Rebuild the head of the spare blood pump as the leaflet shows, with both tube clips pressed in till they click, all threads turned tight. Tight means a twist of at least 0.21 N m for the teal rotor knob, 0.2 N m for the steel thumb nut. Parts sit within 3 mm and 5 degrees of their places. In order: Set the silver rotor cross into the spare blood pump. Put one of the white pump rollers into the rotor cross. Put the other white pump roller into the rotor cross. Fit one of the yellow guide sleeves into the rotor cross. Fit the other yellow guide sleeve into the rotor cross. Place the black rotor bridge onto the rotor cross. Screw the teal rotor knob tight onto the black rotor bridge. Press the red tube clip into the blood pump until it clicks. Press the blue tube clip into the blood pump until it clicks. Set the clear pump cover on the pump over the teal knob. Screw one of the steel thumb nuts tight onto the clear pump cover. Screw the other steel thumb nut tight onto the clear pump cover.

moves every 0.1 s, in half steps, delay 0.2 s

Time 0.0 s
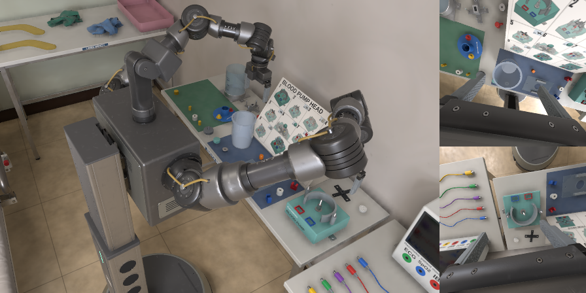C542 R610714451500600500442500581110e577634399 L551716574500600500558500419110e488638567

hold
R500496500 L500496500
R500486500e500486500 L500486500e500486500
R500474500e500472500 L500474500e500472500
R498462499e500462500 L498460499e500460500
R498452499e498456499 L498452499e499456497
R498444499e497452501 L498444499e500452496
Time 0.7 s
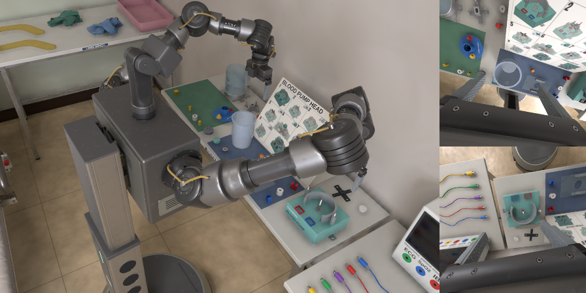C542 R610709451500600500442500581110e577629399 L551711574500600500558500419110e488633567

R500450500e499454502 L500450500e499456497
R499456502e500458500 L500456500e500458500
R499460502e500458500 L500460500e500458500
R500458500e500458500 L500458500e500458500
R500460500e500460500 L500462500e500460500
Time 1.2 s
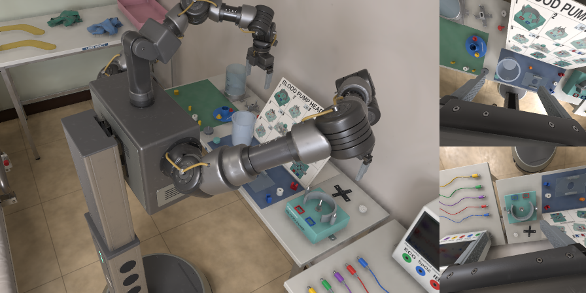C542 R610696451500600500442500581110e577617399 L551698574500600500558500419110e488621567

R500460500e500460500 L500462500e500460500
R498460499e500460500 L500460500e499460502
R500458500e500458500 L500456500e499458502
R500458500e500458500 L499458502e499458502
R500458500e500458500 L500458500e500458500
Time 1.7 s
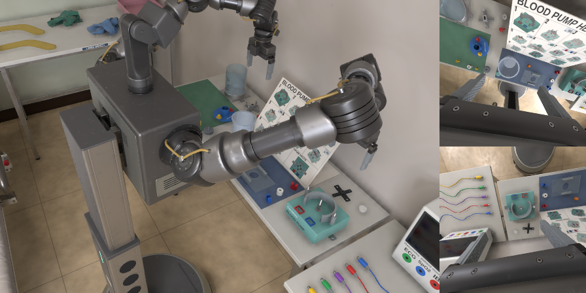C542 R610685451500600500442500581110e577606399 L551687574500600500558500419110e488610567

R498458499e500460500 L498460499e500458500
R498464499e501462498 L498462499e501460503
R500474500e505466499 L500472500e500468507
R500488500 L500488500e501482505
hold
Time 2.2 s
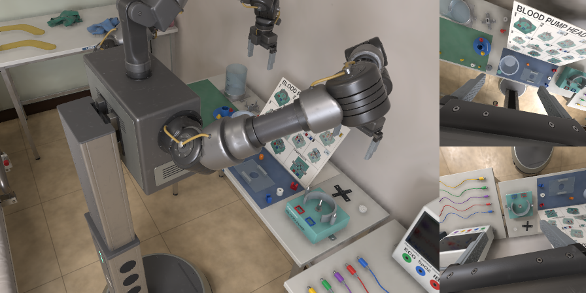C542 R610675451500600500442500581110e577596399 L551677573500600500558500419110e488600567

hold
hold
hold
hold
B500500503
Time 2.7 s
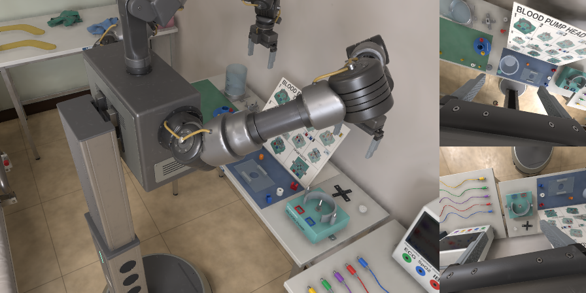C542 R610675451500600500442500581110e578595399 L551677574500600500558500419110e488599568

B499500509
B499500518
B498500527
R497498505 L495500504 B498500535
B497500541
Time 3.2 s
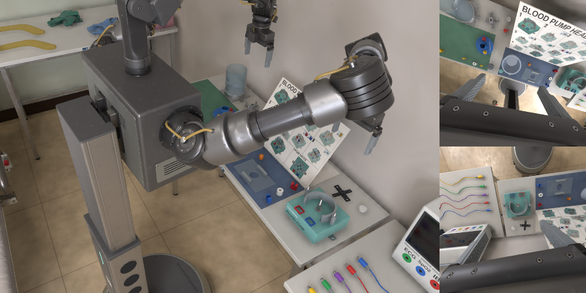C542 R610675458500600500438500579110e580595405 L545677578500600500562500421110e483599569

B497500548
R499498502 B496500555
L497498501 B495500561
B495500566
B495500571
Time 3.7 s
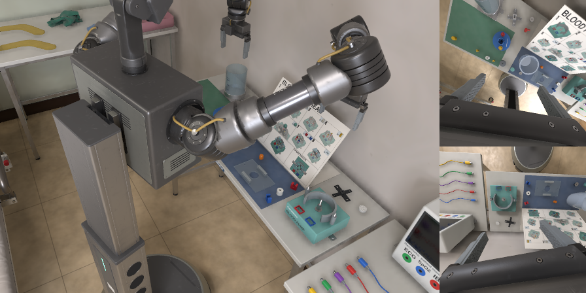C542 R605675488500600500425500566110e585595429 L519677593500600500575500434110e459599573

R496498502 B495500576
B494500579
B494500582
B494500583
B494500586
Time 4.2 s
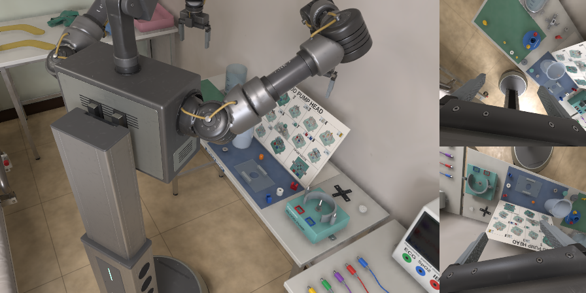C542 R587675528500600500410500543110e584595467 L475677606500600500591500458110e423599569

B494499587
B494499587
B494500585
L498500499 B494500583
B494500579
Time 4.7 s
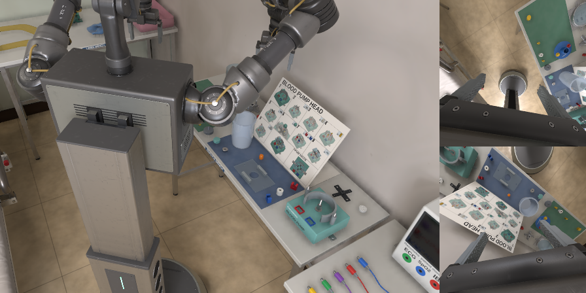C542 R554675566500600500401500512110e571595507 L424677605500600500599500488110e386599554

B494500577
B495500572
L501498498 B495500567
B495500562
B496500556
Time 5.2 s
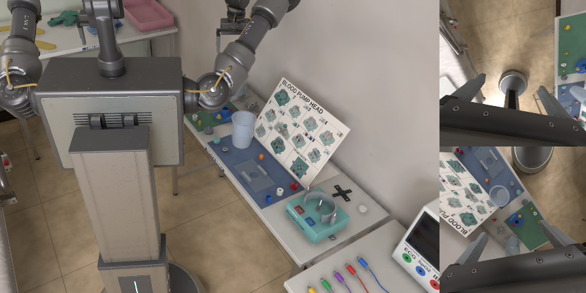C542 R518675589500600500401500485110e550595536 L383677591500600500599500515110e360599532

L503498499 B497500549
R504500498 B497500541
L504500500 B497500534
B498500526
B499500518
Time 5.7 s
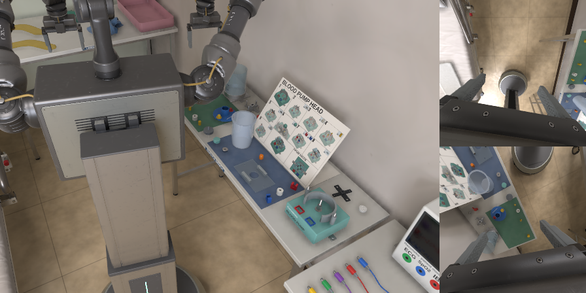C542 R493675597500600500405500468110e534595552 L359677577500600500595500532110e346599515

R504500500 L503500502 B499500510
B502500501
B511500489
B524499476
B537499462
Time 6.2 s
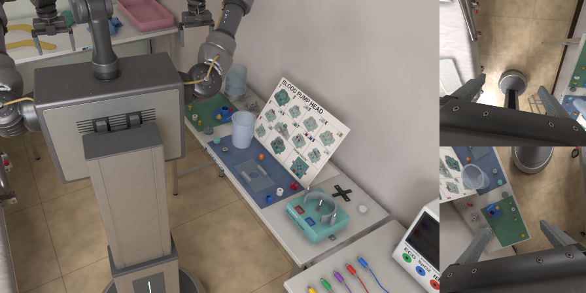C542 R488675599500600500406500465110e530595555 L355677575500600500594500535110e344599513

R502508513 L501506514 B547498453
L502506515 B555497446
B559497442
B558497444
B555497446
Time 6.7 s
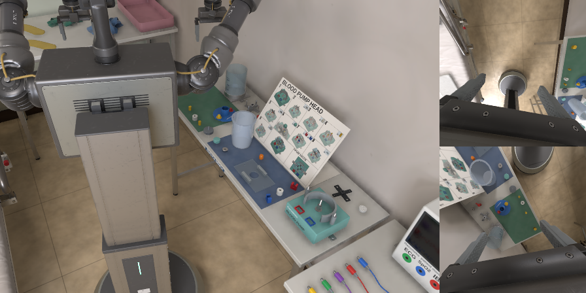C542 R508675614500600500402500482110e542595563 L372677614500600500598500518110e351599553

B549497452
B540498463
B529499475
R496496495 B515499488
R492494493 L492496490
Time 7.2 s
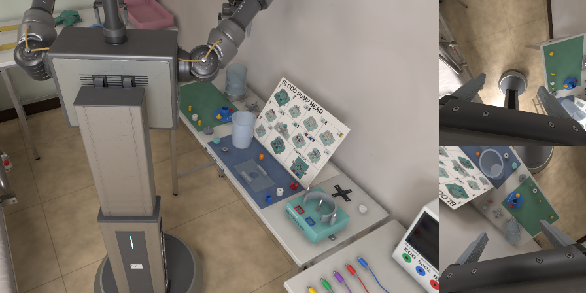C542 R528676625500600500400500498110e553595568 L394677646500600499600500502110e364599589

hold
hold
hold
hold
B500500500
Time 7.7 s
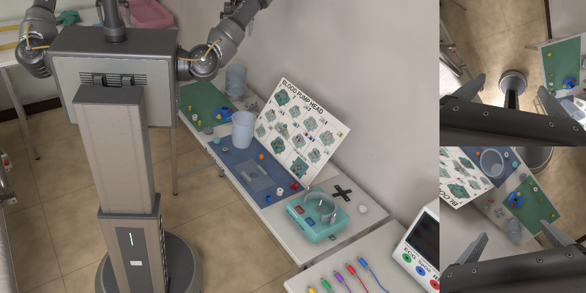C542 R528674624500600500400500498110e553595569 L394676645500600500600500502110e364599591

R504506505 L496502500
R505510499500498500491 L487498487500502500500
R512522500501494498500 L474496477500504500500
R522536506501490498479 L462498470500506500500
R533556515500486500500 L448500462500510500500
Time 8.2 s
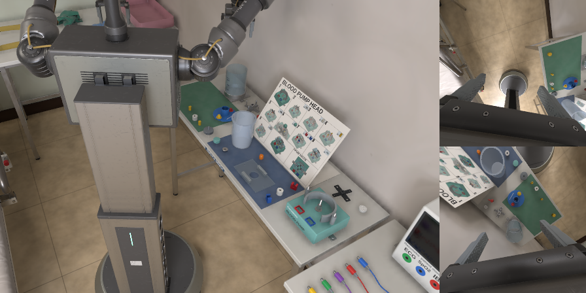C542 R530678625500600500400500496101e554597569 L392677644500600500600500500110e360598590

R542574523499482502485 L436500452500512500500
R548584525500476500500e523558521 L425500443500516500500
R551590524501470498484e524570522 L417498436500520500500
R551596520503468499500e527580521 L413498431498522499500e406486447
R549598520502466501484e521580520 L412498430498522499500e409490442
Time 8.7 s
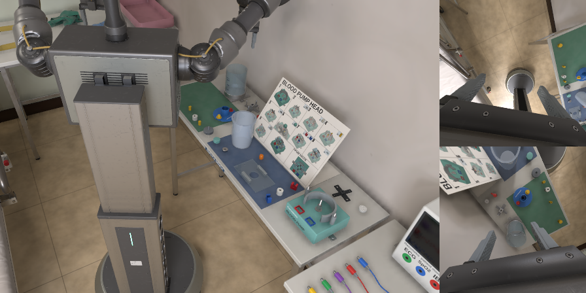C542 R541697631500600499403500477060e559610574 L375677631500600501599500487110e337595582

R546600521500466500500e515580521 L412500433500524500500e414494438
R541604520500464500489e508582521 L414500434499524502500
R535608516501464498500e510586515 L414500434499524502500
R528608515503466499500e502580515 L414500434497522501500
R522608511502468501500e498578515 L416500435498520499500
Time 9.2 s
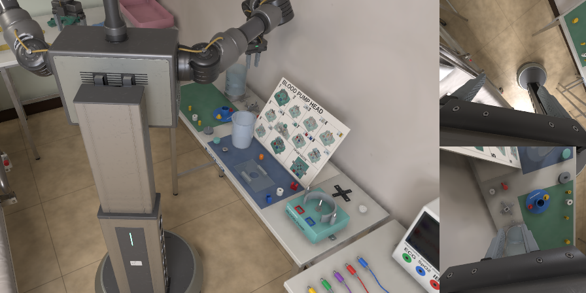C542 R553724636500600499415500448034e562632580 L351677613500600501594500466110e313594565

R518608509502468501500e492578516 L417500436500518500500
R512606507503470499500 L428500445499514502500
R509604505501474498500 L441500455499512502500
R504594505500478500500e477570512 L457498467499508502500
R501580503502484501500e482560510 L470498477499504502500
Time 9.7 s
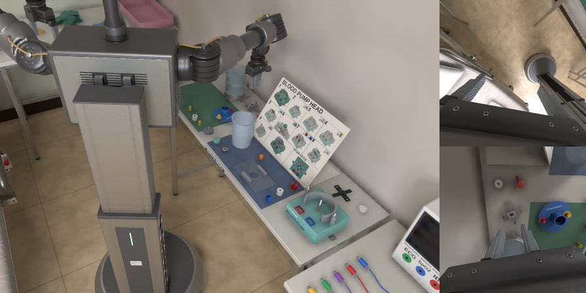C542 R557753638500600500432500427034e558652585 L331677598500600501588500452110e297598548

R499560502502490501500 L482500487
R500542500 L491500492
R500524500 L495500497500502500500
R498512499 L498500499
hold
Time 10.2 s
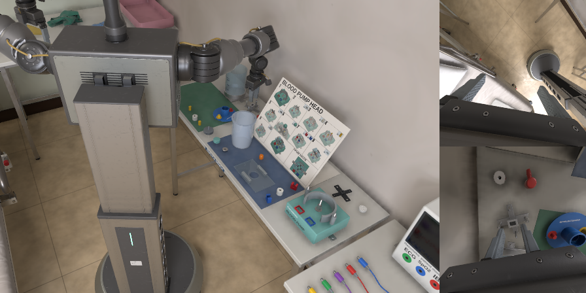C542 R558768638500600500439500421034e554663587 L327677594500600500586500450110e293600543

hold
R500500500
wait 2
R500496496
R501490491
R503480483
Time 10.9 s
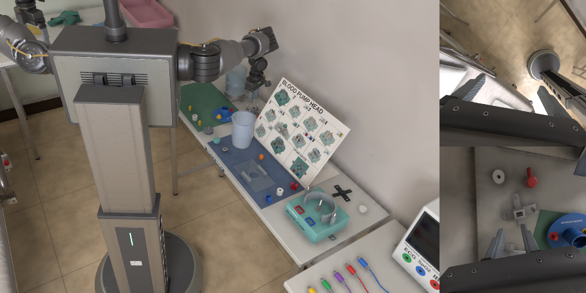C542 R557768638500600500438500421034e554663586 L327677594500600500586500449110e293600543

R506474475500498500500
R507482469
R505500468
R503516480
R501526494
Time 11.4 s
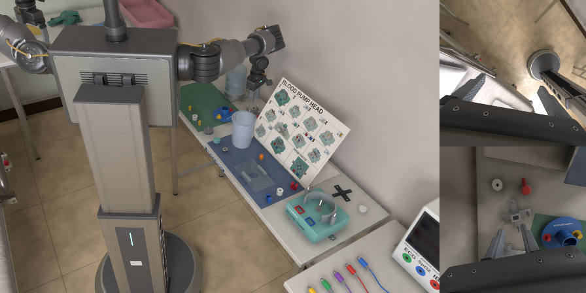C542 R558764632500600500439500421034e562659581 L327677594500600500586500449110e293600543

R500522500
R498512499
R500504500
hold
hold
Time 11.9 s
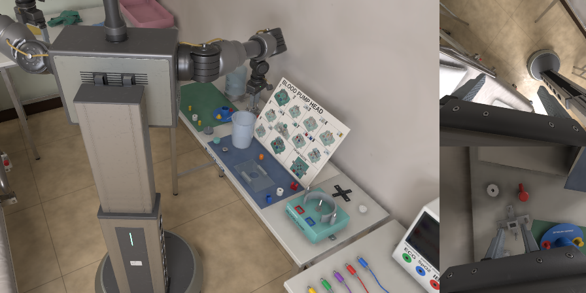C542 R559769630500600500439500421034e561661581 L327677595500600500586500449110e293600543

hold
R500502500
R500508500
R500516500500498500500
R498522499
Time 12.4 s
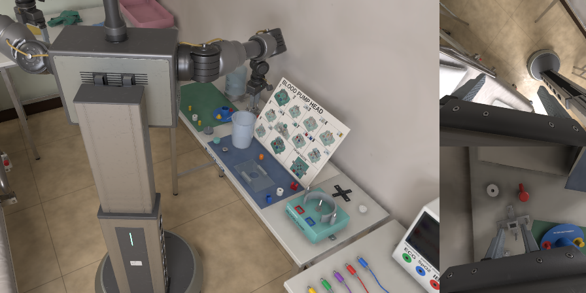C542 R559769630500600500439500421034e561662581 L327677594500600500586500449110e293600543

R500526500
R500528500
R500528500
R500522500
R501514498
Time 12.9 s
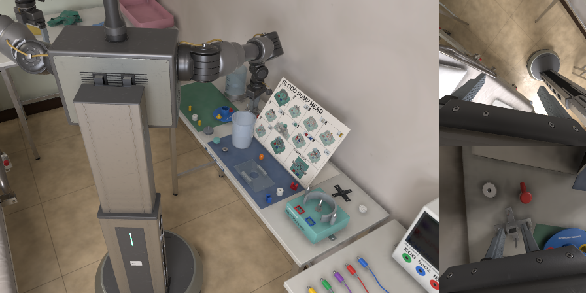C542 R559776630500600500440500420034e558667582 L327677594500600500586500449110e293600543

R500506500
hold
R500500500
R500500500500500500495
hold
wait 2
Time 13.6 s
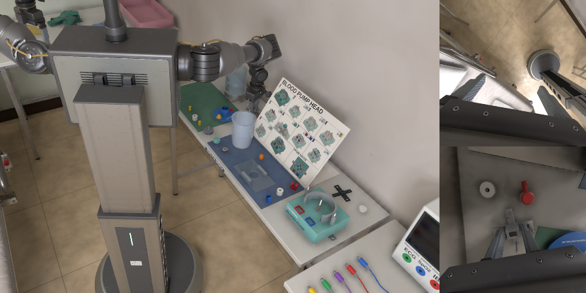C542 R559778630500600500440500420034e557669583 L327677594500600500586500449110e293600543

R501500498500500500495
hold
R500500500501500498495
hold
R500500500500500500500
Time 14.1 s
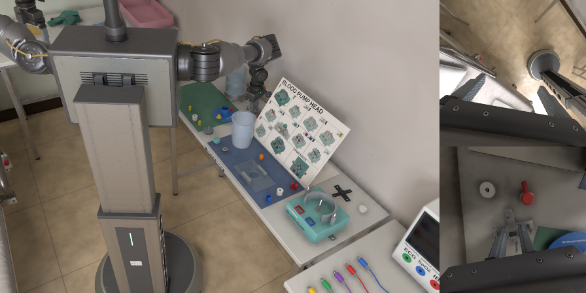C542 R559778630500600500440500420025e558668582 L327677594500600500586500449110e293600543

hold
hold
R500494500
R500486500
R500470500
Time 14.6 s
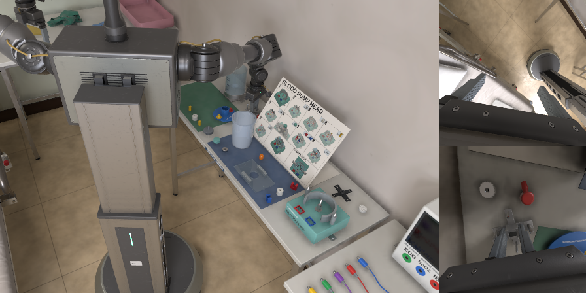C542 R559778630500600500440500420024e558668582 L327677594500600500586500449110e293600543

R500454500
R498434499e522448490
R494420494500498500500e527440491
R483410485500492500500e532436482
R470410472498486499500e531436477
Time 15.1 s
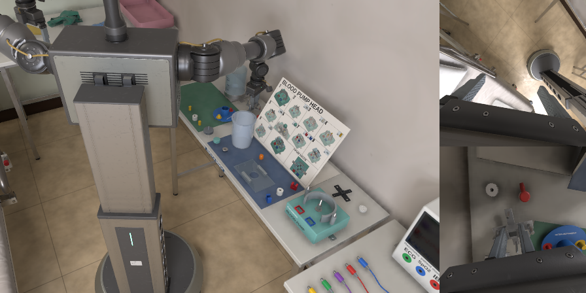C542 R559766630500600501440501420024e563658580 L327677595500600500586500449110e293600543

R455416459497482501500
R444428445499480502500
R442440434500478500500
R444452424500476500500
R454462414497474501500
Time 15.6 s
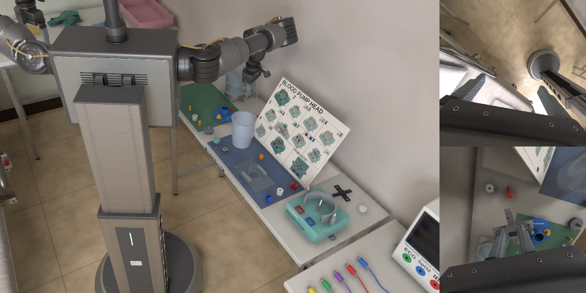C542 R548745620500600501452501412024e572644572 L327677594500600500586500449110e293600543

R467472405497472501500
R490482398499472502500e538494441
R512488395499472502500e545496427
R536492398497470501500
R553492406497470501500
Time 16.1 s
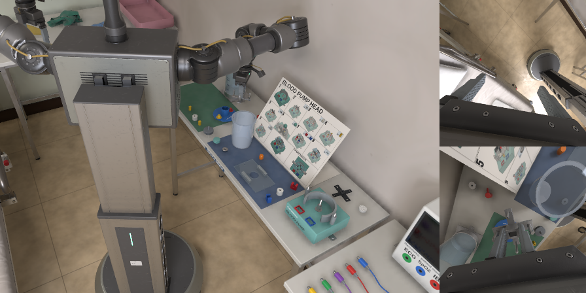C542 R540737596500600501475501403024e581641557 L327677595500600500586500449110e293600543

R564492415500470500500
R570492419500470500500
R573492423500472500500
R573494423498472499500
R571494422498472499500
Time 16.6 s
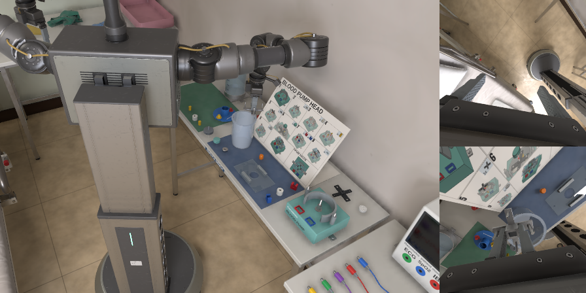C542 R555735573500600500502500400024e592647526 L327677594500600500586500449110e293600543

R570494419498472499500e501518379 Le502500501
R564494415500474500500e494494386
R555498409499476497500e488476389
R537514412501478498500e483466405 Le500498500
R519534418500480500500e483456429
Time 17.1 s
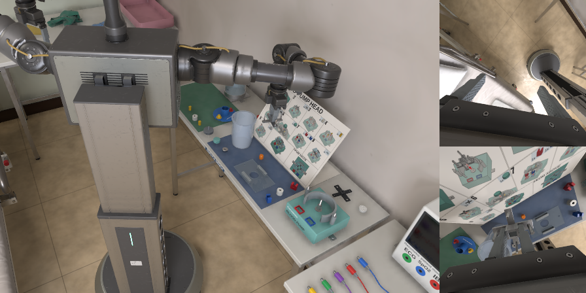C542 R573733551500600500527500404024e592650494 L327677594500600500586500449110e293600543

R506550440500482500500e490466463
R500558465500486500500e497484489
R499552486500492500500e502500504
R500538496500494500500e504510509
R498522499e502506508
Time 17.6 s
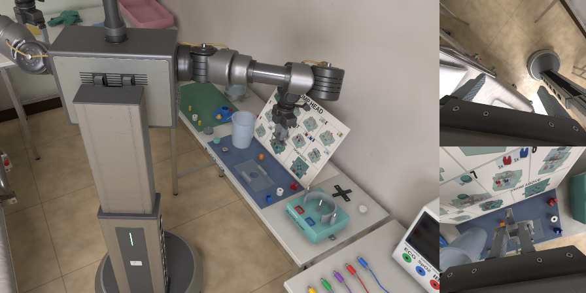C542 R577744535500600500542500409024e590644485 L327677594500600500586500449110e293600543

R498510499
hold
hold
hold
hold
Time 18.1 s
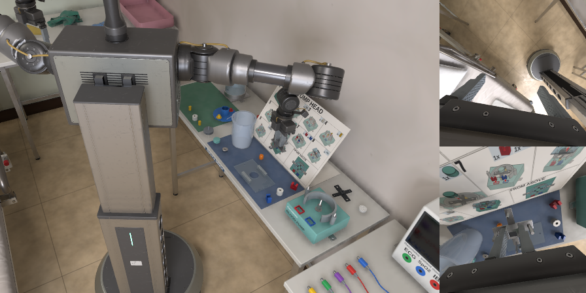C542 R577749534500600500544500410024e590645486 L327677594500600500586500449110e293600543

B500500495
B500500482
R501500498 L500500500 B500500464
R502500497 L503498502 B500500448
B500500438
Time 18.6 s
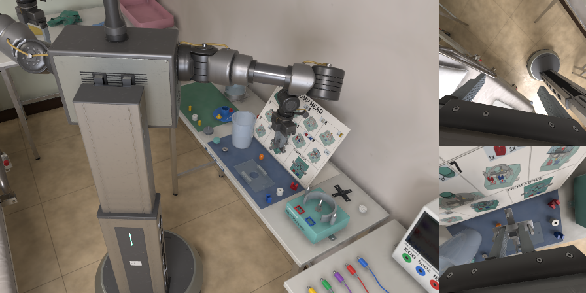C542 R578749530500600500541500409024e589645479 L330677598500600500585500447110e296600550

B500500436
R501500498 L503500499 B500500443
B500500455
R497498501 L496502500 B500500472
R496498502 L494502499
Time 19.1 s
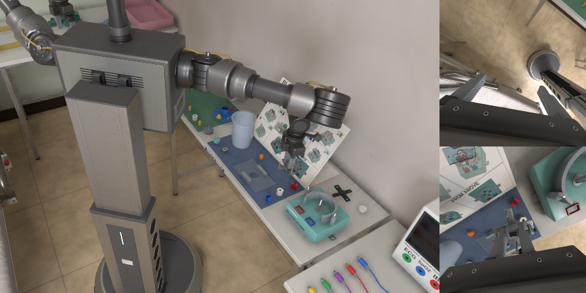C542 R583749498500600500520500402024e583644446 L356677618500600500571500430110e312600578

R497498505 L494500499
L496500500
hold
hold
R501494498
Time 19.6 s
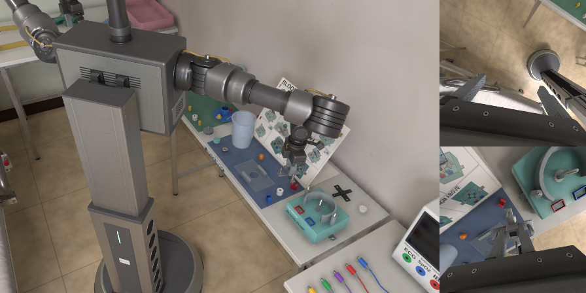C542 R582749494500600500517500401024e582645444 L359677620500600500569500428110e313600580

R501486498500498500500
R503472495500494500500
R511462486500492500500
R527462467500488500500
R546472448500482500500
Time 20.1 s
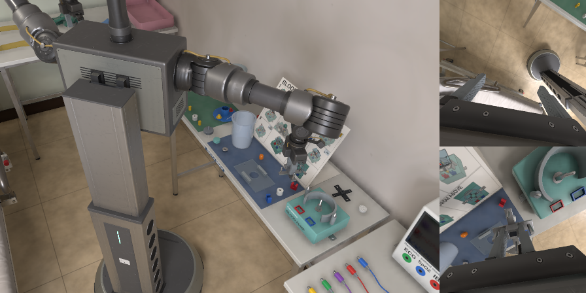C542 R583745493500600500520500402024e580643441 L359677620500600500569500428110e313600580

R560484431500478500500e464488452
R567494424500474500500
R568498422500474500500
R565500425499476497500
R556510436499480497500
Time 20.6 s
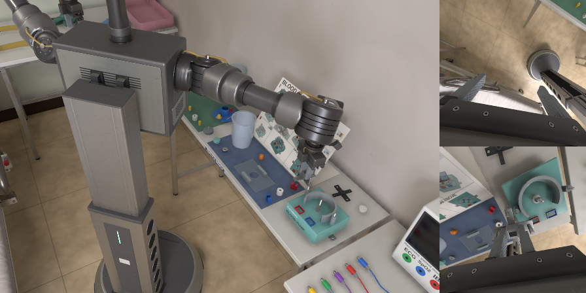C542 R597740477499600500538500407024e572639431 L359677620500600500569500428110e313600580

R541520452498484499500e499506497
R524528472500490500500
R511528490500494500500
R504520498
R500510500
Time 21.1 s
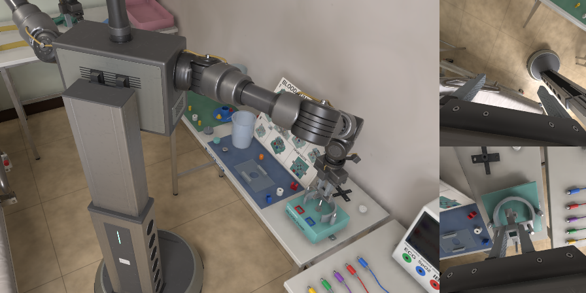C542 R608744464500600500551500414024e572640430 L359677620500600500569500428110e313600580

hold
hold
hold
R500500500
hold
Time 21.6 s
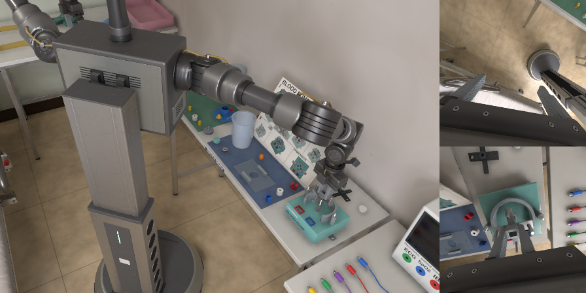C542 R608746464500600500551500414024e572640431 L359677620500600500569500428110e313600580

hold
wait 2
R500500500
R500504500
R500508500
R502510501
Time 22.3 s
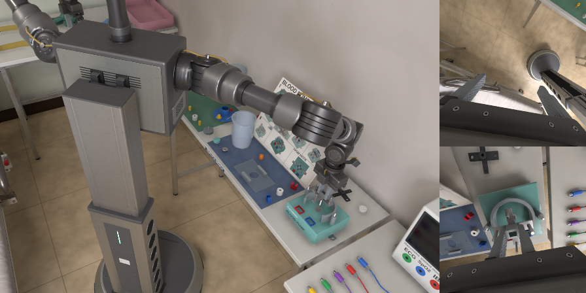C542 R608747464500600500551500414024e573640431 L359677620500600500569500428110e313600580

R502514501
R500518500
R498520499
R500518500
R500516500
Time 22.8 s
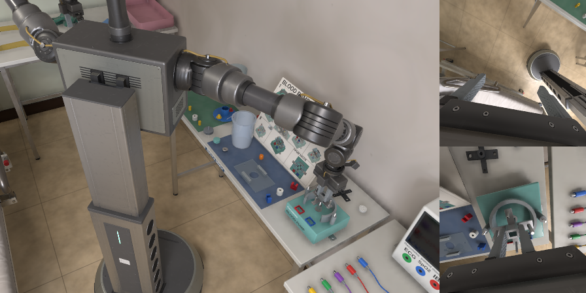C542 R608751464500600500551500414024e574642432 L359677620500600500569500428110e313600580

R500514500
R500510500
R500504500
hold
R498500499
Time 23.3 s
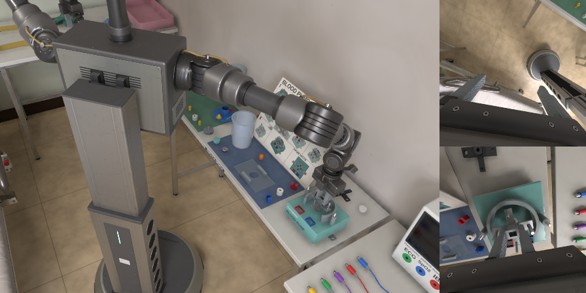C542 R608754464500600500551500414024e575644433 L359677620500600500569500428110e313600580

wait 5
R500500500
R500502500
R500506500
R500510500e499510497
R500514500
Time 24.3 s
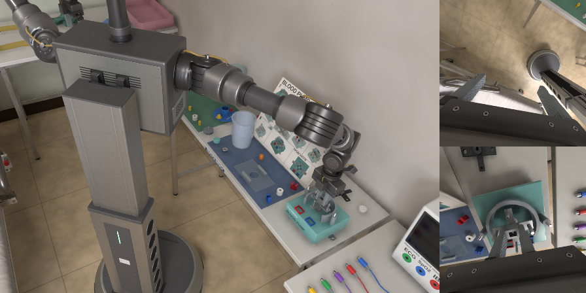C542 R608755464500600500551500414024e575644433 L359677620500600500569500428110e313600580

R500518500
R500520500
R499520502
R499516502
R500514500
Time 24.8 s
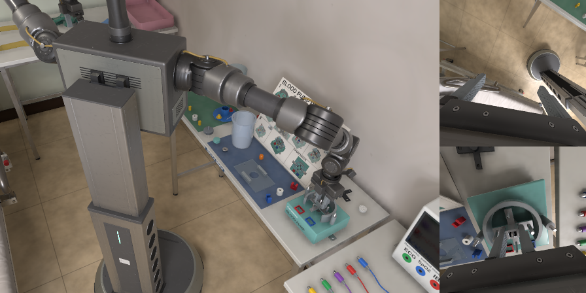C542 R608760464500600500551500414024e576647435 L359677620500600500569500428110e313600580

R500510500
R500506500
hold
hold
R500500500500500500510
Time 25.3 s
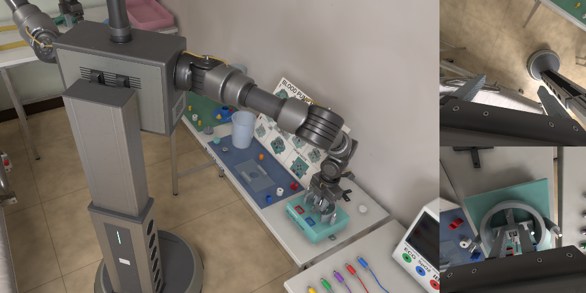C542 R608763464500600500551500414024e577648436 L359677620500600500569500428110e313600580

R500500500500500500505
hold
hold
hold
hold
hold
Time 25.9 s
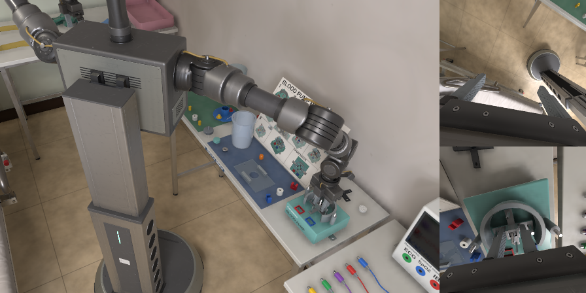C542 R608763464500600500551500414029e577648436 L359677620500600500569500428110e313600580

hold
R500494500
R500486500
R500468500
R497452501
R492434509500504500500e482474480
R485424524500506500500e480474476
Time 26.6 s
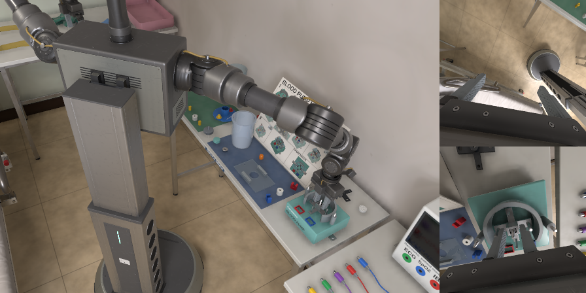C542 R608756464500600500551500414029e575645434 L359677620500600500569500428110e313600580

R473428549500508500500
R461444572500508500500
R452468590500510500500
R447488599500510500503
R446498601499510502500
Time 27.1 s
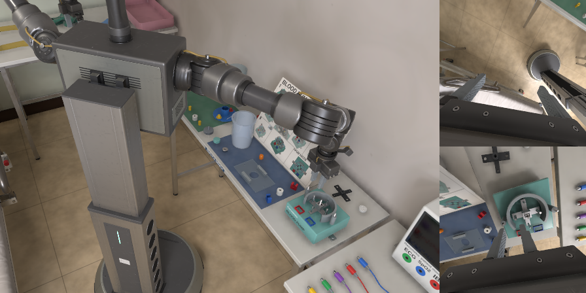C542 R600741478501600500545500411029e575640433 L359677620500600500569500428110e313600580

R444498599499512502500e544522562
R442498598502512501500
R444498597502512501500
R441498597500512500500
R441498597500514500500
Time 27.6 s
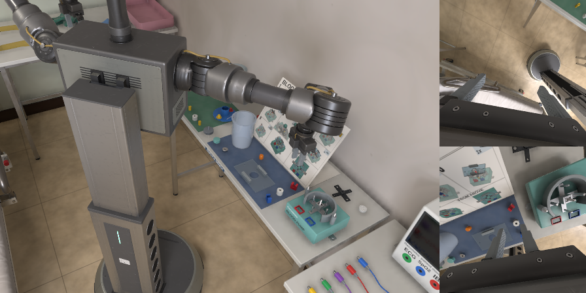C542 R586740505500600500536500407032e586645450 L359677620500600500569500428110e313600580

R439498596500514500500
R437498595499514502500
R438498594500514500500
R436498594502516501500
R434498593502516501500e504512631
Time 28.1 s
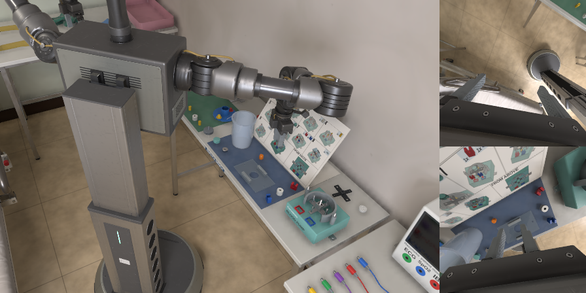C542 R570739530500600500524500403032e595651480 L359677620500600500569500428110e313600580

R431498591500514500500e497500636
R432496589500514500500e487484637
R430498588499514502503e474474639
R428496587500516500500e463466637 Le502500501
R427496585500516500500e453472628
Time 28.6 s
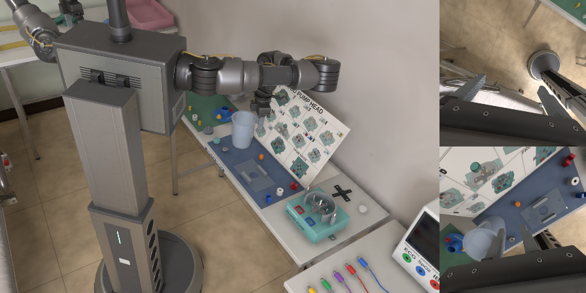C542 R552739554500600500511500401032e593650516 L359677620500600500569500428110e313600580

R424496583500514500500e447484618
R421498580502514501500e440480611
R419498579500514500500e433478607
R419496579500514500500
R416498573500512500500
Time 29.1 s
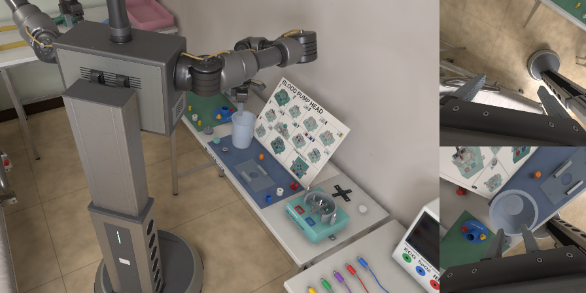C542 R532738577500600500497500400035e578643548 L359677620500600500569500428110e313600580

R414498572502512501500
R412500568502512501500
R410502567502512501500
R410512563500512500500e412510564
R410526560500512500500e406518558 Le498500499
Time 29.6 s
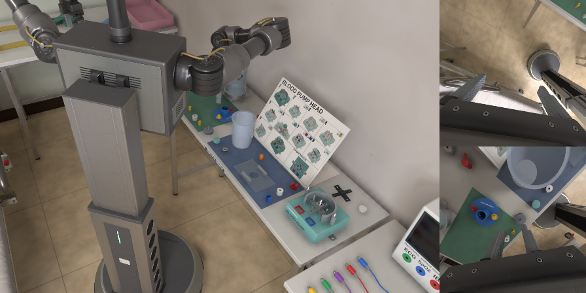C542 R509738596500600500485500401035e557645569 L359677620500600500569500428110e313600580

R415544551500512500500
R424562545502510501500
R440580534502510501500
R458590523503508499500
R476588513503506499500
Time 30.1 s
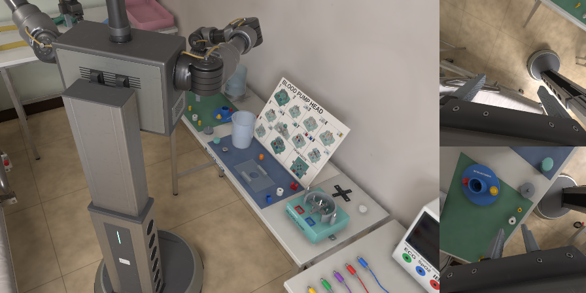C542 R488752609500600499475499403035e534655581 L358677620500600500569500428110e313600580

R490580505502506501500
R496564502
R502546501
R503528499
R501514498
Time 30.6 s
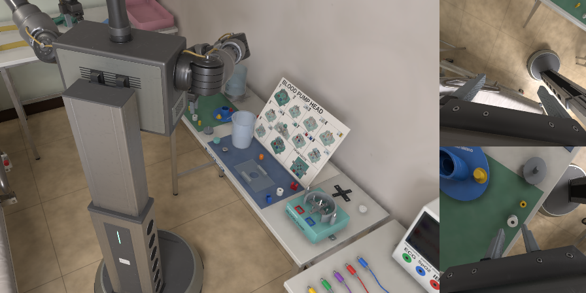C542 R484770611500600500471500404035e526669582 L359677620500600500569500428110e313600580

hold
hold
R500500500
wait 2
R501504498
R501508498
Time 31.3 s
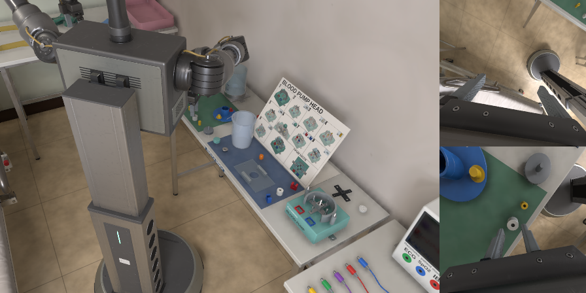C542 R484772611500600500471500404035e526671581 L359677620500600500569500428110e313600580

R504514498
R504518498
R501520498
R500518500
R500514500
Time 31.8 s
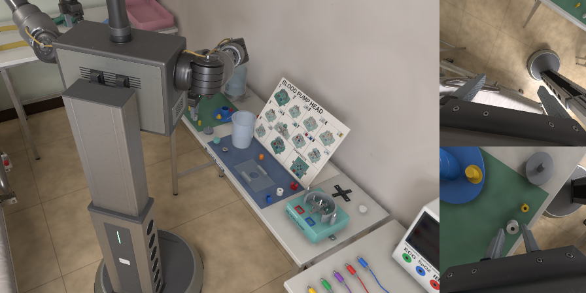C542 R485776611500600500471500404035e526673581 L359677620500600500569500428110e313600580

R500510500
hold
hold
R501500498500502500497
hold
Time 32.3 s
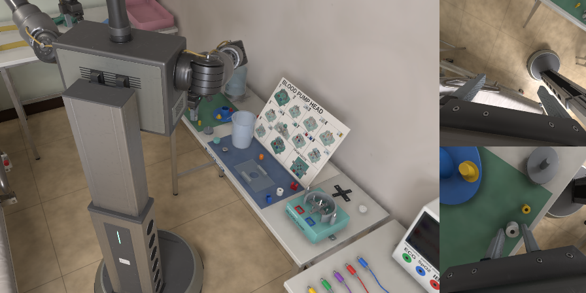C542 R484779611500600500471500404035e525675580 L359677620500600500569500428110e313600580

R500500500
R500498500500500500497
hold
R502500501500500500497
hold
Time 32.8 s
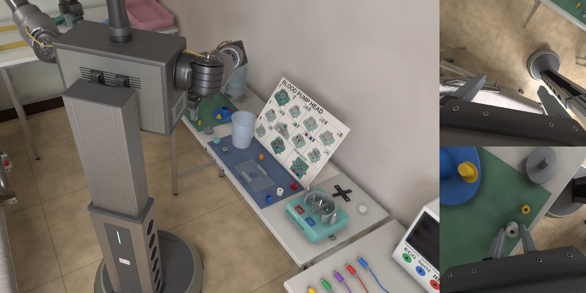C542 R484778611500600500470500404030e525675580 L359677620500600500569500428110e313600580

R500500500500500500497
hold
R500500500500500500497
hold
R500500500500500500497
R501500498500500500497
hold
R500500500500500500497
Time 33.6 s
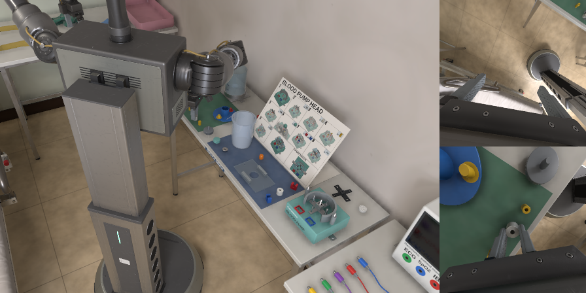C542 R485779611500600500470500404025e525675580 L359677620500600500569500428110e313600580

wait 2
R500494500
R500484500
R500468500
R501452498
R501432498500502500500
R502416497500504500500
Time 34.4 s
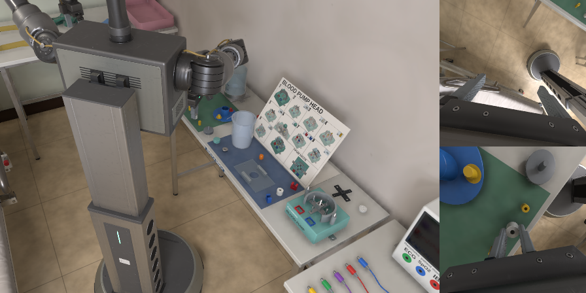C542 R484774611500600500470500404025e527671581 L359677620500600500569500428110e313600580

R509402494500506500500
R518396485498508499500e536428499
R532400475498510499500e545412492
R546410463500508500500e557412483
R562426449500508500500e571428468 Le500498500
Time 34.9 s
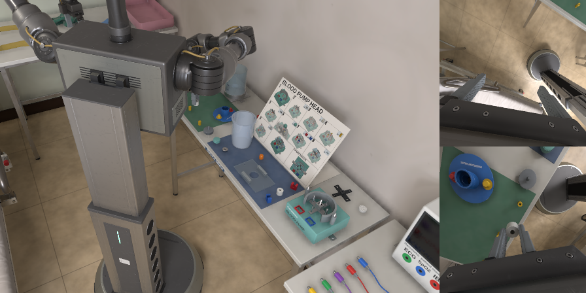C542 R487750609500600500466500406025e536653581 L359677620500600500569500428110e313600580

R574442440498510499500e579432459
R584466432497510501500e582450449
R585480430497510501500
R589492427498512499500
R589502427498512499500
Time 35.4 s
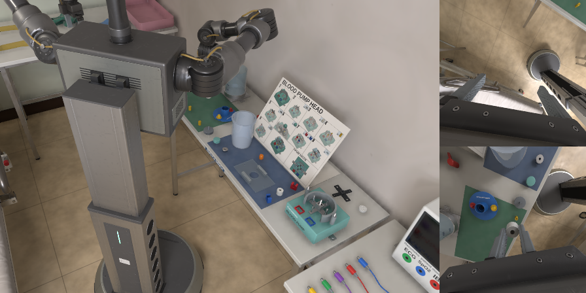C542 R505734594500600501458501409025e557639569 L359677620500600500569500428110e313600580

R587506426500512500500
R585506425499512502500e577500416
R585506425499512502500
R585504425498512499500
R585506423498512499500
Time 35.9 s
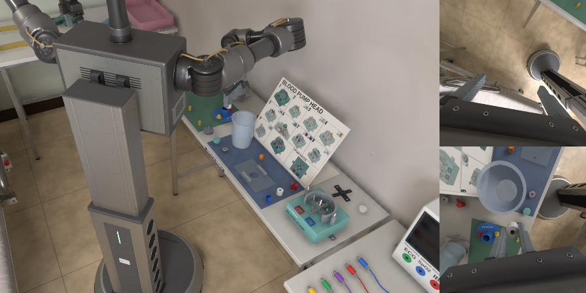C542 R528735575500600500448500415025e578639547 L359677620500600500569500428110e313600580

R582504423500512500500
R580504422500512500500
R579506420498512499500
R579506420498512499500
R578504418500512500500
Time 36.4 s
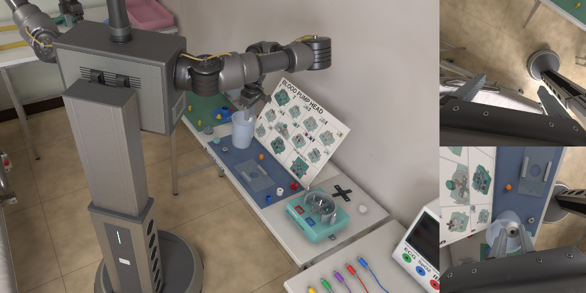C542 R549736554500600500439500421025e593643516 L359677620500600500569500428110e313600580

R576504417501512498500
R574504416501512498500
R573504415498512499500
R571506414498512499500
R569506413500512500500
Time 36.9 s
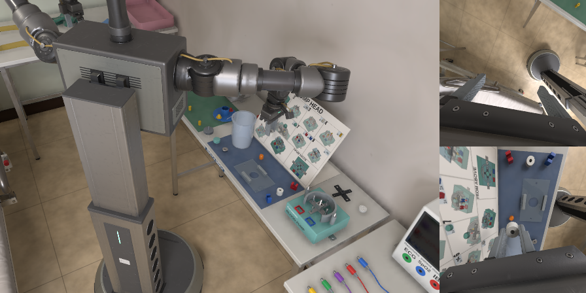C542 R570737532500600500431500428025e595649479 L359677620500600500569500428110e313600580

R566506411500512500500e467508389
R563506407498512499500e464490401
R563504405498510499500e464472413
R559504407501510498500e463458426 Le502500501
R560504405501510498500e462456435
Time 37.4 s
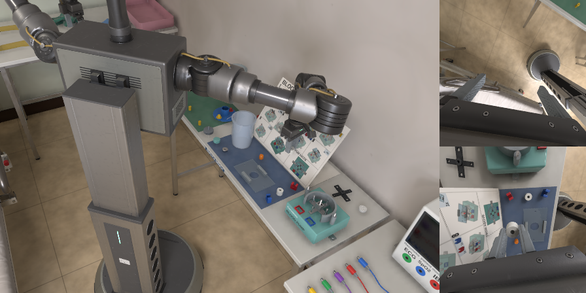C542 R587739508499600500423499436025e586649450 L359677620500600500569500428110e313600580

R556504403499510497500
R553504401498510499500
R550504399500510500500
R547506400500508500500
R542506399500508500500e469494462
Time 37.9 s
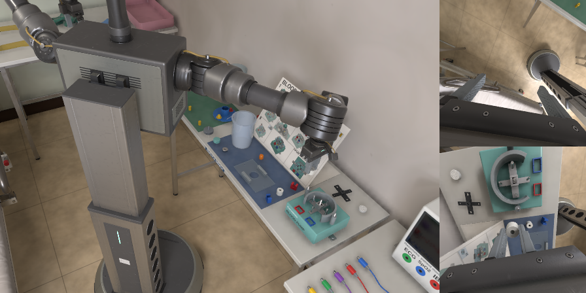C542 R602740482500600500418500443025e576641435 L359677620500600500569500428110e313600580

R537508405501508498500e472500469
R527524425501506498500e482510480
R517540449498504499500
R510544476
R504538493
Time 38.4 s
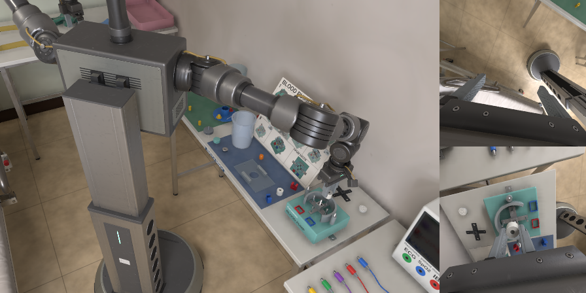C542 R611744459500600501414500448025e570642428 L359677620500600500569500428110e313600580

R502524501
R499510502
hold
R498500499
R500500500
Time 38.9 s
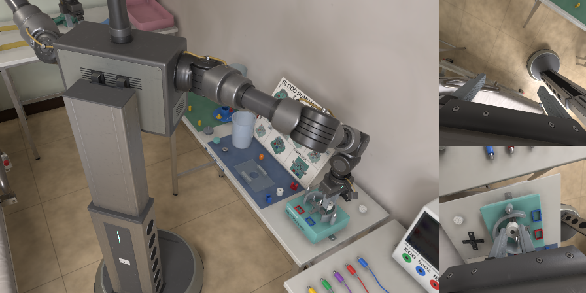C542 R612751457500600500414500449025e572644430 L359677620500600500569500428110e313600580

hold
hold
hold
hold
hold
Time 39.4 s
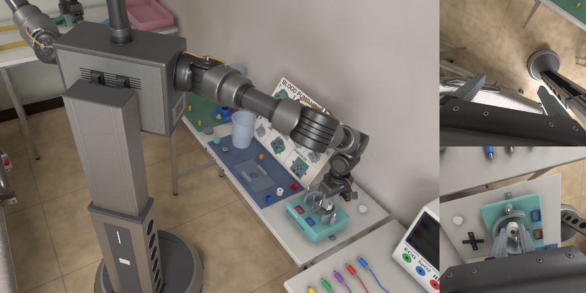C542 R612751457500600500414500449025e572644430 L359677620500600500569500428110e313600580

R500502500
R500504500
R502508501
R503510499
R501514498
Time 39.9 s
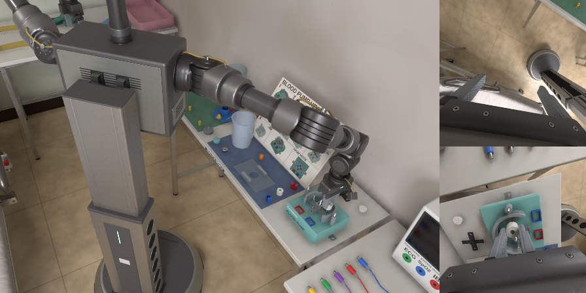C542 R612752457500600500414500449025e572645430 L359677620500600500569500428110e313600580

R500518500
R499522502
R500524500
R500524500
R500522500
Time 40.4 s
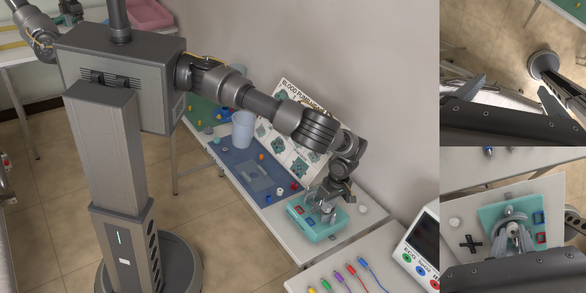C542 R613757457500600500414500449025e574647432 L359677620500600500569500428110e313600580

R500518500
R500516500
R498510499
R498506499e499512497
R500502500e496510495
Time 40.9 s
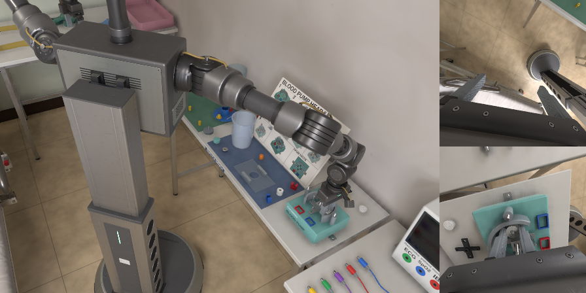C542 R613762457500600500414500449025e575650433 L359677620500600500569500428110e313600580

Re500502500
hold
hold
hold
R500500500500500500505
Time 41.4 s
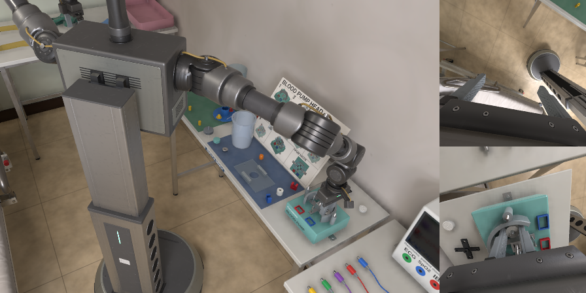C542 R613762457500600500414500449025e574651433 L359677620500600500569500428110e313600580

hold
hold
hold
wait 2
R500494500
R500486500
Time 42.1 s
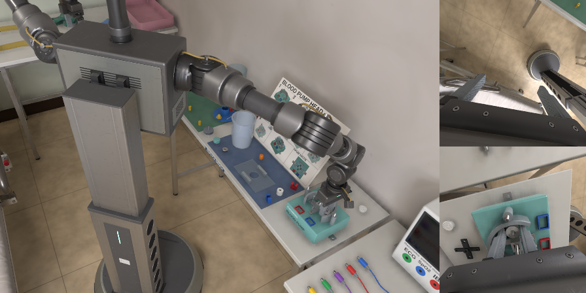C542 R613762457500600500414500449030e574651433 L359677620500600500569500428110e313600580

R498470499
R493456500
R471450506
R442456514500502500503
R418476527e467490466
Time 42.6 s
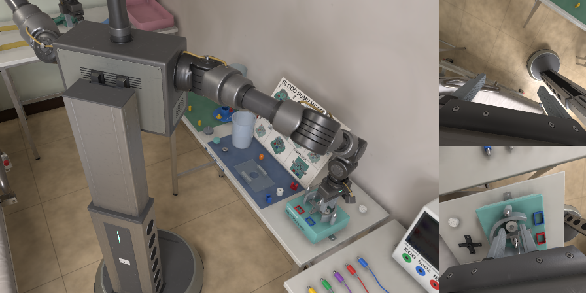C542 R610754457500600500414500449030e571645429 L359677620500600500569500428110e313600580

R403498540502502501504e473502472
R407510556502502501500e494510494
R415512570e515516514
R431514587499502502500e538522537
R445518595499504502500e555524559
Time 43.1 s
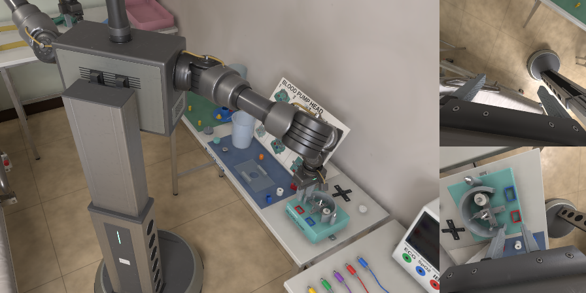C542 R587752470501600500413501450034e568646425 L359677620500600500569500428110e313600580

R462532596e564530579
R476548586502502501500e563528590
R487560560e558512594
R495564535e551498594
R499556513e538496577
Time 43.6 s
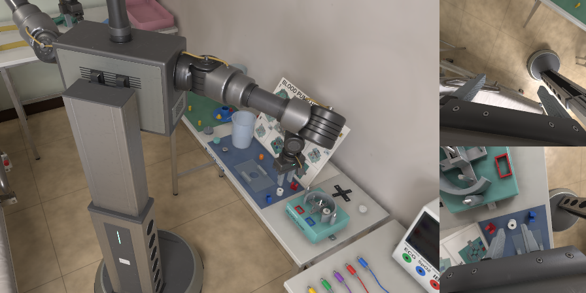C542 R578762492500600500412500453034e584651446 L359677620500600500569500428110e313600580

R501540503e523498551
R498524499e514498532
R498512499
hold
hold
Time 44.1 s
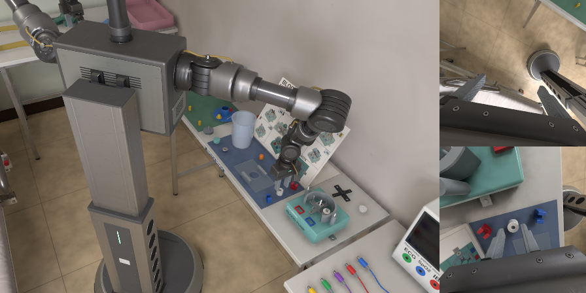C542 R578772494500600500412500453034e590651460 L359677620500600500569500428110e313600580

hold
R501504498
R501508498
R501514498
R501516498
R499518497
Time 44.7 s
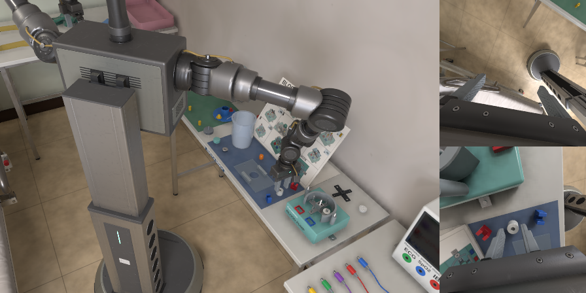C542 R578773494500600500412500453034e590652461 L359677620500600500569500428110e313600580

R499518497
R500516500500502500500
R499510502
hold
R500502500
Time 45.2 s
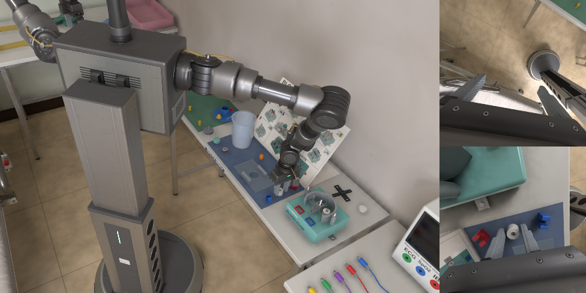C542 R578778493500600500412500453034e592653466 L359677620500600500569500428110e313600580

R501500498500500500497
hold
hold
R500500500500500500497
R500500500500500500497
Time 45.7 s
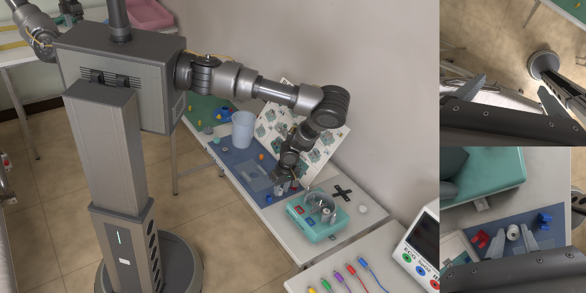C542 R578778493500600500412500453031e592653467 L359677620500600500569500428110e313600580

R500500500500500500497
R500500500500500500497
R500500500500500500497
R500500500500500500497
hold
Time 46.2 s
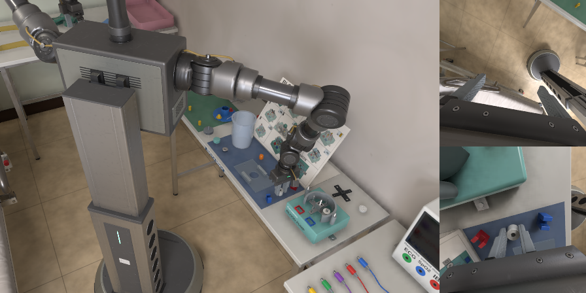C542 R578778493500600500412500453025e592653467 L359677620500600500569500428110e313600580

R500500500500500500497
R500500500500500500497
R500500500500500500497
hold
R500500500500500500497
hold
R498494499
R498488499
R500474500
R500458500e491480464
R502440497e484470453
R505426491498498499500
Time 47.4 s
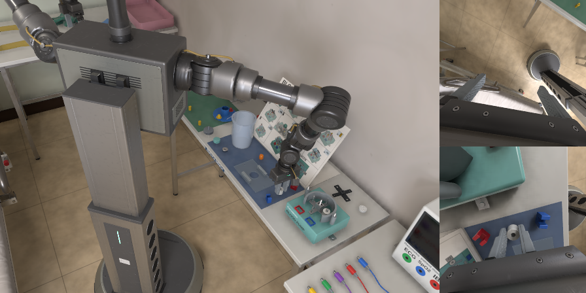C542 R578774493500600500412500453025e590650461 L359677620500600500569500428110e313600580

R514416485
R520412475500498500500
R530420455
R537434438500496500500
R548452429e451466435
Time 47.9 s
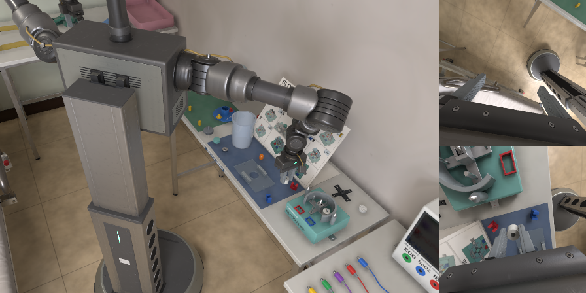C542 R581754489500600500412500452025e581640442 L359677620500600500569500428110e313600580

R555466428500498500500e457474448
R569478441500498500500e474484470
R576488460
R564510483500498500500
R546532498
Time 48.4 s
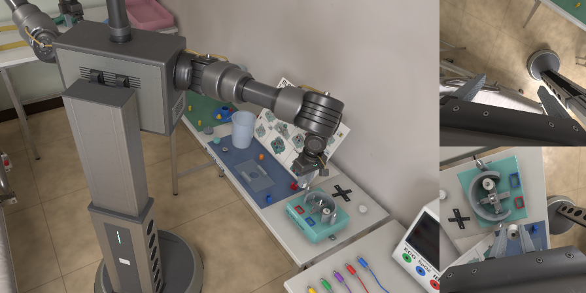C542 R596743472500600500414500450025e573634432 L359677620500600500569500428110e313600580

R525540501
R509532501
R498520499
hold
R498502499
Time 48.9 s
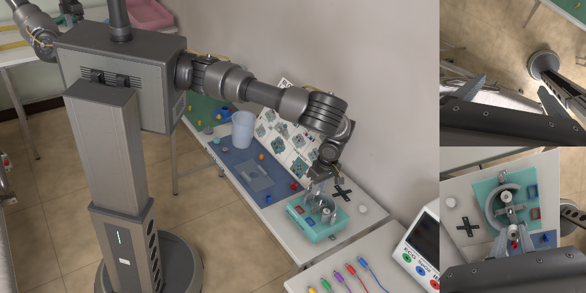C542 R605750471500600500414500449025e577638436 L359677620500600500569500428110e313600580

hold
hold
hold
R500500500
hold
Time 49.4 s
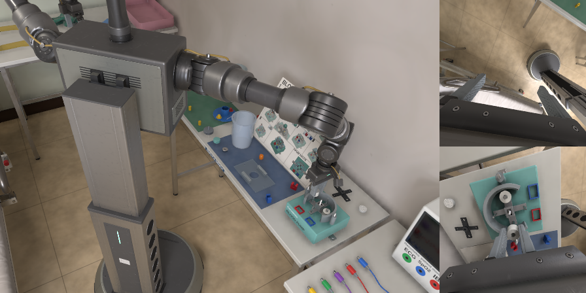C542 R604751471500600500414500449025e577638436 L359677620500600500569500428110e313600580

hold
R500502500
R500504500
R500508500
R500510500
R500514500
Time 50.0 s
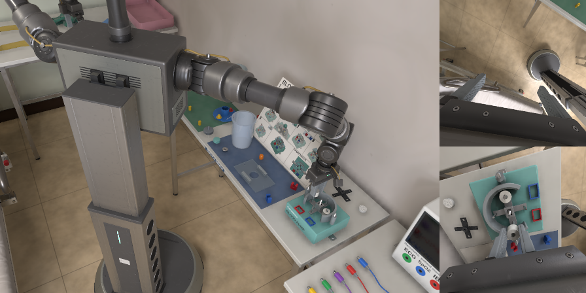C542 R604752471500600500414500449025e577638437 L359677620500600500569500428110e313600580

R500518500
R498522499
R499522502
R500522500
R500522500e506516509
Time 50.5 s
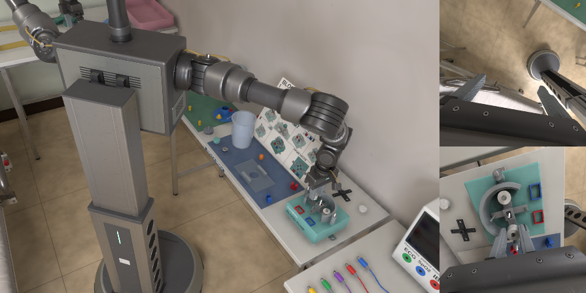C542 R604757471500600500414500449025e579640439 L359677620500600500569500428110e313600580

R500520500e504516505
R499514502
R500508500
R500506500
hold
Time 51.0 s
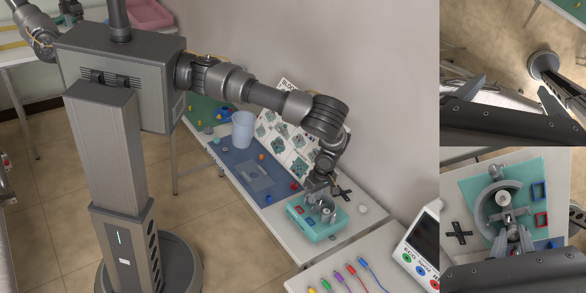C542 R604762471500600500414500449025e580643441 L359677620500600500569500428110e313600580

hold
R498500499499500502505
hold
R500500500500500500500
hold
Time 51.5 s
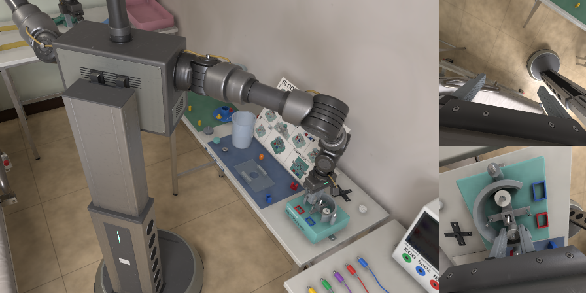C542 R604762471500600500414500449027e580643441 L359677620500600500569500428110e313600580

hold
hold
R500494500
R500486500
R500470500
R499452502
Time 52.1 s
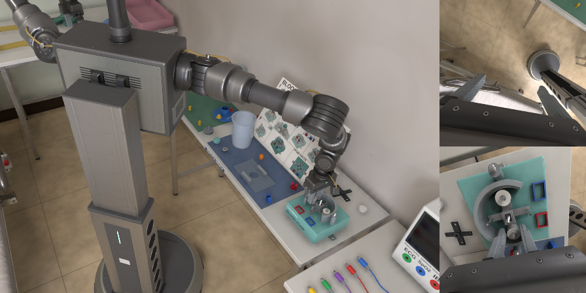C542 R604761471500600500414500449030e580643440 L359677620500600500569500428110e313600580

R493434512500498500500
R485424524500494500500
R473432549500492500500
R460448574500492500500e507494511
R451470592499492502500e523510531
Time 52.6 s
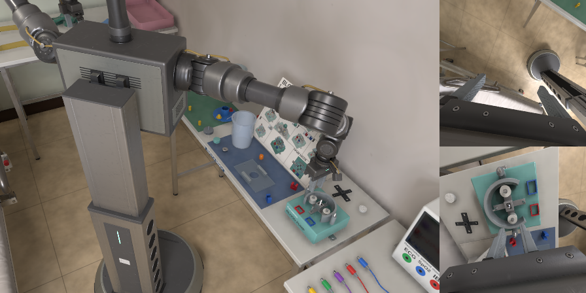C542 R601744476500600500416500446030e576635436 L359677620500600500569500428110e313600580

R447488599500492500497e535520547
R441498600500490500500
R441498597500490500500
R440498595499490502500
R438498594499490502500
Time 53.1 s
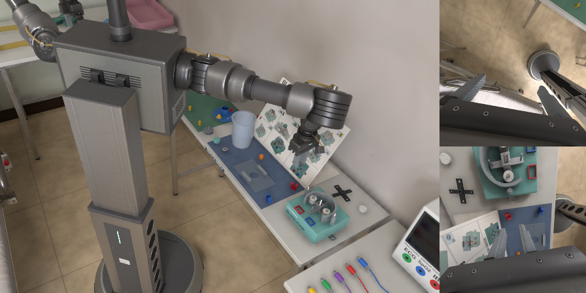C542 R587740501501600500420500440027e585640449 L359677620500600500569500428110e313600580

R438498594502490501500
R438500594502490501500
R437500593500488500500
R435498592500488500500
R434496593500488500500
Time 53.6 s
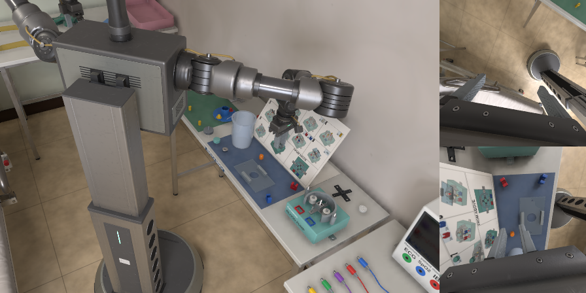C542 R571740526500600500426500432027e594649475 L359677620500600500569500428110e313600580

R432498592500488500497e502528632
R431498591500488500500e494508637
R432498589500488500500e482492637
R430496588499488502500e474476634
R428498587499488502500e464466633
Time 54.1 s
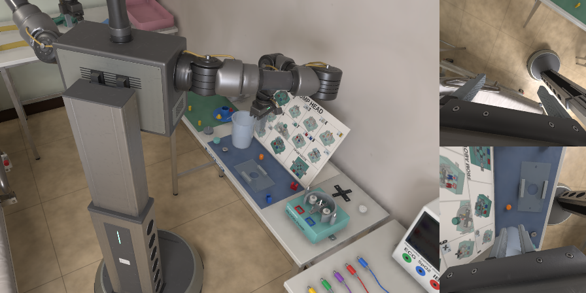C542 R553739550500600500434500425024e594654511 L359677620500600500569500428110e313600580

R430498584500488500500e452460630
R427496585502488501500e441454623 Le500494500
R426498584502488501500e434468612
R427498582500488500500
R426498584500488500500
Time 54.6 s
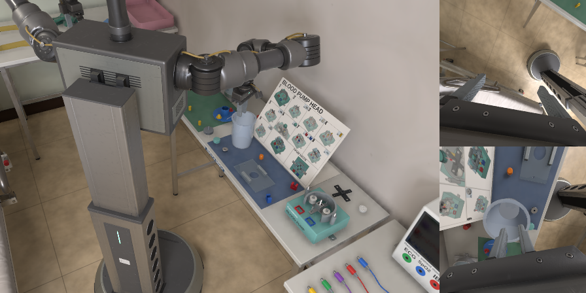C542 R534739573500600500443500418024e581645544 L359677620500600500569500428110e313600580

R424498583500488500500
R423498580502488501500
R422498579502488501500
R419498579502488501500e417496567
R419498579500488500500e405494564
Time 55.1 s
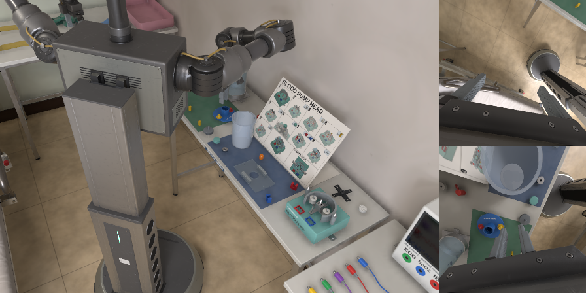C542 R514738595500600499452499412024e561645566 L359677620500600500569500428110e313600580

R420500578500490500500
R418504577502490501500
R419510575503490499500
R421528572501490498500
R429548562500492500500
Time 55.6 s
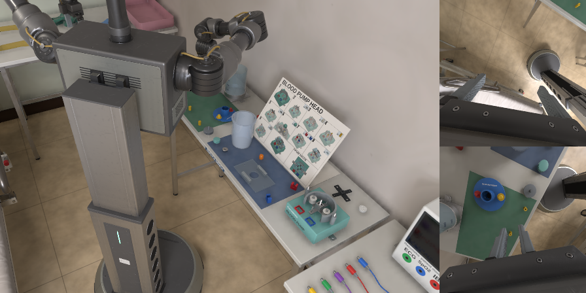C542 R493739616500600499462499408024e536646581 L359677620500600500569500428110e313600580

R436568555502492501500
R452584541502492501500
R466594529502492501500
R483590516503494499500
R493580508503496499500
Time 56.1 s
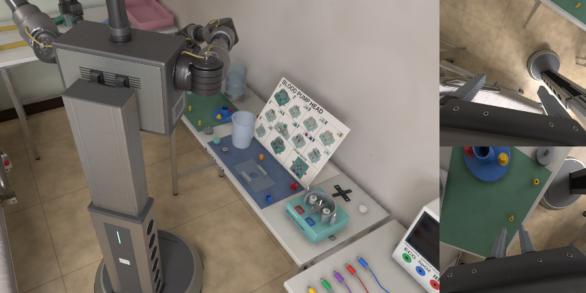C542 R477757629500600499469499405024e511660586 L359677620500600500569500428110e313600580

R499562502
R500544500
R503524499
R502512501
R500504500500498500500
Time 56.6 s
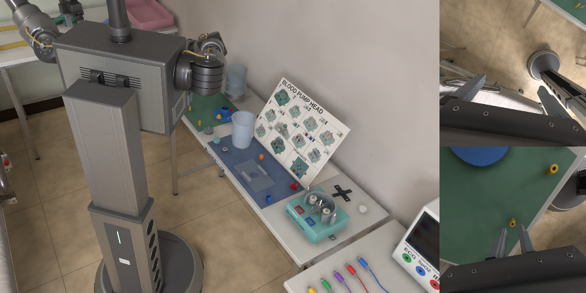C542 R476772630500600500470500404024e503671585 L359677620500600500569500428110e313600580

hold
hold
hold
R503504499e496496502
R504508498
R502514497
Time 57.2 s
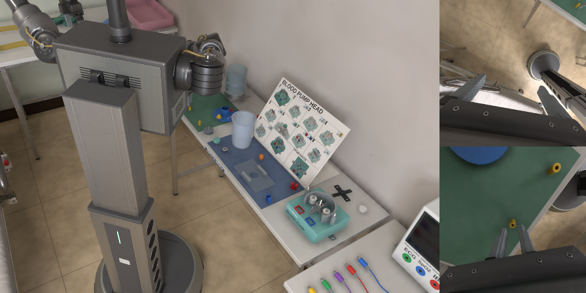C542 R476773630500600500471500404024e502671585 L359677620500600500569500428110e313600580

R502518497
R502518497
R501518498
R500514500
R500510500
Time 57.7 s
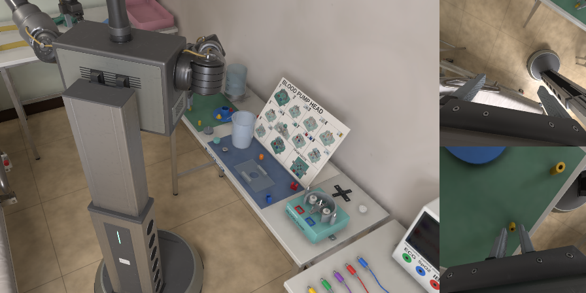C542 R477777630500600500471500404024e501674584 L359677620500600500569500428110e313600580

hold
hold
R500498500500500500497
hold
R500500500
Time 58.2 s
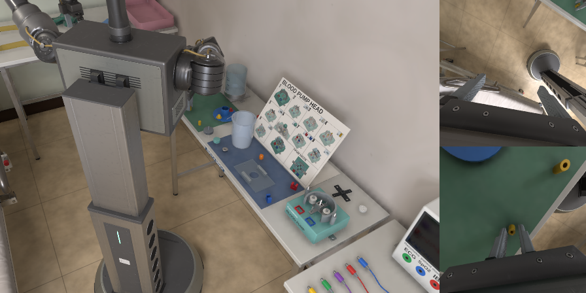C542 R477778630500600500471500404024e500675584 L359677620500600500569500428110e313600580

R500500500500500500497
hold
R500500500500500500497
hold
R500500500500500500497
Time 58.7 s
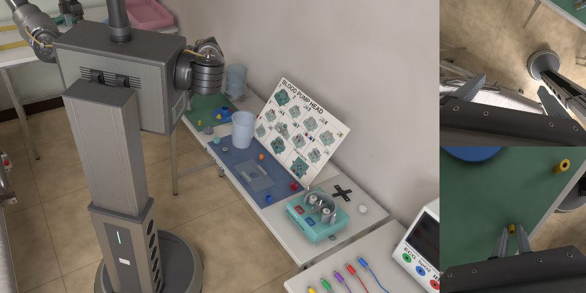C542 R477778630500600499471499404015e500675584 L359677620500600500569500428110e313600580

hold
R500500500500500500497
hold
R501500498500500500497
R501500498500500500497
hold
R500500500500500500497
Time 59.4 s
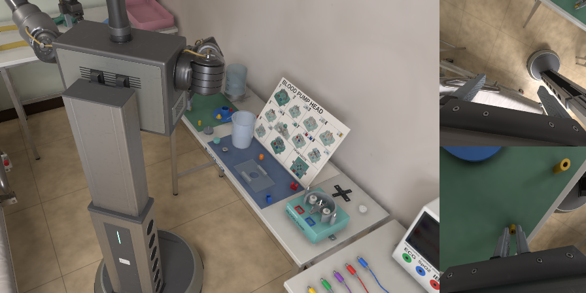C542 R477779630500600499471499404013e500675583 L359677620500600500569500428110e313600580

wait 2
R500494500
R500484500
R502468501
R501454498
R504434498500498500500
R502416497500494500500
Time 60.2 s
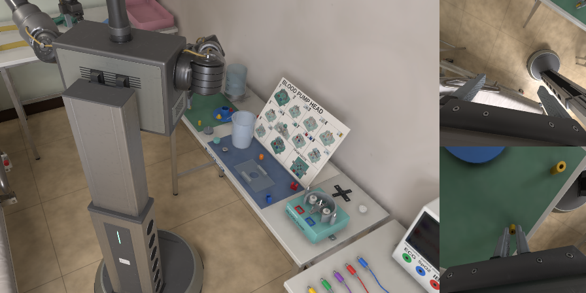C542 R477774630500600500471500404013e504670585 L359677620500600500569500428110e313600580

R508402491500492500500
R515398483500492500500e553416504
R528400470500492500500
R539406456498490499500
R552424441497490501500
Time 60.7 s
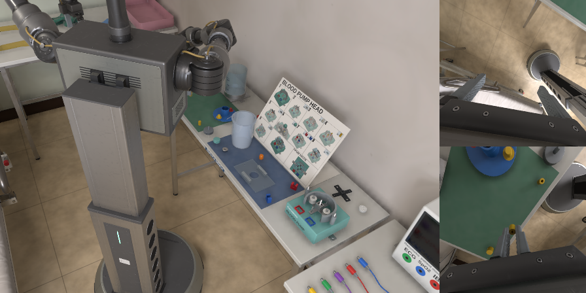C542 R479750627500600501477501403013e518651586 L359677620500600500569500428110e313600580

R563442431499490502500
R572464424499490502500
R577480420497488501500
R578494418498488499500e588486455
R579502417498488499500e587490450
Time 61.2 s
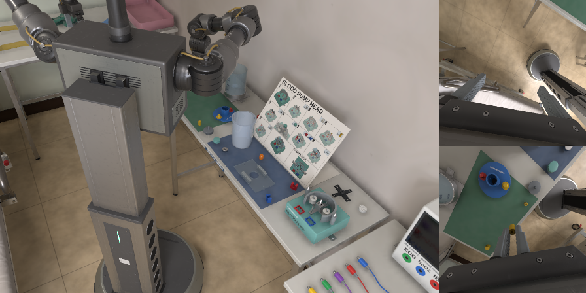C542 R494734611500600501486501401013e543640578 L359677620500600500569500428110e313600580

R579506417497488501500e583496445
R578506418497488501500
R579506420500488500500
R580506418500488500500
R578504421498486499500
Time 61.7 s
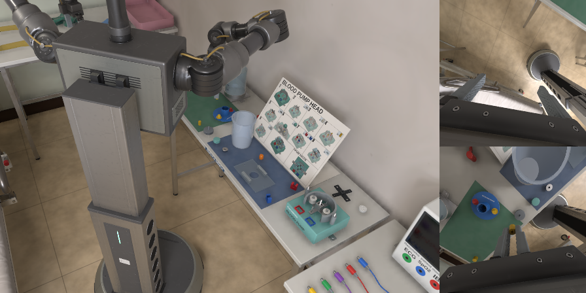C542 R515734589500600500497500400013e566639562 L359677620500600500569500428110e313600580

R579504420498486499500
R579504420498486499500e569502406
R578504421500488500500e565502397
R577504420500488500500e556504393
R578506418498486499500
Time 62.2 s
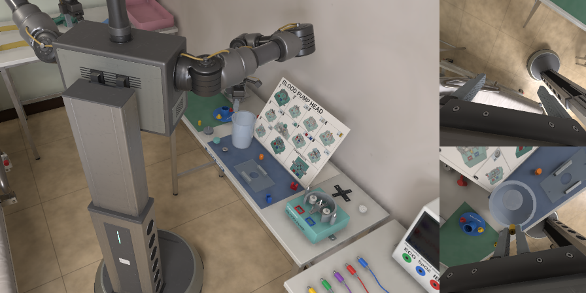C542 R535736568500600500510500400013e584640538 L359677620500600500569500428110e313600580

R578506418498486499500
R578504418500488500500
R575504419500488500500
R576504417498486499500
R575504419498486499500
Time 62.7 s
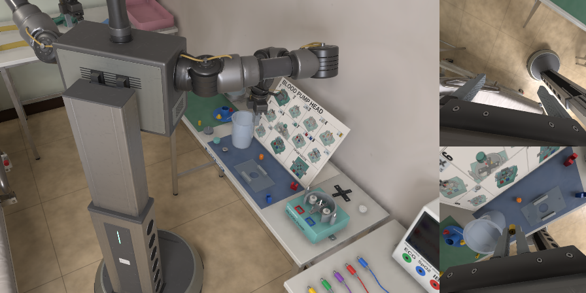C542 R556737546500600500521500402013e595644503 L359677620500600500569500428110e313600580

R573504418500488500500
R574506416500488500500
R573506415500486500500
R570506416501486498500e469508392
R571504414499488497500e468488403
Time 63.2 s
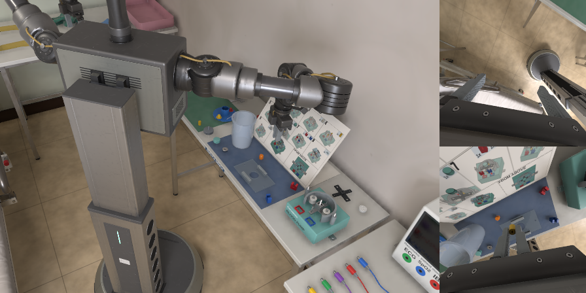C542 R575738524499600500533500405013e592652467 L359677620500600500569500428110e313600580

R572504413499488497500e468472417
R569504413500488500500e467462431 Le502500501
R568504411500490500500e467460438
R566504411501490498500
R567504410501490498500
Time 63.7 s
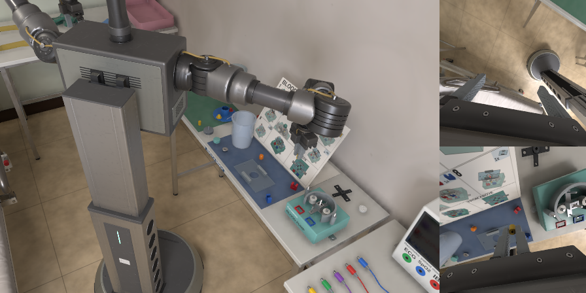C542 R594739501499600500543500410013e583645446 L359677620500600500569500428110e313600580

R564504410498490499500
R561506408498492499500
R555508414500492500500e480496471
R542524432500494500500
R526542457501494498500
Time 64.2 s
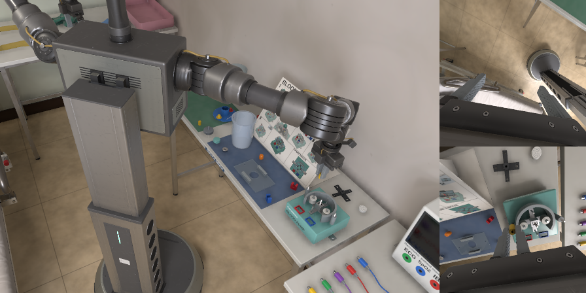C542 R611741477500600500550500413013e577641436 L359677620500600500569500428110e313600580

R512546479
R504536493
R502522501498500499500
R500510500
hold
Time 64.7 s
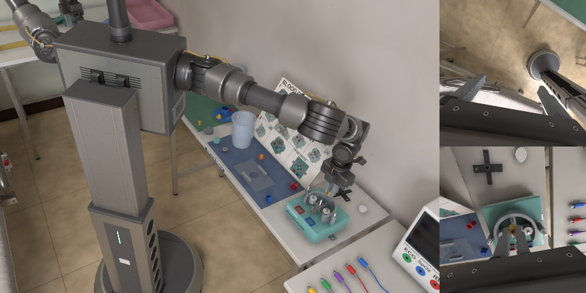C542 R616750468500600500553500415013e578644437 L359677620500600500569500428110e313600580

hold
R499500502
hold
hold
R500500500
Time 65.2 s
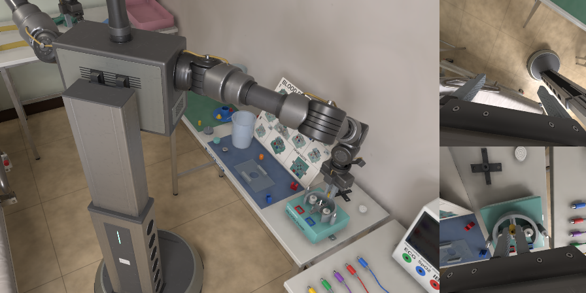C542 R616751469500600500553500415013e578644437 L359677620500600500569500428110e313600580

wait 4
R498502499
R498504499
R498508499
R498510499
R500514500
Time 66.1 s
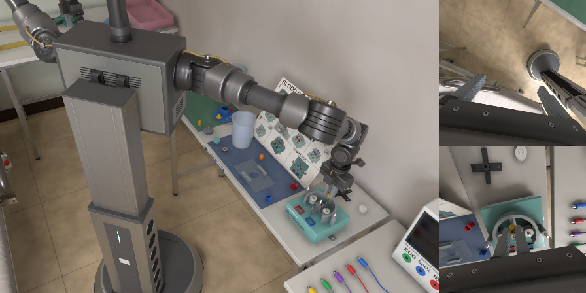C542 R615752468500600500553500415013e578644438 L359677620500600500569500428110e313600580

R500518500
R500522500
R500524500
R500524500
R500522500e506516506
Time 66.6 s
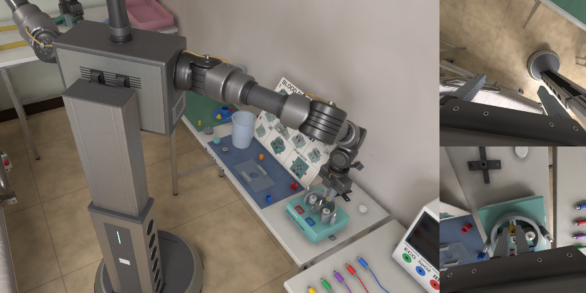C542 R615756468500600500553500415013e580646440 L359677620500600500569500428110e313600580

R500518500
R500514500
R500510500
R500506500
hold
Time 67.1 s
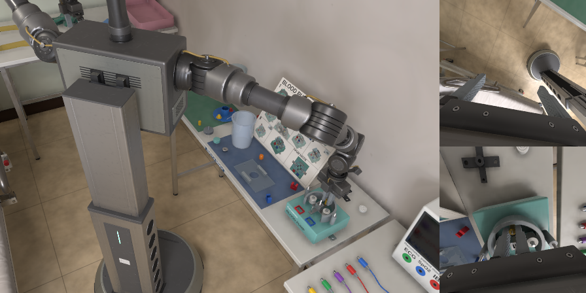C542 R615762468500600500553500415013e581649441 L359677620500600500569500428110e313599580

hold
R498500499500500500505
hold
hold
hold
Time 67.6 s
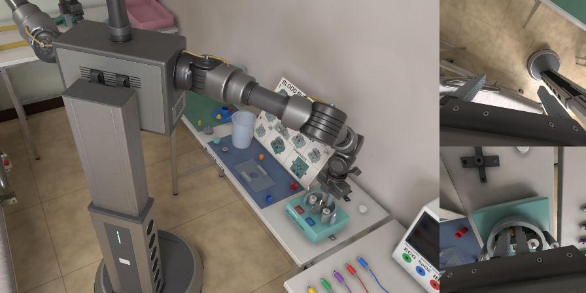C542 R615762468500600500553500415014e581649441 L359677620500600500569500428110e313599580

hold
R500500500
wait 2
R500494500
R500486500
R500470500
R499452502
R492434509
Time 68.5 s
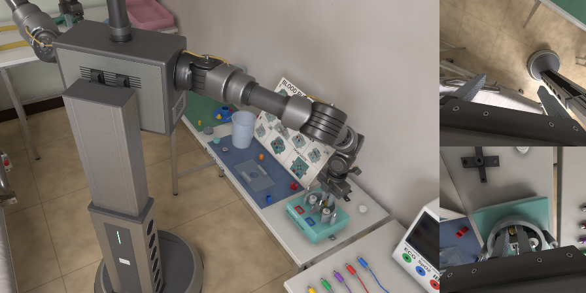C542 R615760468500600500553500415018e580647440 L359677620500600500569500428110e313599580

R484424526e483478478
R470432550
R455446571
R444468588
R440488595499498502503
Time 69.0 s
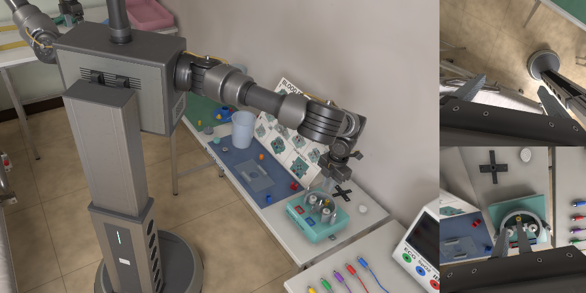C542 R611743476501600500553500415018e577642436 L359677620500600500569500428110e313600579

R437498595
R437498593
R432498592
R432498589
R432498589502498501500
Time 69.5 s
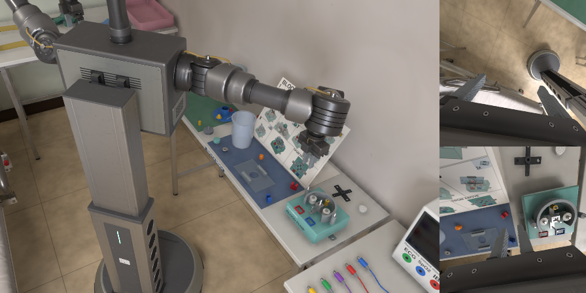C542 R595740500500600499554499416021e585644449 L359677620500600500569500428110e313600579

R432498589
R428498587
R428498587
R426498586500498500500e523520620
R425498585e515516626
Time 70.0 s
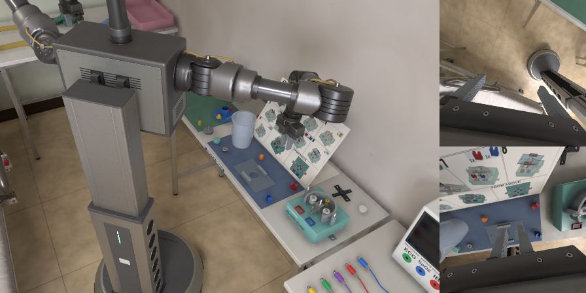C542 R577740524500600500555500416021e594650473 L359677620500600500569500428110e313600579

R423496584e505512630
R421498583e497500636
R418498581e486486642
R422496579500498500500e475470642
R420496578e461464640 Le499500502
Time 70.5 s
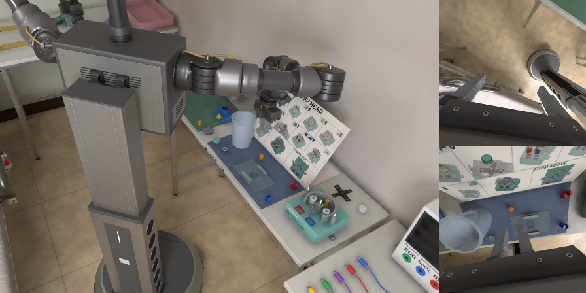C542 R556739546500600500555500417021e594651509 L359677620500600500569500428110e313600580

R420496578e449474633
R417496576e446486619
R415498575e440494611
R414498572499498502500e436498601
R411498573e423488600
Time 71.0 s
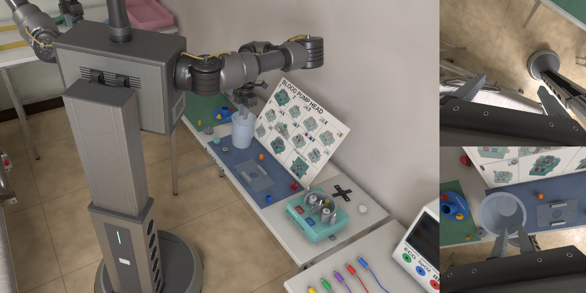C542 R535738567500600500556500417021e581645543 L359677620500600500569500428110e313600580

R412500571502498501500e419482591
R412502571e414484584
R412512568
R415526563
R421548557500498500500
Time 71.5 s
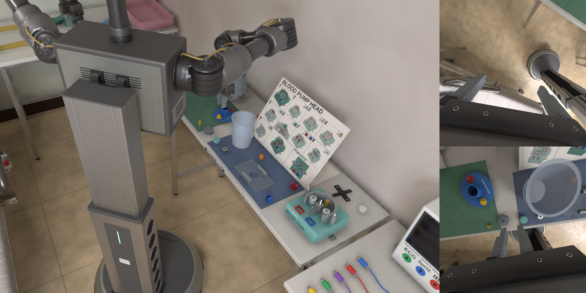C542 R512739586500600500557500418021e560643567 L359677620500600500569500428110e313600580

R433566548
R449584537
R464594525
R480588514
R491578506
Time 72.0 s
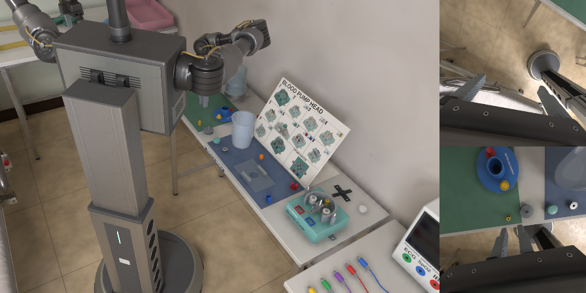C542 R494755599500600499558499418021e541658578 L359677620500600500569500428110e313600580

R501562503
R503542499
R501524498
R500512500
R500504500
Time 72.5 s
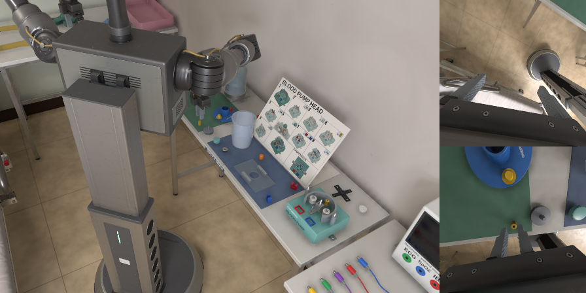C542 R492771601500600500558500418021e537668578 L359677620500600500569500428110e313600580

hold
hold
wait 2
R501504498
R503508499
R503514499
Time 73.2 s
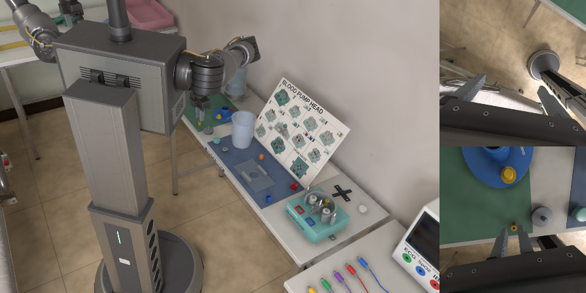C542 R492772601500600500558500418021e537669578 L359677620500600500569500428110e313600580

R503518499
R501520498
R501518498
R499514497
R500510500
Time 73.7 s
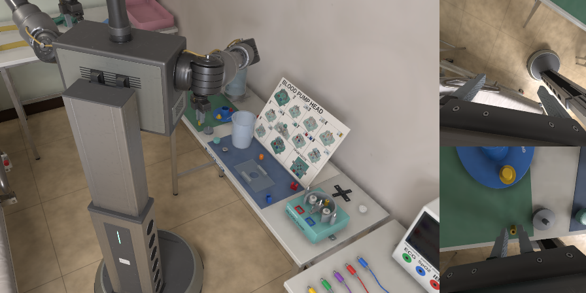C542 R492777601500600500558500418021e536672577 L359677620500600500569500428110e313600580

hold
hold
hold
R500500500500498500497
hold
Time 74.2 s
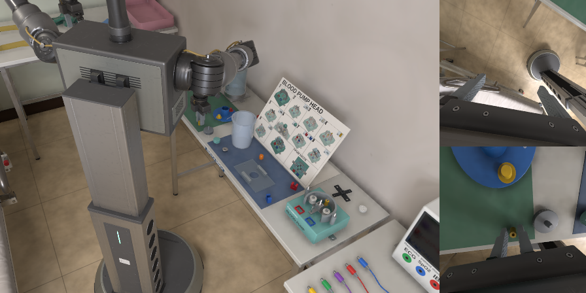C542 R492778601500600500558500418021e536673577 L359677620500600500569500428110e313600580

hold
R501500498500500500497
hold
R500500500500500500497
hold
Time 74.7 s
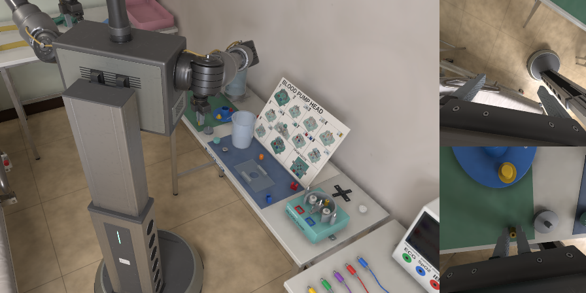C542 R492779601500600500559500419015e536673577 L359677620500600500569500428110e313600580

R500500500500500500497
hold
R500500500500500500497
R500500500500500500497
R500500500500500500497
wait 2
R499494497
R499486497
R500470500
R502454501
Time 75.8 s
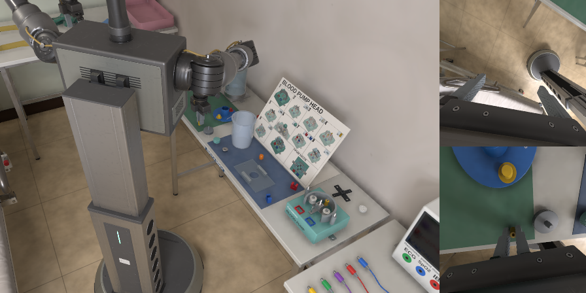C542 R492778600500600500559500419013e536672577 L359677620500600500569500428110e313600580

R502434501
R503420499
R510406495500502500500
R519400488
R533400480e543424487
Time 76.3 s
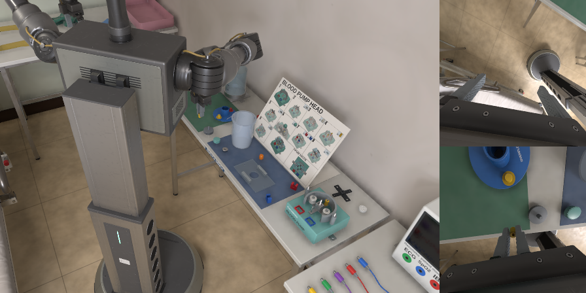C542 R493762601500600500558500419013e541660578 L359677620500600500569500428110e313600580

R550410472e555426475
R565426462
R577442453
R584462446497502501500
R591476443e579468431
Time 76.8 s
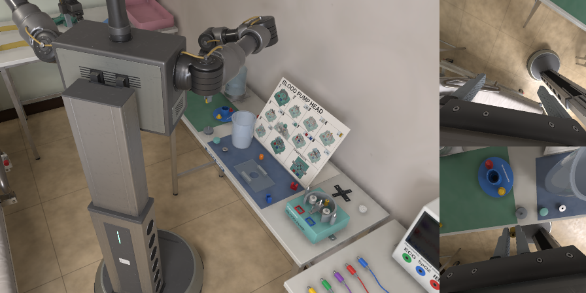C542 R505739593500600501558500418013e557644569 L359677620500600500569500428110e313600580

R589490439e571468429
R589498435500500500500e572480420
R585502433500502500500e572498413
R584506432e568504408
R584506427
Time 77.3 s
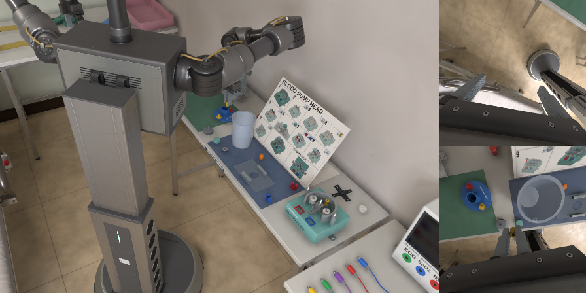C542 R528734577500600500557500418013e577638549 L359677620500600500569500428110e313600580

R581506428
R579506424
R576506422500502500500
R572506420
R572506417
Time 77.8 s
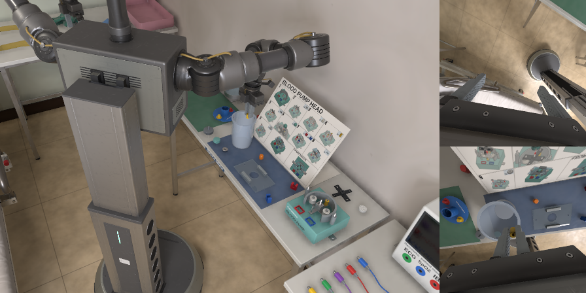C542 R549736558500600500556500417013e592642519 L359677620500600500569500428110e313600580

R570504416
R566504414498502499500
R563506412
R561506411
R557506410
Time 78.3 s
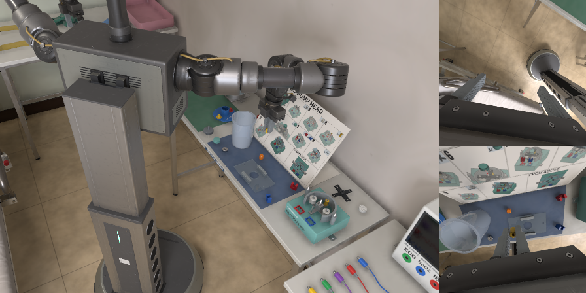C542 R567737536499600500555500417013e595648483 L359677620500600500569500428110e313600580

R556506408501502498500e471514379
R553506406e464496389
R553506401e461478399
R548504405e459464414 Le502498501
R545504403e457462425
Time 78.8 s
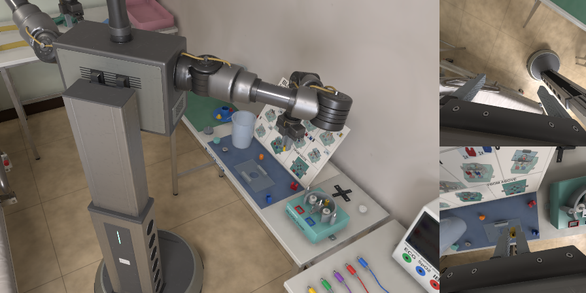C542 R582739511500600500554501416013e587649452 L359677620500600500569500428110e313600580

R544504400498502499500
R541506401
R536506398
R535506397e450490439
R531506399e454494449
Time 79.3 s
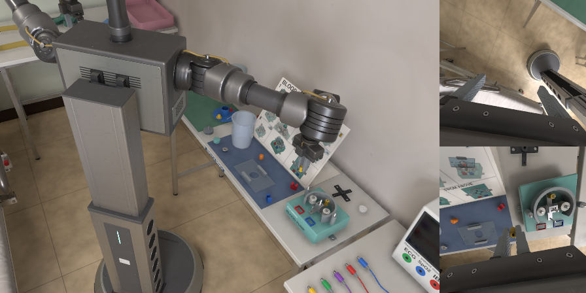C542 R594740485500600500553500415013e575641433 L359677620500600500569500428110e313600580

R528510407e459494456
R520526425500502500500
R513540452
R506544478
R503536495
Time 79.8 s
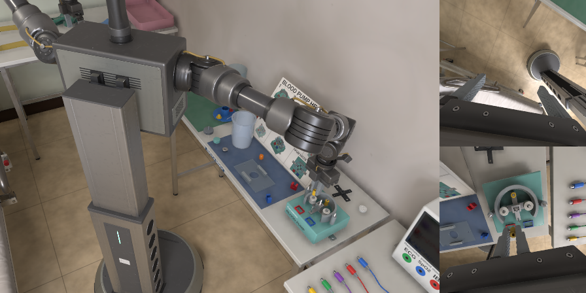C542 R601745461500600500553500415013e566642424 L359677620500600500569500428110e313600580

R501522503
R500510500
hold
R498500499
hold
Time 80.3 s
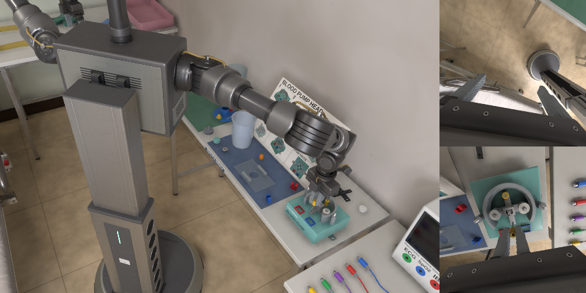C542 R601751459500600500553500415013e568644425 L359677620500600500569500428110e313600580

hold
hold
hold
hold
R500502500
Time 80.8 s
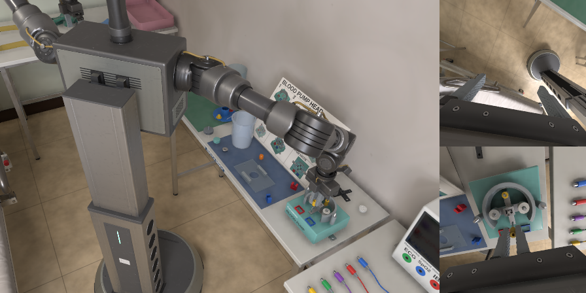C542 R601751459500600500553500415013e567644425 L359677620500600500569500428110e313600580

R499504502
R499508502
R499510502
R500514500
R500518500e503514502
R500522500e503520502
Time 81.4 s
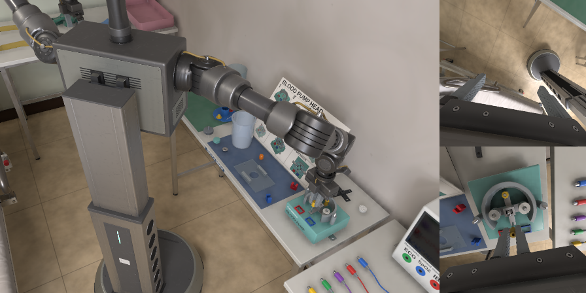C542 R601753460500600500553500415013e568645426 L359677620500600500569500428110e313600580

R500522500
R500524500
R500522500
R500518500
R500514500
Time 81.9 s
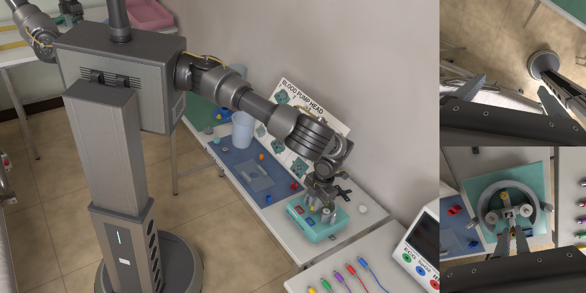C542 R601759460500600500553500415013e569649427 L359677620500600500569500428110e313600580

R500510500
R500506500
hold
hold
R500500500500500500505
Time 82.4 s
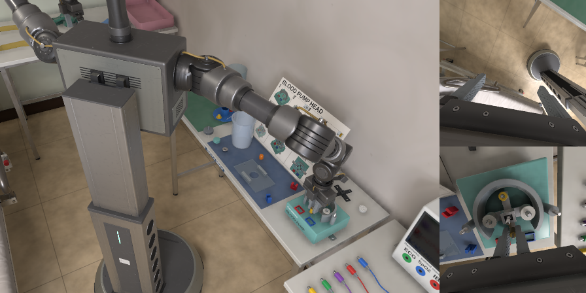C542 R601762460500600500553500415013e570651428 L359677620500600500569500428110e313600580

hold
hold
hold
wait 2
R500494500
R500486500
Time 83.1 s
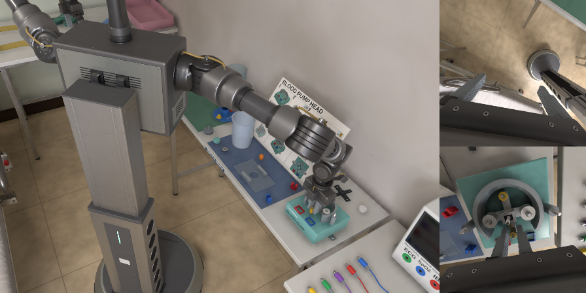C542 R601762460500600500553500415018e570651428 L359677620500600500569500428110e313600580

R500472500
R501458503500500500503
R508440507500504500500e491472492
R518432516500510500505e497476498
R546452533500514500500
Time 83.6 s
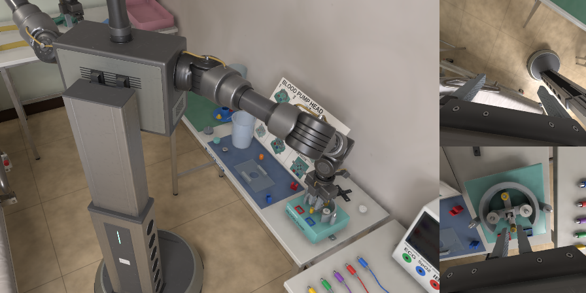C542 R602753460500600500552500415020e568646426 L359677620500600500569500428110e313600580

R569484549500518500503
R585516556499520502500
R587534553499522502500
R585542552500522500500
R580542553501524498503
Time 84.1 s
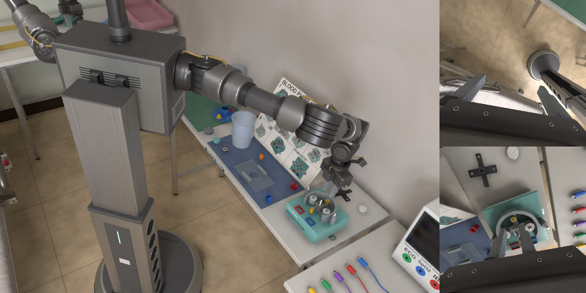C542 R619750472499600500537500407026e580647440 L359677620500600500569500428110e313600580

R573540561501522498500
R567538567499522497500
R559540573499520497500
R546542575498518499500
R528548562500514500500e513534594
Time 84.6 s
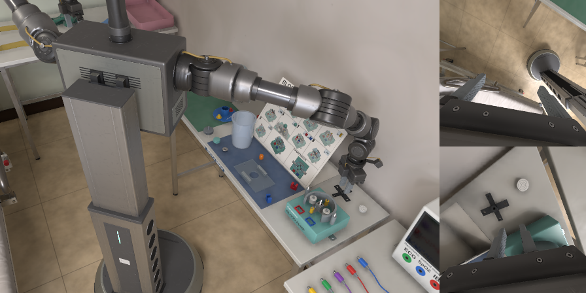C542 R638761488500600500518500402029e593652469 L359677620500600500569500428110e313600580

R512552542500510500500e503540565
R501550517e499540539
R500538507
R501520498
R500510500
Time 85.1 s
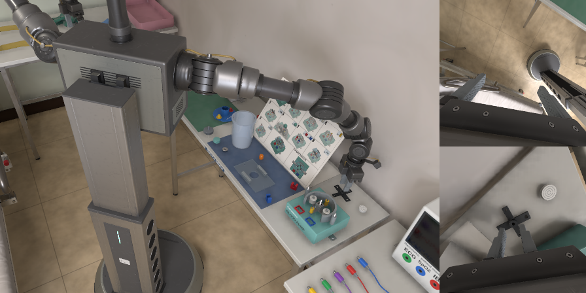C542 R642773498499600500510500400029e595661486 L359677620500600500569500428110e313600580

R500502500
hold
hold
hold
hold
hold
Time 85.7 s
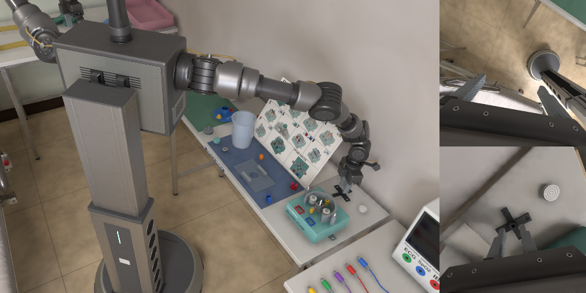C542 R642775498500600500510500401029e595662486 L359677620500600500569500428110e313600580

R501504498
R501508498
R500512500
R502516501
R502516501
R501516498
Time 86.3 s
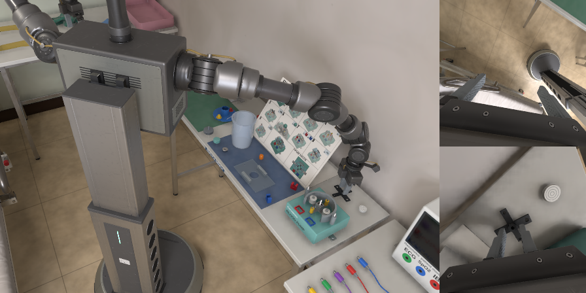C542 R642777498499600500510500401029e594664488 L359677620500600500569500428110e313600580

R500512500
R500508500
hold
hold
R498500499500500500494
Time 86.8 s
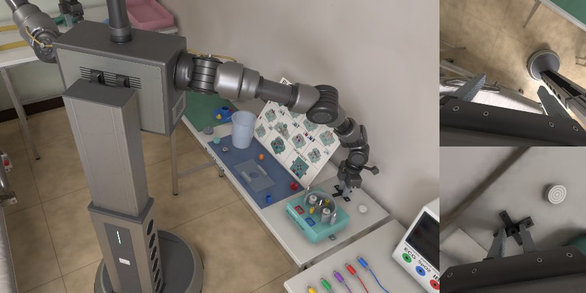C542 R643780498500600500510500401029e594667489 L359677620500600500569500428110e313600580

hold
hold
R501498498500500500494
hold
R500500500500500500494
hold
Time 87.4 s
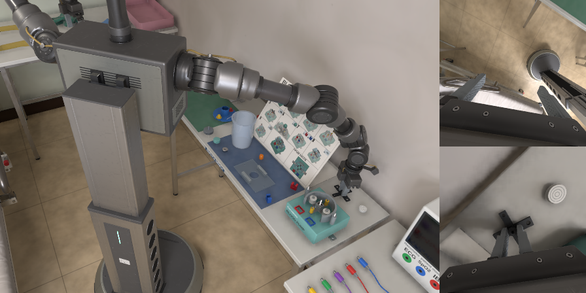C542 R643780497500600500510500401019e594667489 L359677620500600500569500428110e313600580

hold
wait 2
R500494500
R500484500
R501470498
R499456495
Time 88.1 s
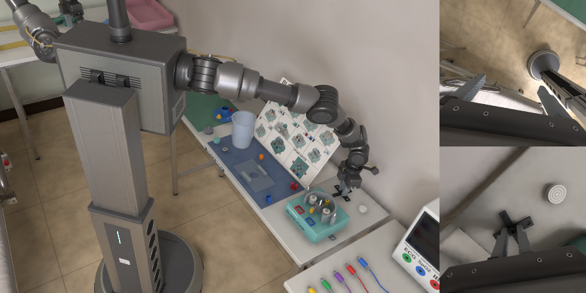C542 R643779498500600500510500401018e594666489 L359677620500600500569500428110e313600580

R497442477501498498500
R495432457500496500500
R491434434500494500500
R487440417500494500500
R481442411500492500500
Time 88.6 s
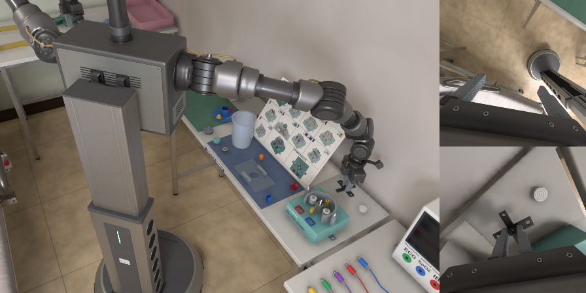C542 R642765491500600500512500401018e594654474 L359677620500600500569500428110e313600580

R474440412499492502500
R462438421499492502500
R449436429499492502500
R434436446502490501500
R422442462502492501500
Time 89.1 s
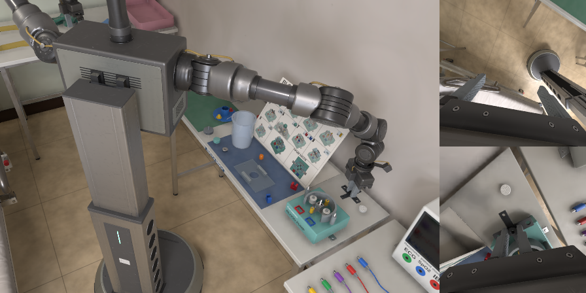C542 R635750469500600500519499402018e585642450 L359677620500600500569500428110e313600580

R411458481500492500500
R410482497499494502500
R426514506501494503500
R450540509
R474546508502498501500
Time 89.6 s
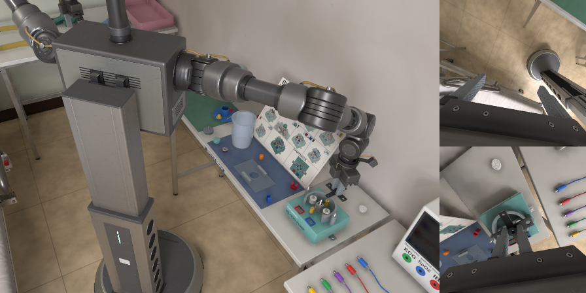C542 R613739463501600499526499403018e574633433 L358677620500600500569500428110e313600580

R491538504500498500500
R499524502
R498512499
hold
hold
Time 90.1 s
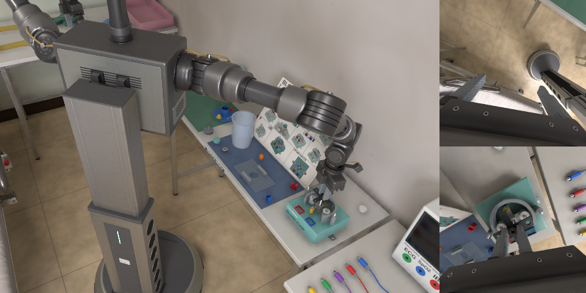C542 R609748464500600500528500404018e575636434 L359677620500600500569500428110e313600580

hold
hold
hold
hold
hold
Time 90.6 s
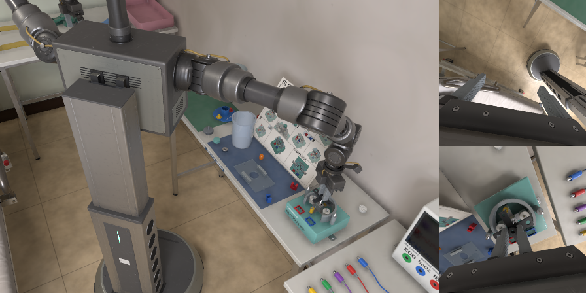C542 R608748464500600500528500404018e575636434 L359677620500600500569500428110e313600580

R500502500
R500504500
R501506503
R501510503500502500500
R500514500
R500516500
R500518500
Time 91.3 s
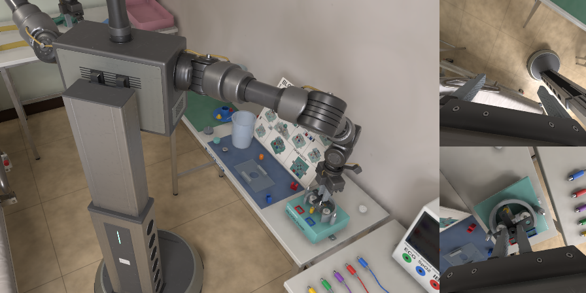C542 R608750464500600500527500404018e576637435 L359677620500600500569500428110e313600580

R500520500e503516502
R500518500
R500516500
R500514500
R500512500
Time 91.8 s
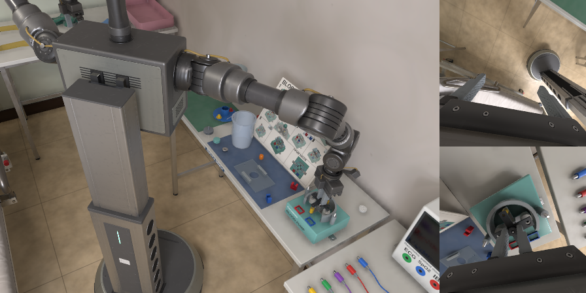C542 R608755464500600500527500404018e577640437 L359677620500600500569500428110e313600580

hold
R500504500
hold
hold
hold
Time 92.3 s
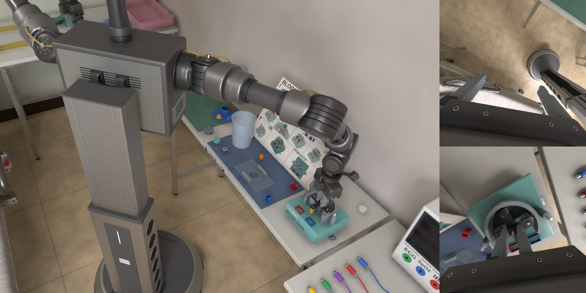C542 R608758464500600500527500404018e578641437 L359677620500600500569500428110e313600580

R500500500500500500510
R500500500500500500505
hold
hold
hold
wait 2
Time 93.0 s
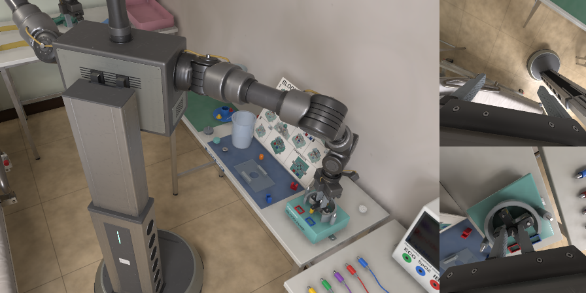C542 R608758464500600500527500404023e578641437 L359677620500600500569500428110e313600580

hold
R500494500
R499486502
R497470505500496500500
R494458513500490500503
R489456538500480500500
R481462566500472500504
R474474589500464500500e520502529
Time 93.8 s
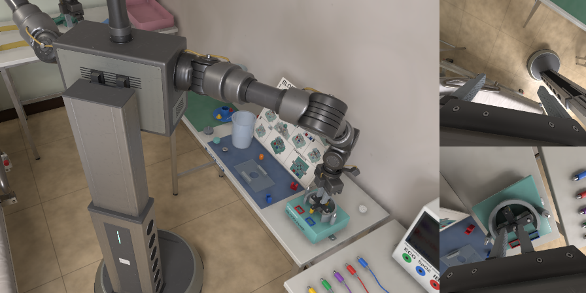C542 R608751466500600500532500405026e577637436 L359677620500600500569500428110e313600580

R468482602500456500500e527512537
R462486605500452500500
R457486602499450502504
R453486600499446502500
R449484600500442500500
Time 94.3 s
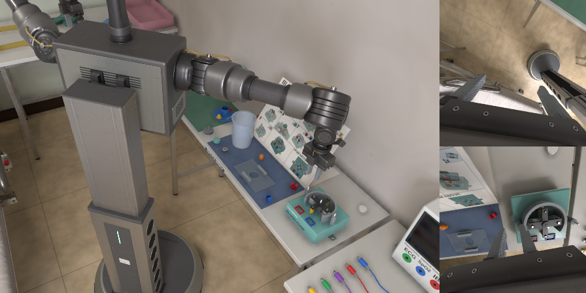C542 R600745491501600500565500424032e584638447 L359677620500600500569500428110e313600580

R444484599502440501500
R442484596502440501503
R438484591500440500500
R433484588500438500500
R429484586499436502500
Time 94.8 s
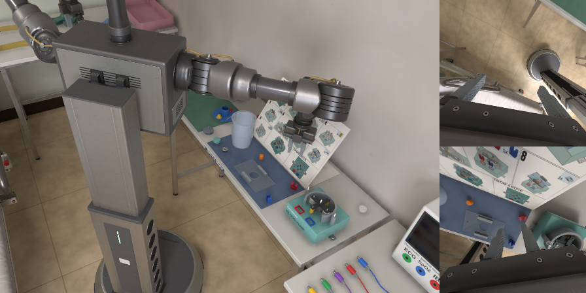C542 R586740517500600500595500468035e592645465 L359677620500600500569500428110e313600580

R424484583500436500504
R419484579500436500500e511532612
R417484576500436500500e505516618
R414484572500436500500e496500629
R410484567500436500500e488490631
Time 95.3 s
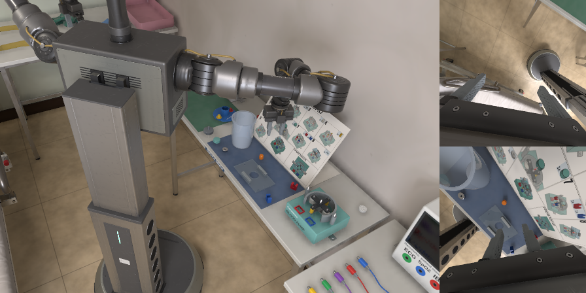C542 R566736539500600500596500526039e596653493 L359677620500600500569500428110e313600580

R406484562499438502500e477474638
R404486558499440502503e467464639
R403494556500442500500e454460638
R401504552500442500500e439458639
R403522544499446502500e425468630
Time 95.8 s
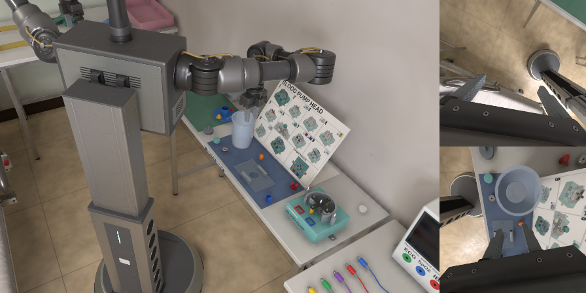C542 R542732556500600500567500575041e588646530 L359677620500600500569500428110e313600580

R406540539499448502500e422500616
R419562533500452500500e431540594
R433580525502456501500e440566569
R454596514501460503500e456576541
R473602507501464503500e472588516
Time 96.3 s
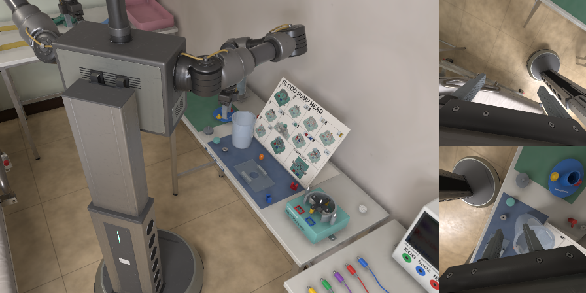C542 R518743567501600499524500597042e570650558 L358677620500600500569500428110e313600580

R488596504502478501500e488586497
R497584501e494578487
R501566498e497556486
R501548498e496536491
R500528500
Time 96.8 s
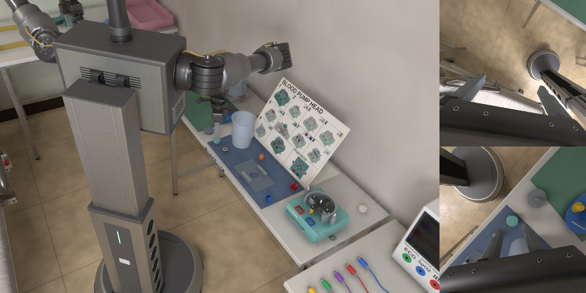C542 R512767569500600500503500600042e565670559 L359677620500600500569500428110e313600580

R500516500
hold
hold
hold
hold
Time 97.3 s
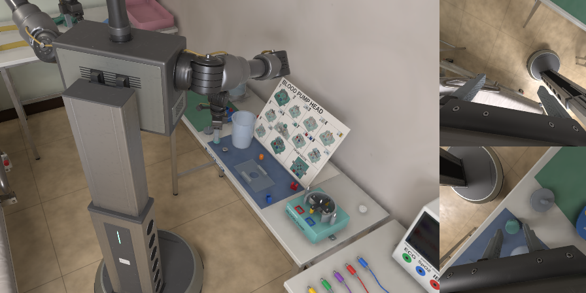C542 R512773569500600500504500600042e564672559 L359677620500600500569500428110e313600580

R501504498
R503508499
R503514499
R501518498
R499522497500498500500
R500520500
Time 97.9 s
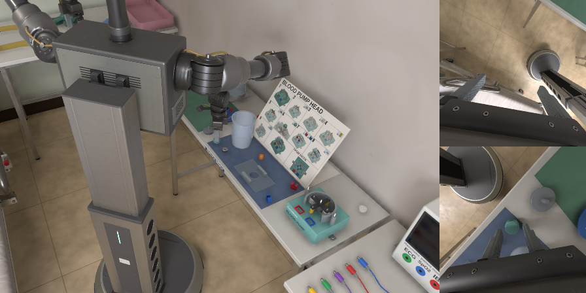C542 R513775569500600500504500600042e564674558 L359677620500600500569500428110e313600580

R500516500
R501510498
R500506500
R500502500
hold
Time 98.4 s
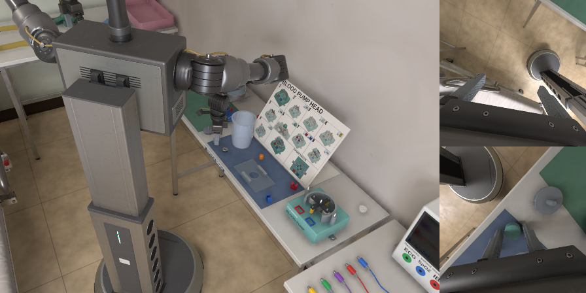C542 R513779569500600500503500600042e564677557 L359677620500600500569500428110e313600580

R500498500500500500460
R500498500500500500460
R500500500500500500460
R500500500500500500470
hold
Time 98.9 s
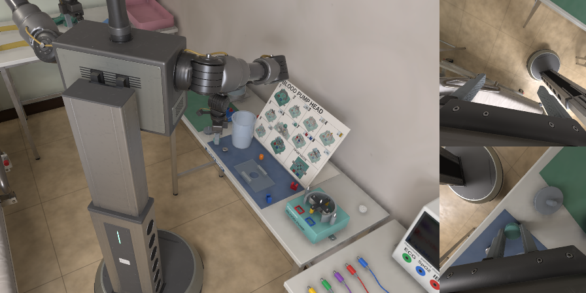C542 R513779569500600500503500600029e564677557 L359677620500600500569500428110e313600580

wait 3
R500494500
R500486500
R501470498
R501454498
R500434500
R500418500
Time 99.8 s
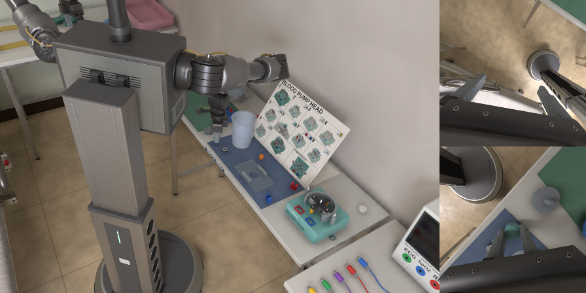C542 R513775568500600500503500600029e565673558 L359677620500600500569500428110e313600580

R503404499500506500500
R511396497498512499500e517418503
R524396491498516499500e524410491
R539400486498520499500e533404476
R557412479500522500500e548406447
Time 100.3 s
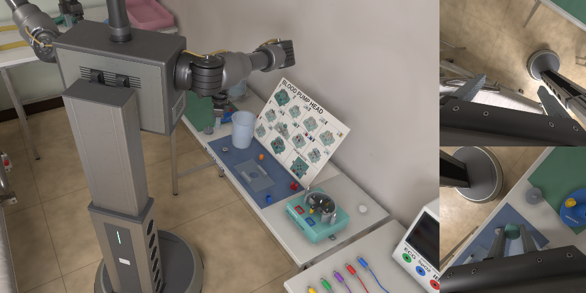C542 R514751568500600500508500600029e569654558 L359677620500600500569500428110e313600580

R573426472500524500500e561422423
R587448461497526501500e567452401
R594464457497528501500
R597484452500528500500
R597496449501530498500
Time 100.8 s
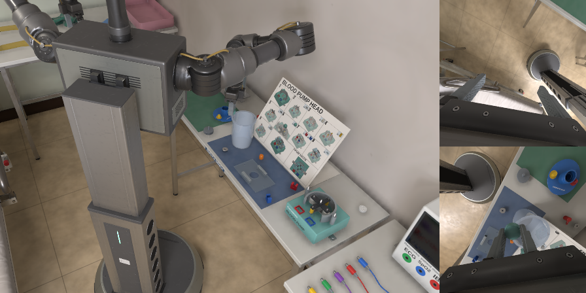C542 R532731561500600500530500595029e585637536 L359677620500600500569500428110e313600580

R595504443501530498500
R593508440498530499500
R588510436498532499500
R585512433500532500500
R583512429501532498500
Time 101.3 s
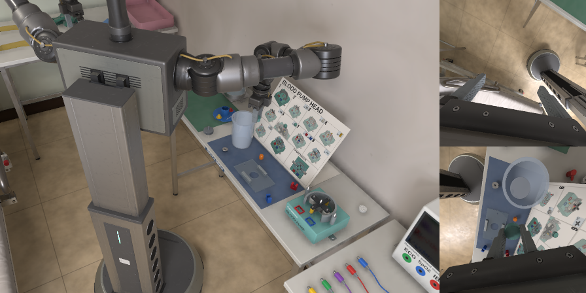C542 R557731546500600500555500584029e595643501 L359677620500600500569500428110e313600580

R581510425501532498500
R576510422498532499500
R570512419498532499500
R568512415498532499500e472518396
R565512413500532500500e469500401
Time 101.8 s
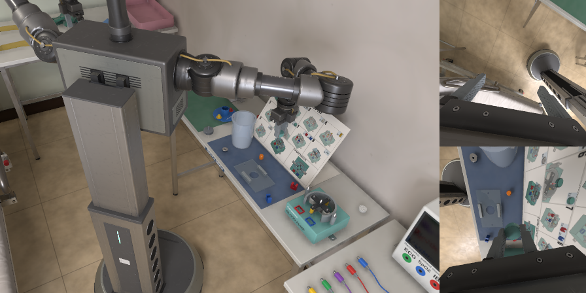C542 R578734526499600500577501564029e593650468 L359677620500600500569500428110e313600580

R561510408500532500500e467482412
R555510405499530497500e466468421
R553510406499530497500e464456432
R549510404501528498500e464458443
R544508400500526500500
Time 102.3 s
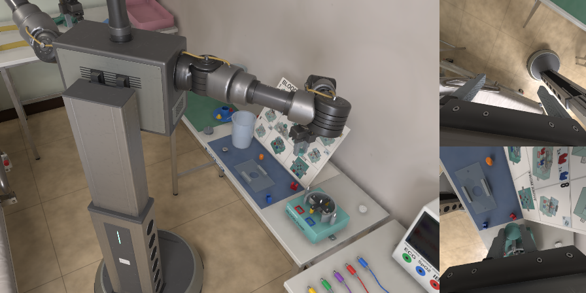C542 R594737502500600500592500539029e583645446 L359677620500600500569500428110e313600580

R540508400500524500500
R535510400500522500500
R533512403500522500500e466494456
R524518419501518498500e471504463
R517528438500514500500
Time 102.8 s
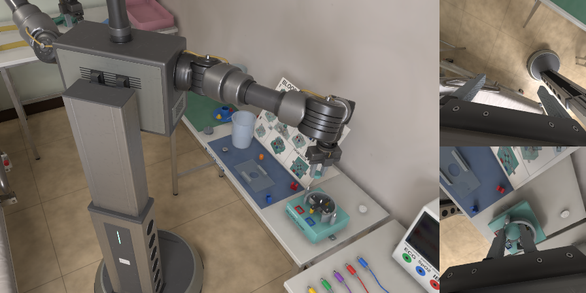C542 R605740476499600500598500517029e574640432 L359677620500600500569500428110e313600580

R510532464498508499500
R505532484498504499500
R500522496
R500510500
R499502502
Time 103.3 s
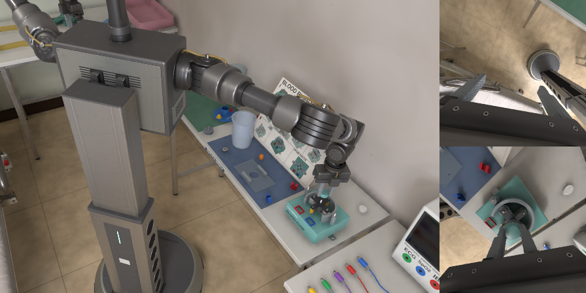C542 R609747464500600500600500508029e572642430 L359677620500600500569500428110e313600580

hold
hold
R500500500
hold
hold
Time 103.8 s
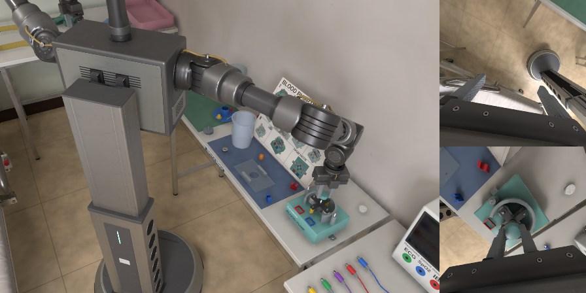C542 R608748464500600500600500508029e572642430 L359677620500600500569500428110e313600580

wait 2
R500502500
R498504499
R498508499
R498512499
R500514500
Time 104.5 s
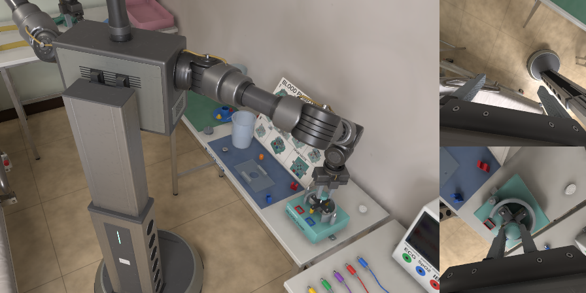C542 R608749464500600500600500508029e572643430 L359677620500600500569500428110e313600580

R501516498
R500514500
R500512500
R500510500e499512497
R500506500e498510496
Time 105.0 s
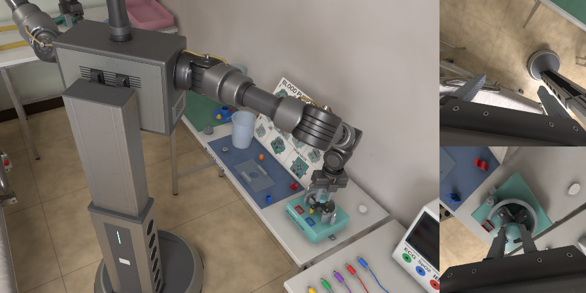C542 R608753464500600500600500508029e574644432 L359677620500600500569500428110e313600580

hold
hold
hold
R500504500500544500500
R500504500500588500500e492522490
R500504500500608500500
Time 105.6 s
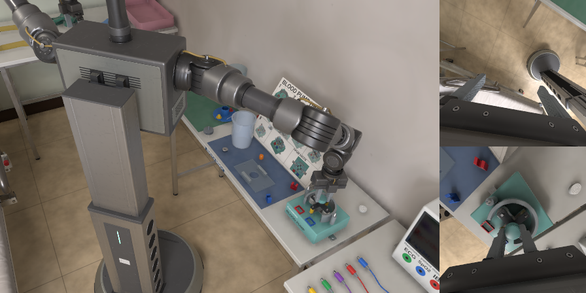C542 R608753464500600500600500506029e573646431 L359677620500600500569500428110e313600580

R500504500500608500500e488528488
R500504500500608500500
R499504502500608500500e489530491
R499504502500608500500
R499504502500608500500e487528490
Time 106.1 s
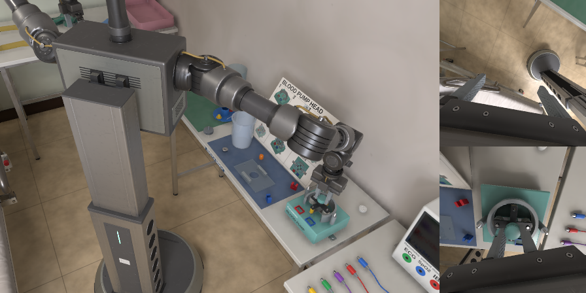C542 R608753464500600500562500422029e570652428 L359677620500600500569500428110e313600580

R499504502500610500500
R499504502500608500500
R499504502500608500500e497508498
R501504503500608500500
R501504503500608500500e500502500
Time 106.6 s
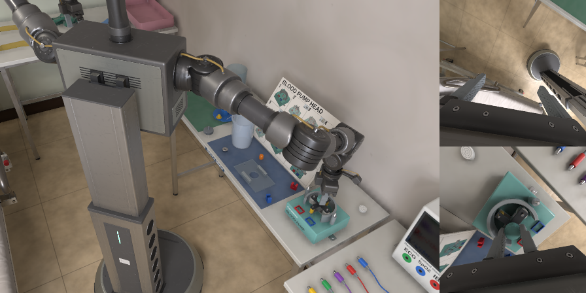C542 R608753464500600500470500405029e568657427 L359677620500600500569500428110e313600580

R501504503500608500500
R501504503500608500500e506498506
R502504501500608500500
R502504501500608500500e504500505
R502504501500608500500e502498501
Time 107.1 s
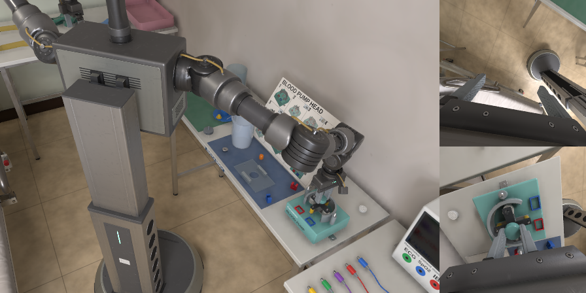C542 R608753464500600500404500472029e569658427 L359677620500600500569500428110e313599580

R502504501502608501500
R502504501502608501500e502500501
R502504501500608500500
R502504501500608500500e502496501
R502504501500610500500
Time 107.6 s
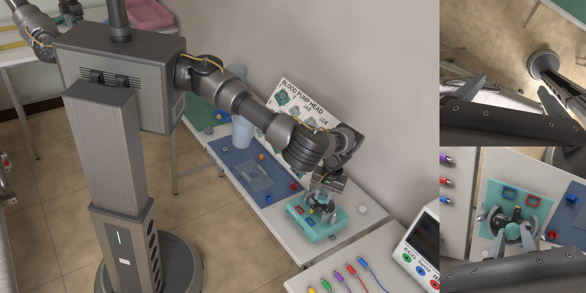C542 R608753464500600500423500563029e569658427 L359677620500600500569500428110e313600580

R503504499500608500500e498500499
R503504499502608501500
R503504499500600500500
R502504501501564498500
R502504501501526498500
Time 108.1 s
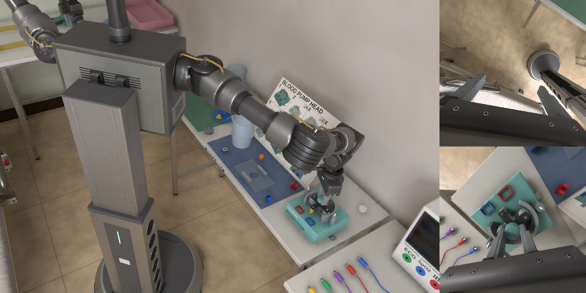C542 R608753464500600500509500600029e569659427 L358677620500600500569500428110e313600580

hold
hold
R502504501500500500510
R502504501500500500507
hold
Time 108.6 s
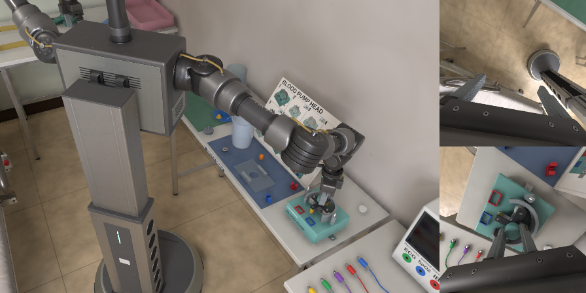C542 R608753464500600500529500596029e568659427 L359677620500600500569500428110e313600580

hold
R500498500500492500500
R498498499500454500500
R500498500500414500500
R499500502500392500500
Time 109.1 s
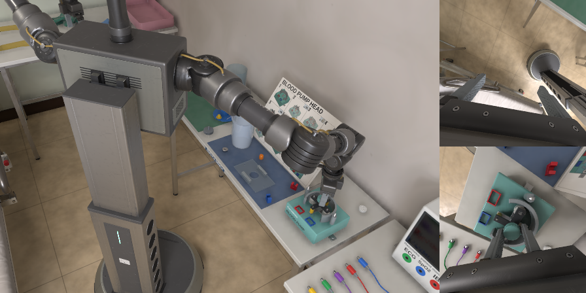C542 R609754464500600500523500597036e569658427 L359677620500600500569500428110e313600580

R499500502500388500500
R499500502500386500500e511474509
R499500502500388500500
R500500500500390500500e508476510
R498500499500388500500
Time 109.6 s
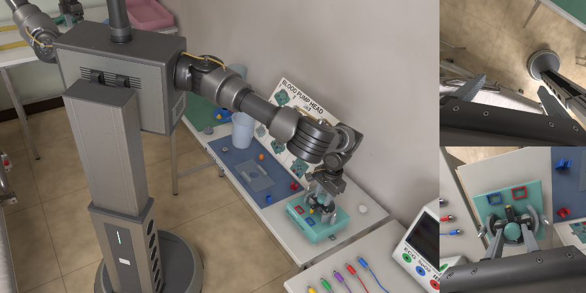C542 R609754464500600500432500573036e572651429 L359677620500600500569500428110e313600580

R500500500500388500500e510476511
R497500501500386500500
R498500499500386500500
R498500499500388500500e509480512
R500500500500388500500
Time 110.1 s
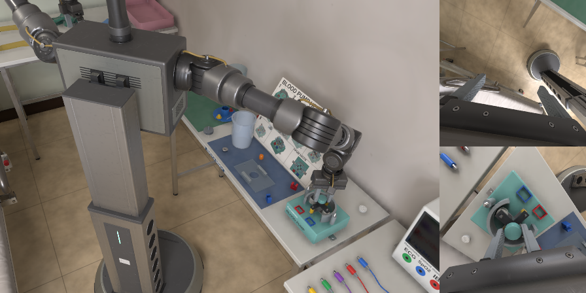C542 R608754464500600500402500480036e574644433 L359677620500600500569500428110e313600580

R500498500500386500500
R498498499500388500500e510478515
R498500499500388500500
R498500499500388500500
R499500497500388500500e508484514
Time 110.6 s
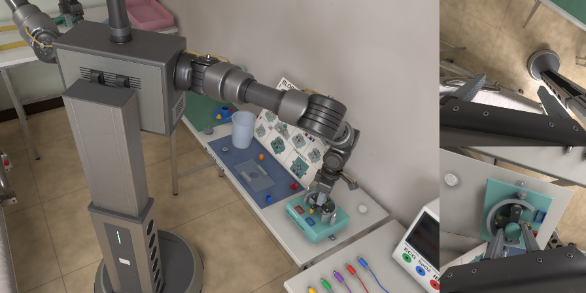C542 R608753464500600500467500406036e577638437 L359677620500600500569500428110e313600580

R501500498502386501500
R500500500502388501500
R501500498501388498500e508484517
R501500498501388498500
R501500498500388500500e508488517
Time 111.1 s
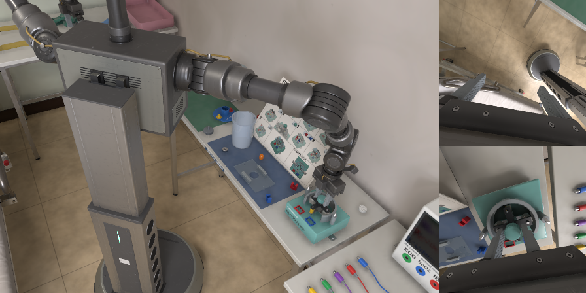C542 R608754464500600500563500423036e579633441 L359677620500600500569500428110e313600580

R500500500500388500500
R500500500500388500500
R500500500500396500500e507488516
R502500501500432500500
hold
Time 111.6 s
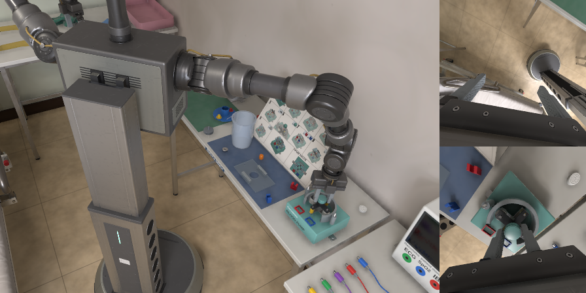C542 R608754464500600500599500514036e582630446 L359677620500600500569500428110e313600580

hold
R500500500500500500464
hold
hold
hold
hold
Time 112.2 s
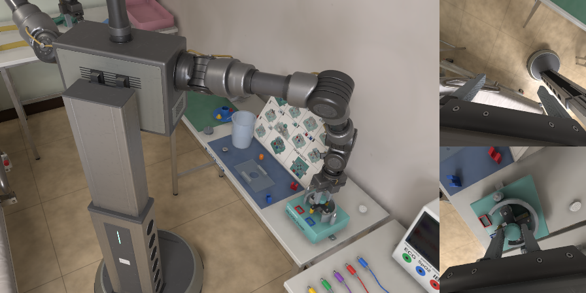C542 R608754464500600500594500534030e582630447 L359677620500600500569500428110e313600580

hold
R500498500500508500500
R500498500500544500500
R500498500500582500500e491510480
R498498499500604500500
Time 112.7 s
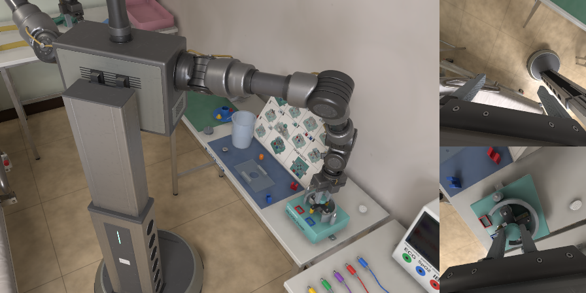C542 R608754464500600500598500522029e582630446 L359677620500600500569500428110e313600580

R498498499500606500500
R498498499500606500500
R498498499500606500500e489512479
R499498502500606500500
R499498502500608500500e489518479
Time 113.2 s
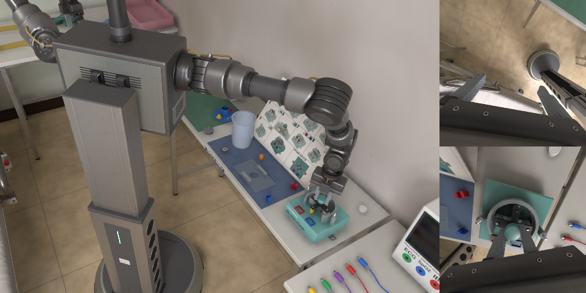C542 R608754464500600500574500433029e580633441 L359677620500600500569500428110e313600580

R499498502500608500500
R499498502500606500500
R499498502500604500500e490518482
R499498502500606500500
R499498502500608500500
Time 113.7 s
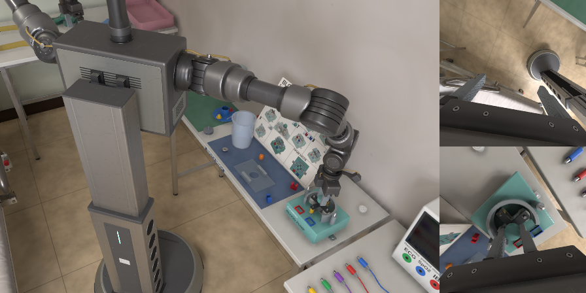C542 R608754464500600500487500401029e577638437 L359677620500600500569500428110e313600580

R499498502500606500500e490522485
R501498503500606500500
R501498503500606500500
R501498503500606500500e491522488
R501498503500606500500
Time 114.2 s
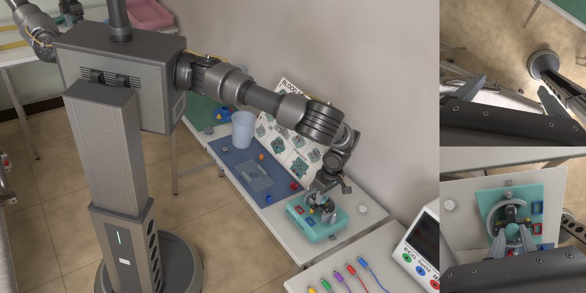C542 R608754464500600500410500456029e575643433 L359677620500600500569500428110e313600580

R502498501500608500500e492526486
R502498501500606500500
R502496501500606500500
R502496501500606500500e487526487
R502496501500606500500
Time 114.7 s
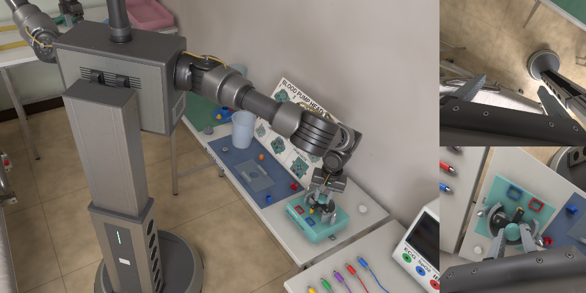C542 R608754464500600500413500549029e572649430 L359677620500600500569500428110e313600580

R502496501500606500500
R503496499500606500500e489524491
R503496499500606500500
R503496499500608500500
R503496499500600500500e488524493
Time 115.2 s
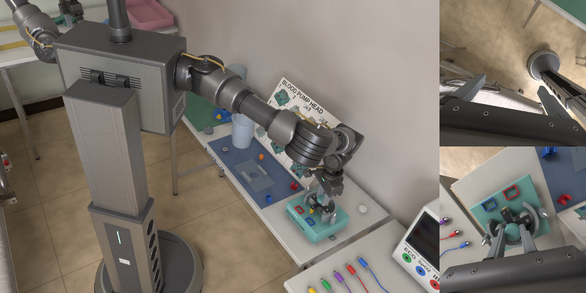C542 R608754464499600500491500600029e569656428 L359677620500600500569500428110e313600580

R503496499498562499500
R502496501498524499500
hold
hold
R503496499500500500510
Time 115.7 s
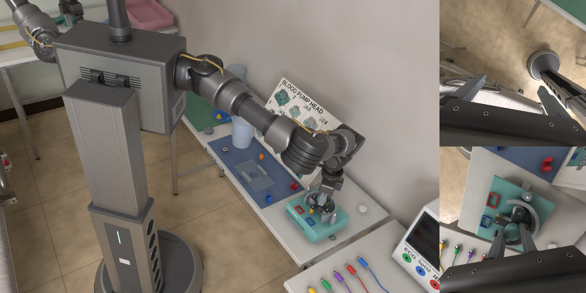C542 R608754464500600500538500592029e568660427 L359677620500600500569500428110e313600580

R503496499500500500507
hold
hold
R500500500498492499500
R500500500500452500500
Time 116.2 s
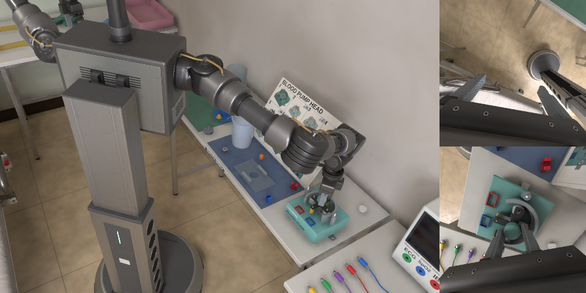C542 R609754464500600500539500592036e568660427 L359677620500600500569500428110e313600580

R499500502500410500500
R499500502500392500500e507478504
R499500502500388500500
R499500502500384500500
R500500500500384500500
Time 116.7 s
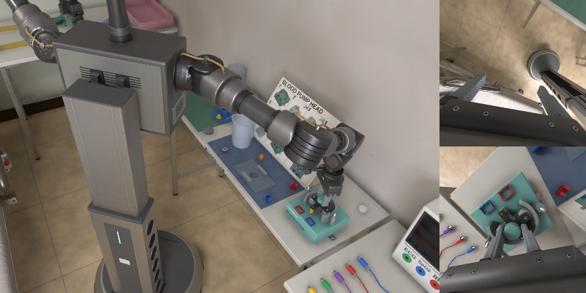C542 R609754464500600500466500594036e570655428 L359677620500600500569500428110e313600580

R499500502500386500500e506472509
R497498501500386500500
R497498501500386500500e509476508
R498500499500386500500
R500500500500386500500
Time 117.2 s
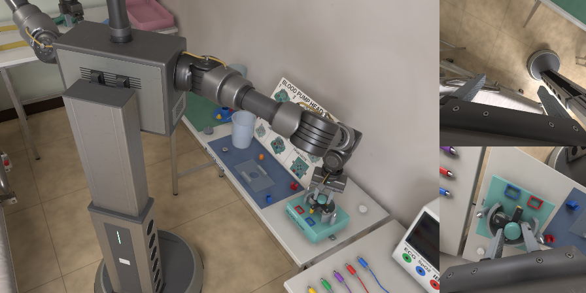C542 R608753464500600500402500518036e573647431 L359677620500600500569500428110e313600580

R498500499500386500500e509478512
R498500499500386500500
R498500499500384500500
R500498500500386500500e507478511
R500500500500386500500
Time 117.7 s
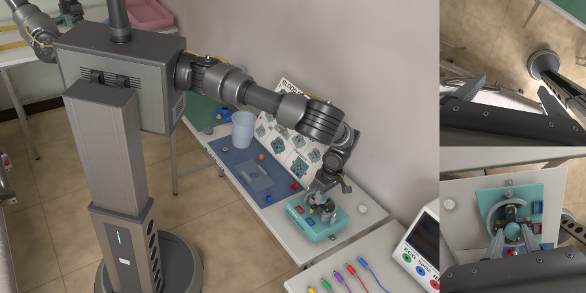C542 R608754464500600500436500423036e576640435 L359677620500600500569500428110e313600580

R501500498502386501500
R499500497500384500500e508480514
R499500497500386500500
R500500500500386500500
R501500498500386500500e508484517
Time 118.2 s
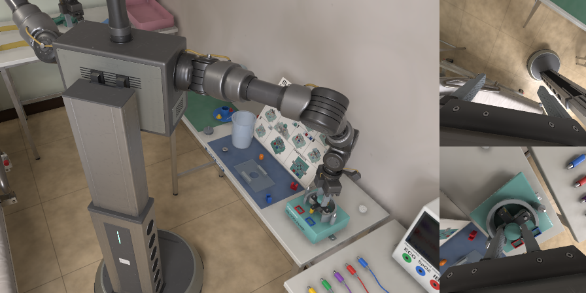C542 R608754464500600500534500406036e578635439 L359677620500600500569500428110e313600580

R500500500500384500500
R500498500500386500500
R501498498502394501500e506488513
R501500498502432501500
R500500500500474500500
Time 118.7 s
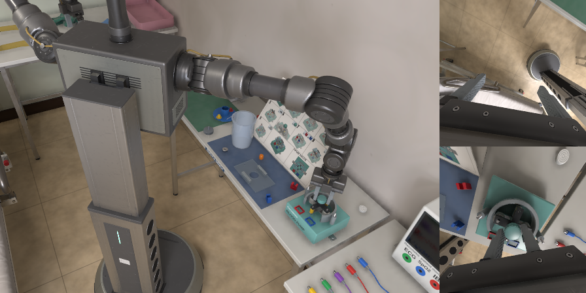C542 R608753464500600500598500480036e581631444 L359677620500600500569500428110e313600580

hold
R500500500500500500464
hold
hold
hold
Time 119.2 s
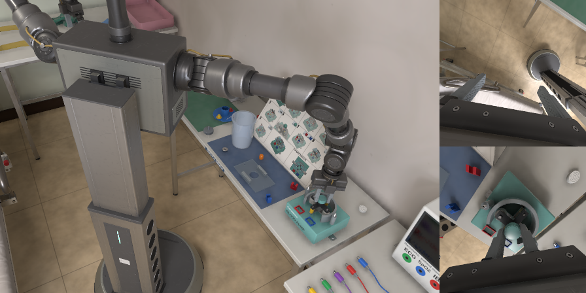C542 R608754464500600500600500492031e581631444 L359677620500600500569500428110e313600580

R500500500500508500500
R500500500500544500500
R499500502500582500500
R499500502500602500500e491516480
R499500502500604500500
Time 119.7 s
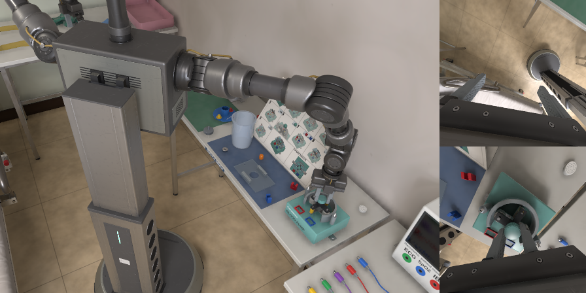C542 R608754464500600500592500462030e580632443 L359677620500600500569500428110e313600580

R499500502500604500500
R499500502500606500500
R499500502500606500500e490516482
R501500503500606500500
R501500503500606500500e490520482
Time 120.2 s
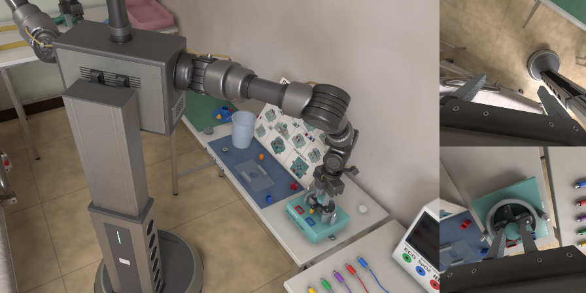C542 R608754464500600500522500402030e578636438 L359677620500600500569500428110e313600580

R501500503500606500500
R501500503500606500500e490520485
R502500501500606500500
R502498501500606500500e490522485
R502498501500606500500
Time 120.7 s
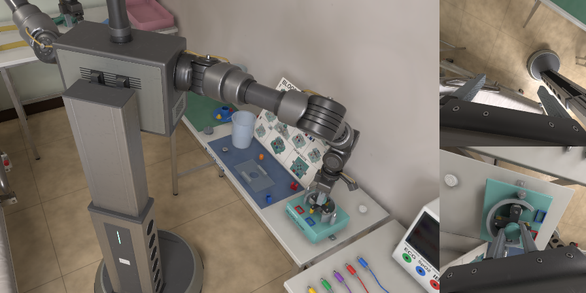C542 R608754464500600500432500426030e575641434 L359677620500600500569500428110e313600580

R502498501500606500500e490526489
R502498501500606500500
R502498501500606500500
R502498501500604500500e492524490
R502498501500604500500
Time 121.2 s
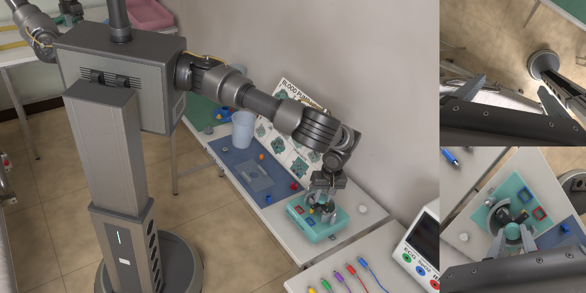C542 R608754464500600500401500515030e573647431 L359677620500600500569500428110e313600580

R502498501500606500500
R503498499500606500500e491526492
R501498498500606500500
R501498498500606500500
R501498498500606500500e487528490
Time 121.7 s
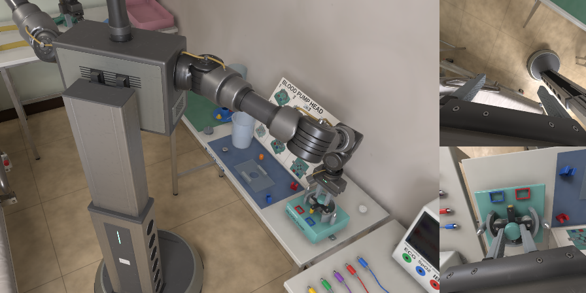C542 R609754464500600500455500590030e570654428 L359677620500600500569500428110e313599580

R500498500500606500500
R500498500500598500500
R500498500500562500500
R500498500501524498500
hold
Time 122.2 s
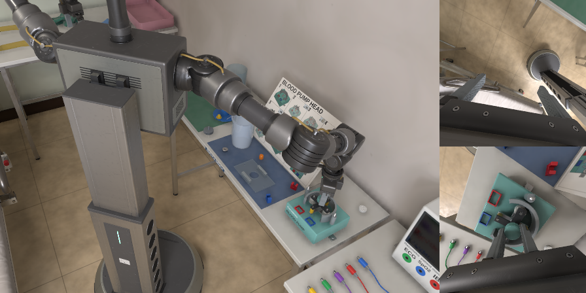C542 R609754464500600500537501593030e569659427 L359677620500600500569500428110e313600580

hold
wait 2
R500498500502500501510
R500498500502500501506
hold
hold
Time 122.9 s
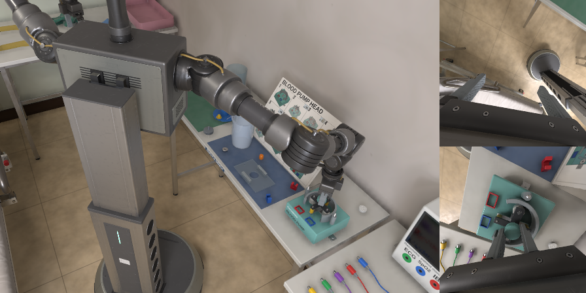C542 R609754464499600500539500592040e568659427 L359677620500600500569500428110e313600580

hold
hold
R502500501500476500500
R501500503500436500500e503490502
R499500502500406500500
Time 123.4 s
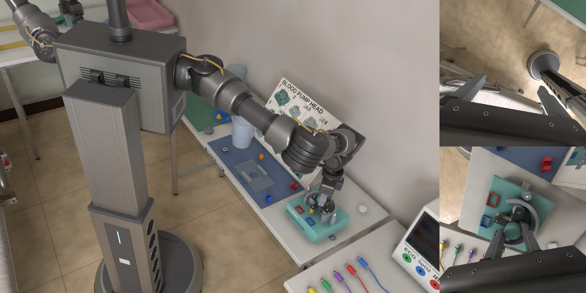C542 R609754464500600500533500594036e569659427 L359677620500600500569500428110e313600580

R500500500500396500500
R500498500501394498500
R499498502501394498500e505480503
R499500502500394500500
R499500502500394500500
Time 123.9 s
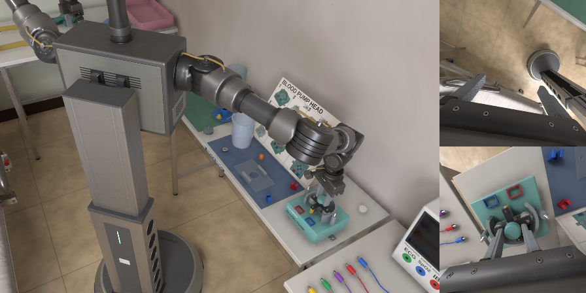C542 R609754464500600500445500584036e571653428 L359677620500600500569500428110e313600580

R498500499500394500500
R499500502500394500500e510478511
R499500502500394500500
R498500499500394500500
R498500499501396498500e506478509
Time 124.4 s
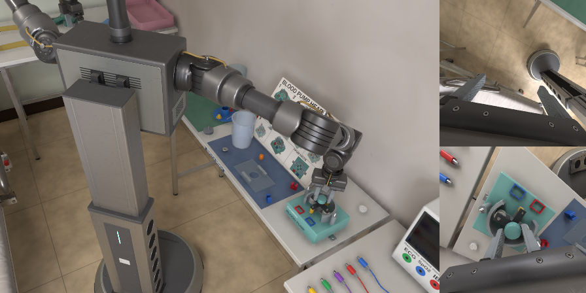C542 R608754465500600500400500502036e574646432 L359677620500600500569500428110e313600580

R498500499501394498500
R498498499500394500500
R498498499500394500500e507480511
R500500500500394500500
R499500497500394500500
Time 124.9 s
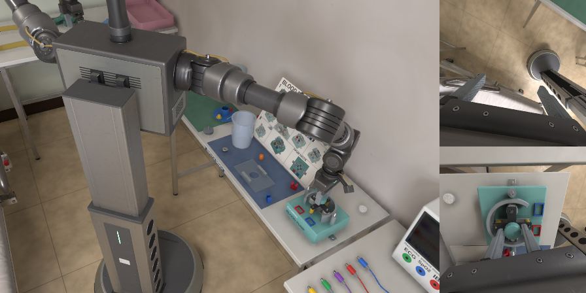C542 R608753464500600500442500419036e576640435 L359677620500600500569500428110e313600580

R499500497500394500500e510484515
R500500500501394498500
R500500500501394498500
R499500497500396500500
R500500500500396500500e508490514
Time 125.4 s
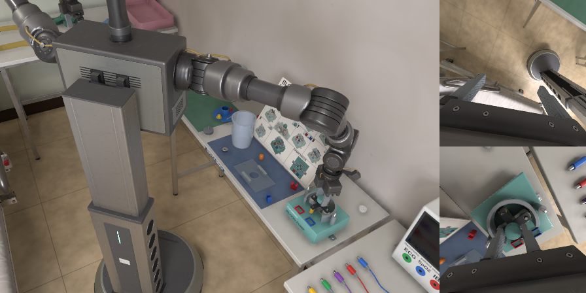C542 R608754464500600500534500406036e578635439 L359677620500600500569500428110e313600580

R502500501500394500500
R501500498500394500500
R501500498500396500500
R500500500500418500500e506492513
R500500500500458500500
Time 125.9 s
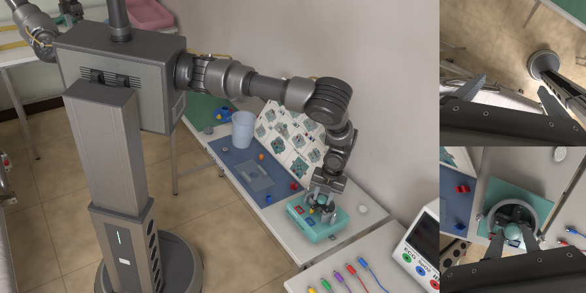C542 R608754464500600500597500474036e581631444 L359677620500600500569500428110e313600580

hold
hold
R500498500500500500464
hold
R500500500
hold
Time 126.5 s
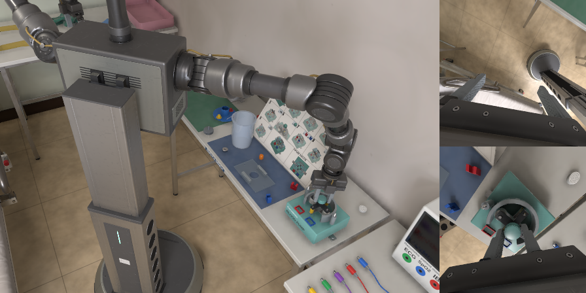C542 R608754464500600500600500493036e581631444 L359677620500600500569500428110e313600580

hold
hold
R500500500500524500500
R500500500500566500500
R498500499500594500500e491514480
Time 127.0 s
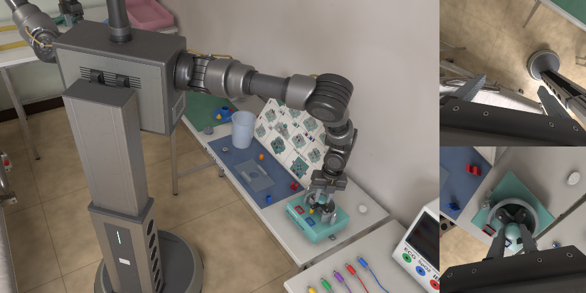C542 R608753464500600500599500487030e581631444 L359677620500600500569500428110e313600580

R498500499500604500500
R499500502500606500500
R499500502500606500500e492516483
R499500502500606500500
R499500502500604500500
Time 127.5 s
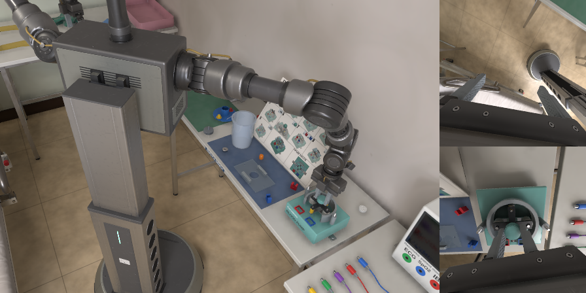C542 R608754464500600500549500413030e579634440 L359677620500600500569500428110e313600580

R499500502500606500500e490520482
R499500502500606500500
R499500502500606500500
R499500502500606500500e490522485
R501500503500606500500
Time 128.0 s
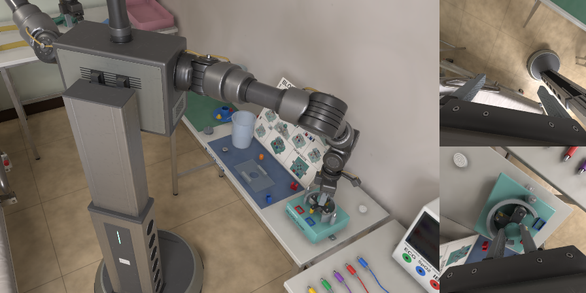C542 R608754464500600500457500410030e576639436 L359677620500600500569500428110e313600580

R501500503500606500500
R501500503500606500500e490524485
R501500503500606500500
R502500501500606500500
R502500501500604500500e492522490
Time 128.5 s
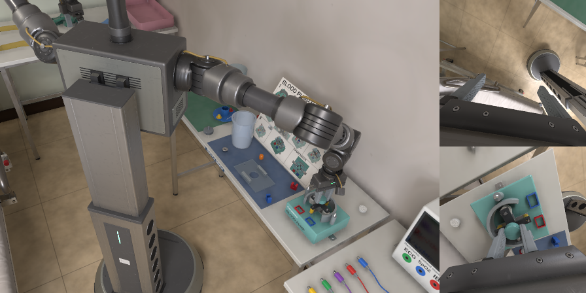C542 R608754464500600500401500485030e574645432 L359677620500600500569500428110e313600580

R502500501500606500500
R502498501500606500500e490528489
R502498501500606500500
R502498501500606500500
R502498501500604500500e489528491
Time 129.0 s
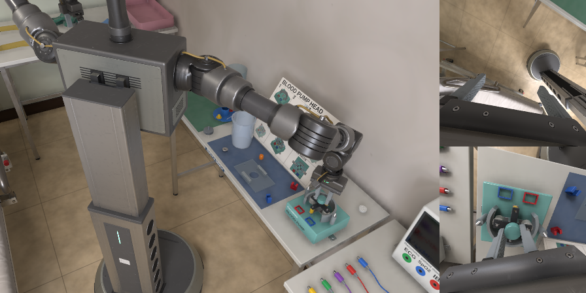C542 R608754464500600500431500573030e571652429 L359677620500600500569500428110e313600580

R503498499500606500500
R503498499500606500500
R503498499500606500500
R503498499500582500500e490522494
R502498501500542500500
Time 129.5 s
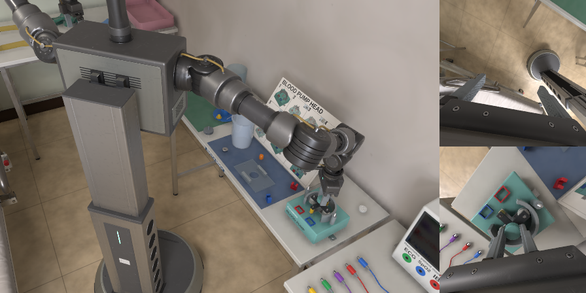C542 R608754464500600500520500598030e569658427 L359677620500600500569500428110e313600580

hold
hold
R502498501500500500510
R502498501500500500506
hold
hold
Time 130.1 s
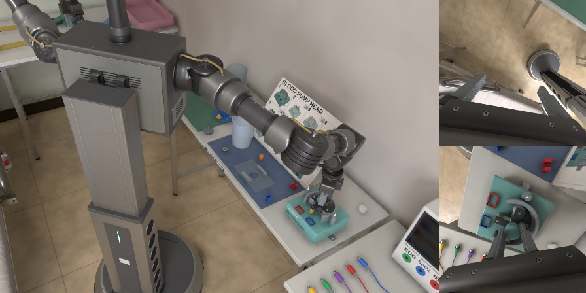C542 R608754464500600500538500592033e568660427 L359677620500600500569500428110e313600580

R501500498500492500500
R500500500500456500500
R500500500500416500500
R499500502500396500500e507476504
R499500502500394500500
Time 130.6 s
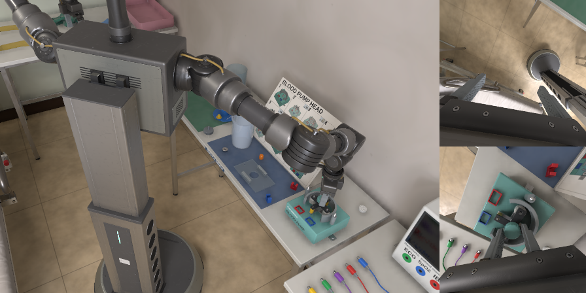C542 R609754464500600500508500600036e569657428 L359677620500600500569500428110e313600580

R500500500500392500500
R500500500501392498500
R497500501501394498500e507478504
R497498501500392500500
R500498500500392500500
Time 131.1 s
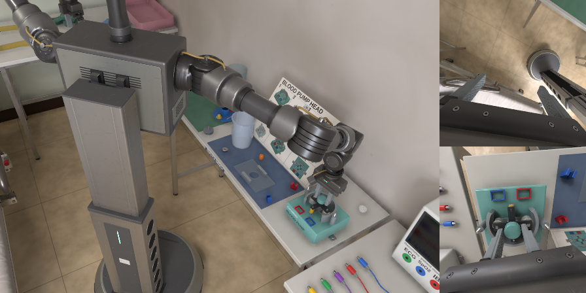C542 R609754464500600500422500562036e572650429 L359677620500600500569500428110e313600580

R499498502500392500500e510476511
R497502501500394500500
R498500499500392500500
R498500499500392500500e509480512
R500500500501394498500
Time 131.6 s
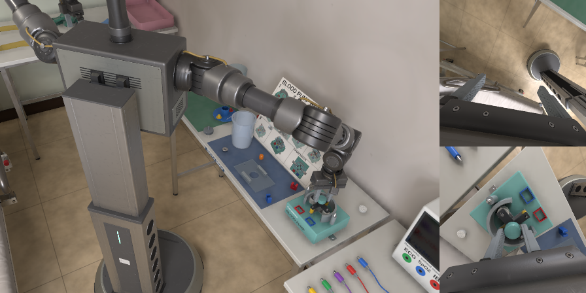C542 R608754464500600500405500469036e574644433 L359677620500600500569500428110e313600580

R498500499501394498500
R498498499500394500500
R498500499500392500500e510482515
R501500498500392500500
R501500498500392500500
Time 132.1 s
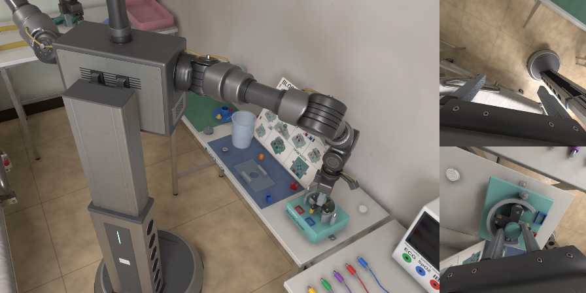C542 R608754464500600500472500404036e577638436 L359677620500600500569500428110e313600580

R501500498500392500500e508484514
R500500500500392500500
R500500500500394500500
R499500497500392500500e506484513
R501498498501394498500
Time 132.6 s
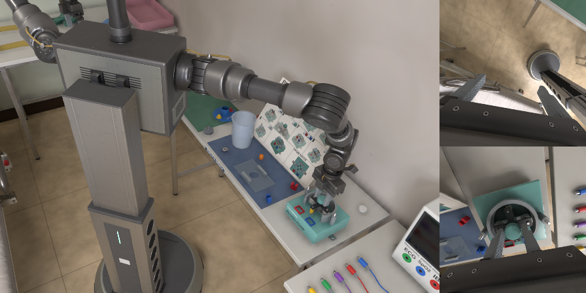C542 R608754464500600500565500424036e580634441 L359677620500600500569500428110e313600580

R500498500500394500500
R500500500500392500500e508488517
R502500501502392501500
R503500499500400500500
R500500500500436500500
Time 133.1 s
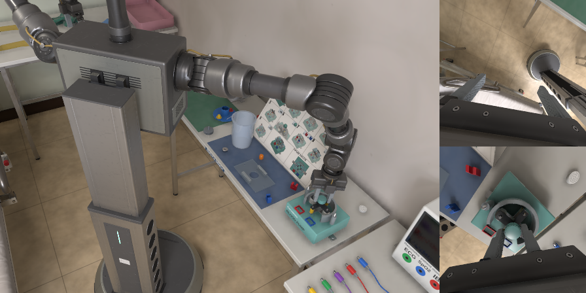C542 R608753464500600500599500512036e581630445 L359677620500600500569500428110e313600580

hold
hold
R501500498500500500464
hold
hold
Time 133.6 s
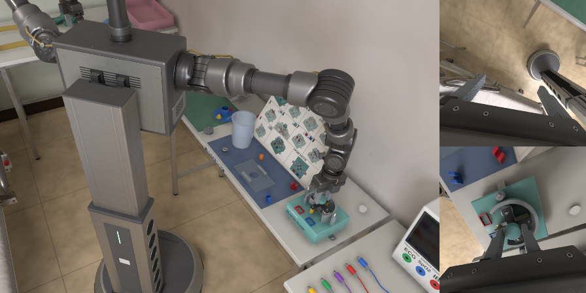C542 R608754464500600500592500539036e582629447 L359677620500600500569500428110e313600580

hold
R500500500500508500500
R500500500500546500500e494508487
R499500502500588500500
R499500502500608500500
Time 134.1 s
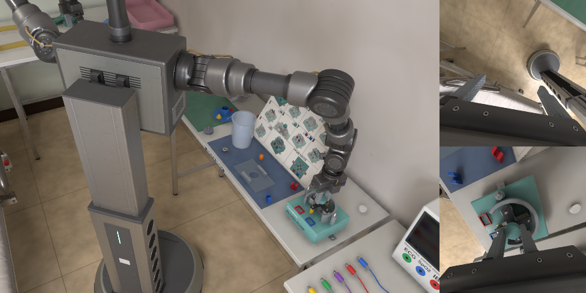C542 R608754464500600500596500527030e582630446 L359677620500600500569500428110e313600580

R499500502500612500500e491512480
R499500502500612500500
R499500502500614500500
R499500502500612500500e489516479
R499500502500612500500
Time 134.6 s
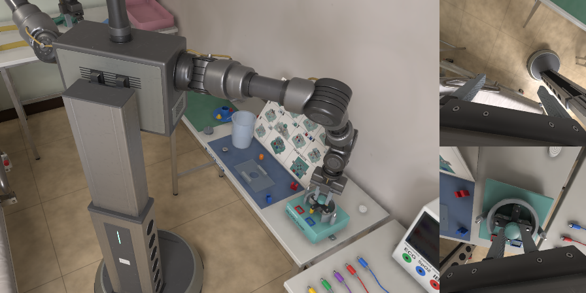C542 R608754464500600500574500433030e580633441 L359677620500600500569500428110e313600580

R501498503500612500500
R501498503500614500500e492522483
R501498503500612500500
R501498503500612500500
R502498501500614500500e490520485
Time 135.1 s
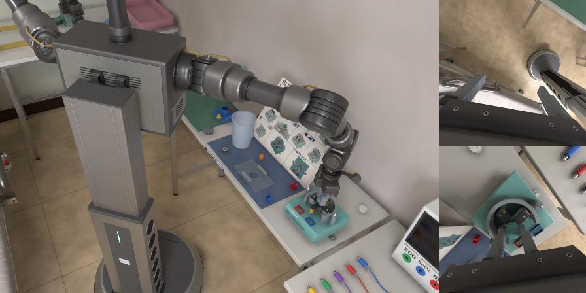C542 R608754464500600500481500402030e577638436 L359677620500600500569500428110e313600580

R502498501500614500500
R502498501500612500500e489528484
R502498501500612500500
R502498501500614500500
R502498501500614500500e492526486
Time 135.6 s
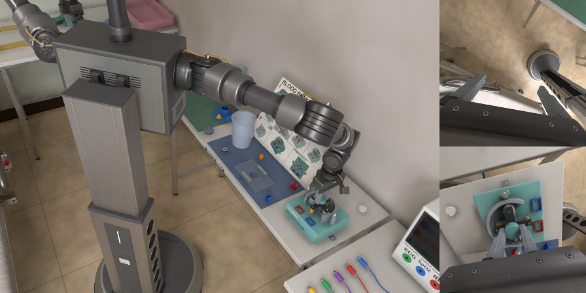C542 R608754464500600500406500466030e574644432 L359677620500600500569500428110e313600580

R502498501500612500500
R502498501500614500500
R503498499500614500500e488530488
R503498499500614500500
R501498498500612500500
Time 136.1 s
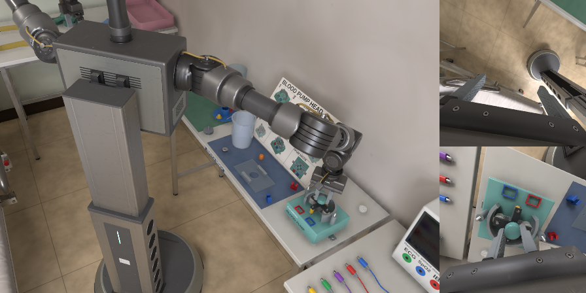C542 R608754464500600500423500563030e572651429 L359677620500600500569500428110e313600580

R501498498501604498500
R500498500501568498500
hold
R500498500500508500500
hold
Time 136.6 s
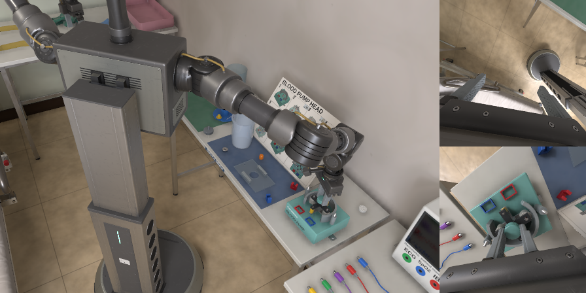C542 R609754464500600500481500598030e570655428 L359677620500600500569500428110e313600579

R500498500500504500510
R500498500500504500507
hold
R500498500500502500500
hold
hold
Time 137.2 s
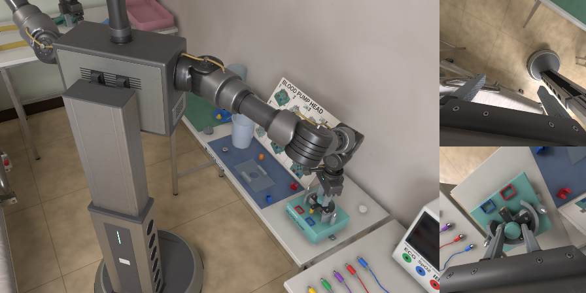C542 R609754464500600500482500598037e570655428 L359677620500600500569500428110e313600579

R500494500
R500486500
R498470503500496500500
R493458512500490500500
R482462538500480500500
R472474565500470500500e521476522
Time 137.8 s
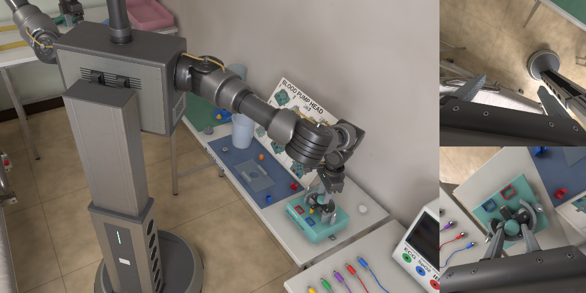C542 R608748465500600500479500598037e569652427 L359677620500600500569500428110e313600580

R465488589500460500500
R460500600500452500497
R457518602500448500500
R458534596499446502500
R466556580501448503500
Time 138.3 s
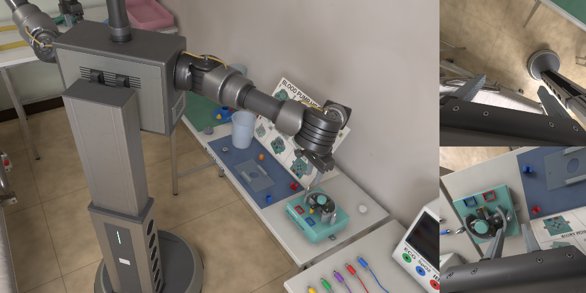C542 R599746487501600500445501583034e578649438 L359677620500600500569500428110e313600580

R474574562502454501500
R485580536501464498500
R493574519500472500500
R499558506502484501500
R499542502e515500537
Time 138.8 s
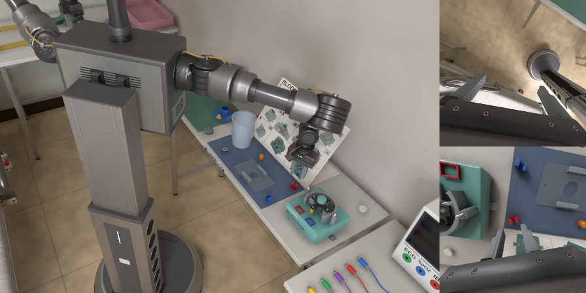C542 R593764502500600499417501556034e589651459 L359677620500600500569500428110e313600580

R498526499e511496528
R498512499
hold
hold
R500500500
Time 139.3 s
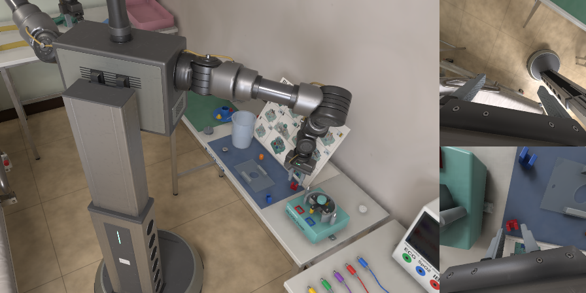C542 R593771502500600500416500554034e592651465 L359677620500600500569500428110e313600580

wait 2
R500502500
R500506500
R501512498
R501516498
R501520498
R500522500500498500500
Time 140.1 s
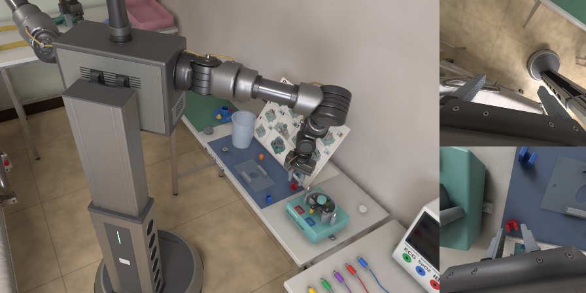C542 R593772502500600500416500554034e592652467 L359677620500600500569500428110e313600580

R500518500
R500514500
R500510500
hold
hold
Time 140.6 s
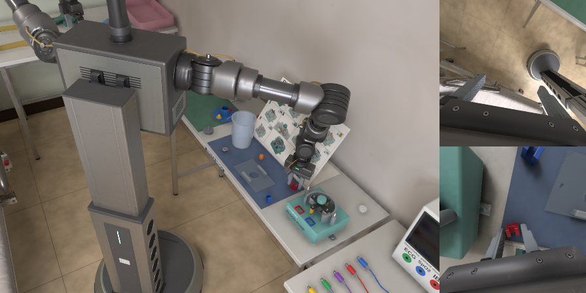C542 R593777502500600500416500554034e593653471 L359677620500600500569500428110e313600580

R498500499500500500466
hold
R500500500
hold
hold
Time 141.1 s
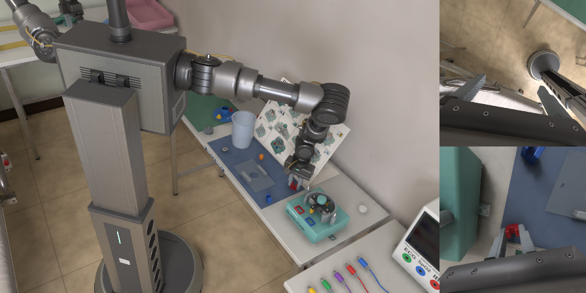C542 R593778502500600500416500554025e593653471 L359677620500600500569500428110e313600580

hold
R500494500
R500486500
R498472499500502500500
R496458495500504500500
R484446483500508500500
R469440467500514500500e479472434
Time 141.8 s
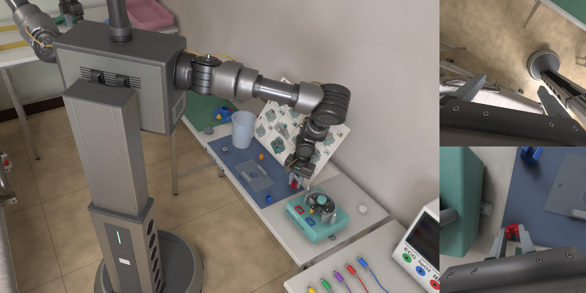C542 R593773502500600500416500554025e592651466 L359677620500600500569500428110e313600580

R458442446500520500500
R454446430500526500500
R463450419500528500500
R479448412500530500500
R500450411499530502500e436456412
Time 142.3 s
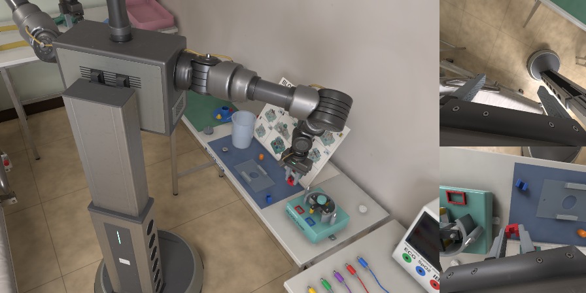C542 R584758489500600500427500568025e583642445 L359677620500600500569500428110e313600580

R518452413499528502500e436460424
R535468419500524500500
R542488427500520500500
R533522454500512500500
R519548481
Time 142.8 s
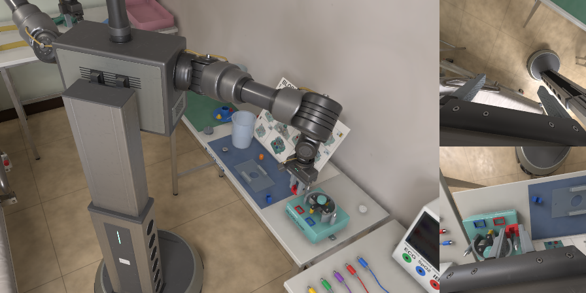C542 R587747466500600500446500584025e568633427 L359677620500600500569500428110e313600580

R508552495498502499500
R501540498
R499522502
R497508501
R498502499
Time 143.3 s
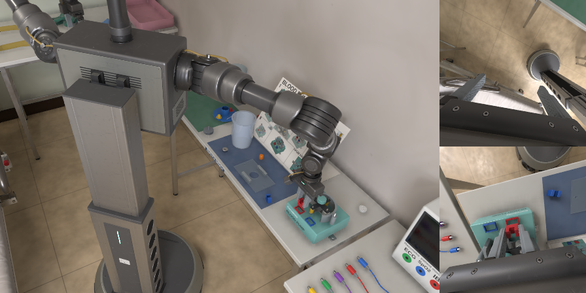C542 R591758462500600500449500586025e571639430 L359677620500600500569500428110e313600580

hold
hold
hold
hold
hold
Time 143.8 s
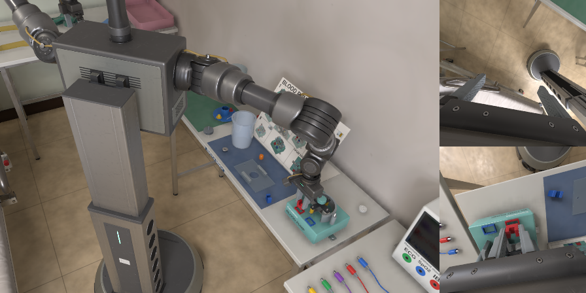C542 R590758462500600500449500586025e572639430 L359677620500600500569500428110e313600580

hold
R498502499
R500506500
R500508500
R500510500
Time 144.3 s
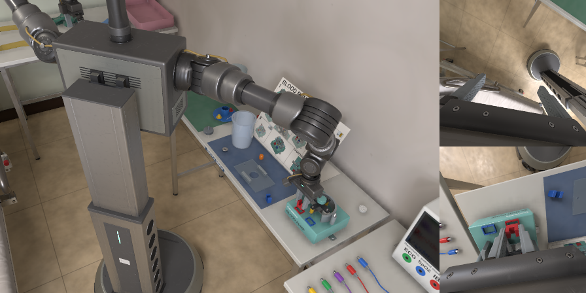C542 R590759462500600500449500586025e572639430 L359677620500600500569500428110e313600580

R500512500
R500514500
R500514500
R500510500e498512496
R500506500e498508496
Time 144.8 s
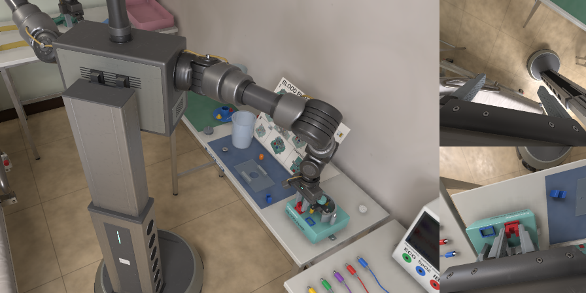C542 R590762462500600500449500586025e573641431 L359677620500600500569500428110e313600580

R500504500
hold
hold
hold
hold
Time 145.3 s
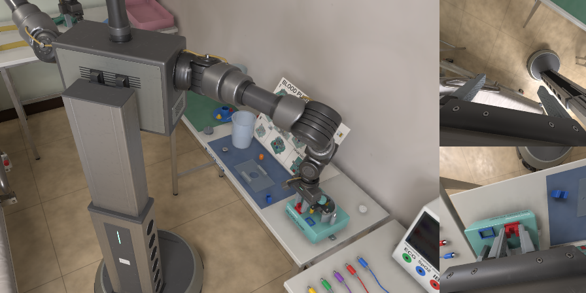C542 R590763462500600500449500586025e573642431 L359677620500600500569500428110e313600580

R500508500
R503512499
R503518499
R503524499
R504528500
R504530500
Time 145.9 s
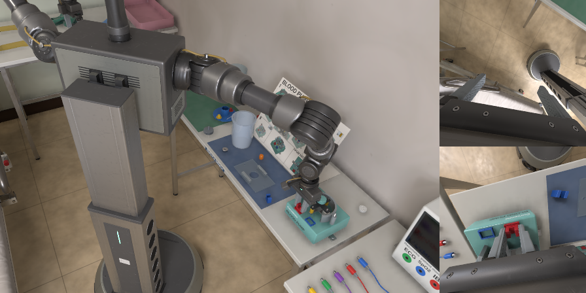C542 R590763462501600500449500586025e573643431 L358677620500600500569500428110e313600580

R504532500
hold
R503524499
R503516499
R502508501
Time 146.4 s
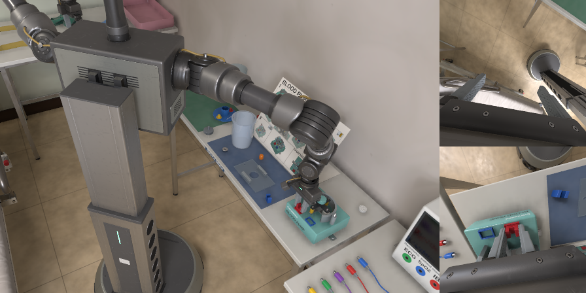C542 R590763462501600500449501586025e573643431 L358678620501600500569500428110e313600580

R500502500
R500498500
R499494502
hold
hold
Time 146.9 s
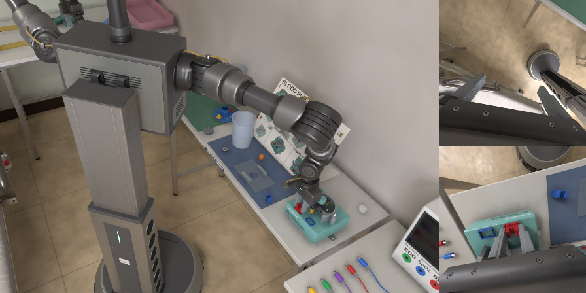C542 R590763462500600500449500586025e573642431 L359677620500600500569500428110e313600580

hold
hold
R500494500500498500510
R500494500500498500506
R500494500500500500500
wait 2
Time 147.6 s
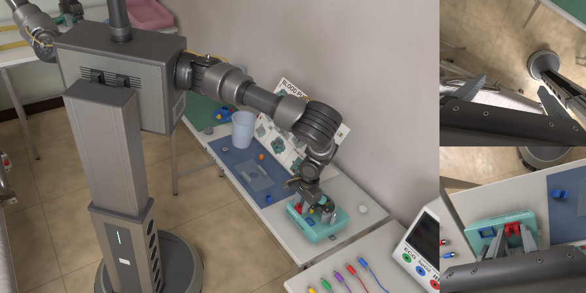C542 R590762462500600500449500586031e573642431 L359677620500600500569500428110e313600580

hold
hold
hold
hold
R497494501
R499486502
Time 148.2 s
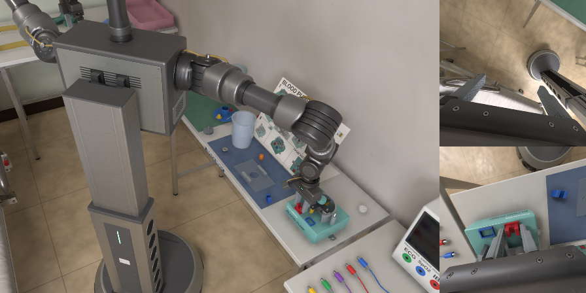C542 R590762462500600500449500586031e573642431 L359677620500600500569500428110e313600580

R500472500
R496462502500496500497
R482458515500476500497
R465464530500454500500e496482500
R452488544500438500500
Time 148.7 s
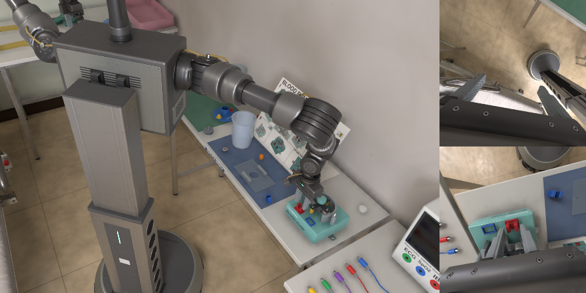C542 R590756463500600500446500584031e571637429 L359677620500600500569500428110e313600580

R444514550499428502497
R443528552499422502500
R447530549502422501500e534526540
R445528548502424501500e533532541
R446528547500428500500e539534554
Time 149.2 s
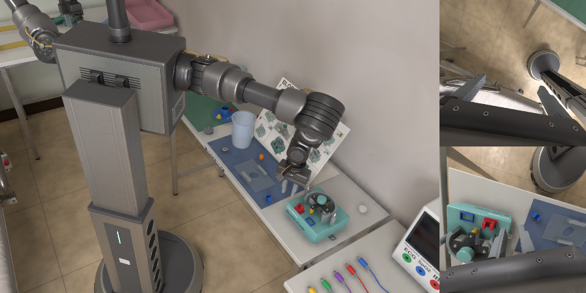C542 R576756475500600500407500537025e577639436 L359677620500600500569500428110e313600580

R457538537500438500500e545524572
R470548526500452500500e547522585
R486546512500472500500e535518573
R494536506e523516554
R500522500e514510532
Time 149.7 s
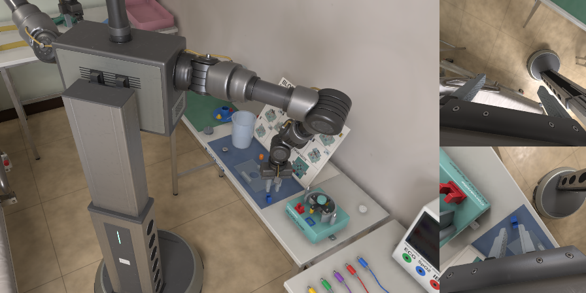C542 R565766484500600500401500483025e588646454 L359677620500600500569500428110e313600580

R498510499e507504516
R498502499500500500500e501502505
Re502500501
hold
hold
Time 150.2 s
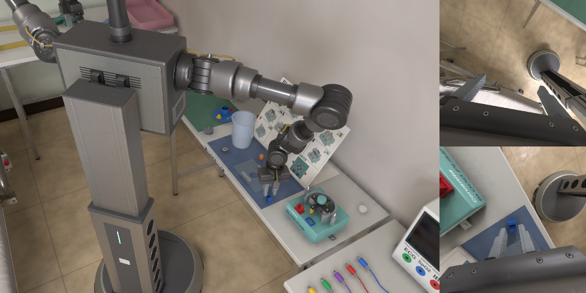C542 R565771484500600500402500481025e590647459 L359677620500600500569500428110e313600580

R501502498
R501506498
R501512498
R500516500500498500500e510510522
R500520500e510510525
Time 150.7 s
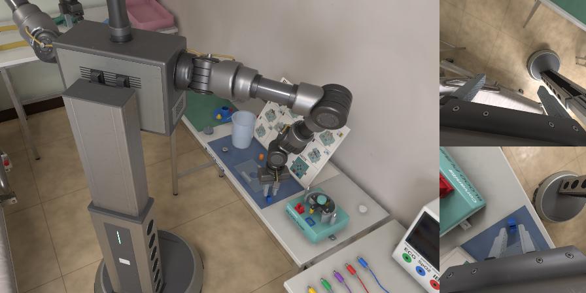C542 R565771484500600500402500481025e590648460 L359677620500600500569500428110e313600580

R500522500e509514524
R500518500e507512519
R498514499e504510516
R498510499
hold
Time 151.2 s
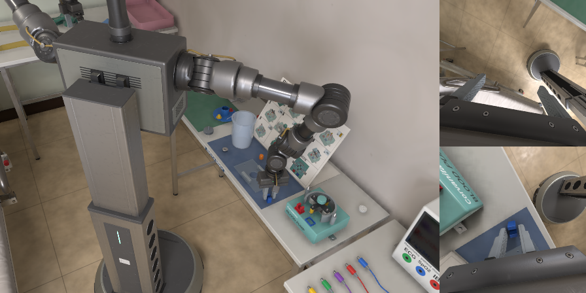C542 R565776484500600500402500480025e592651466 L359677620500600500569500428110e313600580

R500502500
R500500500500500500475
hold
hold
hold
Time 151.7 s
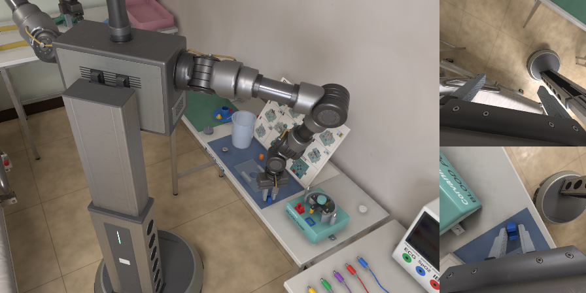C542 R565778484500600500402500480019e592652467 L359677620500600500569500428110e313600580

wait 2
R500494500
R501486498
R501470498e495472481 Le500502500
R502454497500498500500
R509434489500494500500
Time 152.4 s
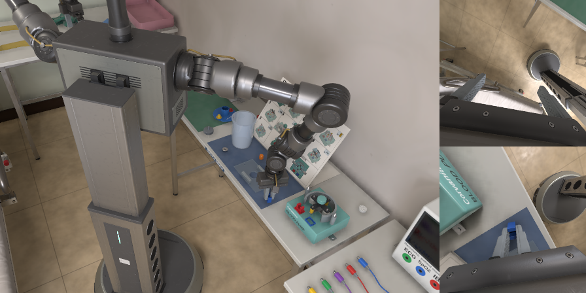C542 R565775484500600500402500480015e592649465 L359677620500600500569500428110e313600580

R518422483502490501500
R535422462500486500500
R550430444500482500500
R563446431500480500500
R572460424500480500500
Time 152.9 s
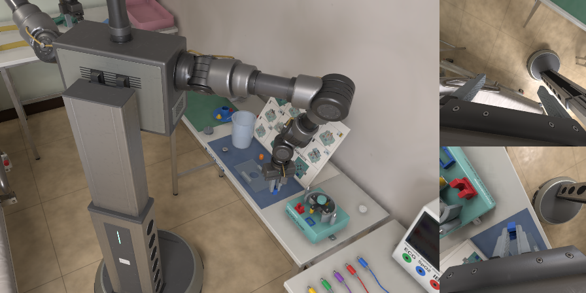C542 R571757478500600500404500472015e583630449 L359677620500600500569500428110e313600580

R576466422500480500500
R576468422500480500500e470464472
R573476423500482500500
R567490428498486499500
R545524453498490499500
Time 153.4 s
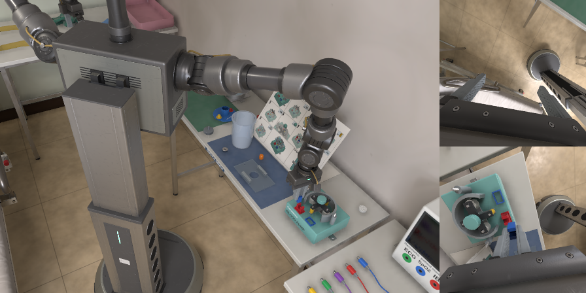C542 R590747458500600500411500455015e575618441 L359677620500600500569500428110e313600580

R523552477
R508558495
R503544499
R500526500
R498512499
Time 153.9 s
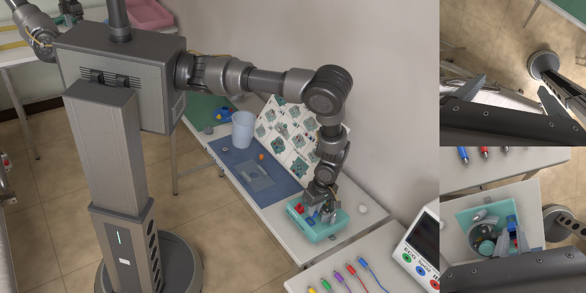C542 R598756449500600500414500449015e579626443 L359677620500600500569500428110e313600580

hold
hold
hold
hold
hold
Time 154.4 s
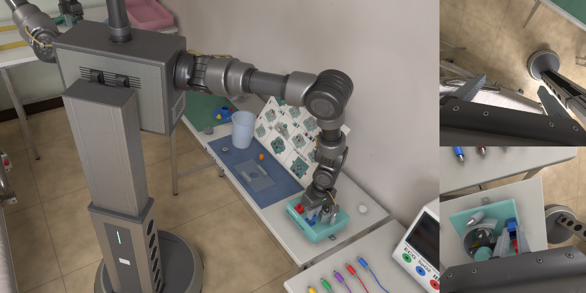C542 R598758449500600500414500449015e580628444 L359677620500600500569500428110e313600580

hold
hold
hold
hold
hold
hold
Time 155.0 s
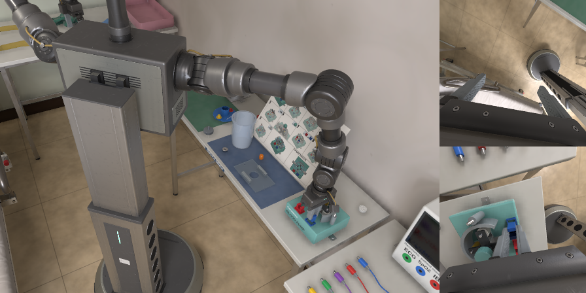C542 R598758449500600500414500450015e580628444 L359677620500600500569500428110e313600580

R499502502
R499504502
R499508502
R500512500
R500514500
R500514500
R500512500
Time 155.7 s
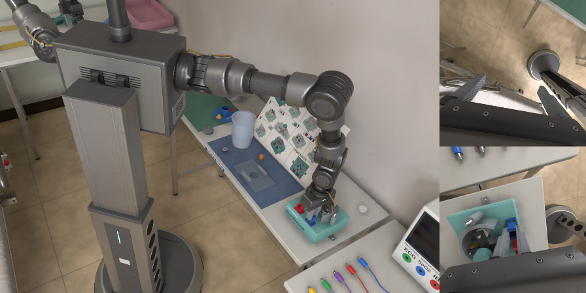C542 R598760449500600500414500450015e581630445 L359677620500600500569500428110e313600580

R500510500
R499508502
hold
R500504500502498501500
hold
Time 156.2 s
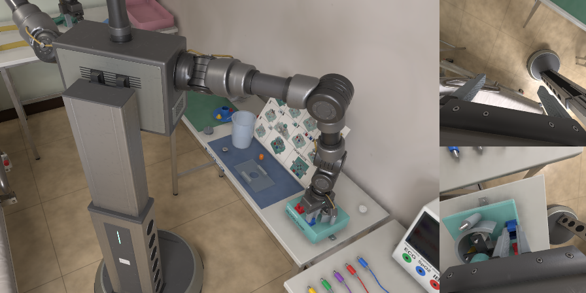C542 R598763449500600499414500450015e582632446 L359677620500600500569500428110e313600580

hold
R500508500
R500514500
R502518501500500500500e503516502
R503524499
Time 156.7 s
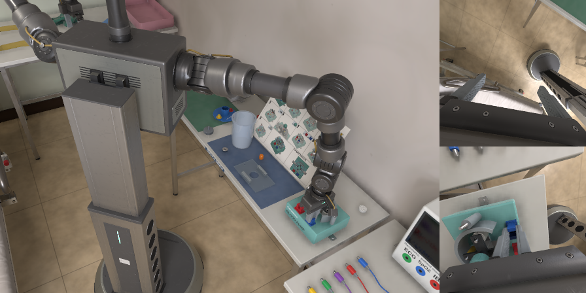C542 R598763449500600500414500449015e582632446 L358677620500600500569500428110e313600580

R504530500
R504532500
R504532500
hold
R502526501
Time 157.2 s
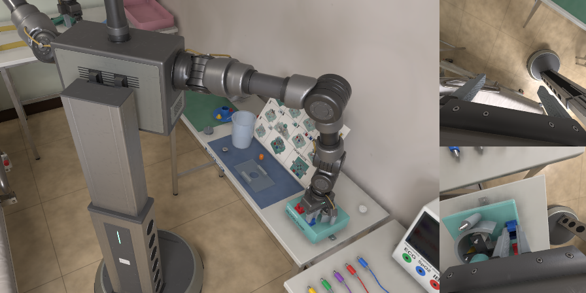C542 R598763449500600500414500449015e582633446 L357678620501600500569500428110e313600580

R502518501
R501510503
R499502502
R499498502
R499496502
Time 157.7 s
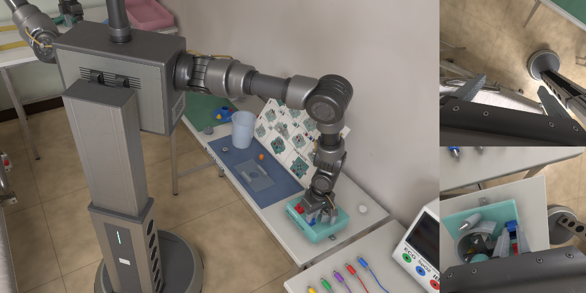C542 R598763449500600500414500449015e582632445 L359677620500600500569500428110e313600580

hold
R499494502
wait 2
R499494502500500500510
R499494502500500500506
R497496501
hold
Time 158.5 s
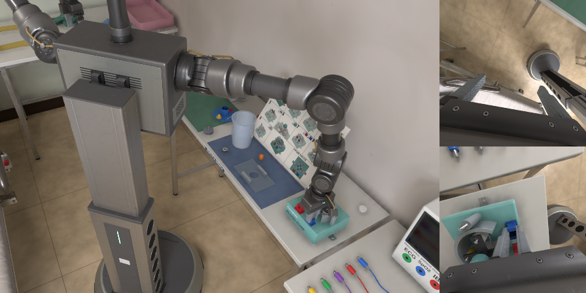C542 R598762449500600500414500449025e582632445 L359677620500600500569500428110e313600580

hold
hold
hold
hold
hold
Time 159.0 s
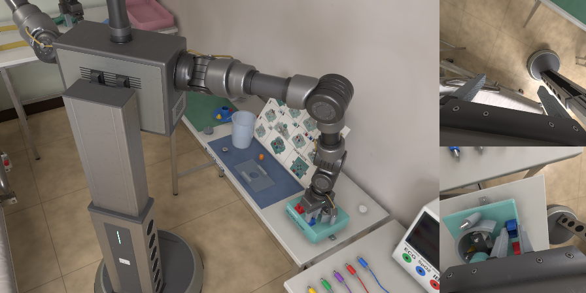C542 R598762449500600500414500449021e582632445 L359677620500600500569500428110e313600580

R500500500
R500498500
R500492500
R500478500
R500460500
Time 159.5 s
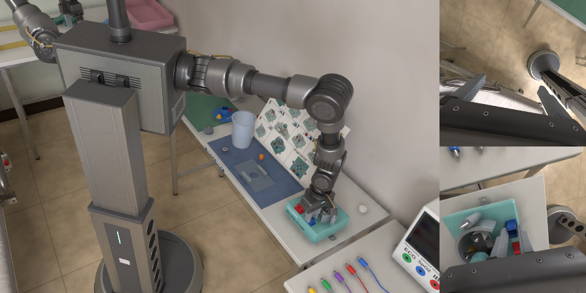C542 R598762449500600500414500449021e581631445 L359677620500600500569500428110e313600580

R485452510500500500515
R462456524
R442472545500500500531
R429496562
R425514576500500500520e512520507
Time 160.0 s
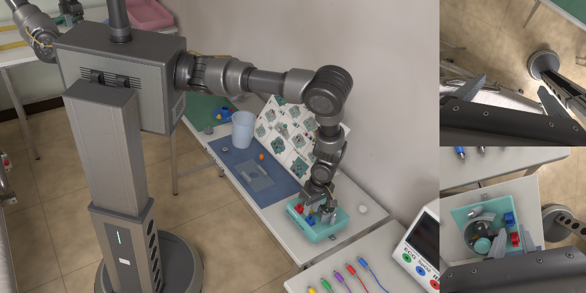C542 R593752453500600500414500449042e577622442 L359677620500600500569500428110e313600580

R428522587e524536519
R437522593502498501520
R443520594
R448520597500500500517
R450520601
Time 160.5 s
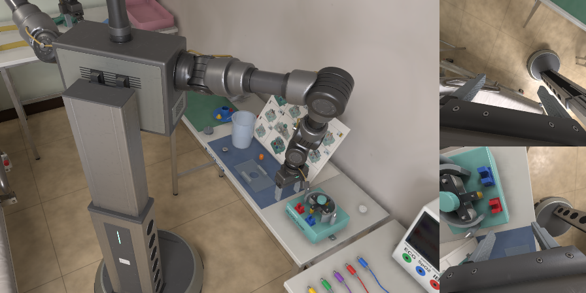C542 R575756474500600500414500448086e584631449 L359677620500600500569500428110e313600580

R452520602
R453520600
R452520597
R453518596500498500500
R455524585
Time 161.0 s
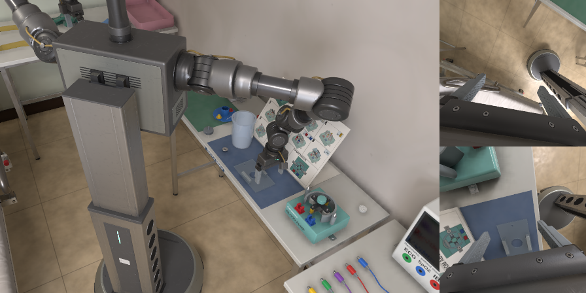C542 R562761501500600500414500449101e593650469 L359677620500600500569500428110e313600580

R463536564
R476542539
R488542516
R496532502
R501518498
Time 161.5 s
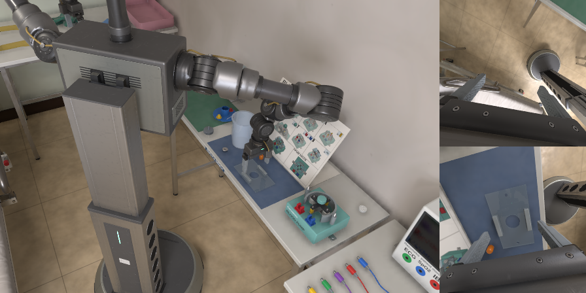C542 R553769518500600500415500448101e594665487 L359677620500600500569500428110e313600580

R501506498
R500502500
hold
hold
hold
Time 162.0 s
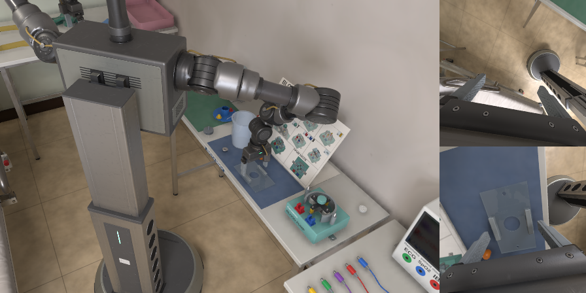C542 R553773518500600500415500448101e594667487 L359677620500600500569500428110e313600580

R501504498
R501508498
R503514499
R504518498
R501520498
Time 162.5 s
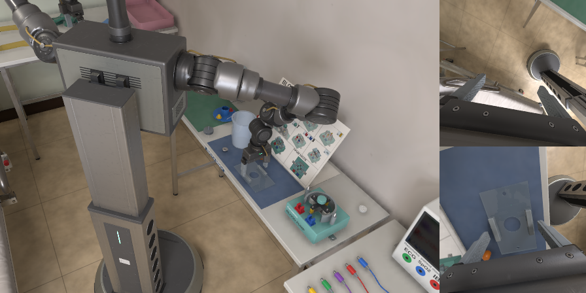C542 R553775518500600500415500448101e594668488 L359677620500600500569500428110e313600580

R500518500
R500514500
R500510500
hold
hold
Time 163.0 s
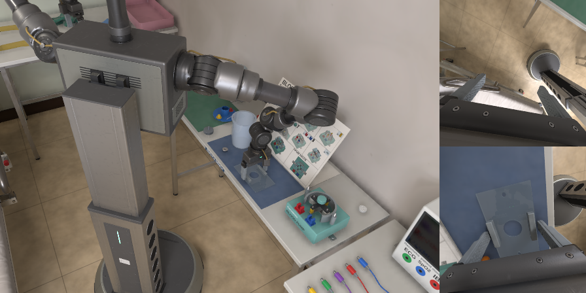C542 R553779518500600500415500448101e593670488 L359677620500600500569500428110e313600580

R500500500500500500495
hold
hold
R500500500500500500495
hold
R500500500500500500495
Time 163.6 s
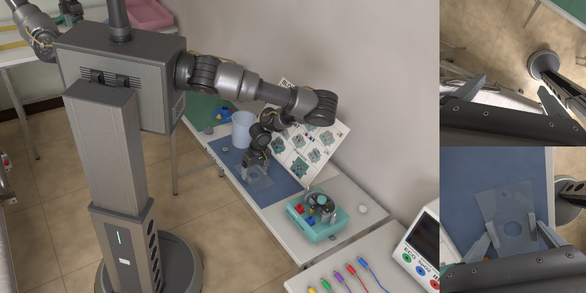C542 R553779518500600500415500448092e593670488 L359677620500600500569500428110e313600580

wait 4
R500494500
R500486500
R501470498
R501454498
R504434498
R512420496
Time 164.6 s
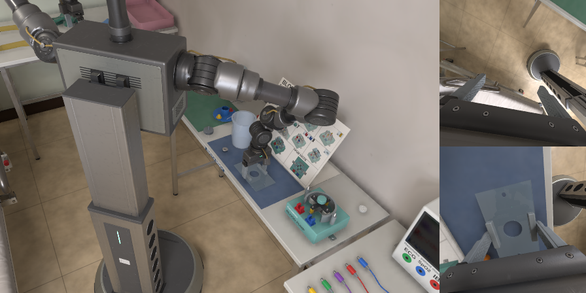C542 R553775518500600500415500448091e594667487 L359677620500600500569500428110e313600580

R526410492
R540408484
R554416472
R566426461
R575444450e472436396
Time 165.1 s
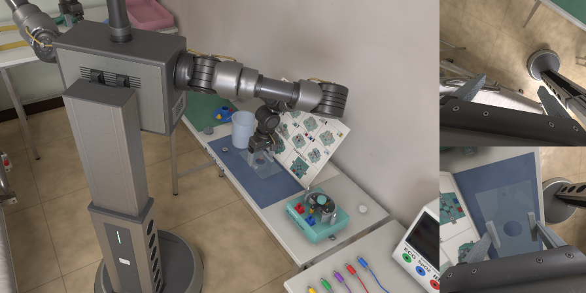C542 R560753516500600500415500448091e594650473 L359677620500600500569500428110e313600580

R579458440500502500500
R577476432
R576486422
R570494419
R568496415
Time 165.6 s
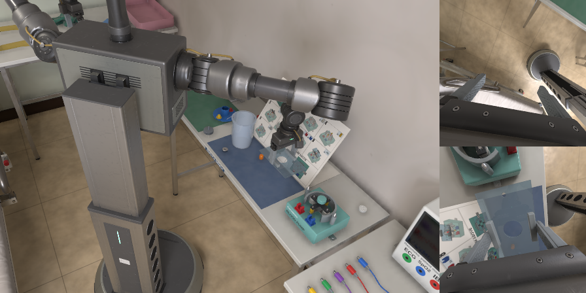C542 R579741500500600500414500449091e584636449 L359677620500600500569500428110e313600580

R565496413e463474449
R565496413e466482456
R564496415
R562498421
R556508436
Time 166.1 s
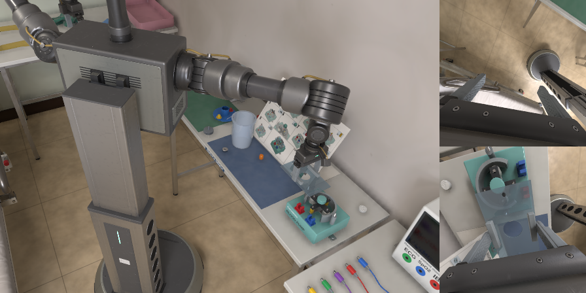C542 R597740477500600500414500449091e575629436 L359677620500600500569500428110e313600580

R546518451
R526528473
R511530490
R501522498
R499510502
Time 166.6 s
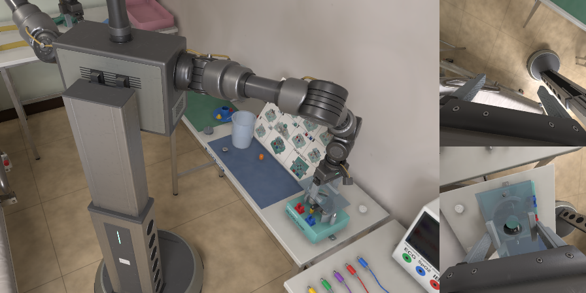C542 R608745464500600500414500449091e576630437 L359677620500600500569500428110e313600580

hold
hold
hold
hold
hold
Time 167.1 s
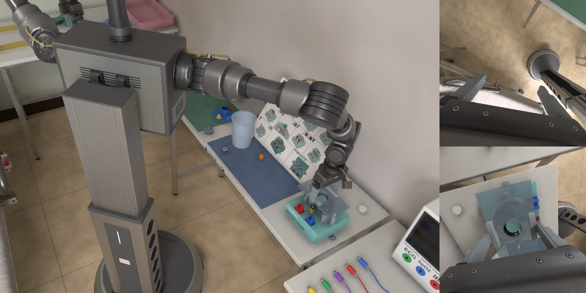C542 R608747464500600500414500449091e576631437 L359677620500600500569500428110e313600580

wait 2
R498502499
R498504499
R500506500
R501510498
R500514500
R500516500
R500516500
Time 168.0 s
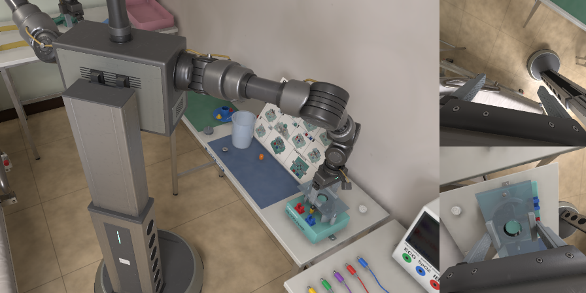C542 R608749464500600500414500449091e577632438 L359677620500600500569500428110e313600580

R500516500
R500514500
R500512500
R499508502
Re499508497
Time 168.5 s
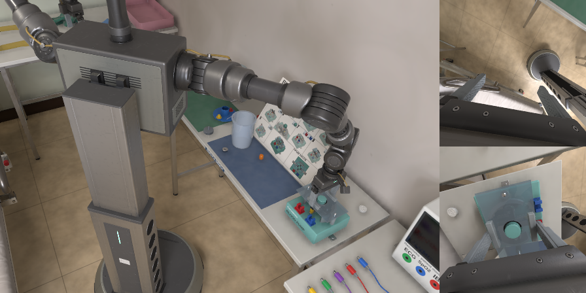C542 R608753464500600500414500449091e579635440 L359677620500600500569500428110e313600580

R498500499
hold
R500500500
hold
R500500500500500500510
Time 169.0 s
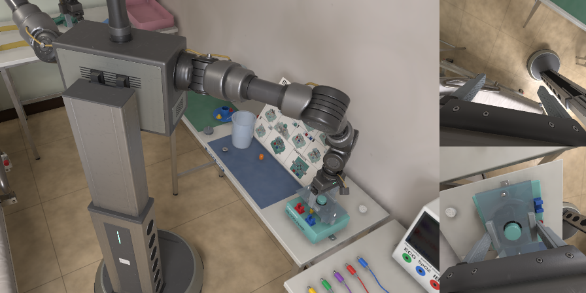C542 R608754464500600500414500449091e578636439 L359677620500600500569500428110e313600580

R500500500500500500505
hold
hold
hold
hold
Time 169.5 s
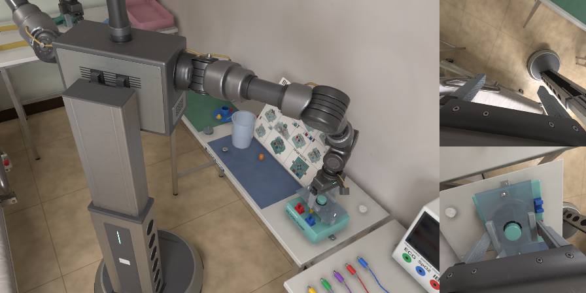C542 R608754464500600500414500449096e578636439 L359677620500600500569500428110e313600580

R500494500
R500484500
R499470502500498500500
R497456505500498500495
R491448523500496500500
R483450548500492500500
R473466575500488500495
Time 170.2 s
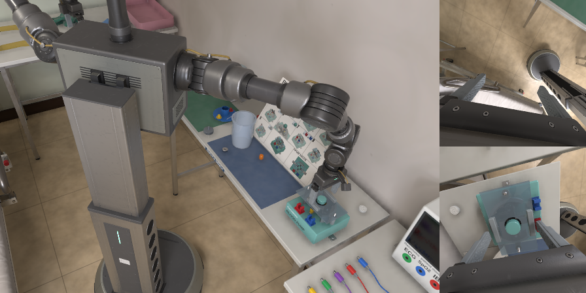C542 R608747465500600500415500448096e576631437 L359677620500600500569500428110e313600580

R468486595500488500500
R465498603500486500495e532524543
R464500605502484501500e533530546
R464498605502484501495e534534551
R463498604499484502500
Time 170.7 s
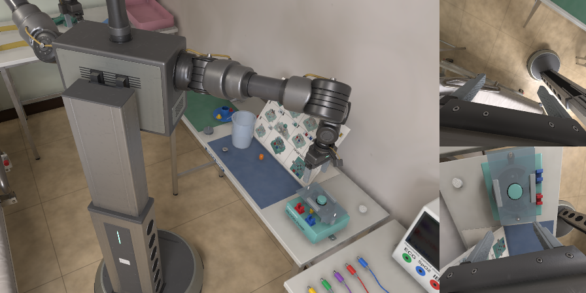C542 R600741487500600500421500438082e582633445 L359677620500600500569500428110e313600580

R462496601500482500495
R461498603500482500500
R458498603500482500495
R457496602500482500500
R452494597500480500495
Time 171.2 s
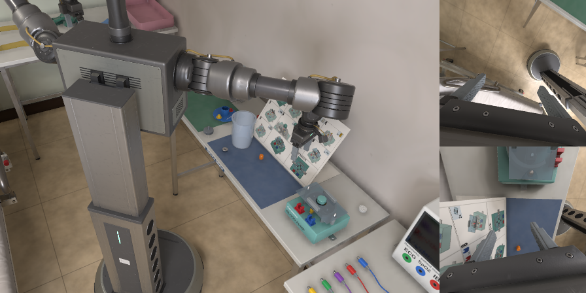C542 R591740515500600500432500427067e591643463 L359677620500600500569500428110e313600580

R449494595500480500500
R446494593498480496495
R442494591496480495500e507534624
R446494584495482492495e500506627
R454492575495484490500e494482621
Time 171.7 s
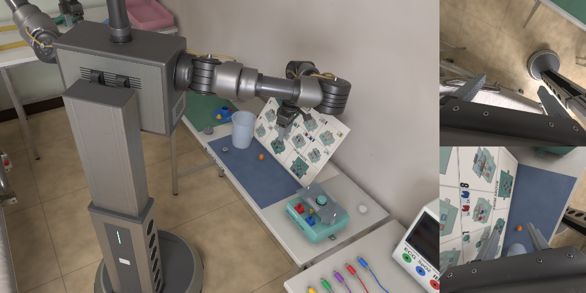C542 R577739540502600499446500416057e596655490 L359677620500600500569500428110e313600580

R455492571495484490495e485474624
R448492578496482488500e472470638
R444494585494480487495e458466646
R443496590495480485500e442456650 Le500496500
R444498592495482485495e426448645
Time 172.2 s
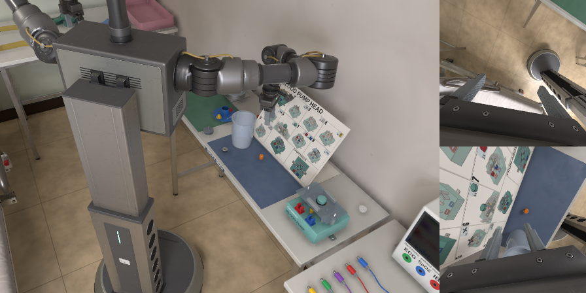C542 R564737561512599495461500408042e590648525 L359677620500600500569500428110e313600580

R444498592496482484500e411446638
R448500593496482484496e399452628
R461508595496482484500e398474609
R478522597496482484500e409504588
R500540596498484485500e420530571
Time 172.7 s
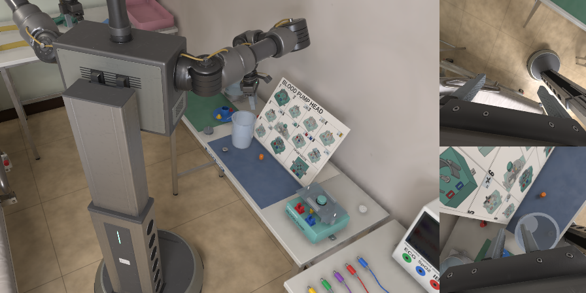C542 R550737586527596494477500403033e567636560 L359677620500600500569500428110e313600580

R525550590499484486500e439546550
R545560579499484486500e455560536
R559564569499486486500
R564566565499488486500
R565568558501490487500e471590508
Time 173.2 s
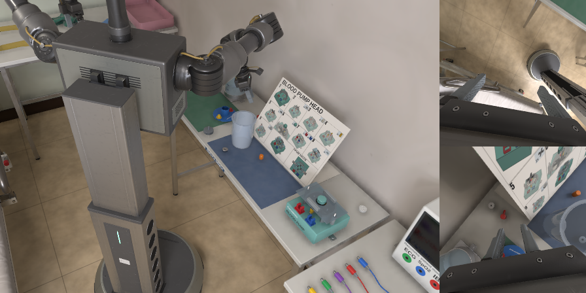C542 R555749610541591496491499400033e550648574 L359677620500600500569500428110e313599580

R565568547502494489500e477596500
R568568527501498491500e477590495
R563560515e483576490
R553552502e493564484
R543538495
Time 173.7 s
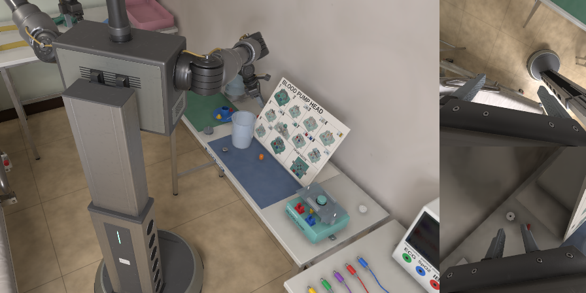C542 R571766623550587498497500400033e542671575 L359677620500600500569500428110e313600580

R528526496
R514514499
R505506499
hold
hold
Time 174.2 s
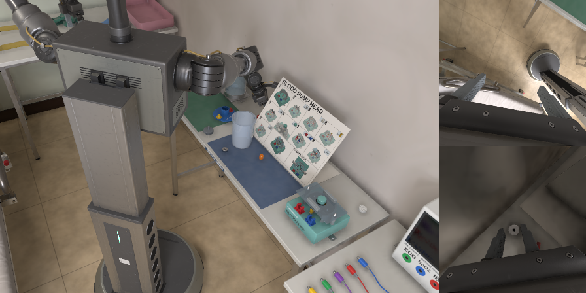C542 R579773623550587498497500400033e540678574 L359677620500600500569500428110e313600580

hold
hold
R501504498
R503508499
R503514499
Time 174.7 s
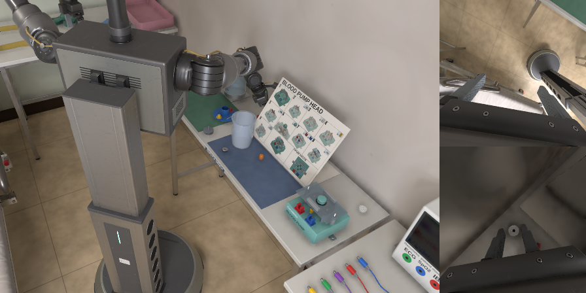C542 R579773622550587499497500400033e540678574 L359677620500600500569500428110e313600580

R500518500
R501520498
R500518500
R500514500
R500510500
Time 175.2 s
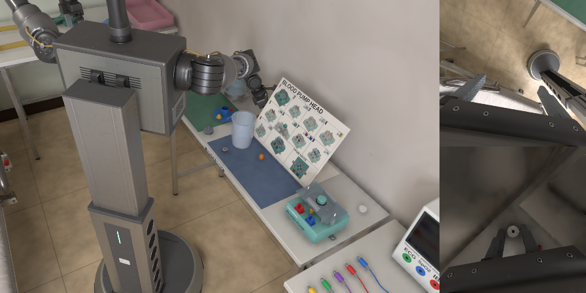C542 R580777622550587498497500400033e535683574 L359677620500600500569500428110e313600580

R500504500
hold
R501500498500500500467
hold
hold
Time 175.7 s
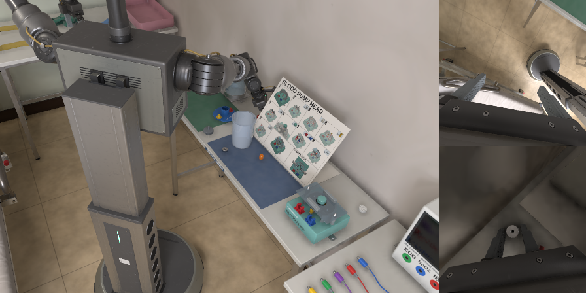C542 R580779622550587499497500400033e533685574 L359677620500600500569500428110e313600580

hold
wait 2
R500494500
R500486500
R502470501
R500452500
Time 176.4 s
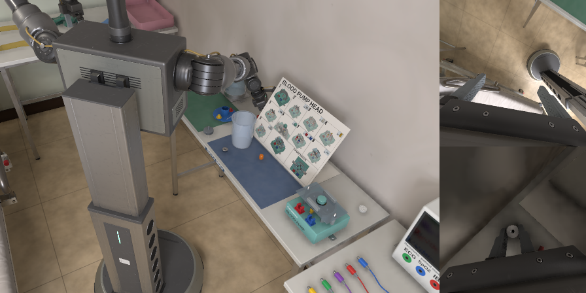C542 R580778622550587499497500400023e535683574 L359677620500600500569500428110e313600580

R500432500
R501416498
R501402498
R498394496
R481398489
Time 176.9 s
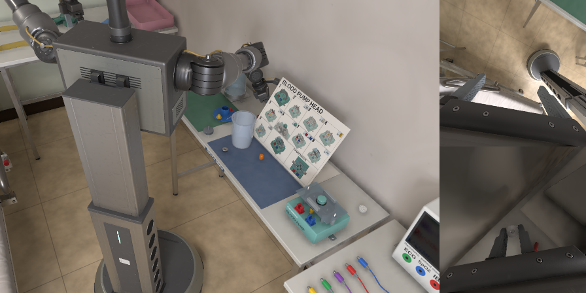C542 R580762622550587499497500400023e549666573 L359677620500600500569500428110e313600580

R461406479500498500500e527416493
R439432465498492499500e516416496
R422456448498488499500e507422497 Le500502500
R421482431497484501500e506442494
R429498420497482501500e503452495
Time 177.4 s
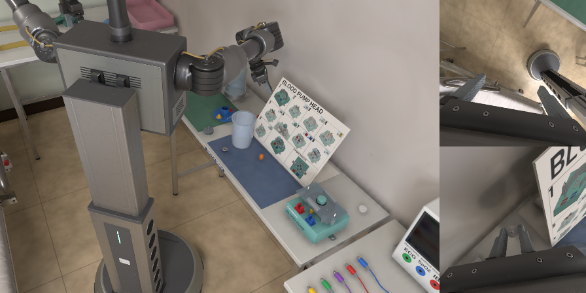C542 R570739617550586501501501400023e556645570 L359677620500600500569500428110e313600580

R452514405497480501500e516470486
R475520398499480502500e532492475
R505522395499478502500e550504460
R527522397497476501500
R546520401497476501500
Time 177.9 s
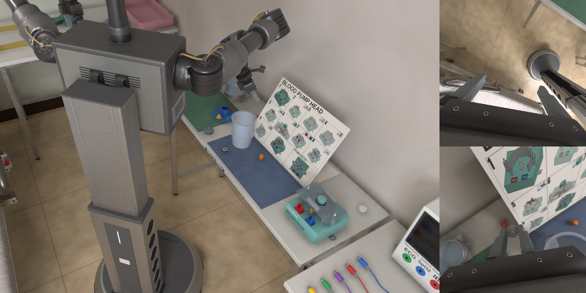C542 R557740594549587510519501402023e562639565 L359677620500600500569500428110e313600580

R554518407500476500500e585524411
R560516413500476500500
R563516412500476500500e594532361
R560516413500476500500e590546325
R555516409500476500500e577556292
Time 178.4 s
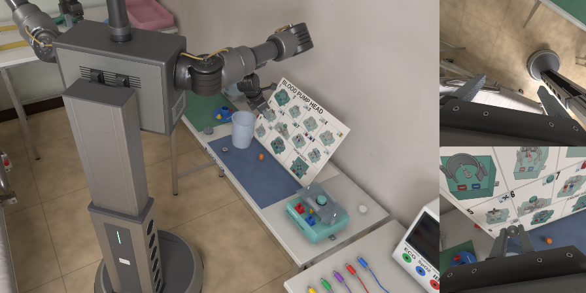C542 R570745570546587520541500409023e584644538 L359677620500600500569500428110e313600580

R548516405500476500500e555550271
R538516399500478500500
R517516398503478499500
R493520407502480501500
R476528427502484501500
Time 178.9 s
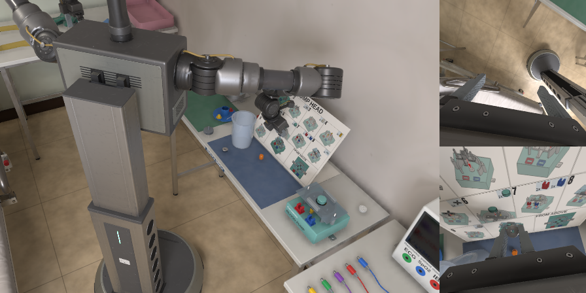C542 R582749545541587529558499419023e595653485 L359677620500600500569500428110e313600580

R473538453502488501500
R481542474500490500500
R491536488
R495524497500496500500
R498512499
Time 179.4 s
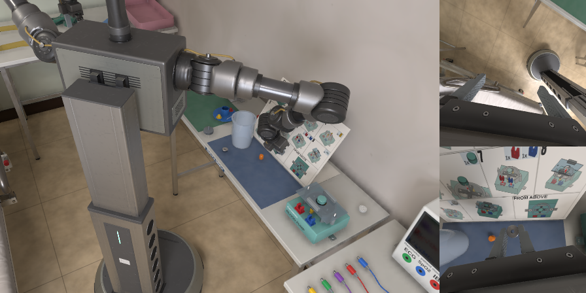C542 R578758530537587533567500426023e594654473 L359677620500600500569500428110e313600580

R498504499
hold
R497500501
hold
B500500499
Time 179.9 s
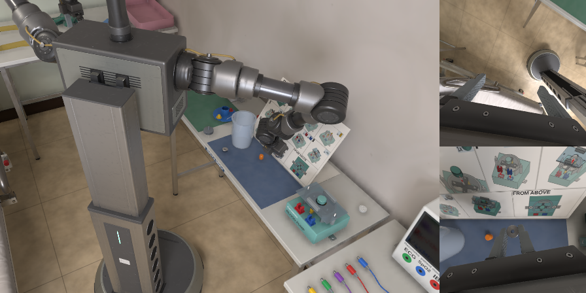C542 R578760529537587534568500427023e594655474 L359677620500600500569500428110e313600580

B500500488
B500500471
R501500498 B500500456
R504502498502500501500 L504498500 B500500453
B500500462
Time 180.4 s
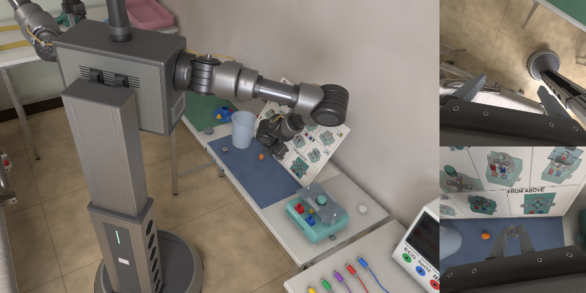C542 R579760522539587532564499423023e592655463 L365677624500600500565500424110e319600588

R500500500 B500500481
hold
R493496503 L491502499
L493502500
hold
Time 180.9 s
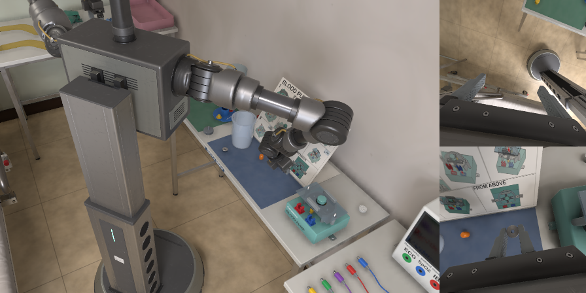C542 R581761508541587529557500418023e589655451 L378677629500600500558500419110e326600596

hold
hold
hold
hold
hold
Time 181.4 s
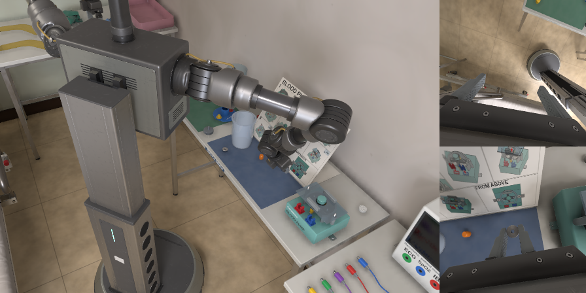C542 R581761509541587529557500418023e589655452 L378677629500600500558500419110e326600596

hold
R500494500
R501486498500498500500
R502470497500494500500
R504454493500490500500
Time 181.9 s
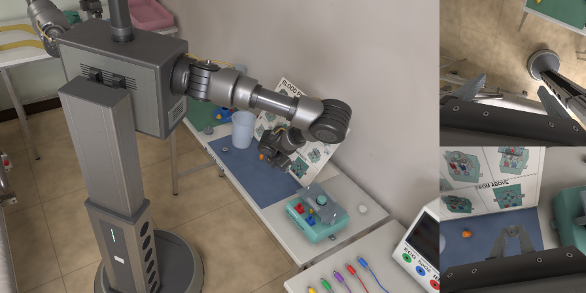C542 R581760509541587529557500418023e589654450 L377677629500600500558500419110e326600596

R511438478500486500500
R523432462500482500500e452446403
R537444438500476500500
R548464421500470500500
R556480412502468501500
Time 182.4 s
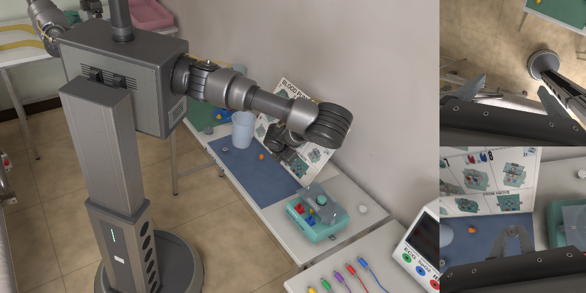C542 R584746503537587534567500426023e578642429 L377677629500600500558500419110e326599596

R558492409500466500500
R558496409501464498500
R558498409500464500500e466478472
R556496408500466500500
R555496409500468500500
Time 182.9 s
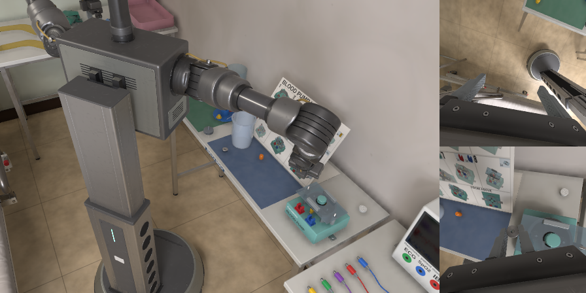C542 R599742479525586544587500450023e563632414 L377677629500600500558500419110e326600596

R555496409500470500500
R553500413500474500500
R545508427500478500500
R535518442500482500500e515532507
R521526466500490500500e509538501
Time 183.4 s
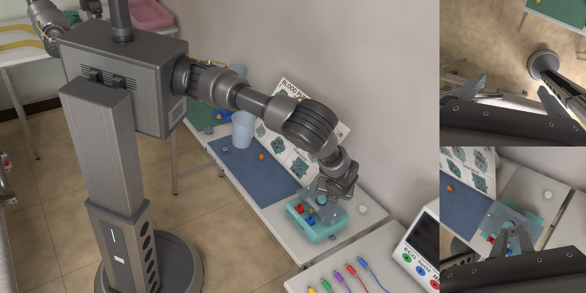C542 R614741455512586549597500475023e565631415 L377677629500600500558500419110e326600596

R508530486500496500500e510532503
R502524497498498499500
R500512500
R499504502
hold
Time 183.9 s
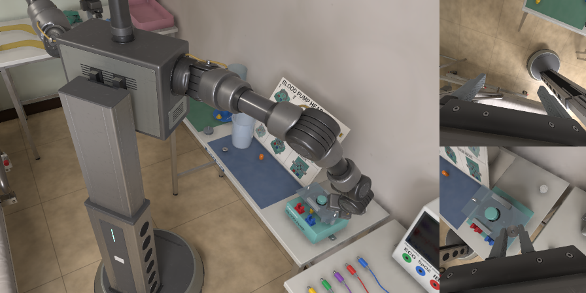C542 R618748449509587549599500483023e567638416 L377677629500600500558500419110e326600596

hold
hold
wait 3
R500500500
R498504499
R500506500
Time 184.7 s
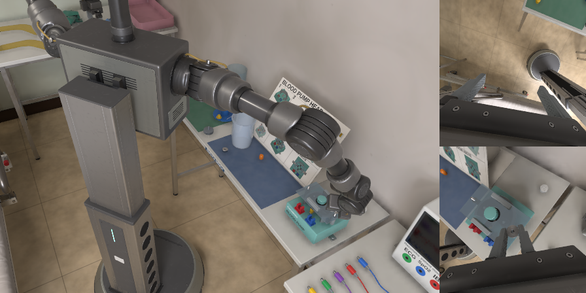C542 R617748449509587549598500483023e567638416 L377677629500600500558500419110e326600596

R500508500
R500510500
R500512500
R499512502
R497510501
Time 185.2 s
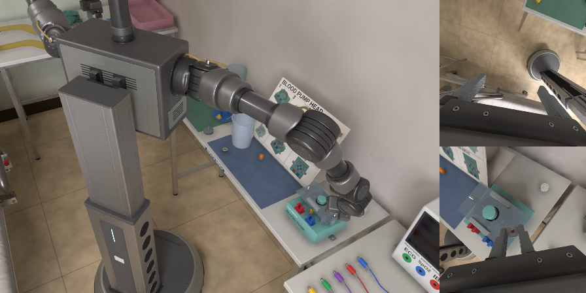C542 R618750449509587549598500483023e567640417 L377677629500600500558500419110e326600596

R500506500
hold
R500504500
hold
hold
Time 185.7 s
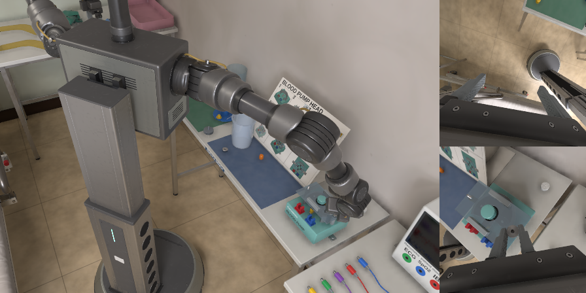C542 R617752449509587549598500483023e568641417 L377677629500600500558500419110e326600596

R500504500501500503510
R500504500501500503508
R500504500500500500500
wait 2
R497498501497500501500
R499500502492500502500
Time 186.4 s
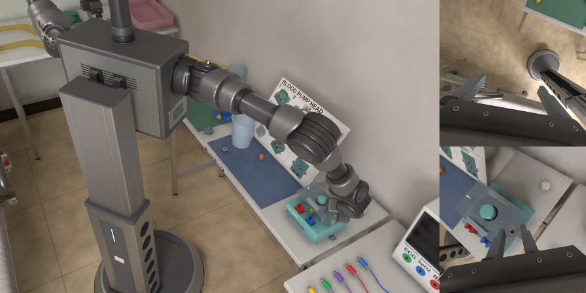C542 R618752449509586550598500483031e568641417 L377677629500600500558500419110e326600596

R500502500486500503500
R500502500479500504500
R500502500474500505500
R500502500469500505500
R498502499466500505500
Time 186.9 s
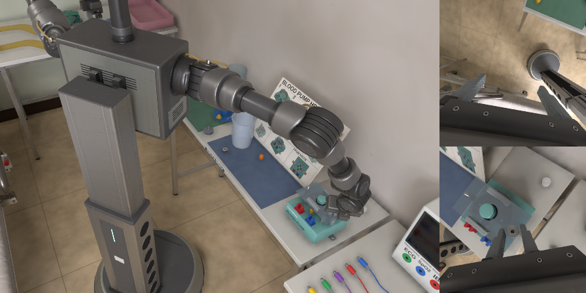C542 R617752449507592539598500483031e572637422 L377677629500600500558500419110e326600596

R499500497464500506500
R499500497466500505500
R498500499474500505500
R500500500479500504500
R501500498485500502500
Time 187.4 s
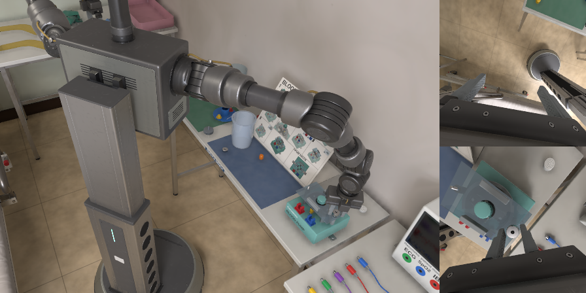C542 R617753449502599510598500483031e578634430 L377677629500600500558500419110e326600596

R500500500492500502500
hold
hold
hold
R500500500498500499469
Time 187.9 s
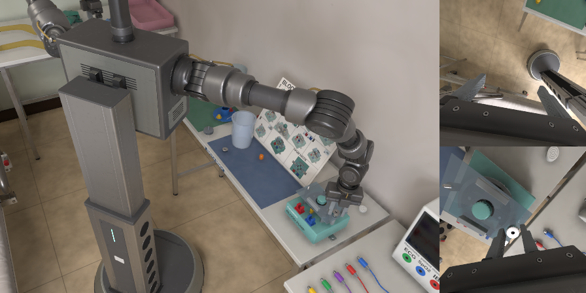C542 R617753449500600501598500482031e580635433 L377677629500600500558500419110e326600596

hold
hold
hold
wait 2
R500500500500544500500
R500500500502588501500e496514491
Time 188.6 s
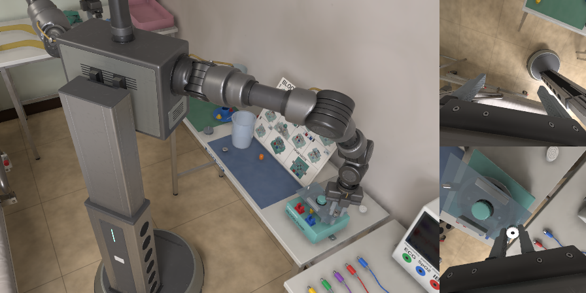C542 R617753449500600500598500483023e580635433 L377677629500600500558500419110e326600596

R500500500502608501500
R500500500500608500500
R500500500500608500500
R500500500500610500500e495514490
R500500500500610500500
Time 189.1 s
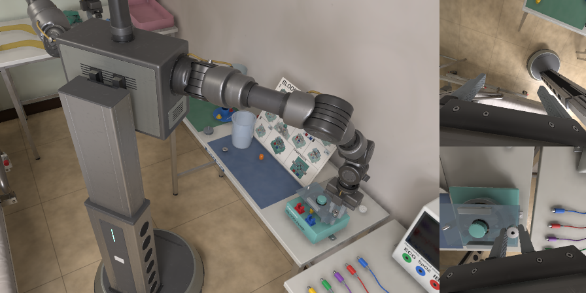C542 R617753449500600500556500417023e579637430 L377677629500600500558500419110e326600596

R500500500502608501500
R500500500502608501500e493516489
R500500500500610500500
R500500500500610500500
R500500500500610500500e495514490
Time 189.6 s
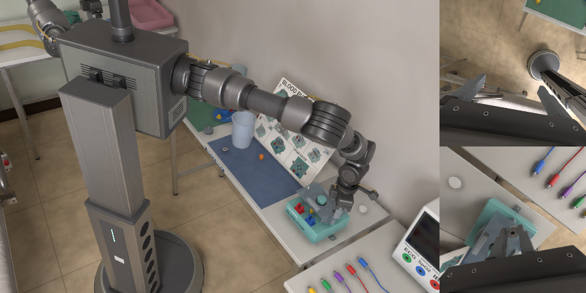C542 R617753449500600500461500408023e577641427 L377677629500600500558500419110e326600596

R500498500500610500500
R500498500500608500500
R500498500500608500500e493516489
R500498500500610500500
R500498500500610500500e489522491
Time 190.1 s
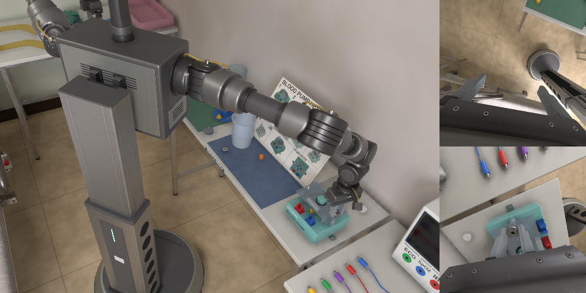C542 R617753449500600500402500483023e575645425 L377677629500600500558500419110e326600596

R500498500500610500500
R500498500500610500500
R500498500500608500500
R500498500500608500500e494526491
R500498500500608500500
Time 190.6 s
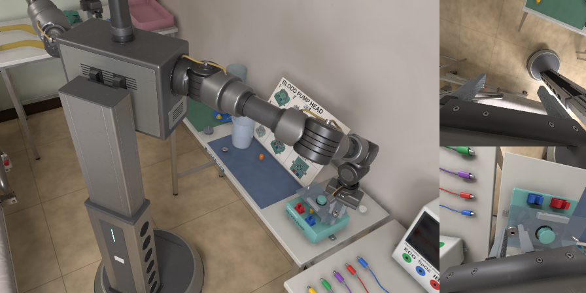C542 R617753449500600500432500574023e573649423 L377677629500600500558500419110e326600596

R500498500500610500500
R500498500500602500500
R500498500500566500500
hold
R500498500500504500500
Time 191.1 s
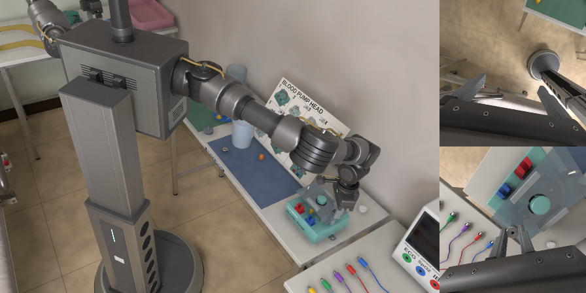C542 R617753449500600500520500598023e572654421 L377677629500600500558500419110e326600596

hold
R500498500500500500510
R500498500500500500507
hold
hold
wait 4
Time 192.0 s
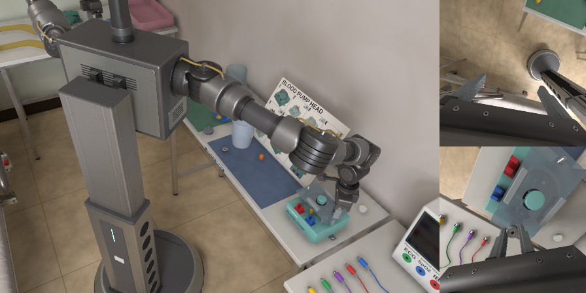C542 R617753449500600500524500597030e572654421 L377677629500600500558500419110e326600596

R500500500500492500500
R500500500500456500500e502500501
R500500500500416500500
R500500500500394500500
R500500500500390500500
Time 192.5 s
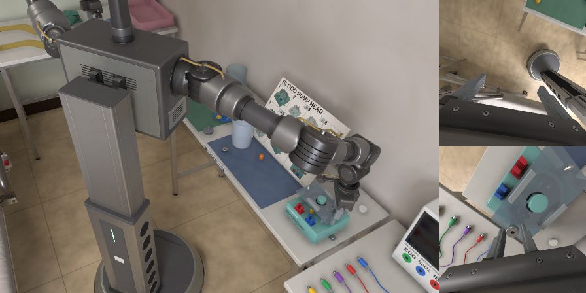C542 R617753449500600500494500600030e572654421 L377677629500600500558500419110e326600596

R499500502500390500500
R499500502500392500500e505484508
R500498500500390500500
R501500498500392500500
R498500499500392500500
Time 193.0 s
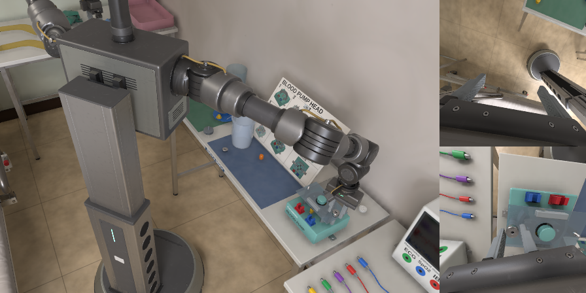C542 R617753449500600500412500548030e574648424 L377677629500600500558500419110e326600596

R499500502502390501500e506488506
R500500500500390500500
R500500500501392498500
R498500499501392498500
R500498500500390500500
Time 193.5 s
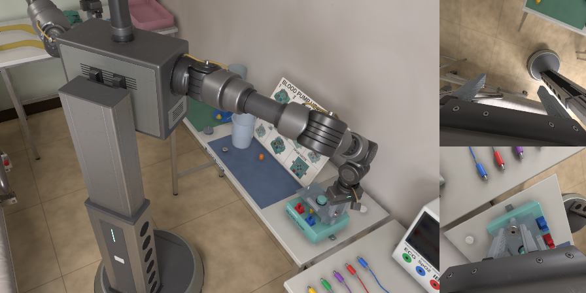C542 R617753449500600500412500453030e576643426 L377677629500600500558500419110e326600596

R500498500500392500500e505488508
R500500500500390500500
R500500500500392500500
R500500500500392500500
R500500500501390498500e505492508
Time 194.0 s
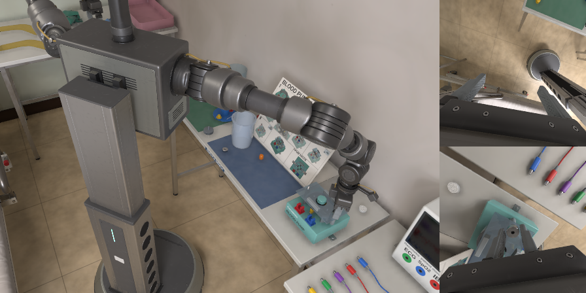C542 R617753449500600500492500400030e578639429 L377677629500600500558500419110e326600596

R498500499501392498500
R500500500500392500500
R498500499500392500500
R500500500500390500500e503492507
R500498500500392500500
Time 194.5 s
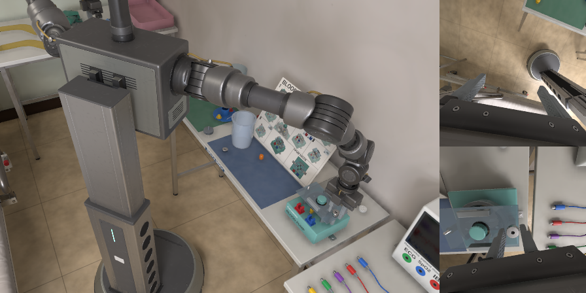C542 R617753449500600500579500439030e579636432 L377677629500600500558500419110e326599596

R500500500500392500500
R500500500500398500500
R500500500500434500500
hold
hold
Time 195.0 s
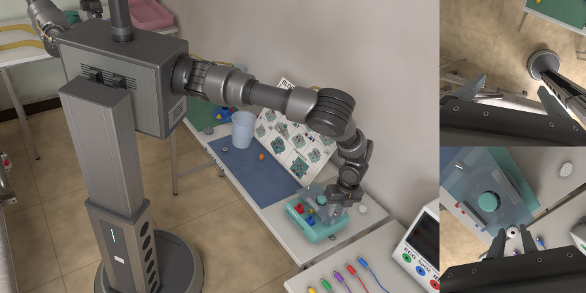C542 R617753449500600500598500521030e581634434 L377677629500600500558500419110e326599596

R500500500502500501470
hold
R500500500500500500500
hold
R500500500500508500500
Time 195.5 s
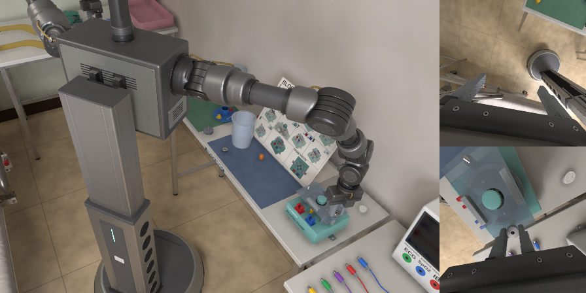C542 R617753449500600500597500523023e581634434 L377677629500600500558500419110e326599596

R500500500500544500500
R500500500500582500500e492510486
R500500500500602500500
R500500500500606500500
R500500500500606500500
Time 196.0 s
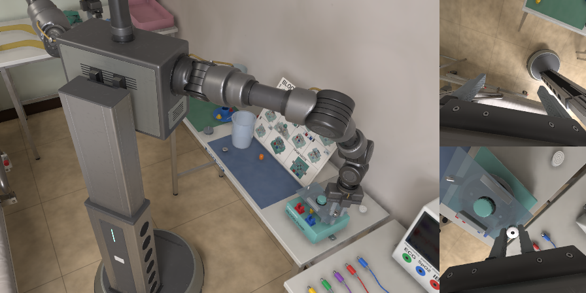C542 R617753449500600500597500474023e579636432 L377677629500600500558500419110e326600596

R500500500499606502500
R500500500499606502500e492512486
R500498500500608500500
R500498500500606500500
R500498500500606500500
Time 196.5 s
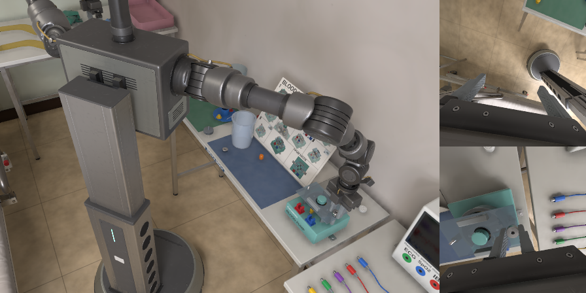C542 R617753449500600500532500405023e578638430 L377677629500600500558500419110e326600596

R500498500500606500500
R500498500500606500500e492514486
R499498502500606500500
R499498502500608500500
R500498500500606500500e494516491
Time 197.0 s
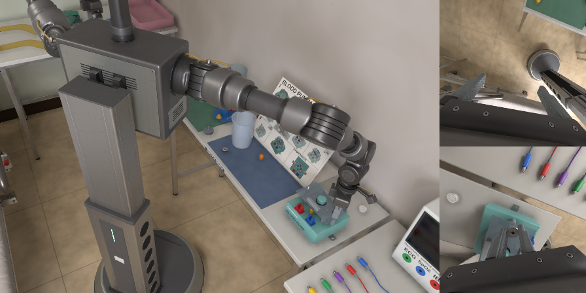C542 R617753449500600500440500420023e577641427 L377677629500600500558500419110e326599596

R500498500500606500500
R500498500500608500500
R500498500500606500500e492518493
R500498500500608500500
R500498500500606500500
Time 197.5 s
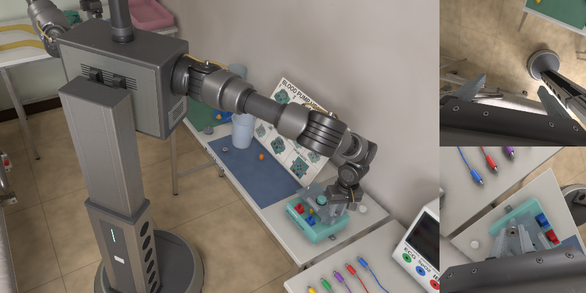C542 R617753449500600500400500504023e575645425 L377677629500600500558500419110e326600596

R500498500500606500500e492522490
R500498500500606500500
R500498500502606501500
R500498500502606501500
R500498500500606500500e489520491
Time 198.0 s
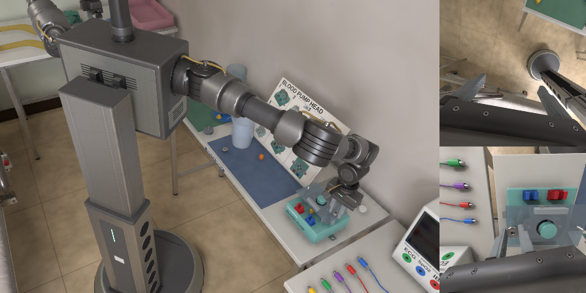C542 R617753449500600500447500585023e573650422 L377677629500600500558500419110e326600596

R500498500500608500500
R500498500500608500500
R500498500500600500500e491526495
R500498500500562500500
R500498500500524500500
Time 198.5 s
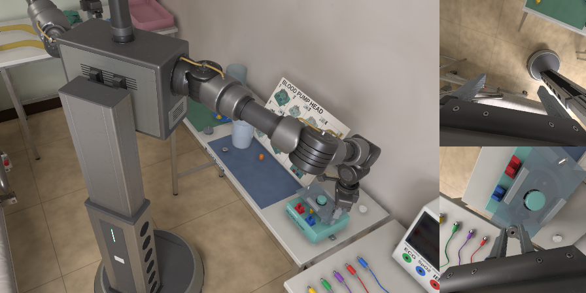C542 R617753449500600500539500592023e571656421 L377677629500600500558500419110e326599596

hold
hold
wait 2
R500498500500500500510
R500498500500500500507
hold
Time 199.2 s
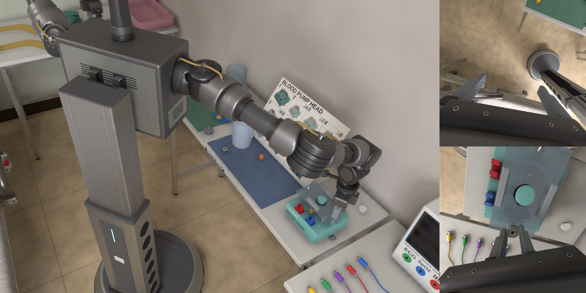C542 R617753449500600500549500587028e571657421 L377677629500600500558500419110e326599596

hold
R500498500500474500500
R500498500500430500500
R499500502500398500500
R500500500500388500500
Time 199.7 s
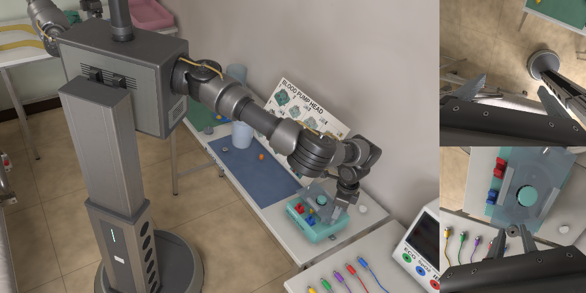C542 R617753449500600500528500596030e571655421 L377677629500600500558500419110e326599596

R500500500500386500500e506480506
R500500500500386500500
R500500500500386500500
R498500499500384500500
R500500500501386498500e504482505
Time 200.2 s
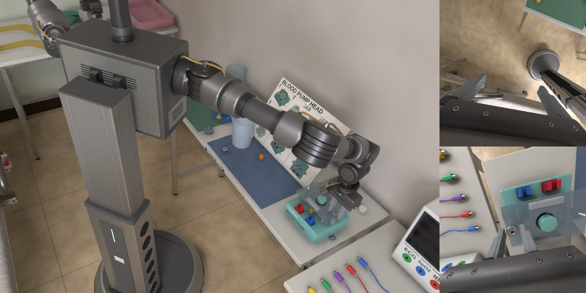C542 R617753449500600500432500573030e574649423 L377677629500600500558500419110e326600596

R500500500501386498500
R500498500500386500500
R500500500500386500500e506488509
R500500500500386500500
R500500500500386500500
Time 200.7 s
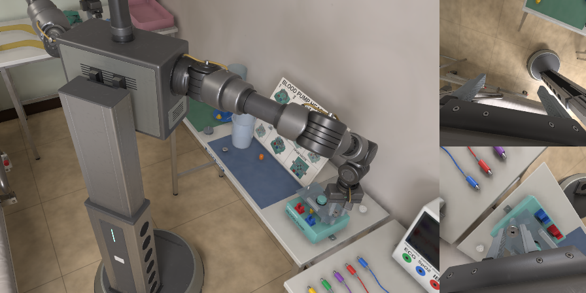C542 R617753449500600500403500478030e576644425 L377677629500600500558500419110e326600596

R498500499500388500500
R500500500501386498500
R499498502501386498500e503486507
R500498500500386500500
R501500498500388500500
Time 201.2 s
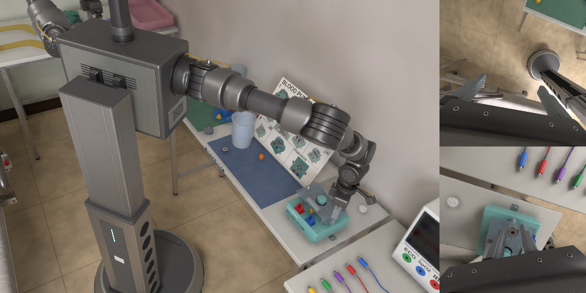C542 R617753449500600500471500404030e577640428 L377677629500600500558500419110e326600596

R500500500500386500500e505492508
R500500500500386500500
R500500500501386498500
R498500499500386500500
R498500499500386500500
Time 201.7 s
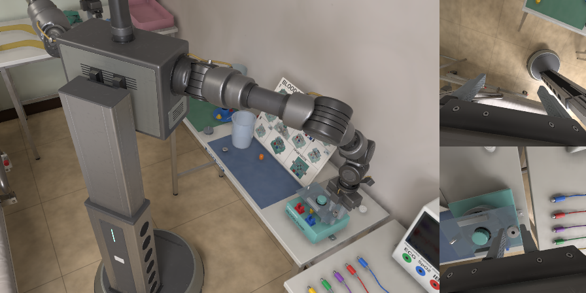C542 R617753449500600500568500426030e579637431 L377677629500600500558500419110e326600596

R500500500500388500500e503492507
R500500500500386500500
R500500500500410500500
R500500500502456501500
R499500502502488501500
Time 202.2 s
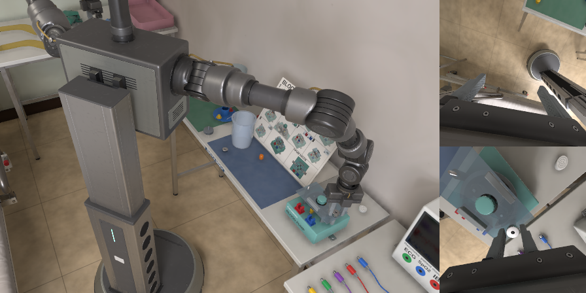C542 R617753449500600500599500515030e580634434 L377677629500600500558500419110e326600596

hold
R500500500500500500470
hold
hold
hold
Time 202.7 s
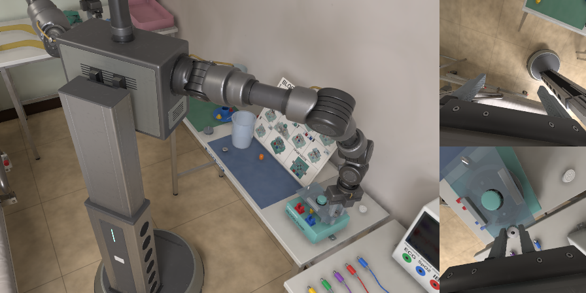C542 R617753449499600501598500521023e580634434 L377677629500600500558500419110e326600596

R500500500500524500500
R500500500500566500500
R500500500500596500500
R498498499500606500500e494514487
R498498499500606500500
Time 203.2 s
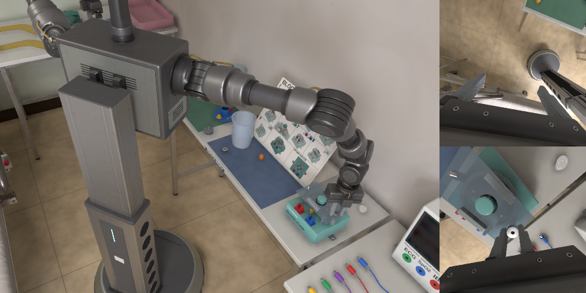C542 R617753449500600501598500480023e580635433 L377677629500600500558500419110e326600596

R498498499500606500500
R498498499499606502500
R498498499499606502500e495514490
R498498499499606502500
R497498501500608500500
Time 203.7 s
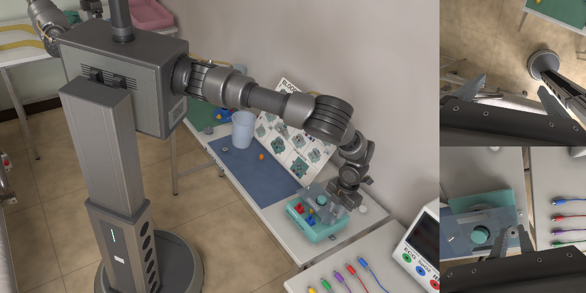C542 R617753449500600500540500408023e578638430 L377677629500600500558500419110e326600596

R497498501500606500500
R499498502500606500500e492516486
R500498500500608500500
R500498500500606500500
R500498500500606500500
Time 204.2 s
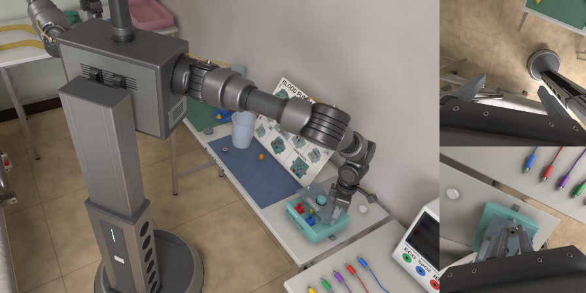C542 R617753449500600500446500416022e577641427 L377677629500600500558500419110e326599596

R500498500500606500500e494516491
R500498500500606500500
R500498500500606500500
R500498500500608500500e492520490
R500498500500608500500
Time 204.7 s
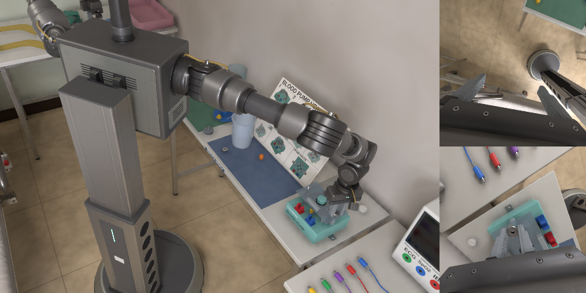C542 R617753449500600500400500497022e575645425 L377677629500600500558500419110e326600596

R500498500502606501500
R500498500502606501500
R500498500500608500500e494524491
R500498500499606502500
R500498500500606500500
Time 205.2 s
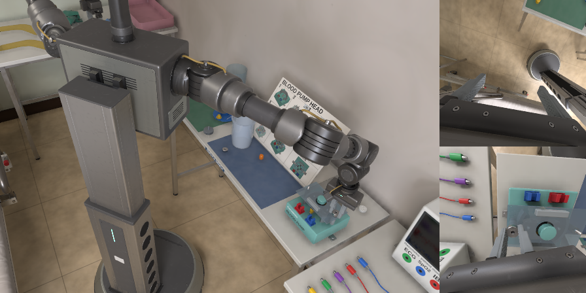C542 R617753449500600500442500581022e573650423 L377677629500600500558500419110e326600596

R500498500500606500500
R500496500500606500500e492526493
R500496500500606500500
R499496502500584500500
R499496502500542500500
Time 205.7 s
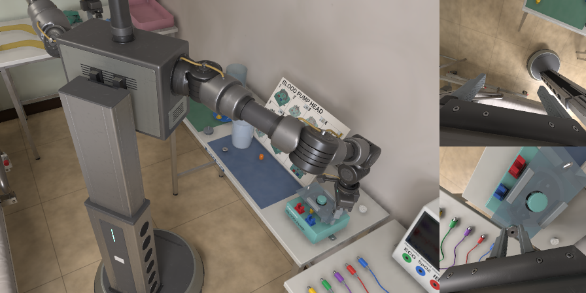C542 R617753449500600500534500594022e571656421 L377677629500600500558500419110e326600596

hold
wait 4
R498494503
R498492503
hold
hold
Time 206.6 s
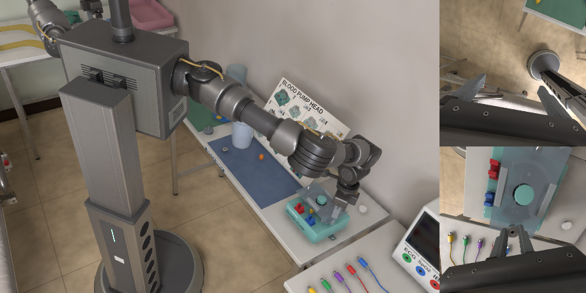C542 R617753449499600500550500586022e571657421 L378677629500600500558500419110e326600596

R498492503501500498510
R498492503501500498508
hold
hold
R499502497499498502500
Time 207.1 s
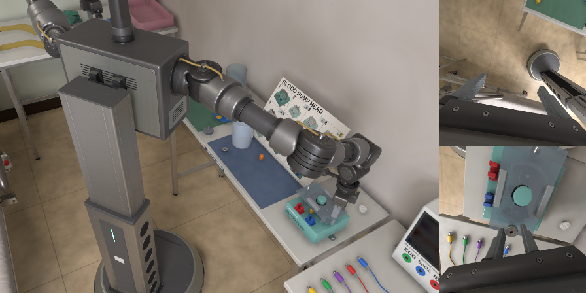C542 R617752449500600500550499586030e571657420 L377677629500600500558500419110e326600596

R501502498499466502500
R501500498500424500500
R500500500501400498500e503480502
R497498501500396500500
R497500501500394500500
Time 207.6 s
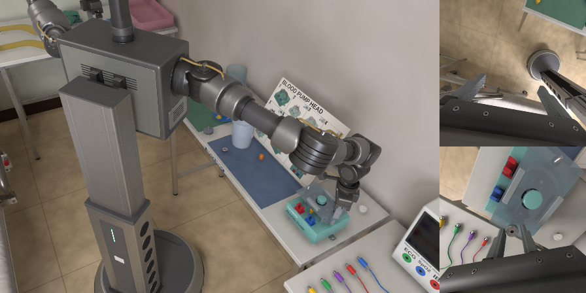C542 R617752449500600500508500600030e572654421 L377677629500600500558500419110e326600596

R500500500500394500500e506484506
R502500501500394500500
R502500501500394500500
R500500500500394500500
R498500499500394500500e506486506
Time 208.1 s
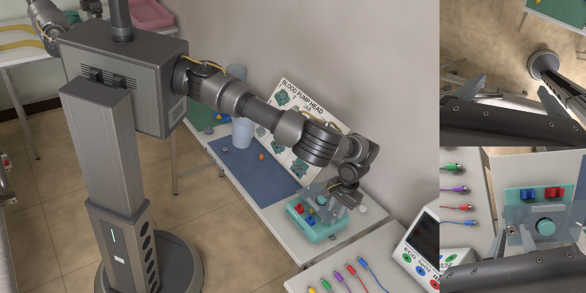C542 R617752449500600500422500563030e574648423 L377677629500600500558500419110e326600596

R500498500501396498500
R500498500501394498500
R498500499500394500500
R500500500500394500500e506484509
R500500500500396500500
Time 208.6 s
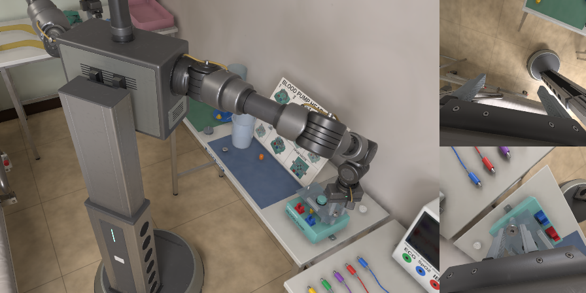C542 R617752449500600500404500471030e575643425 L377677629500600500558500419110e326600596

R500500500500396500500
R500500500500394500500e505490508
R500500500500394500500
R500500500501394498500
R498500499500396500500
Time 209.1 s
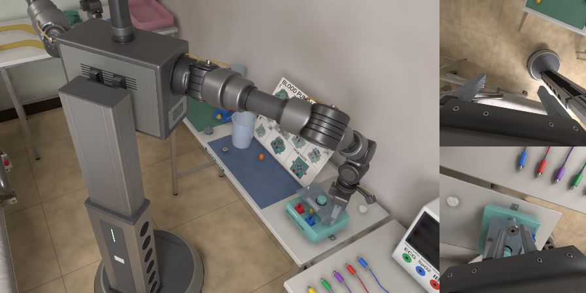C542 R617752449500600500469500405030e577640428 L377677629500600500558500419110e326600596

R500500500500396500500
R500500500500394500500e505492508
R500498500500394500500
R500498500502394501500
R498500499502396501500
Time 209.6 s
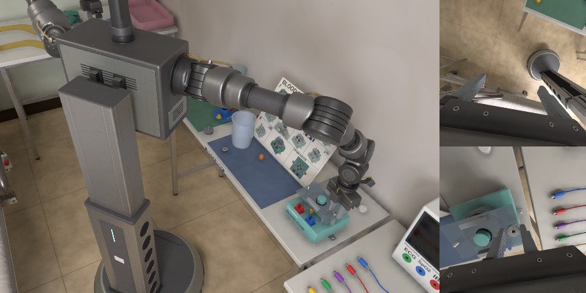C542 R617752449500600500561500421030e579637431 L377677629500600500558500419110e326600596

R500500500501398498500e503492507
R502500501501428498500
R500500500500470500500
hold
R500500500500500500470
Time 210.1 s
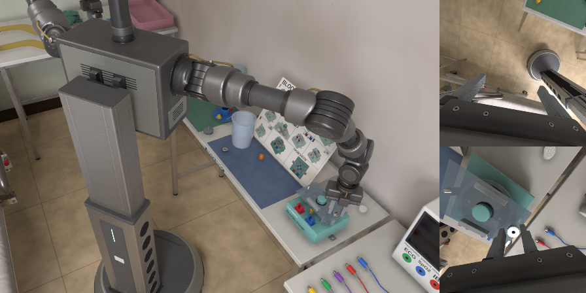C542 R617752449500600500598500479030e580635432 L377677629500600500558500419110e326600596

hold
hold
hold
R498500499500504500500
R498500499500536500500
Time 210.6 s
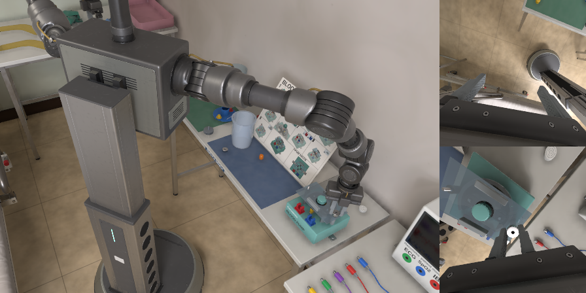C542 R617752449500600500598500479024e580635432 L377677629500600500558500419110e326600596

R498500499500576500500
R497498501500600500500
R497498501500606500500e492512486
R497498501500606500500
R496498500500606500500
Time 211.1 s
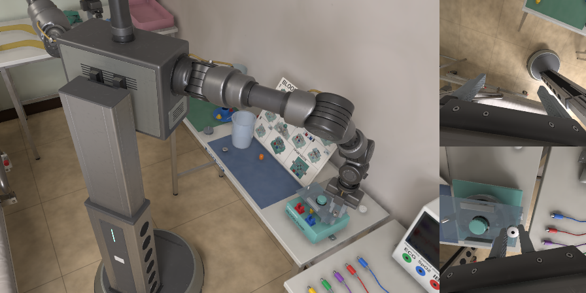C542 R618752449500600500566500425024e579636431 L378677629500600500558500419110e326600596

R496498500499608502500
R495498501499608502500e495516490
R496498502500606500500
R496498502500606500500
R496498502502608501500
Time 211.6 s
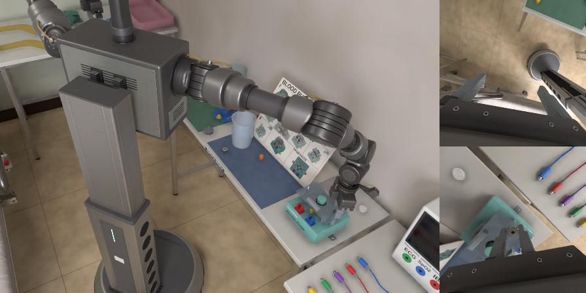C542 R618752449500600500475500403024e577640428 L378677629500600500558500419110e326600596

R495498504502608501500e493518489
R495498504502606501500
R497498505502606501500
R497498505502606501500e494518491
R497498505502606501500
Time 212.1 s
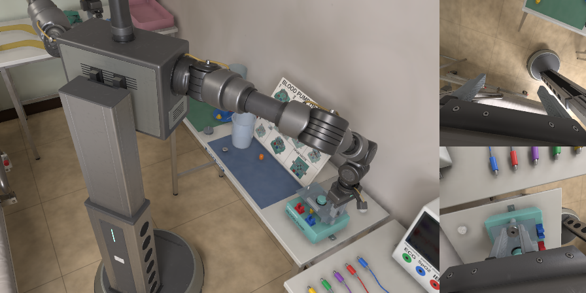C542 R617752448500600500406500465024e576643426 L378677629500600500558500419110e326599596

R497498505502606501500
R500498504502608501500e494520491
R500498504502606501500
R500498504502606501500
R500498504502606501500e494524491
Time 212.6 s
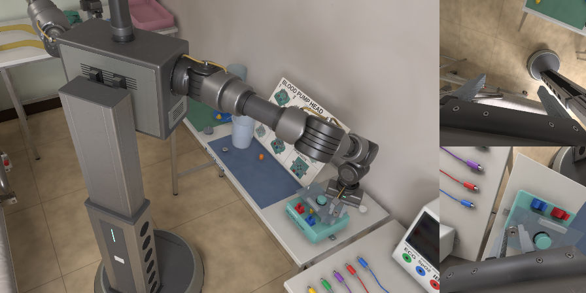C542 R617752448500600500418500558024e574648423 L377677629500600500558500419110e326600596

R500498504500608500500
R502498504500606500500
R501496503501606498500
R501496503501606498500e488526488
R501496503500604500500
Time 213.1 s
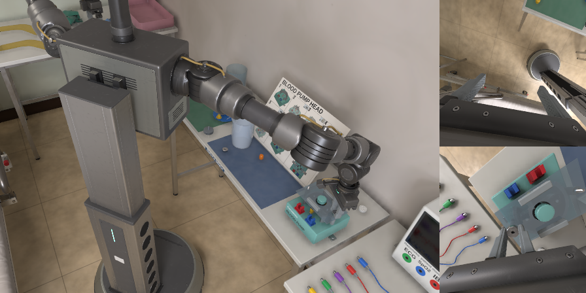C542 R617752449499600500501500600024e572653422 L377677629500600500558500419110e326600596

R501496503500572500500
R502496501501530498500
R502496501501506498500
hold
R502496501501500498510
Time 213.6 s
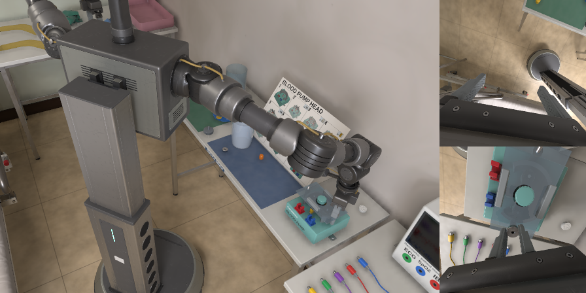C542 R617753449499600500550500586024e571657421 L377677629500600500558500419110e326600596

R502496501501500498507
hold
hold
R498500499500496500500
R498502499500464500500
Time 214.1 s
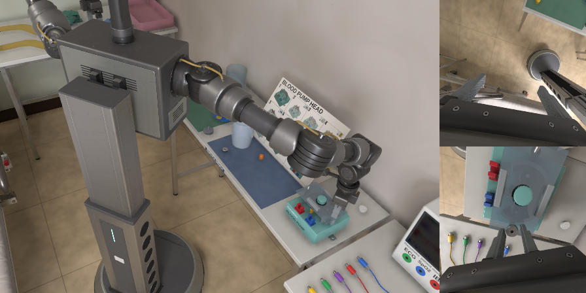C542 R617752449500600501551500586031e571656420 L377677629500600500558500419110e326600596

R500502500500422500500
R500500500500398500500e506482506
R499498502500392500500
R500500500500394500500
R500500500500392500500
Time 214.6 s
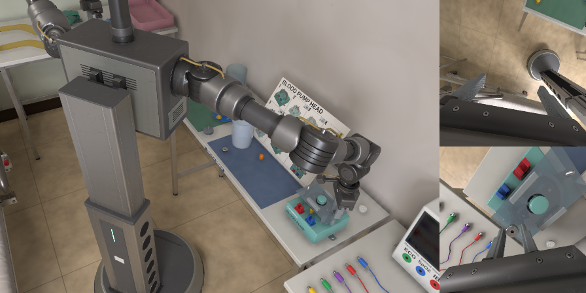C542 R617752449500600500487500599031e572653422 L377677629500600500558500419110e326599596

R500500500501392498500e502482504
R500500500501392498500
R498500499500392500500
R498498499500392500500e506484506
R500498500500392500500
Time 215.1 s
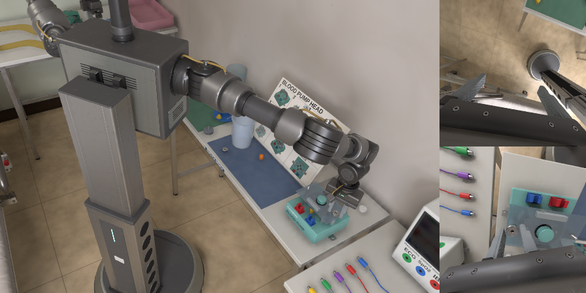C542 R617752449500600500410500544031e574647424 L377677629500600500558500419110e326599596

R501500503500392500500
R499500502500392500500
R500500500501392498500e502486504
R501500498501392498500
R501500498500392500500
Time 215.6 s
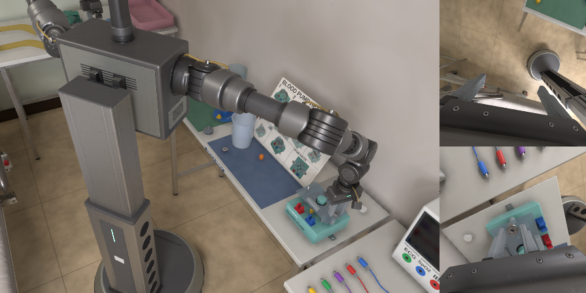C542 R617752449500600500414500449031e576643426 L377677629500600500558500419110e326600596

R498500499500392500500
R499500502500392500500e505486508
R499498502501392498500
R502500501501392498500
R499500497500392500500e505494508
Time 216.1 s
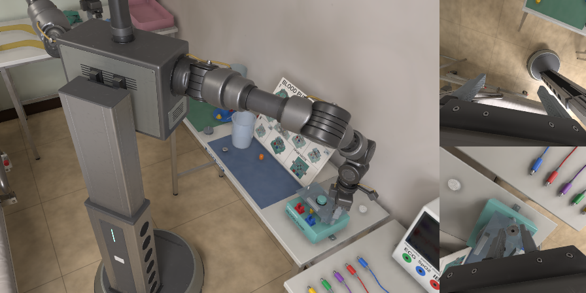C542 R617752449500600500495500400031e577639429 L377677629500600500558500419110e326600596

R500500500500392500500
R500500500500392500500
R500500500500392500500
R500498500500392500500
R498500499500392500500e503492507
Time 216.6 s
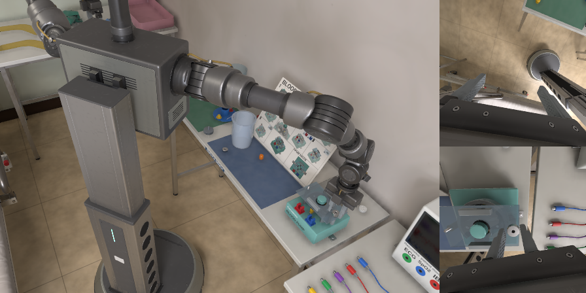C542 R617752449500600500581500441031e579636431 L377677629500600500558500419110e326600596

R500500500500394500500
R500500500503396499500
R500500500502426501500
R500500500500468500500
hold
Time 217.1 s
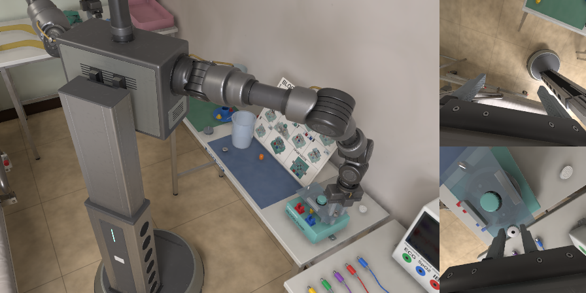C542 R617752449500600500597500526031e580634434 L377677629500600500558500419110e326600596

R498498499500500500469
hold
R500500500
hold
R498500499500504500500
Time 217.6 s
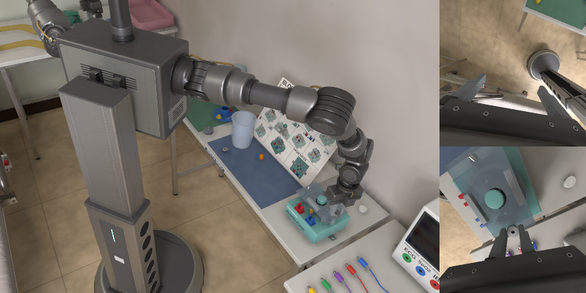C542 R617752449500600500596500529024e580633434 L377677629500600500558500419110e326600596

R498500499500536500500
R498500499500576500500
R498500499500600500500e494514487
R498500499499608502500
R498500499499608502500
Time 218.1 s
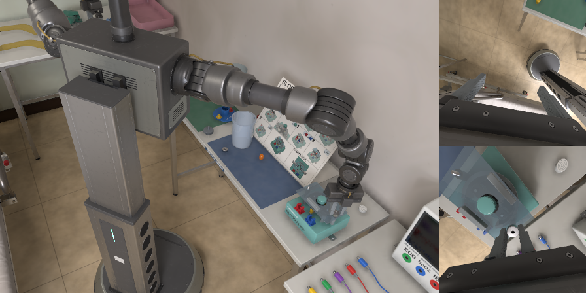C542 R617752449500600500599500484024e580635432 L377677629500600500558500419110e326600596

R497500501499608502500
R496500500500606500500e492512486
R496500500500606500500
R496500500500608500500
R495500501501608503500
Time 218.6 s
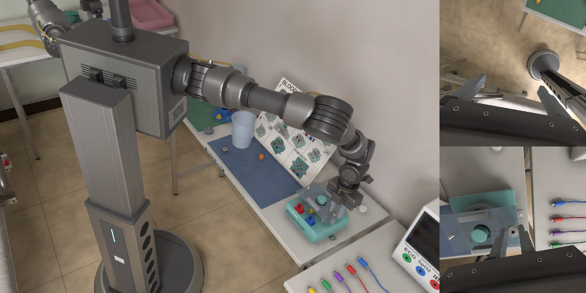C542 R618752449501600500542500409024e578637429 L378677629500600500558500419110e326600596

R495500501501606503500e495516490
R495500501501606503500
R496500502502608501500
R495500504502608501500
R495500504502606501500e493518489
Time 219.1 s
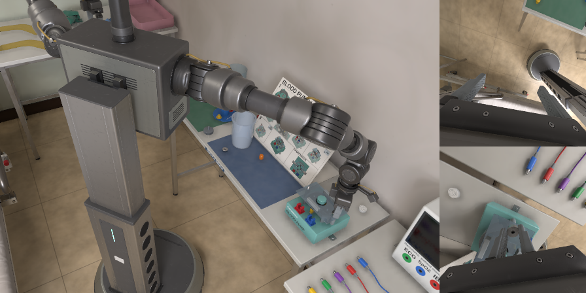C542 R618752448500600500447500415024e577641427 L378677629500600500558500419110e326600596

R495500504502606501500
R497500505502606501500
R497500505502606501500e494518491
R497498505502606501500
R499498506502608501500
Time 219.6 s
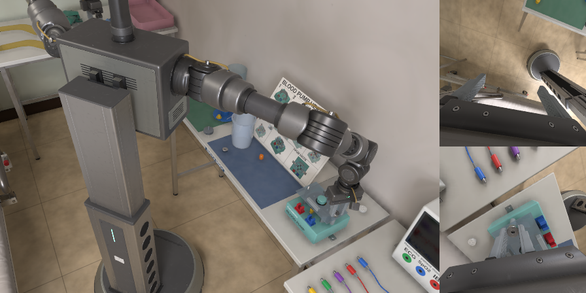C542 R617752448500600500400500495024e575645425 L377677629500600500558500419110e326600596

R500498504502606501500e494520491
R500498504502606501500
R500498504500606500500
R500498504500604500500e491522492
R501498505501572498500
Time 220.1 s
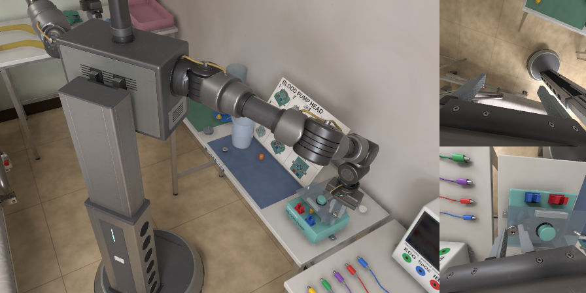C542 R617752448500600500440500580024e573649423 L377677629500600500558500419110e326600596

R501498503503532499500
hold
hold
R498498503500522500500
R498498503500546500500
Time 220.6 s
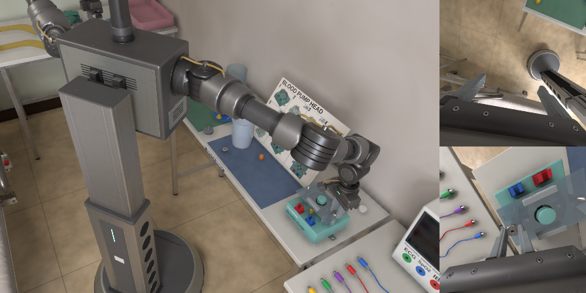C542 R617752449500600500469500595023e572652422 L377677629500600500558500419110e326600596

R498498503502556501500
R499498502502554501500
R499498502502536501500
R499498502500518500500
hold
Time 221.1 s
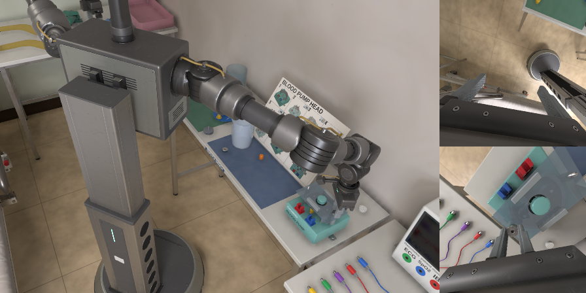C542 R617752449500600500507500600022e572653421 L377677629500600500558500419110e326600596

hold
R499498502500502500510
R499498502500502500507
hold
hold
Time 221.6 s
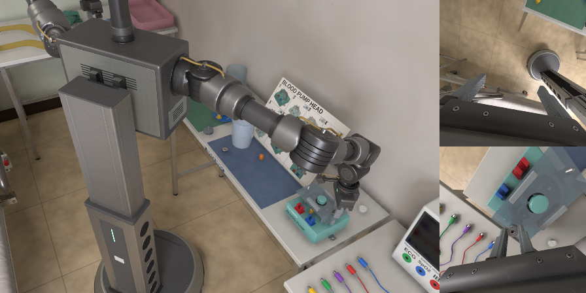C542 R617752449500600500509500600032e572653421 L377677629500600500558500419110e326600596

R500500500
hold
hold
hold
R500500500
R501502498
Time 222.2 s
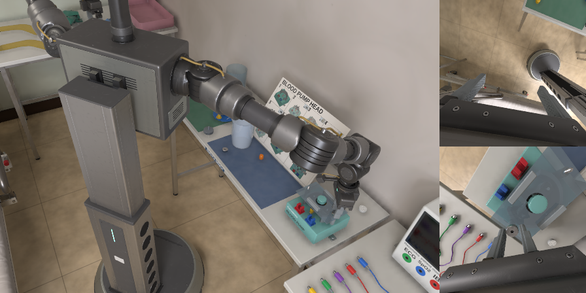C542 R617752449500600500510500600029e572653421 L377677629500600500558500419110e326600596

hold
R501502498
hold
hold
R499494502
R499484502
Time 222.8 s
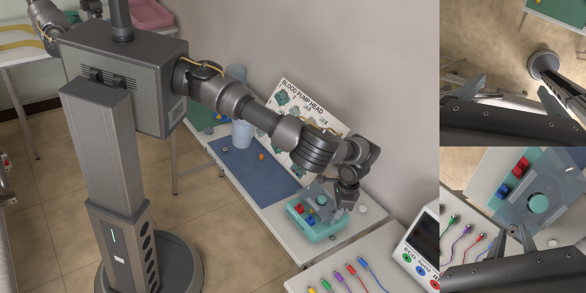C542 R617753449500600500510500600029e572653421 L377677629500600500558500419110e326600596

R496470502500494500500
R489460507502486501500
R472460530501474503500
R453468554501464503500
R442482572498452503500e513472513
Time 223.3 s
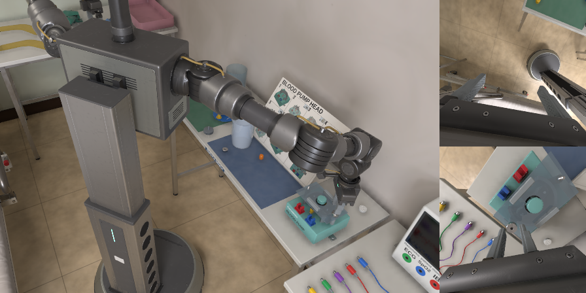C542 R615745451499600501499499600029e570651419 L377677629500600500558500419110e326600596

R435492584498444503500e523470528
R432496592499436506500
R435496592499432506503
R438496591497428505500
R439496592497426505500
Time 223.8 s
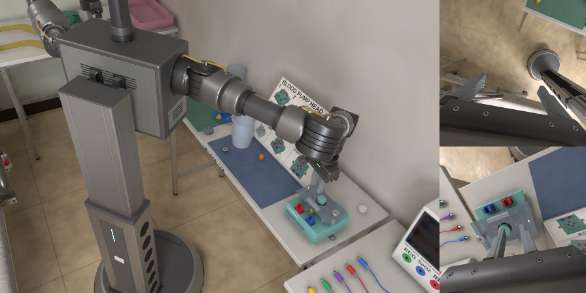C542 R598742473496600498449500586030e577646427 L377677629500600500558500419110e326600596

R439496592497424505500
R438494594495420504500
R441494593496418502500
R441494593495418501500
R439496589495418501500
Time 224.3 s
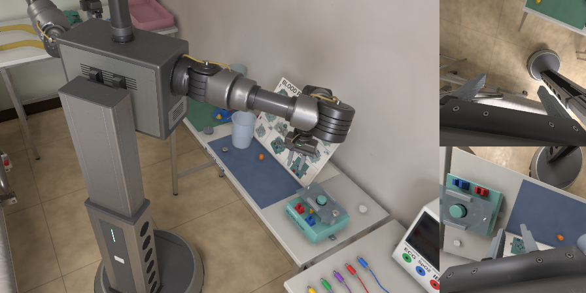C542 R582741498497600491405500531032e589649449 L377677629500600500558500419110e326600596

R436496590495418501500e529506641
R433496590494418499500e518484659 Le500500500
R434492589495420497500e504462671 Le502500501
R428494583495422497500e486452677 Le502500501
R426494579495424497500e467448677
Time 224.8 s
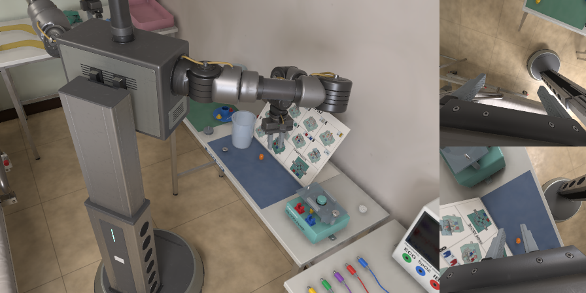C542 R566740522507599487410500457032e595647489 L377677629500600500558500419110e326600596

R421494576495426497500e449462673
R418494574497428498500e436480655
R411496570498432496500e423480650
R406496562499436497500e403476645
R404504554499442497500e392490631
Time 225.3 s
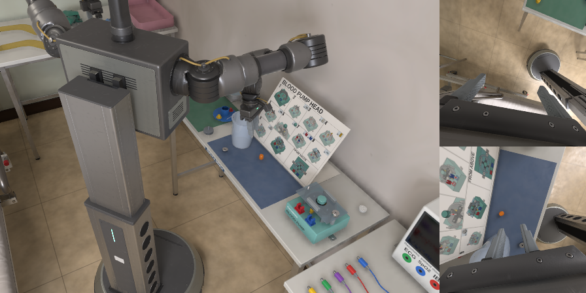C542 R545738542518598492457500410032e581638533 L377677629500600500558500419110e326600596

R405516548499448497500e398516609
R423548535499462497500e418556581
R447580522500478500500e443582552 Le499502502
R476600509e469592521
R496602502502498501500
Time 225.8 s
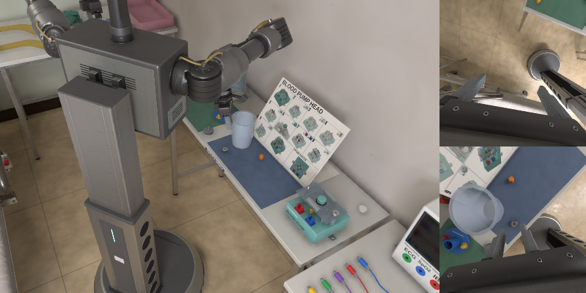C542 R523748553523597499495500400032e558647559 L377677629500600500558500419110e326600596

R503594499
R503578499e504576482
R501556498e506556483
R500540500e503538488
R500522500
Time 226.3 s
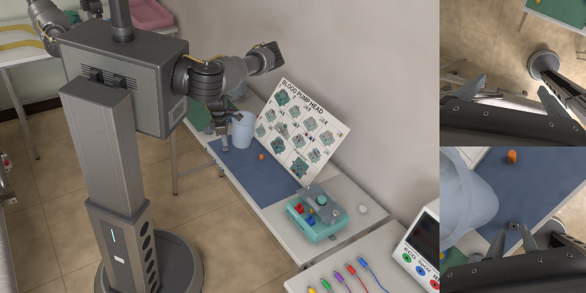C542 R523770553522597499496500400032e556667557 L377677629500600500558500419110e326600596

R500512500
R500504500
hold
hold
hold
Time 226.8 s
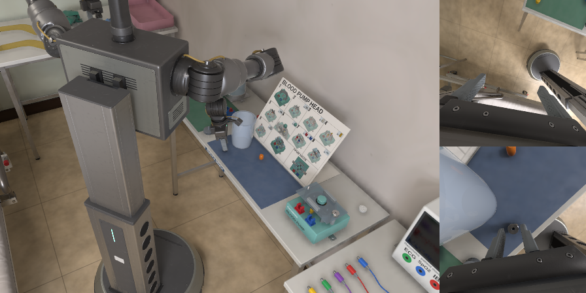C542 R523773554522598500496500400032e556670556 L377677629500600500558500419110e326600596

R500502500
R500508500
R500514500
R500516500
R501518498
R500518500
R500514500
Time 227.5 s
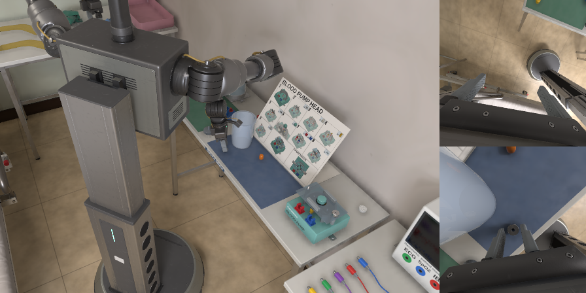C542 R523776554522598499496500400032e556673556 L377677629500600500558500419110e326600596

R498508499
hold
R500502500
R500500500500500500468
hold
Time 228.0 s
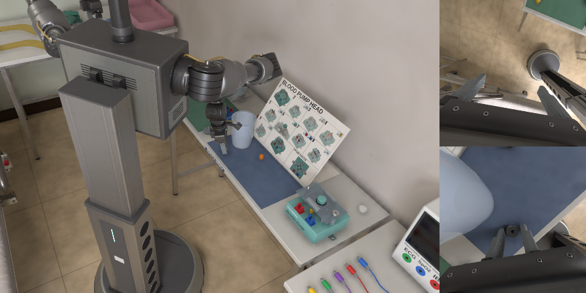C542 R523779554522598500496500400032e556674555 L377677629500600500558500419110e326600596

hold
hold
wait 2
R500494500
R501486498
R501470498
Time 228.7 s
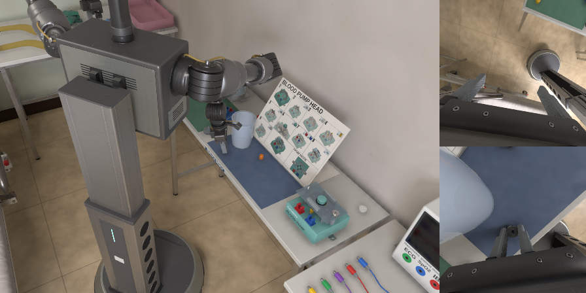C542 R522779554522598500496500400022e556674555 L377677629500600500558500419110e326600596

R500452500
R499430502
R501416498498498499500
R505402499498490499500e502410515
R511392497500482500500e498380515
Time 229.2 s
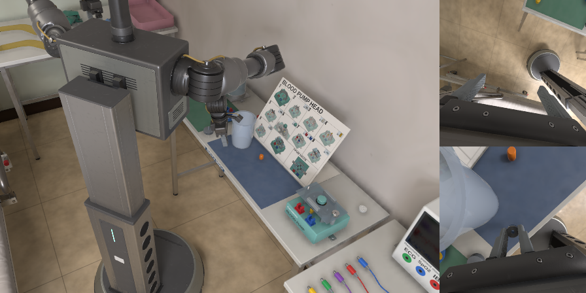C542 R523764554522598500497500400022e558663557 L377677629500600500558500419110e326600596

R524392491500472500500e511378497 Le501496498
R539400482498464499500
R560412478498458499500
R580434472498456499500
R594454468500454500500e607456366
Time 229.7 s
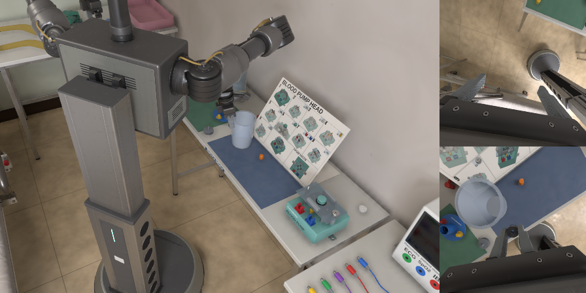C542 R531737551522597506524500403022e565636552 L377677629500600500558500419110e326599596

R602474466500450500500e609480337
R603492465500448500500e602510309
R604502463501446498500e585532292
R602508459501446498500e559550283
R600512455501444498500e532564283
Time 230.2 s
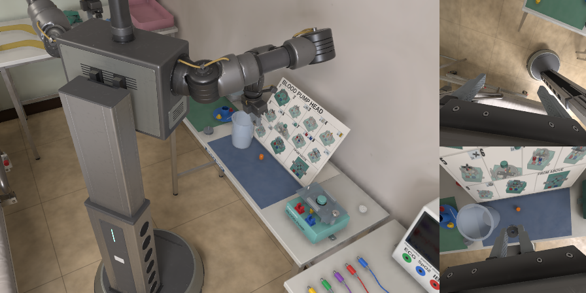C542 R557731542517598514564500423022e591633507 L377677629500600500558500419110e326600596

R597516449500442500500e505564299
R595514443500442500500
R591514436501442498500
R581514428501444498500
R570514419499446497500
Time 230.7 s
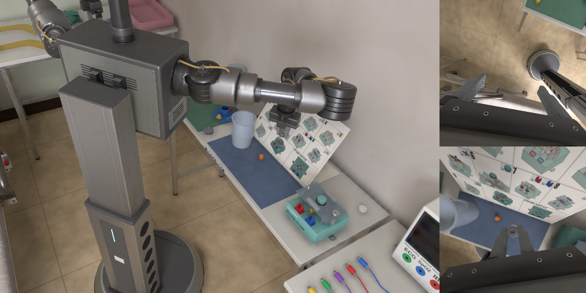C542 R582735528507597521594501465022e592648457 L377677629500600500558500419110e326600596

R563514412499446497500
R549514404500448500500
R539512397500450500500
R527512395501454498500e452520429
R515514394498458499500e454508437
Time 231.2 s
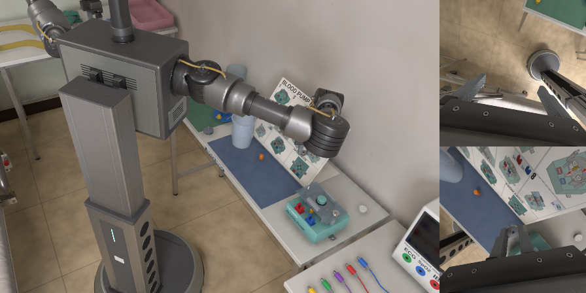C542 R597738504497597523599501511022e580655433 L377677629500600500558500419110e326600596

R504516404498466499500e465492453
R500520418498472499500e474486466
R500528446500480500500
R501536472500486500500
R500530488
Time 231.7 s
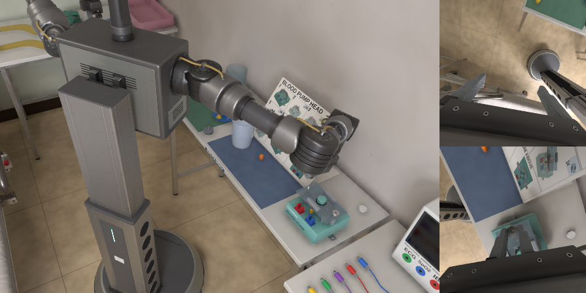C542 R599744481491597521592500539022e571654421 L377677629500600500558500419110e326599596

R499516497
R500506500
hold
hold
R499498502
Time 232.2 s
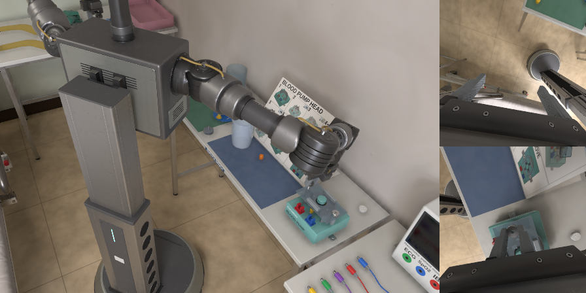C542 R599748479490597521591500542022e572655421 L377677629500600500558500419110e326599596

hold
hold
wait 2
R500502500
R500504500
R500506500
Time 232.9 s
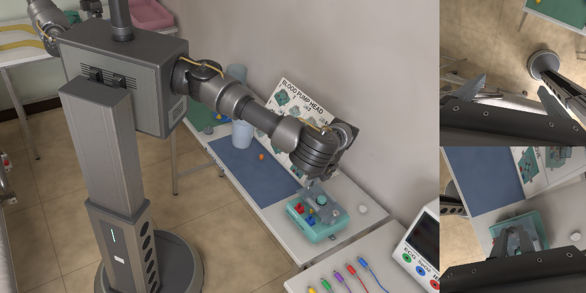C542 R599748479490597521591500542022e572655422 L377677629500600500558500419110e326599596

R499508502
R497510501
R498512499
R500512500
R500510500
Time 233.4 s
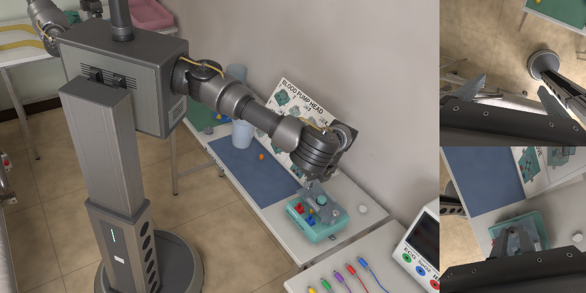C542 R599751479490597521591500542022e572655422 L377677629500600500558500419110e326599596

R500506500
R500502500
R500504500
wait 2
R500504500500500500510
R500504500500500500508
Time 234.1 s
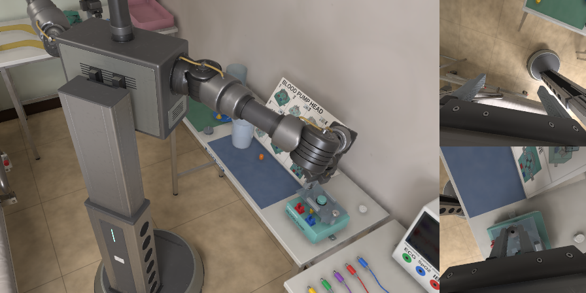C542 R599752479490597521591500542022e573655423 L377677629500600500558500419110e326599596

hold
hold
R500500500498500499500
R500498500497500498500
R500498500493500496500
R500500500490500494500
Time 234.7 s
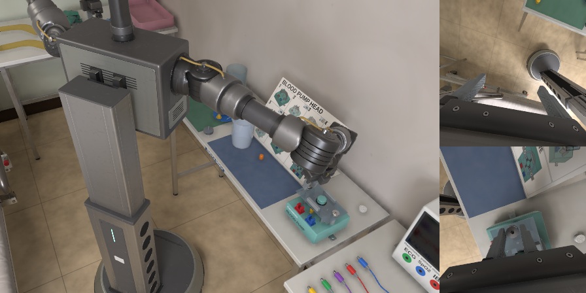C542 R599753479491598520591500542030e573655423 L377677629500600500558500419110e326599596

R500500500485500493500e511502513
R500500500484500492500
R500500500482500491500
R501500498484500492500
R500500500487500494500
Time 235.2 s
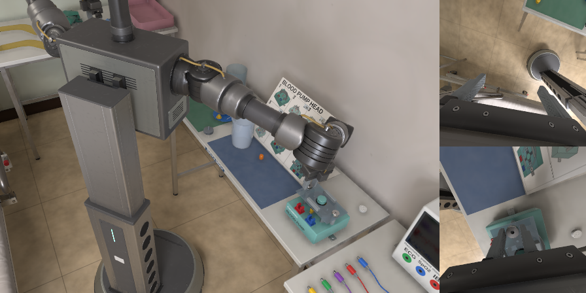C542 R599752479497600508591500542030e577654427 L377677629500600500558500419110e326599596

R498500499492500498500
hold
hold
R500500500500500500470
hold
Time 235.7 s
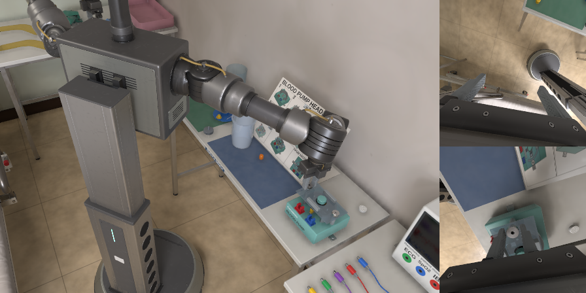C542 R599753479500600500591500542030e579653430 L377677629500600500558500419110e326599596

hold
hold
hold
hold
R500500500500544500500
R500500500500588500500e498508499
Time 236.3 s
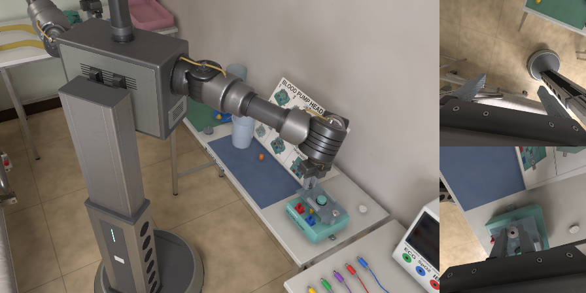C542 R599753479500600500591500542022e579653430 L377677629500600500558500419110e326599596

R500500500500606500500
R500500500500608500500
R500500500500608500500e498508499
R500500500500608500500
R500500500500608500500e502494501
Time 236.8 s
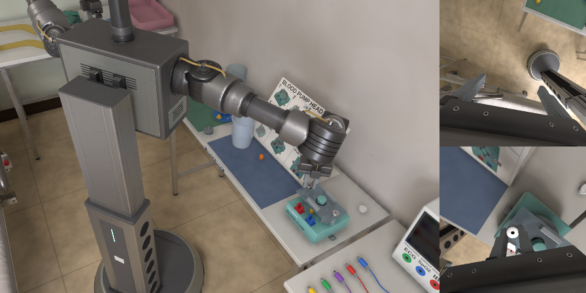C542 R599753479500600500593500464022e578655430 L377677629500600500558500419110e326599596

R500500500500610500500
R500500500500608500500
R500500500500608500500e498508499
R500500500500608500500
R500500500500610500500
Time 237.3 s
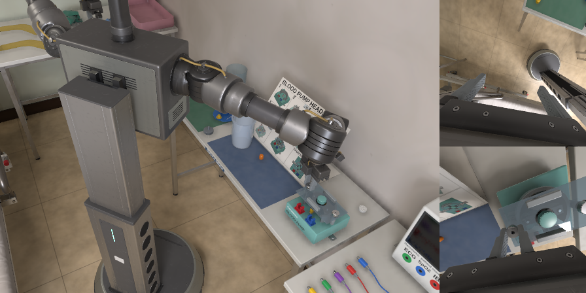C542 R599753479500600500522500402022e579654430 L377677629500600500558500419110e326599596

R500500500500608500500
R500500500500608500500
R500500500500608500500
R500500500500608500500
R500500500500608500500
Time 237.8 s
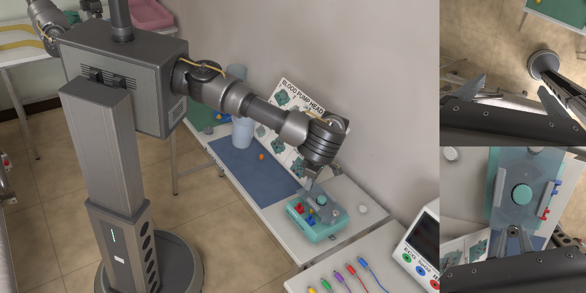C542 R599753479500600500430500429022e579655430 L377677629500600500558500419110e326599596

R500500500500608500500
R500500500500610500500
R500500500500608500500
R500500500500610500500e496510495
R500500500500610500500e502496501
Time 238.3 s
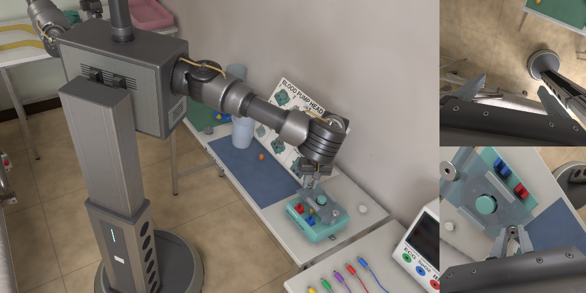C542 R599753479500600500402500519022e579654430 L377677629500600500558500419110e326599596

R500500500500608500500
R500500500500608500500
R500500500500608500500e496508495
R500500500500600500500
R500498500500564500500
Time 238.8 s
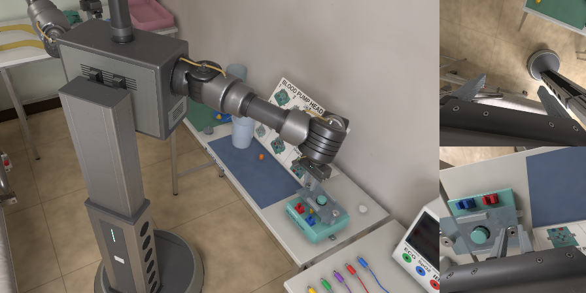C542 R599753479500600500463500593022e579654430 L377677629500600500558500419110e326600596

R500498500500526500500
hold
hold
R500498500500500500510
R500498500500500500507
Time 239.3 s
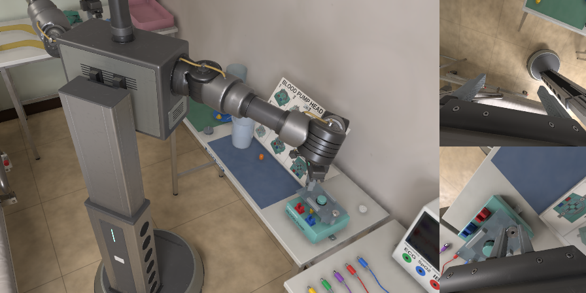C542 R599753479500600500500500600022e578655430 L377677629500600500558500419110e326599596

hold
R500500500
R500500500500492500500
R500500500500454500500
R500500500500412500500e500498500
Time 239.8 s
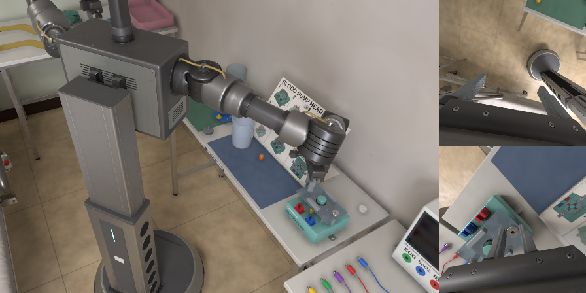C542 R599753479500600500500500600029e579655430 L377677629500600500558500419110e326599596

R500500500500390500500
R500500500500386500500
R500500500500386500500e502492501
R498500499500384500500
R500500500500386500500
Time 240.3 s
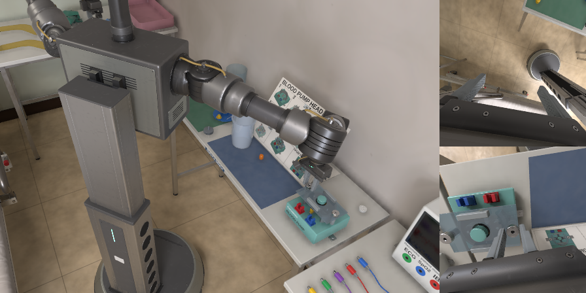C542 R599753479500600500425500566029e579653431 L377677629500600500558500419110e326599596

R499500502500384500500e502496504
R499500502500386500500
R500500500500386500500
R500500500500384500500e500496500
R500500500501386498500
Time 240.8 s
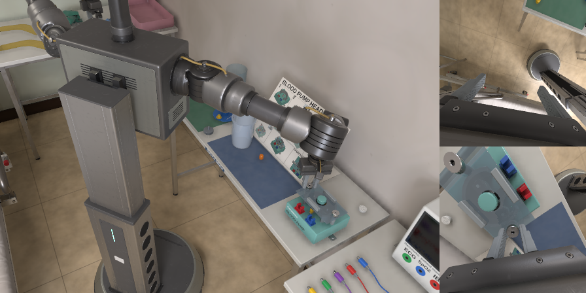C542 R599753479500600500405500469029e580651432 L377677629500600500558500419110e326599596

R500500500501386498500
R498500499500386500500
R500500500500386500500e501498503
R500498500500384500500
R500498500500384500500
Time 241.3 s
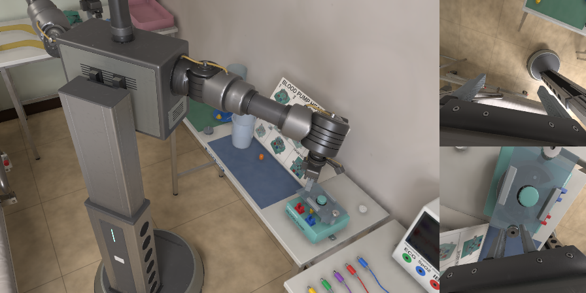C542 R599753479500600500479500402029e580650432 L377677629500600500558500419110e326599596

R500500500500386500500e501496503
R500500500500386500500
R500500500500386500500
R498500499500386500500e501498503
R500500500500386500500
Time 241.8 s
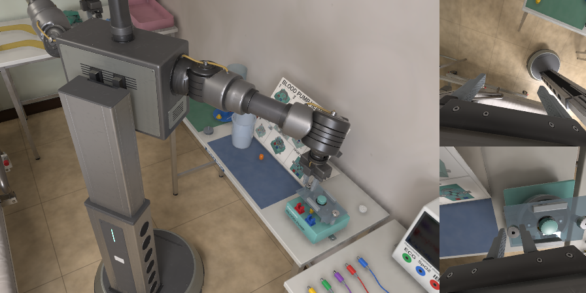C542 R599753479500600500575500433029e581648433 L377677629500600500558500419110e326599596

R500500500500386500500
R500500500500386500500
R500500500500384500500e500496500
R500500500500392500500
R498500499500432500500
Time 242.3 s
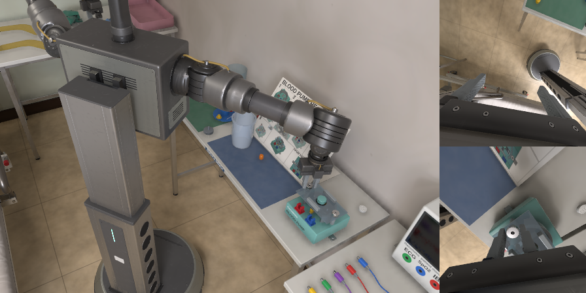C542 R599753479500600500595500531029e581647434 L377677629500600500558500419110e326600596

hold
hold
R502500501500500500471
hold
hold
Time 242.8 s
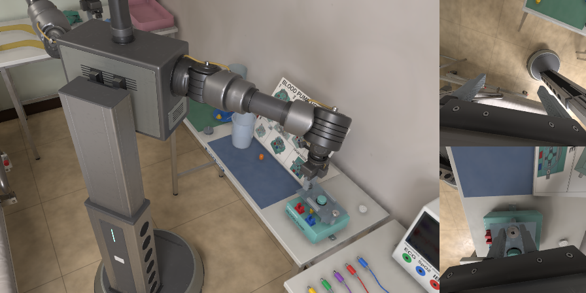C542 R599753479500600500575500566029e581647434 L377677629500600500558500419110e326600596

hold
R500500500500508500500
R500500500500544500500
R500500500500582500500e497508493 Le499500502
R500498500500602500500
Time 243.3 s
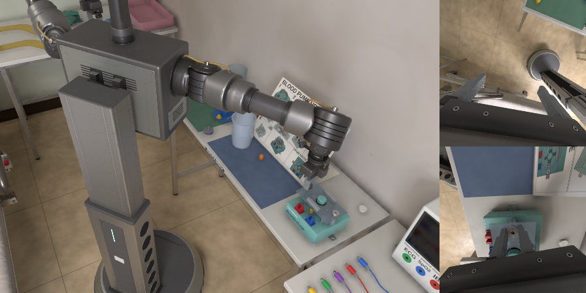C542 R599753479500600500578500562022e581647434 L377677629500600500558500419110e326600596

R500498500500606500500
R500498500500606500500
R500498500500606500500e495508497
R500498500500606500500
R500498500500606500500
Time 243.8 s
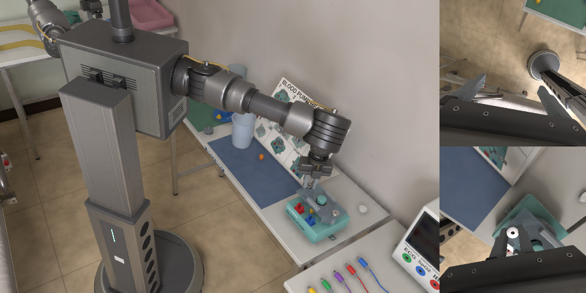C542 R599753479500600500597500474022e581648433 L377677629500600500558500419110e326600596

R500498500500606500500
R500498500500606500500e496506495
R500498500500608500500
R500498500500608500500
R500498500500606500500e498504496
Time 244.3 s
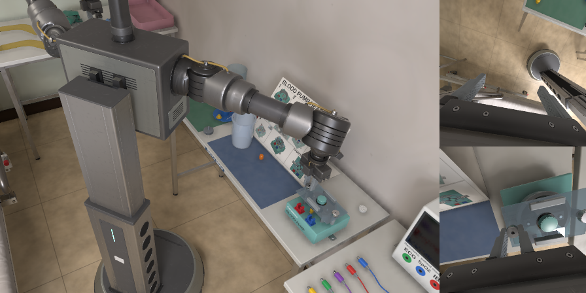C542 R599753479500600500533500406022e580649432 L377677629500600500558500419110e326600596

R500498500500604500500
R499498502500606500500e496510495
R499498502500608500500
R499498502500608500500
R499498502500606500500e498504496
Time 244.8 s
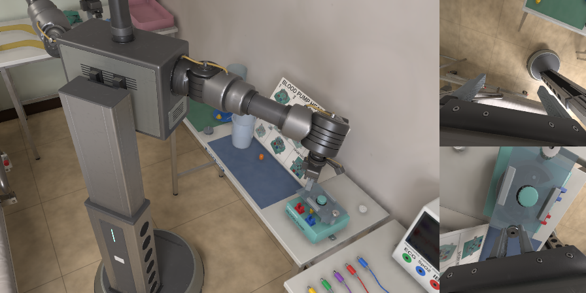C542 R599753479500600500441500419022e580651431 L377677629500600500558500419110e326600596

R499498502500606500500
R499498502500606500500e498508499
R500498500500606500500
R500498500500606500500
R500498500500608500500e496510495
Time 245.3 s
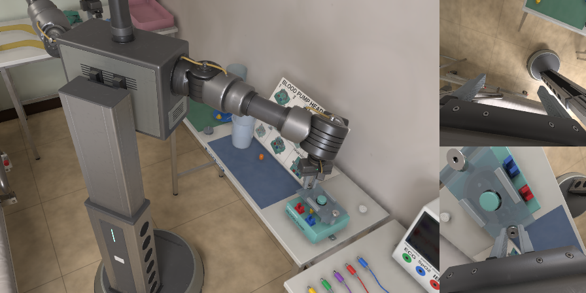C542 R599753479500600500400500503022e579652431 L377677629500600500558500419110e326600596

R500498500500606500500
R500498500500608500500
R502498501500606500500e498508499
R502498501500606500500
R502498501500600500500
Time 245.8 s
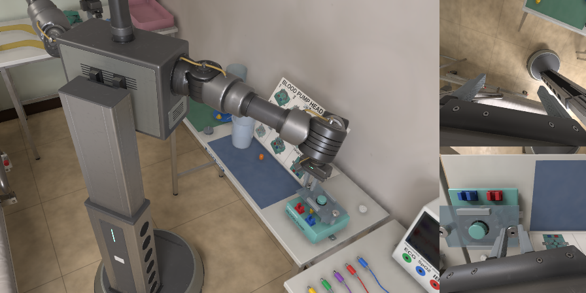C542 R599753479500600500446500584022e579654430 L377677629500600500558500419110e326600596

R502498501500564500500
R502498501500524500500
hold
R500498500500500500500
R500498500500500500510
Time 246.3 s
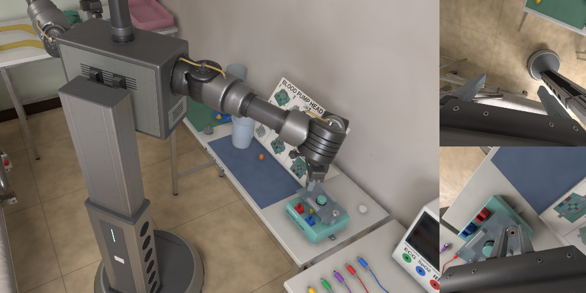C542 R599753479500600500501500600022e579655430 L377677629500600500558500419110e326600596

R500498500500500500507
hold
hold
R500498500500492500500
R500500500500456500500e498506499
R500500500500418500500
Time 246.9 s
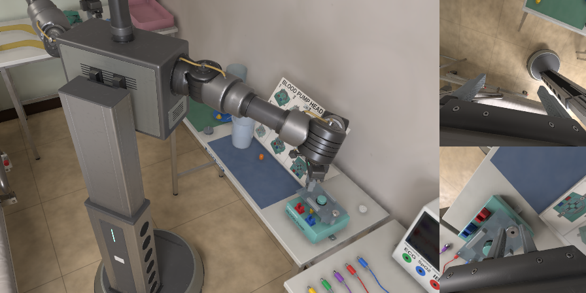C542 R599753479500600500501500600029e579654430 L377677629500600500558500419110e326600596

R500500500500398500500
R500500500500396500500
R500500500500396500500e502494501
R500500500500394500500
R500498500500394500500
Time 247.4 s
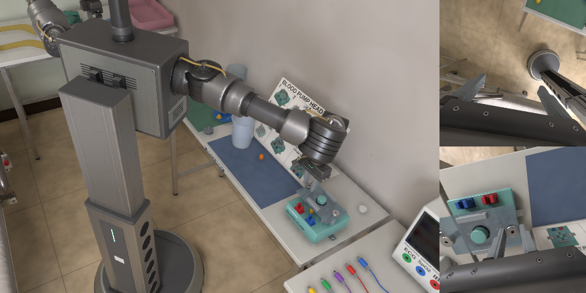C542 R599753479500600500430500572029e579653431 L377677629500600500558500419110e326600596

R498498499500394500500e500494500
R498500499500394500500
R500500500500396500500e502496504
R500500500498394499500
R500500500500394500500e500496500
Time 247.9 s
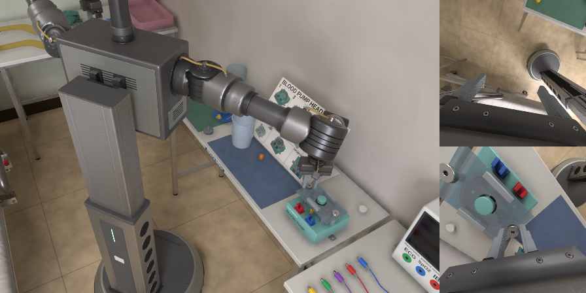C542 R599753479500600500401500483029e580651431 L377677629500600500558500419110e326600596

R500500500500394500500
R500500500500396500500
R500500500500394500500e501500503
R500500500500394500500
R500500500501396498500
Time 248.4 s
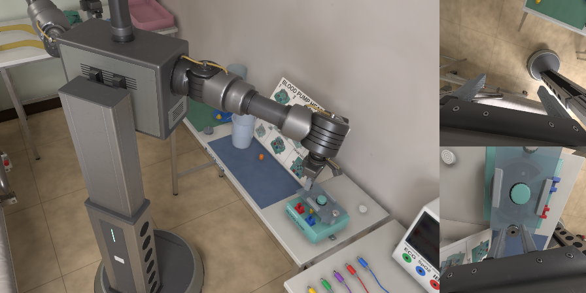C542 R599753479500600500458500409029e580650432 L377677629500600500558500419110e326600596

R498500499500394500500
R500498500500394500500e500496500
R500500500500394500500
R500500500500394500500
R500500500500394500500
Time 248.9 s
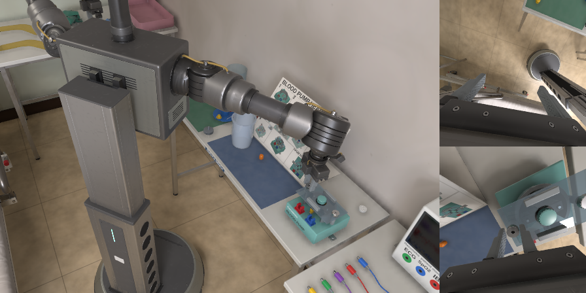C542 R599753479500600500550500414029e581649433 L377677629500600500558500419110e326600596

R500500500500394500500e498500499 Le500498500
R499500502500394500500
R500500500500394500500
R498500499500402500500
R500498500502436501500
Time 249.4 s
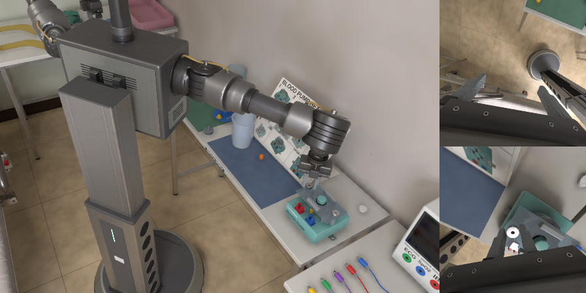C542 R599753479500600500600500493029e581648433 L377677629500600500558500419110e326600596

hold
R500500500500496500500
R500500500500500500471
R500500500
hold
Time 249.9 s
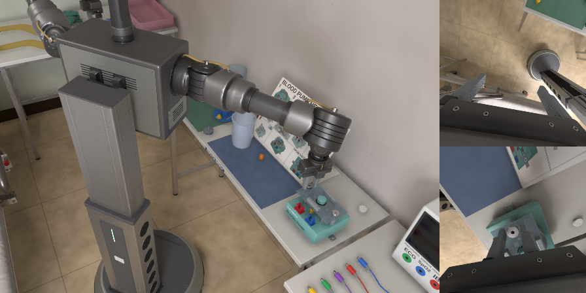C542 R599753479500600500595500531029e581647433 L377677629500600500558500419110e326600596

hold
R500500500500508500500
R500500500500544500500e498506499
R500500500500582500500
R500500500500602500500
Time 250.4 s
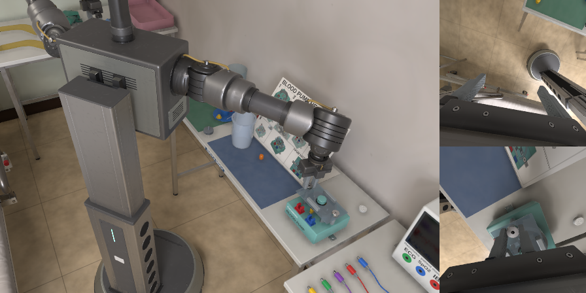C542 R599753479500600500598500518024e581647433 L377677629500600500558500419110e326600596

R500500500500604500500e497508498
R500500500500606500500
R500500500500608500500
R500500500500606500500e498506499
R500500500500604500500
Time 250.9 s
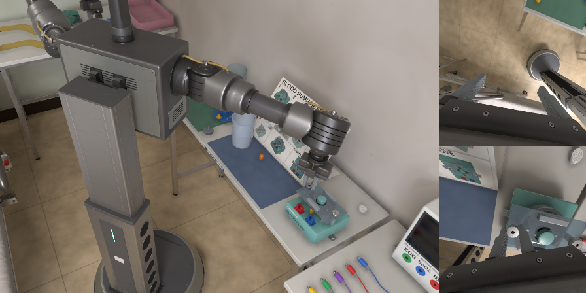C542 R599753479500600500572500430024e580648432 L377677629500600500558500419110e326600596

R500500500500604500500
R500500500500606500500e498506499
R500500500500606500500
R500500500500606500500
R499500502500606500500e498506496
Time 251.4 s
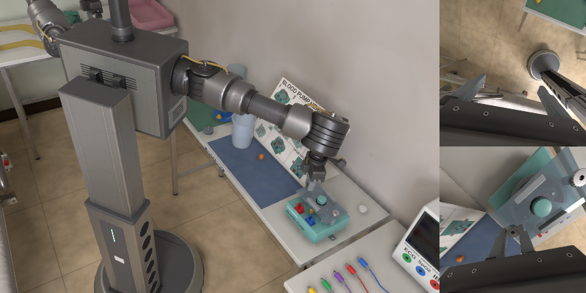C542 R599753479500600500484500401024e580650432 L377677629500600500558500419110e326599596

R499500502500606500500
R499500502502606501500
R499500502502606501500e496508495
R499500502500606500500
R499500502500606500500
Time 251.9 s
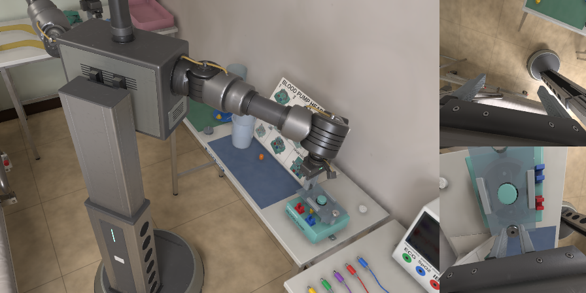C542 R599753479500600500410500457024e580651431 L377677629500600500558500419110e326599596

R500500500500606500500e498504496
R500500500500606500500
R500500500500606500500e496512495
R500498500500606500500
R502498501500606500500
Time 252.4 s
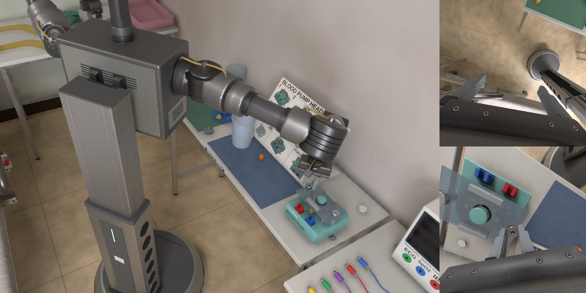C542 R599753479500600500414500550024e579653431 L377677629500600500558500419110e326600596

R502498501500606500500
R502498501500606500500e496510495
R502498501501598498500
R502498501501562498500
R502498501500524500500
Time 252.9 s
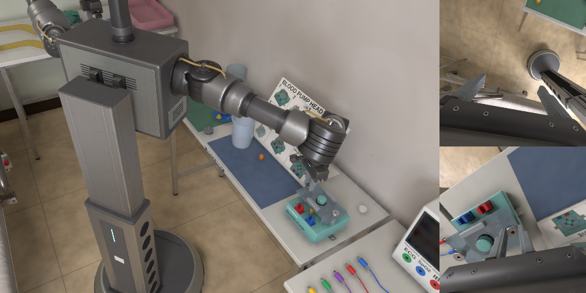C542 R599753479500600500490500600024e579655430 L377677629500600500558500419110e326600596

hold
hold
R502498501501500498510
R500498500501500498505
hold
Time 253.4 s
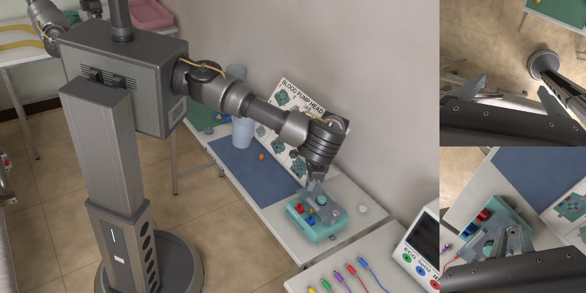C542 R599753479500600500501500600024e578655430 L377677629500600500558500419110e326600596

hold
R500500500500492500500
R500500500500456500500
R500500500500418500500e502496504
R500500500500398500500
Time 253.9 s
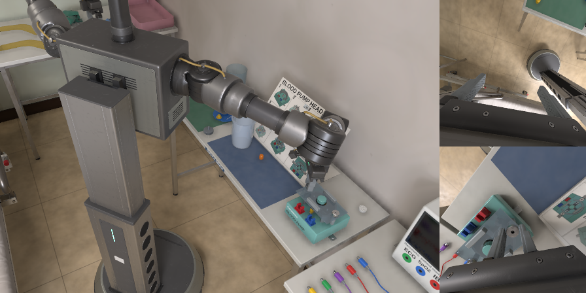C542 R599753479500600500489500599029e578655430 L377677629500600500558500419110e326600596

R500500500500394500500e502498504
R498500499500394500500
R500500500500394500500
R500500500498392499500e505494508
R500500500500394500500
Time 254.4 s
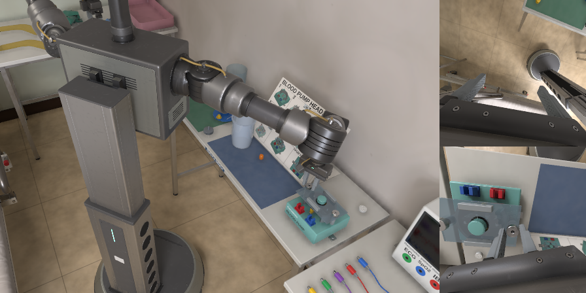C542 R599753479500600500413500549029e579653431 L377677629500600500558500419110e326600596

R500500500500396500500
R498500499500396500500e500498500
R500500500500394500500
R500500500500394500500
R500500500500394500500
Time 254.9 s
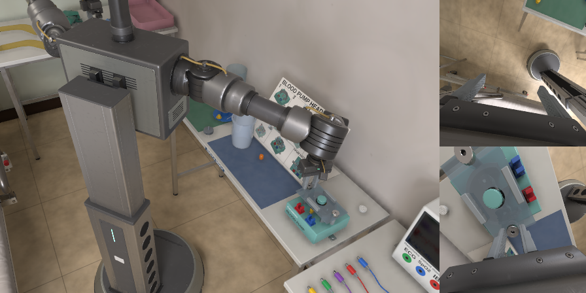C542 R599753479500600500410500456029e580652431 L377677629500600500558500419110e326600596

R500500500501394498500e500494500
R500498500500394500500
R500498500500394500500e500496500
R500500500500396500500
R500500500500394500500
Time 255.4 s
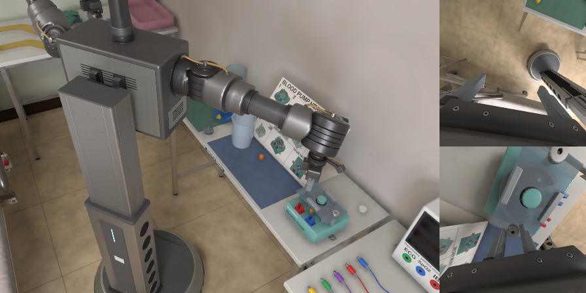C542 R599753479500600500486500401029e580650432 L377677629500600500558500419110e326600596

R500500500500394500500e498498499
R500500500500394500500
R498500499500394500500
R498500499500394500500
R500500500500394500500e498498499 Le499500502
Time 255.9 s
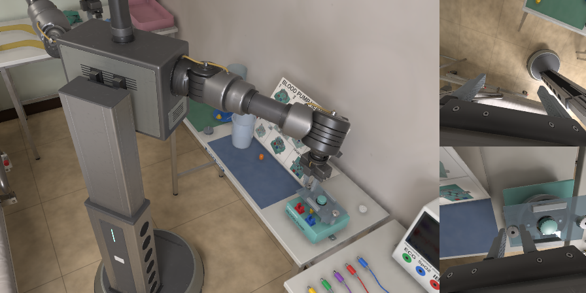C542 R599753479500600500573500432029e581649433 L377677629500600500558500419110e326600596

R499500502500394500500
R500500500500394500500
R500500500500402500500
R500500500502438501500
R500498500502476501500
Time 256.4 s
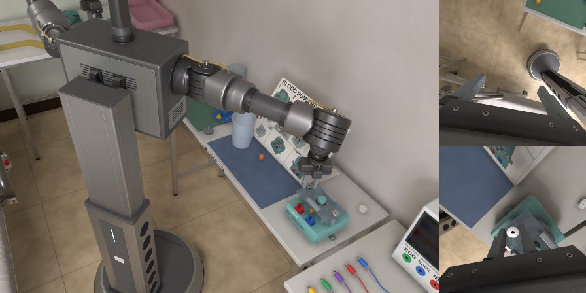C542 R599753479500600500598500520029e581647434 L377677629500600500558500419110e326600596

hold
R500500500500500500471
hold
hold
hold
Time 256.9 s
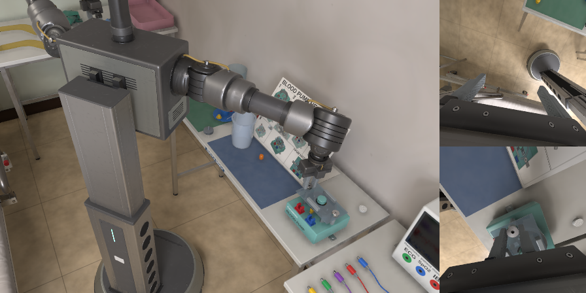C542 R599753479500600500595500531023e581647433 L377677629500600500558500419110e326600596

R500500500500508500500
R500500500500544500500e497506498
R500500500500582500500
R500500500500600500500
R500500500500604500500e497508498
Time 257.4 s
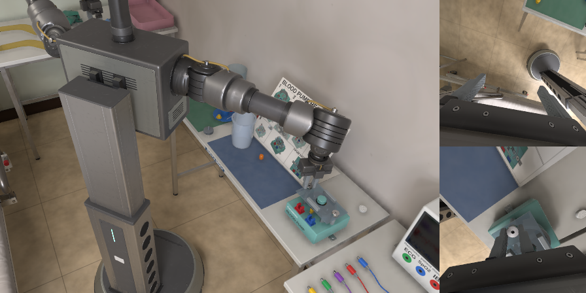C542 R599753479500600500600500500023e581648433 L377677629500600500558500419110e326600596

R500500500500606500500
R500500500500608500500
R500500500500606500500
R500500500500606500500e497508498
R500500500500606500500
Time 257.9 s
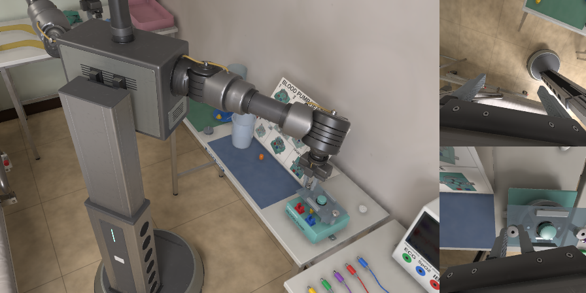C542 R599753479500600500557500418023e581648433 L377677629500600500558500419110e326600596

R500500500500606500500
R500500500500604500500e500504500
R500500500500606500500
R500500500500606500500e496510495
R500500500500606500500
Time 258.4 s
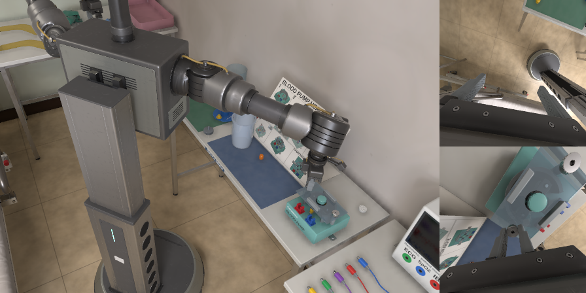C542 R599753479500600500465500406023e580650432 L377677629500600500558500419110e326600596

R500500500500606500500
R500500500500606500500e498504496
R500500500500604500500
R500500500500606500500
R500500500500606500500e498508499
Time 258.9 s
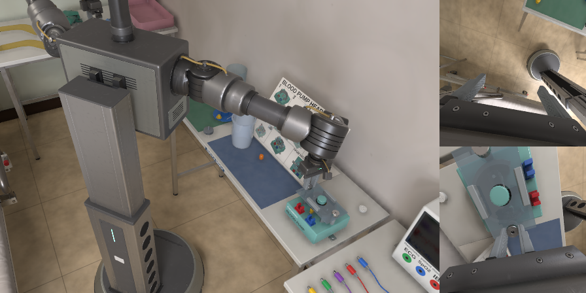C542 R599753479500600500403500475023e580652431 L377677629500600500558500419110e326600596

R500500500500608500500
R500498500500606500500
R500498500500606500500e496510495
R500498500500606500500
R500498500501606498500
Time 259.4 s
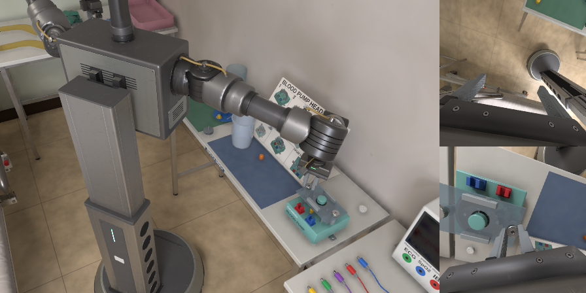C542 R599753479500600500424500565023e579653431 L377677629500600500558500419110e326600596

R500498500501604498500e496508495
R500498500500600500500
R500498500500564500500
R500498500500524500500
hold
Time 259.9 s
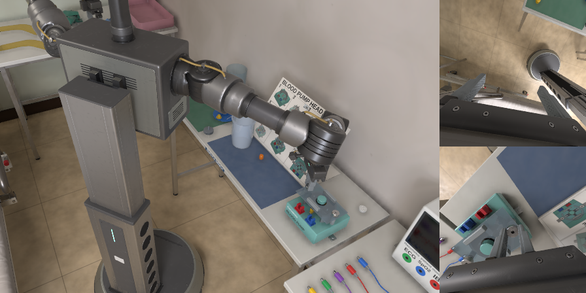C542 R599753479500600500499500600023e579655430 L377677629500600500558500419110e326600596

hold
R500498500500500500510
R500498500500500500506
hold
hold
R500500500500476500500
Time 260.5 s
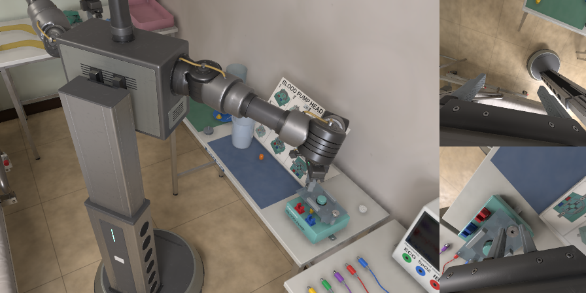C542 R599753479500600500501500600029e579655430 L377677629500600500558500419110e326600596

R500500500500434500500e500500500
R500500500500404500500
R500500500500394500500
R500500500500392500500e502494504
R499500502500392500500
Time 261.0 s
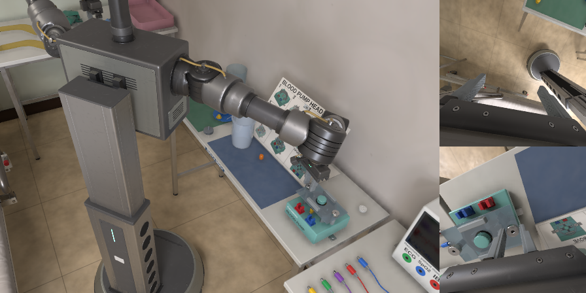C542 R599753479500600500444500583029e579654431 L377677629500600500558500419110e326600596

R500500500500392500500
R498500499500392500500e502496504
R500500500500392500500
R500500500500392500500
R500500500500392500500e500496500
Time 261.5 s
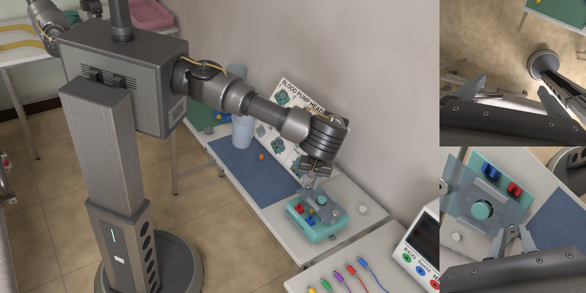C542 R599753479500600500400500499029e579652431 L377677629500600500558500419110e326600596

R500500500500392500500
R500500500500394500500
R500500500500392500500
R500498500500392500500e500496500
R500498500500392500500
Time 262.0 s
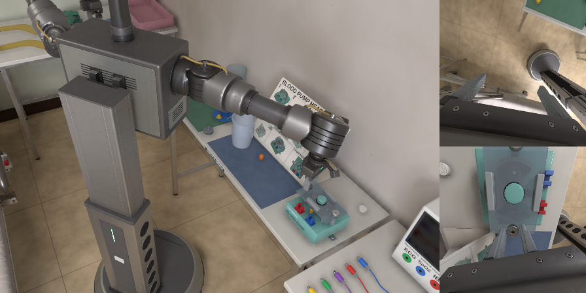C542 R599753479500600500445500416029e580650432 L377677629500600500558500419110e326600596

R500500500501392498500
R498500499500392500500e498498499
R498500499500392500500
R500500500500394500500
R500500500500392500500
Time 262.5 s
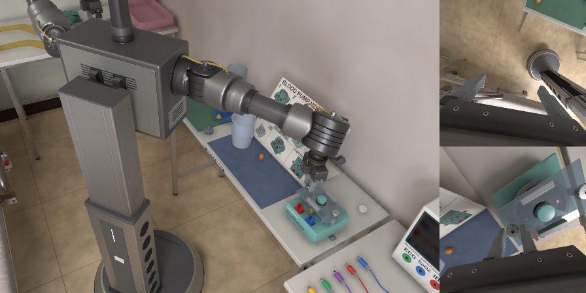C542 R599753479500600500540500408029e580649432 L377677629500600500558500419110e326600596

R500500500500392500500e499496502
R500500500500392500500
R500500500500392500500
R500500500500392500500e499496502
R499500502500392500500
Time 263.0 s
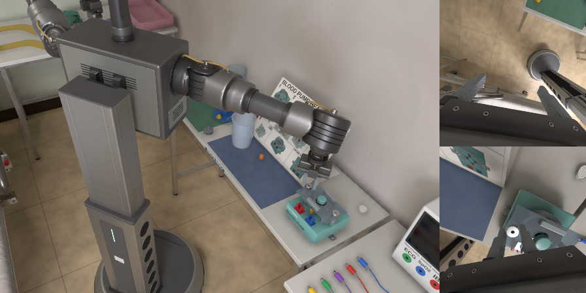C542 R599753479500600500598500482029e581648433 L377677629500600500558500419110e326600596

R500498500500394500500
R500498500500394500500e500498500
R500500500500416500500
R500500500500456500500
hold
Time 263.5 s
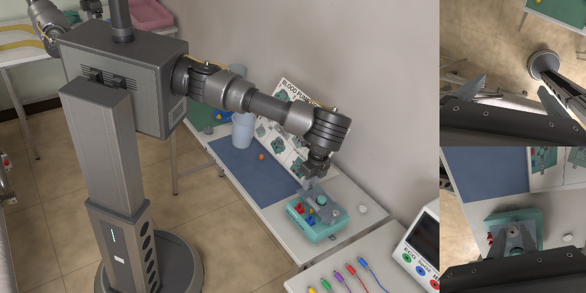C542 R599753479500600500574500568029e581647433 L377677629500600500558500419110e326600596

hold
R500500500500502500471
hold
hold
hold
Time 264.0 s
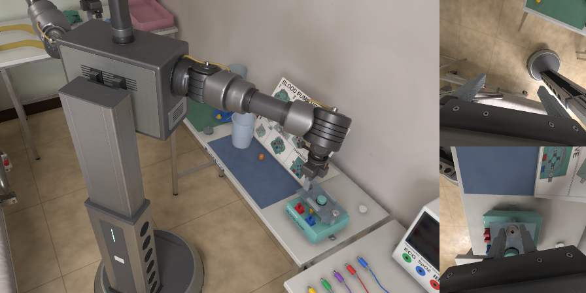C542 R599753479500600500570500571023e581647434 L377677629500600500558500419110e326600596

R500500500500524500500
R500500500500566500500
R500500500500596500500e498506496 Le499500502
R500500500500604500500
R500500500500608500500
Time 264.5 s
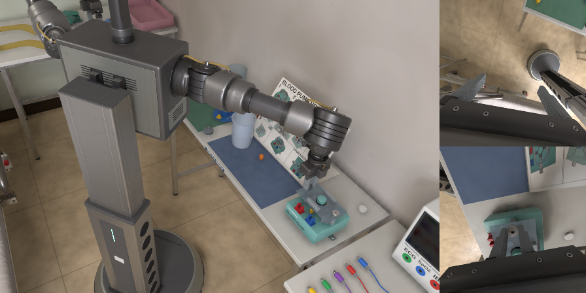C542 R599753479500600500593500538023e581647433 L377677629500600500558500419110e326600596

R500500500500608500500
R500500500500608500500e496508495 Le499500502
R500500500500608500500
R500500500500608500500
R500500500500608500500
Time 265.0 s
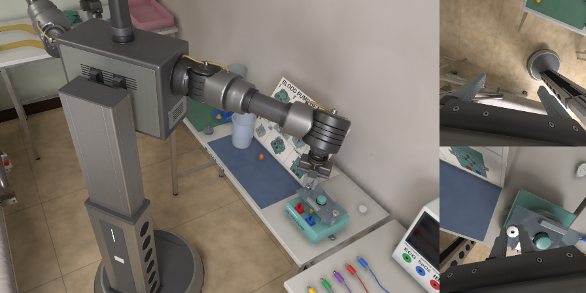C542 R599753479500600500583500444023e581649433 L377677629500600500558500419110e326600596

R500500500500608500500e496508495
R500500500500608500500
R500500500501608498500
R500500500501608498500e498506499
R500500500500608500500
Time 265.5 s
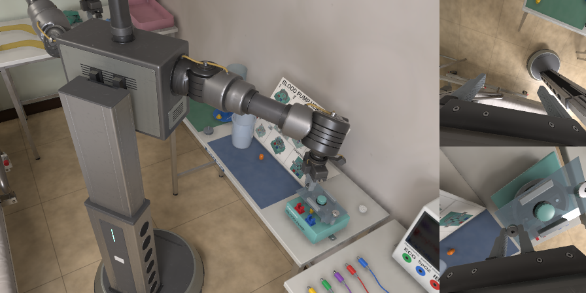C542 R599753479500600500499500400023e580650432 L377677629500600500558500419110e326600596

R500498500500608500500
R500498500500608500500e498508499
R500498500500606500500
R500498500500608500500
R500498500500608500500e498508499
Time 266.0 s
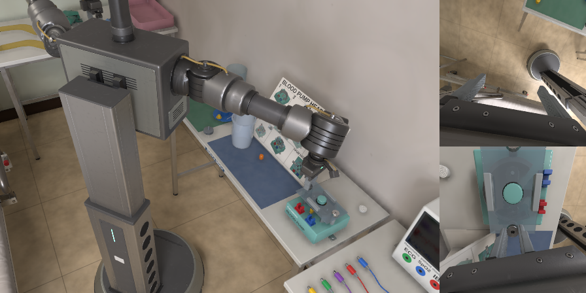C542 R599753479500600500416500446023e580651432 L377677629500600500558500419110e326600596

R500498500500608500500
R500498500500608500500
R500498500500608500500e496510495
R500498500500608500500
R500498500500586500500
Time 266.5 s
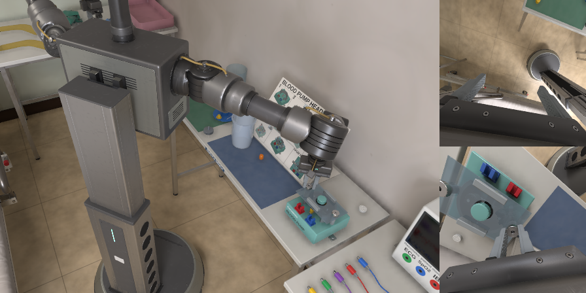C542 R599753479500600500408500540023e579653431 L377677629500600500558500419110e326600596

R500498500501544498500
hold
hold
R500498500500504500510
R500498500500504500507
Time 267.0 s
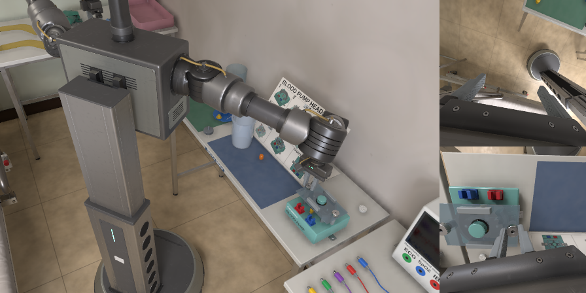C542 R599753479500600500429500570023e579653431 L377677629500600500558500419110e326600596

hold
R500498500500502500500
R500500500
hold
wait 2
R500494500
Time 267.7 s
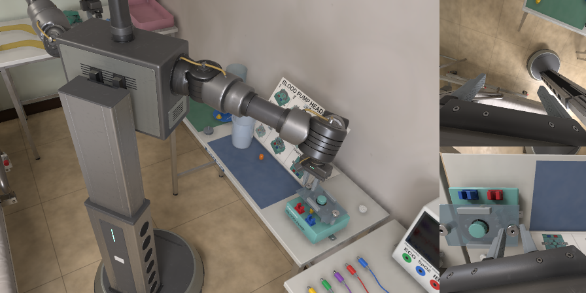C542 R599753479500600500430500572030e579653431 L377677629500600500558500419110e326600596

R500488500
R498474499
R498462499500500500533
R497448501e495484490
R496438500500500500540e496470491
R490436501500500500539e495464490 Le498500499
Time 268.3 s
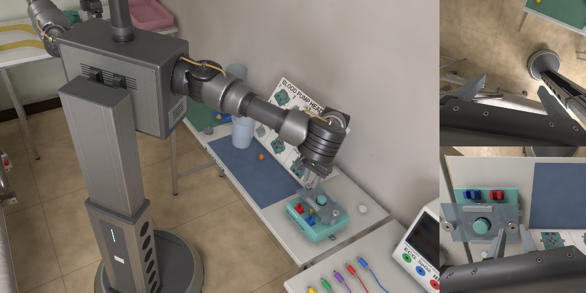C542 R599746479500600500430500572034e577652428 L377677629500600500558500419110e326600596

R486442501e495466492 Le500502500
R484456500e493474496
R486468501e495482497
R490484501e497490501
R496494500e500490504
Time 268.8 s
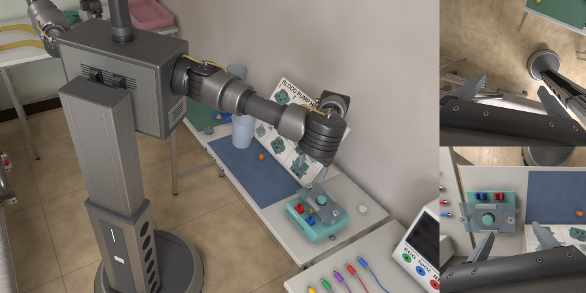C542 R596732479501600500430500572080e576644426 L377677629500600500558500419110e326600596

hold
hold
hold
hold
hold
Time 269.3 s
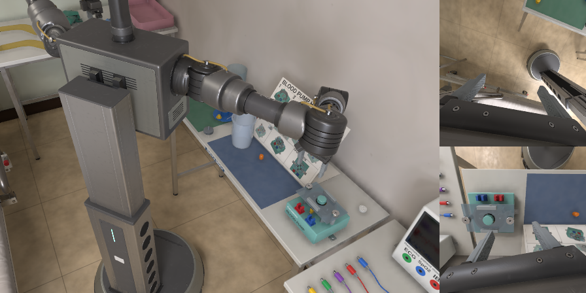C542 R595730479500600500430500572080e576643426 L377677629500600500558500419110e326600596

hold
hold
hold
hold
hold
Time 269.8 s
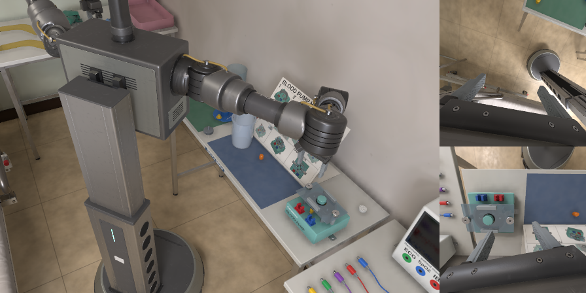C542 R595730479500600500430500572080e576643426 L377677629500600500558500419110e326600596

hold
hold
hold
hold
hold
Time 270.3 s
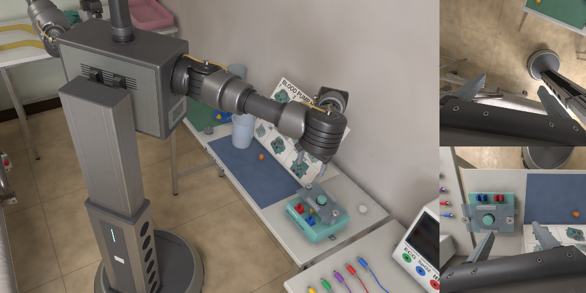C542 R595730479500600500430500572080e576643426 L377677629500600500558500419110e326600596

done
